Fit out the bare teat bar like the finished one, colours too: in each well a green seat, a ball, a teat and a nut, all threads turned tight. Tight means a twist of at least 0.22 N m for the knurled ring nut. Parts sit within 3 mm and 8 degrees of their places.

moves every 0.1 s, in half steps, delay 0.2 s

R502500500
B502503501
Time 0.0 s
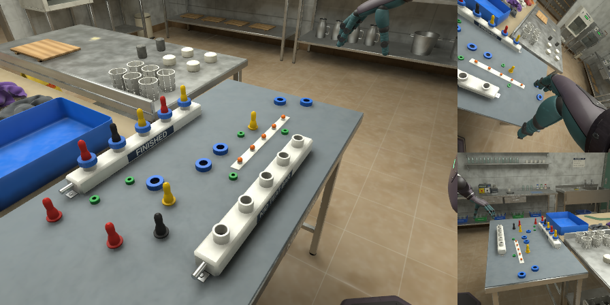C536 R585559449500600500424500566096t515488623i521606624m504606625r487607622l472604602e626457363

B507511504
B514522508
B520533512
B526542516
B529548518
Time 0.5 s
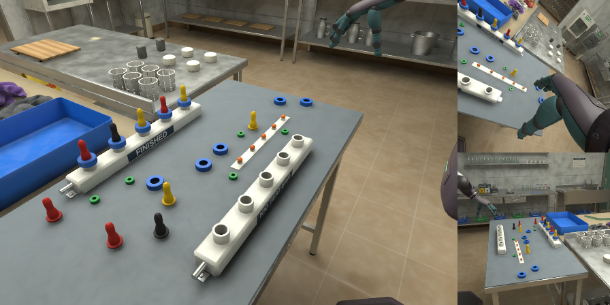C536 R577559446500600500423500564096t515488623i521606624m504606625r487607622l472604602e621457362

B531551519
B532552520
B532551519
B529548518
B525542516
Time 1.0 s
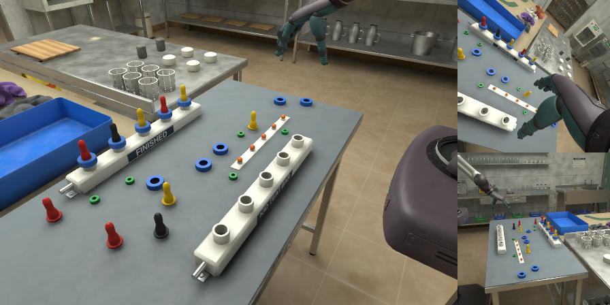C536 R539559431500600500419500559096t515488623i521606624m504606625r487607622l472604602e591457351

B521534513
B516525509
B509514505
hold
hold
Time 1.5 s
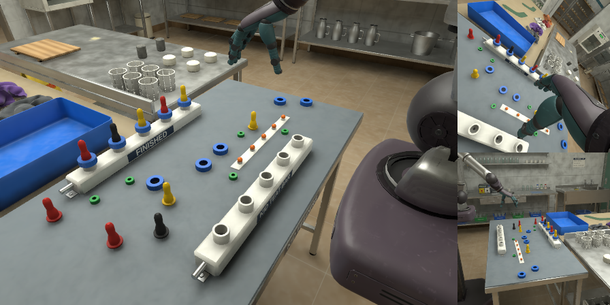C536 R512559418501600500416500554096t515488623i521606624m504606625r487607622l472604602e567457340

R504498501
hold
hold
hold
hold
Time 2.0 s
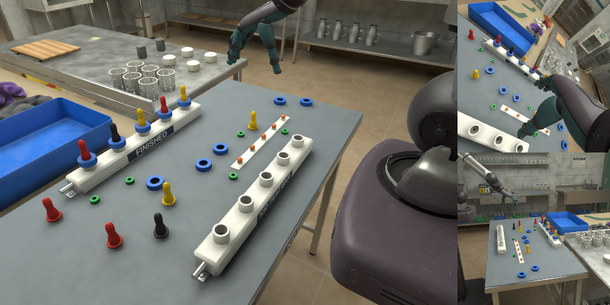C536 R513559419500600500416500554096t515488623i521606624m504606625r487607622l472604602e566457339

hold
hold
Ri498500500m500487500r500495501
Ri496500500m500461491r500472499l501485506
Ri495500500m501444468r501440477l505454502
Rm502454454r502442452l507437477
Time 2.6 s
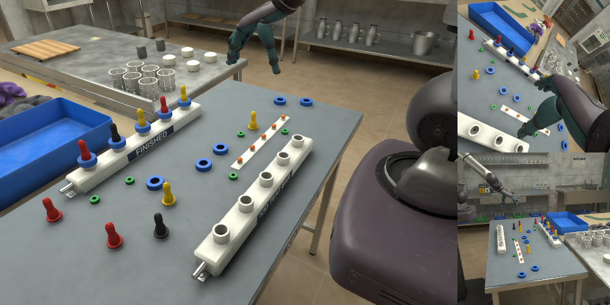C536 R513559418500600500416500554096t515488623i520606624m504598625r487603622l472604603e565457339

Ri498500500m502478460r505467448l506454454
Rr502493468l504483460
Rr500500489l501499481
Rr500500497l500501494
R501500504t500509501i500491501r500500499l501500496
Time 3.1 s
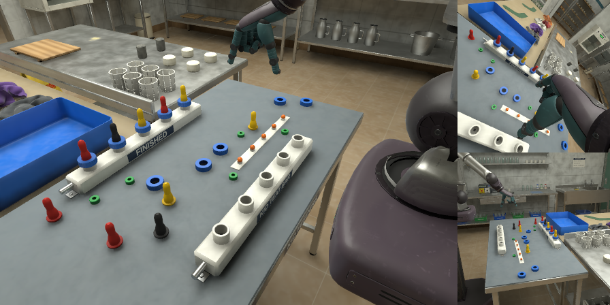C536 R513559418500600500416500554072t515488623i515605624m506544575r490540568l478539565e565457339

R500504516500498500500t500512501i500489501
R498518535500494500500t500513501i500487500
R497546556500490502500t500510496i500487490
R495572573500486502500t500511490i500486484
R495590583503484503500t501513483i501489484
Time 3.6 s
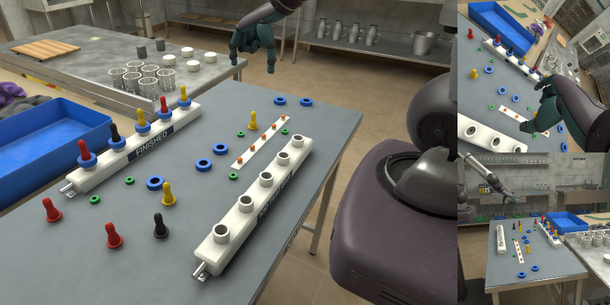C536 R512560422500600500415500553052t515501624i515591625m506544574r490540566l479539560e564458342

R494598588503480503500t501510486i501490492
R497600589503480503500t501512492i501491498
R496602587501478504500t499504498i500498499r500500499
R495604583501480506500t499501499i500498500
R496606579503480505500t500502499i500498500
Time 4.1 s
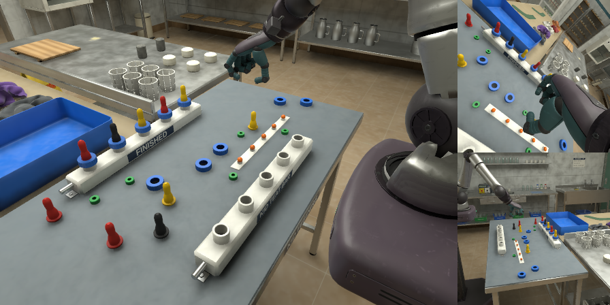C536 R511581441499600500409499540023t517519607i517572608m506544574r490540566l479539560e554466368

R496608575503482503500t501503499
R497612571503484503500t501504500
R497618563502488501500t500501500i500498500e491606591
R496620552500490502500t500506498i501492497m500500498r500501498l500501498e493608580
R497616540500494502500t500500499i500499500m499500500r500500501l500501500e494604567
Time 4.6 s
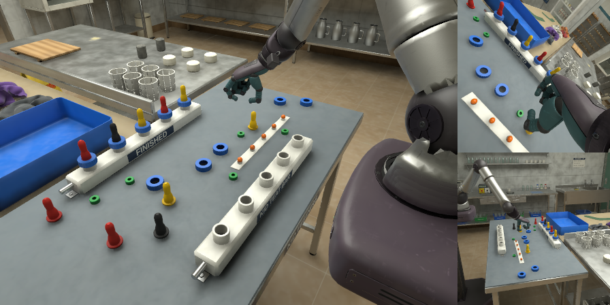C536 R509605458496600501404496527019t517523606i517570608m506544574r490540566l479539560e552486395

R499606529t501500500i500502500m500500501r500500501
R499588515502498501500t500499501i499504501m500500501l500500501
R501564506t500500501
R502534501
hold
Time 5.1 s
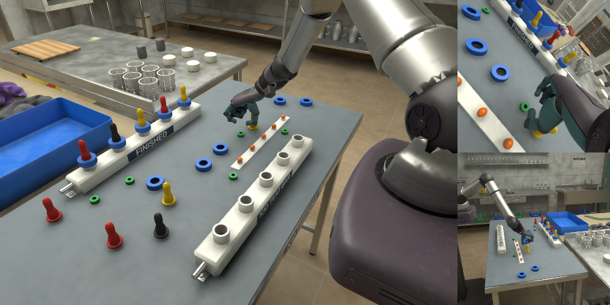C536 R509629466495600500403495523017t517524606i517569607m506544574r490540566l479540560e551508409

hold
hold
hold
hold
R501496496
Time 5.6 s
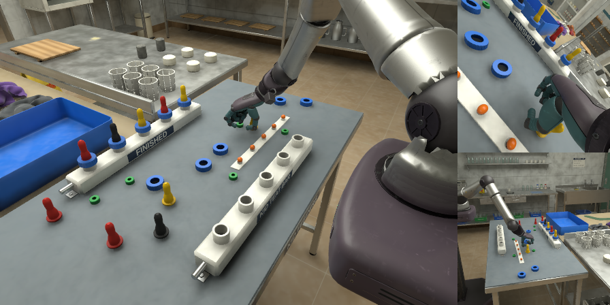C536 R509632466495600501403495523017t517524606i517569607m506544574r490540566l479540560e551512411

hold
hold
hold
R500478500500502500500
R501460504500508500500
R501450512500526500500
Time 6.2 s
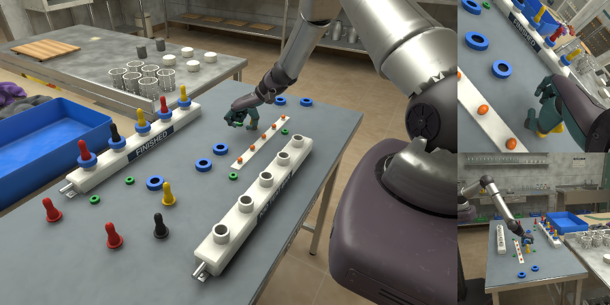C536 R509632466495600501403495523017t517524606i517569607m506544574r490540566l479540560e551511411

R501452522500546500500
R500464527500560500500e490462478
R501478529500568500500
R500490527500570500500
R500494525502572500500e493486489
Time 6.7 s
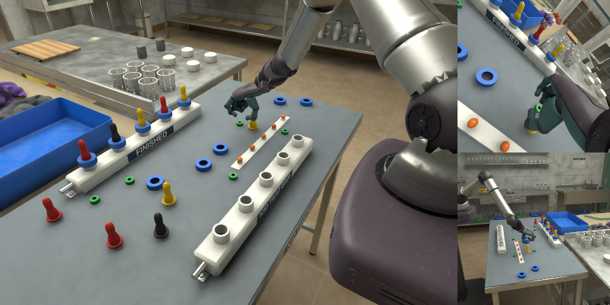C536 R509623470495600502411495544017t517524606i517569607m506544574r490540566l479540560e551503407

R501498522500570500500e452492479
R503502520500570498500e408500467
R501504522500570498500e378512455
R500506525502570500500
R499516529502568500500
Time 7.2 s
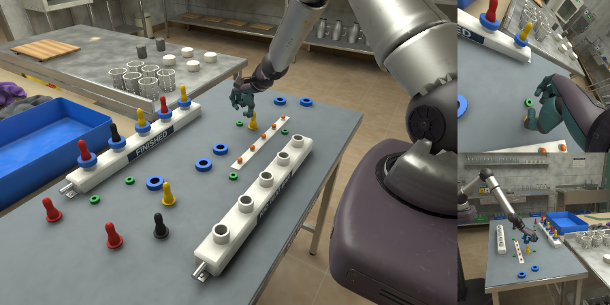C536 R509622476497600504446495584017t517524606i517569607m506544574r490540566l479540560e544501403

R497524532502562500500
R498538527502546500500
R500544518502528500500
R502534508
R502518501
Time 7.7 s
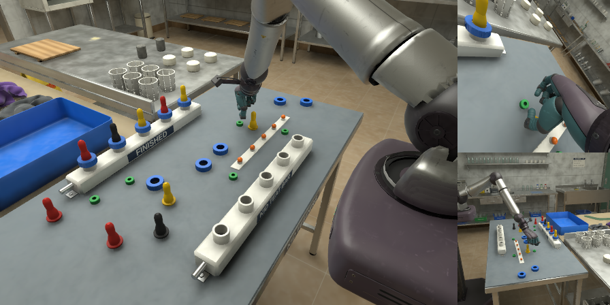C536 R509627482499600504491496600017t517524606i517569607m506544574r490540566l479540560e522509396

R500504500
hold
hold
hold
hold
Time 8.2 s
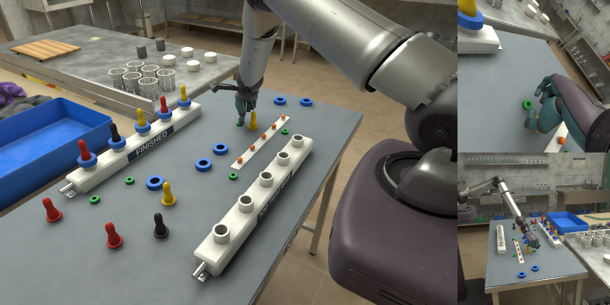C536 R509632483500600505497495600017t517524606i517569607m506544574r490540566l479540560e518514396

R502512500
R502526501
R502532501
R502526500
R502512500
hold
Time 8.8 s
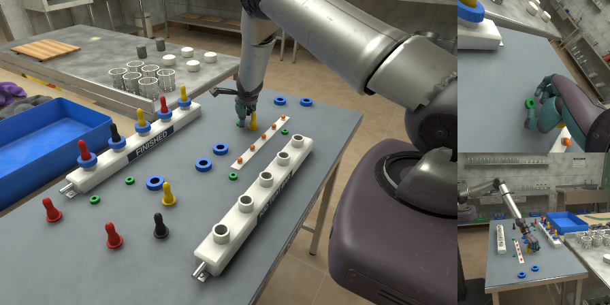C536 R509636484500600505497495600017t517524606i517569607m506544574r490540566l479540560e517518396

hold
hold
Rt501505500i501495500
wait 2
Rt500502500i500495500
hold
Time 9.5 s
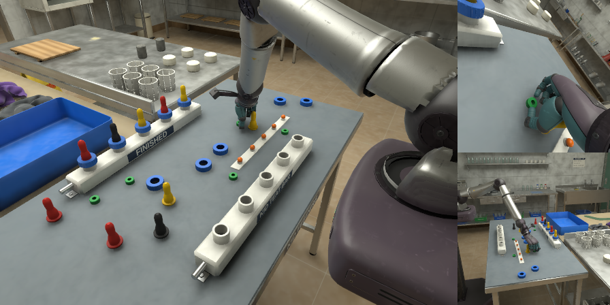C536 R509637484500600505497495600012t518528606i518566607m506544574r490540566l479540560e516520396

Rt500498500i499500500
Rt500500499i501499499m500500499r500500499l500500499
Rt500502498i501497498m500500497r500500497l500500497
Rt500504499i501495499l501500497
Ri500496499m500500497r500500497
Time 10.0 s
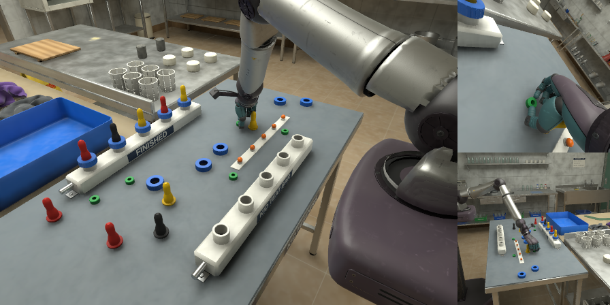C536 R509637484500600505497495600010t518528606i518563608m506544574r490540566l479540559e516519396

Rm500500497r500500497l501501498
Rm500500497l500500498
Rt500503498m500500497r500500497l500500498
Rm500500497l500500498
R502494500
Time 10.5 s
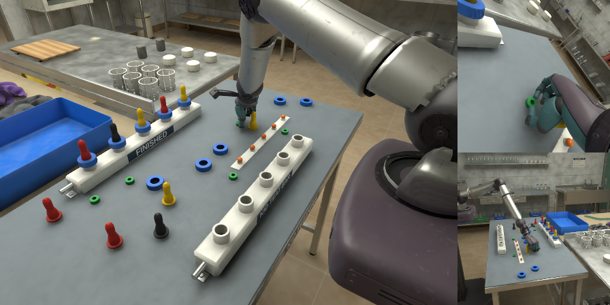C536 R509637484500600505496495600009t518529607i518563608m506544569r491540561l479540555e516519396

R502482500m500501498r499501498l500501498
R502460500
R501434498
R504412493m500500499r500502499
R513398485500496502500
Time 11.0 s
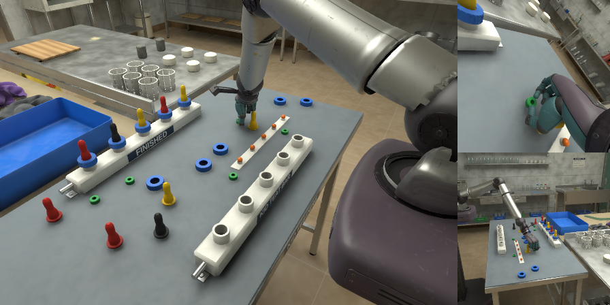C536 R509633484500600505497495600009t518530607i518563608m506545565r490541558l479541552e517517396

R529404466499484502500
R554426442497468505500
R570454423496452509500
R580476413497440511500e591438503
R579490411495432512500e598456513
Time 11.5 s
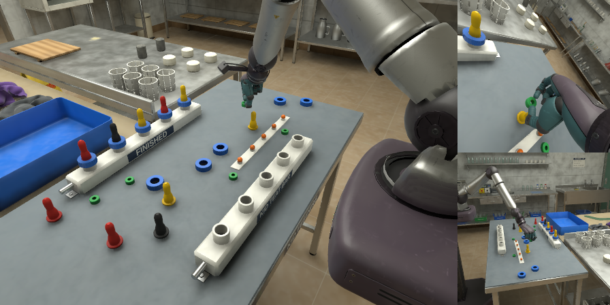C536 R515614477498600505485495599009t518530607i518563608m506544564r490542557l479541552e528497393

R577498409493428512500e595472520
R575502412489428513500
R575506412488426511500
R579508409486428510500
R582510406485430508500
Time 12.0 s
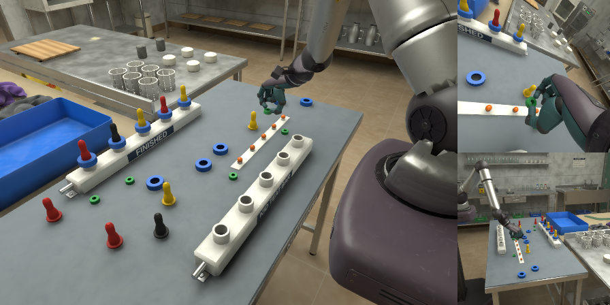C536 R531612459489599497439496579009t518530607i518563608m506544564r490542557l479541552e548487395

R579510411487440507500
R569512421489454505500
R550516443493470504500
R529524466496484501500
R511522485
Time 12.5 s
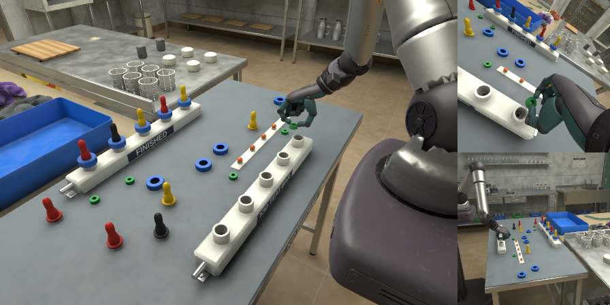C536 R547614440488598484411497545009t518530607i518563608m506544564r490542557l479541552e560489399

R503514495
hold
hold
hold
R501506498505500503500
R503512497509500504500
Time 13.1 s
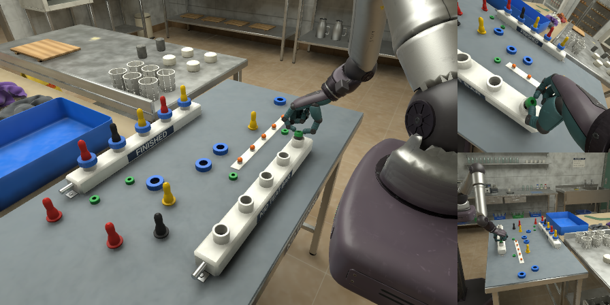C536 R549617437489598482409497541009t518530607i518563608m506544564r490542557l479541552e562492402

R503512497
R502508500
R500504500502500501500
Re494504501
R501500498504500499500
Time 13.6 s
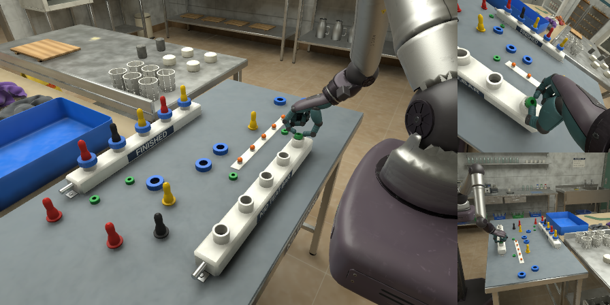C536 R550620437487598486409494540009t518530607i518563608m506544564r490542557l479541552e564493403

R501502496507500496500
R501502496511500495500
R499502496515500494500
R499502494519500493500
R499502494518500491500
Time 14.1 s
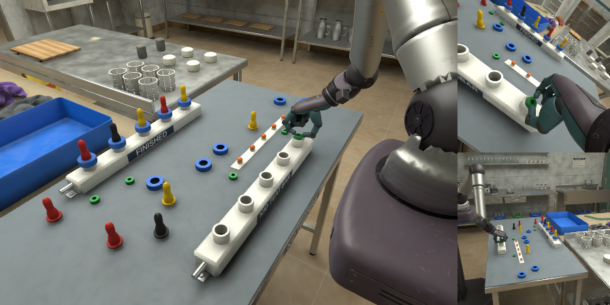C536 R550620438489599491409494540009t518530607i518563608m506544564r490542557l479541552e563493402

Rt499502499i501495497
R501498496505500497500
hold
hold
hold
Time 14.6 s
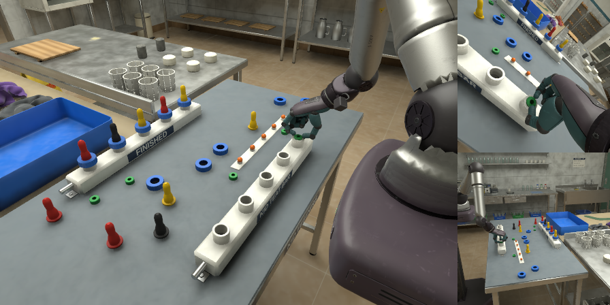C536 R550621437493600500408494540009t518530607i518563608m506544564r490542557l479541552e563490400

hold
hold
R501500498
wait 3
Rt500501499i501497499
Rt499500500i500499500
Rt500498500i500502500
Rt499495500i499505500
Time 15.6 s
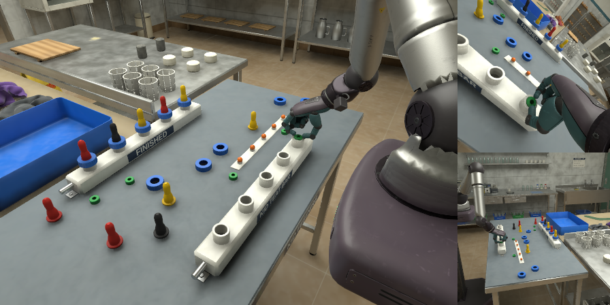C536 R550621437493600500408494540009t517530607i518563608m506544564r490542557l479541552e563490400

Rt500494501i499507500m500499502r500500502l500500502
Rt500496500m500499505
Ri500502500m500499507r500498506l500498505
Rt500500499m500500506
R500490502502504500500m500500504r500499504l500500503
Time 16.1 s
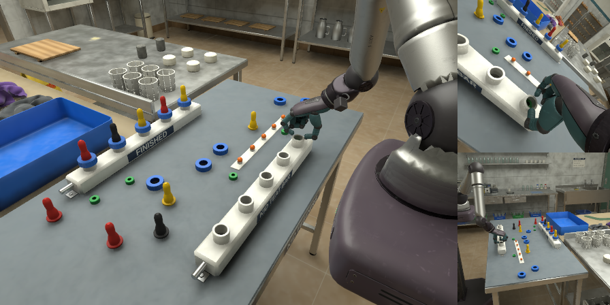C536 R550621437493600500408494540017t517524607i517569608m506544567r490542559l478541554e563490400

R500474508502510500500m500500503r500500502l501500502
R499466521500524500500r500500502
R496468536500544500500r500500502
R496478544500562500500l500500501
R495488547502572500500
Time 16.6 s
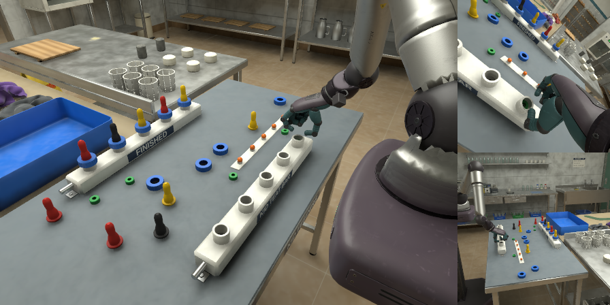C536 R550618439493600501411494545017t517524606i517569608m506543574r490540565l479539558e563488398

R496494544502576500500
R495498540500578498500
R497500540500578498500
R497502538500580498500e396512480
R497504538500580498500e362528474
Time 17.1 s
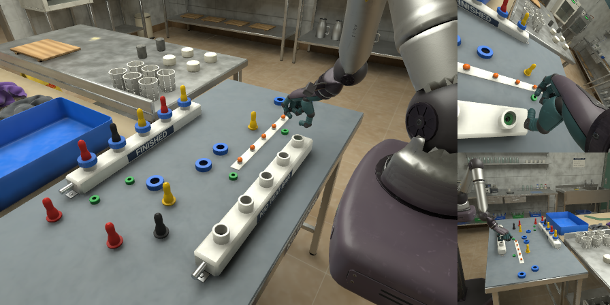C536 R549615450495600504445494584017t517524606i517569608m506543574r490540566l479539559e558484394

R495506540501578498500e341546464
R494510545501578496500e340564460
R495516548501578496500e355578463
R494532551501574498500e379592476
R494552553503566497500
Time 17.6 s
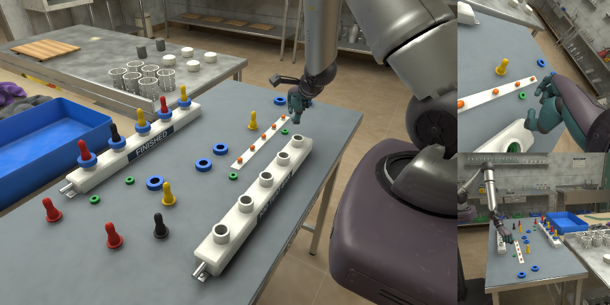C536 R548617459499600504502496600017t517524606i517569608m506543574r490540566l479539559e531491389

R496566544503550497500
R498568527501532498500
R501554512
R501530504
hold
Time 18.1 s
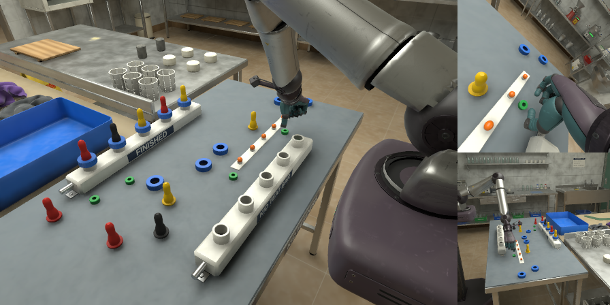C536 R547628469502600505546495589017t517524606i517569608m506543574r490540566l479539559e512510388

hold
hold
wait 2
R502512500
R502526500
R504530499
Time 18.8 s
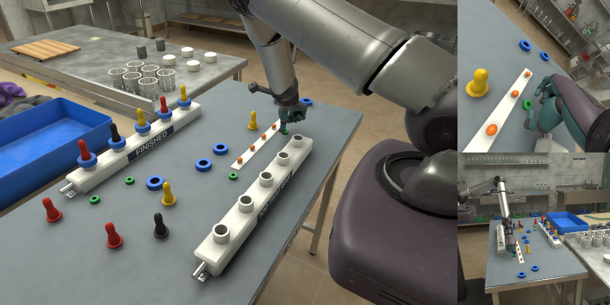C536 R547632469503600505547495588017t517524606i517569608m506543574r490540566l479539559e511515389

R504524499
R502512500
hold
hold
hold
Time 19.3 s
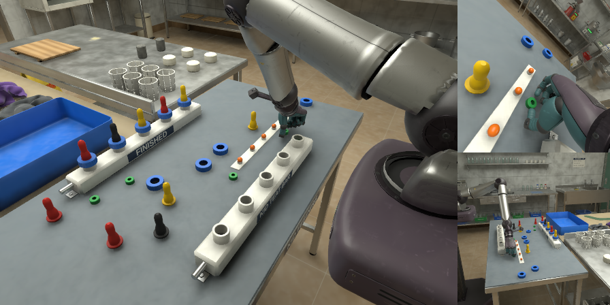C536 R547637469503600504547495588017t517524606i517569608m506543574r490540566l479539559e510519390

Rt500505500i500495500
hold
Ri501495500
Ri501495500
Rt501502500i501495500
Rt500501500i500497500
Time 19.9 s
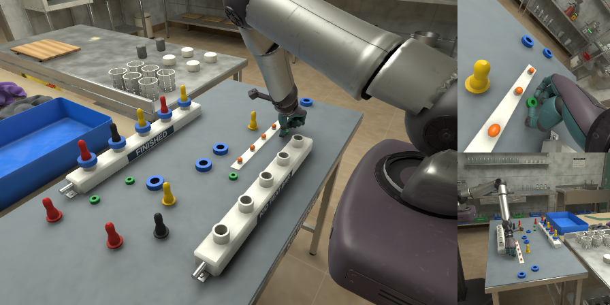C536 R547637469503600505547495588011t517528606i517565608m506543574r490540566l479539559e510520390

R501500498t500500499i500498499m500500499
Rt500502498i500497498m500500497r500500497l500500497
Rl501500497
Rt501504498i501495498m500500497r500500497
Rm500500497r500500497l501501498
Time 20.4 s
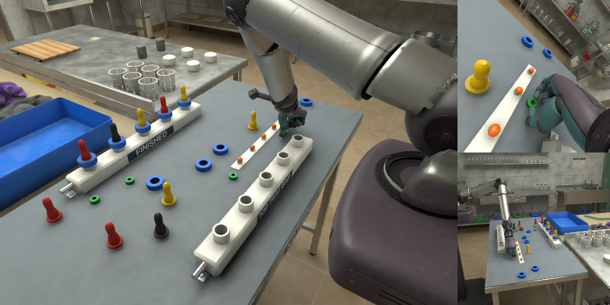C536 R547637469503600505547495588009t517529606i518562608m506543572r490540564l478539558e510520390

Rm500500497l500500498
Rm500500497r500500497l500500498
Rm500500497r500500497l500500498
R500498500
R502488500m500501498r500501498l500501498
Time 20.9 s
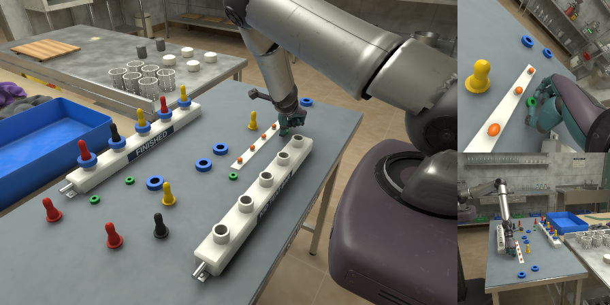C536 R547637469503600505547495588009t518529607i518563608m506543568r490540560l479540554e510520390

R502472500
R502444500
R501424494500498500500t499503498m500500499r499501499l500501500
R497414472500482502500
R491418447501464504500e502426448
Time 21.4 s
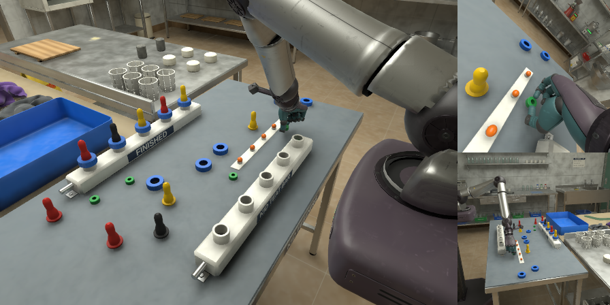C536 R547631470502600505547495588009t518530607i518563609m506544565r490541558l478541552e511516389

R489440429501444506500e480454443
R485464419500432508500
R487480423498426509500
R489486431498426511500
R491490436498426511500e526490523
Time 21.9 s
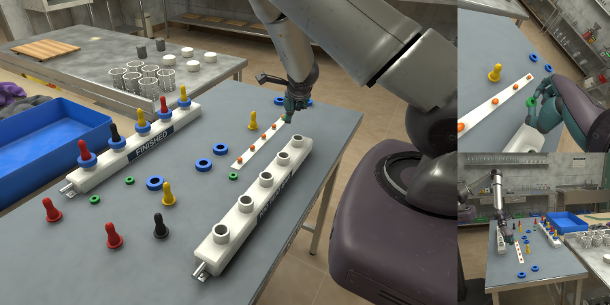C536 R545617457497600506515495599009t518530607i518563609m506544564r490542557l478541552e510503380

R492492440498426509500e539486534
R490494443498424509500
R491494445496424509500
R491496445494424508500
R490496443494424508500
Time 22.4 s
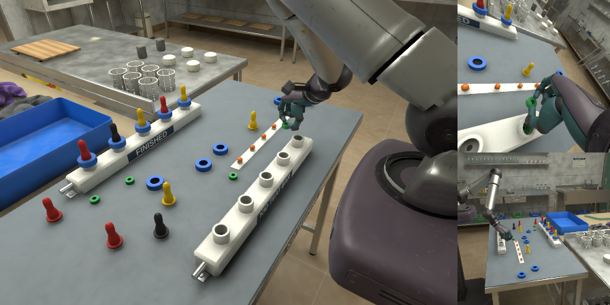C536 R542615443490599500459496591009t518530607i518563609m506544564r490542557l478541552e514501383

R490496441493424506500
R489496439493424506500
R488496435493424504500
R485498431491426504500e498514509
R485500431493434504500e490514500
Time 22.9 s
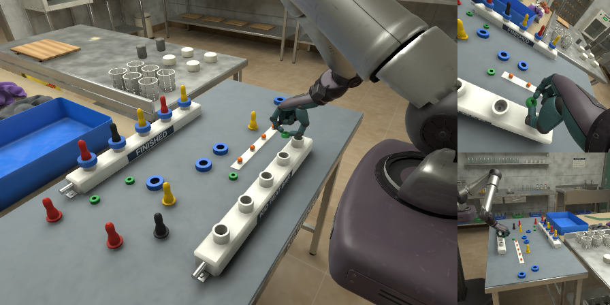C536 R539614430489599488416497555009t518530607i518563609m506544564r490542557l478541552e519502389

R486504435494446501500e485514496
R491514455496466501500
R496522476
R501518494498494500500
R502510500
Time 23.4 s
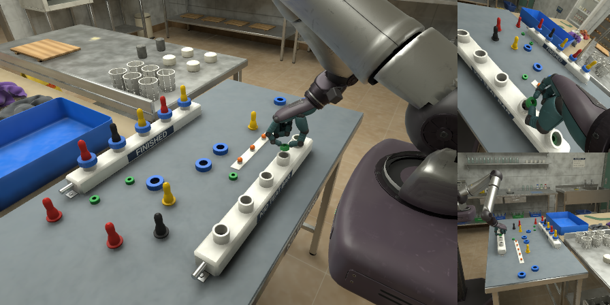C536 R536616416494598480401497517009t518530607i518563609m506544564r490542557l478541552e517504389

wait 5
R500498500
hold
hold
hold
R502500500505500505500
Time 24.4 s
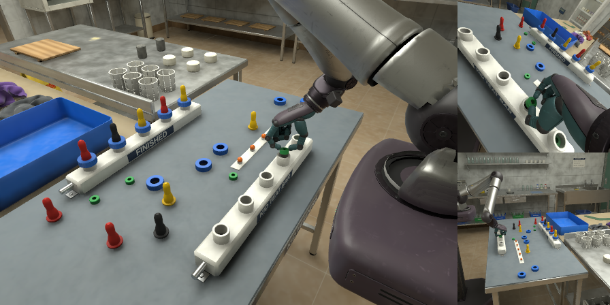C536 R536617416494598479401497515009t518530607i518563609m506544564r490542557l478541552e517506390

R504502499509502510500
R504506499t498503498i501493497
R504510499
R501510498500500502500
R500508500
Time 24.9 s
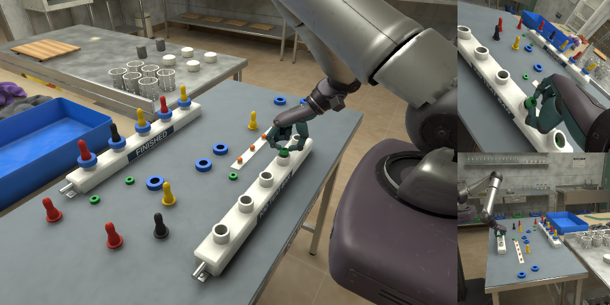C536 R536618417490598483402492516009t517530607i518563609m506544564r490542557l478541552e519506392

hold
hold
R502502500504500501500
R502504500508500500500
R501504498512500499500
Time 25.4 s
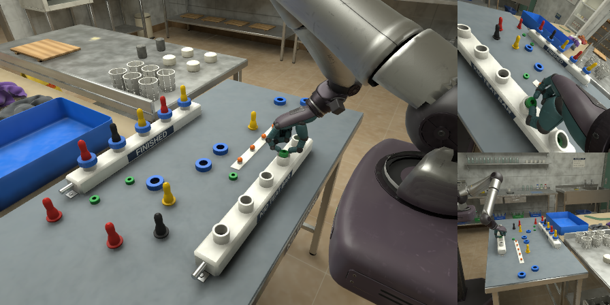C536 R536620416489598483402492516009t516530607i518563609m506544564r490542557l478541552e519508393

R501502496516500498500
R501502496518500498500
R501502494520500497500t500501499i501495498m500500501
Rm500500502r500500502l501499501
R501500496508500498500l501499502
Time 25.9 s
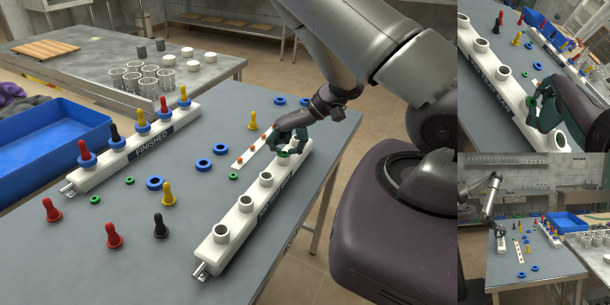C536 R536621417490599494402491515009t516530607i518562609m506544564r490542557l478541552e519507392

Ri501496498m500500502
Rr500500501
R502498500
Ri500497499
Rt500501500i500499500
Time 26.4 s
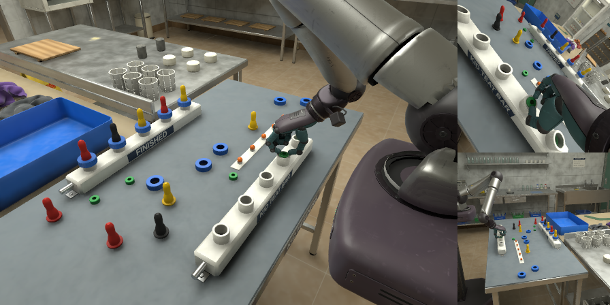C536 R536621416491600498401492514009t517529607i518562609m506544567r490542560l479541554e518506390

Rt500499500i500501500
Rt500496500i500503500
Rt499494500i499506500
Rt500496500i499507499m500500503r500500502l500500502
Rm500499505l500498503
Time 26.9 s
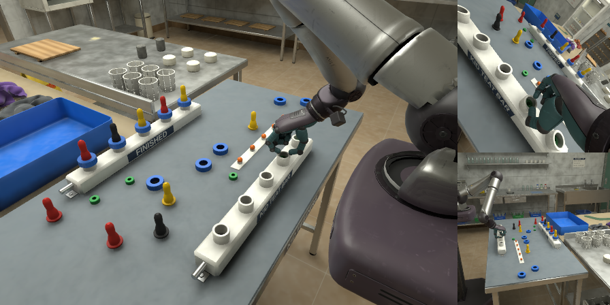C536 R536621417491600498401492514012t516527607i518564609m506544567r490542560l479540554e518506390

Rt501500499m500500505
R500496498m500500504r500500502l501499503e493504496
R495484497500498500500r500500502
R485470496500496500500r500500502
R457466494500490500500i500499500r500500502l500500501
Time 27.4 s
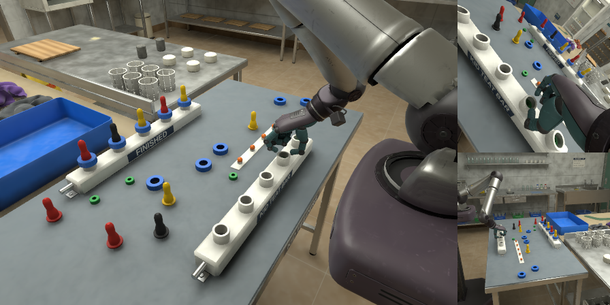C536 R536620416491600498401492514018t517524606i517570608m506544573r490541563l479539558e518506390

R428472491501480498500
R403486489503470497500r500499501
R390498488503464497500r500499501e456494439
R390516486503464497500e455512449
R396532486503468497500e456528463
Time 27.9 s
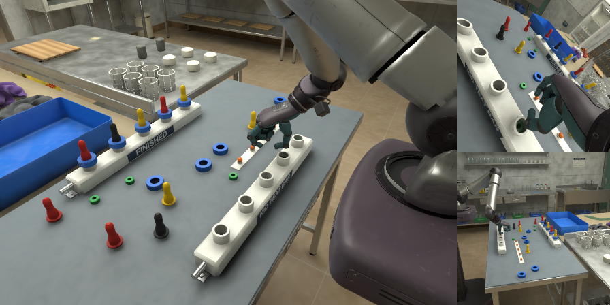C536 R522615415493600498400493501017t517524606i517569608m506544574r490541565l479539559e513500381

R417554489504476499500e461542485
R438570492502484500500e467556502
R466570496
R485558497500496500500
R496536499
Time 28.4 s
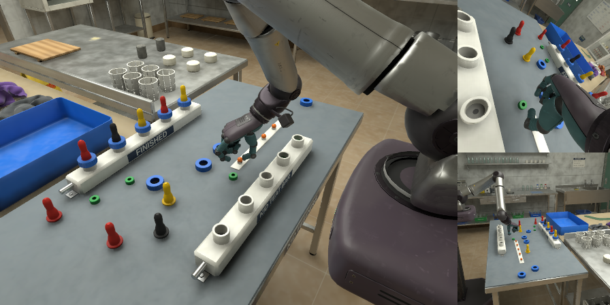C536 R503625413495600499402495481017t517524606i517569608m506544574r490540566l479539559e504507374

hold
hold
hold
R501514498
R501528498
R502532500
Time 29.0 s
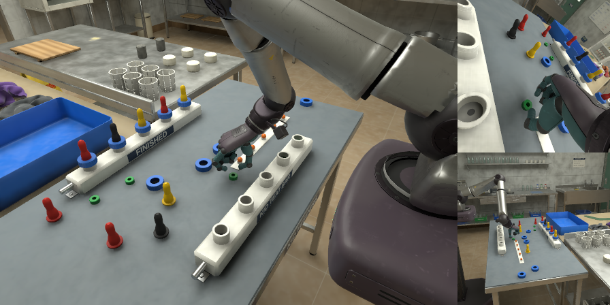C536 R501632413495600499402495480017t517524606i517569608m506544574r490540566l479539559e502513377

R502524500
R502512500
hold
hold
hold
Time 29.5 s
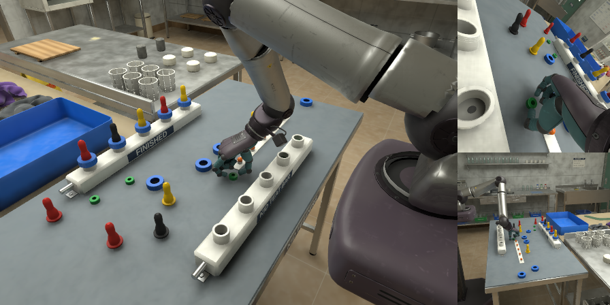C536 R501637413495600499402495480017t517524606i517569608m506544574r490540566l479539559e502517379

Rt500505500i500495500
hold
Ri501495500
Ri501495500
Rt501502500i501495500
Rt500498499i500499499
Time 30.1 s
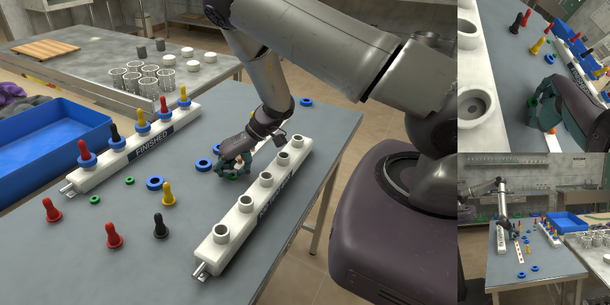C536 R501637413495600499402495480010t517529606i518564608m506544574r490540566l479539559e502517379

Rt500501498i500498498m500500498r500500498l500501498
Rt500502498m500500497r500500497l501500497
R502500500t500504499i500496499m500500497l501501497
Rm500500497r500500497l501501497
Rm500500497r500500497
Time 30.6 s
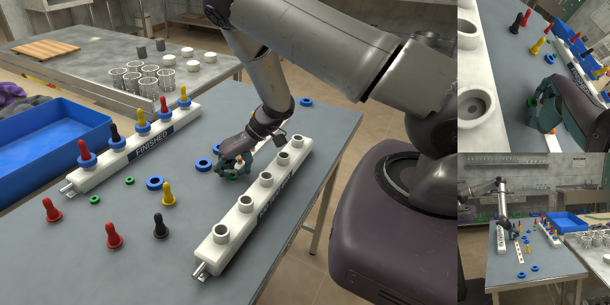C536 R501637413495600499402495480010t517528606i518563607m506544572r490540563l479539557e502517379

Rm500500497l500500498
Rt500502499i501495498m500500497r500500497l500500498
hold
R502494500m500500497r500501498l500501498
R502482500
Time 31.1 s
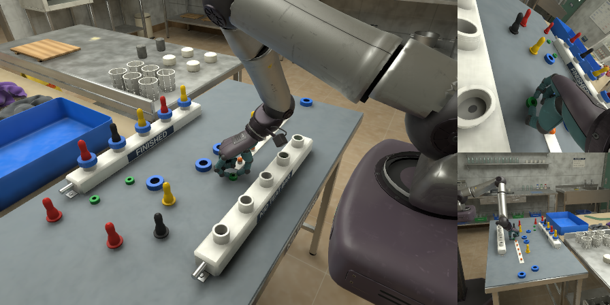C536 R501637413495600499402495480009t517530606i518563608m507544567r490540559l479540554e502517379

R503460497
R507436494m500501499r500501499e506452474
R519416485498500500500e510436467
R536406471494500499500e516428463
R557414453489500497500
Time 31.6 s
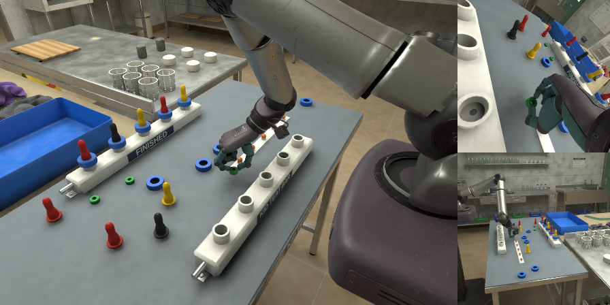C536 R502629412495600499402495480009t517529607i518563608m507544564r490542558l478541552e503512377

R576438438483500496500
R581466433480500495500
R578486438483500496500e513492511
R560502450487500497500
R538514468491500498500
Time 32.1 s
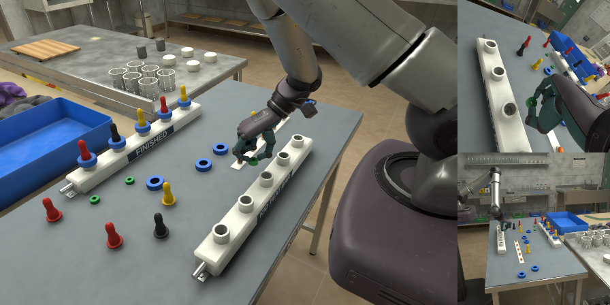C536 R516615401497599489402495480009t517529607i518563608m507545564r490542557l478541552e507499372

R519518483
R509512494
hold
hold
hold
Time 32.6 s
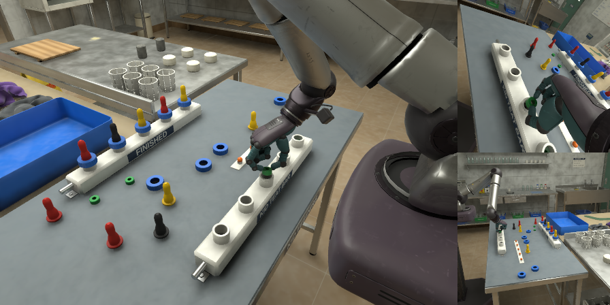C536 R522617395498599484402495481009t517529607i518563608m507545564r490542557l478541552e508501375

R500504500501498496500
R498508499504498493500
R500510498
R500508500503500495500
R502506501
R500504502
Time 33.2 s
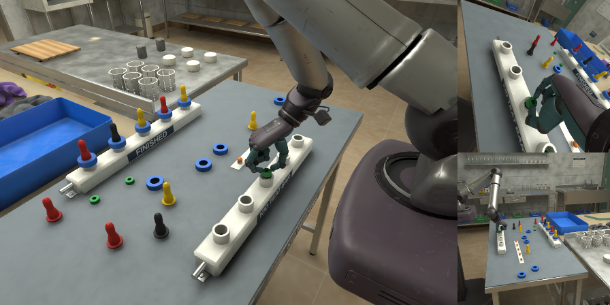C536 R522619395502599486402499480009t517529607i518563608m507545564r490542557l478541552e507501374

hold
R502502500
R502502500502500501500
R502504500507500502500
R501504498511500503500
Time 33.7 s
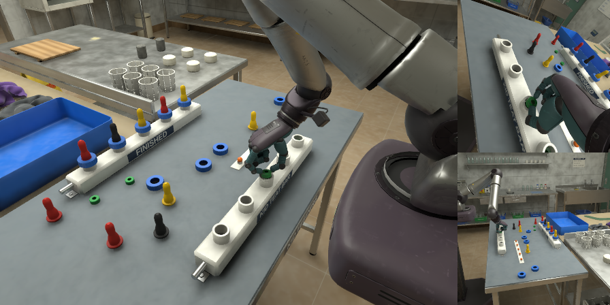C536 R522620395503599486402500480009t517529607i518563608m507545564r490542557l478541552e506502374

R503504495515500504500
R503502495519500504500
R503502495519500504500
R503500497515500503500
hold
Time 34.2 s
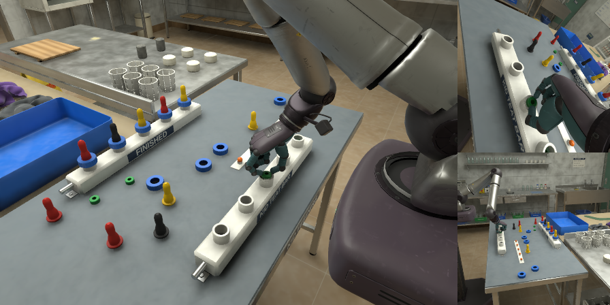C536 R522621395500600497402500480009t518529607i518563608m507545564r490542557l478541552e506501373

hold
hold
Ri500497499
Rt500501500i500499500
Rt500499500i500501500
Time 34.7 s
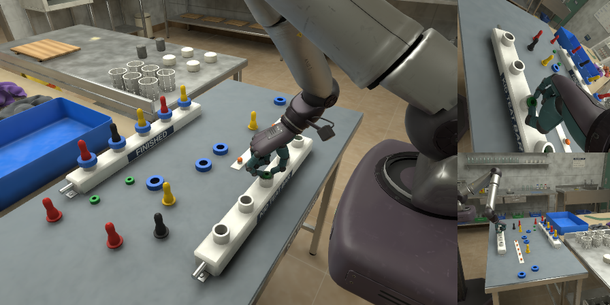C536 R522621395499600501402500480009t518529607i518563608m507545564r490542557l478541552e506500372

Rt500496501i500503500
Rt500494501i500506500
Rt499496500i499506500m500499504r500499504l500499503
Rm500499507
Rt500500499m500499507
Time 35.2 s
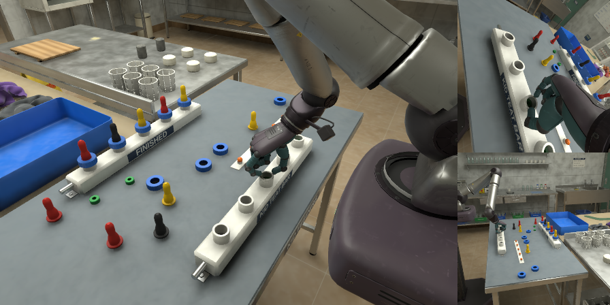C536 R522621395499600501402500480016t517525608i518567608m507545564r490542557l478541552e506500372

R500498500m500500506r500500502l501498503
R490486500500504500500r500500502l501498503
R476474504500508500500e498476467
R446470507500520500500r500500502l500500502e496466448
R418474512499534502500r500500502e493464436
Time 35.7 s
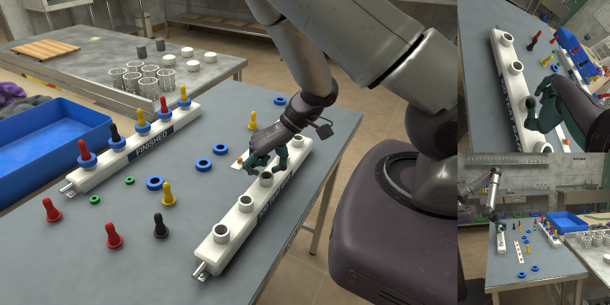C536 R521620395499600501402500481017t517524607i517570608m507544573r490541563l479538557e506499371

R394480513499548502500e492466426
R386486515500558502500m500500501r500500502l500501501
R384492514500566502500
R386494513501570504500
R390498514501572504500
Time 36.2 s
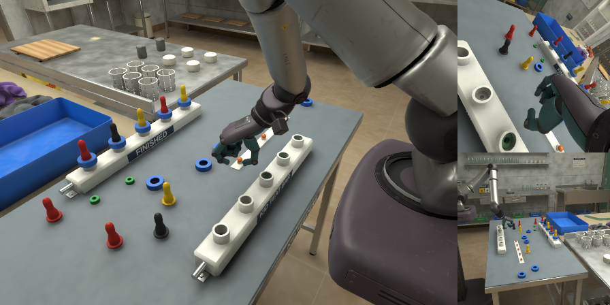C536 R501615398499600501401499512018t517524607i517570608m506544574r490541565l479539559e505492357

R393498516501572504500
R397500515502574501500
R399502514502574501500e476522417
R398504512502574501500e467540415
R394506513502572501500e466546428
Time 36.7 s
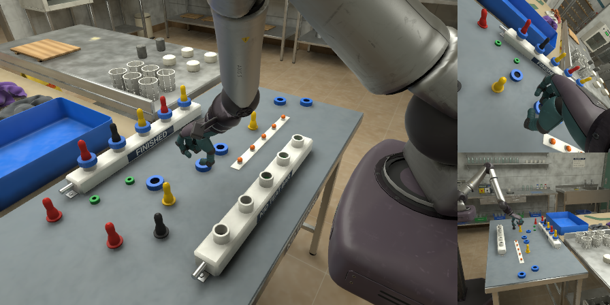C536 R476615402498600502421497562018t517524607i517570608m506544575r490541566l479539559e503490341

R390510514502572501500
R387516517502570501500e469548499
R385522518502566501500e470550538
R387530517504560501500e468558565
R397542517504550501500e466574574
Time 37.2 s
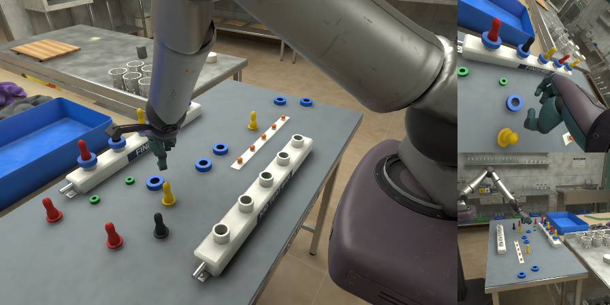C536 R452618405499600503465497594018t517524607i517570608m506544575r490541566l479539559e496498330

R415552514502538501500e467582570
R445556511502524501500e473578550
R470550505500512502500e480562527
R488534503
R496516501500502502500
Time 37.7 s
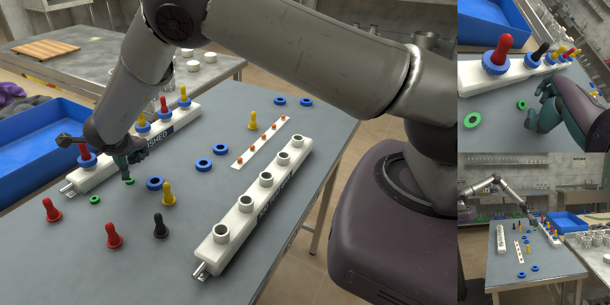C536 R432628408500600505495495600018t517524607i517570608m506544575r490541566l479539559e490513344

hold
R504498501500500500500
hold
hold
hold
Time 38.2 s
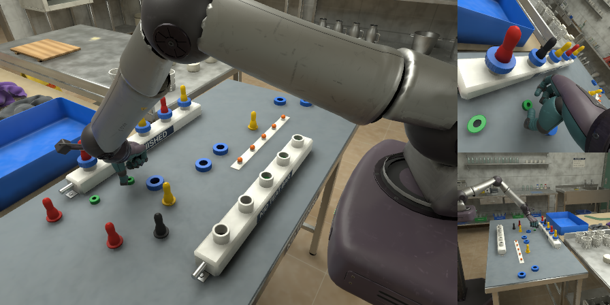C536 R431632408500600505497495600018t517524607i517570608m506544575r490541566l479539559e488518345

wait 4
R502512501e499510513
R502526501e496520519
R504532501
R504526501
hold
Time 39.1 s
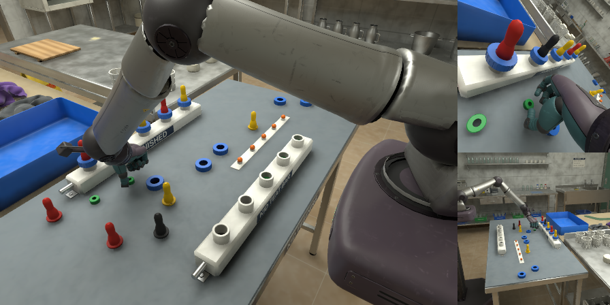C536 R431634408500600505497495600018t517524607i517570608m506544575r490541566l479539559e488519346

hold
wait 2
Rt501505500i501495500
hold
Rt500504500i501495500
Ri501495500
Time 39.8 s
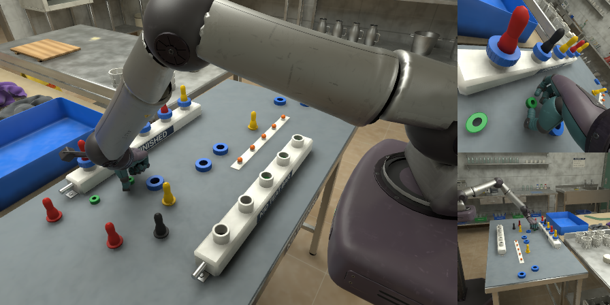C536 R431637408500600505497495600016t517525607i517569608m506544575r490541566l479539559e487522347

Ri500495500
Rt500502500i500495500
Rt500500499i500498499m500500499
Rt500503498i501497497m500500497r500500497l500500498
Rl501500497
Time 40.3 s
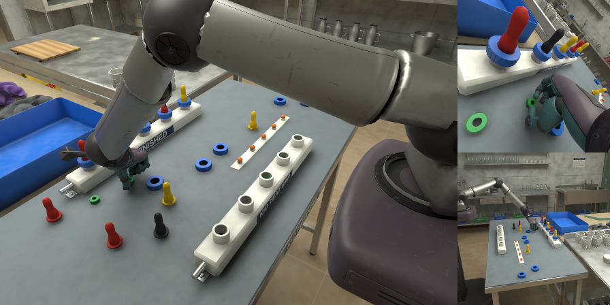C536 R431637408500600505497495600009t517529607i518562609m507544575r490541566l479539559e487521347

Rt501505498i501495498m500500497
Rt500504498i501494498m500500497r500500497l501501497
Rm500500497
Rm500500497r499500497l500500498
Rm500500497r499500497l500500498
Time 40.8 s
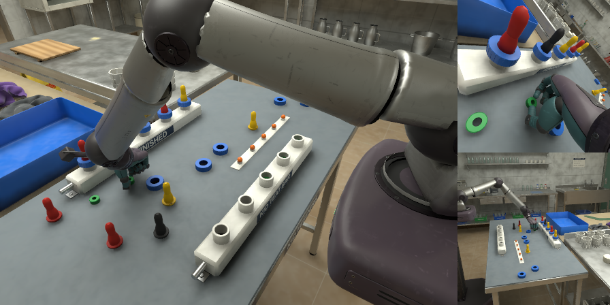C536 R431637408500600505497495600009t518530607i518563608m507544570r491541563l479539556e487521347

R502492500
R502480501m500500497r500501498l500501498
R502458501
R502434501
R514418490500492502500
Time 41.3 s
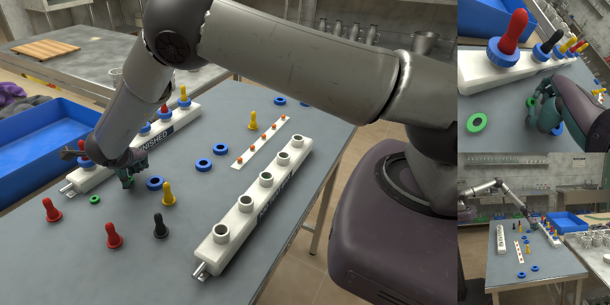C536 R431636408500600505497495600009t518530607i518563609m507544566r490541559l479540553e488521347

R538418470500478502500e535406467
R558430451500460502500e539402439
R573452437501444504500
R575472437499436504500
R574488441497436503500
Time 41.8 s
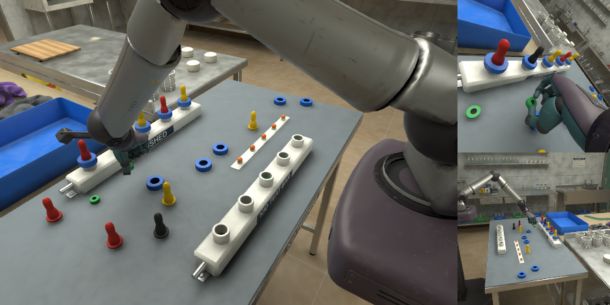C536 R436620404498600506485494599009t518530607i518563609m507544565r490541558l478541552e494504342

R569494446494440501500e493558325
R563492448494438501500e491586342
R558484451497432505500e496582388
R557484453498428507500
R557488453496426507500
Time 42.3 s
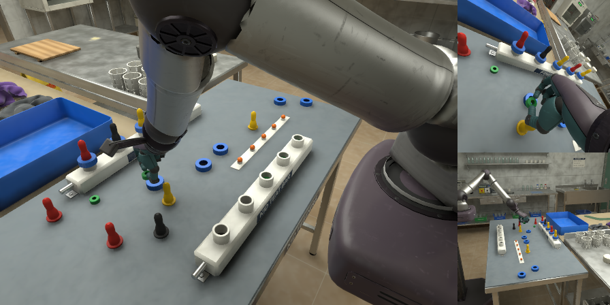C536 R451617391495600502442496581009t518530607i518563609m507544565r490541558l478541552e495507310

R556492451495426505500
R558496451493426504500
R558496451492426502500
R561498452492426502500
R560496450492426502500
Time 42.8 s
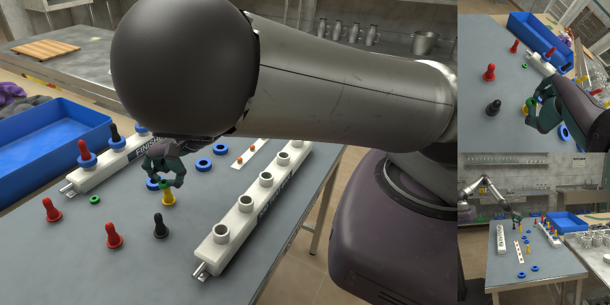C536 R463615380492600496408494538009t518530607i518563609m507544565r490541558l478541552e493517302

R562498448492426500500e483518539
R563498446492426500500e484520528
R566498443491426498500e487524522
R572498439491426498500e489522515
R577500436493428498500
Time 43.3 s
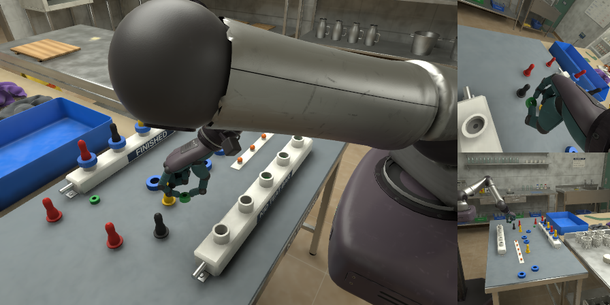C536 R476614368496599488401494484009t518530607i518563609m507544565r490541558l478541552e490520310

R575502437493438498500e500494502
R564506443495452497500e505484503
R542514463495470497500
R522522482
R509518496
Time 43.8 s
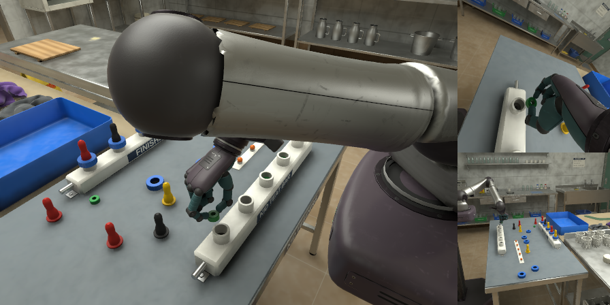C536 R492614355504599485421494439009t518530607i518563609m507544565r490541558l478541552e489521310

hold
hold
hold
R502504501502500500500
R500508502
R500510502501498498500
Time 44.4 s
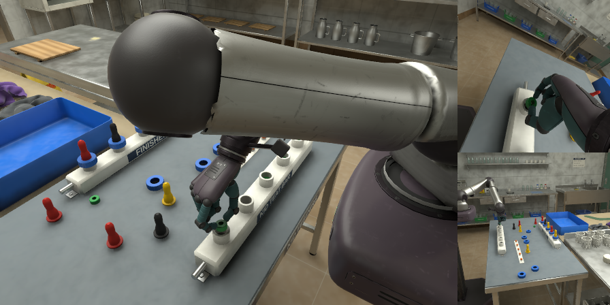C536 R494617353507598484425494434009t518530607i518563609m507544565r490541558l478541552e488522311

R500508502
R500506502
R500504502
hold
R502502501
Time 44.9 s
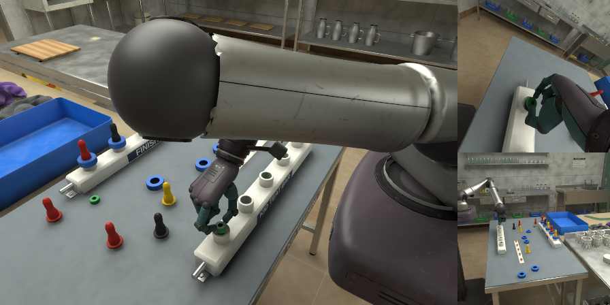C536 R494619353508599485425496434009t518530607i518563609m507544565r490541558l478541552e488523311

R502502501503500503500
R502504501505500505500
R504504499510500508500
R503504497513500511500
R505502497513500513500e506502474
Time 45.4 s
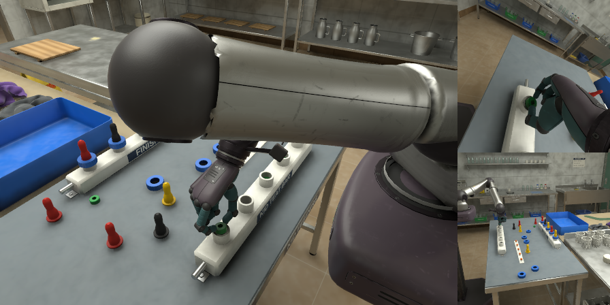C536 R494620353507599486425496434009t518530607i518563609m507544565r490541558l478541552e488524311

R505500497513500513500
R506500499511500510500
hold
hold
hold
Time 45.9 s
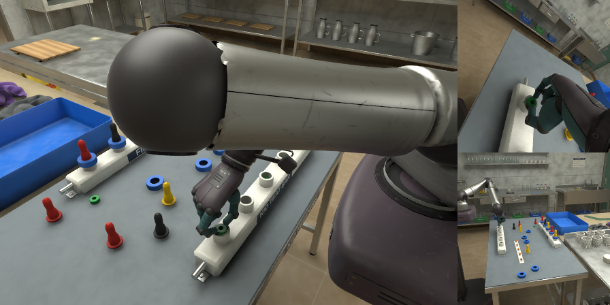C536 R494621353498600496426496433009t518530607i518563609m507544565r490541558l478541552e489524307

Rt500502499i501495498m500501500r500501499
Rt500501499i500498499m500501500r500501500
Rt500499500i500501500m500499500r500499500
Rt500496501i500504500m500499500r500499500
Rt500494501i500506500
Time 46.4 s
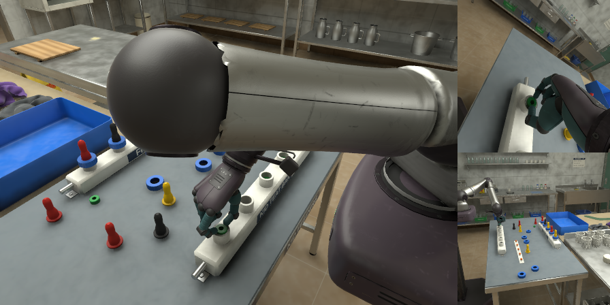C536 R494621353498600496426496433009t518530607i518563609m507545565r490542558l478541552e489524307

Rt499496500i499506499m500500504r500500503l500500503
Rt499498499m500500506r500500504l500499503
Rm500500506r500499503
R500496502500502500500m500500505r500500502l500500502
R491484506500506500500m500500504r500500502l500500502
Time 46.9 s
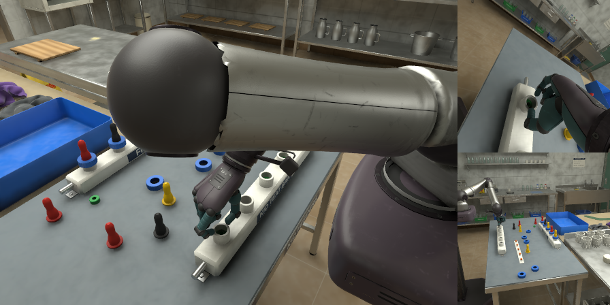C536 R494621353498600496426496433017t517524607i517570608m507543569r490541561l478540555e489524307

R476472512500514500500r500500502
R450468524500534502500r500500502l500500502
R428474534500552502500r500500502e517462486
R415482541500568502500r500500502e520466479
R413488542500574500500l501500501e522470470
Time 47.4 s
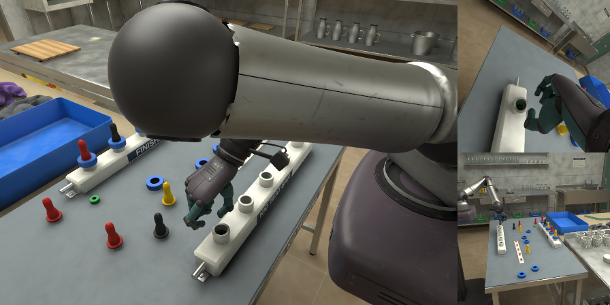C536 R488617356497600497418496444018t517524606i517570608m507543574r490541564l478540558e491520306

R417492539500578502500r500500501e524472463
R422494535500580502500e527476458
R427496532500580502500l500499501
R431498531500580502500
R431498531502580501500
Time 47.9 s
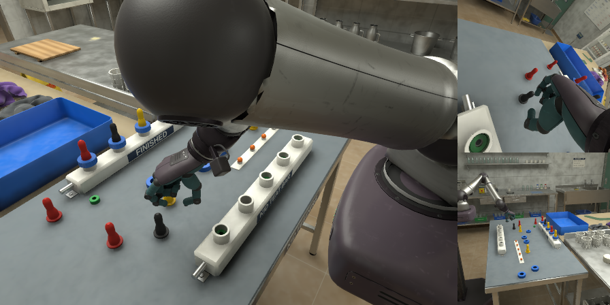C536 R469615364496600499400496497018t517524606i517570608m507543574r490541566l479540559e495513300

R433498531502580501500
R433500531502580500500
R435502530502580500500
R436502532502580500500
R434502532504578501500
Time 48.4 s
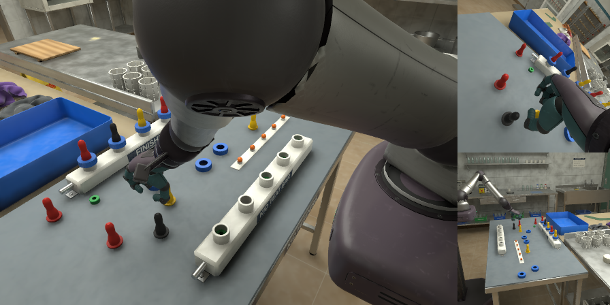C536 R454615371496600501416496554018t517524606i517570608m507543574r490541566l478539560e501507295

R428498534504578501500e486450631
R426498534502578501500e478484621
R428502534500580500500e466522599
R430510533500580498500e456552591
R424518535500578498500e449580597
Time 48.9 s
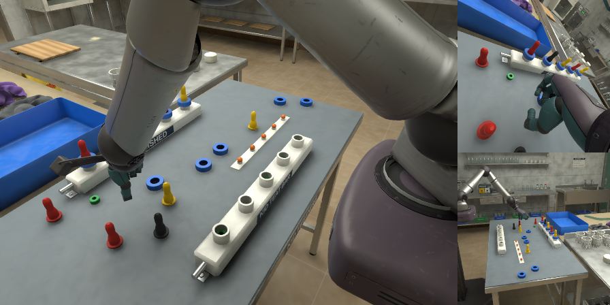C536 R438616379497600505461495592018t517524606i517570608m507543574r490541566l478539560e499497317

R421524538500574500500e446606601
R425534539500564500500e450628590
R432540535500554500500e459644576
R445548530500540500500e469648557
R464550521500526502500e479628542
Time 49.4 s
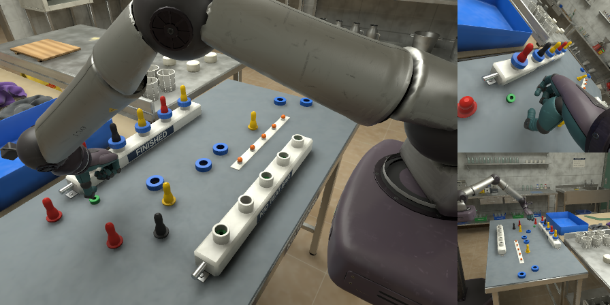C536 R420622386501600505516495599018t517524606i517570608m507543574r490541566l478539560e488515337

R480546513500514502500e492596525
R493528506e495556512
Re497526505
hold
hold
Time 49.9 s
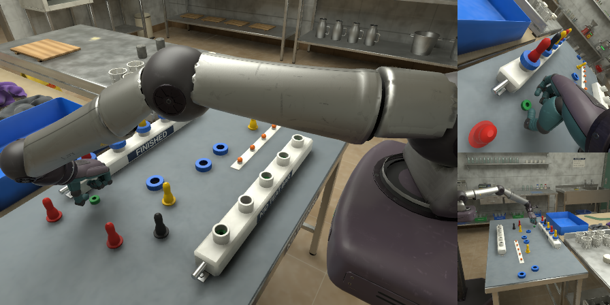C536 R414631390502600505531495595018t517524606i517570608m507543574r490541566l478539560e484539346

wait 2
R502512501
R502526501
R502532501
R504524499
R504512499
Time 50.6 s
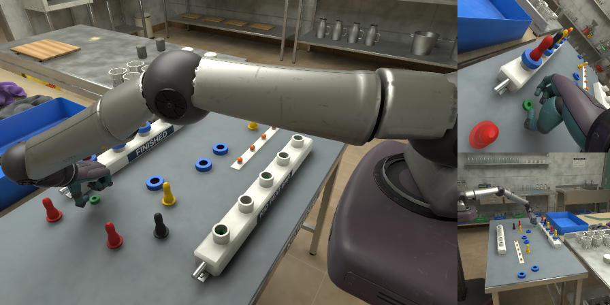C536 R414633390501600505531495595018t517524606i517570608m507543574r490541566l478539560e484541346

hold
hold
hold
Rt500505500i500495500
hold
Rt501504500i501495500
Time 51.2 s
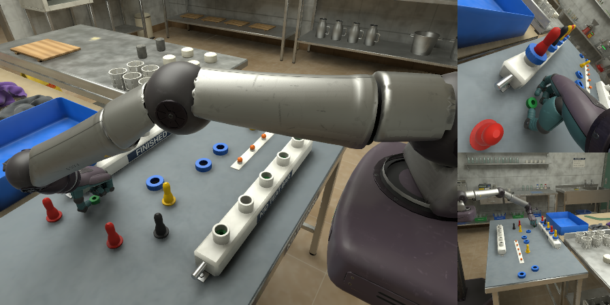C536 R414637390501600505531495595018t517524606i517570608m507543574r490541566l478539560e484544346

Ri501495500
Rt500501500i500495500
R502498501t500502500i500495500
Rt500499499i500499499
Rt500502498i501497498m500500498r500500498l501500498
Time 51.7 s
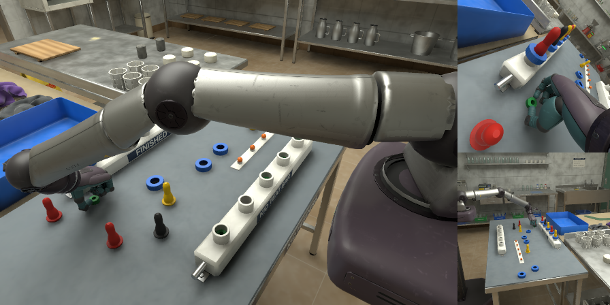C536 R414637390501600505531495595009t518529607i518563608m507543574r490541566l478539560e484544346

Rt500503498m500500497r500500497
Rt500504499i501496499m500500497l501500497
Rm500500497r500500497
Ri501495498m500500497r500500497l500500497
Rm500500497r500500497
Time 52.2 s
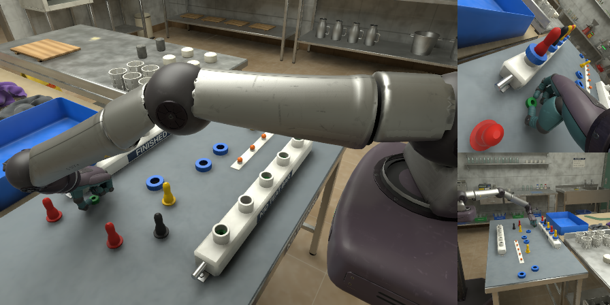C536 R414637390501600505531495595009t518529606i518563608m507543571r490541563l479539557e484544347

hold
R504498499m500500497r500501498l500501498
R504486499
R506470501
R518446498500494500500m500501498r499501498l500501499
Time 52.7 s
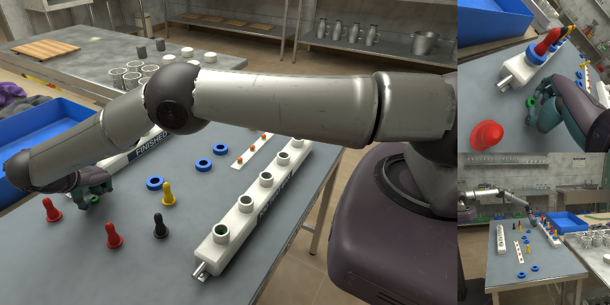C536 R414637390501600505531495595009t518529607i518563608m507543566r490541559l479540554e484544347

R534430496500486502500
R555428491500476502500
R573438488500466502500
R587448487502456501500e545356475
R600458486501444504500e553362465
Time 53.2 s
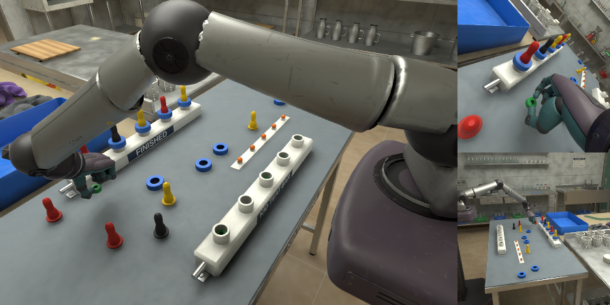C536 R419625389500600505522495597009t518529607i518563608m507544564r490542557l478541552e486526346

R609466484501434504500e559374455
R613476481499426504500
R604484481499428504500
R580492483497446503500e523468410
R557496488496464501500e509490428
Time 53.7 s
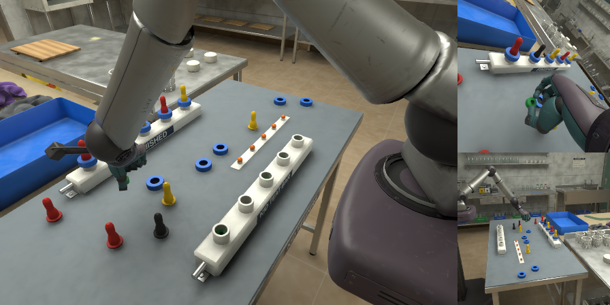C536 R440616386493600506475493597009t518529607i518563608m507544564r490542557l478541552e498496338

R539498493498474499500
R536500497498478499500
R534498498498478500500
R530496497499478502500
R534496496499472502500
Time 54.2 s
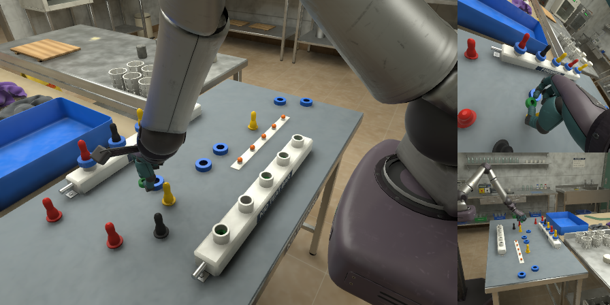C536 R451616383492600502451495587009t518529607i518563608m507544564r490542557l478541552e502490328

R546496493499460502500
R558494492497450505500
R571494489495438505500
R581494487495430505500
R587494485495424505500
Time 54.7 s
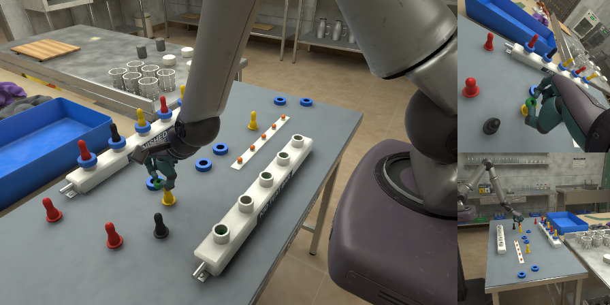C536 R461616382491600498429495570009t518529607i518563608m507544564r490542557l478541552e511483352

R591494484493424504500
R589496485493428504500
R585496486494434501500
R581498487494440501500
R568500490496450501500
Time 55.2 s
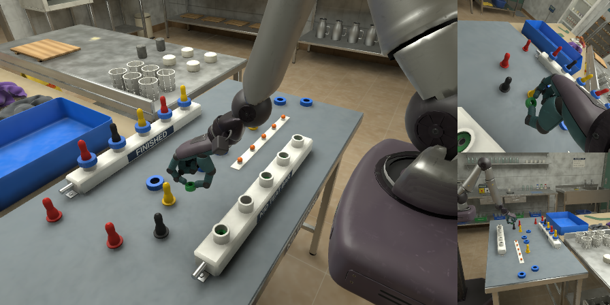C536 R479615378492599489403494523009t518529607i518563608m507544564r490542557l478541552e536482383

R557506490496462499500
R548506493496470499500
R541502498498476500500
R537494508501478504500e708686559
R538494503501478504500e658656524
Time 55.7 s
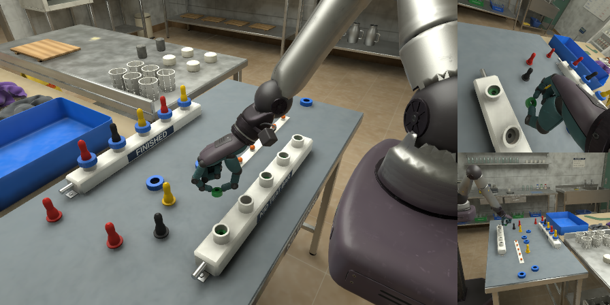C536 R493616375497598483401496490009t518529607i518563608m507544564r490542557l478541552e570495404

R548498493498472500500e626628500
R563504487498466499500e607606484
R562508485498470499500e586580479
R547514489498478500500e553554483
R525514492
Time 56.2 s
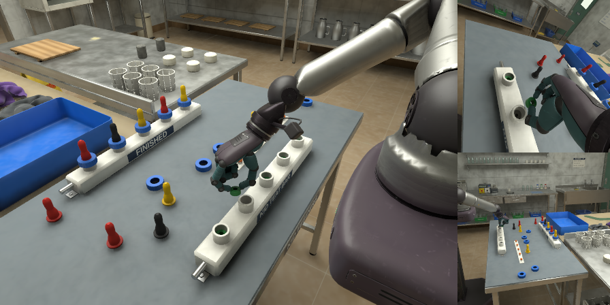C536 R504615375499598483404494471009t518529607i518563608m507544564r490542557l478541552e606527410

hold
hold
hold
hold
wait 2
R500500498
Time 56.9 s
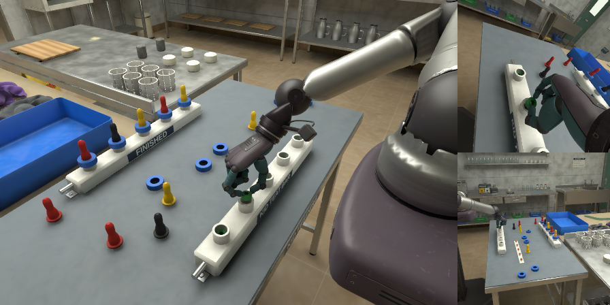C536 R508617374500598482407494464009t518529607i518563608m507544564r490542557l478541552e613534408

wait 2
R500508498503498497500
R500514498505498497500
R498512500
R498508500
hold
R500504500502500500500
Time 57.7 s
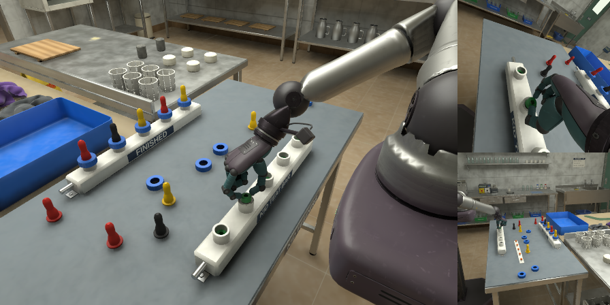C536 R508619374502599484407496463009t518529607i518563608m507544564r490542557l478541552e610533409

R500502498504500501500
R501502498507500502500
R501504496511500503500
R503504495515500504500
R501504496518500506500e476448502
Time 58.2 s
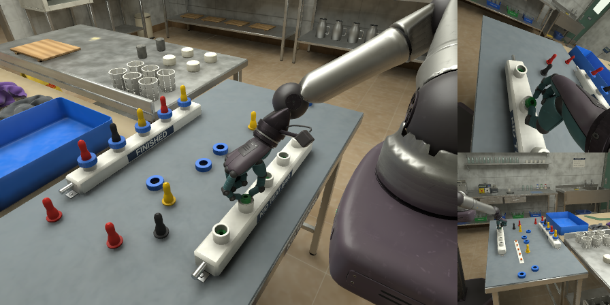C536 R508620374502599486407496463009t518529607i518563608m507544564r490542557l478541552e609532410

R501502494518500508500
hold
R501498496
hold
hold
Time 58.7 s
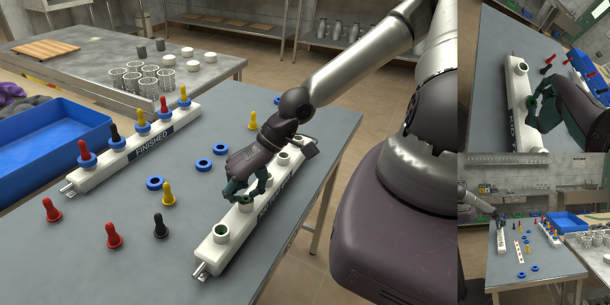C536 R508621374497600498407497463009t518529607i518563608m507544564r490542557l478541552e604522410

hold
Rt500501499i500497498
Rt501500500i500499500
Rt500498500i500502500
Rt500495500i500505500
Rt499495500i499507500m500500501r500500501l500500501
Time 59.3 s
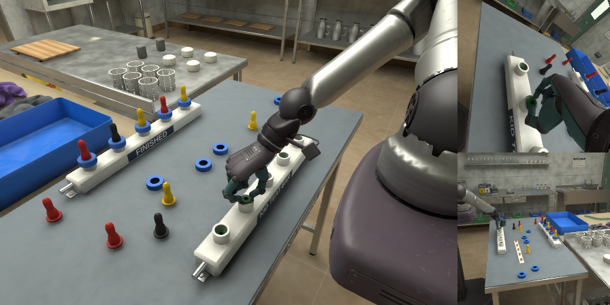C536 R508621374497600498407497463009t518529607i518563608m507544564r490542557l478541552e604521410

Rt499498500i499504500m500499505r500499504l500499504
Rm500499507l500499503
Rm500499507l500500503
R501492504i500500499m500500505r500500502l500500503
R501478512r500500502l501500502
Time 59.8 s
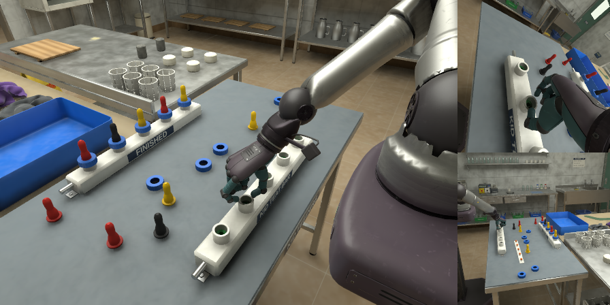C536 R508621374497600498407497463016t517525607i517569608m507543570r490541561l478540555e604521410

R501470537r500500502l501500502
R500470568502500500500r500500502
R499478597m500500501r500500502l500500501e554556487
R497488614r500500502e539566493
R497498622500500498500e527566500
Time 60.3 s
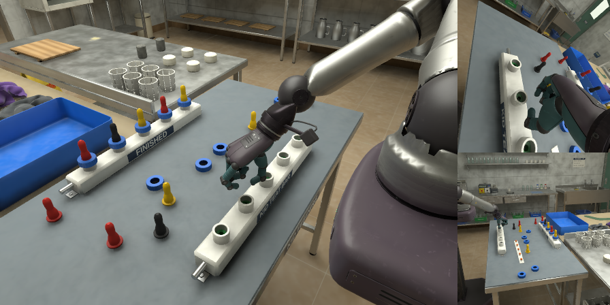C536 R508616382497600499407497463016t517525607i517569607m507543573r490541564l478540558e609522408

R498506626501500498500r500499501l501499501e507558504
R497512624501500498500e496552509
R497522624501500498500e485550514
R497532614501500498500e474552519
R498548601e473556517
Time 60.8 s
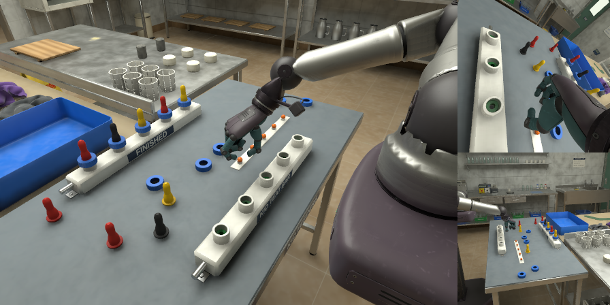C536 R507617409498600499407498463016t517525607i517569607m507543574r490540566l479539560e614536407

R499558574
R501560545
R501544520502500500500
R501526506
hold
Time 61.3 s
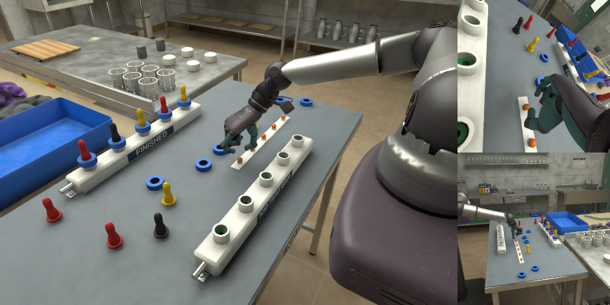C536 R507628428499600499407499463016t517525607i517569607m507543574r490540566l479539560e609548411

R500500498502500500500
hold
hold
hold
hold
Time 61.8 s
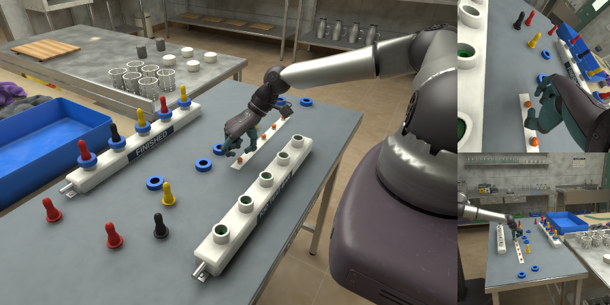C536 R507630428500600500407500463016t517525607i517569607m507543574r490540566l479539560e608549411

hold
R501496496
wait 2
R500498498
hold
R500502498
R500516498
R501532498
R501536498
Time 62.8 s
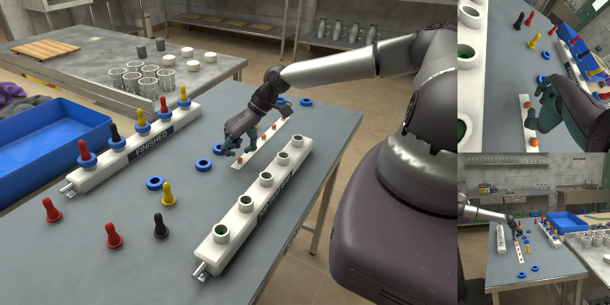C536 R506630428500600500407500463016t517525607i517569607m507543574r490540566l479539560e608549411

R501530498
hold
hold
hold
hold
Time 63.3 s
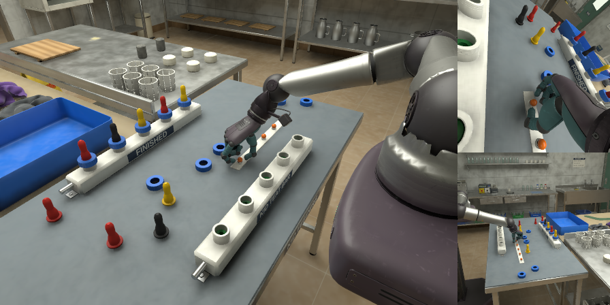C536 R506636428500600500407500463016t517525607i517569607m507543574r490540566l479539560e607552411

Rt500505499i500495500
hold
hold
Rt500502500i500495500
hold
Rt500502500i500495500
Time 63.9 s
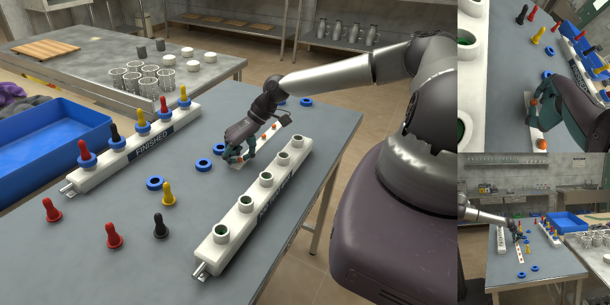C536 R506636428500600500407500463009t517530606i518564607m507543574r490540566l479539560e607552411

Rt500503500i500495500
Rt500503500i500501500
Rt500500499i500499499
Rt501501499i501497498m500500497r500501498l500500498
R500500498r500500497
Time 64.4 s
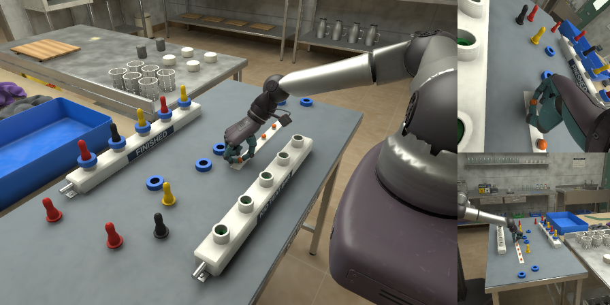C536 R506636428500600500407500463005t517532607i518560608m507543574r490540566l479539560e607552411

Rt501502499i501496499m500500497r500500497l501500497
Rt500502499m500500497r500500497
Rm500500497r500500497l501501498
Rm500500497l500501498
Rm500500497r500501498
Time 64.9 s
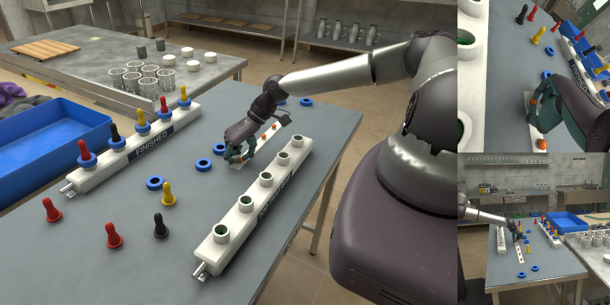C536 R506637428500600500407500463004t518533606i519559608m507543570r490540562l479539556e607552411

R501492498e505506497
R501480498m500501499l500501499e504494499
R502460491e508478498
R501438479e512458497
R501424454e521446493
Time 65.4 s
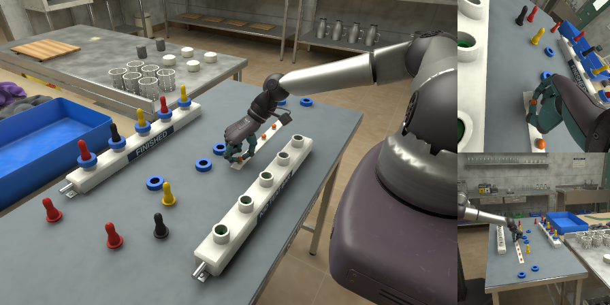C536 R506635428500600500407500463004t518533606i519559608m507544566r490541560l478541554e607553411

R503424425e526436488
R504434398e523432486
R504450382e521434485
R504464373e513436487
R505476369e503438489
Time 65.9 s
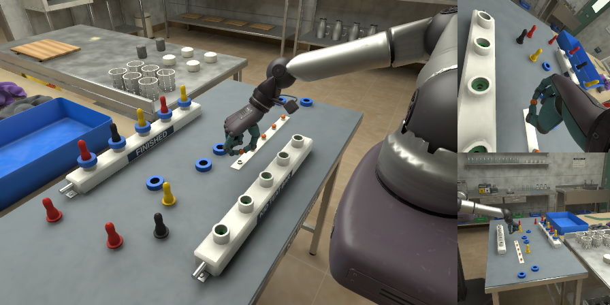C536 R507620415500600501407500463004t518533606i519559608m507544567r490541560l478541554e612541409

R505484369e486434493
R505492367e471428499
R503500378
R503510394
R502520421
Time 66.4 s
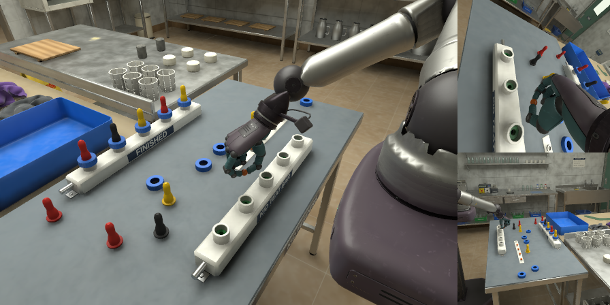C536 R508616387500600501407500463004t518533606i519559608m507544567r490541560l478541554e611525407

R501526452e449474512
R501522477e471498509
R502514491e489506507
hold
hold
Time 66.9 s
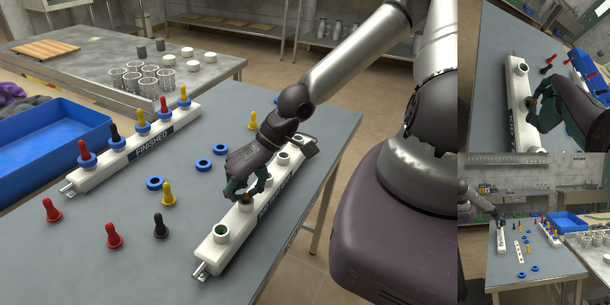C536 R508620374500600500407500463004t518533606i519559608m507544567r490541560l478541554e599515409

hold
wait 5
R500500500t500501500i500498499
Rt499500500i500499500
Rt500498501i500502500
Rt500496500i500504500
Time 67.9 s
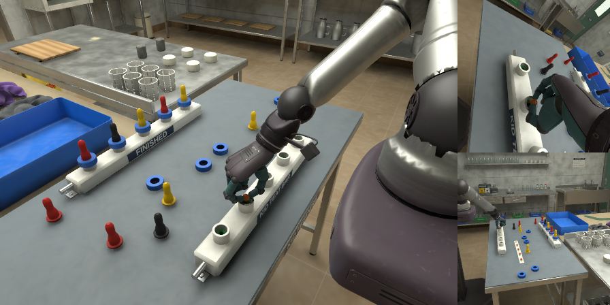C536 R508621374500600500407500463004t518533606i519559608m507544567r490541560l478541554e599515410

Rt500494498i499509499m500500502r500500502l500499501
Rt500494499m500499505l500500502
Rm500499505r500501503l500500502
Rm500500505r500500503l500500502
R503490503
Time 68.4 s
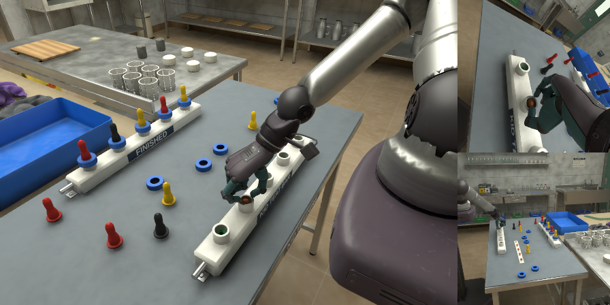C536 R508621374500600500407500463014t518527606i518567608m507544569r490541561l478540555e599515410

R503474512r500500502l500500502
R507464535r500500502
R510466568e579544479
R513478598r500499501l501499501e588574481
R516492618e577586486
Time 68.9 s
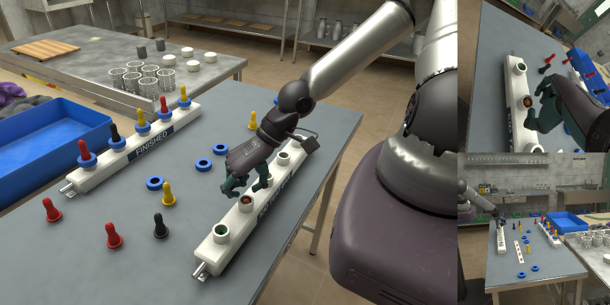C536 R508617376500600500407500463017t518525606i517569608m507544574r490541565l478540558e602514408

R516506628e553580491
R517514630l500499501e532572496
R517520630e516566500
R516522628e503560505
R516526628e492558510
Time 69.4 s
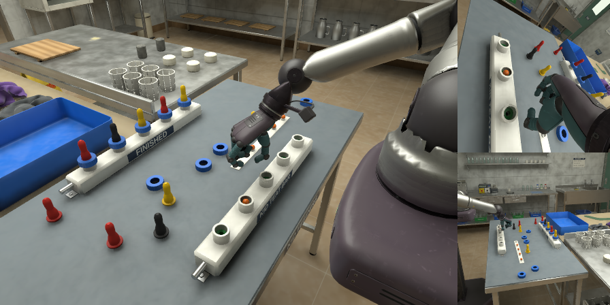C536 R511616401500600500407500463017t518525606i517569608m507544574r490540566l479539559e617531405

R516528626
R515534622
R515536614
R512540594
R510542566
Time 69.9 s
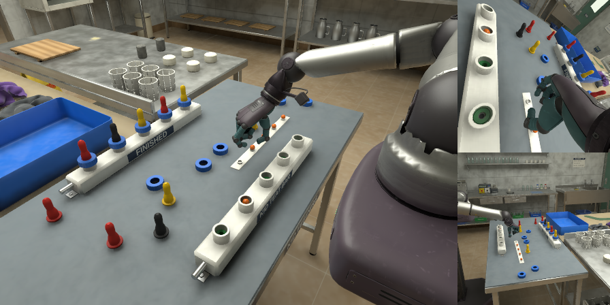C536 R515622430500600500407500463017t518525606i517569608m507544574r490540566l478539560e615544407

R505534538e485530506
R502520516e492524502
Re496512501
hold
hold
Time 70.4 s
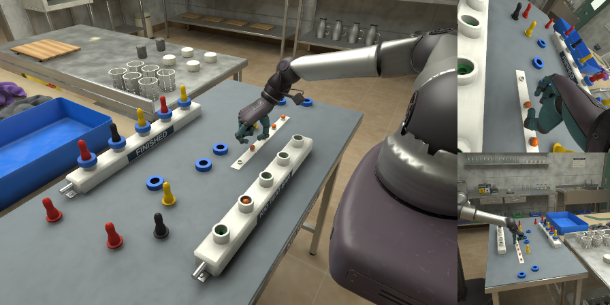C536 R517630444500600500407500463017t518525606i517569608m507544574r490540566l478539560e610552410

hold
R501516498
R499532496
R499536496
R499528496
hold
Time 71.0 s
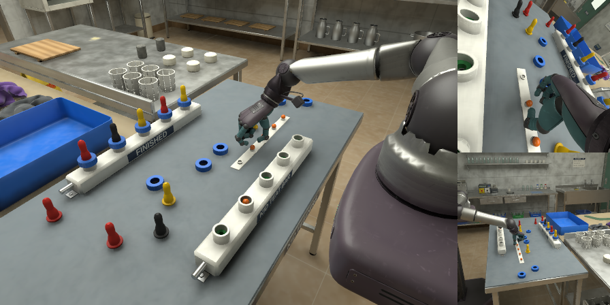C536 R517633444500600500407500463017t518525606i517569608m507544574r490540566l478539560e610553410

hold
R501500498
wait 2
R500498498t500505500i500495500
hold
Ri500495500
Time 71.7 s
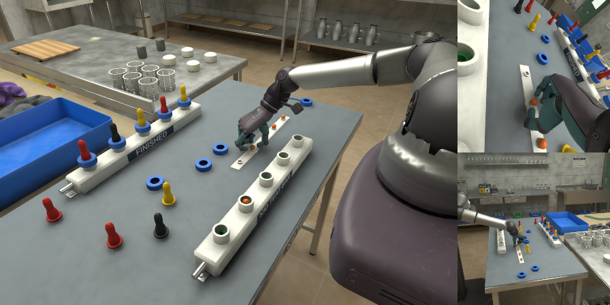C536 R517637444500600500407500463017t518525606i517569608m507544574r490540566l478539560e609555410

Ri501495500
Rt500501500i501495500
Rt500502500i501495500
Rt500503500i500495500
Rt500504500i499500500
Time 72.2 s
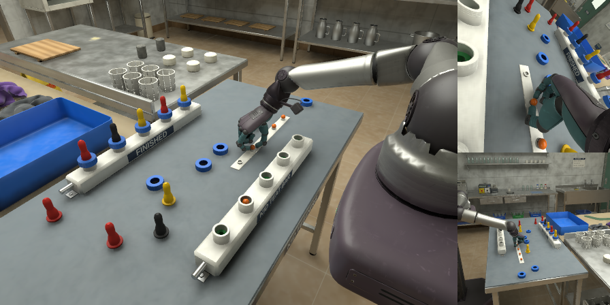C536 R517637444500600500407500463008t518530606i518561608m507544574r490540566l478539560e609555410

Rt500501500i500498499l501500499
Rt500501499i501497498m500500497r500500497l501501498
Rl501500497
Rt500503498i501496498m500500497r500500497
Rm500500497r500500497l500500498
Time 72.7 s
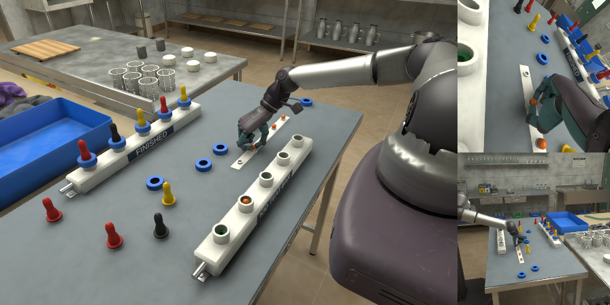C536 R517637444500600500407500463005t518532607i518559608m507544573r490540565l479539559e609555410

Rt500502499m500500497r500500497l500500498
Rm500500497l500501498
hold
Rr500501499l500501499
R501496498
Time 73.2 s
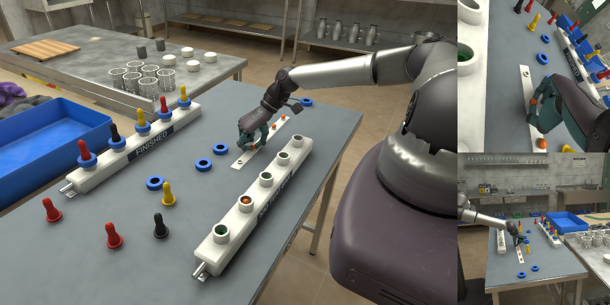C536 R517637444500600500407500463004t518533606i519559608m507544568r490540561l479539555e609555410

R501486498
R501474494
R502456481
R503442462
R507436437e537456483
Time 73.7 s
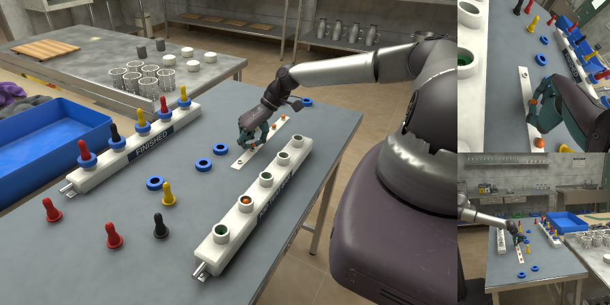C536 R517634444500600500407500463004t518533606i519559608m507544567r490541560l479540554e609554410

R509438411
R512446396
R512452390
R512460386e538452470
R511466384e538454468
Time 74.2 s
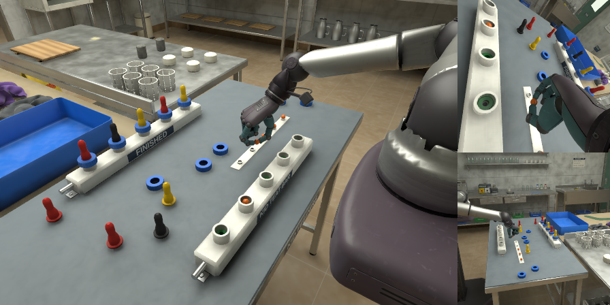C536 R518621428500600501407500463004t518533606i519559608m507544567r490541560l479540554e618544406

R511476382e528456473
R511484384e523458476
R510502399
R507520420
R505530452
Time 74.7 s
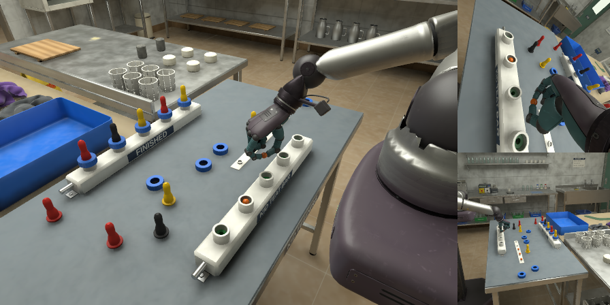C536 R521615403500600501407500463004t518533606i519559608m507544567r490541560l479540554e625533400

R503530477
R500520492
hold
hold
hold
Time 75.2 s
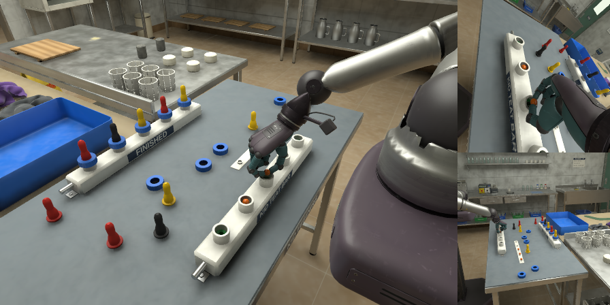C536 R522621395500600500407500463004t518533606i519559608m507544567r490541560l479540554e625531399

Ri500497499r500501499
Rt500501500i500499500r500500499
Rt500499500i500501500r500499500
Rt500496500i500503499r500499501
Rt500494500i500505499
Rt499492501i499509500m500500503r500500502l500500502
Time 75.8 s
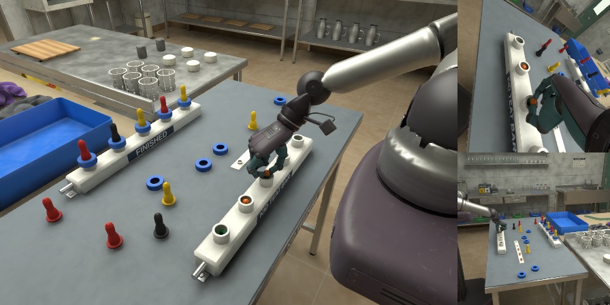C536 R522621395500600500407500463005t518532607i518560608m507544567r491541559l479540554e625531399

Rt499496500i499506500m500499505r500500504l500499504
Rm499500505r500500504l500499504
R500496500m499500504
R501482506r499500502l500500502
R502468516500498500500
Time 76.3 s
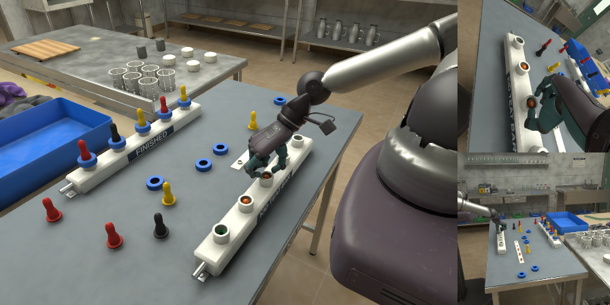C536 R522621395500600500407500463016t517525607i517569608m507543571r491540563l478539557e625531399

R503464547500494500500m500500501r500500502e509510494
R506472577500490500500r500500501e508528498
R508486603500486500500l501500500e498544509
R509498613500482500500e480548521
R508508619500480500500e468548530
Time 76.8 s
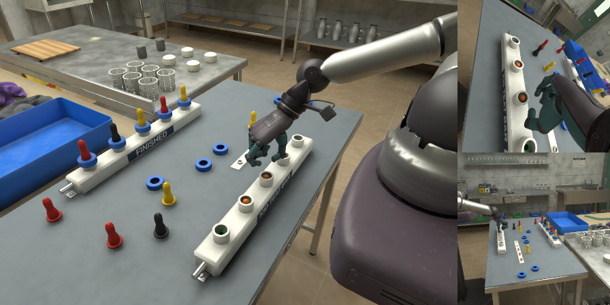C536 R522616402500600500408500460016t517525606i517569607m506544574r490540566l478539559e626533398

R508516619500478500500e459550535
R510522619500478500500e450544539
R510524617502478500500e440542539
R510526617502478500500e435538538
R509528615502480500500e425536541
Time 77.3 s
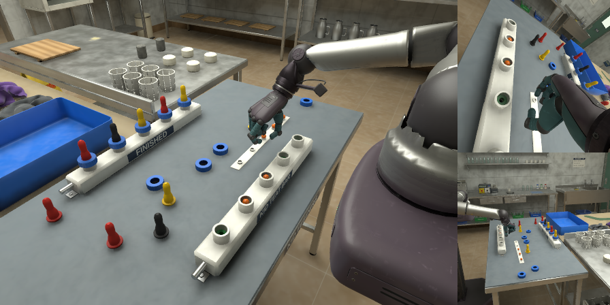C536 R524617428499600500415499447016t517525606i517569607m506544574r490540566l479539559e620543404

R508534609502484500500e423534537
R507538597501488498500e423534531
R505540573501492498500
R505540546502494500500
R504528524
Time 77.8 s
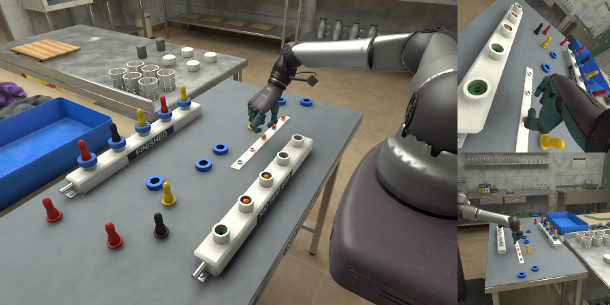C536 R526624453499600500424499435016t517525606i517569607m506544574r490540566l479539559e604552413

hold
hold
R501498498
hold
hold
hold
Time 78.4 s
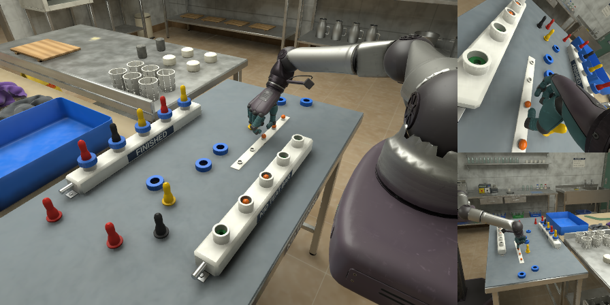C536 R527630460500600500426500433016t517525606i517569607m506544574r490540566l479539559e598555415

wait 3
R499514496
R499530496
R499536496
R501528498
R501516498
hold
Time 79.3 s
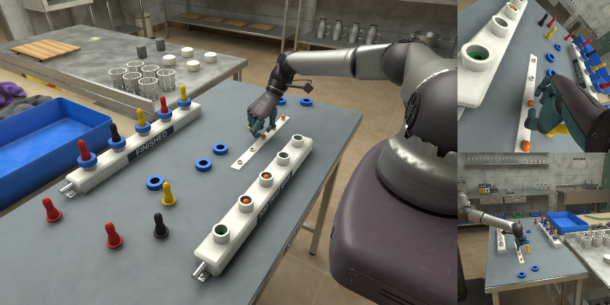C536 R526634460500600500426500433016t517525606i517569607m506544574r490540566l479539559e597557415

hold
hold
Rt501505500i500495500
hold
hold
Rt500502500i501495500
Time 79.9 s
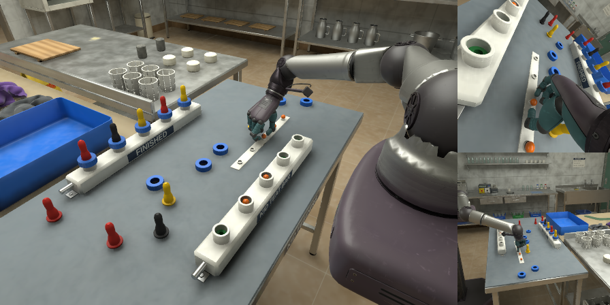C536 R527636460500600500426500433015t517526607i517568608m506544574r490540566l479539559e596558415

Ri501495500
Rt500502500i501495500
Rt500503500i500495500
Rt500504500i499500500
R501498498t500500499i500499499
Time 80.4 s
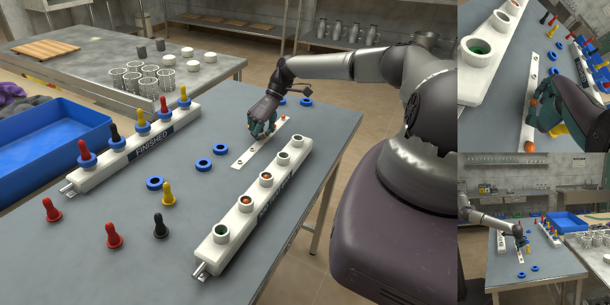C536 R527636460500600500426500433006t517531607i518560608m506543574r490540566l479539559e596558415

Rt501501498i501497498m500500498r500500498l500500498
Ri501496498m500500497r500500497
Rt500502499m500500497l500500497
Ri500496499m500500497r500500497
Rm500500497r500500497l501501498
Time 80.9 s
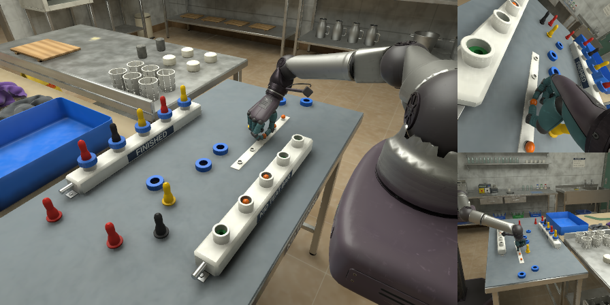C536 R527636460500600500426500433004t518532606i519559608m506544572r490540564l479539558e597558415

Rt500502499m500500497l501501498
Rm500500497r500501498l500501498
R501496498
R501486498
R501470494
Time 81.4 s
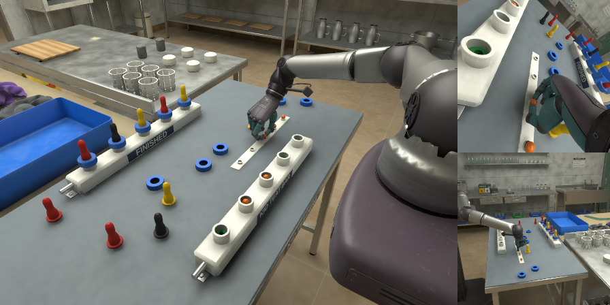C536 R527636460500600500426500433004t518533606i518559608m506544568r490540560l479540555e597558415

R504448483500504500500
R508430465500508500500e551462488
R513426435500518500500e585456469
R519430407500528500500
R522442388498540500500
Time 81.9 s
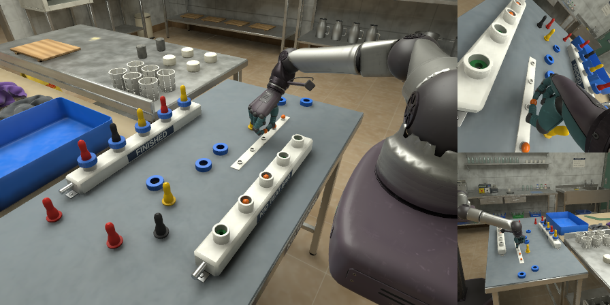C536 R527629457500600500424500435004t518533606i518559608m506544567r490541560l478541554e601554414

R526456376498548500500
R524470371498550500500e606446421
R524480369498548500500e592446420
R521494382499540502500e571456429
R518506403499528502500e552464444
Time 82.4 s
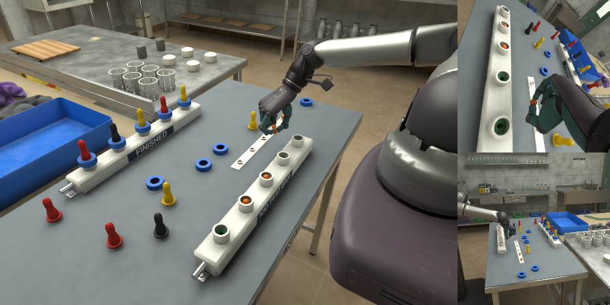C536 R532617435501600501409501460004t518533606i518559608m506544567r490541560l478541554e625541401

R509518436499516502500e527484469
R504524466e513500487
R501520485500502500500e503506497
Rt499501499i501496497r500501499e502508500
R500502498
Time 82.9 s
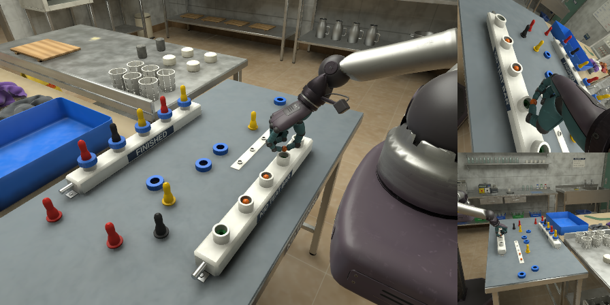C536 R535619416500600500402500479004t518533606i518559608m506544567r490541560l478541554e636535390

hold
hold
hold
hold
hold
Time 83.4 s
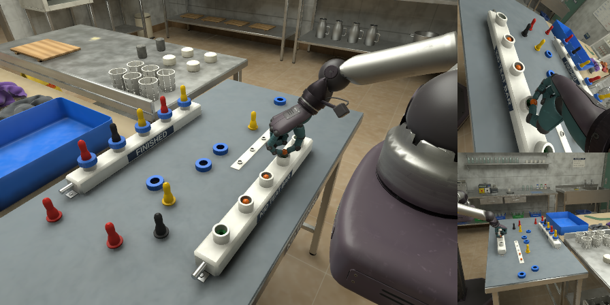C536 R535620416500600500402500479004t517533606i518559607m506544567r490542559l478541554e636536390

R498500500
hold
hold
R500500498
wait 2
Rt500501500i500498500
Rt500501500i500499500
Rt500498501i500502500
Rt500495500i500504499
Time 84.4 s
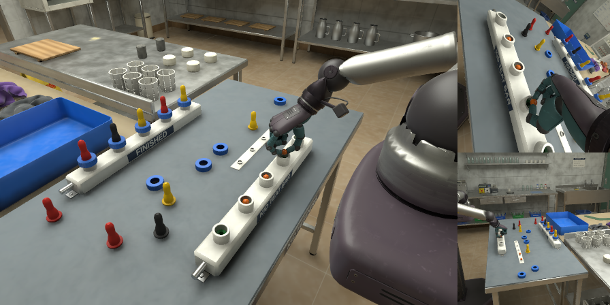C536 R535620416500600500402500479004t517533606i518559608m506544567r490542559l478541554e636536390

Rt499492500i499509499m500500502r500500502l500500501
Rt500493501m500500505r500500503l500500502
Rt500497499m500500506r500500503
Rt500500499l500500502
R500490502t500501499m500500503r500500502
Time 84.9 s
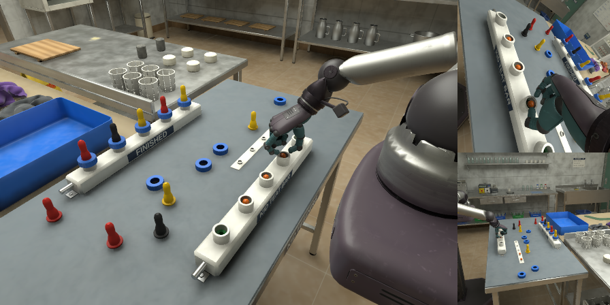C536 R535620416500600500402500479016t517525607i517567607m506543569r490542561l478541555e636536390

R502474510500502500500l500500502
R506466532500506500500i500500501r500500502
R509468562500510500500
R514478591500514500500r500499501l500499501
R516490609500520500500r500499501e486514518
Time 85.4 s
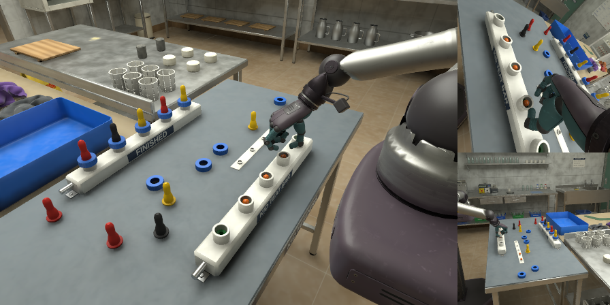C536 R536617418500600500402500480016t517525606i517569607m506543574r490542564l478541558e636534390

R520502617500524500500l501499501e481522523
R520510619500526500500r500499501l501499501e477524526
R520512619500528500500e476522526
R518516617502528500500e470520530
R518518617502530500500e467526533
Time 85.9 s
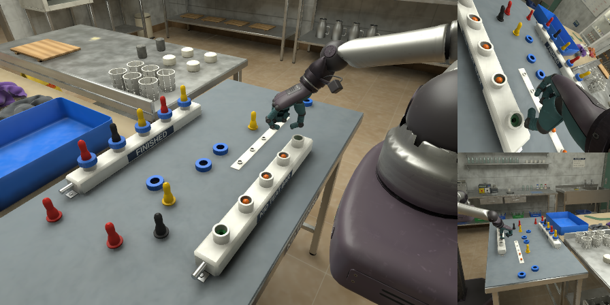C536 R540615441500600500400500495016t517525606i517569608m506543574r490541565l479539559e632537394

R518522617502530500500
R520524617502528500500
R520528617502526500500
R519530613502522500500
R517532605502520500500e443544536
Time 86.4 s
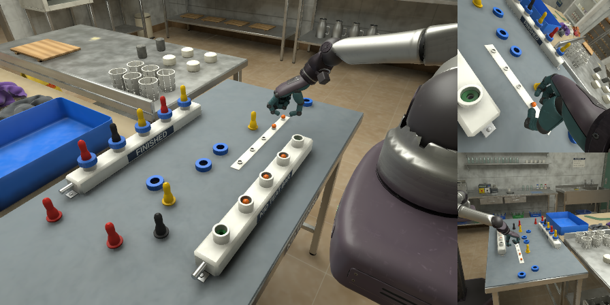C536 R544620468500600500401500517016t517525606i517569608m506543574r490540566l479539560e625543401

R514536585502514500500
R510538559502510500500
R506532534
R503518514
R503506503
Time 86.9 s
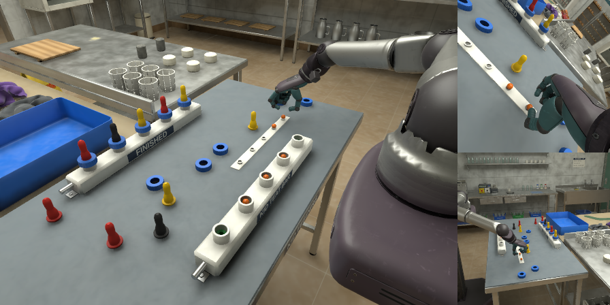C536 R547628489500600500405500530016t517525606i517569608m506543574r490540566l479539560e613552408

hold
R500498498500500500500
hold
hold
R500516498
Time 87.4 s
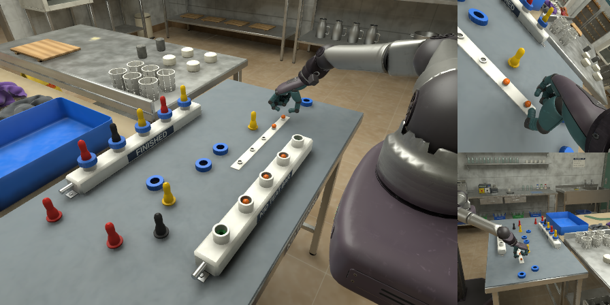C536 R548630491500600500405500531016t517525606i517569608m506543574r490540566l479539560e611553409

R500532498
R499538496
R501528498
R501514498
R501506498
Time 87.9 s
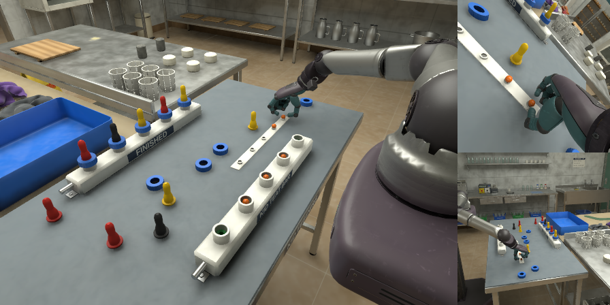C536 R548635491500600500405500531016t517525606i517569608m506543574r490540566l479539560e610556410

hold
hold
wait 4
R501496496
hold
hold
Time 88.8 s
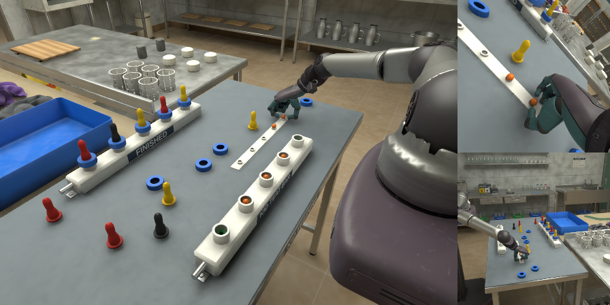C536 R548637491500600500405500531016t517525606i517569608m506543574r490540566l479539560e609557410

hold
Rt501505500i501495500
hold
Ri500495500
Rt500502500i500495500
Ri500495500
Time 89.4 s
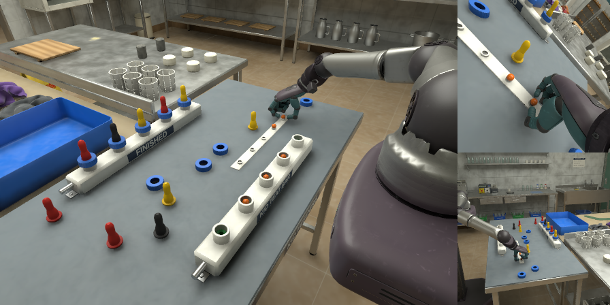C536 R548636491500600500405500531011t518528606i518565608m506543574r490540566l479539560e610557409

Rt500502500i501494500
Rt500503500i500499500
Rt500504500i500501499
Rt500500499i500497498
Rt500501499i501494498m500500497r500500497l500500498
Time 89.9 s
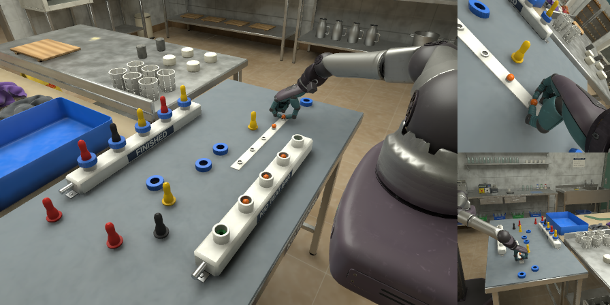C536 R548636491500600500405500531005t518531607i518560609m506543574r490540566l479539560e610557410

Rl501500497
Rt500502499m500500497r500500497
Rt500503499m500500497r500500497l501500497
Rm500500497
Rm500500497r500501498l500501498
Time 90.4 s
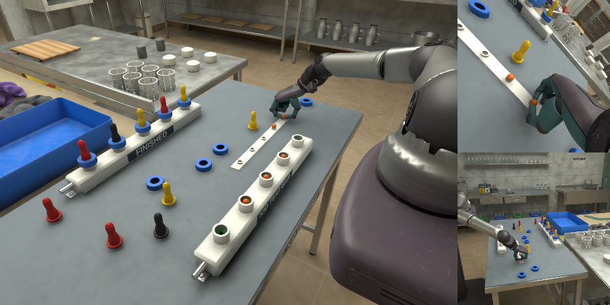C536 R548636491500600500405500531004t518532607i518559608m506543571r490540563l479539557e610557409

hold
R500496498
R501488496t500502498m500501499r499501499l500501499
R500476490
R501464469
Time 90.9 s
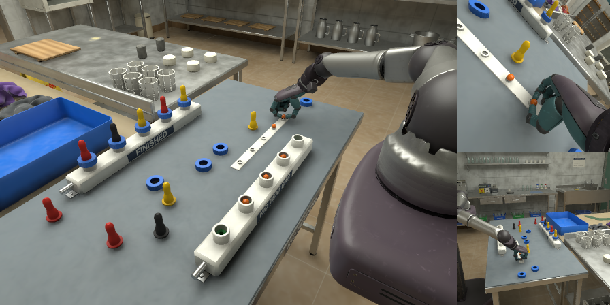C536 R548636491500600500405500531004t518532607i518559608m506543567r491541560l479540554e610557409

R503458444e554462475
R503454417e569452463
R504456398e575444453
R504456388
R503458384
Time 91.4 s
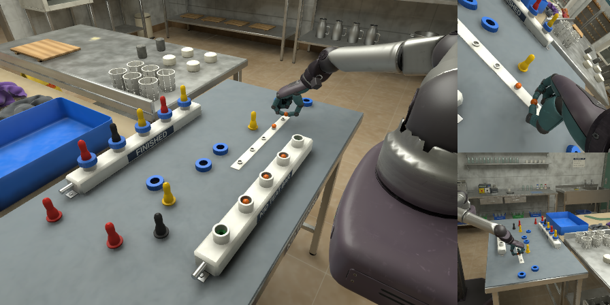C536 R548628481500600500405500531004t518533606i518559608m506544566r490541560l479541554e618550406

R502462382e559440445
R502464382
R502468382
R503472384
R502484397
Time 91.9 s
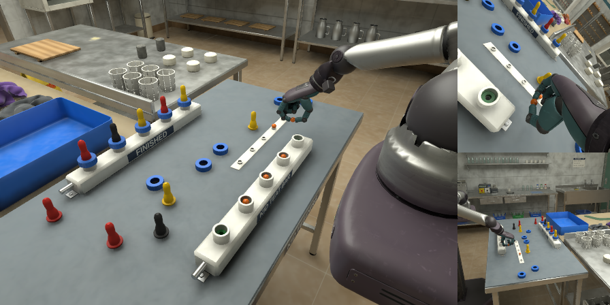C536 R549620456500600501405500531004t518533606i518559608m506544566r490541560l479541554e632536394

R502498413e520466464
R500512442e512488481
R500518467e506504492
R499516488
R499508496
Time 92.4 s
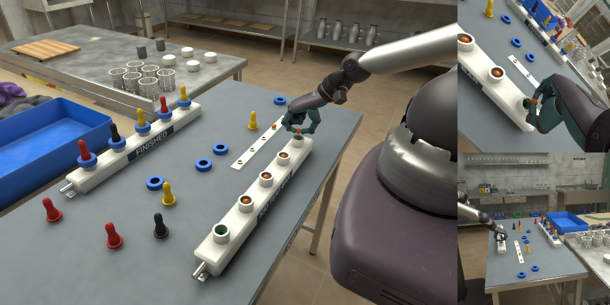C536 R549619437500600500405500531004t518533606i518559608m506544566r490541560l479541554e638525384

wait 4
R498500499
hold
hold
hold
Rt500501499i500497499
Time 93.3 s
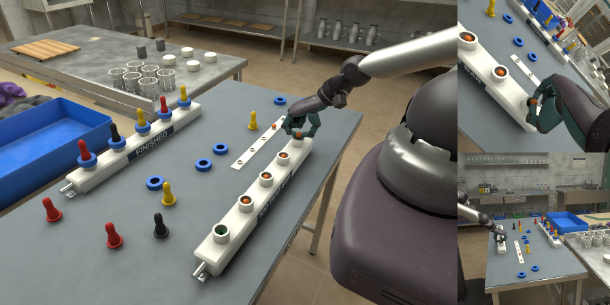C536 R549620437500600500405500531004t518533606i518559608m506544566r490541560l479541554e638526384

Ri500499500
Rt500499500i500501500
Rt500496500i500503499
Rt500494500i500505499
Rt499491500i499509499m500499503r500500502l500499502
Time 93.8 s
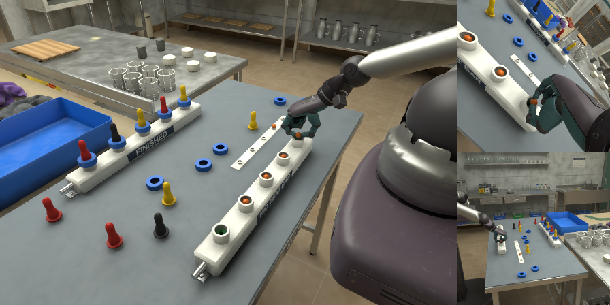C536 R549620437500600500405500531006t518532606i518560609m506544566r490541560l479541554e638526385

Rt499496500i499507500m500499505r500499505l500499504
Ri499503500m500500506
R498498500r500499503l501499503
R498486507500502500500m500500503r500500502l500500502
R494474518500506500500l500500501
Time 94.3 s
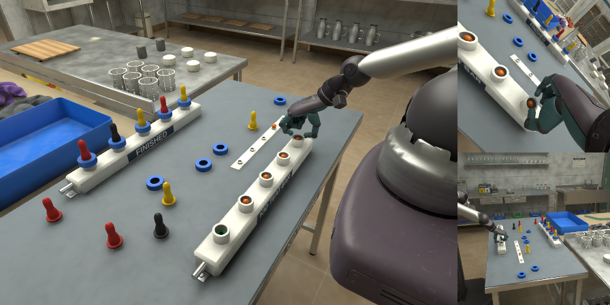C536 R549620437500600500405500531017t517525606i517569608m506544572r490540564l478540558e638526385

R486474545500516500500r500500501l500500501
R476486572500530500500
R469504594500544500500
R467514603500552498500
R468524605502556500500
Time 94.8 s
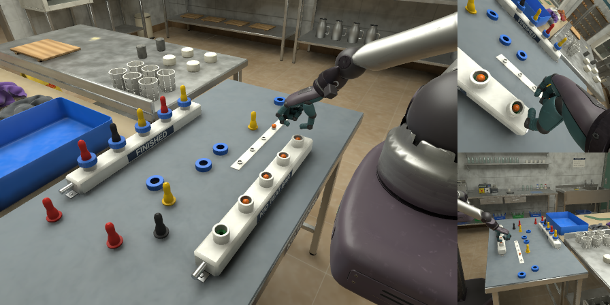C536 R547617446500600500410500543016t517525606i517568608m506543574r490540566l478539559e634522388

R470528604502556500500
R470534598502548500500
R474536589502538500500
R483540564502526500500
R491540539504516499500
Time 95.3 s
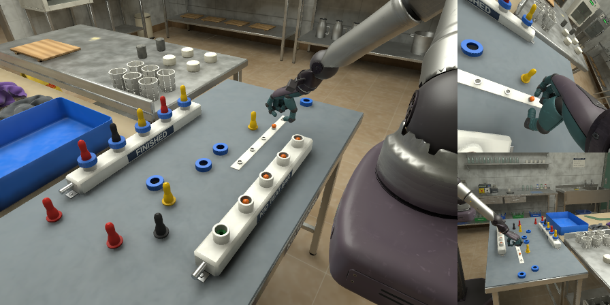C536 R540623468500600499433501574016t517525606i517568608m506543574r490540566l478539559e607509404

R496528517
R499514504502502500500
hold
hold
hold
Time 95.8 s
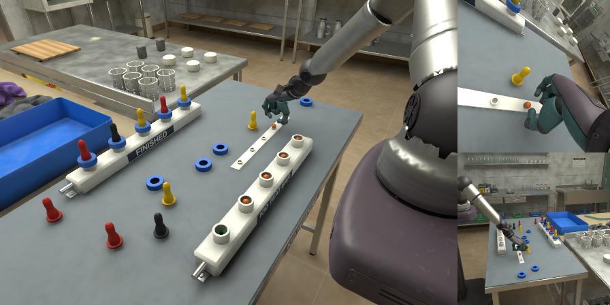C536 R538630476500600500440500580016t517525606i517568608m506543574r490540566l478539559e592511410

hold
hold
hold
R501496496
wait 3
R501516498
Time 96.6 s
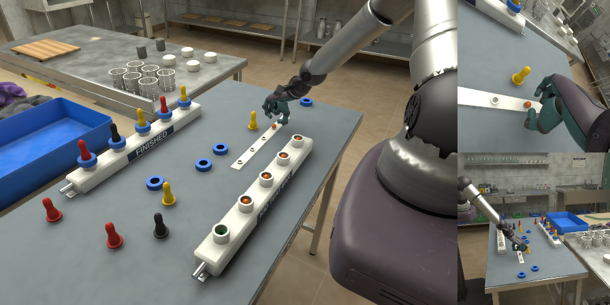C536 R538630475500600500440500580016t517525606i517568608m506543574r490540566l478539559e592511410

R501532498
R501538498
R501528498
R501516498
hold
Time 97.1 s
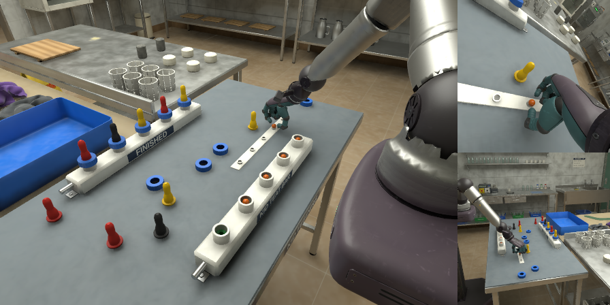C536 R538635475500600500440500580016t517525606i517568608m506543574r490540566l478539559e591514411

hold
hold
Rt501505500i501495500
hold
Ri501495500
Rt500502500i500495500
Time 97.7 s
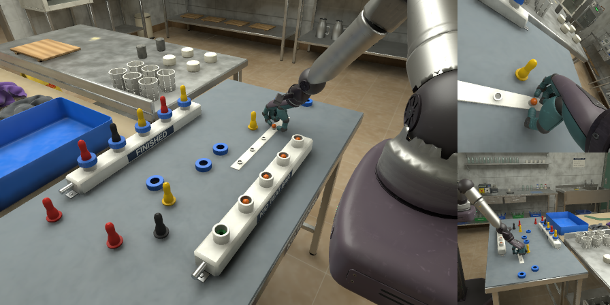C536 R538637475500600500440500580013t517527606i517566608m506543574r490540566l478539559e590515412

Ri500495500
Rt500502500i501495500
Rt500503500i500500499
Rt500504500
R501498496t500500499i500498499
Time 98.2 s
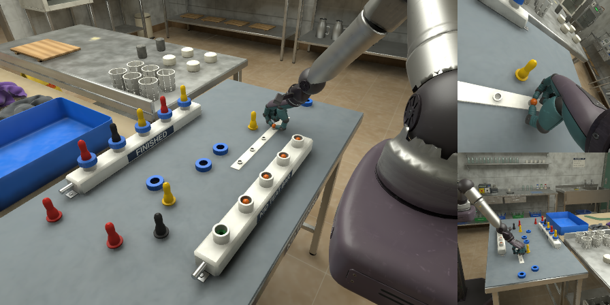C536 R538636476500600500440500580005t517531606i518560608m506543574r490540566l478539559e590515412

Rt500501499i501494499m500500498r500500498l501500498
Rm500500497r500500497
Rm500500497l501500497
Rt500502499m500500497r500500497
Rm500500497r500500497l500500498
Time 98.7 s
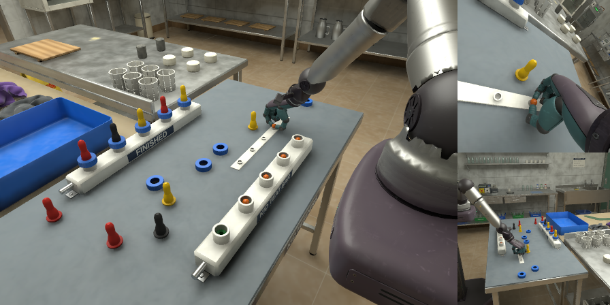C536 R538636475500600500440500580004t517532606i518559608m506543572r490540564l479539558e590515412

Rm500500497l500501498
hold
R501496498m500501498r500501499l500501498
R501486498
R501470498
R500444498r500501499
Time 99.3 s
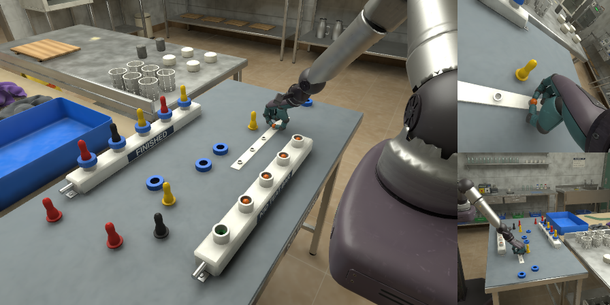C536 R538636475500600500440500580004t517533606i518559608m506544567r490540560l479540554e590515412

R498422492
R488416466500492500500
R477424431500484500500
R466444401500474500500
R460464384500468500500
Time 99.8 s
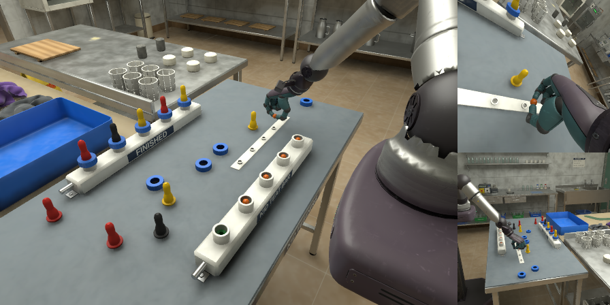C536 R538625474500600500439500579004t517533606i518559608m506544567r490542559l478540553e594507408

R458478376500460500500
R457486375500456500500
R457488375500452500500e560514483
R455492373498448500500e570534491
R457494375498446500500e573548497
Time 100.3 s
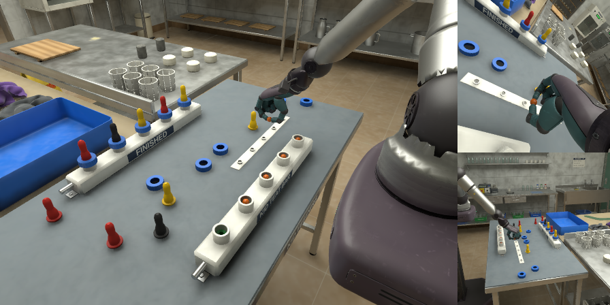C536 R529616450500600501421500562004t517533606i518559608m506544567r490542559l478540553e597497400

R457494375498444500500e566556501
R455496375500442502500e557562505
R455496373500440502500
R455496373498440500500
R455496373498440500500
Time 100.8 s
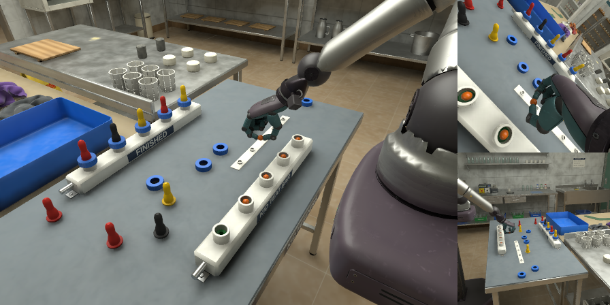C536 R520615423500600500403500525004t517533606i518559608m506544567r490542559l478540553e610505399

R455496375498442500500
R457496375500442500500e469538532
R457496375500444500500e455532536
R457498373500446500500e440526539
R455498373498450500500
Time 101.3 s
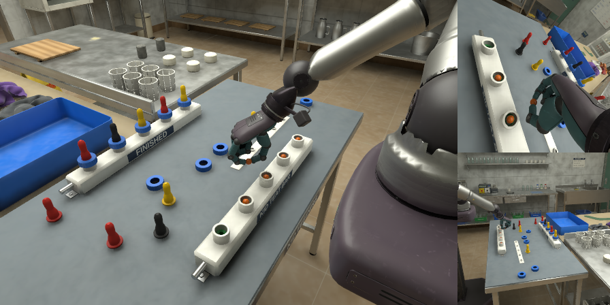C536 R510614395500600500402500480004t517533606i518559608m506544567r490542559l478540553e610514404

R457500373498454500500
R457502375498458500500e386496532
R460504378500464500500e379490525
R465512397500472500500e381490517
R474522420500480500500e395494509
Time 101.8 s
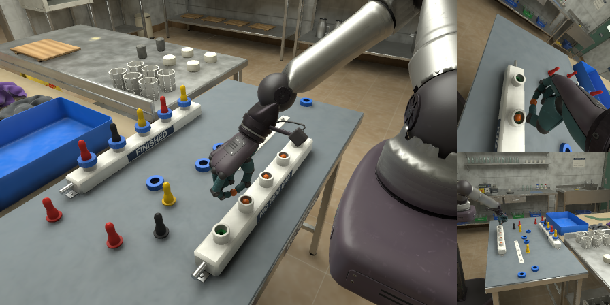C536 R500614368500600500417500445004t517533606i518559608m506544567r490542559l478540553e591517413

R486528452
R494530477
R501520494
hold
hold
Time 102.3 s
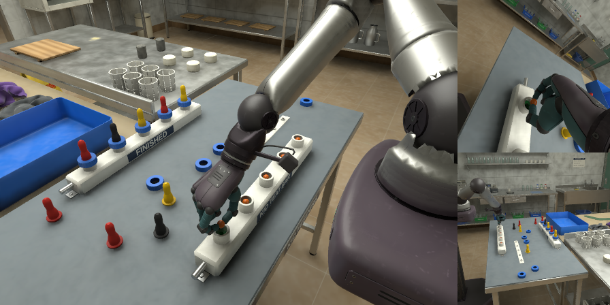C536 R494619352500600500425500433004t517533606i518559608m506544567r490542559l478540553e570515415

hold
hold
hold
R502500500
R502500501
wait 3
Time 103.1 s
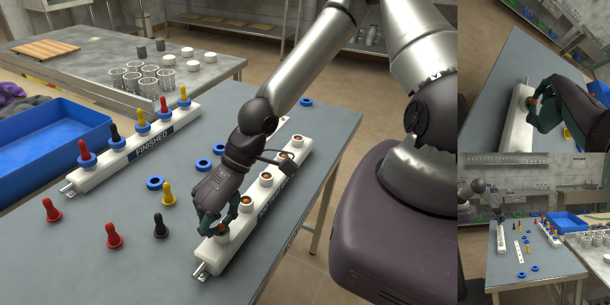C536 R494620352500600500425500434004t517533606i518559608m506544567r490542559l478540553e570516415

Ri500497498
Rt500501500i500499500
Rt500499500i500501500
Rt500496500i500503500
Rt500494500i500505499
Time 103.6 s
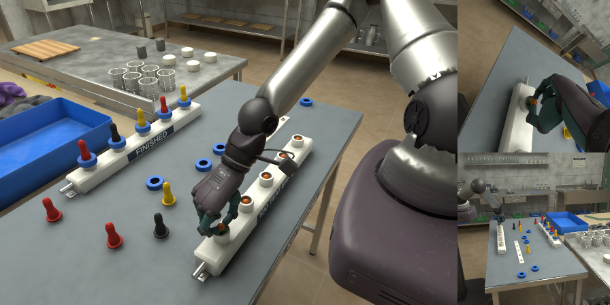C536 R494620352500600500425500434005t517533607i518560609m506544567r490542559l478540553e570516415

Rt499491500i499510499m500499503r500500502l500499502
Rt500495500i499508499m500499505l501498503
Rt500498500i499504500m500500506l501498503
R500498498m500500504r500500502l501499503
R487488499m500500503l500500502
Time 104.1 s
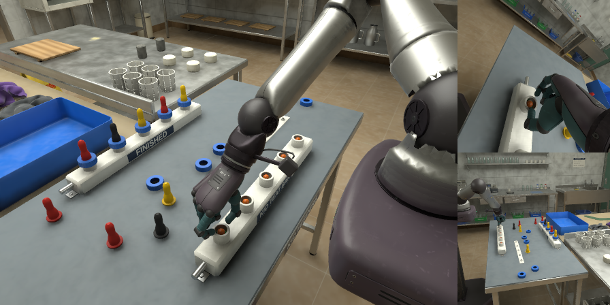C536 R494620352500600500425500434018t517524606i517570608m506543570r490541561l479539556e570516415

R471478501500498500500r500500502
R441476504r500500502l500500501
R415480506500496500500l500500501
R390484506500496500500r500500502l500500501e430548509
R380488506500494500500r500499501l500501501
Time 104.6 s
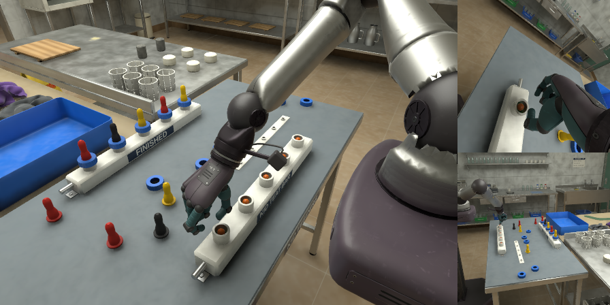C536 R488617353500600500426500433018t517524606i517570608m506543574r490541564l479538558e568517415

R376490507500494502500r500499501
R377492509500494502500r500499501
R377496509500494502500
R379500509500494500500e411556482
R383506508e414556478
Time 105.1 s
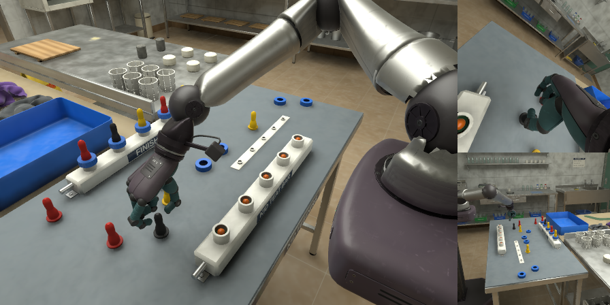C536 R461615355500600500429500430017t517524606i517570608m506543574r490540566l479539559e551528416

R395514507500496502500e417554473
R421522505e437546476
R447530503500498502500
R474522502
hold
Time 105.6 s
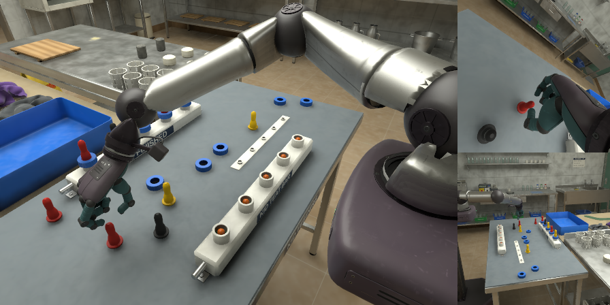C536 R438618357501600500431500427017t517524606i517570608m506543574r490540566l479539559e533539411

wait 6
R504498499
hold
hold
hold
R502516500
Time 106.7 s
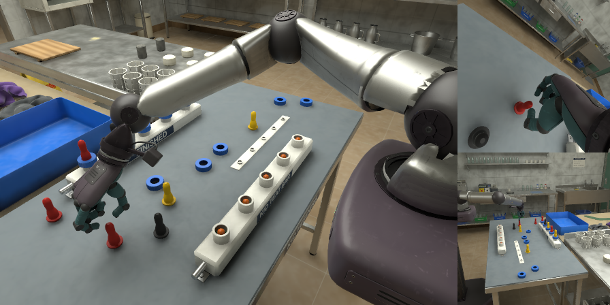C536 R436621357500600500432500427017t517524606i517570608m506543574r490540566l479539559e531542410

R502532501
R502538501
R502530500
hold
hold
R502500500
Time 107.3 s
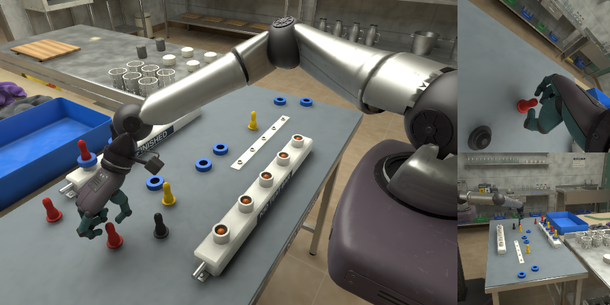C536 R436626357500600500431500427017t517524606i517570608m506543574r490540566l479539559e530545410

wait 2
Rt500505500i500495500
hold
Ri501495500
Rt500502500i501495500
Ri501495500
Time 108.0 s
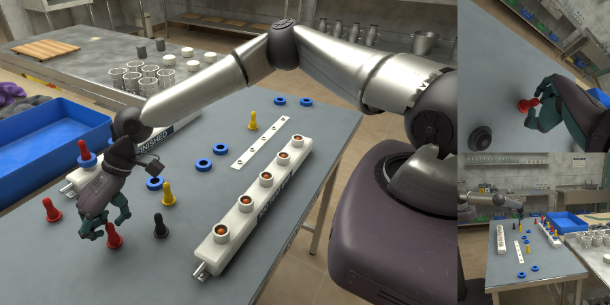C536 R435627357500600500432500427012t517527607i517566608m506543574r490540566l479539559e530546410

Rt500502500i500495500
Rt500503500i500495500
Rt500500499i500499499
Rt501502498i501497497m500500498r500500499l500500499
Rt501503498i501497497m500500497r500500497l501500497
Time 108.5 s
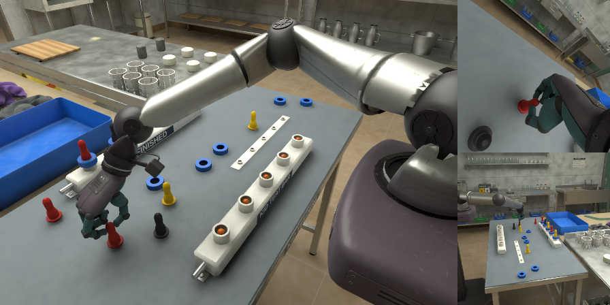C536 R436627357500600500432500427007t517530607i518560609m506543574r490540566l479539559e530546410

Rt501504499i501496499m500500497
Rt500503499m500500497r500500497
Rm500500497r500500497l500500498
Ri500496498m500500497l500500498
Rm500500497r500500497l500500498
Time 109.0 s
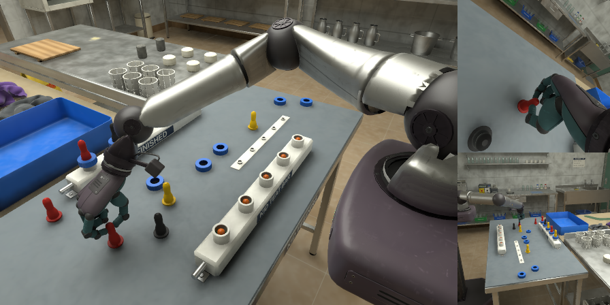C536 R436627357500600500432500427005t518532606i519560608m506544571r490540563l479539557e530546410

Rt499501499m500500497l500501498
R502492500
R502480500m500501498r499501498l500501498
R502458500
R502434500e509468504
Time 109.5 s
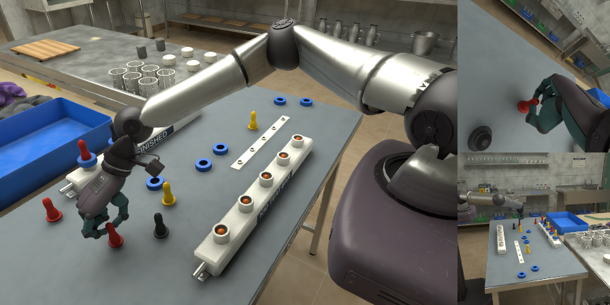C536 R436627357500600500432500427004t518533606i518559608m507544566r491540559l479540553e530545410

R516418500i501496498r500502499l500501500e523454509
R545414497e541444515
R575424494e563440522
R603444492e580444524
R617464490e590452523
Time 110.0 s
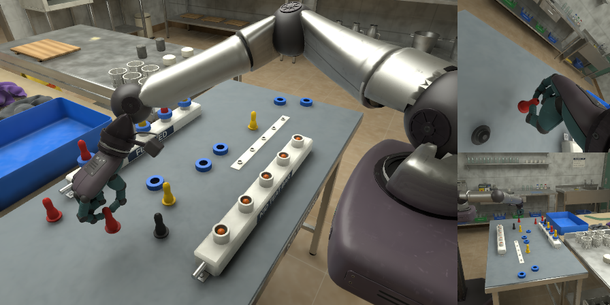C536 R438613357500600500431500427004t518533606i518559608m507545565r490542557l478541552e534537411

R625478488e597456520
R627486488e598464515
R627490488
R627492488
R627492488
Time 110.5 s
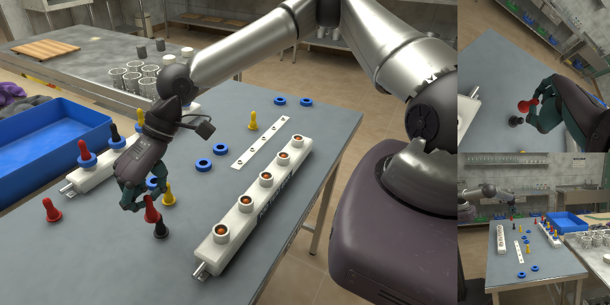C536 R462605355499600500431500427004t518533606i518559608m507545565r490542557l478542552e554525416

R619494490e603476494
R605500491e593486492
R574508492e565496495
R542518494e531502499
R516520496
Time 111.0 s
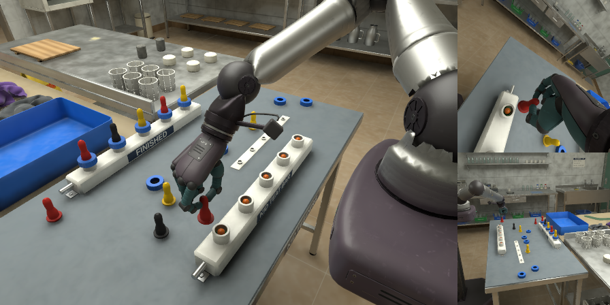C536 R489604353499600500431500427004t518533606i519559608m507545565r490542557l478542552e576519416

hold
hold
R501500498
hold
hold
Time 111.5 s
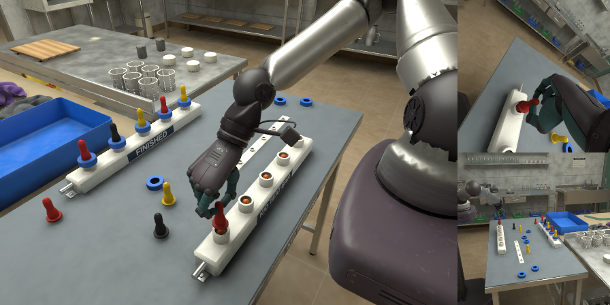C536 R494607352500600500431500427004t518533606i519559608m507545565r490542557l478542552e580519415

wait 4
R504506499497500505500
R506514501496500509500
R508516500496500509500
R506514501
R501510498
R501510498
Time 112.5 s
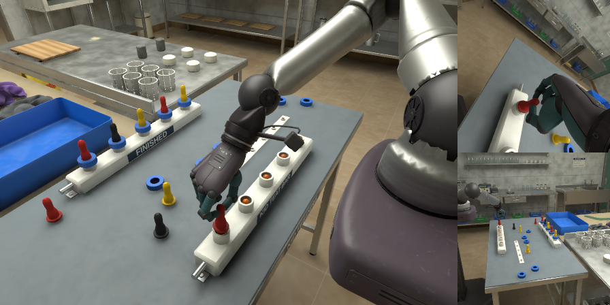C536 R495609352496600498432495427004t518533606i519559608m507545565r490542557l478542552e583522416

hold
R502502500
hold
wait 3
Rt499500500i500499499
Rt500499500i500501500
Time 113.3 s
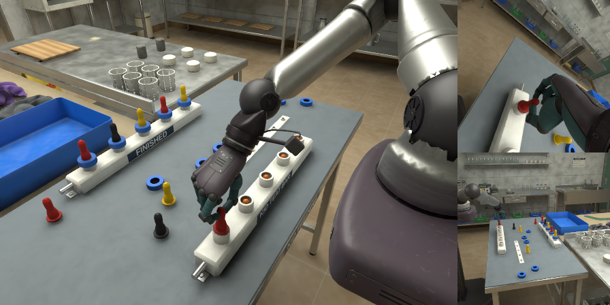C536 R495611352495600498432495427004t518533606i519559608m507545565r490542557l478542552e582523416

Rt500497500i500503500
Rt500495500i500505500
Rt500491500i499510499m500499504r500499504l500499502
Rt500495501i499508500m500500506l501498505
Ri499504500m500500506l500499503
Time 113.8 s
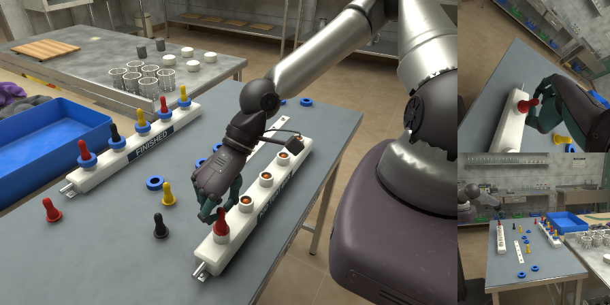C536 R495611352495600498432495427011t517528606i518563608m507545565r490542557l478542552e582523416

R500498498m500500505r500500502l500500503
R488492503r500500502l500500502
R471486507m500499502
R443494518501500498500r500500502
R418508526m500500501r500500502l500500501e426528510
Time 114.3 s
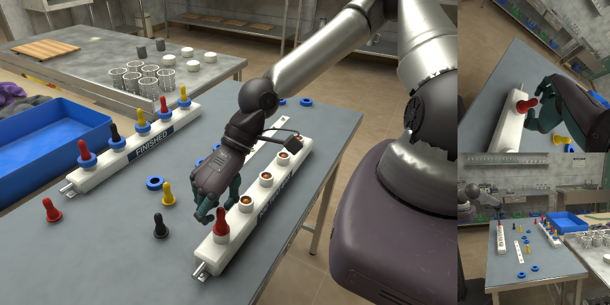C536 R493610353495600498432495427017t517524607i517569608m507544573r490541563l478540558e582523416

R396520531503500495500e408544512
R389528533503500495500e401548507
R393534534503500495500r500499501e406544502
R402538530l501499501e413544496
R426538524r500499501e431542494
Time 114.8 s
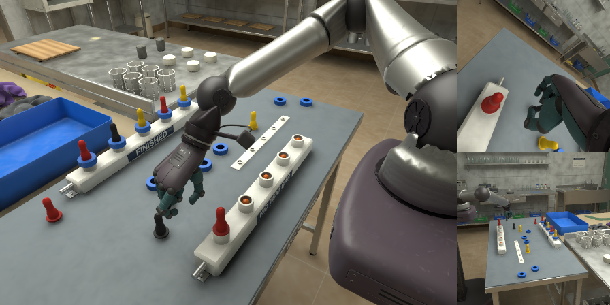C536 R473613359499600499432498427017t517524607i517569608m507544574r490541565l478540559e567529418

R448534517502500500500e452536495
R475524508
hold
hold
hold
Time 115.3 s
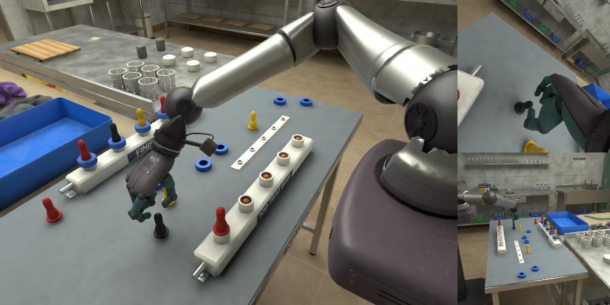C536 R460620364500600500432500427017t517524607i517569608m507544574r490540566l479539560e553538418

R502516500
R500532500
R500536500
R500528498
R502516500
hold
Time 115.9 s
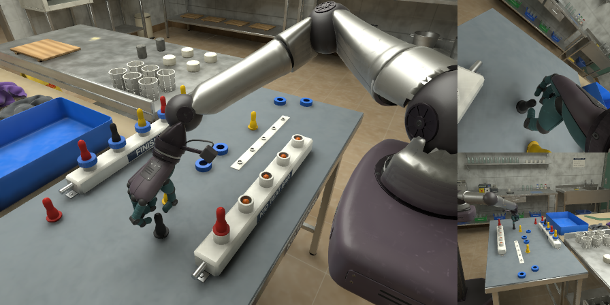C536 R460625364500600500432500427017t517524607i517569608m507544574r490540566l479539560e552540418

R502500500
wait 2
Rt500505499i500495500
hold
Rt500504500i500495500
Rt500502500i501495500
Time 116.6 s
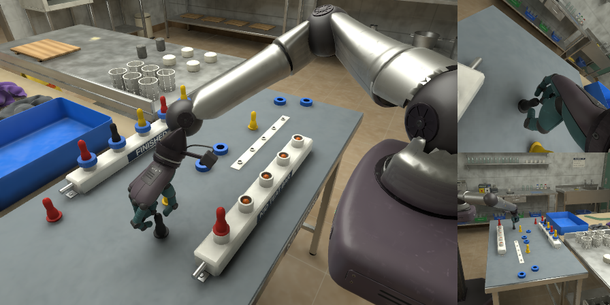C536 R460627364500600500432500427016t517525607i517568608m507544574r490540566l479539560e551541418

Ri501495500
Rt500502500i501495500
Rt500503500i500495500
Rt500500499i500499499
Rt500503498i500497498m500500497r500500498l500500498
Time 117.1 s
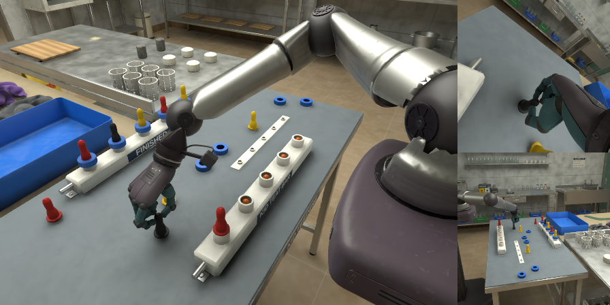C536 R460627364500600500432500427007t517530606i518560608m507544574r490540566l479539560e551541418

Rr500500497l501500497
Rt501504499i501496499m500500497r500500497
Ri501496498m500500497r500500497l501500497
Rm500500497r500500497
Rt500502499m500500497r500500497l500500498
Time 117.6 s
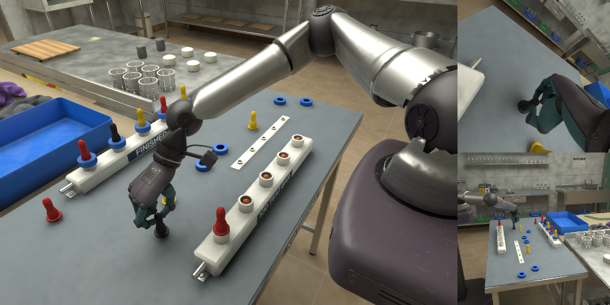C536 R460627364500600500432500427005t517532606i518560608m507544571r490540563l479539557e551541418

hold
Rm500500497r500501498l500501498
R502492500
R502482500
R515468501m500501498r499501499l500501499
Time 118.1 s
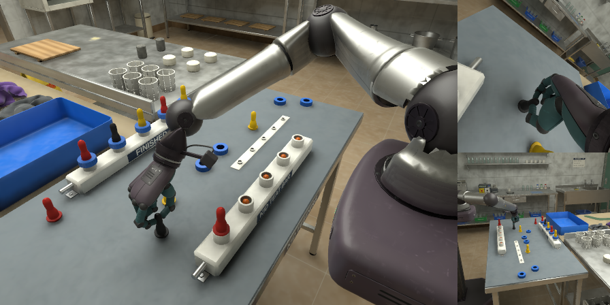C536 R460627364500600500432500427004t518533606i519559608m507544566r490540559l479540554e551541418

R536458506e538478505
R562452512e570472510
R584450517r500501499
R599448519
R606450520
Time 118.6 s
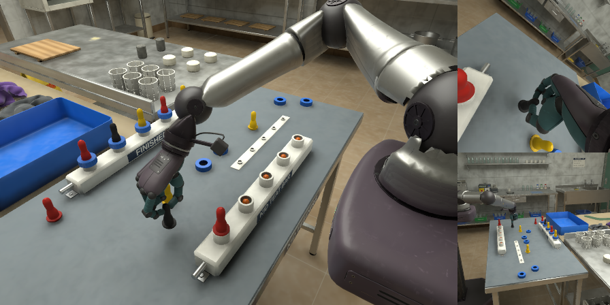C536 R467619365500600500432500427004t518533606i519559607m507545564r490541558l478541552e558537418

R608450519
R608452519e625478482
R608454519e630486475
R609456519
R599468517
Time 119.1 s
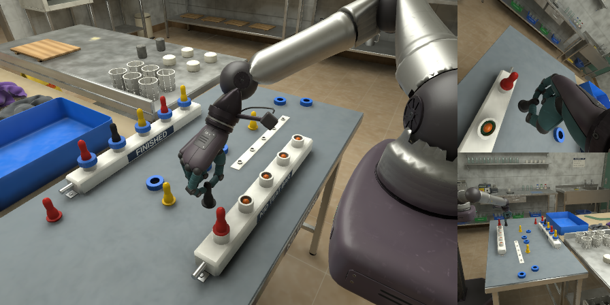C536 R490608370499600500432500427004t518533606i519559607m507545564r490542557l478541552e583529417

R579488514
R552508510
R526522504
R511522502
R502514500
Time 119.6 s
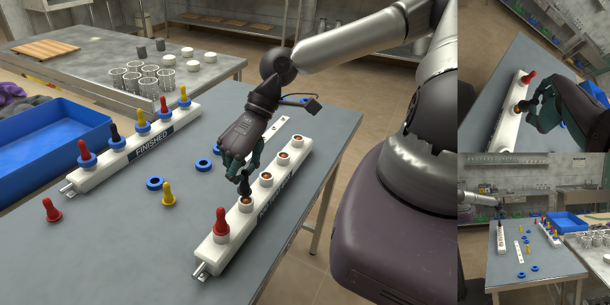C536 R507605373499600500432500427004t518533606i519559607m507545564r490542557l478541552e606528410

hold
hold
hold
R501506498
R501512498
R501516498
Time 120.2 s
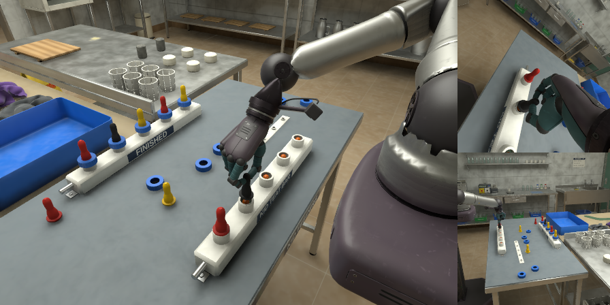C536 R508607373500600500432500427004t518533606i519559607m507545564r490542557l478541552e607529410

R501514498
R500512498
R500510498
hold
hold
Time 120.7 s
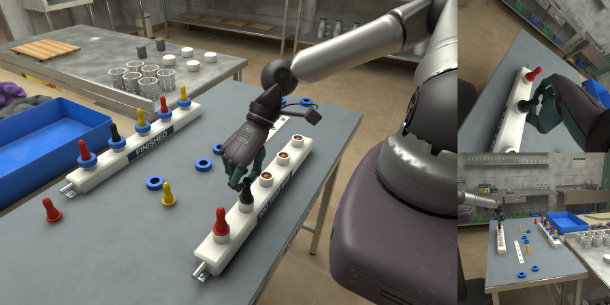C536 R508610373500600500432500427004t518533606i519559607m507545564r490542557l478541552e606530411

hold
Ri500497499
Rt500501500i500499500
Rt500499500i500501500
Rt500496501i500503500
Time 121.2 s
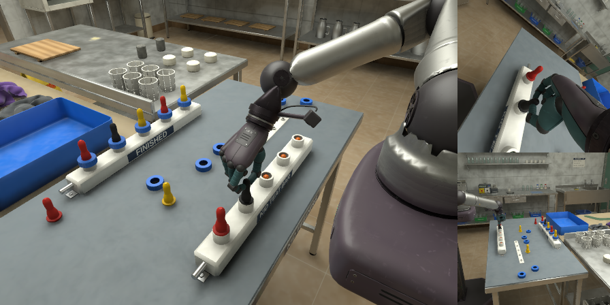C536 R508611373500600500432500427004t518533606i518559607m507545564r490542557l478541552e606530411

Rt500494500i500505499
Rt499492501i499509500m500499504r500498503l500499502
Rm500499507r500497504l501498503
Rt499498500m500499507r500499506l500499505
R500498500m500500506
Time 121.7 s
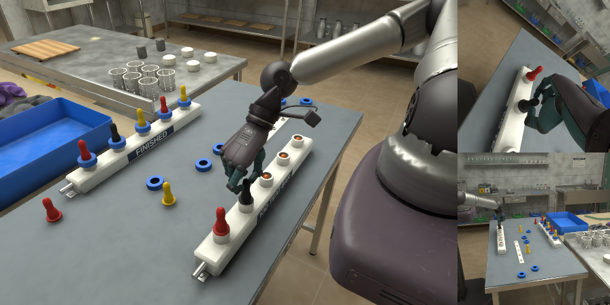C536 R508611373500600500432500427013t518527606i518565607m507544565r490541558l478541553e606530411

R488492503500502500500r500501503l500500503
R469486509500504500500r500500502e476500510
R439490519500508500500r500500502l501500502e447502521
R412500527500512500500e423506529
R393512532500518500500e405504531
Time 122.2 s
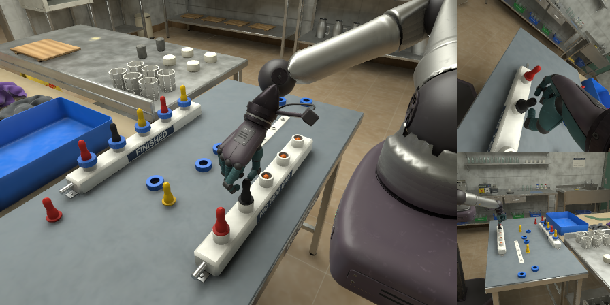C536 R506610374500600500431500428017t517525607i517570608m507544574r490540565l478539558e604530412

R383520535500520500500e392510528
R379524535500522502500e390512522
R379526537502522501500e391512516
R387528536502522501500e398518510
R398530531502518501500e409520506
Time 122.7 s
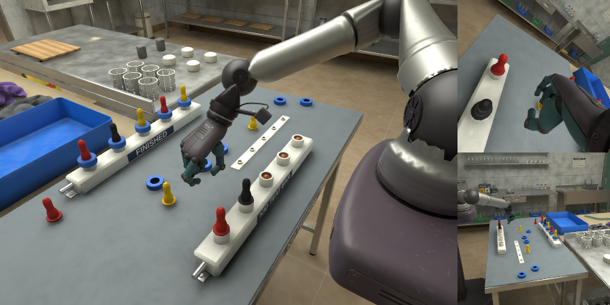C536 R483612381501600499422500437017t517525606i517570608m507544574r490540566l479539560e584532418

R419530524500512502500
R445530518500508502500
R469522509
hold
hold
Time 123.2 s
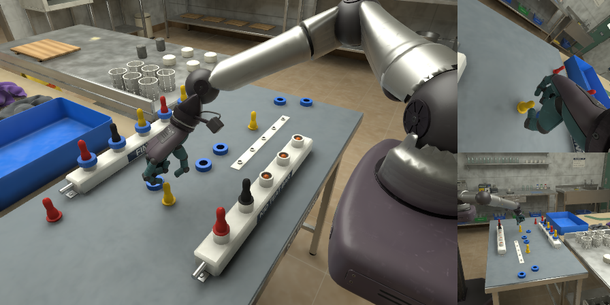C536 R462619388500600500415500447017t517525606i517570608m507544574r490540566l479539560e565537419

hold
R501516498
R502532500
R502536500
R502528500
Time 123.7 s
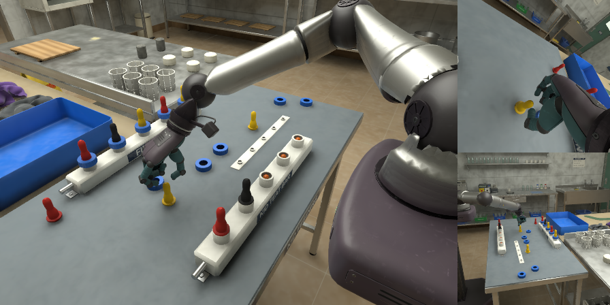C536 R460622389500600500415500447017t517525606i517570608m507544574r490540566l479539560e564538419

R501516498
hold
hold
hold
R502498500t501505500i500495500
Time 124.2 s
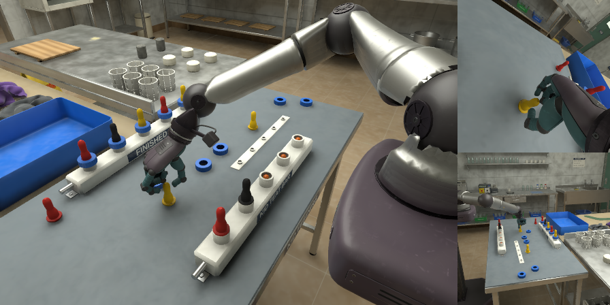C536 R460627389500600500415500447017t517525606i517570608m507544574r490540566l479539560e562541419

hold
Ri500495500
Ri501495500
Rt500501500i501495500
Rt500501500i501495500
Rt500503500i501495500
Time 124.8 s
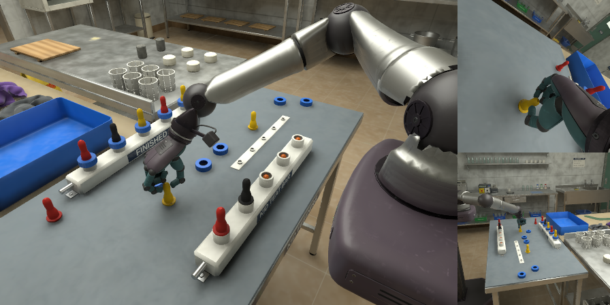C536 R461627389500600500415500447009t518530607i518563608m507544574r490540566l479539560e563541419

Rt500500499i500499500
Rt500502498i500498498m500500499r500500499l500500499
Rt500503498i500497498m500500497r500500497l500500497
Rt500504499i500496498
Rm500500497r500500497l501500497
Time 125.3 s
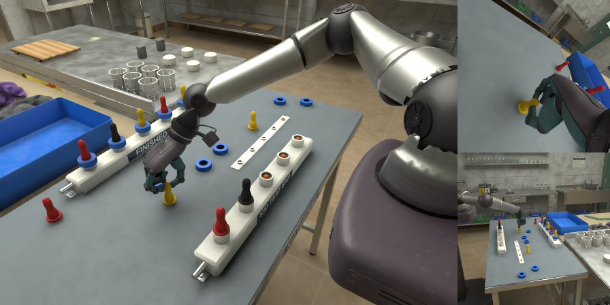C536 R460627389500600500415500447006t518531606i518560608m507544573r490540565l479539559e563541419

Rm500500497r500500497l501501498
Ri501496498m500500497l501501498
Rm500500497r500500497l500500498
hold
R501496498m500500497r500501498l500500498
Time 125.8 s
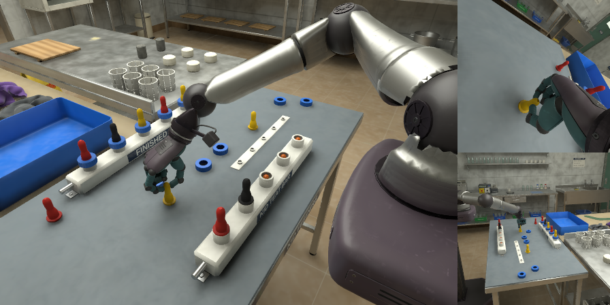C536 R461627389500600500415500447004t518533606i518560608m507544568r490540561l479540555e563541419

R501486498
R502474500
R511454502m500501499r500501499l500501499
R525440502e535468500
R556438503500502500500e565460499
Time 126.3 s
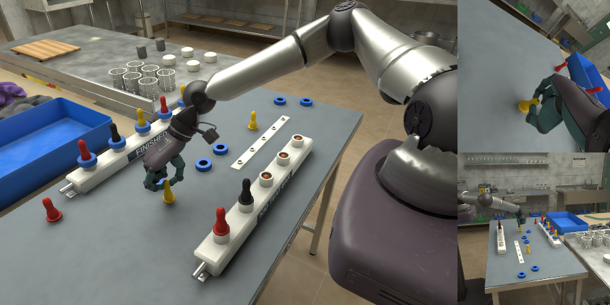C536 R461624389500600500415500447004t518533606i518559608m507544565r490541559l479540553e563539419

R588448506e589464495
R609460509500504500500e613464489
R617466509500504500500e619470482
R620470510500506498500e623476474
R619472508500506498500
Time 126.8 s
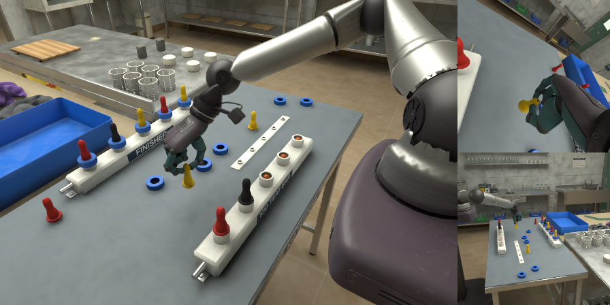C536 R476613390499600500414500449004t518533606i518559608m507545564r490542558l478541552e578531418

R619474508500506498500
R619476508500506500500
R620476510
R617478509500504498500e621500430
R605484508
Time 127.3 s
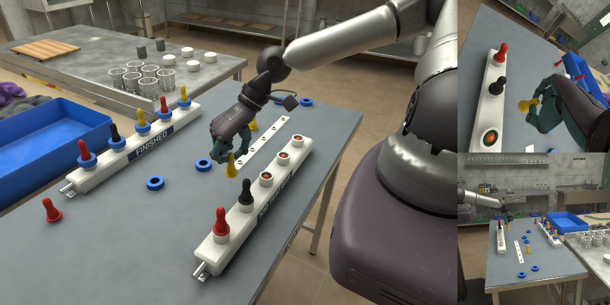C536 R503607393499600500412500453004t518533606i518559608m507545564r490542558l478541552e606526410

R585492504500502498500
R552506504
R525516500
R506516499
hold
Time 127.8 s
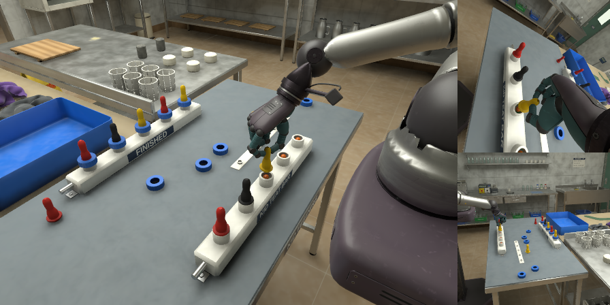C536 R522605394500600500411500455004t518533606i518559608m507545564r490542558l478541552e627527397

hold
hold
R500508500
R500514500
R500516500
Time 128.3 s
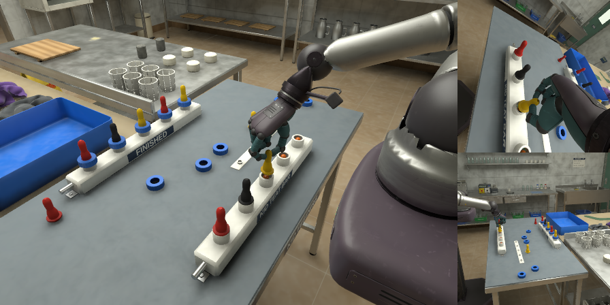C536 R522607394500600500411500455004t518533606i518559608m507545564r490542558l478541552e627527397

R500512500
R500510498
R500510498
hold
hold
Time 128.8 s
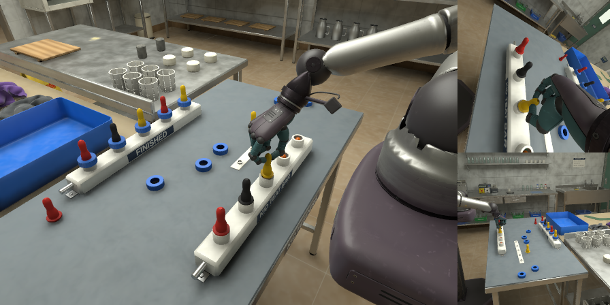C536 R522610394500600500411500455004t518533606i518559608m507545564r490542558l478541552e627529397

hold
hold
Rt500501500i500499500
Rt500499500i500501500
Rt500496501i500503500
Rt500494500i500505499
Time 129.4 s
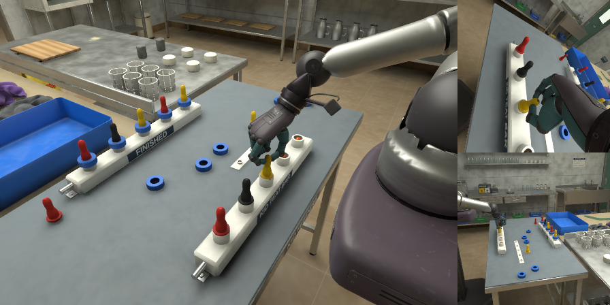C536 R522611394500600500411500455005t518533606i518560608m507545564r490542558l478541552e627529398

Rt499491501i499509499m500499504r500500502l500499503
Rt499495501m500499507
Rt500498500i499504501m500499507r500499506
R500496498t500500499m499500505l500500502
R500480498m499500503r500499505
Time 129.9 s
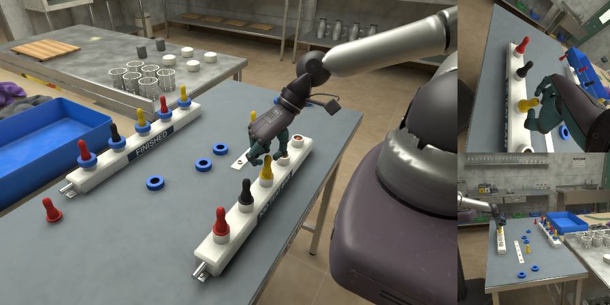C536 R522611394500600500411500455018t517524607i518569607m507544569r490542560l478540555e627529398

R497462497m500500502l500500502
R476448494500502500500e489478505
R449446492500504500500m500500501l500500502e464470521
R414462486500506500500
R391484483500506500500l501499502
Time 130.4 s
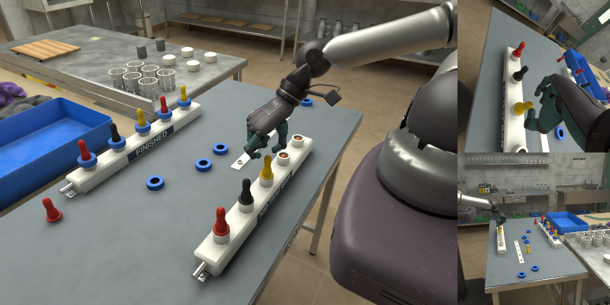C536 R520604394500600500411500455017t517524606i517569608m506543574r490540566l478540557e626526397

R376498481500508500500
R374506479500508502500e366474557
R374510479500510502500e363476547
R374512479500510502500e363478537
R374512479500512502500e358478524
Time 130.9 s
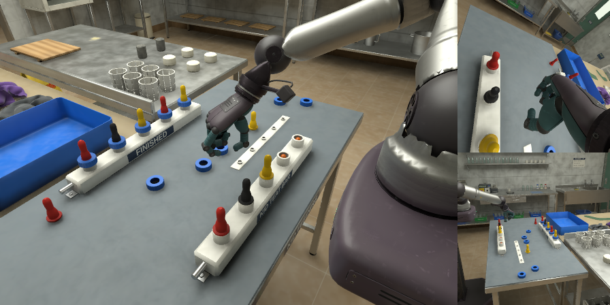C536 R495602391501600500408501460017t517524606i517569608m506543574r490540566l479539559e604518409

R375512479500512502500
R375512479500512502500
R376514481500512502500
R376514481500512502500
R376514481500512502500e370502482
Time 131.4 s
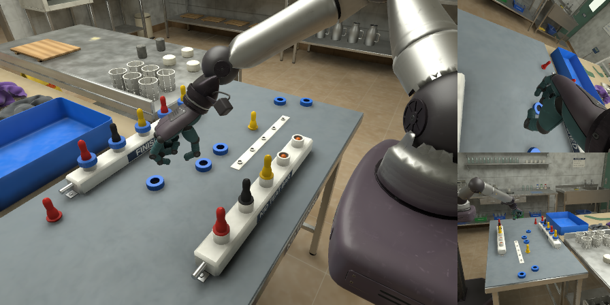C536 R467605387500600500405500468017t517524606i517569608m506543574r490540566l479539559e573514414

R375514479502512501500e375510477
R376514481502512500500e378518472
R376514481502512500500
R376514481500512502500
R378516480500512502500
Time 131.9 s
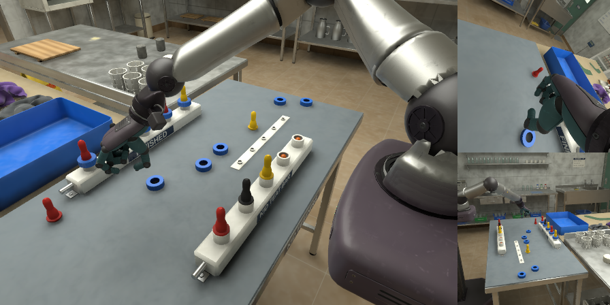C536 R439608383501600500403501477017t517524606i517569608m506543574r490540566l479539559e544515410

R378516480500510502500
R378518482500510502500e399560450
R378520482500508502500e404568445
R385522483500508502500e410576442
R398524486502506500500
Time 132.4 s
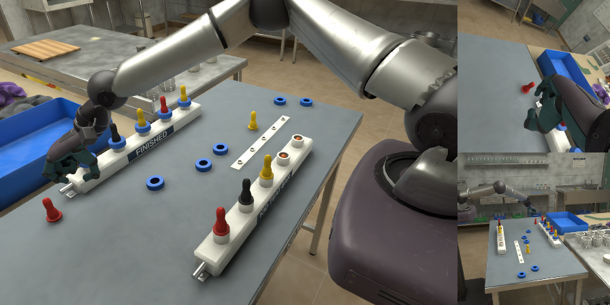C536 R411612378500600500401500485017t517524606i517569608m506543574r490540566l479539559e520524401

R430534490
R464542496
R490532500500502502500
hold
hold
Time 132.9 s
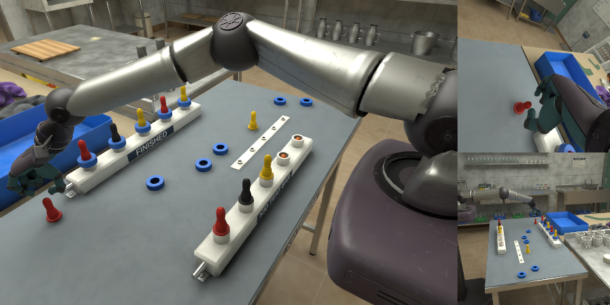C536 R394620376501600500401501488017t517524606i517569608m506543574r490540566l479539559e504538389

hold
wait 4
R505496503
hold
hold
hold
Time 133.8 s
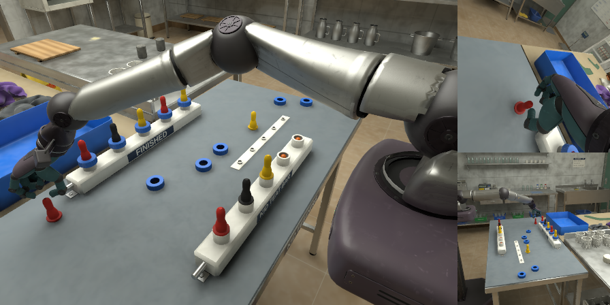C536 R394621376500600500401500488017t517524606i517569608m506543574r490540566l479539559e504539389

R502516500
R502532500
R504538499
R504528499
R504514501
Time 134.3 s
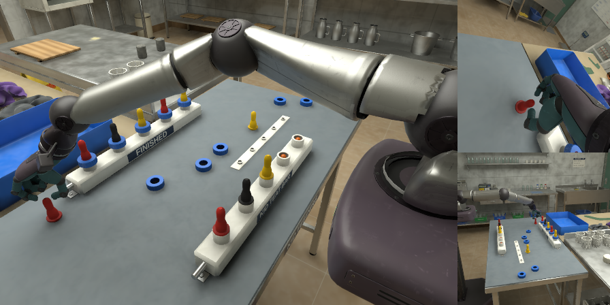C536 R394624376500600500401500488017t517524606i517569608m506543574r490540566l479539559e504541389

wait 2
R502498500
R502498500
Rt500505500i500495500
hold
Ri500495500
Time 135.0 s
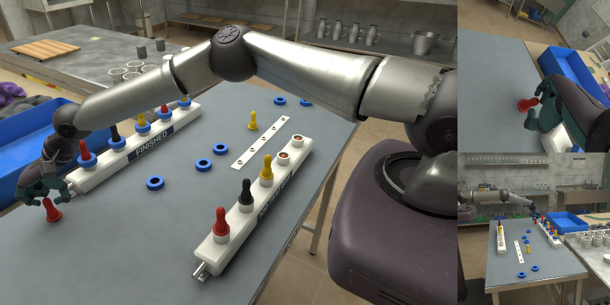C536 R394627376500600500401500488017t517524606i517569608m506543574r490540566l479539559e503543388

Ri501494500
Rt501501500
Rt501502500i501494499
Rt500503500i500494499
Rt499500500i500499499
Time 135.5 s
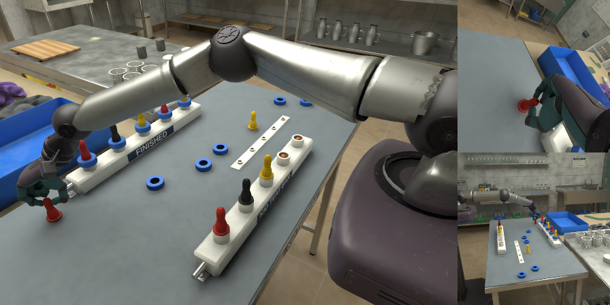C536 R394627376500600500401500488008t517529606i518561608m506543574r490540566l479539559e503543388

Rt500502498i501497498m500500498r500500499l500500499
Rt501503498m500500497r500500497l500500497
Rt501504498i501496498m500500497l501500497
Rt500503499m500500497r500500497
Ri500495498m500500497r500500497l501501498
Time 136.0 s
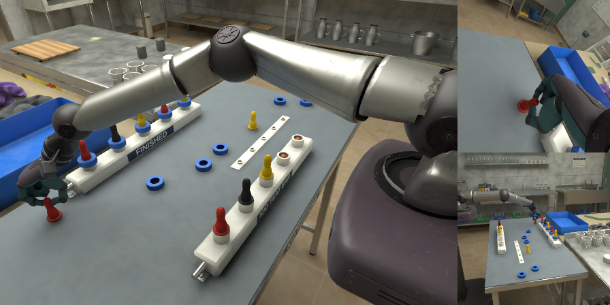C536 R394627376500600500401500488006t518531606i519559608m506543572r490540565l479539558e503543388

Rm500500497l500500498
Rm500500497r499500497l500500498
hold
R504496501m500500497r500501498l500501498
R506486501
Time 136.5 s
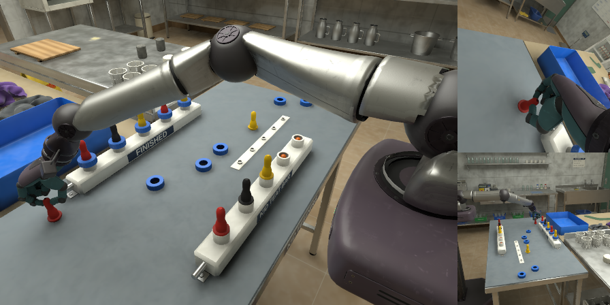C536 R394627376500600500401500488004t518533606i518559608m506544567r490540560l479539554e503543388

R515476504
R540470511m500501499r499501499l500501499
R568468518
R599472527e573440563
R617474533e585434564
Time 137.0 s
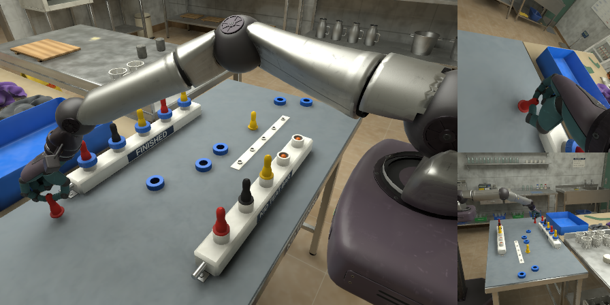C536 R397623377500600500401500488004t518533606i518559608m506544564r490541558l479541552e505539390

R628476535
R630476534
R630480534
R630480534
R630482536e605454534
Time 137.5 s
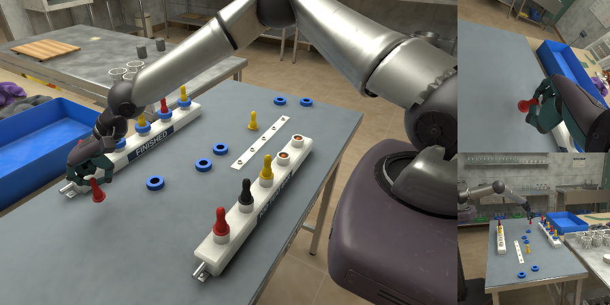C536 R423618384500600500401500489004t518533606i518559608m506544564r490542558l478541552e523523403

R630482534
R630482534
R630482534
R630482534
R630482534e636496517
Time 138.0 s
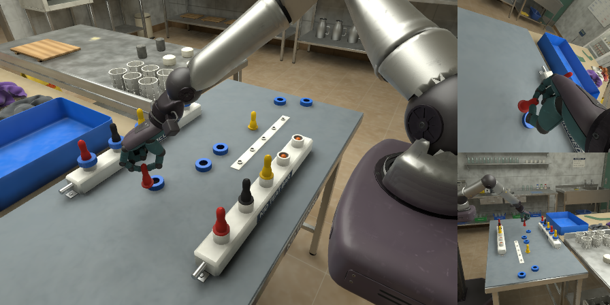C536 R451614392500600500401500489004t518533606i518559608m506544564r490542558l478541552e546511409

R627482533
R627484533
R627484533
R627484533
R628482535e660540472
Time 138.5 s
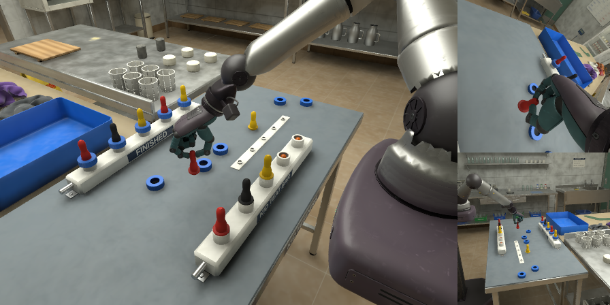C536 R479610400500600500401500489004t518533606i518559608m506544564r490542558l478541552e576508412

R630482534
R630484534
R628486535
R627488533
R625488532e618540420
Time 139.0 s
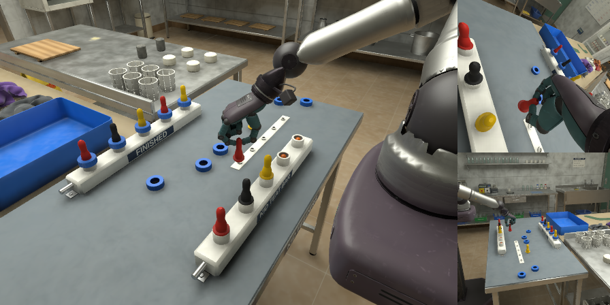C536 R508607408500600500401500489004t518533606i518559608m506544564r490542558l478541552e610515405

R614492528e597540425
R594498524
R564506517
R537512510
R517512504
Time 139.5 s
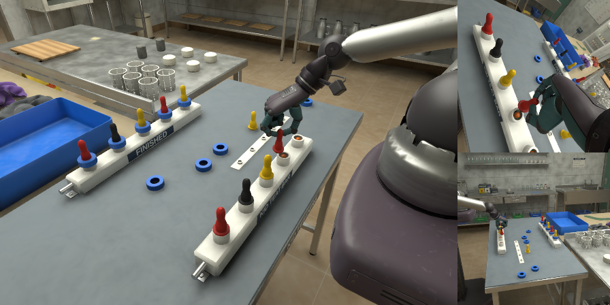C536 R533605415499600500401499488004t518533606i518559608m506544564r490542558l478541552e634524388

hold
hold
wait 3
R497500497
R495500497
hold
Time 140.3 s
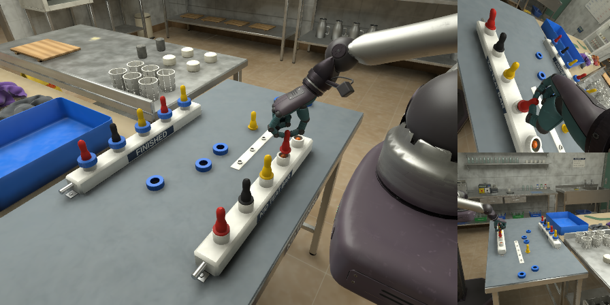C536 R536607416500600500401500488004t518533606i518559608m506544564r490542558l478541552e637526386

hold
hold
R499506496
R497512497
R497516497
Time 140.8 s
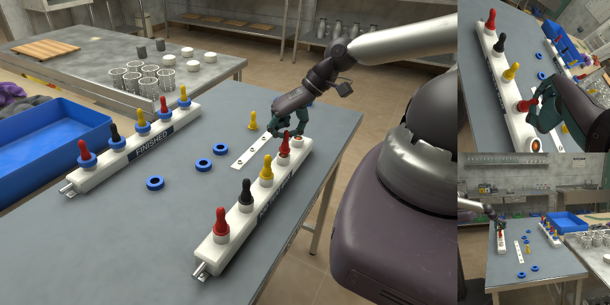C536 R535607416500600500401500488004t518533606i518559608m506544564r490542558l478541552e637526386

R500514498
R500512498
R500508498
R500506498
hold
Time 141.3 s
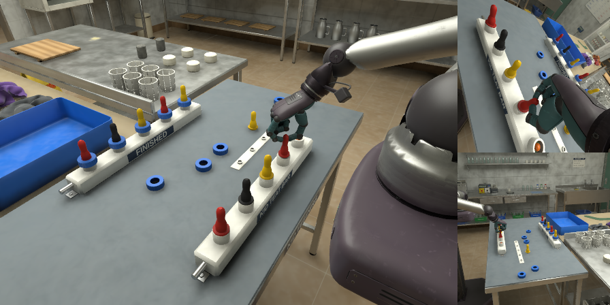C536 R535610416500600500401500488004t518533606i518559608m506544564r490542558l478541552e637527387

hold
hold
Ri501497499
Rt500501500i500499500
Rt500499500i500501500
Rt500496501i499503500
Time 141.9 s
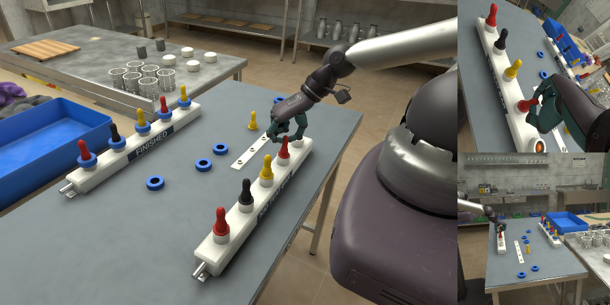C536 R535611416500600500401500488004t518533606i518559608m506544564r490542558l478541552e636527387

Rt500494500i500505499
Rt499491501i499511499m500499504r500500502l500499503
Rt499495501i499508500m500499507
Rt499498500m500499507r500499506
R498498500m500500505l500500502
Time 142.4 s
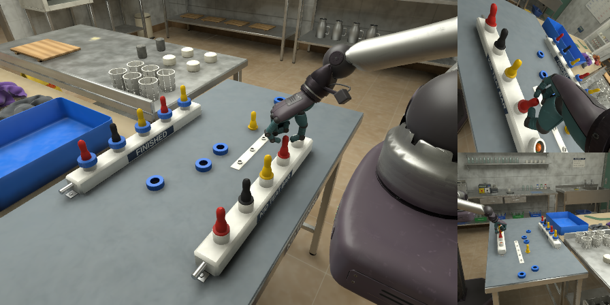C536 R535611416500600500401500488016t517525607i517568607m506544566r490542559l478541554e636527387

R495490514m500500503r500499505
R492484533m500500502r500500502l500500502
R483488564500502500500r500500502
R475498591l501500502e466530545
R470508612500504500500e454542556
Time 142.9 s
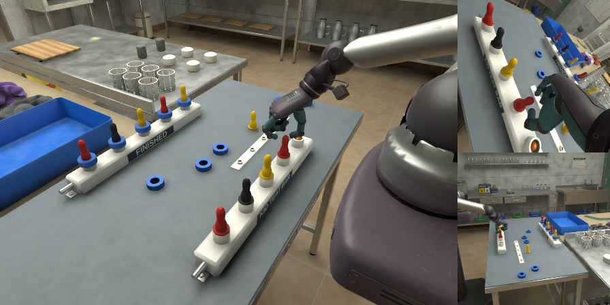C536 R535609419500600500401500489017t517524606i517570608m506543573r490540565l478540557e636527388

R468514623500506500500
R467518627502506500500l500499501
R467520627502506500500
R467520625502506500500
R467522625502506500500l501500501e422548552
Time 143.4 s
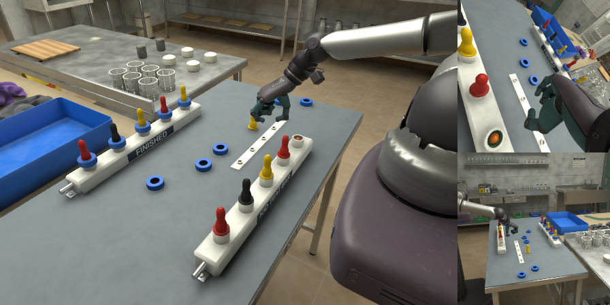C536 R528612445500600499400500492017t517524606i517570608m506543574r490540566l478540559e625535400

R469524619502506500500
R471526608
R477528584502504500500
R484528560
R493520532
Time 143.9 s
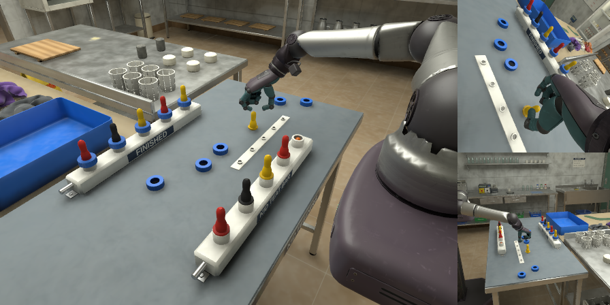C536 R521617472500600499400500496017t517524606i517570608m506543574r490540566l479539560e607545412

hold
hold
hold
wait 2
R501496498
hold
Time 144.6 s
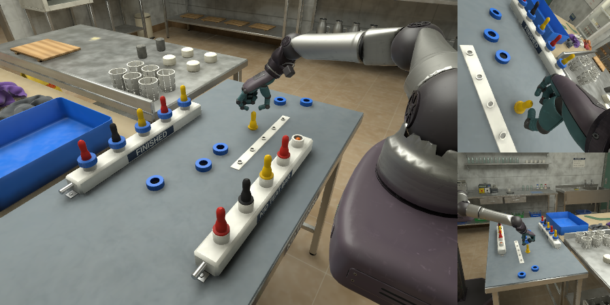C536 R519621478500600500400500497017t517524606i517570608m506543574r490540566l479539560e600549415

hold
hold
R501514496
R501530496
R501536498
R500528498
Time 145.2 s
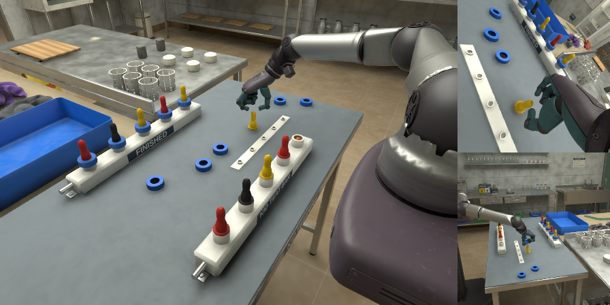C536 R520622478500600500400500497017t517524606i517570608m506543574r490540566l479539560e600549415

R500516498
hold
hold
hold
Rt501505500i501495500
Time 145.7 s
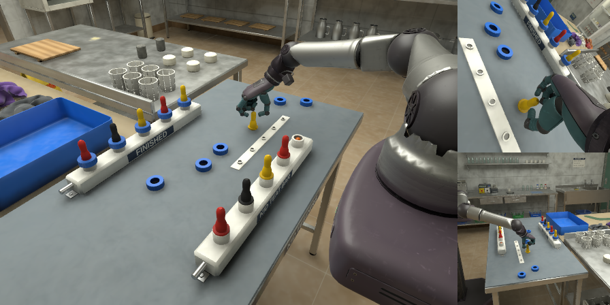C536 R519627478500600500400500497017t517524606i517570608m506543574r490540566l479539560e599552415

hold
Ri501495500
Ri500495500
Rt500501500i500495500
Rt500502500i500495500
Rt500503500i501495500
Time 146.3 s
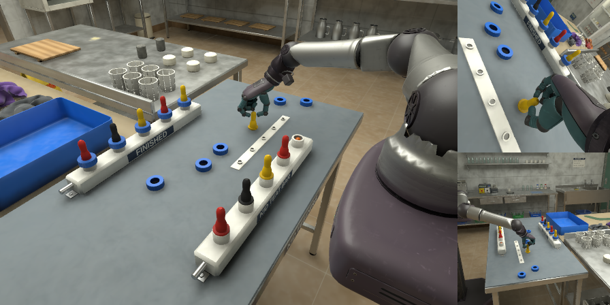C536 R519627478500600500400500497009t518529606i518563608m506543574r490540566l479539560e599552415

Rt500501500i500499500
Rt500501499i500498498r500500499l500500499
Rt500503498i500497497m500500497r500500497l500500497
hold
Rt500503499i501495499m500500497r500500497l501500497
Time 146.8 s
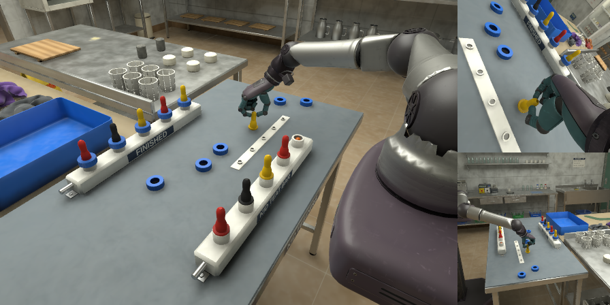C536 R519627478500600500400500497006t518531606i518560608m506543574r490540566l479539559e599552415

Rm500500497r500500497l501501498
Rm500500497l501501498
Rm500500497r500500497l500500498
hold
R501496498m500500497r500501497l500500498
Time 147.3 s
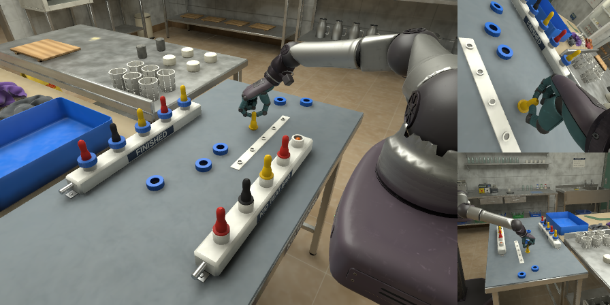C536 R519627478500600500400500497004t518532606i518559608m506543568r490540561l479540555e599552415

R501486498
R502474493
R515462478m500501499r500501499l500501499
R529454458e555472481
R546450435
R557448420
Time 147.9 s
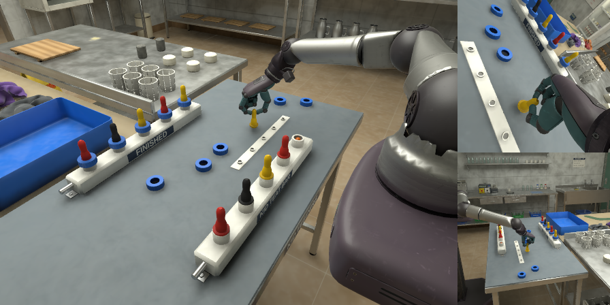C536 R520624477500600500400500496004t518533606i518559608m506543565r490541558l478541552e601550414

R563448411
R566450406e594456438
R566450406498500500500
R566452406
R566452408
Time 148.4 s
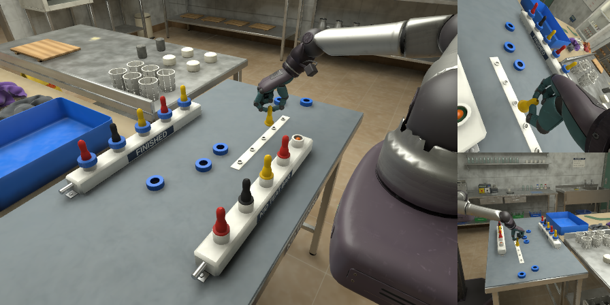C536 R532613460500600501400500497004t518533606i518559608m506544564r490542558l478541552e620540404

R564458408
R553476423e559480430
R541498441e541496449
R523516466
R508522484
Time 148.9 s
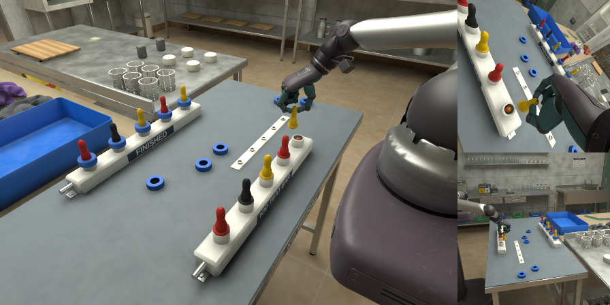C536 R546603441500600501400500497004t518533606i518559608m506544564r490542557l478541552e637531388

R501518496
hold
hold
hold
hold
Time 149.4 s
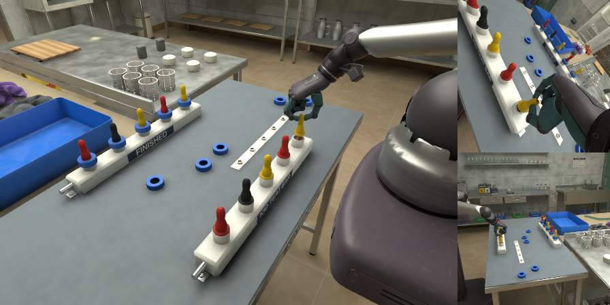C536 R549607437500600500400500497004t518533606i518559608m506544564r490542557l478541552e640532384

hold
R498500499
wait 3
R498506499
R498512499
R498516499
R500514498
R500512498
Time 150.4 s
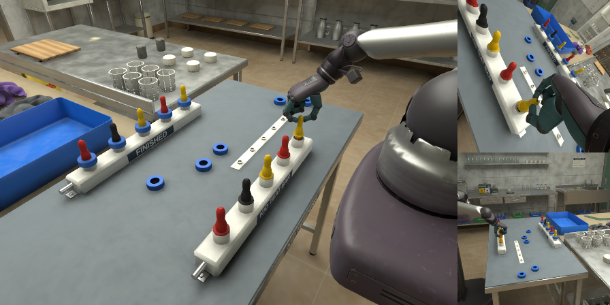C536 R549608437500600500400500497004t518533606i518559608m506544564r490542557l478541552e639533385

R501510498t501501499i500496497r500501500
hold
hold
hold
Ri500497499
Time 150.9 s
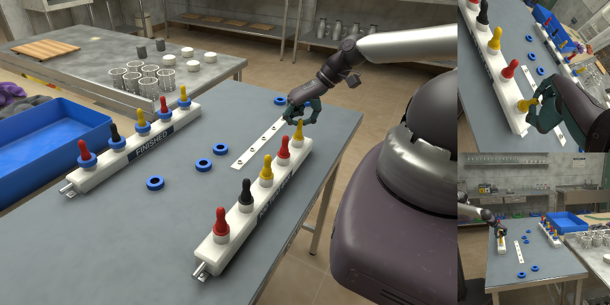C536 R549611437500600500400500497004t518533606i518559607m506544564r490542558l478541552e639534385

Ri500499500
Rt500499500i500501500
Rt500496501i500503500
Rt500494501i500505500
Rt499492501i499510500m500499504r500498503l500500502
Rt499495500i499507500m500500506r500498504l500500503
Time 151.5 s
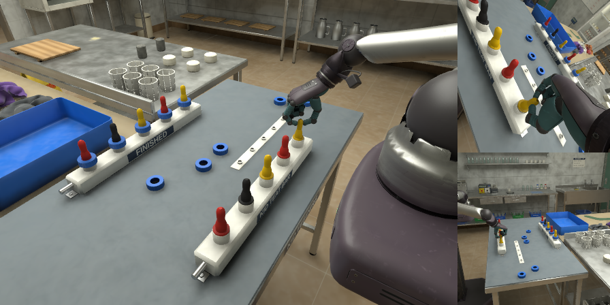C536 R549611437500600500400500497006t519531606i518561608m506544564r490543558l478541552e639534385

Rm500499507r500499503l500499503
R498496499m500500506r500500502l500499502
R498478499r500500502l501498504
R499458496
R499438496r500500502e503474489
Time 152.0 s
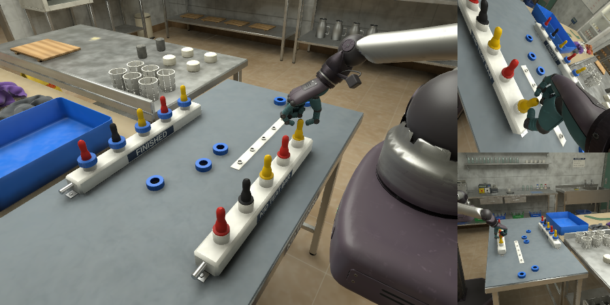C536 R549611437500600500400500497017t518524607i517569608m506543572r490541561l478540555e639534385

R499430496r500500502l500500502
R498446499r500500502
Rr500500502
R500492498
hold
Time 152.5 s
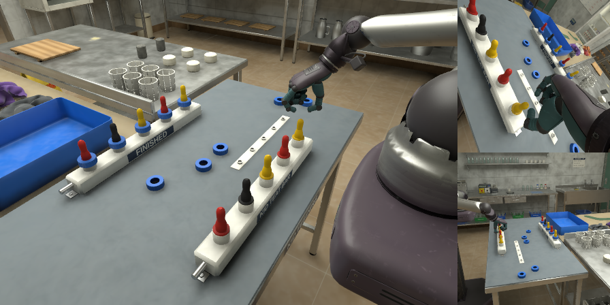C536 R549599437500600500400500497017t518524607i517569608m506543574r490541565l479539559e640528383

hold
Rt500500501i500501502m500500501
Rt500495508i499508510m499501512r499500503l501500501
Rt501482516i500522517m498511532r499500525l501497513
Rt498470515i502529513m498540546r497526551l499509537
Rt498471508i504523506m498559537r495559550l494540546
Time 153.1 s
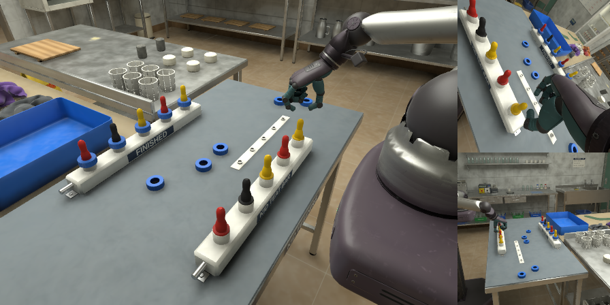C536 R549598437500600500400500497023t518521612i516575615m506543582r490540568l479539561e640528383

Rt499482501i504511500m500550517r499559528l492567526
Rt499493499i503505499m500523502r500541505l492554505
Rt499497499i501504499m500509499r501517498l498528493
Rm500504500l501508496
R501496506500502500500t499511501i500484501m500487500r500490499l502491504
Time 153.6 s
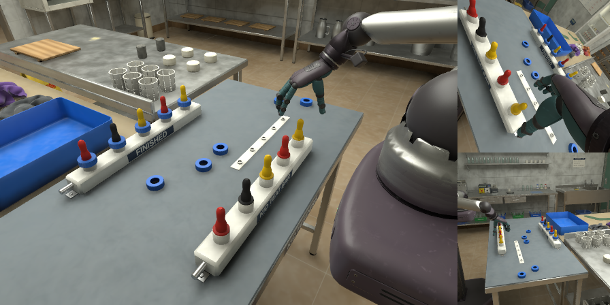C536 R549598437500600500400500497096t516489623i521604625m504603625r487602623l471600605e640528383

R505492519500506500500t500516501i500488501m500487500r500489500l501491504
R512496542500514500500t500515501i500488500m500488500r500489500l500492504
R521508571500522500500t500512500i500490500m500489500r500489500l500492503
R528520592500532500500t500503500i500496500m500497500r500490500l500492502
R532530606502542500500t500507500i500495500m500496500r500493500l500493501e482516527
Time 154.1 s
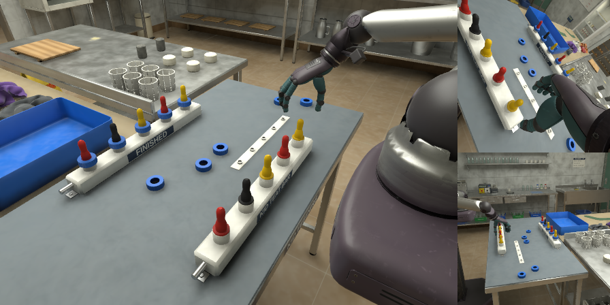C536 R550598442500600500400500502072t515504624i521591625m504591625r487593622l472594607e639528384

R533534611502550500500t500501500i500501500m500499500r500497500l500497500
R534536613502554500500t500505500i500497500m500498500
R536538613502558500500t500501500m500497500
R536538613502560500500t500503500m500499500
R534540613502562500500t500499500i501500500e460498539
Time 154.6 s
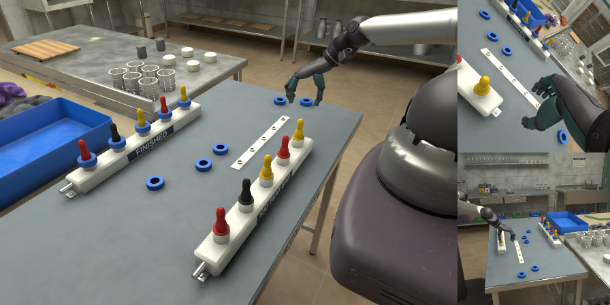C536 R557605466500600499406500535060t515511625i521585625m504586625r487584622l472586609e635530390

R534540613502562500500i500499500m500499500e453504544
R534540613502562500500
R534540613502560500500
R533540611502558500500
R533542611502554500500
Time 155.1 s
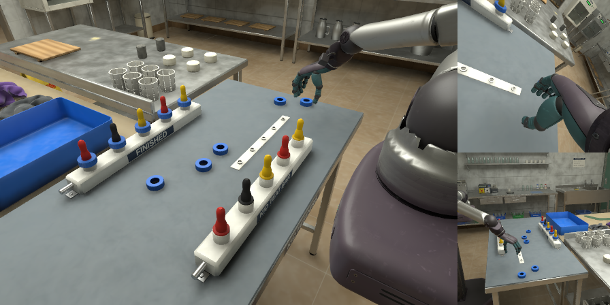C536 R565614491500600499432501574058t515511625i521583625m504584625r487584622l472586609e626530399

R532542607502548500500
R531542602502540500500
R527540586502532500500
R520538565502522500500
R512530540502514500500
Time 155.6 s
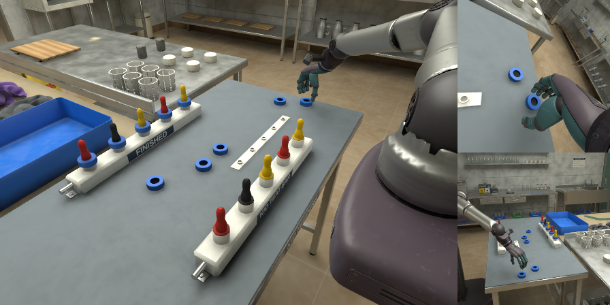C536 R572623515499600499464501593058t515510625i521583625m504584625r487584622l472586609e609537410

hold
hold
R501500498
hold
hold
R501498498
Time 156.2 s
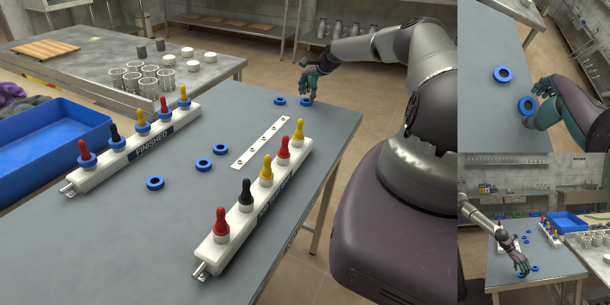C536 R574628522499600500471500596058t515510625i521583625m504584625r487584622l472586609e600546415

R501500498
R501512498
R501526498
R500528498
R500522498
R500512498
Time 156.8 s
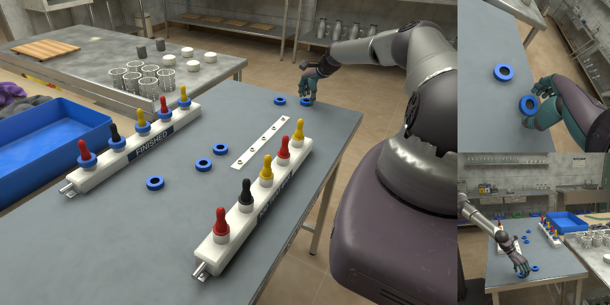C536 R575631522499600500471500596058t515510625i521583625m504584625r487584622l472586609e599548415

hold
hold
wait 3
R501498496e505506497
hold
hold
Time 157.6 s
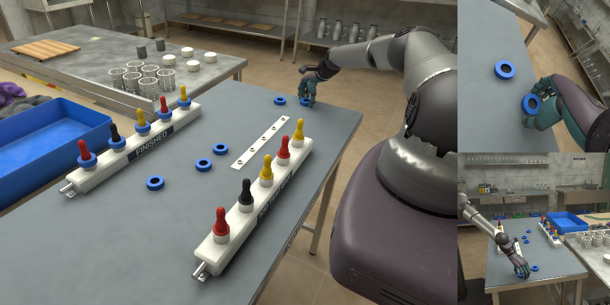C536 R575634523500600500471500596058t515510625i521583625m504584625r487584622l472586609e598551415

R501496496
hold
hold
hold
Rt500505500i500495500m500495500r500495500l500495500
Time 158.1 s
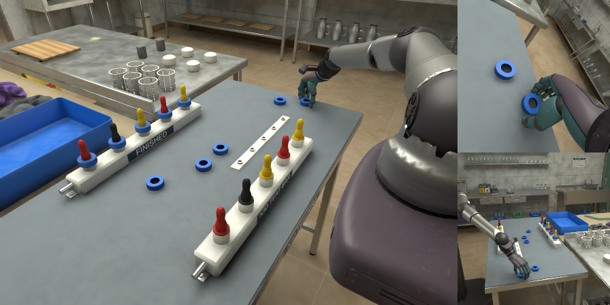C536 R575634522499600500471500596058t515510625i521583625m504584625r487584622l472586609e599551415

hold
Ri500495500m500495500r500495500l500495500
Rt500504500i500495500m500495500r500495500l500495500
Rt500504500i500495500m500495500r500495500l500495500
Rt500504500i500495500m500495500r500495500l500495500
Rt500499500i500499500m500495500r500494500l500495500
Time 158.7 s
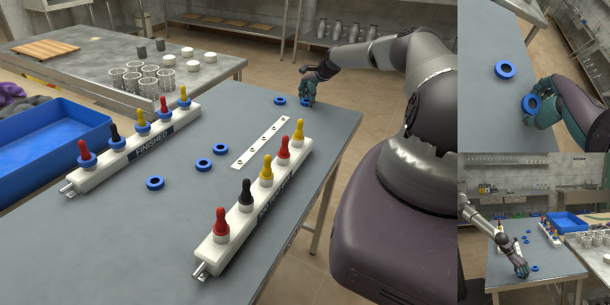C536 R575634522500600500471500596047t515516625i521577626m504577625r487578622l472579609e599551415

Rm500495500r500494500l500495500
Rt500507499i500496499m500499499r500495500
Rt500516498i500493499m500499499
Rt501521496i500491498m500498498
Rt501518497m500496499
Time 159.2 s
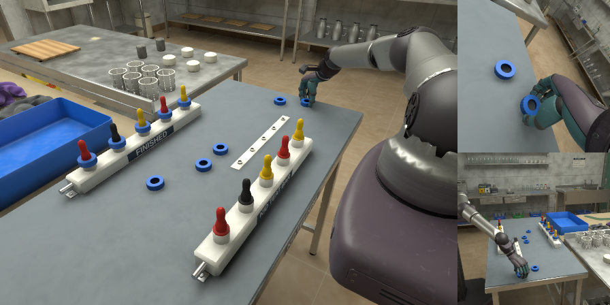C536 R575634522499600500471500596043t515515625i521574625m504572626r487569622l472571609e599551415

R500492498t502517497i500488498m500493499r500499500l500498500
R500480498
R496466484500494500500i499488498
R490456459500484500500
R483450428500470500500
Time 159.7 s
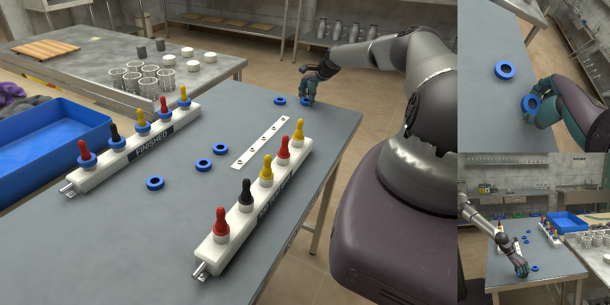C536 R575633522499600500471500596040t515519624i522574625m504573626r487568622l472569609e599550415

R475448403500456500500
R471446390500444500500e593460449
R468448384500434500500
R469448388500428500500
R470452392500426500500
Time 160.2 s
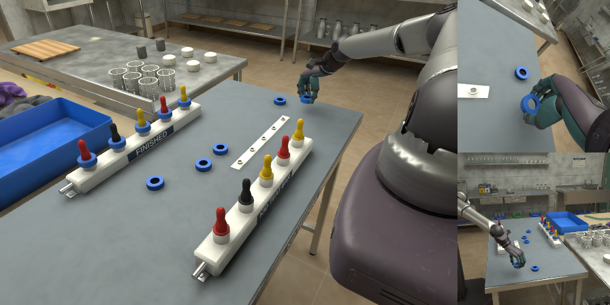C536 R571623508500600500449500586040t516518624i521574625m504573626r487567622l472569609e614538408

R469452396500424500500
R469456398498424500500e538518470
R470456400498424500500e527514477
R472458402498424500500e521514483
R472458400498424500500e512502489
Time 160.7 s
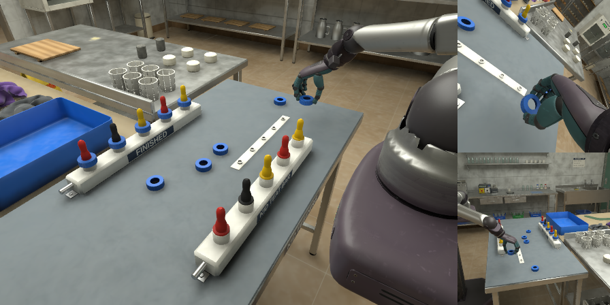C536 R564613484501600501412500547040t516518624i521574625m504573626r487567622l472569609e628537398

R471456398498424500500e508496492
R471458396498424500500t500517497m501494498
R468456393498424500500
R466456387498428500500
R465454383498432500500e503486495
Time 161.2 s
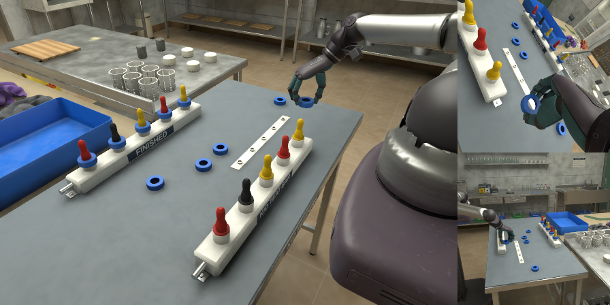C536 R558604463501600501400501492040t516518624i521574625m504573626r487567622l472569609e631537395

R469464390498442500500e503488495
R476484409498458500500e505496495
R483504438498474500500
R490518467
R495520487
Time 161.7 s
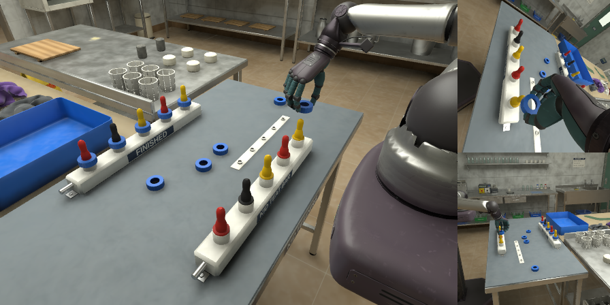C536 R551596439500600501415501447040t515518624i521574625m504573625r487567622l472569609e632534393

hold
R499506496
hold
hold
R500498498
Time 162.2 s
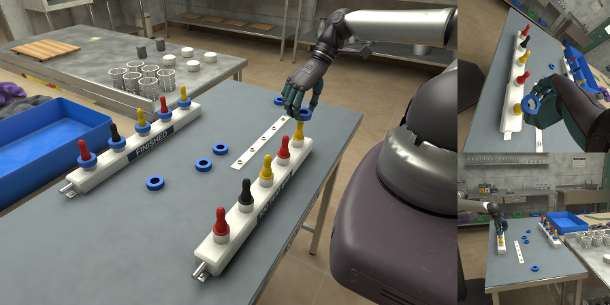C536 R550599436500600500418500443040t515518624i521574625m504573625r487567622l472569609e632535393

hold
hold
R498498499
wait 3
R498520500496498501500
R496544501494498499500t502518497
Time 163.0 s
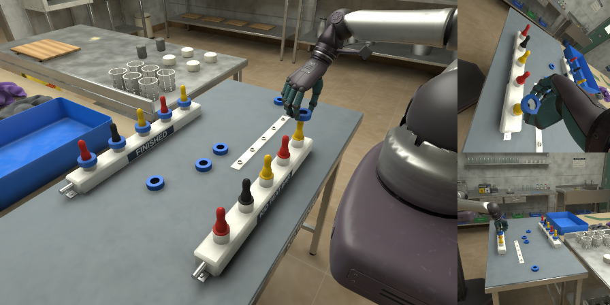C536 R550599436500600500418500443040t515518624i521574625m504573625r487567622l472569609e632535393

R496566501494500499500
R498574499e496544507
R500566498
R501554496
R500534498
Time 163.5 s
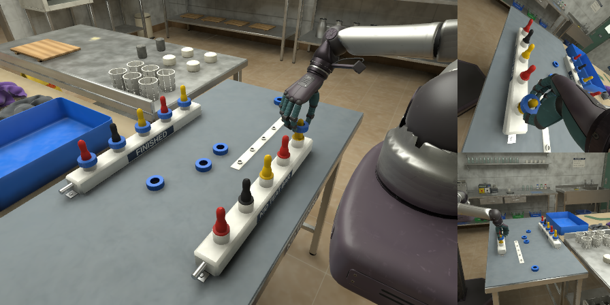C536 R549610436500600496418498443040t516518625i521574625m504573625r487567622l472569609e631540396

R500522498500506500500
R500510498500538500500
R500504498500576500500e549490449
R501502498500602500500
R500502498500612502500
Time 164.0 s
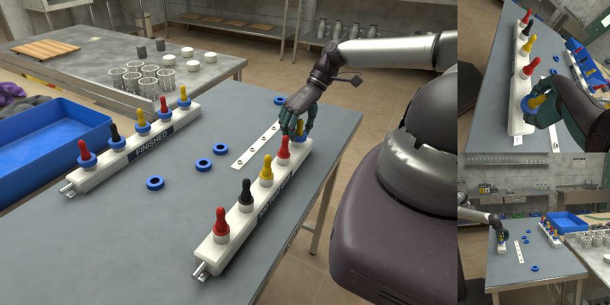C536 R549617436500600496412498453040t516518625i521574625m504573625r487567622l472569609e631544395

R500502498502612501500
R500502498502608501500e502376467
R500500498500578502500
hold
hold
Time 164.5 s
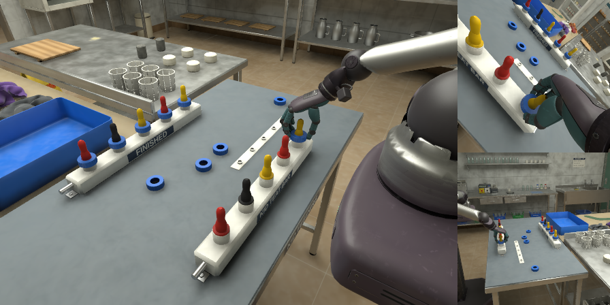C536 R549617436498600498405499532040t516519625i521574625m504573625r487567622l472569609e640530383

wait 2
Rt501514498i500491499m500495499
Rt500505499i500496499m500498499
Rt500499500i500501500m500501500r500501500l500501500
Rt500497500i500503500m500503500r500503500l500503500
Rt500495500i500505500m500505500r500506500l500506500
Rt500491500i500510500m500510500r500511500l501514500
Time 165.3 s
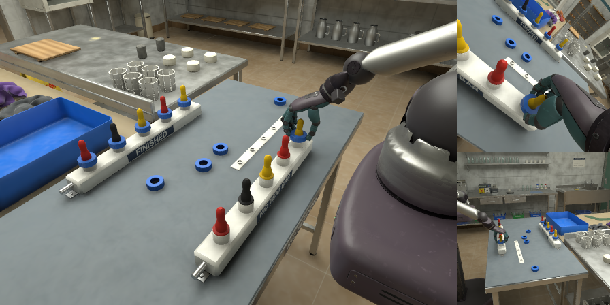C536 R549617436497600498409498542043t515517625i521575626m504574625r487568622l472569609e638522383

Rt500494500i500507500m500507500r500512500
Rt500497500i500503500r500510500
R495498497l500504500
R473498490503500497500t500501500
R444498483505500495500
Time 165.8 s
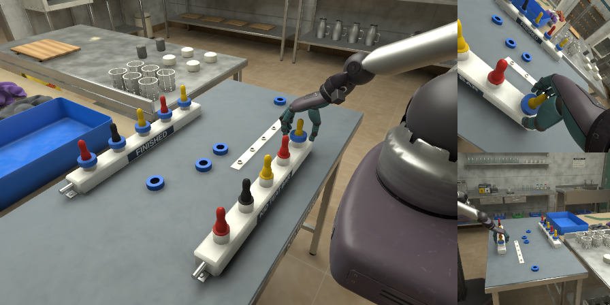C536 R549617436497600498409498542059t515509625i521584626m504583625r487582622l473584609e638522383

R425498489504500493500
R423498506
R443498536t499507500
R469498561t496509500
R510500568t493507500e529566507
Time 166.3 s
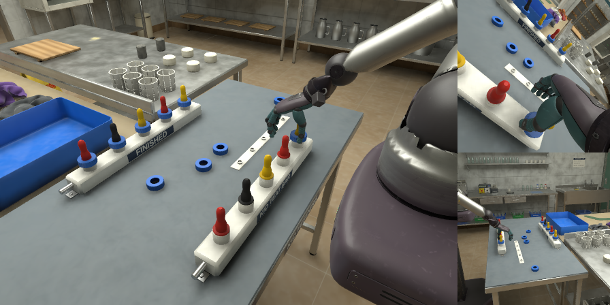C536 R537617435501600500409501542064t519504625i521584626m504583625r487584622l472586609e625510392

R543500560e552572487
R564502526t490498499e564552466
R568502492t493493499
R550502459t497490500
R523502441t501489500
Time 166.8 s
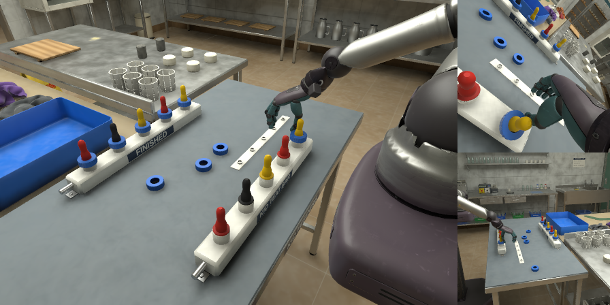C536 R541617446500600500409500542049t512520624i521584626m504583625r487584622l472586609e628520393

R491500436t504491501
R467500442t508496501
R447500468t511502501
R434500498t510507501
R444500534t506510501
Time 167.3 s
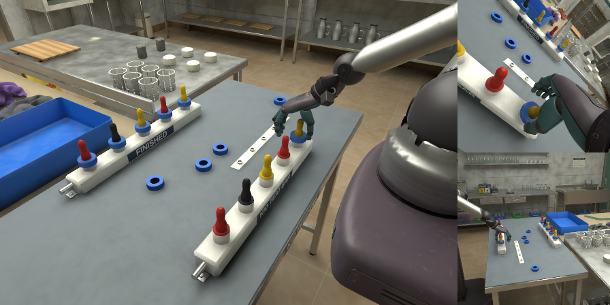C536 R544617435501600500409500542068t510500624i521584626m504583625r487584622l472586609e631514388

R469500559t501511500
R510500566t497510500e531568507
R541500560t494507500e552572487
R564502528t492501500
R570504493t490494500
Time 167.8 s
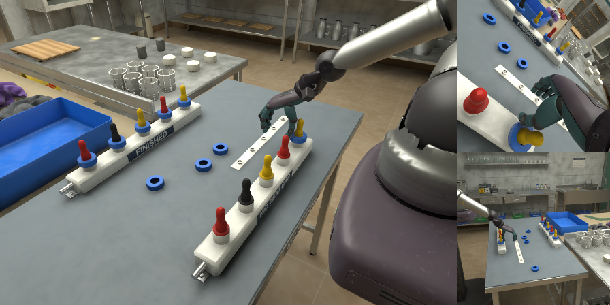C536 R536617443501600500409500542051t524517624i521584626m504583625r487584622l472586609e623515396

R552504459t491488501
R527502440t497484501
R506502447t503485501
R498500467t508491501
Rt510498501
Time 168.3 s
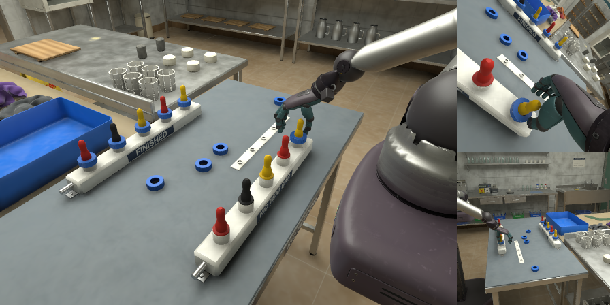C536 R546618440501600501409500542059t505510623i521584626m504583625r487584622l472586609e633519388

Rt509502501
Rt507504501
R497500497t505506501
R486500485t503507500
R468500471t502508500
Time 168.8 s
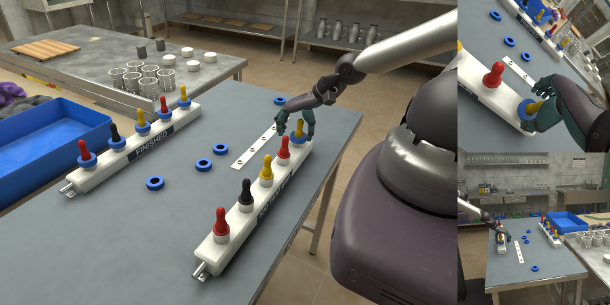C536 R546618438501600500409500542065t516503624i521584626m504583625r487584622l472586609e633517387

R449500477t502509500
R436500497t501511500
R445500530t499511500e457506541
R466500554t497511500e489538530
R501500564t495506500e521562511
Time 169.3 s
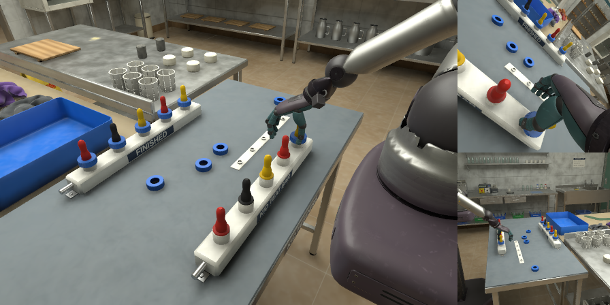C536 R538618435500600500409500542060t520508624i521584626m504583625r487584622l472586609e625511392

R533500560t492502500e541562492
R557502531t493497500
R566502502t493493500
R554502468t496491500
R532502445t500489500
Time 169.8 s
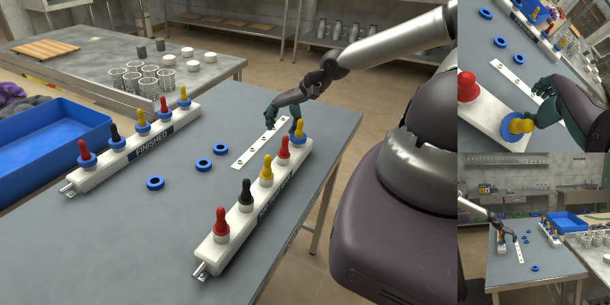C536 R540618446500600500409500542048t514520624i521584626m504583625r487584622l472586609e627520394

R503502437t503490500
R479502439t507493501
R454500456t510499501
R439500478t511505501
R439498511t509509501e450488541
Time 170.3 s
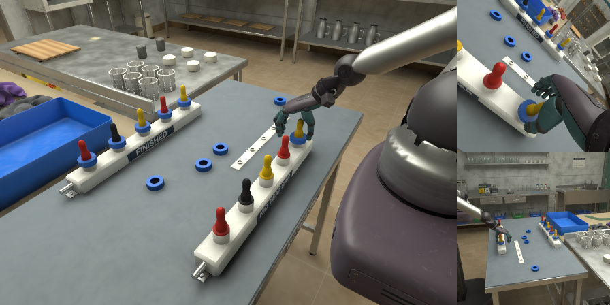C536 R545619436501600501409500542067t508501623i521584626m504583625r487584622l472586609e632516388

R450498541500498500500t503512501e474530537
R471500550500476500500t498512500e526598521
R488500546500450500500t495509500e549642509
R507500535500428500500t493504500e548660503
R533498517500410502500t493500500
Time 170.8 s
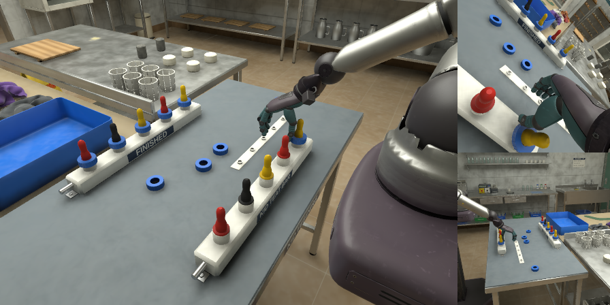C536 R534619440501600500406501535055t523513624i521584626m504583625r487584622l472586609e624517396

R558498494499396502500t495498500
R578498465499388502500t498496500e511572493
R581498443499392502500e507540494
R558498449500424500500t500497500e505518495
R530498470500460500500e500504500
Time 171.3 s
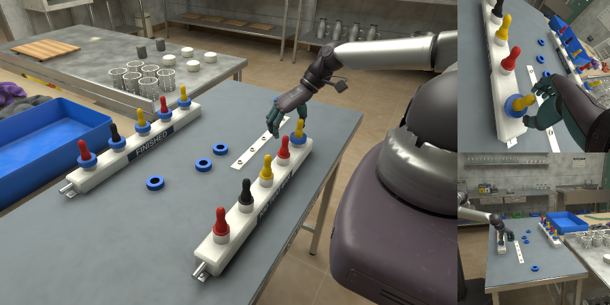C536 R544619441500600500406500465056t515513624i521584626m504583625r487584622l472586609e631544396

hold
hold
hold
hold
hold
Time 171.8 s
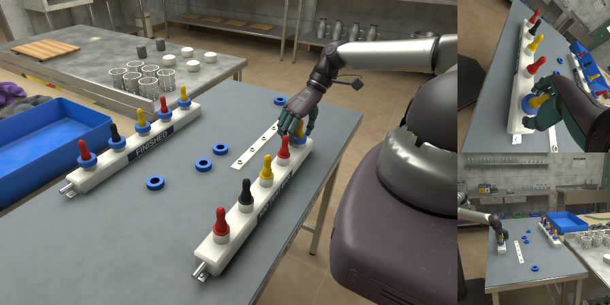C536 R550619436500600500418500442058t515511624i521584626m504583625r487584622l472586609e632546395

R500500498
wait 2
R499500496t500505500i500495500m500495500r500495500l500496500
hold
Rt500505500i500495500m500495500r500495500l500496500
Rt500504500i500495500m500495500r500495500l500496500
Rt500504500i500494500m500495500r500494500
Rt500504500i500494500m500495500r500494500l500496500
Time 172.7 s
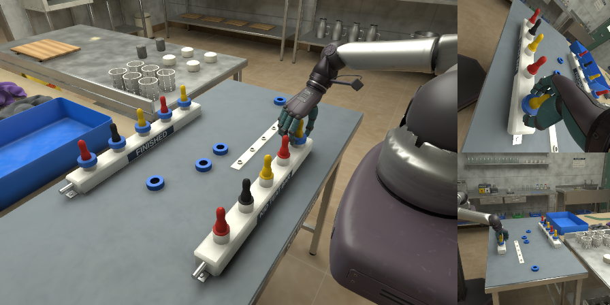C536 R550619436500600500418500442049t515515624i521579626m504579625r487579622l472582610e631546395

Rt500504500i500499500m500500499r500494500l500496500
Ri500497499m500499499l500493500
Rt501511498i499493499m500497499
Rt501517496i499489498m500494499
R500500498500516500500t501518496m500494499
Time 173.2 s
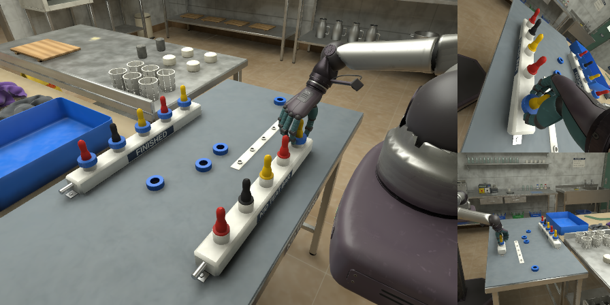C536 R550619436500600500418500442043t515518625i521575626m504576625r487570622l472575610e631546395

R500498498500546500500t501518496i500487497m500492498r500498500l500498500
R500498498500572500500m500492499e546484452
R500498498500588500500i499488498
R500498498500592500500t505518496
R498498499502592500500
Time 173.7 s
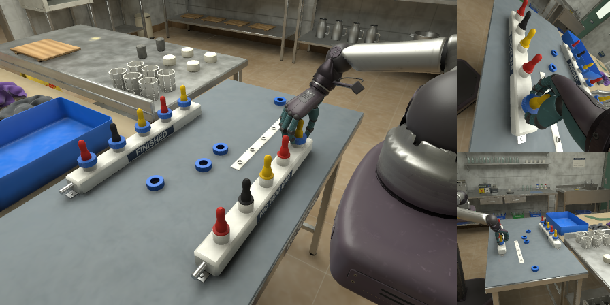C536 R550619435500600500408500461040t512520624i522574625m504575625r487568622l472570610e635545391

R498498499502582501500t510517497m500491498e506402474
R500500498500500500500t512517497e500498500
R499500496t514518497e498534509
hold
Rt511519496i498487497m501494498
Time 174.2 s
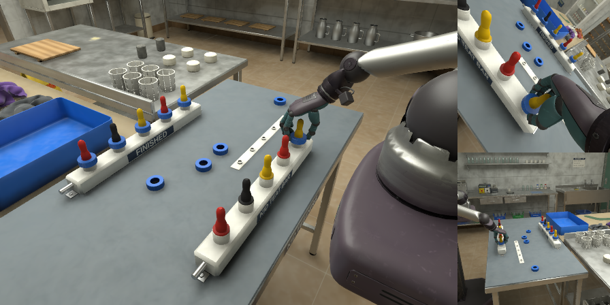C536 R550619436501600500401501514039t508520624i523574626m504575626r487568622l472570610e640533384

R500500492
R500498498500500500500
hold
hold
hold
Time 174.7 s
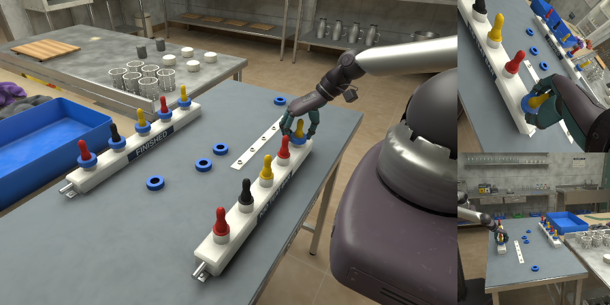C536 R550619436500600500400500502039t513520624i522575626m503574626r487568622l472570610e640538385

hold
R500498498t510519496
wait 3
Rt507512498i499491499m500496499
Rt502503500i500498500m500499500
Rt500498500i500502500m500502500r500502500l500502500
Rt500496500i500503500m500504500r500504500l500504500
Rt501494500i500506500m500507500r500509500l500509500
R500500498t501491500i499508500m500509500r500515500l501512500
Rt501494500i499505500m500506500r500512500
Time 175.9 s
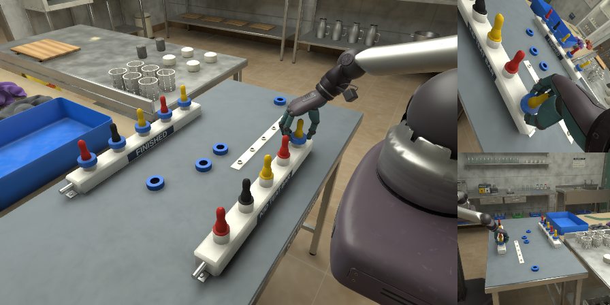C536 R550619436500600499400500501044t513517624i522577626m503576626r487569622l472572610e640538385

Rt501497500l500506499
Rm501500500l500503500
hold
R500492498l500501500
R499476494
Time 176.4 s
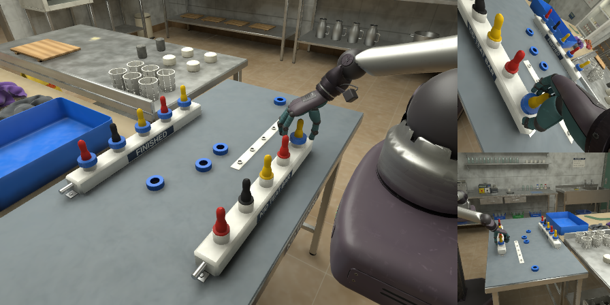C536 R550619436500600500400500502059t515510624i521584626m504584626r487584622l473585609e640538385

R500460500500502500500
R499456531500510500500
R499466566500520500500
R497486599500534500500e470494536
R498504618500544500500e461496544
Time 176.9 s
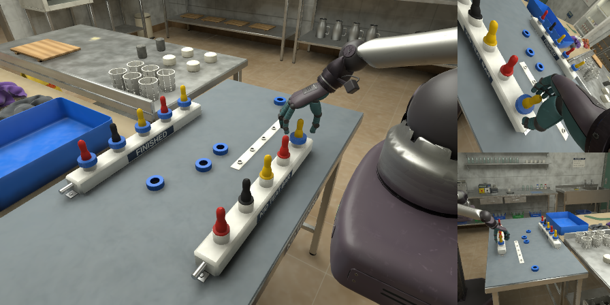C536 R550613439500600500400500505059t515510624i521584626m504584626r487584622l473586609e640535385

R498516626500554500500e456494548
R498520628502560500500e450488549
R500520626502564500500e442480551
R500520626502568500500e433472553
R500520628502570500500e419466557
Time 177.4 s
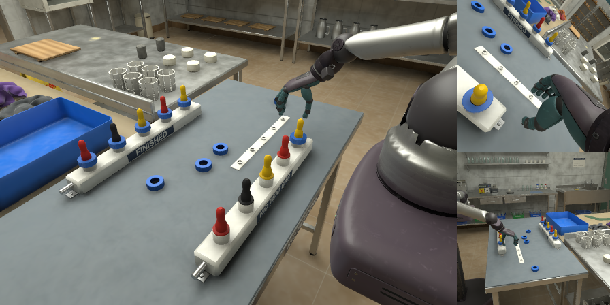C536 R549615465500600499409501541059t515510624i521584626m504584626r487584622l473586609e631533394

R498522628504570499500e403466560
R498522628504568499500e391472561
R498520628504566499500e385488559
R500518628504562499500
R500518626504556499500
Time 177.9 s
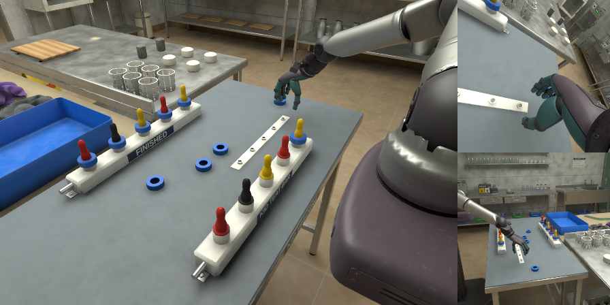C536 R549620493500600498441501581059t515510624i521584626m504584626r487584622l473586609e613527407

R498520620502548500500
R499524605501538498500
R500530576501526498500
R503530545501516498500
R503522520
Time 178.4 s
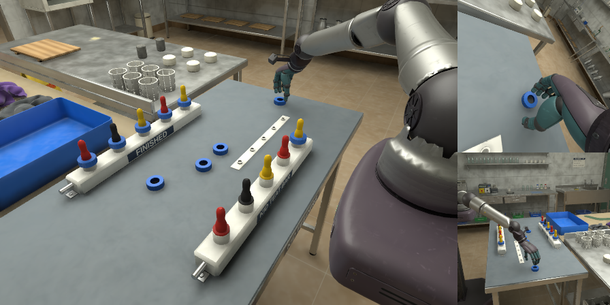C536 R549625520500600499475501597059t515510624i521584626m504584626r487584622l473586609e589536417

R503510505502502500500
hold
R501498498
hold
hold
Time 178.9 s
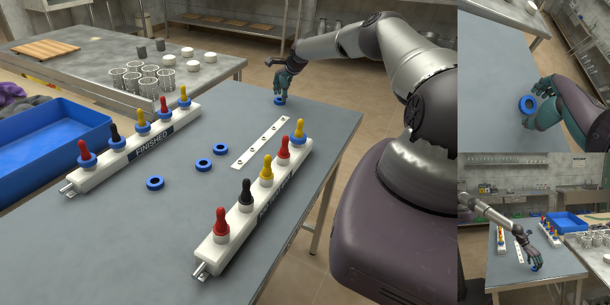C536 R549629524500600499479501598059t515510624i521584626m504584626r487584622l473586609e582544419

hold
R501496498
hold
hold
R501510498
R502524500
R500528500
R500524500
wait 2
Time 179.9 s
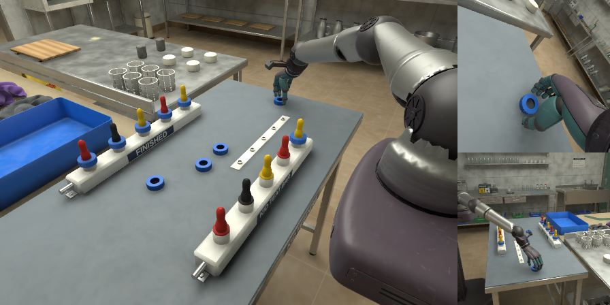C536 R549632524500600499479501598059t515510624i521584626m504584626r487584622l473586609e581547419

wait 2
Rt500505500i500497499m500495499r500495500l500495500
hold
Rt500505500i500496500m500495500r500495500l500496500
Rt500504500i500495500m500495500r500495500l500496500
Rt500504500i500495500r500494500l500496500
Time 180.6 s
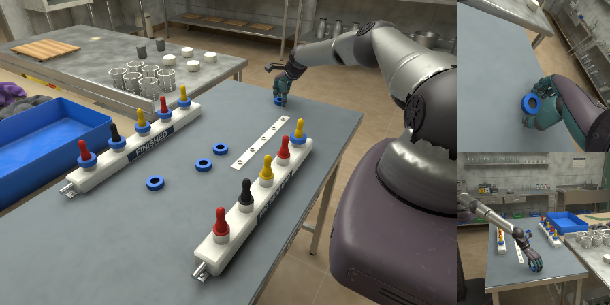C536 R549634525500600500479501598053t515513624i521581625m504580625r487580622l473581609e580549419

Rt500504500i500495500m500495500r500494499l500496500
Rt500504500i500495500m500495500r500494499l500496500
Rt500499500i500500501m500499500r500494500l500496500
Rt500506499i500498500r500498500
Rt501514498i500495499m500499499l500498500
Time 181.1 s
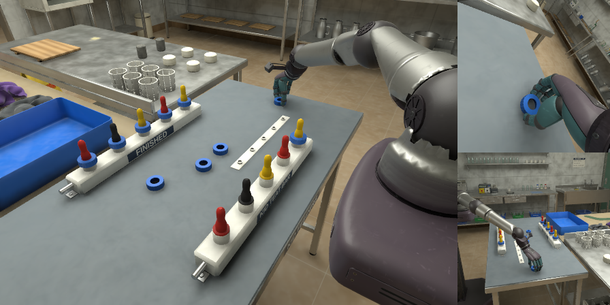C536 R549634525500600500479500598043t515517625i521575625m504574625r487572621l473576609e580549419

Rt501519497i500491498m500496499
Rt501516497
R501492496t501516497i499488498m500492499r500498500l500498500
R501478496
R501456496l500498500
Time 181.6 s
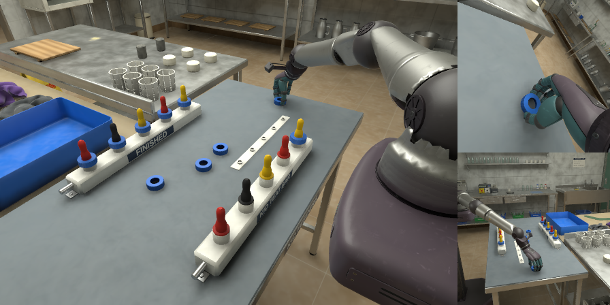C536 R549634525500600500479500598040t515520624i521575626m504575625r487570621l473572609e580549419

R501430496m500493498
R498418476500492500500e541426490
R494420440500480500500e570406481
R489432402500464500500e595400467
R488442382500450500500e605416456
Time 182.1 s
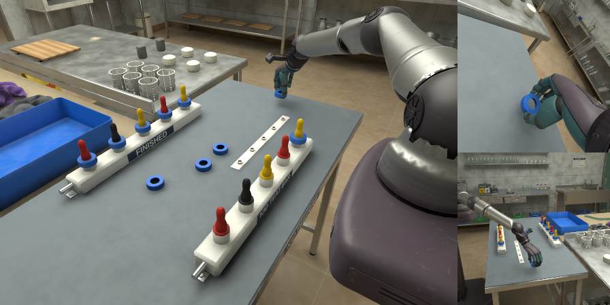C536 R549624524500600500478500598040t515520624i521575626m504574626r487568621l472570609e584540419

R485454372500440500500e608448453
R485460370498432500500e611484450
R484464372498428500500
R485466378499424502500
R486468382500422502500
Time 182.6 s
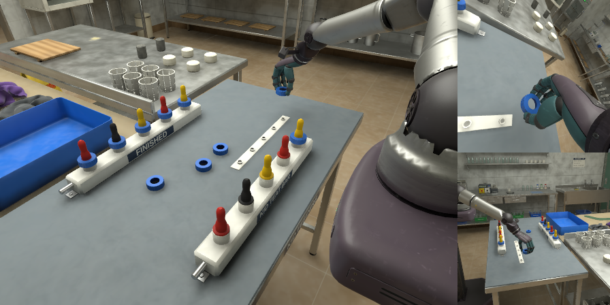C536 R546612500501600500445501583040t515520624i521575626m504574626r487568621l472570609e606524410

R487470386499422502500
R487472388499422502500e556542468
R485474388498422500500e541538476
R485474388498422500500e532532480
R485474388498422500500e521526487
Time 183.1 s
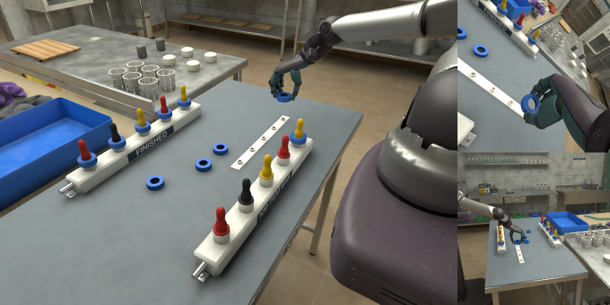C536 R543605475501600500408501540040t515520624i521575626m504574626r487568621l472570609e623529401

R487474386498422500500
R486474384498422500500
R485474380498424500500t500517496i500489498
R484474376498426500500e503500497
R485474370498430500500e503502497
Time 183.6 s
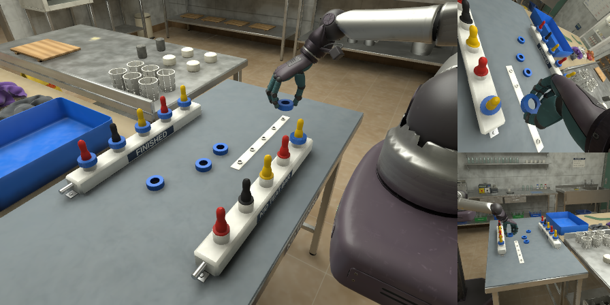C536 R540600450501600501402501482040t515520624i521575626m504574626r487568621l472570609e628533397

R485474368498434500500
R485484380498444500500
R489498402498458500500
R492514432498474500500
R495524462
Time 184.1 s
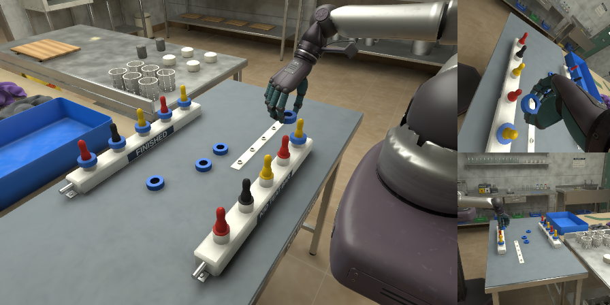C536 R537595423501600501423501436040t514520624i521575626m504574626r487568621l472570609e629532396

R496524484
hold
hold
hold
hold
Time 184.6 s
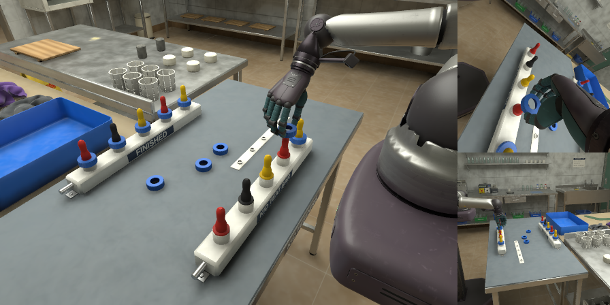C536 R536598414500600500431500428040t514520624i521575626m504574626r487568621l472570609e629533396

hold
hold
R500500500
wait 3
R500522498501500504500e504522499
R502544500501500506500e506540499
R502566500
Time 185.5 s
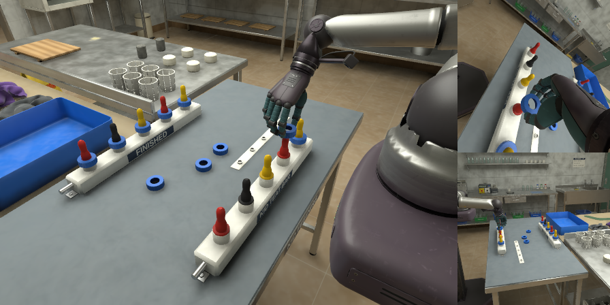C536 R536599415500600500431500428040t514520624i521575626m504574626r487568621l472570609e629533396

R502572500t501517497m501492497
R500566498
R500552498
R500536498
R500522498500506500500
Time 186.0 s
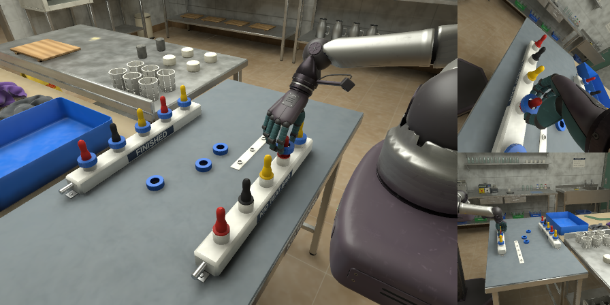C536 R536613415498600500431499428040t514519624i521574626m504574625r487568621l472570609e630542397

R500512498500538500500e529504475
R501504498500576500500e551488448
R501500498500602500500
R501500498500610502500
R501500498500598502500t503517496i499490498e525410457
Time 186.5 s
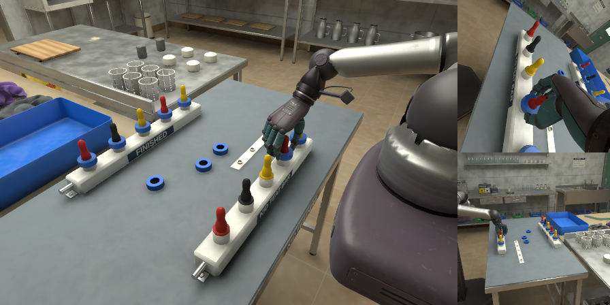C536 R536617415498600501414499450040t514520624i522574625m504574625r487568621l472570609e633543394

R501500498502582501500
R500502498502570500500e465374500
R499500496500556502500
hold
hold
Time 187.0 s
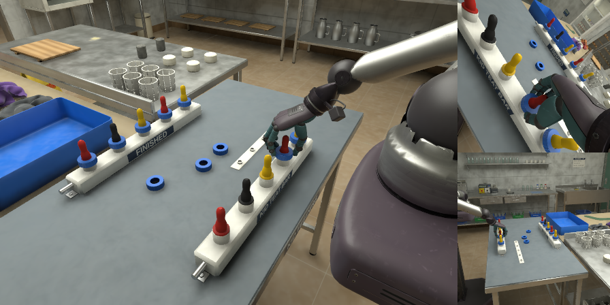C536 R536617415500600503401499514040t515520624i521575625m504574625r487568621l472570609e636523386

R501498498500504500500
hold
hold
hold
Rt502509499i499494499m500496499
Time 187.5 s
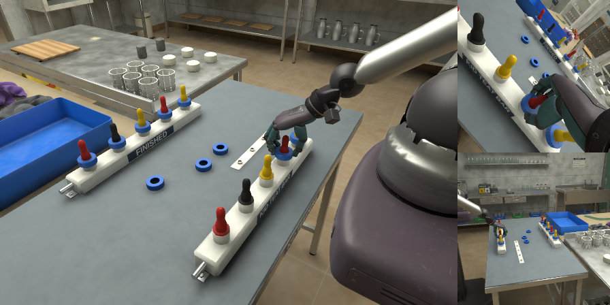C536 R536617415499600502403498524040t514520624i521575625m504574625r487568621l472570609e631513387

Rt500501500i500499500m500499500
R500500498t500498500i500502500m500502500r500502500l500502500
Rt500496500i500504500m500504500r500505500l500505500
R500500498t500491500i500508500m500508500r500512500l500514500
Rm500508500r500512500l501511500
Ri500503500m500504500r500510500
Rt501498500l500504500
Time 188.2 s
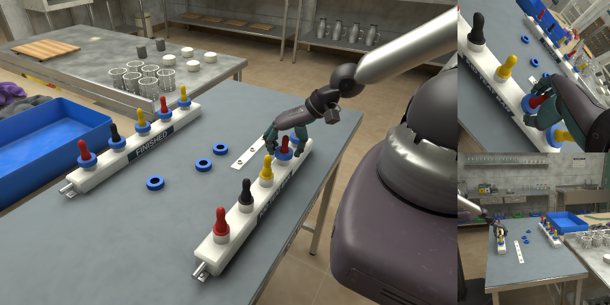C536 R536617415499600502403499524053t514513624i521582626m504581625r487576621l472580610e631513387

R486498493498500500500t501500500
R460500481496500499500r500501500
R435500477495500497500
R422500486e405460558
R428500507e425488549
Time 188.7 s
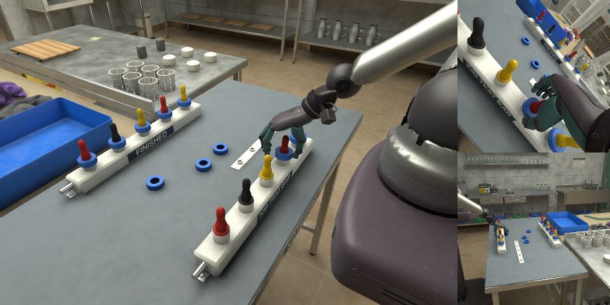C536 R532617413499600501403499524059t515509624i521583626m504583625r487583621l472586610e628511389

R448500539t497508500e451504536
R478500561t495508500e493528520
R513500571t491506500e543558500
R544502555t489500500e577570479
R567502521t490495500e583554461
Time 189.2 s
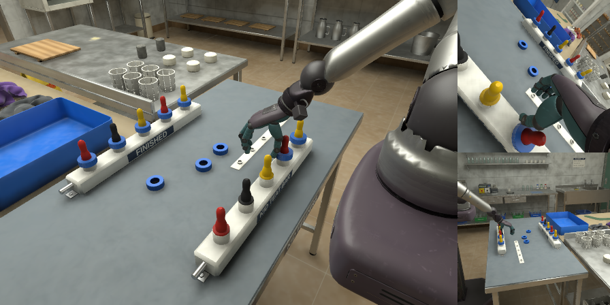C536 R520617418500600500403500524053t522516624i521583626m504583625r487584621l472586610e613507399

R564502484t494492500e569522454
R546502454t499490501
R516502440t503490501
R489502437t507493501e452432505
R465500447t510499501e439448521
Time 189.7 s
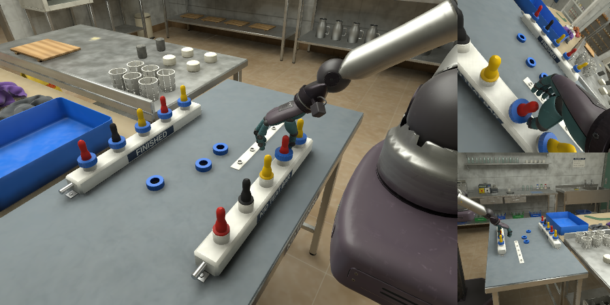C536 R532617419500600500403500524058t504510624i521583626m504583625r487584621l472586610e626515393

R443500470t512506501e450488533
R437500503t509511501
R450500539t504513500
R476500561t499513500
R511500569t495509500
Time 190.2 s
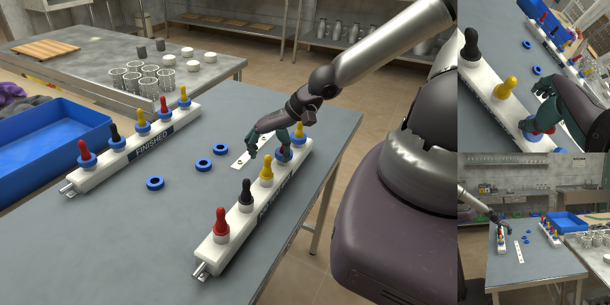C536 R523618412500600500403500524065t521504624i521583626m504583625r487584621l472586610e617508397

R542500554t490503500
R565502521t491497500
R567502486t492491501
R549504455t496486501
R526502446t502484501
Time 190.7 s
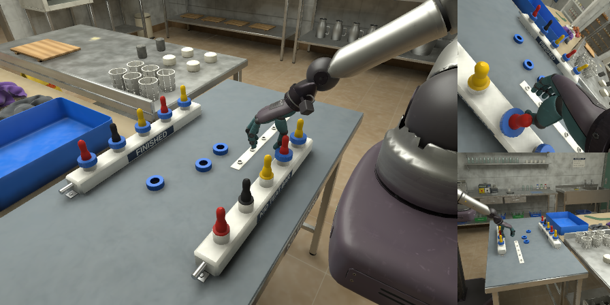C536 R527618423500600500403500524044t513524623i521583626m504583625r487584621l472586610e621514397

R509502459t507489501
R501500477t511496501
Rt511501501
Rt509504501
Rt507506501
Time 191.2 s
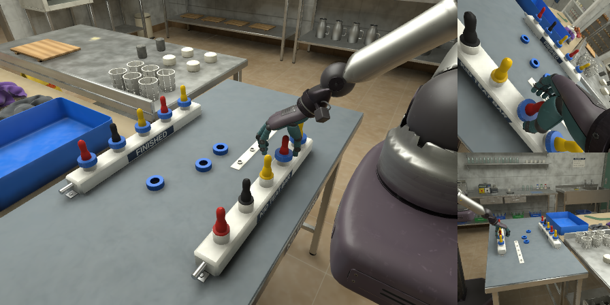C536 R532618416500600500403500524066t512503624i521583626m504583625r487584621l472586610e625511392

R494500491t504507500
R482502476t502508500e452458516
R463502466t501509500e441458527
R445500476t500510500e455494534
R438500500t499511500e463514536
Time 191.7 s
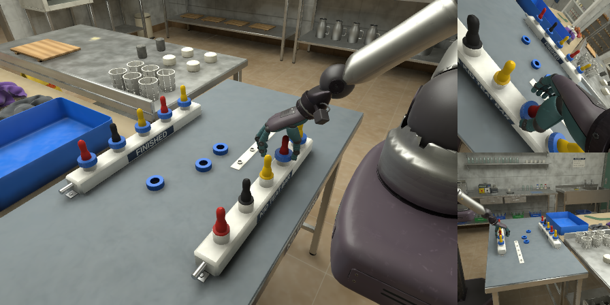C536 R531618414500600500403500524064t519504624i521583626m504583625r487584621l472586610e622508393

R448500533t497510500e457508533
R474500556t495507500e474508521
R504500567t494503500e517530504
R534500556t493499500
R559500531t493495500
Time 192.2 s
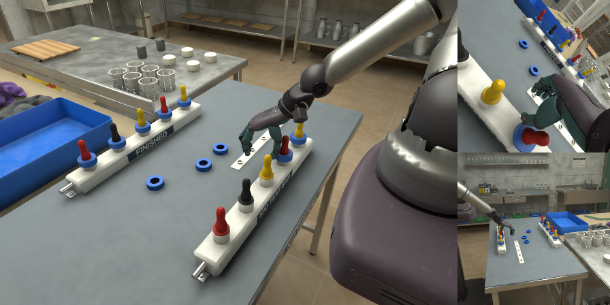C536 R521618417500600500403500524051t520518624i521583626m504583625r487584621l472586610e612507400

R565502499t495492500
R554502466t498489500
R530502445t502488501
R503500437t506490501e466440496
R478500442t510496501e444440514
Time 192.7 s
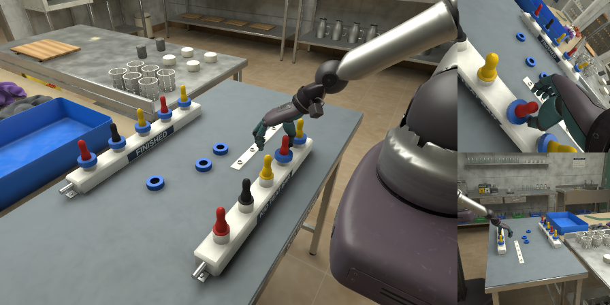C536 R531619421500600500403500524055t506513623i521583626m504583625r487584621l472586610e625514394

R454498454t512502501e457484525
R451500467498494500500t510508501e476510526
R473498480500486500500t507511501e485506514
R501500487502478500500t502510500e516518498
R519500485500472500500t498504500e553548483
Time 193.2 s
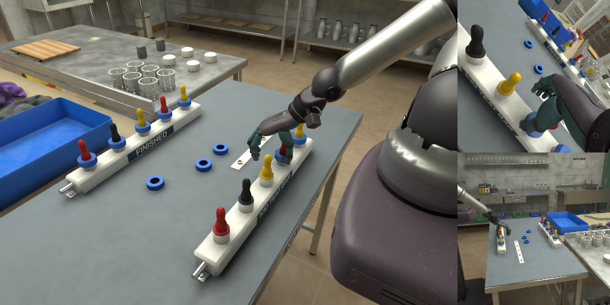C536 R525619410500600500402500522064t518505624i521583626m504583625r487584621l472586610e618508396

R522500482500470502500t496501500e576580475
R522498480500468502500e572586474
R522498482500468500500e560576475
R523498486500466500500e550572476
R533500502500446498500e546592479
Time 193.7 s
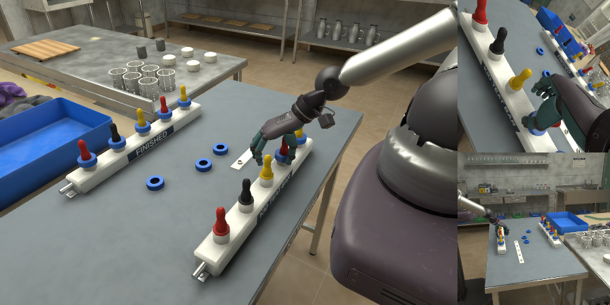C536 R529619407500600500400500501058t516510625i521583626m504583625r487584621l472586610e627518394

R544500520500424500500e529592491
R538498536500404500500
R518498547498394500500
R499498539498414500500
R494498524498450500500
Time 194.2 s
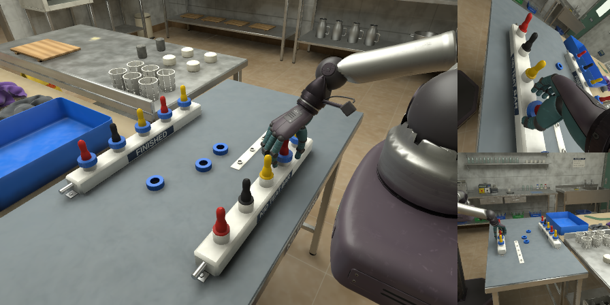C536 R537619410500600501412501452058t516510625i521583626m504583625r487584621l472586610e635536391

hold
hold
hold
R500500498t499502500i500498500m500498500r500498500l500499500
Rt499505500i500495500m500495500r500495500l500496500
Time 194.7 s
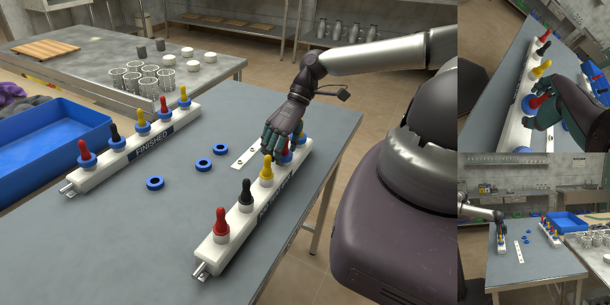C536 R536619415500600499431499428058t516510625i521583626m504583625r487584621l472586610e627541399

Rr500495500
Rt500504500i500495500m500495500r500495500l500497500
Rt500504500i500495500m500495500r500495500l500497500
Rt500504500i500495500m500495500r500495500l500497500
Rt500504500i500494500m500495500r500495500l500497500
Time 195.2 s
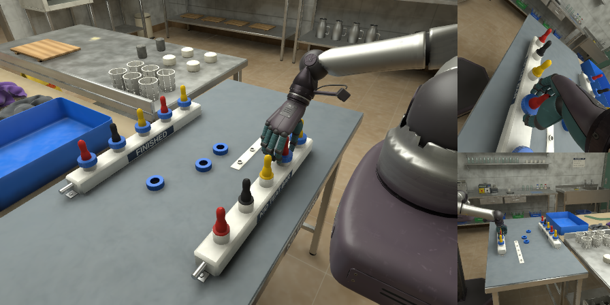C536 R536619415500600500431500428047t515515625i521577626m504578625r487578621l473582610e627541399

Rt500501500i500499500m500499500r500495500l500494500
Rt501508498i500496499m500499499l500493500
Rt501516497i499492498m500497499
Rt501519496i499490498m500495499
R500498498502522500500t501517497m500495499e515502486
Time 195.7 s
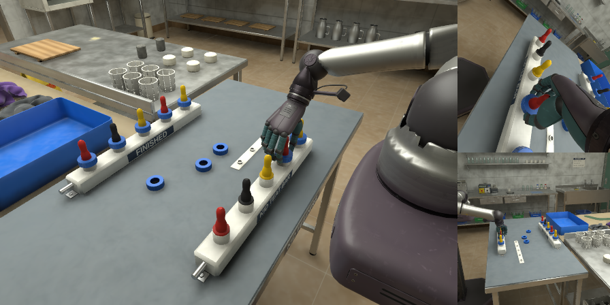C536 R536619415500600500431500428042t515518624i521575626m504575625r487570621l472573610e627541399

R500498498502552500500t502518497i500488498m500493499r500498500l500498500
R500498498500578500500
R500498498500588502500
R498500499500578502500
R498498499500558502500t507518497m500492498e516458473
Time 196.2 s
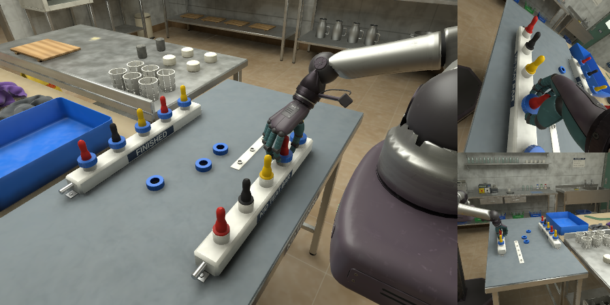C536 R536619415500600500412500453040t512520624i523574625m504575626r487568621l472571610e632539395

R498498500500542500500t510517497i497489498
R498498500500534500500
R500498500502532500500t512518496i497490498
R500500498500490500500
Rt513519496m500494498
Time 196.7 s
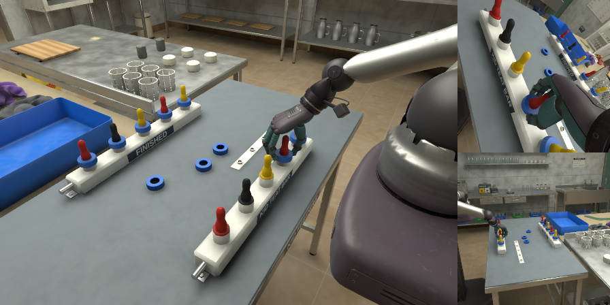C536 R536619415500600500400500490039t510520624i522574626m504574626r487568621l472571610e636530389

hold
hold
hold
R499498496500500500500
hold
hold
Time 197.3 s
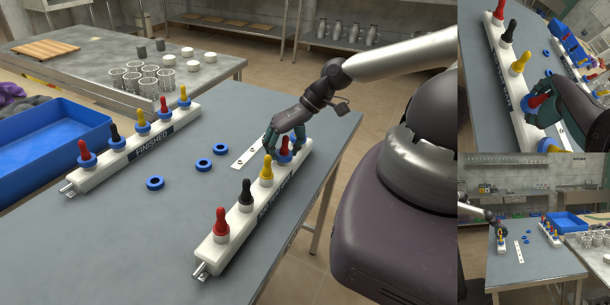C536 R536619415500600500401500484040t514520624i521575626m503573625r487568621l472571610e636531389

hold
R500500498
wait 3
Rt506513498i499491499m500497499
Rt502504500i500497500m500499500
Rt500499500i500501500m500501500r500501500l500501500
Rt500497500i500503500m500503500r500504500l500504500
Rt501495500i500505500m500506500r500507500l500507500
Rt501491500i500509500m500510500r500512500l500514500
R500498498t501493500i500506500m501507500r500512500
Rt501496500
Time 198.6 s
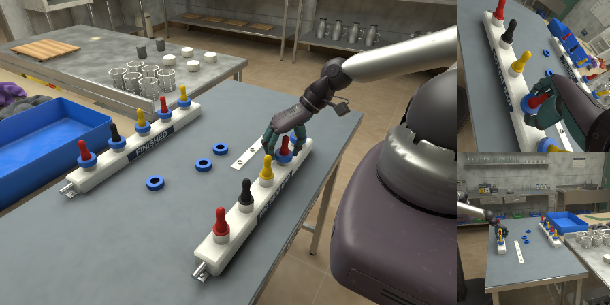C536 R536619415500600499401500483049t514515624i522579626m503578625r487574622l472576610e635531389

Rt501500500i499500500
hold
R500494498
R501478496
R499454494
R491426498
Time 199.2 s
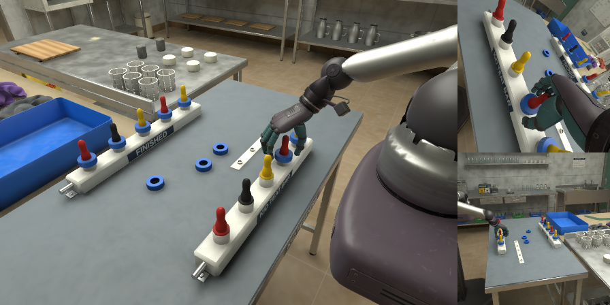C536 R536618415500600500401500484059t515510624i521584626m504584625r487584621l472586610e635531389

R476414510
R444436532500498500500e458478537
R414470554e429502571
R394502565500496500500e410518588
R387518570e398528588
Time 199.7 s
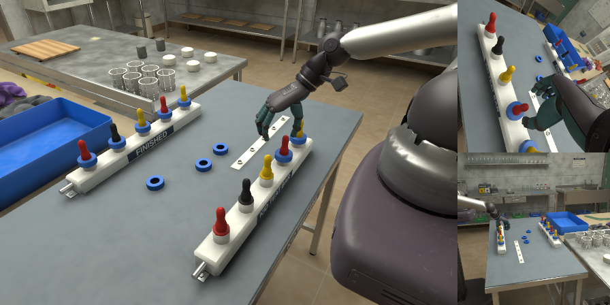C536 R530604418500600500401500483059t515510624i521584626m504584625r487584621l472586610e633523389

R389528568500496500500e396534581
R391534568e392542573
R392542565502496500500e394548563
R402552561e394558554
R423568547
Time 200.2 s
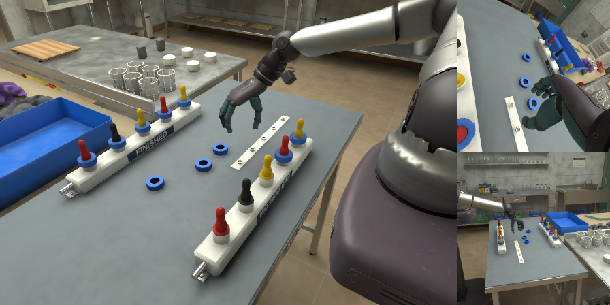C536 R506609434500600499402500480059t515510624i521584626m504584625r487584621l472586610e612530408

R450580531
R475580514
R491566504
R500540500
R501518498
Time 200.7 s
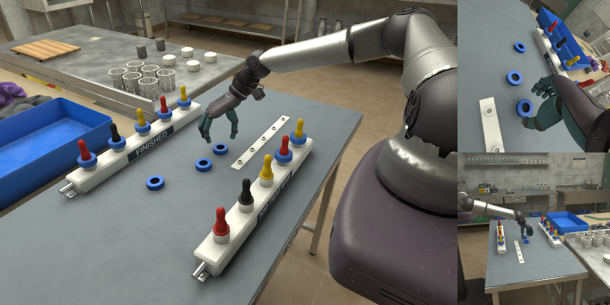C536 R492625442501600499402500479059t515510624i521584626m504584625r487584621l472586610e594542416

hold
hold
R501500498
R500512500
R500524500
R500528500
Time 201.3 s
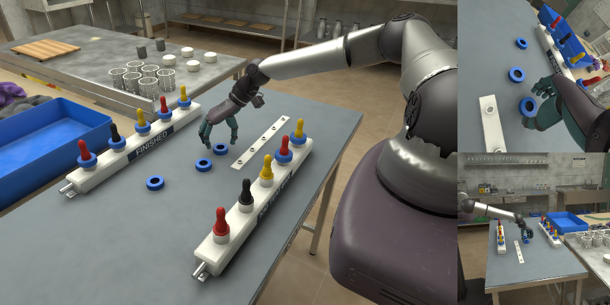C536 R492629443500600500402500479059t515510624i521584626m504584625r487584621l472586610e593545417

R502524500
R502514500
hold
hold
hold
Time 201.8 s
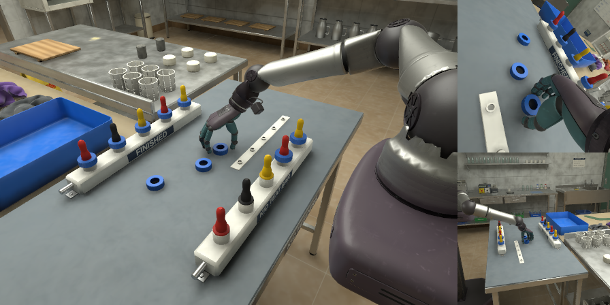C536 R492634443500600500402500479059t515510624i521584626m504584625r487584621l472586610e592548417

Rt500505500i500496500m500495500r500495500l500497500
hold
Rt500505500i500496500m500495500r500495500l500497499
Rt500504500i500495500m500495500r500495500l500497499
Rt500504500i500494500m500495500r500495500l500496500
Rt500504500i500494500m500495500r500495500l500494500
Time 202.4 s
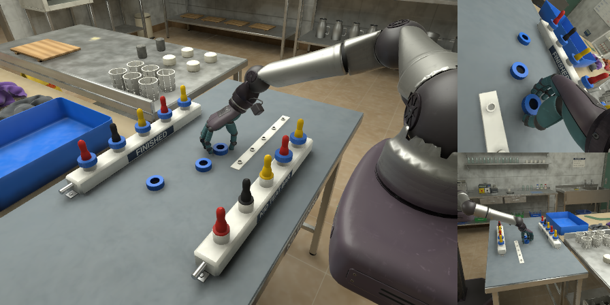C536 R492634443500600500402500479050t515515625i521580626m504579625r487579622l472582610e592548417

Rt499500500i500493500m500498500r500495500l500494500
Rt500503499i500497499r500494500l500493500
Rt501510498i500495498m500498499r500496500
Rt502518497i500493498m500496499
R501496498t501518497i500491499
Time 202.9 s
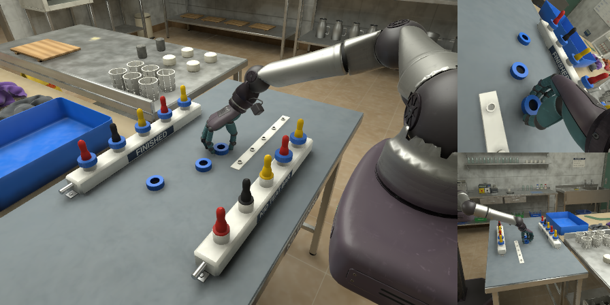C536 R492634443500600500402500479043t515516625i521573626m504574625r487571622l472574609e592548417

R500484498i500490499m500495499r500499500l500499500
R500468498i500489498m500494498l500498500e508490498
R501442496e510472500
R506422490500498500500i499489498
R519408467500488500500
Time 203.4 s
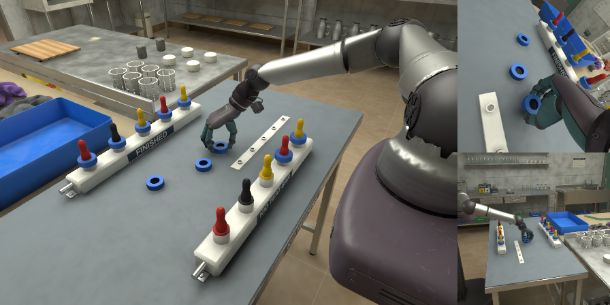C536 R492632443500600500402500480040t515519624i521574626m504575625r487568621l472570609e592547417

R537410440500478500500
R552420416500466500500
R561430403500456500500e560474475
R563438396500446500500
R565442394498440500500
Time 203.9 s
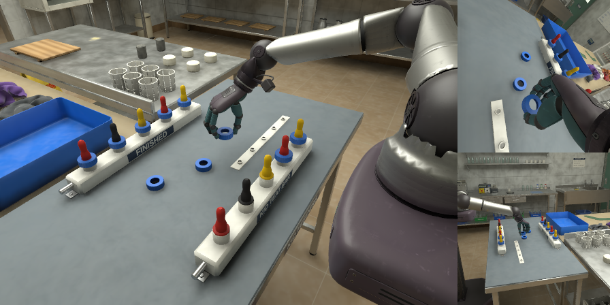C536 R498614435500600500405500469040t515519624i521574626m504574625r487568621l472569609e600536414

R564446392498438499500t502517497m500494499
R566446391498438499500e536486479
R566448391500442498500e538484477
R565454394500446500500
R556472408498458500500
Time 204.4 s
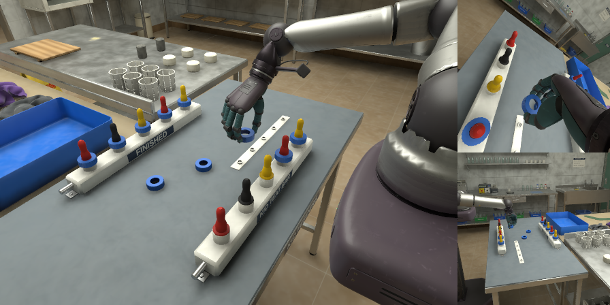C536 R512601412500600500427500432040t515519624i521574626m504574625r487568621l472569609e612532408

R544492428498472499500
R527512457498484499500
R511522479
R502520493
hold
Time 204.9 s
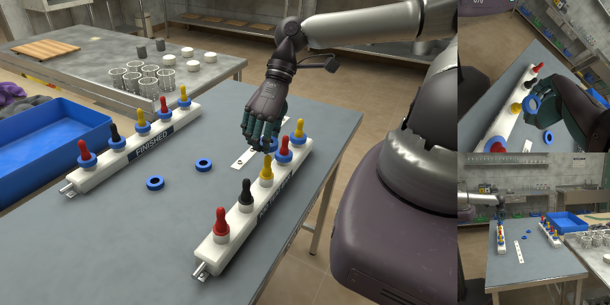C536 R523596394500600500450500414040t516519624i521574626m504574625r487568621l472569609e618529404

hold
hold
hold
R500520498
R500544498e499528506
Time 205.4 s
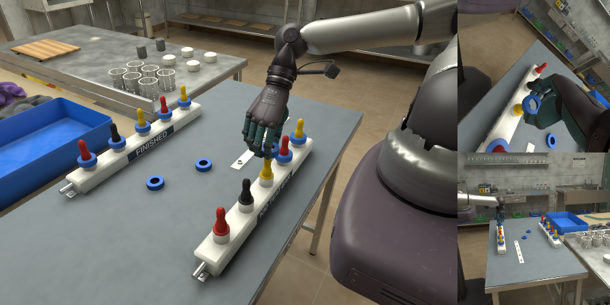C536 R523599394500600500451500413040t515519624i521574626m504574625r487568621l472569609e618531404

R500566498
R500574498
R501568498
R501554498
R501536498
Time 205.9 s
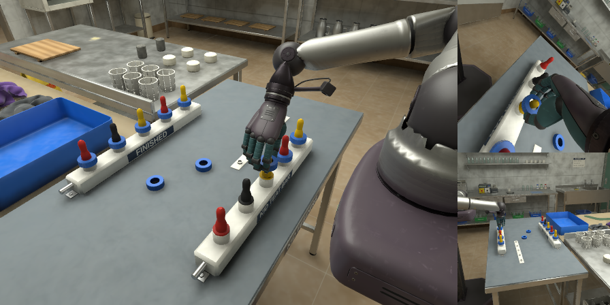C536 R523610394500600499451500413040t515519624i521574626m504574625r487568621l472569609e617536406

R500520498502508501500
R500510498502540500500e532500478
R499504496500576500500e558482459
R499500496500602500500
R499500496500608502500
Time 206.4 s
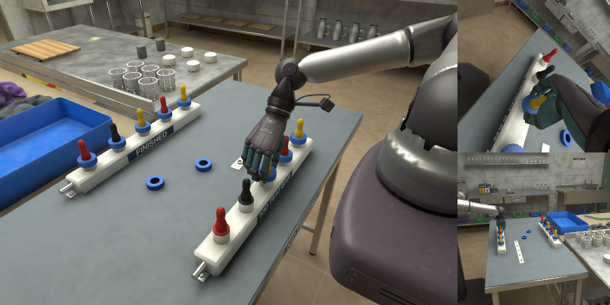C536 R523617394501600500440500420040t515519624i521574626m504574625r487568621l472569609e618539406

R499500496500588502500e521416466
R500500498500564502500
R500500498500546500500
R500500498500540500500
R500500500500538500500e447406501
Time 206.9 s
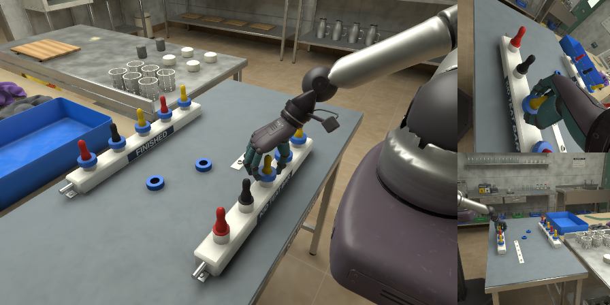C536 R522617393500600500404500474040t515519624i521574626m504574625r487568621l472569609e626525397

R500500498500536500500e433398502
R500498498500526500500
Re461454499
hold
hold
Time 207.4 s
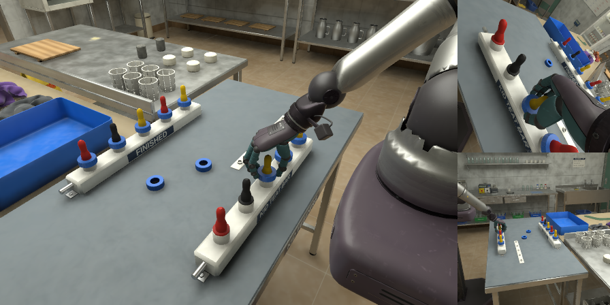C536 R522617393500600500400500499040t515519624i521574626m504574625r487568621l472569609e615506397

hold
Rt501514497i499491498m501495498
Rt500506499i500496499m500498499
Rt500499500i500501500m500501500r500501500l500501500
Rt500497500i500503500m500503500r500503500l500503500
Rt500496500i500504500m500505500r500505500l500505500
Rt501491500i500510500m500509500r500515500l501513500
Rt500493500i500507500m500506500r500512500l501511500
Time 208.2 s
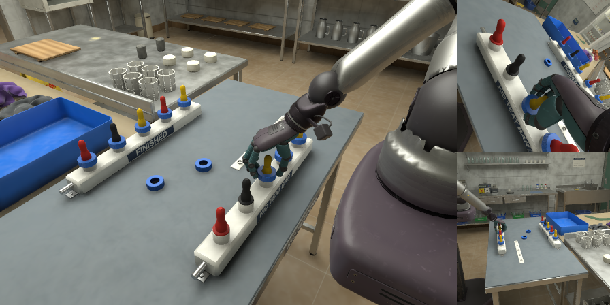C536 R522617393500600500400500500045t515517624i521576626m504577625r487570622l472571609e613504397

Rt500496500r500509500
R499500496l500504500
R486500485
R466498471
R447498468l500501500
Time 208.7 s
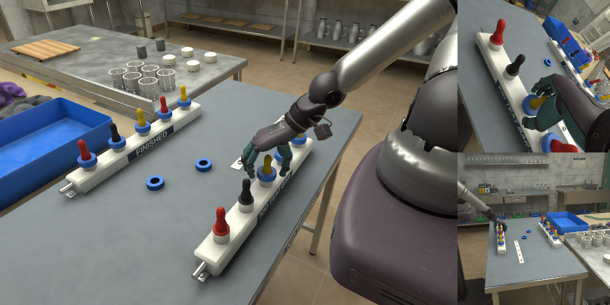C536 R522617393500600500400500500059t515510624i521584626m504584625r487584622l473585609e613504397

R434498475
R433498496t500504500
R441498527t498507500
R462500555t495508500e459484516
R495500571t491506500e483468498
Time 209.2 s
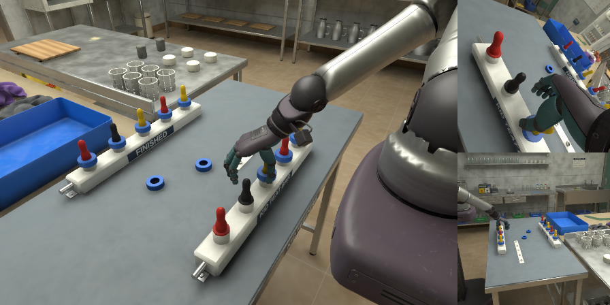C536 R511617388500600499400500500063t520506624i521584626m504584625r487584622l473586609e612517404

R528502565t489500500e512470483
R557502540t490494500
R567502504t494490500
R557502470t498488500
R534502446t503489500e516486482
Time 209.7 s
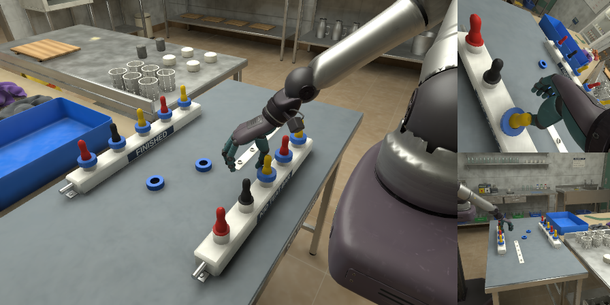C536 R512617400501600500400501500049t510519624i521584626m504584625r487584622l473586609e609513404

R507502435t507493501
R479500439t510499501
R451498458t511504501
R438498490t508509501
R441500527t503511501
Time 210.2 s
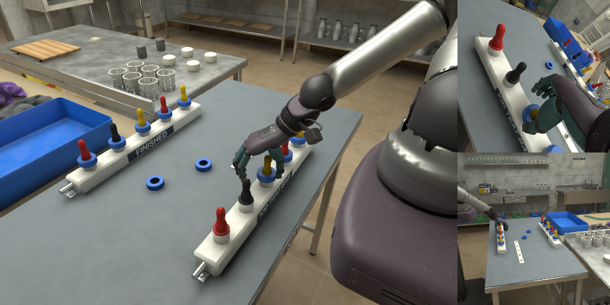C536 R516618389501600500400501500069t513500624i521584626m504584625r487584622l473586609e615514401

R461502553t498511500
R494500567t495509500
R528502563t490504500
R557502540t490496500
R567504506t490489501
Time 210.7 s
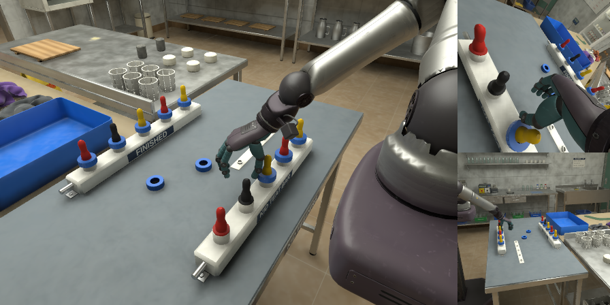C536 R507617396501600499400501500048t524520624i521584626m504584625r487584622l473586609e607515406

R559504471t494483501e540484472
R541502455t501481501e522486480
R520500462t507487501e508490490
Rt510495501e503494495
Rt509500501
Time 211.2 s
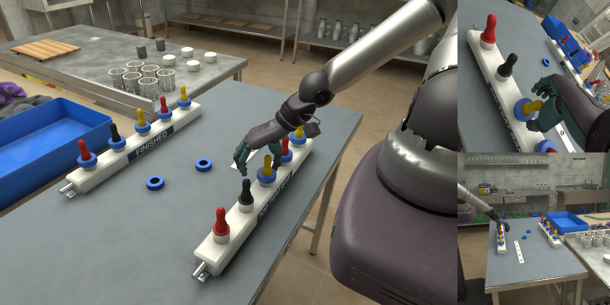C536 R518618395500600500400500500063t506506623i521584626m504584625r487584622l473586609e613510401

Rt507503501
Rt506505500
Rt504507500
Rt502508500
Rt502508500
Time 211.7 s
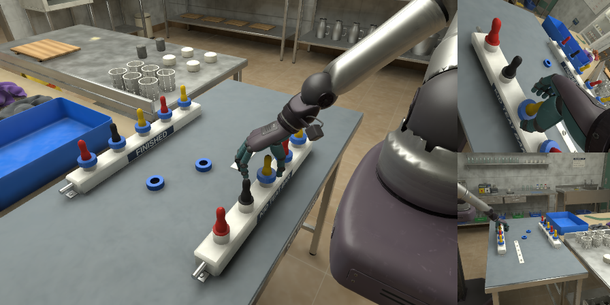C536 R519618394500600500400500500066t516503624i521584626m504584625r487584622l473586609e613509400

Rt501509500
R495500489t501510500
R486500468t500511500
R472500460t500512500
R450498465t500513500
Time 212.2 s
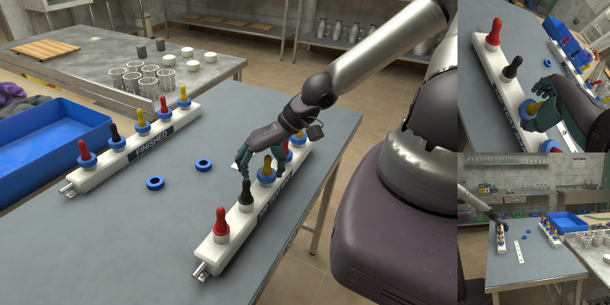C536 R519618393501600500400501500064t516505624i521584626m504584625r487584622l473586609e613509400

R438498490t499513500
R440500523t497512500
R460502549t496505500
R489502564t494502500
R521502561t495497500
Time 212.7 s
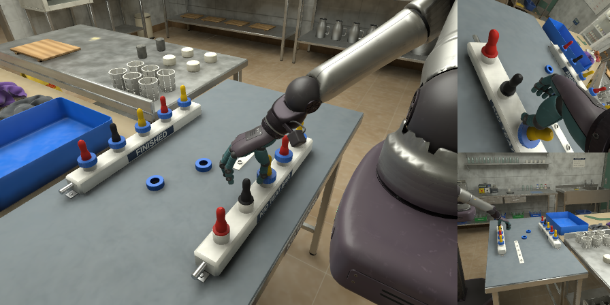C536 R508618390501600500400501500052t520517624i521584626m504584625r487584622l473586609e611520406

R549500542t494493500
R561500512t496490500
R558500478t499488500e540484470
R540502453t503487501e530494480
R516502437t507490501e527520493
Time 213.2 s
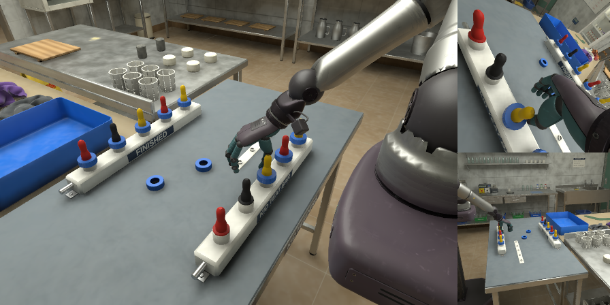C536 R514618400500600500400500500051t509518624i521584626m504584625r487584622l473586609e609511403

R489500437t511496501
R461498448t511503501
R444498474t508508501
R438498509t504510500
R452500538t500510500
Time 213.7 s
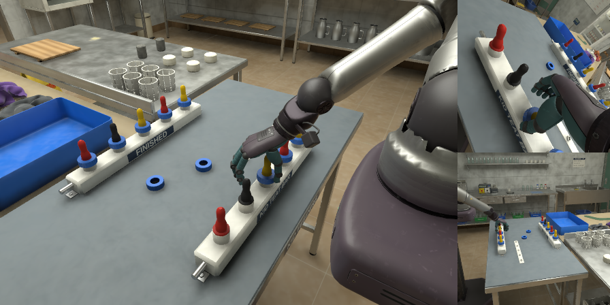C536 R515619389500600500400500500068t517501624i521584626m504584625r487584622l473586609e615516403

R477500559t496508500
R499500564502494501500t494506500e468450495
R508500551502482501500t487505501e494476493
R512504534502470501500t484496501e526528498
R514504515502462500500t486490501e549572500
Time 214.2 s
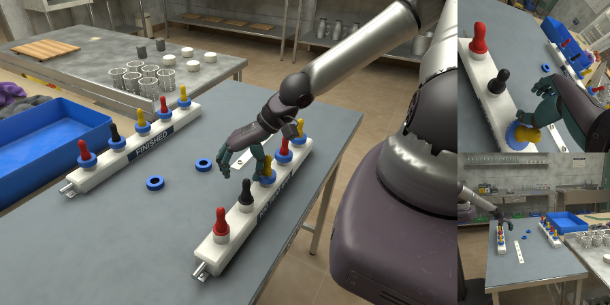C536 R507618396500600500400500499050t530519623i521584626m504584625r487584622l473586609e606515407

R513500503500460502500t486490500e553590499
R510498500500460502500t494495500
R517498496500448500500t500498500
R536500489500424500500t504500500
R554498479500402500500t504500500e522586497
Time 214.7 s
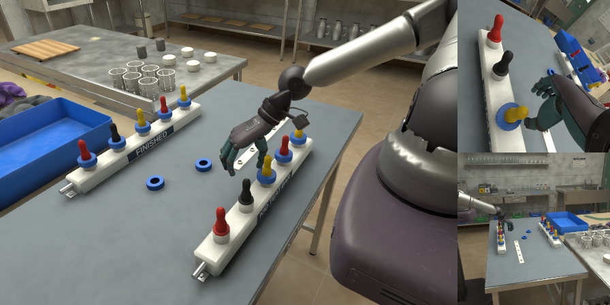C536 R510619400500600500404500471059t510510624i521584626m504584625r487584622l473586609e614526406

R568498467498390500500e507568502
R562498467498404500500e496540507
R539500476498438500500
hold
hold
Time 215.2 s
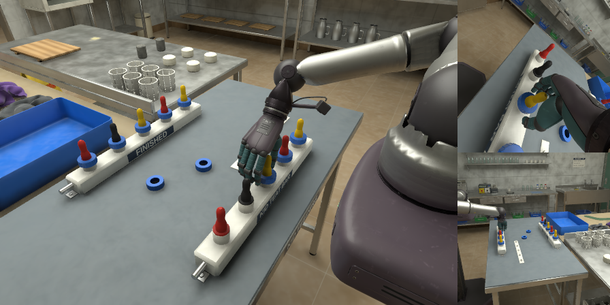C536 R522618395500600500444499417059t515510624i521584626m504584625r487584622l473586609e618542406

hold
hold
Rt500505500i500496500m500495500r500495500l500496500
hold
Rt500505500i500495500m500495500r500495500l500496500
Rt500504500i500495500m500495500r500495500l500497500
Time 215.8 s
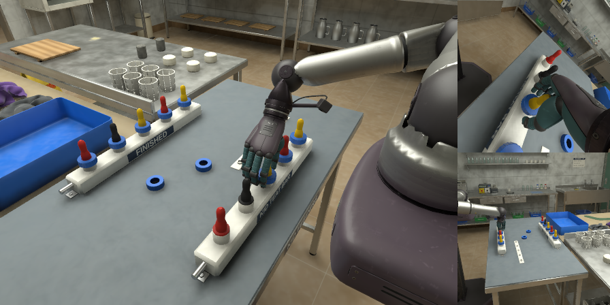C536 R523619394500600499450499413057t515511624i521583626m504583625r487583622l473585610e617543407

Rt500504500i500495500m500495500r500495500l500496500
Rt500504500i500494500m500495500r500495500
Rt500504500i500494500m500495500r500495500l500497500
Rt500503500i500498500m500499500r500496500l500493500
Rt501510499i500495499m500498499r500497500
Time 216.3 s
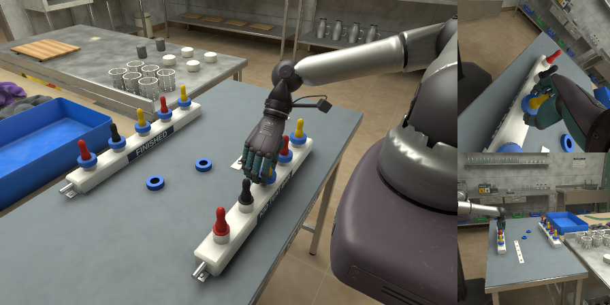C536 R523619394500600499450499413043t515517624i521576626m504575625r487574622l473578610e617543407

Rt501518497i500491498m500496499
R502498500502514500500t501518496i500490498m500495498
R500498498502544500500t501519496i499488498m500493499r500497500l500498500
R500498498502570500500m500492498e553474465
R500498498500586500500t504518496l500498500
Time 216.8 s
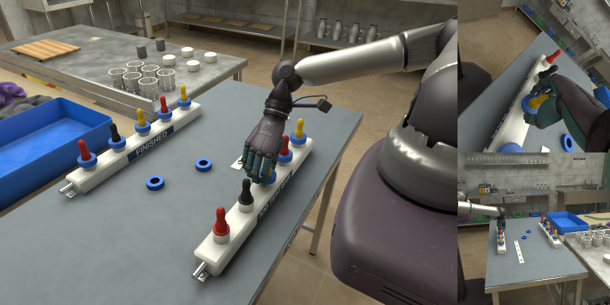C536 R523619394500600500449500414040t515520624i522575626m504575625r487570622l472572610e617543406

R500498498500582502500t507519496
R500498498500564502500
R498498500500546502500t510518496
R500500500500490500500t513518497
hold
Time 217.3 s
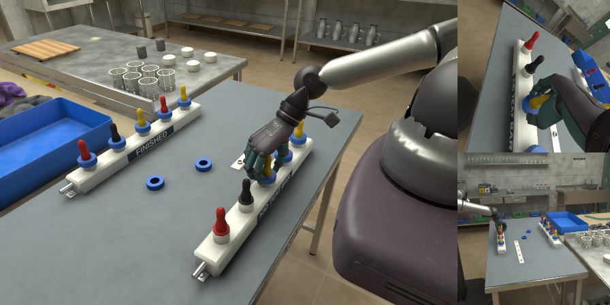C536 R523619393500600500412500452039t508520624i522574626m504575626r487567622l472569610e626534399

hold
hold
hold
R501498498500500500500
Rt510519496i499487497
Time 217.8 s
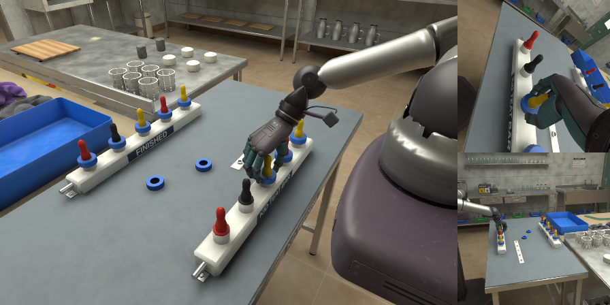C536 R522619394500600500414500449039t513520624i521575626m503574625r487567622l472569610e626535400

hold
hold
R501498498
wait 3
Rt509517497i498488498m501495499
Rt504508499i499495499m500498499
Rt500499500i500501500m500501500
Rt500497500i500502500m500502500r500503500l500503500
Rt500495500i500504500m500504500r500505500l500505500
R500500498t501490500i500509500m500510500r500512500l500516500
Rt501492500i500507500m500508500r500512500
Rt501496500i500503500m501505500r500511500
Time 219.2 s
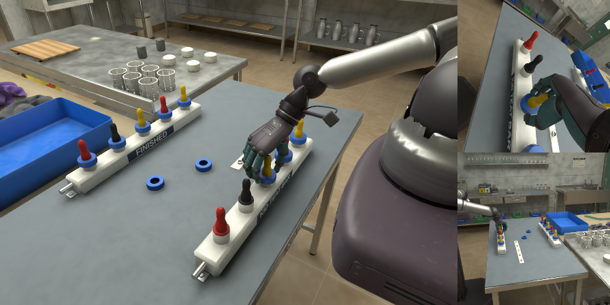C536 R522618394500600500414500449047t514516624i522579626m503577625r487571622l472574610e626535400

hold
R501486496i499499500m501500500
R502468493500500498500
R485458506
R457464527
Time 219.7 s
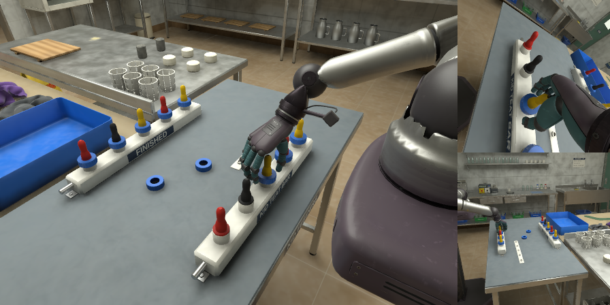C536 R522617394500600500414500449059t515510624i521584626m504584625r487584622l472586610e625535400

R427484548e437510546
R408504563e417528557
R399520568e403538558
R398526570500498500500e400538555
R400532570e398542547
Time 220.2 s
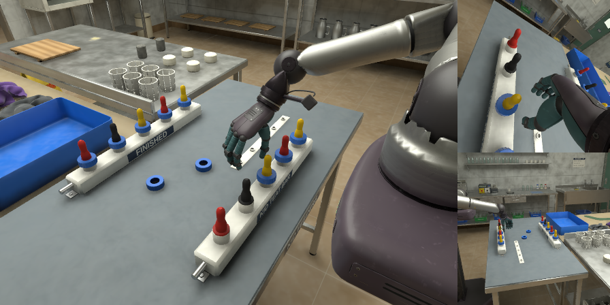C536 R510613403501600500414501449059t515510624i521584626m504584625r487584622l472586610e616534406

R400532570
R405538566
R412538560e403544524
R437544544e427544514
R464548523502500501500e458544504
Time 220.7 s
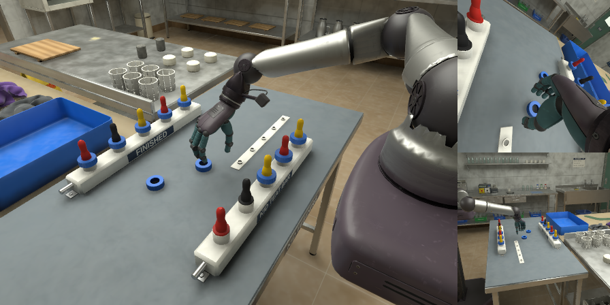C536 R488621418501600499415501448059t515510624i521584626m504584625r487584622l472586610e593542417

R487538507e480528501
hold
R500506500
hold
hold
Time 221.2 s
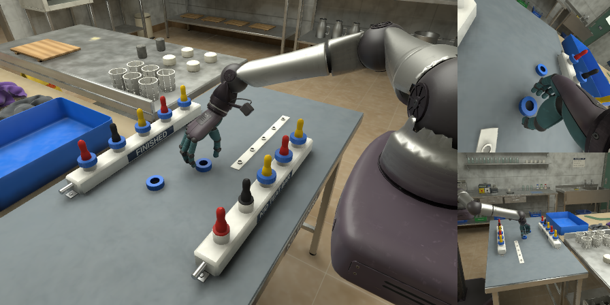C536 R481629423501600500415501448059t515510624i521584626m504584625r487584622l472586610e583550418

R500512498
R500524500500498502500e498526500
R500530500
R500524500
hold
hold
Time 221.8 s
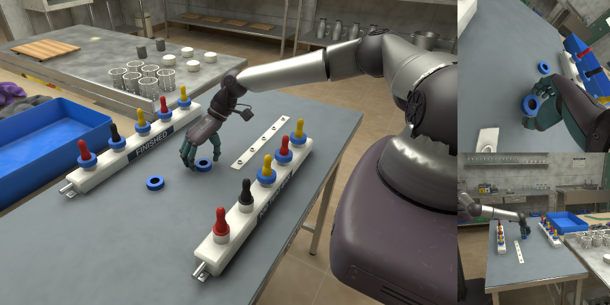C536 R481633423500600500415500447059t515510624i521584626m504584625r487584622l472586610e583553418

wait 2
Rt500505500i500496500m500495500r500495500l500496500
hold
Rt500505500i500496500m500495500r500495500
Rt500504500i500495500m500495500r500495500l500497500
Rt500504500i500494500m500495500r500495500l500497500
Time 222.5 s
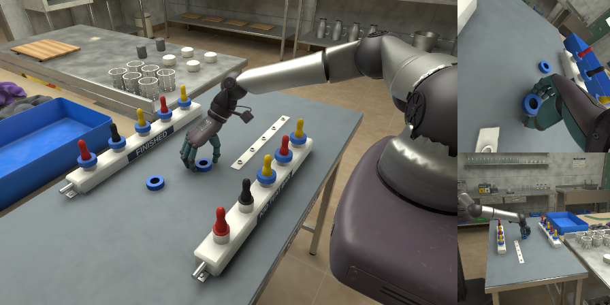C536 R481634424500600500415500447052t515513624i521581626m504580626r487580622l472582610e583554418

Rt500504500i500494500m500495500r500495500l500497500
Rt500504500i500494500m500495500r500495500l500497500
Rt500502499i500497499m500499499r500494500l500492500
Rt501510499i500495499m500498499
Rt501517497i500493498m500497499
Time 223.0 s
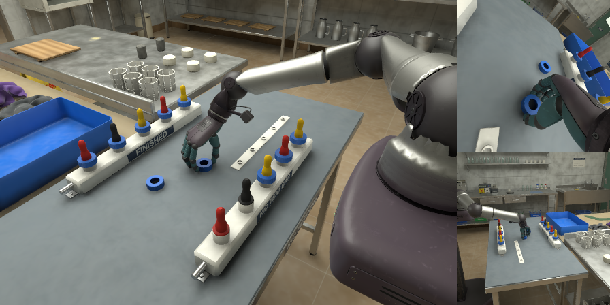C536 R481634424500600500415500447043t515517625i521574626m504574626r487573622l472578610e583554418

R501492498t501519497i500491498m500496499
R501480498i500489498m500494499r500498500l500498500
R501456498
R501430496
R509414479500498500500e520450499
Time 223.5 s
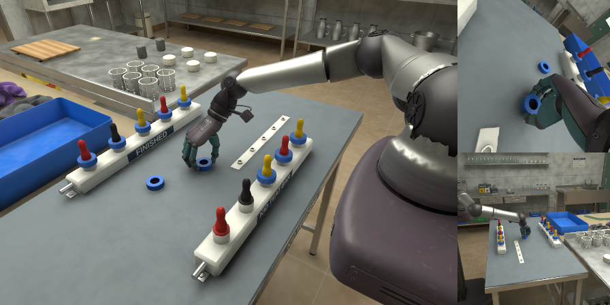C536 R481633424500600500415500447040t515519624i521574625m504575625r487568622l472571610e583553418

R526408453500492500500e536444497
R543414424500484500500
R553426405500476498500e551452488
R557432396500470498500e548460486
R559440393500466498500e548468486
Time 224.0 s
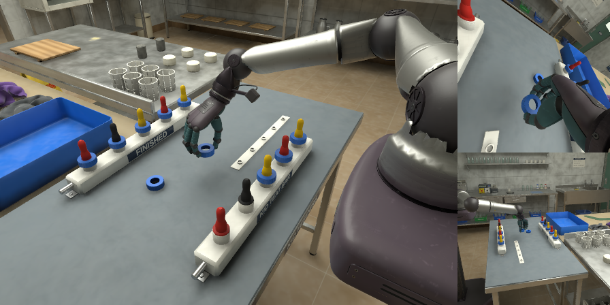C536 R484616417500600500417500444040t515519624i521573626m504574626r487567622l472570610e589542418

R560444391498464500500
R562448390498464500500
R561450388498466500500
R561450388500468500500e531474482
R558462398500472498500e527480485
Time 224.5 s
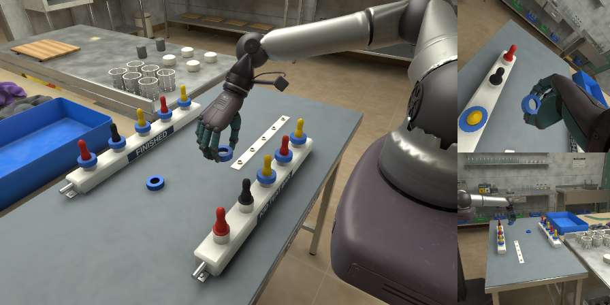C536 R497602394500600500434500425040t515519624i521573626m504574626r487567622l472570610e599534415

R547482415500480498500e520490489
R531502443498488499500t502517496i499489498
R517518469498494500500
R507522488
hold
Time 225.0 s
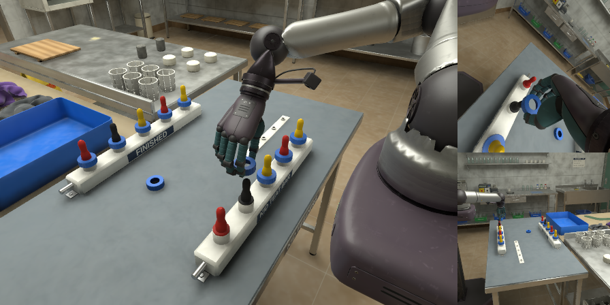C536 R508596374500600501449501414040t515519624i521573626m504574626r487567622l472570610e605530412

hold
hold
hold
R500522500e494518501
R500546500e493526504
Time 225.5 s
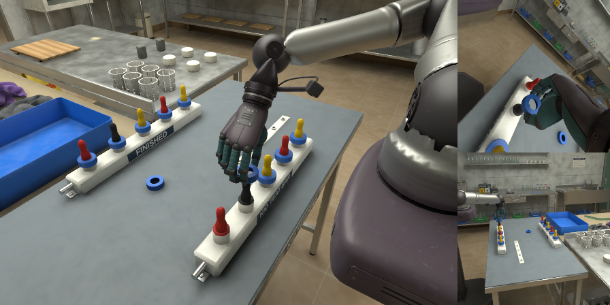C536 R509599372500600500450500413040t515519624i521574626m504574626r487567622l472570610e605531412

R500566500e491536506
R500572500e487536507
R501566498e489532507
R501554498e495526505
R501536498e497520503
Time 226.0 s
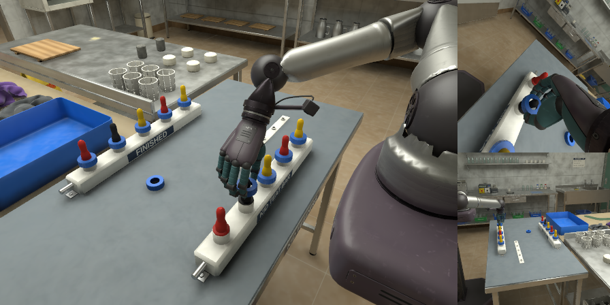C536 R509610373500600500450500413040t515519624i521574626m504574626r487567622l472570610e604537413

R501522498502506500500e500510500
R500512498502538500500
R500504498502572500500
R500500498500582500500e532428478
R500500498500572502500
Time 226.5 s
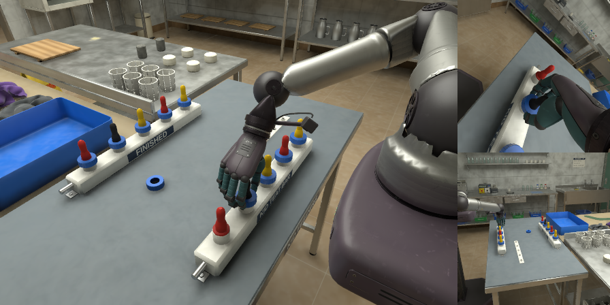C536 R509617373501600500440501420040t515519624i521573626m504574625r487567622l472570610e604540413

R500500498500560502500
R500500500500556500500
R501500498500554500500e486450491
R501500496498554500500e528532495
R501500498498556500500
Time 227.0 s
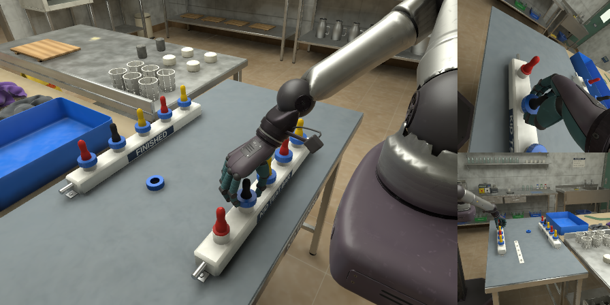C536 R509617373501600500408501460040t515519624i521574626m504574626r487567622l472570610e606522409

R500500500500558500500
R498500500502546501500m500493498
R500500500502528501500
R500500500
hold
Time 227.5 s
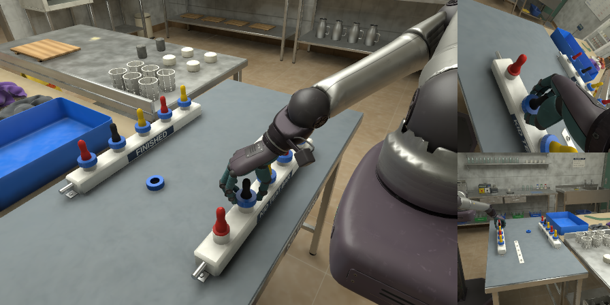C536 R509617372500600500400500497040t514519624i521573626m504574625r487567622l472570610e613536408

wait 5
R502500500
hold
hold
Rt501511499i500493499m500495499
Rt500503500i500498500m500499500
Rt500498500i500501500m500502500r500502500l500502500
Rt500497500i500503500m500504500r500504500l500504500
Rt500494500i500507500m500506500r500509500l500509500
Rt500492500i500510500m500508500r500515500l500515500
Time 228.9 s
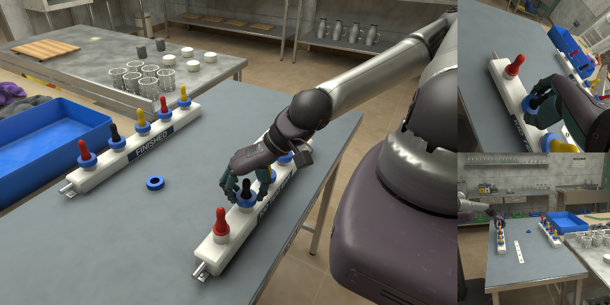C536 R509617372500600500400500500042t515518624i521575626m504576626r487567622l472570610e614539408

Rt500495500i500507500m500505500r500512500
R500500498i500502500r500508500
hold
hold
R494500493
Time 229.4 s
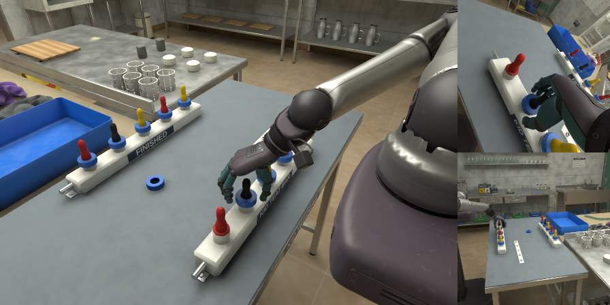C536 R509617373500600500400500500059t514510624i521584626m504583626r487583622l472586610e615539408

R474498477
R450498465
R432498467
R429498486
R437500519t499508501
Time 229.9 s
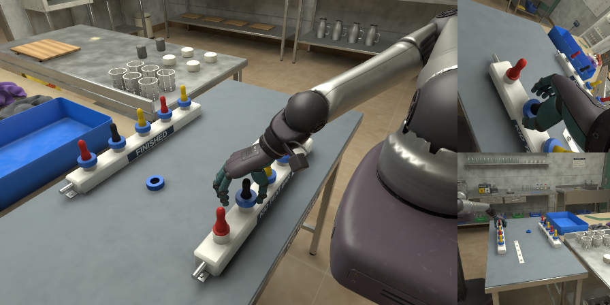C536 R505617370500600500400500500061t515508624i521583626m504583626r487584622l472586610e609543411

R456500550t495509500
R488500571t492508500
R521502571e549458482
R553502547t488496500e571468470
R566502511t492491500e574480468
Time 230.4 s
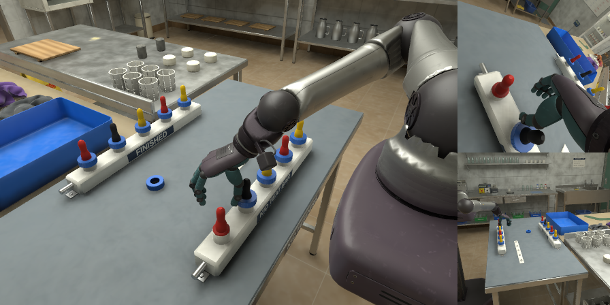C536 R493617373500600500400500500051t522518624i521583626m504583626r487584622l472586610e598544415

R558502476t497488500e555500474
R538500452t502488500e530520487
R512500438t506491501e495540505
R487500437t509497501
R458500455t511503501
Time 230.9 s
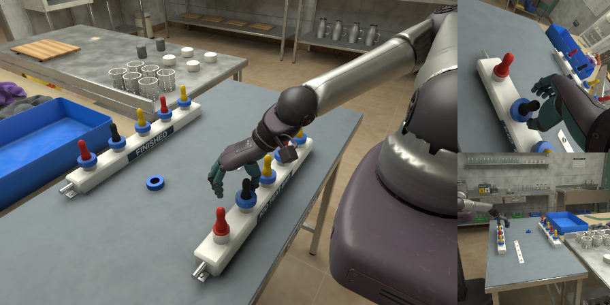C536 R504618376500600500400500500060t505509623i521583626m504583626r487584622l472586610e610541410

R440500480t509509501
R439500519t505511501
R456500550t499512500
R488500569t495510500e516468496
R521502569t493506500
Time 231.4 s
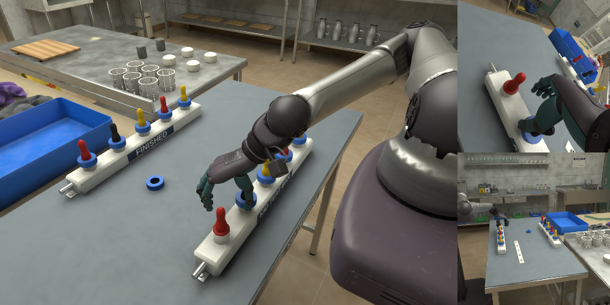C536 R496618368500600500400500500064t522504624i521583626m504583626r487584622l472586610e599548415

R552502545t491498500
R567504513t489490501
R560504477t491483501
R545502456t497480502
R521500460t504484501
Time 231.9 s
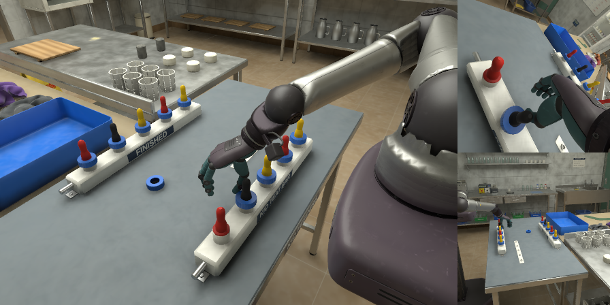C536 R499618379500600500400500500042t513527622i521583626m504583626r487584622l472586610e607541412

R508500475t508492501
Rt509498501
Rt508501500
Rt506504500
Rt504505500
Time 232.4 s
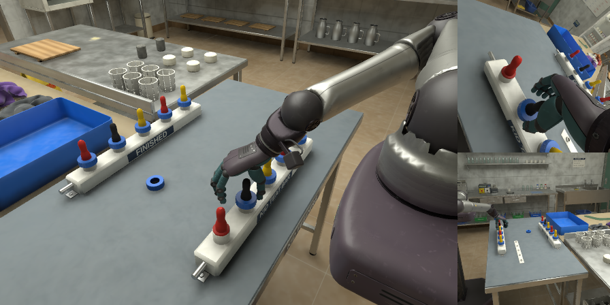C536 R505618373500600500400500500066t511502624i521583626m504583626r487584622l472586610e611543410

Rt503507500
R495500489t502508500
R489500470t502509500
R474500459t502510501
R452500464t501511501
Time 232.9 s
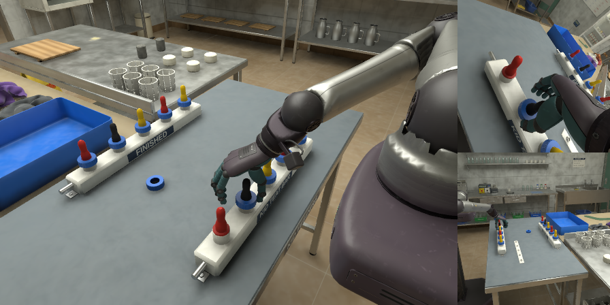C536 R505618372500600500400500500065t516504624i521583626m504583626r487584622l472586610e611544410

R439502488t500512500e428536528
R440502523t497511500e443512520
R461502551t495508499e477486508
R492500568t494503500e517462496
R523500562t493499500e546458485
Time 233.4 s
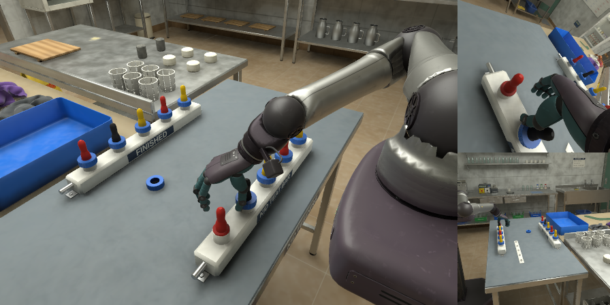C536 R495618369500600500400500500053t521516624i521583626m504583626r487584622l472586610e599551415

R552502543t493494500e570464473
R562502512t495489500e569478469
R558502478t498486501e555498474
R538500452t502486501e527520485
R514500437t507490501e500540500
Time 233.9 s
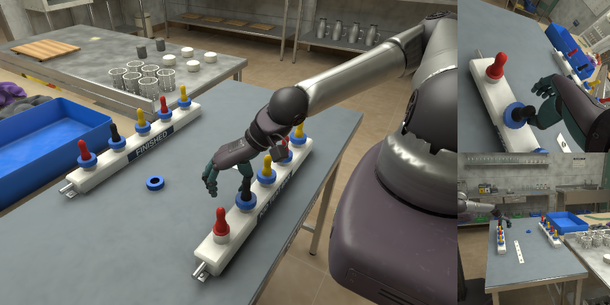C536 R501619379500600500400500500050t509519623i521583626m504583626r487584622l472586610e607543412

R487500439t510496501
R461500450t511502501
R465500459500484498500t509508501
R507500461500450498500t505511501
R548500468500424498500t501511500e495358497
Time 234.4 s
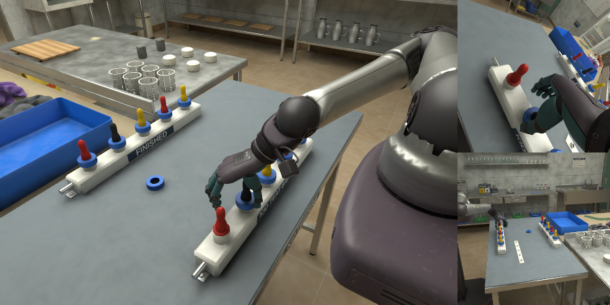C536 R501619368500600500400500499069t516499624i521583626m504583626r487584622l472586610e607550412

R557498488500426500500t498505500
R542498511500440502500t497502500e488366484
R527498526500450502500t497500500e505434486
R524498529499452502500
R516498533498442500500
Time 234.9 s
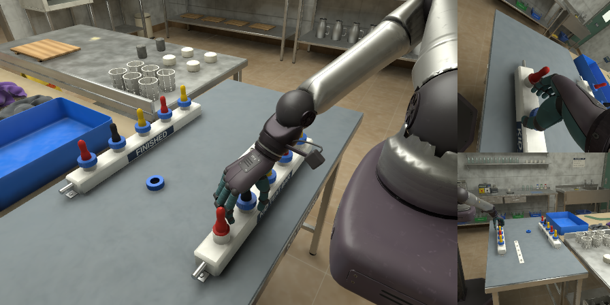C536 R508619364501600501412501453058t517511625i521583626m504583626r487584622l472586610e602527412

R503498538498420500500e505592513
R490498537498418500500e478586522
R489496523498444500500
R494498508498474500500
R500498500
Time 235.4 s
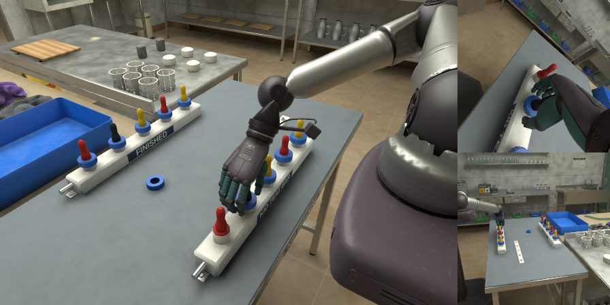C536 R510619373500600500445500417058t516511624i521583626m504583626r487584622l472586610e604537413

hold
hold
Rt499505500i500497500m500495500r500495500l500496500
hold
Ri500496500m500495500r500495500
Rt500504500i500495500m500495500r500495500l500497499
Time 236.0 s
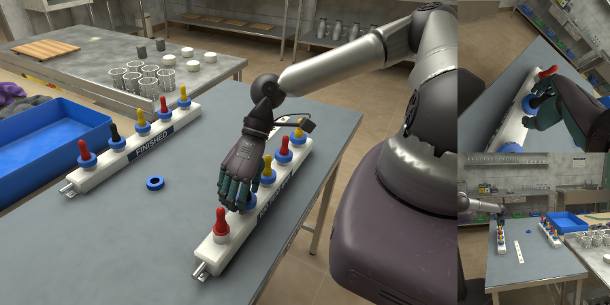C536 R509619373500600499450500413056t515512624i521583626m504582626r487583622l472585610e602540414

Rt500504500i500494500m500494500r500495500
Rt500504500i500494500m500495500r500494500l500496500
Rt500504500i500493500m500500499r500494500l500494500
Rt500502499i500496499m500498499r500494500l500491500
Rt501509499i500494499m500496499
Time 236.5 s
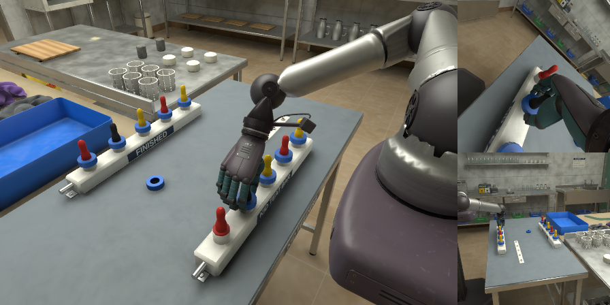C536 R509619373500600499450500413043t515518625i521576626m504575626r487574622l472579609e602540414

Rt501515497i499491498m500494499
R502500500502514500500t502518497i499489498m500493499
R502500500502544500500t501515497i499490498m500494499
R500500498502570500500t501512498i500491498m501495499
R500500500500584500500t502514497i499490498m501494498e520414479
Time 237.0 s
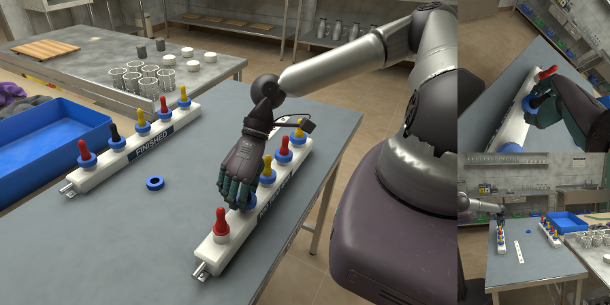C536 R509619373500600500449500414040t515520624i521575626m504575625r488569622l472571609e602539414

R500500500500584502500t504517496i499489497m500493498e493390479
R500500500500572502500i498489498e471390482
R500500498500558502500t506516497e479428489
R500500498498550500500t508516497
R500498500498546500500
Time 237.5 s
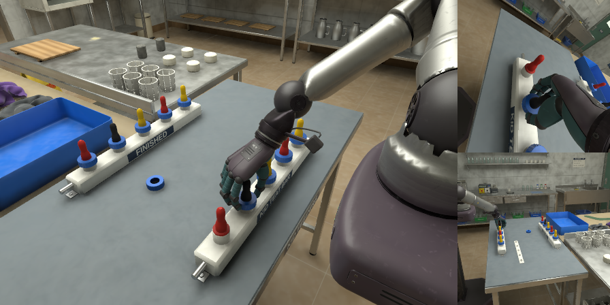C536 R509619373501600501411501454040t511521624i522575625m504576625r487568622l472571609e604521410

R500498502500542502500t511517497
R500498502502538501500
R502500500500494500500e490482500
R500500502e467448502
Rt504515497m500491498r500498499e471450501
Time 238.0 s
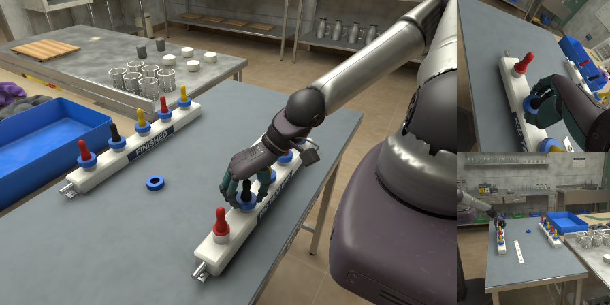C536 R509619372500600500401500484039t515521624i522574625m504576626r487569622l472571609e610529409

hold
hold
Rt500511498i499493499m501495499
Rt500503500i500498500m500498500r500500501
Rt500499500i500501500m500501500r500502500l500501500
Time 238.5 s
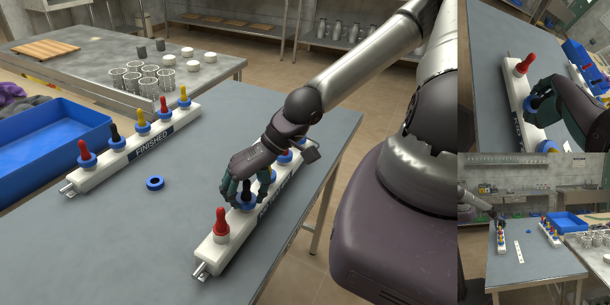C536 R509619372501600499403500476040t518520624i522574626m503576626r487568622l472571609e606522409

Rt500497500i500503500m500503500r500504500l500504500
Rt500494500i500505500m500505500r500507500l500507500
Rt499489500i499509500m500509500r500512500l500514500
Rt498492500m501505500r500512500
Rt498496500i499504500
hold
Ri500499500
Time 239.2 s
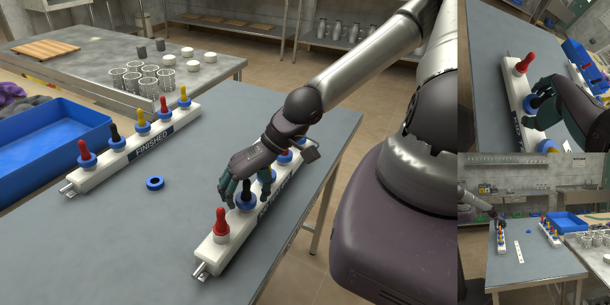C536 R509619372501600499403501477059t516510624i521584626m504584626r487582622l472585609e606522409

R501494498
R501478498
R500454498
R500426498e495402462
R494408501e507402453
R476408512500496500500e508442467
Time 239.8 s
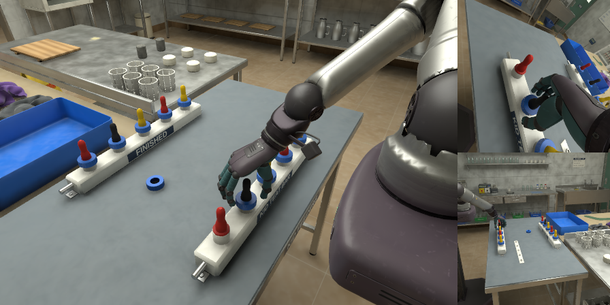C536 R509616372501600499403500477059t516510624i521583626m504584626r487583622l472586609e606517408

R452426524500492500500e498492499
R425464539500488500500e465536535
R407500549500484500500e436566559
R398528554500480500500
R396542556500478500500
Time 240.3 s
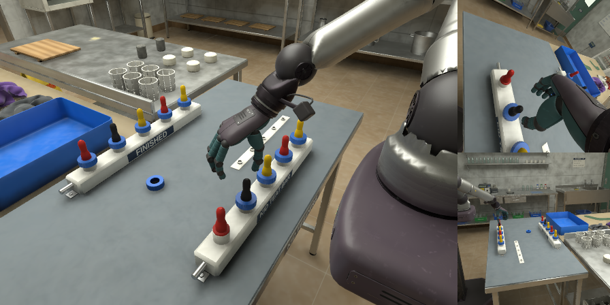C536 R502599376501600500404501473059t516510624i521583626m504584626r487583622l472586609e604507404

R400550553500478500500
R402554553500478502500e411600542
R402556553500478502500e409604532
R404556552500478502500e409598522
R404556552502478501500e406588512
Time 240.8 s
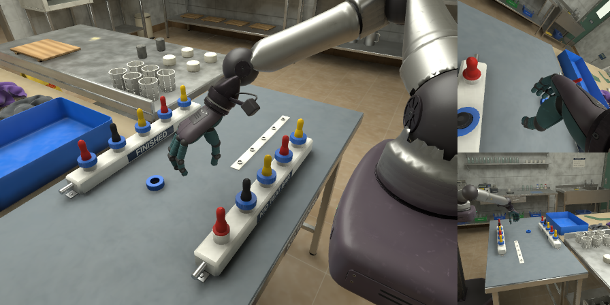C536 R479608389501600500409501458059t516510624i521583626m504584626r487583622l472586609e585527417

R405554552502480501500
R409554549502484501500
R418552544502486501500
R440548531e429558488
R463542519500496500500e458542489
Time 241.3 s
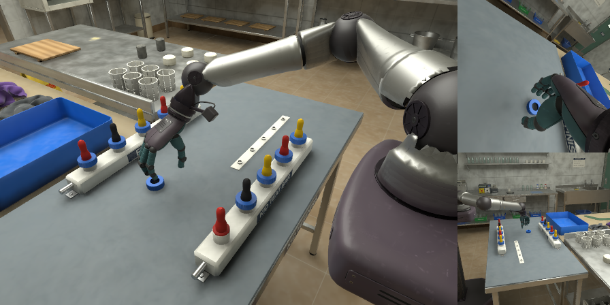C536 R458620401501600500417500444059t516510624i521583626m504584626r487583622l472586609e564546419

R485526508500498500500e476526494
R497512503
hold
hold
hold
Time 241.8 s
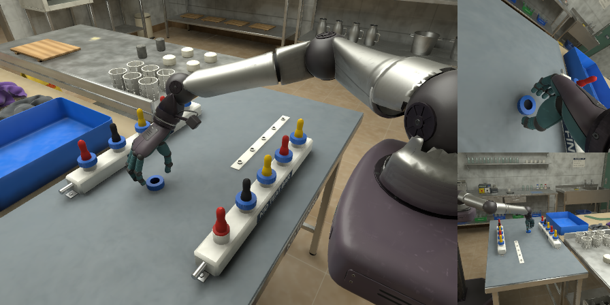C536 R449628405501600500420501440059t516510624i521583626m504584626r487583622l472586609e554554418

hold
hold
R502496500
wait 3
R501514498
R501528496
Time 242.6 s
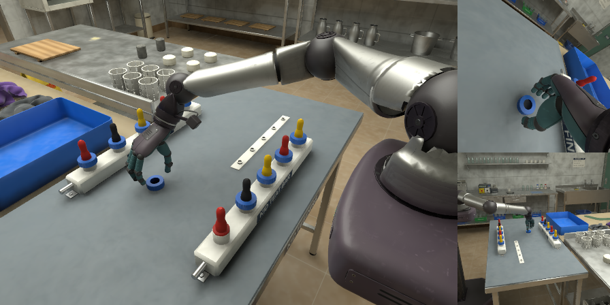C536 R449628405501600500420501440059t516510624i521583626m504584626r487583622l472586609e555554418

R501532496
R501524498
R501512498500500502500
hold
hold
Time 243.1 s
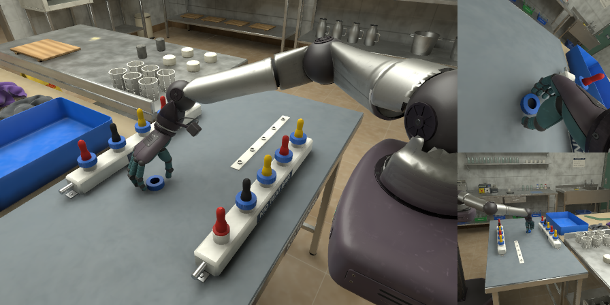C536 R449633405501600500420501440059t516510624i521583626m504584626r487583622l472586609e554557417

hold
Rt499505500i500496500m500495500r500495500l500494500
hold
Rt500505500i500496500m500495500r500495500l500495500
Rt500504500i500495500m500494500r500495500l500495500
Rt500504500i500495500m500494500r500495500l501494500
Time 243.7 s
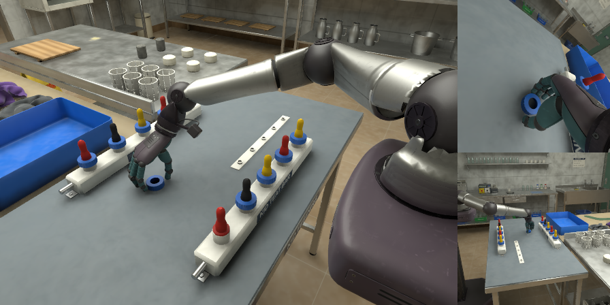C536 R449634405500600500420500440052t515513625i521580626m504580626r487580622l472581609e554557417

Rt500504500i500494500m500494500r500495500l501494500
Rt500499500i500494500m500494500r500495500l500495500
Rt500503499i500498499m500499499r500495500
Rt501511498i500496499m500498499l500498500
Rt501519497i500495499m500498499
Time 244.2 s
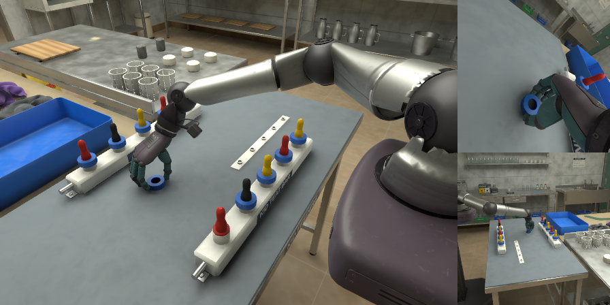C536 R449634405500600500420500440043t515516625i521574626m504573626r487572622l473573609e554557417

R502492500t501519497i500492499m500495499
R502480500i500490498m500493498r500498500l500498500
R503458497i500488498m500492498
R506434492500498500500e510466506
R519420477500492500500e520460507
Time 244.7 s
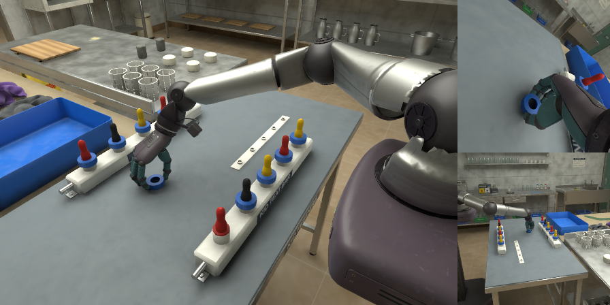C536 R449633405500600500420500440041t515519624i521575626m504574626r487569622l473571609e554557417

R542420451500480500500e535462508
R563428429500468500500t501515497i499491498m501494498
R574436416500458500500t501512498i499492499
R579444411500450498500t501514497i499491498
R579446409500444498500t501516497e526484504
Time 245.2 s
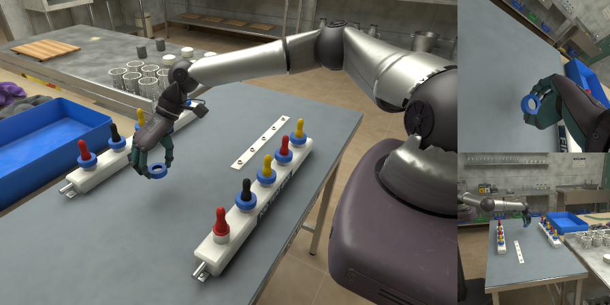C536 R455617398500600500426500432040t515519624i521574626m504574626r487567622l472569609e560548419

R580448407500440498500t501518497i500490498m500493499
R580450407500438498500
R580450407500436498500e506484501
R582452406498438499500m500493498e502486500
R582454406498442500500e502488500
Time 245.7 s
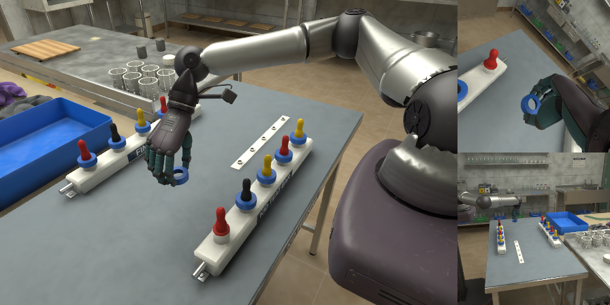C536 R473605378500600501460501408040t515518624i521574625m504574626r487567622l472569609e567543420

R582456406500446500500e500484500
R576466414500454498500e494488499
R561486430500466498500
R542506451498480499500
R523520474t501515497i499491498m500494498
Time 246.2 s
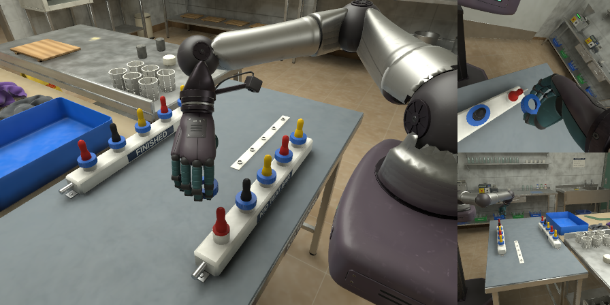C536 R490596358499600501502501400040t515518624i521574625m504574626r487567622l472569609e567539420

R510520489t501513498i499493499m500495498
R503514497
hold
hold
hold
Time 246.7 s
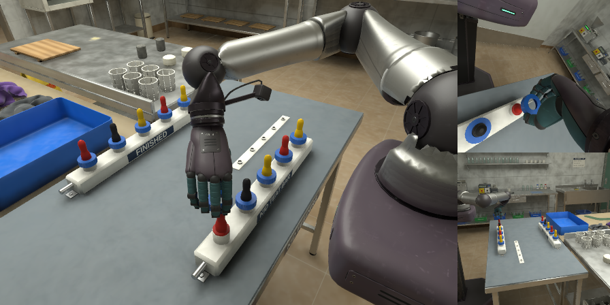C536 R495598352500600500510500401041t515518624i521574625m504574625r487567622l472569609e567540420

R502520500
R502544500
R502566500e496534501
R502572500
R502566500
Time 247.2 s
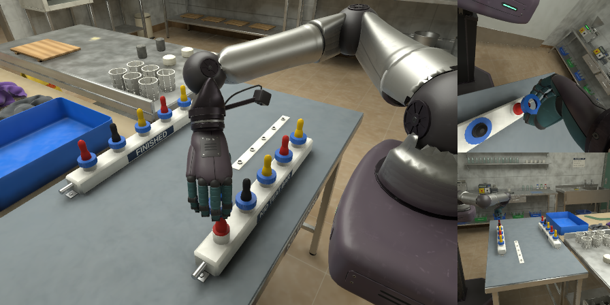C536 R495602352500600500510500401041t515518624i521574626m504574625r487567622l472569609e566542420

R504552499
R503536497e498522499
R501522498502506500500e502514500
R501512498502538500500e540502503
R501504498500576502500e574486501
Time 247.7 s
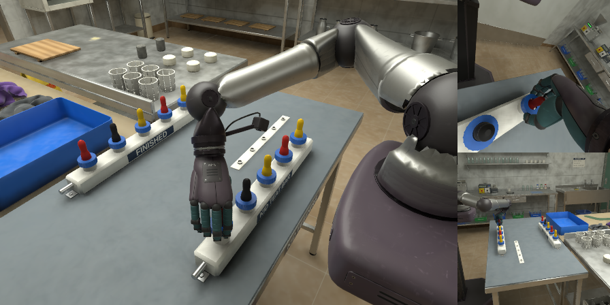C536 R496615352500600500510500401041t515518624i521574626m504574625r487567622l472569609e566548420

R502500500500602502500
R502500500500610502500t500514497i500491498e579444493
R502500500500598500500t501516497i500490498m501493499
R502500500499582502500t501517497i500489498e526412490
R502500500499570502500
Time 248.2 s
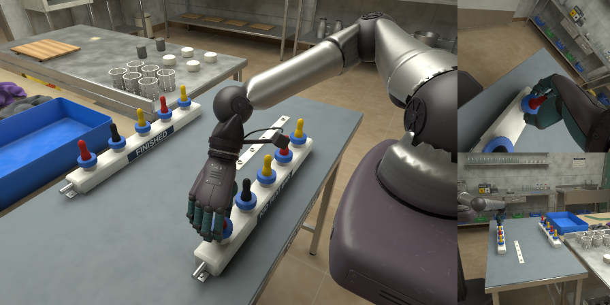C536 R496617352501600501459501409041t515519624i521574625m504574625r487567622l472569609e578544419

R501500498499556502500i499489498m500492498e489414488
hold
R501498498500514500500
hold
Rt503515497i499491498m500493498
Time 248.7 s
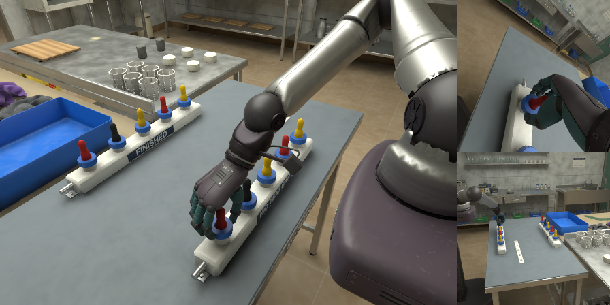C536 R495617352500600500420500440040t514519624i521574625m504574626r487567622l472569609e580527417

R502500500t503512498i499492499m500494499
Rt501507499i500496499m500497499
Rt499501500i500499500m500499500
Rt499498500i500502500m500502500r500502500l500502500
Rt499496500i500504500m500504500r500505500l500505500
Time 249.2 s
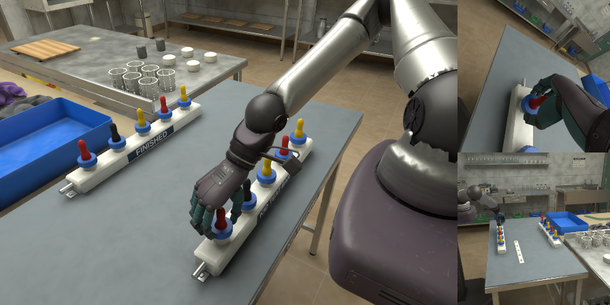C536 R495617352500600500419500441042t514518624i521575625m504575626r487567622l472569609e580526417

Rt500491500i500509500m500509500r500514500l500514500
Rt501493500r500515500l500515500
Rt501496500i500504500
Rm500501500r500504500
R498498484
R490498457
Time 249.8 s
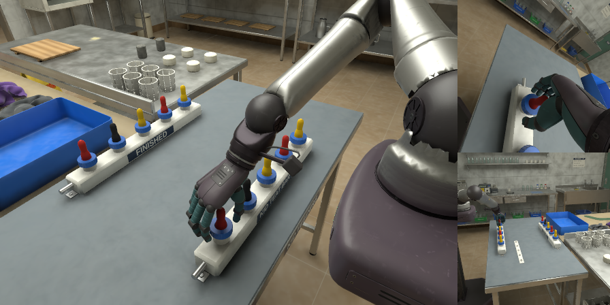C536 R495617352500600500419500441059t515510624i521584625m504584626r487583622l472585609e580526417

R478498435
R463500433
R447500453t500505500
R435500485t498509500
R437500521t495509500e460494497
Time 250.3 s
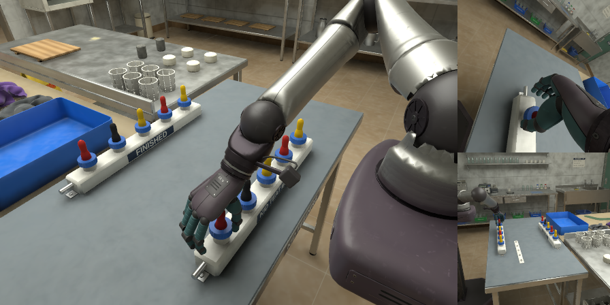C536 R493617343500600500419501441065t517503624i521583625m504584626r487584622l472586609e571530419

R454500554t491507500e497482497
R486502569t489501500
R524502564t491495500
R553502541t494492500
R563500507t499490500
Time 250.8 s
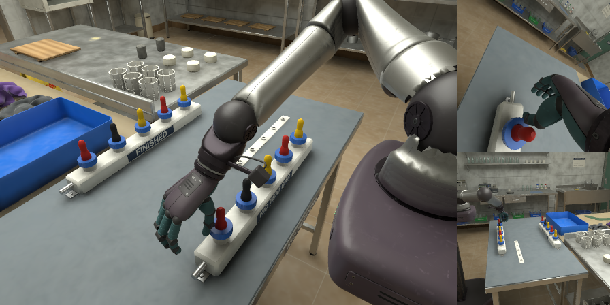C536 R481617347500600500419500441049t515519624i521583625m504584626r487584622l472586609e564530418

R558500476t503490500e535498500
R544500450t507493501e509516504
R518500438t511499501e481538507
R485500438t513505502e450544508
R456500453t510510501
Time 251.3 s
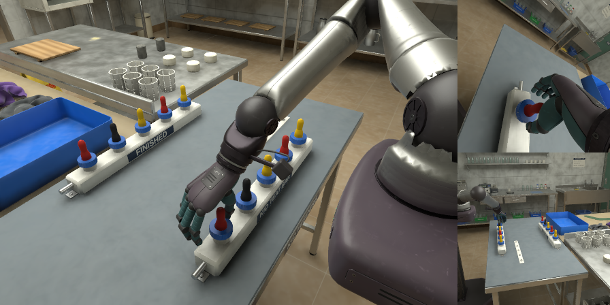C536 R492617349500600501419500441066t504503623i521583625m504584626r487584622l472586609e574528418

R437500486t504513500
R439502521t498513500
R455500552t495510500e495476497
R487502567e531474499
R524502564t491497500e562480500
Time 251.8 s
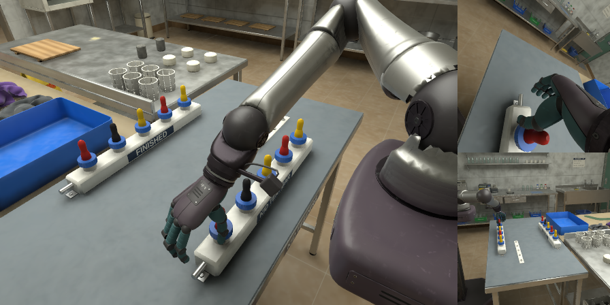C536 R484617341500600500419500441057t526512624i521583625m504584626r487584622l472586609e563533419

R552502543t491491501
R566504509t494485501
R558502486t500483501
R538500480t506487501
Rt510495501
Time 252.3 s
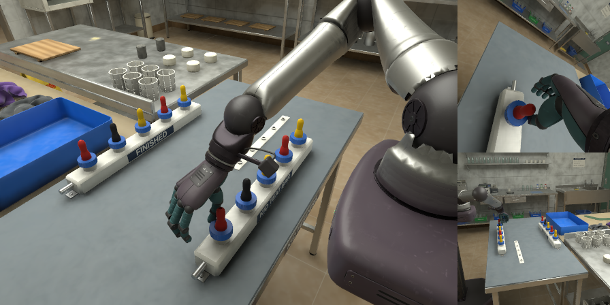C536 R487618352500600501419500441050t506518623i521583625m504584626r487584622l472586609e572528418

Rt511500501
R501500496t510503501
Rt508505501
Rt506507500
Rt504509500
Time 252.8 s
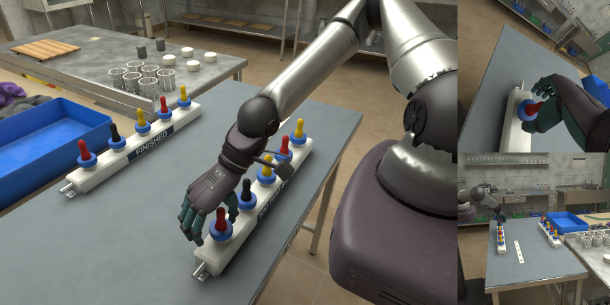C536 R492618350500600501419500441066t514502624i521583625m504584626r487584622l472586609e575528418

Rt503510500
Rt502511500
Rt501512500
R503500485t500513500
R508500465t500514500
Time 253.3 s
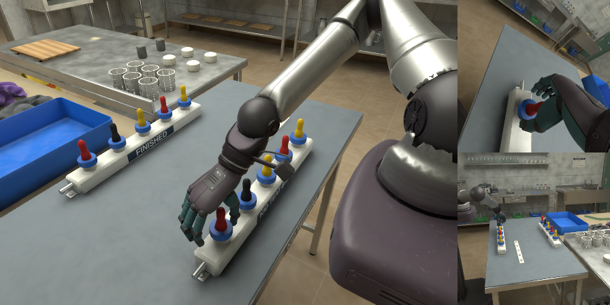C536 R492618350500600501419501441065t518504624i521583625m504584626r487584622l472586609e575528418

R502502448t500515500
R480500441t500516500
R455500457t498516500
R437500486t495512499e438518500
R441502520t495503500e463494499
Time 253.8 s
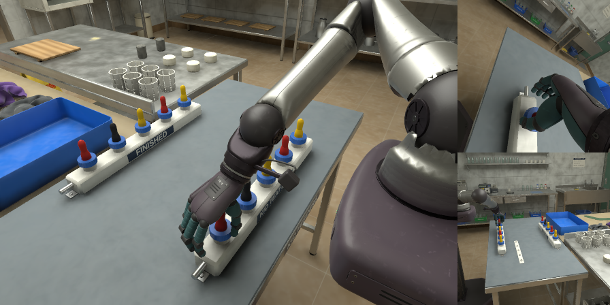C536 R492618343500600500419500441058t520510624i521583625m504584626r487584622l472586609e571533419

R458500547t496497500e493480498
R487500559t499491501e524474498
R520498559t500490500e555478499
R547500540t500488500e565482499
R562500512t502486500
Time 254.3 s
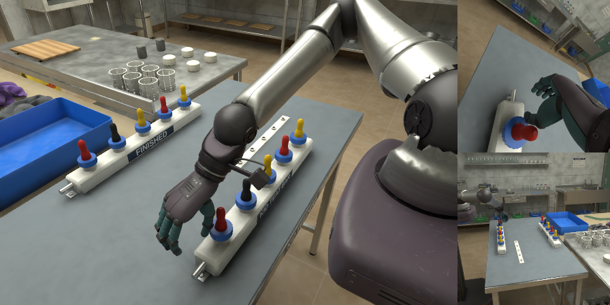C536 R481618347500600500419500441049t515520624i521583625m504584626r487584622l472586609e564532419

R561500481t504488500
R549500455t508492501
R539500456500490500500t509499501
R533500476500470498500t509504501e493470496
R531500499500454498500t505507501e510482498
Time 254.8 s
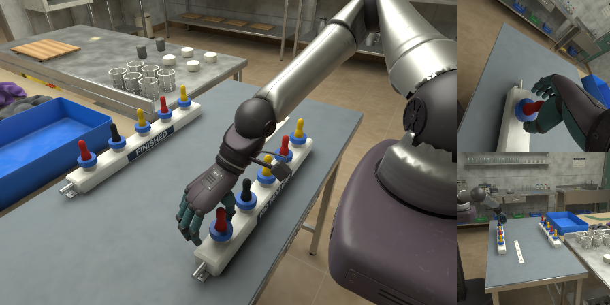C536 R492619350500600501419500441067t511502624i521583625m504584626r487584622l472586609e574529418

R528500514500446500500t499506500e527518502
R521498518500434500500t497505500e531566509
R510498522498416500500t497503500e507590511
R497496521498402500500e465586508
R485496516498392500500e421566505
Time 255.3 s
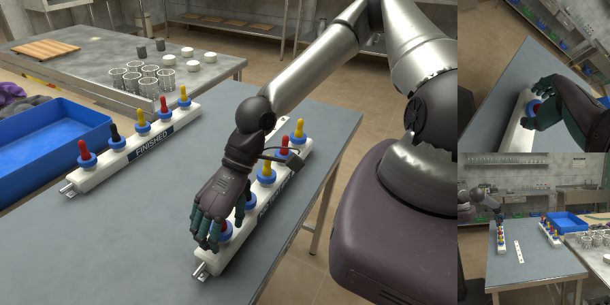C536 R498619349501600501442501418060t517509625i521583625m504584626r487584622l472586609e577531418

R483498508498404500500t499500500e410544501
R488498501500438500500e434526498
Re467510498
hold
hold
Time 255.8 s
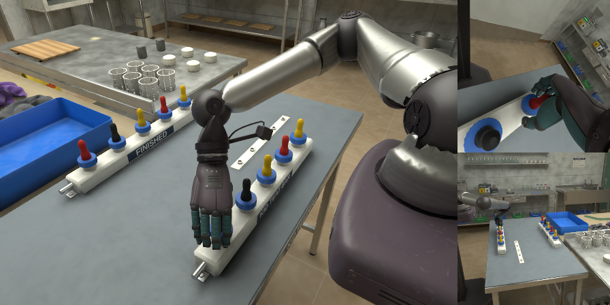C536 R495619352500600500507500400059t515510625i521583625m504584626r487584622l472586609e565545420

R502500500
hold
R502500500
R502502500
hold
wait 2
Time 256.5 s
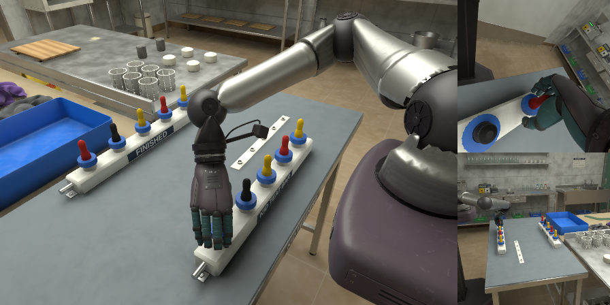C536 R495619352500600500510500401059t515510625i521583625m504584626r487584622l472586609e564545420

Rt500504500i500495500m500495500r500495500l500495500
hold
Rt500504500i500495500m500494500r500495500l500495500
Rt500504500i500495500m500494500r500495500l500495500
Rt500504500i500495500m500494500r500495500l500495500
Rt500504500i500495500m500494500r500495500l500495500
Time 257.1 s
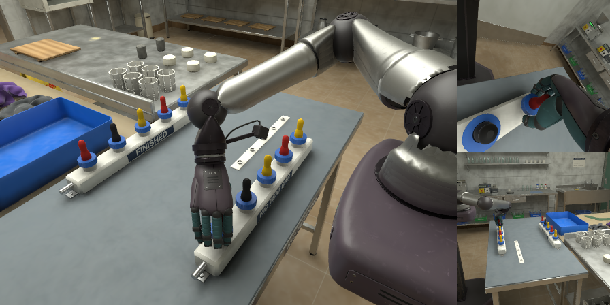C536 R495619352500600500510500401050t515514625i521579625m504579626r487579622l472581609e564545419

Rt500505500i500499500m500499500r500495500l500495500
Rt500501499m500498499r500494500l500494500
Rt500507499i500496499m500497499
Rt501514497i500491498m500494498
R502498500500504500500t501519496i500489498m500493498
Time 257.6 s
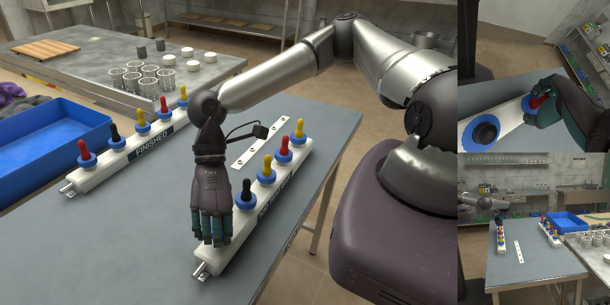C536 R495619352500600500510500401043t515517625i521576626m504575626r487571622l472573609e564545419

R502498500500528500500
R502498500500558500500i499489498m500492498r500499500l500499500
R503498497500580500500e568468500
R501498498500588500500i499488498
R501498498500592500500m501492498e556436495
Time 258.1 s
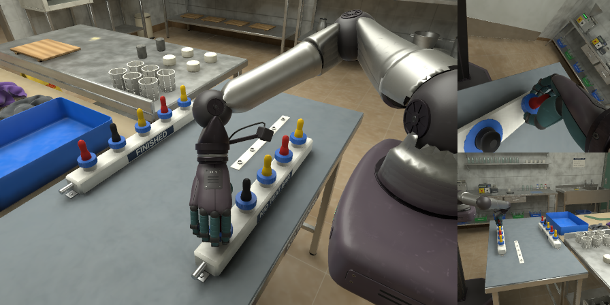C536 R495619352500600500496501400040t515519624i522575625m504574626r487568622l472570609e568544420

R502500500500590502500
R502498500500580502500
R502498500500568502500e483400479
R503498497498558500500e500460490
R505500497498558500500e532540505
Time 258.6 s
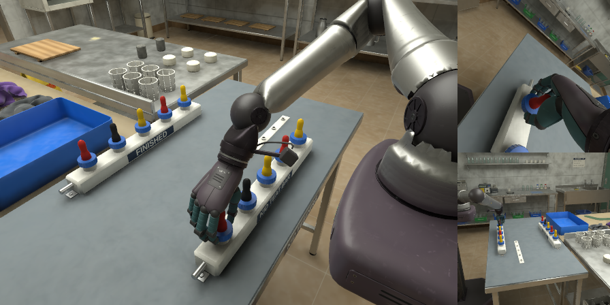C536 R495619352501600501435501424040t515520624i522575625m504574626r487567622l472569609e577528418

R503500497500568500500t504517497
R502500500502580500500
R500498500502588501500t509517497m500490498
R498498500502594501500
R500498502500596502500e463636492
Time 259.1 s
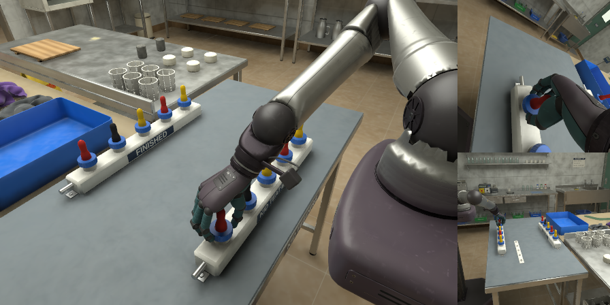C536 R496619351501600500407501463040t511520624i522574625m504575626r487567622l472569609e583537419

R499498502500588502500
R501498504502568500500
R500498502502550500500t510517497m500489497
R502500501500494500500
hold
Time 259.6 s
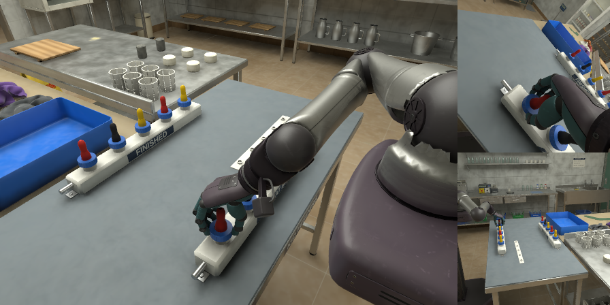C536 R495619351500600499403500526040t512520624i523573625m504575626r487567622l472569609e577564417

Rt505518496i498492498r500498499
hold
Rt501517496
R502500500500500500500
hold
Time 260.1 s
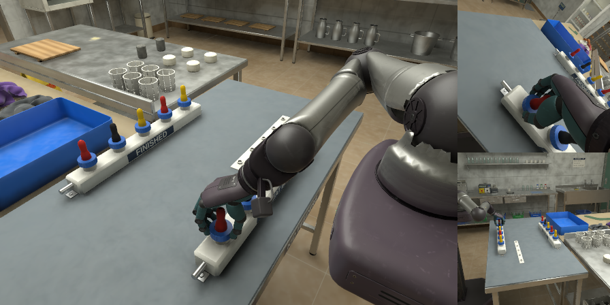C536 R495619351500600499403500523038t519520624i522573625m504575626r487566621l472569609e578563418

Rt500516496i498490498r500499500
hold
R502500500
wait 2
Rt500517497i499491498m501490497
hold
Rt500509499i499495499m501495499
Rt501500500i499500500m499500500
Rt500498500i500502500m500502500r500502500l500502500
Rt500496500i500504500m500504500r500505500l500505500
Rt499491500i500510500m500510500r500513500l500516500
Rt498492500i500510500m500508499r500512501
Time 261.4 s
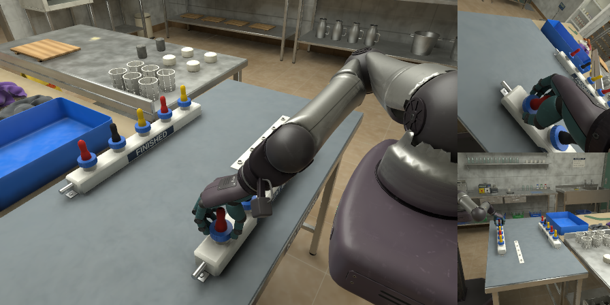C536 R495619351499600499403500523043t518518624i522574625m503576626r487567621l472570609e577563418

Rt498495500i500506500m501504499r500512500
R501498498
Rt499500500
hold
R502490500
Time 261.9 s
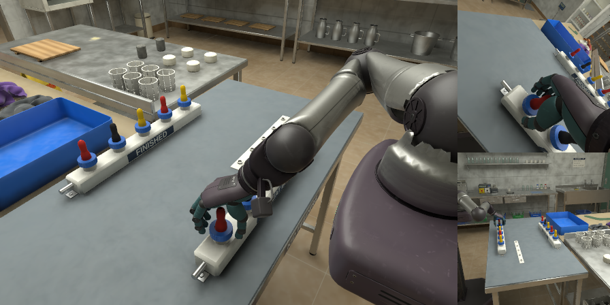C536 R495619351500600499403500523059t516510624i522584625m504584625r487583621l472585609e577563418

R502470500
R504444501
R502416500
R502396500e485442506
R501384498e483436506
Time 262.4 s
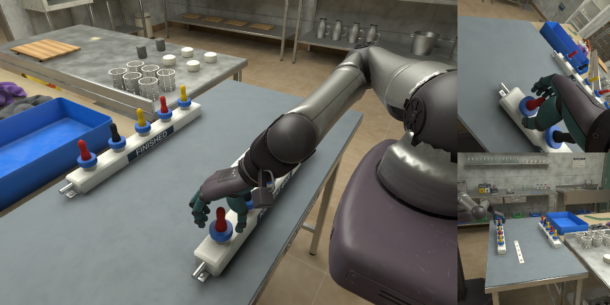C536 R495613351500600499403500523059t515510624i522584625m504584625r487583621l472585609e577560418

R501388498e486438503
R503402497e488442501
R503426497e490458500
R501462498500500500500
hold
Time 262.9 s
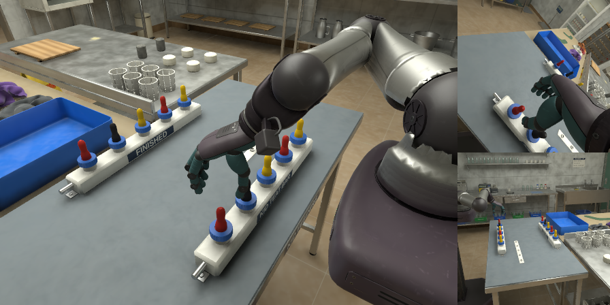C536 R495590351499600499403500523059t515510624i522584625m504584625r487584621l472585609e574547420

hold
hold
hold
hold
hold
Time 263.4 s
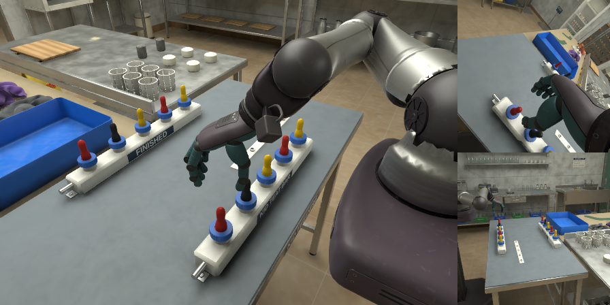C536 R495587351500600499403500523059t515510624i522584625m504584625r487584621l472585609e574544420

hold
hold
hold
hold
hold
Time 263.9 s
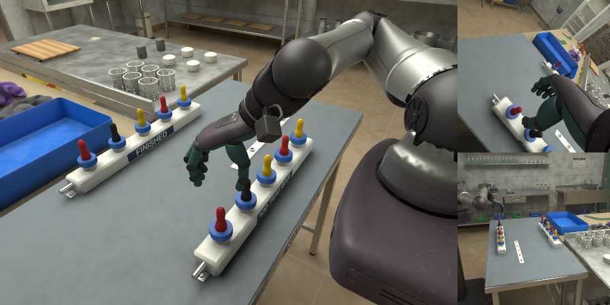C536 R495587351500600499403500523059t515510624i522584625m504584625r487584621l472585609e574544420

done
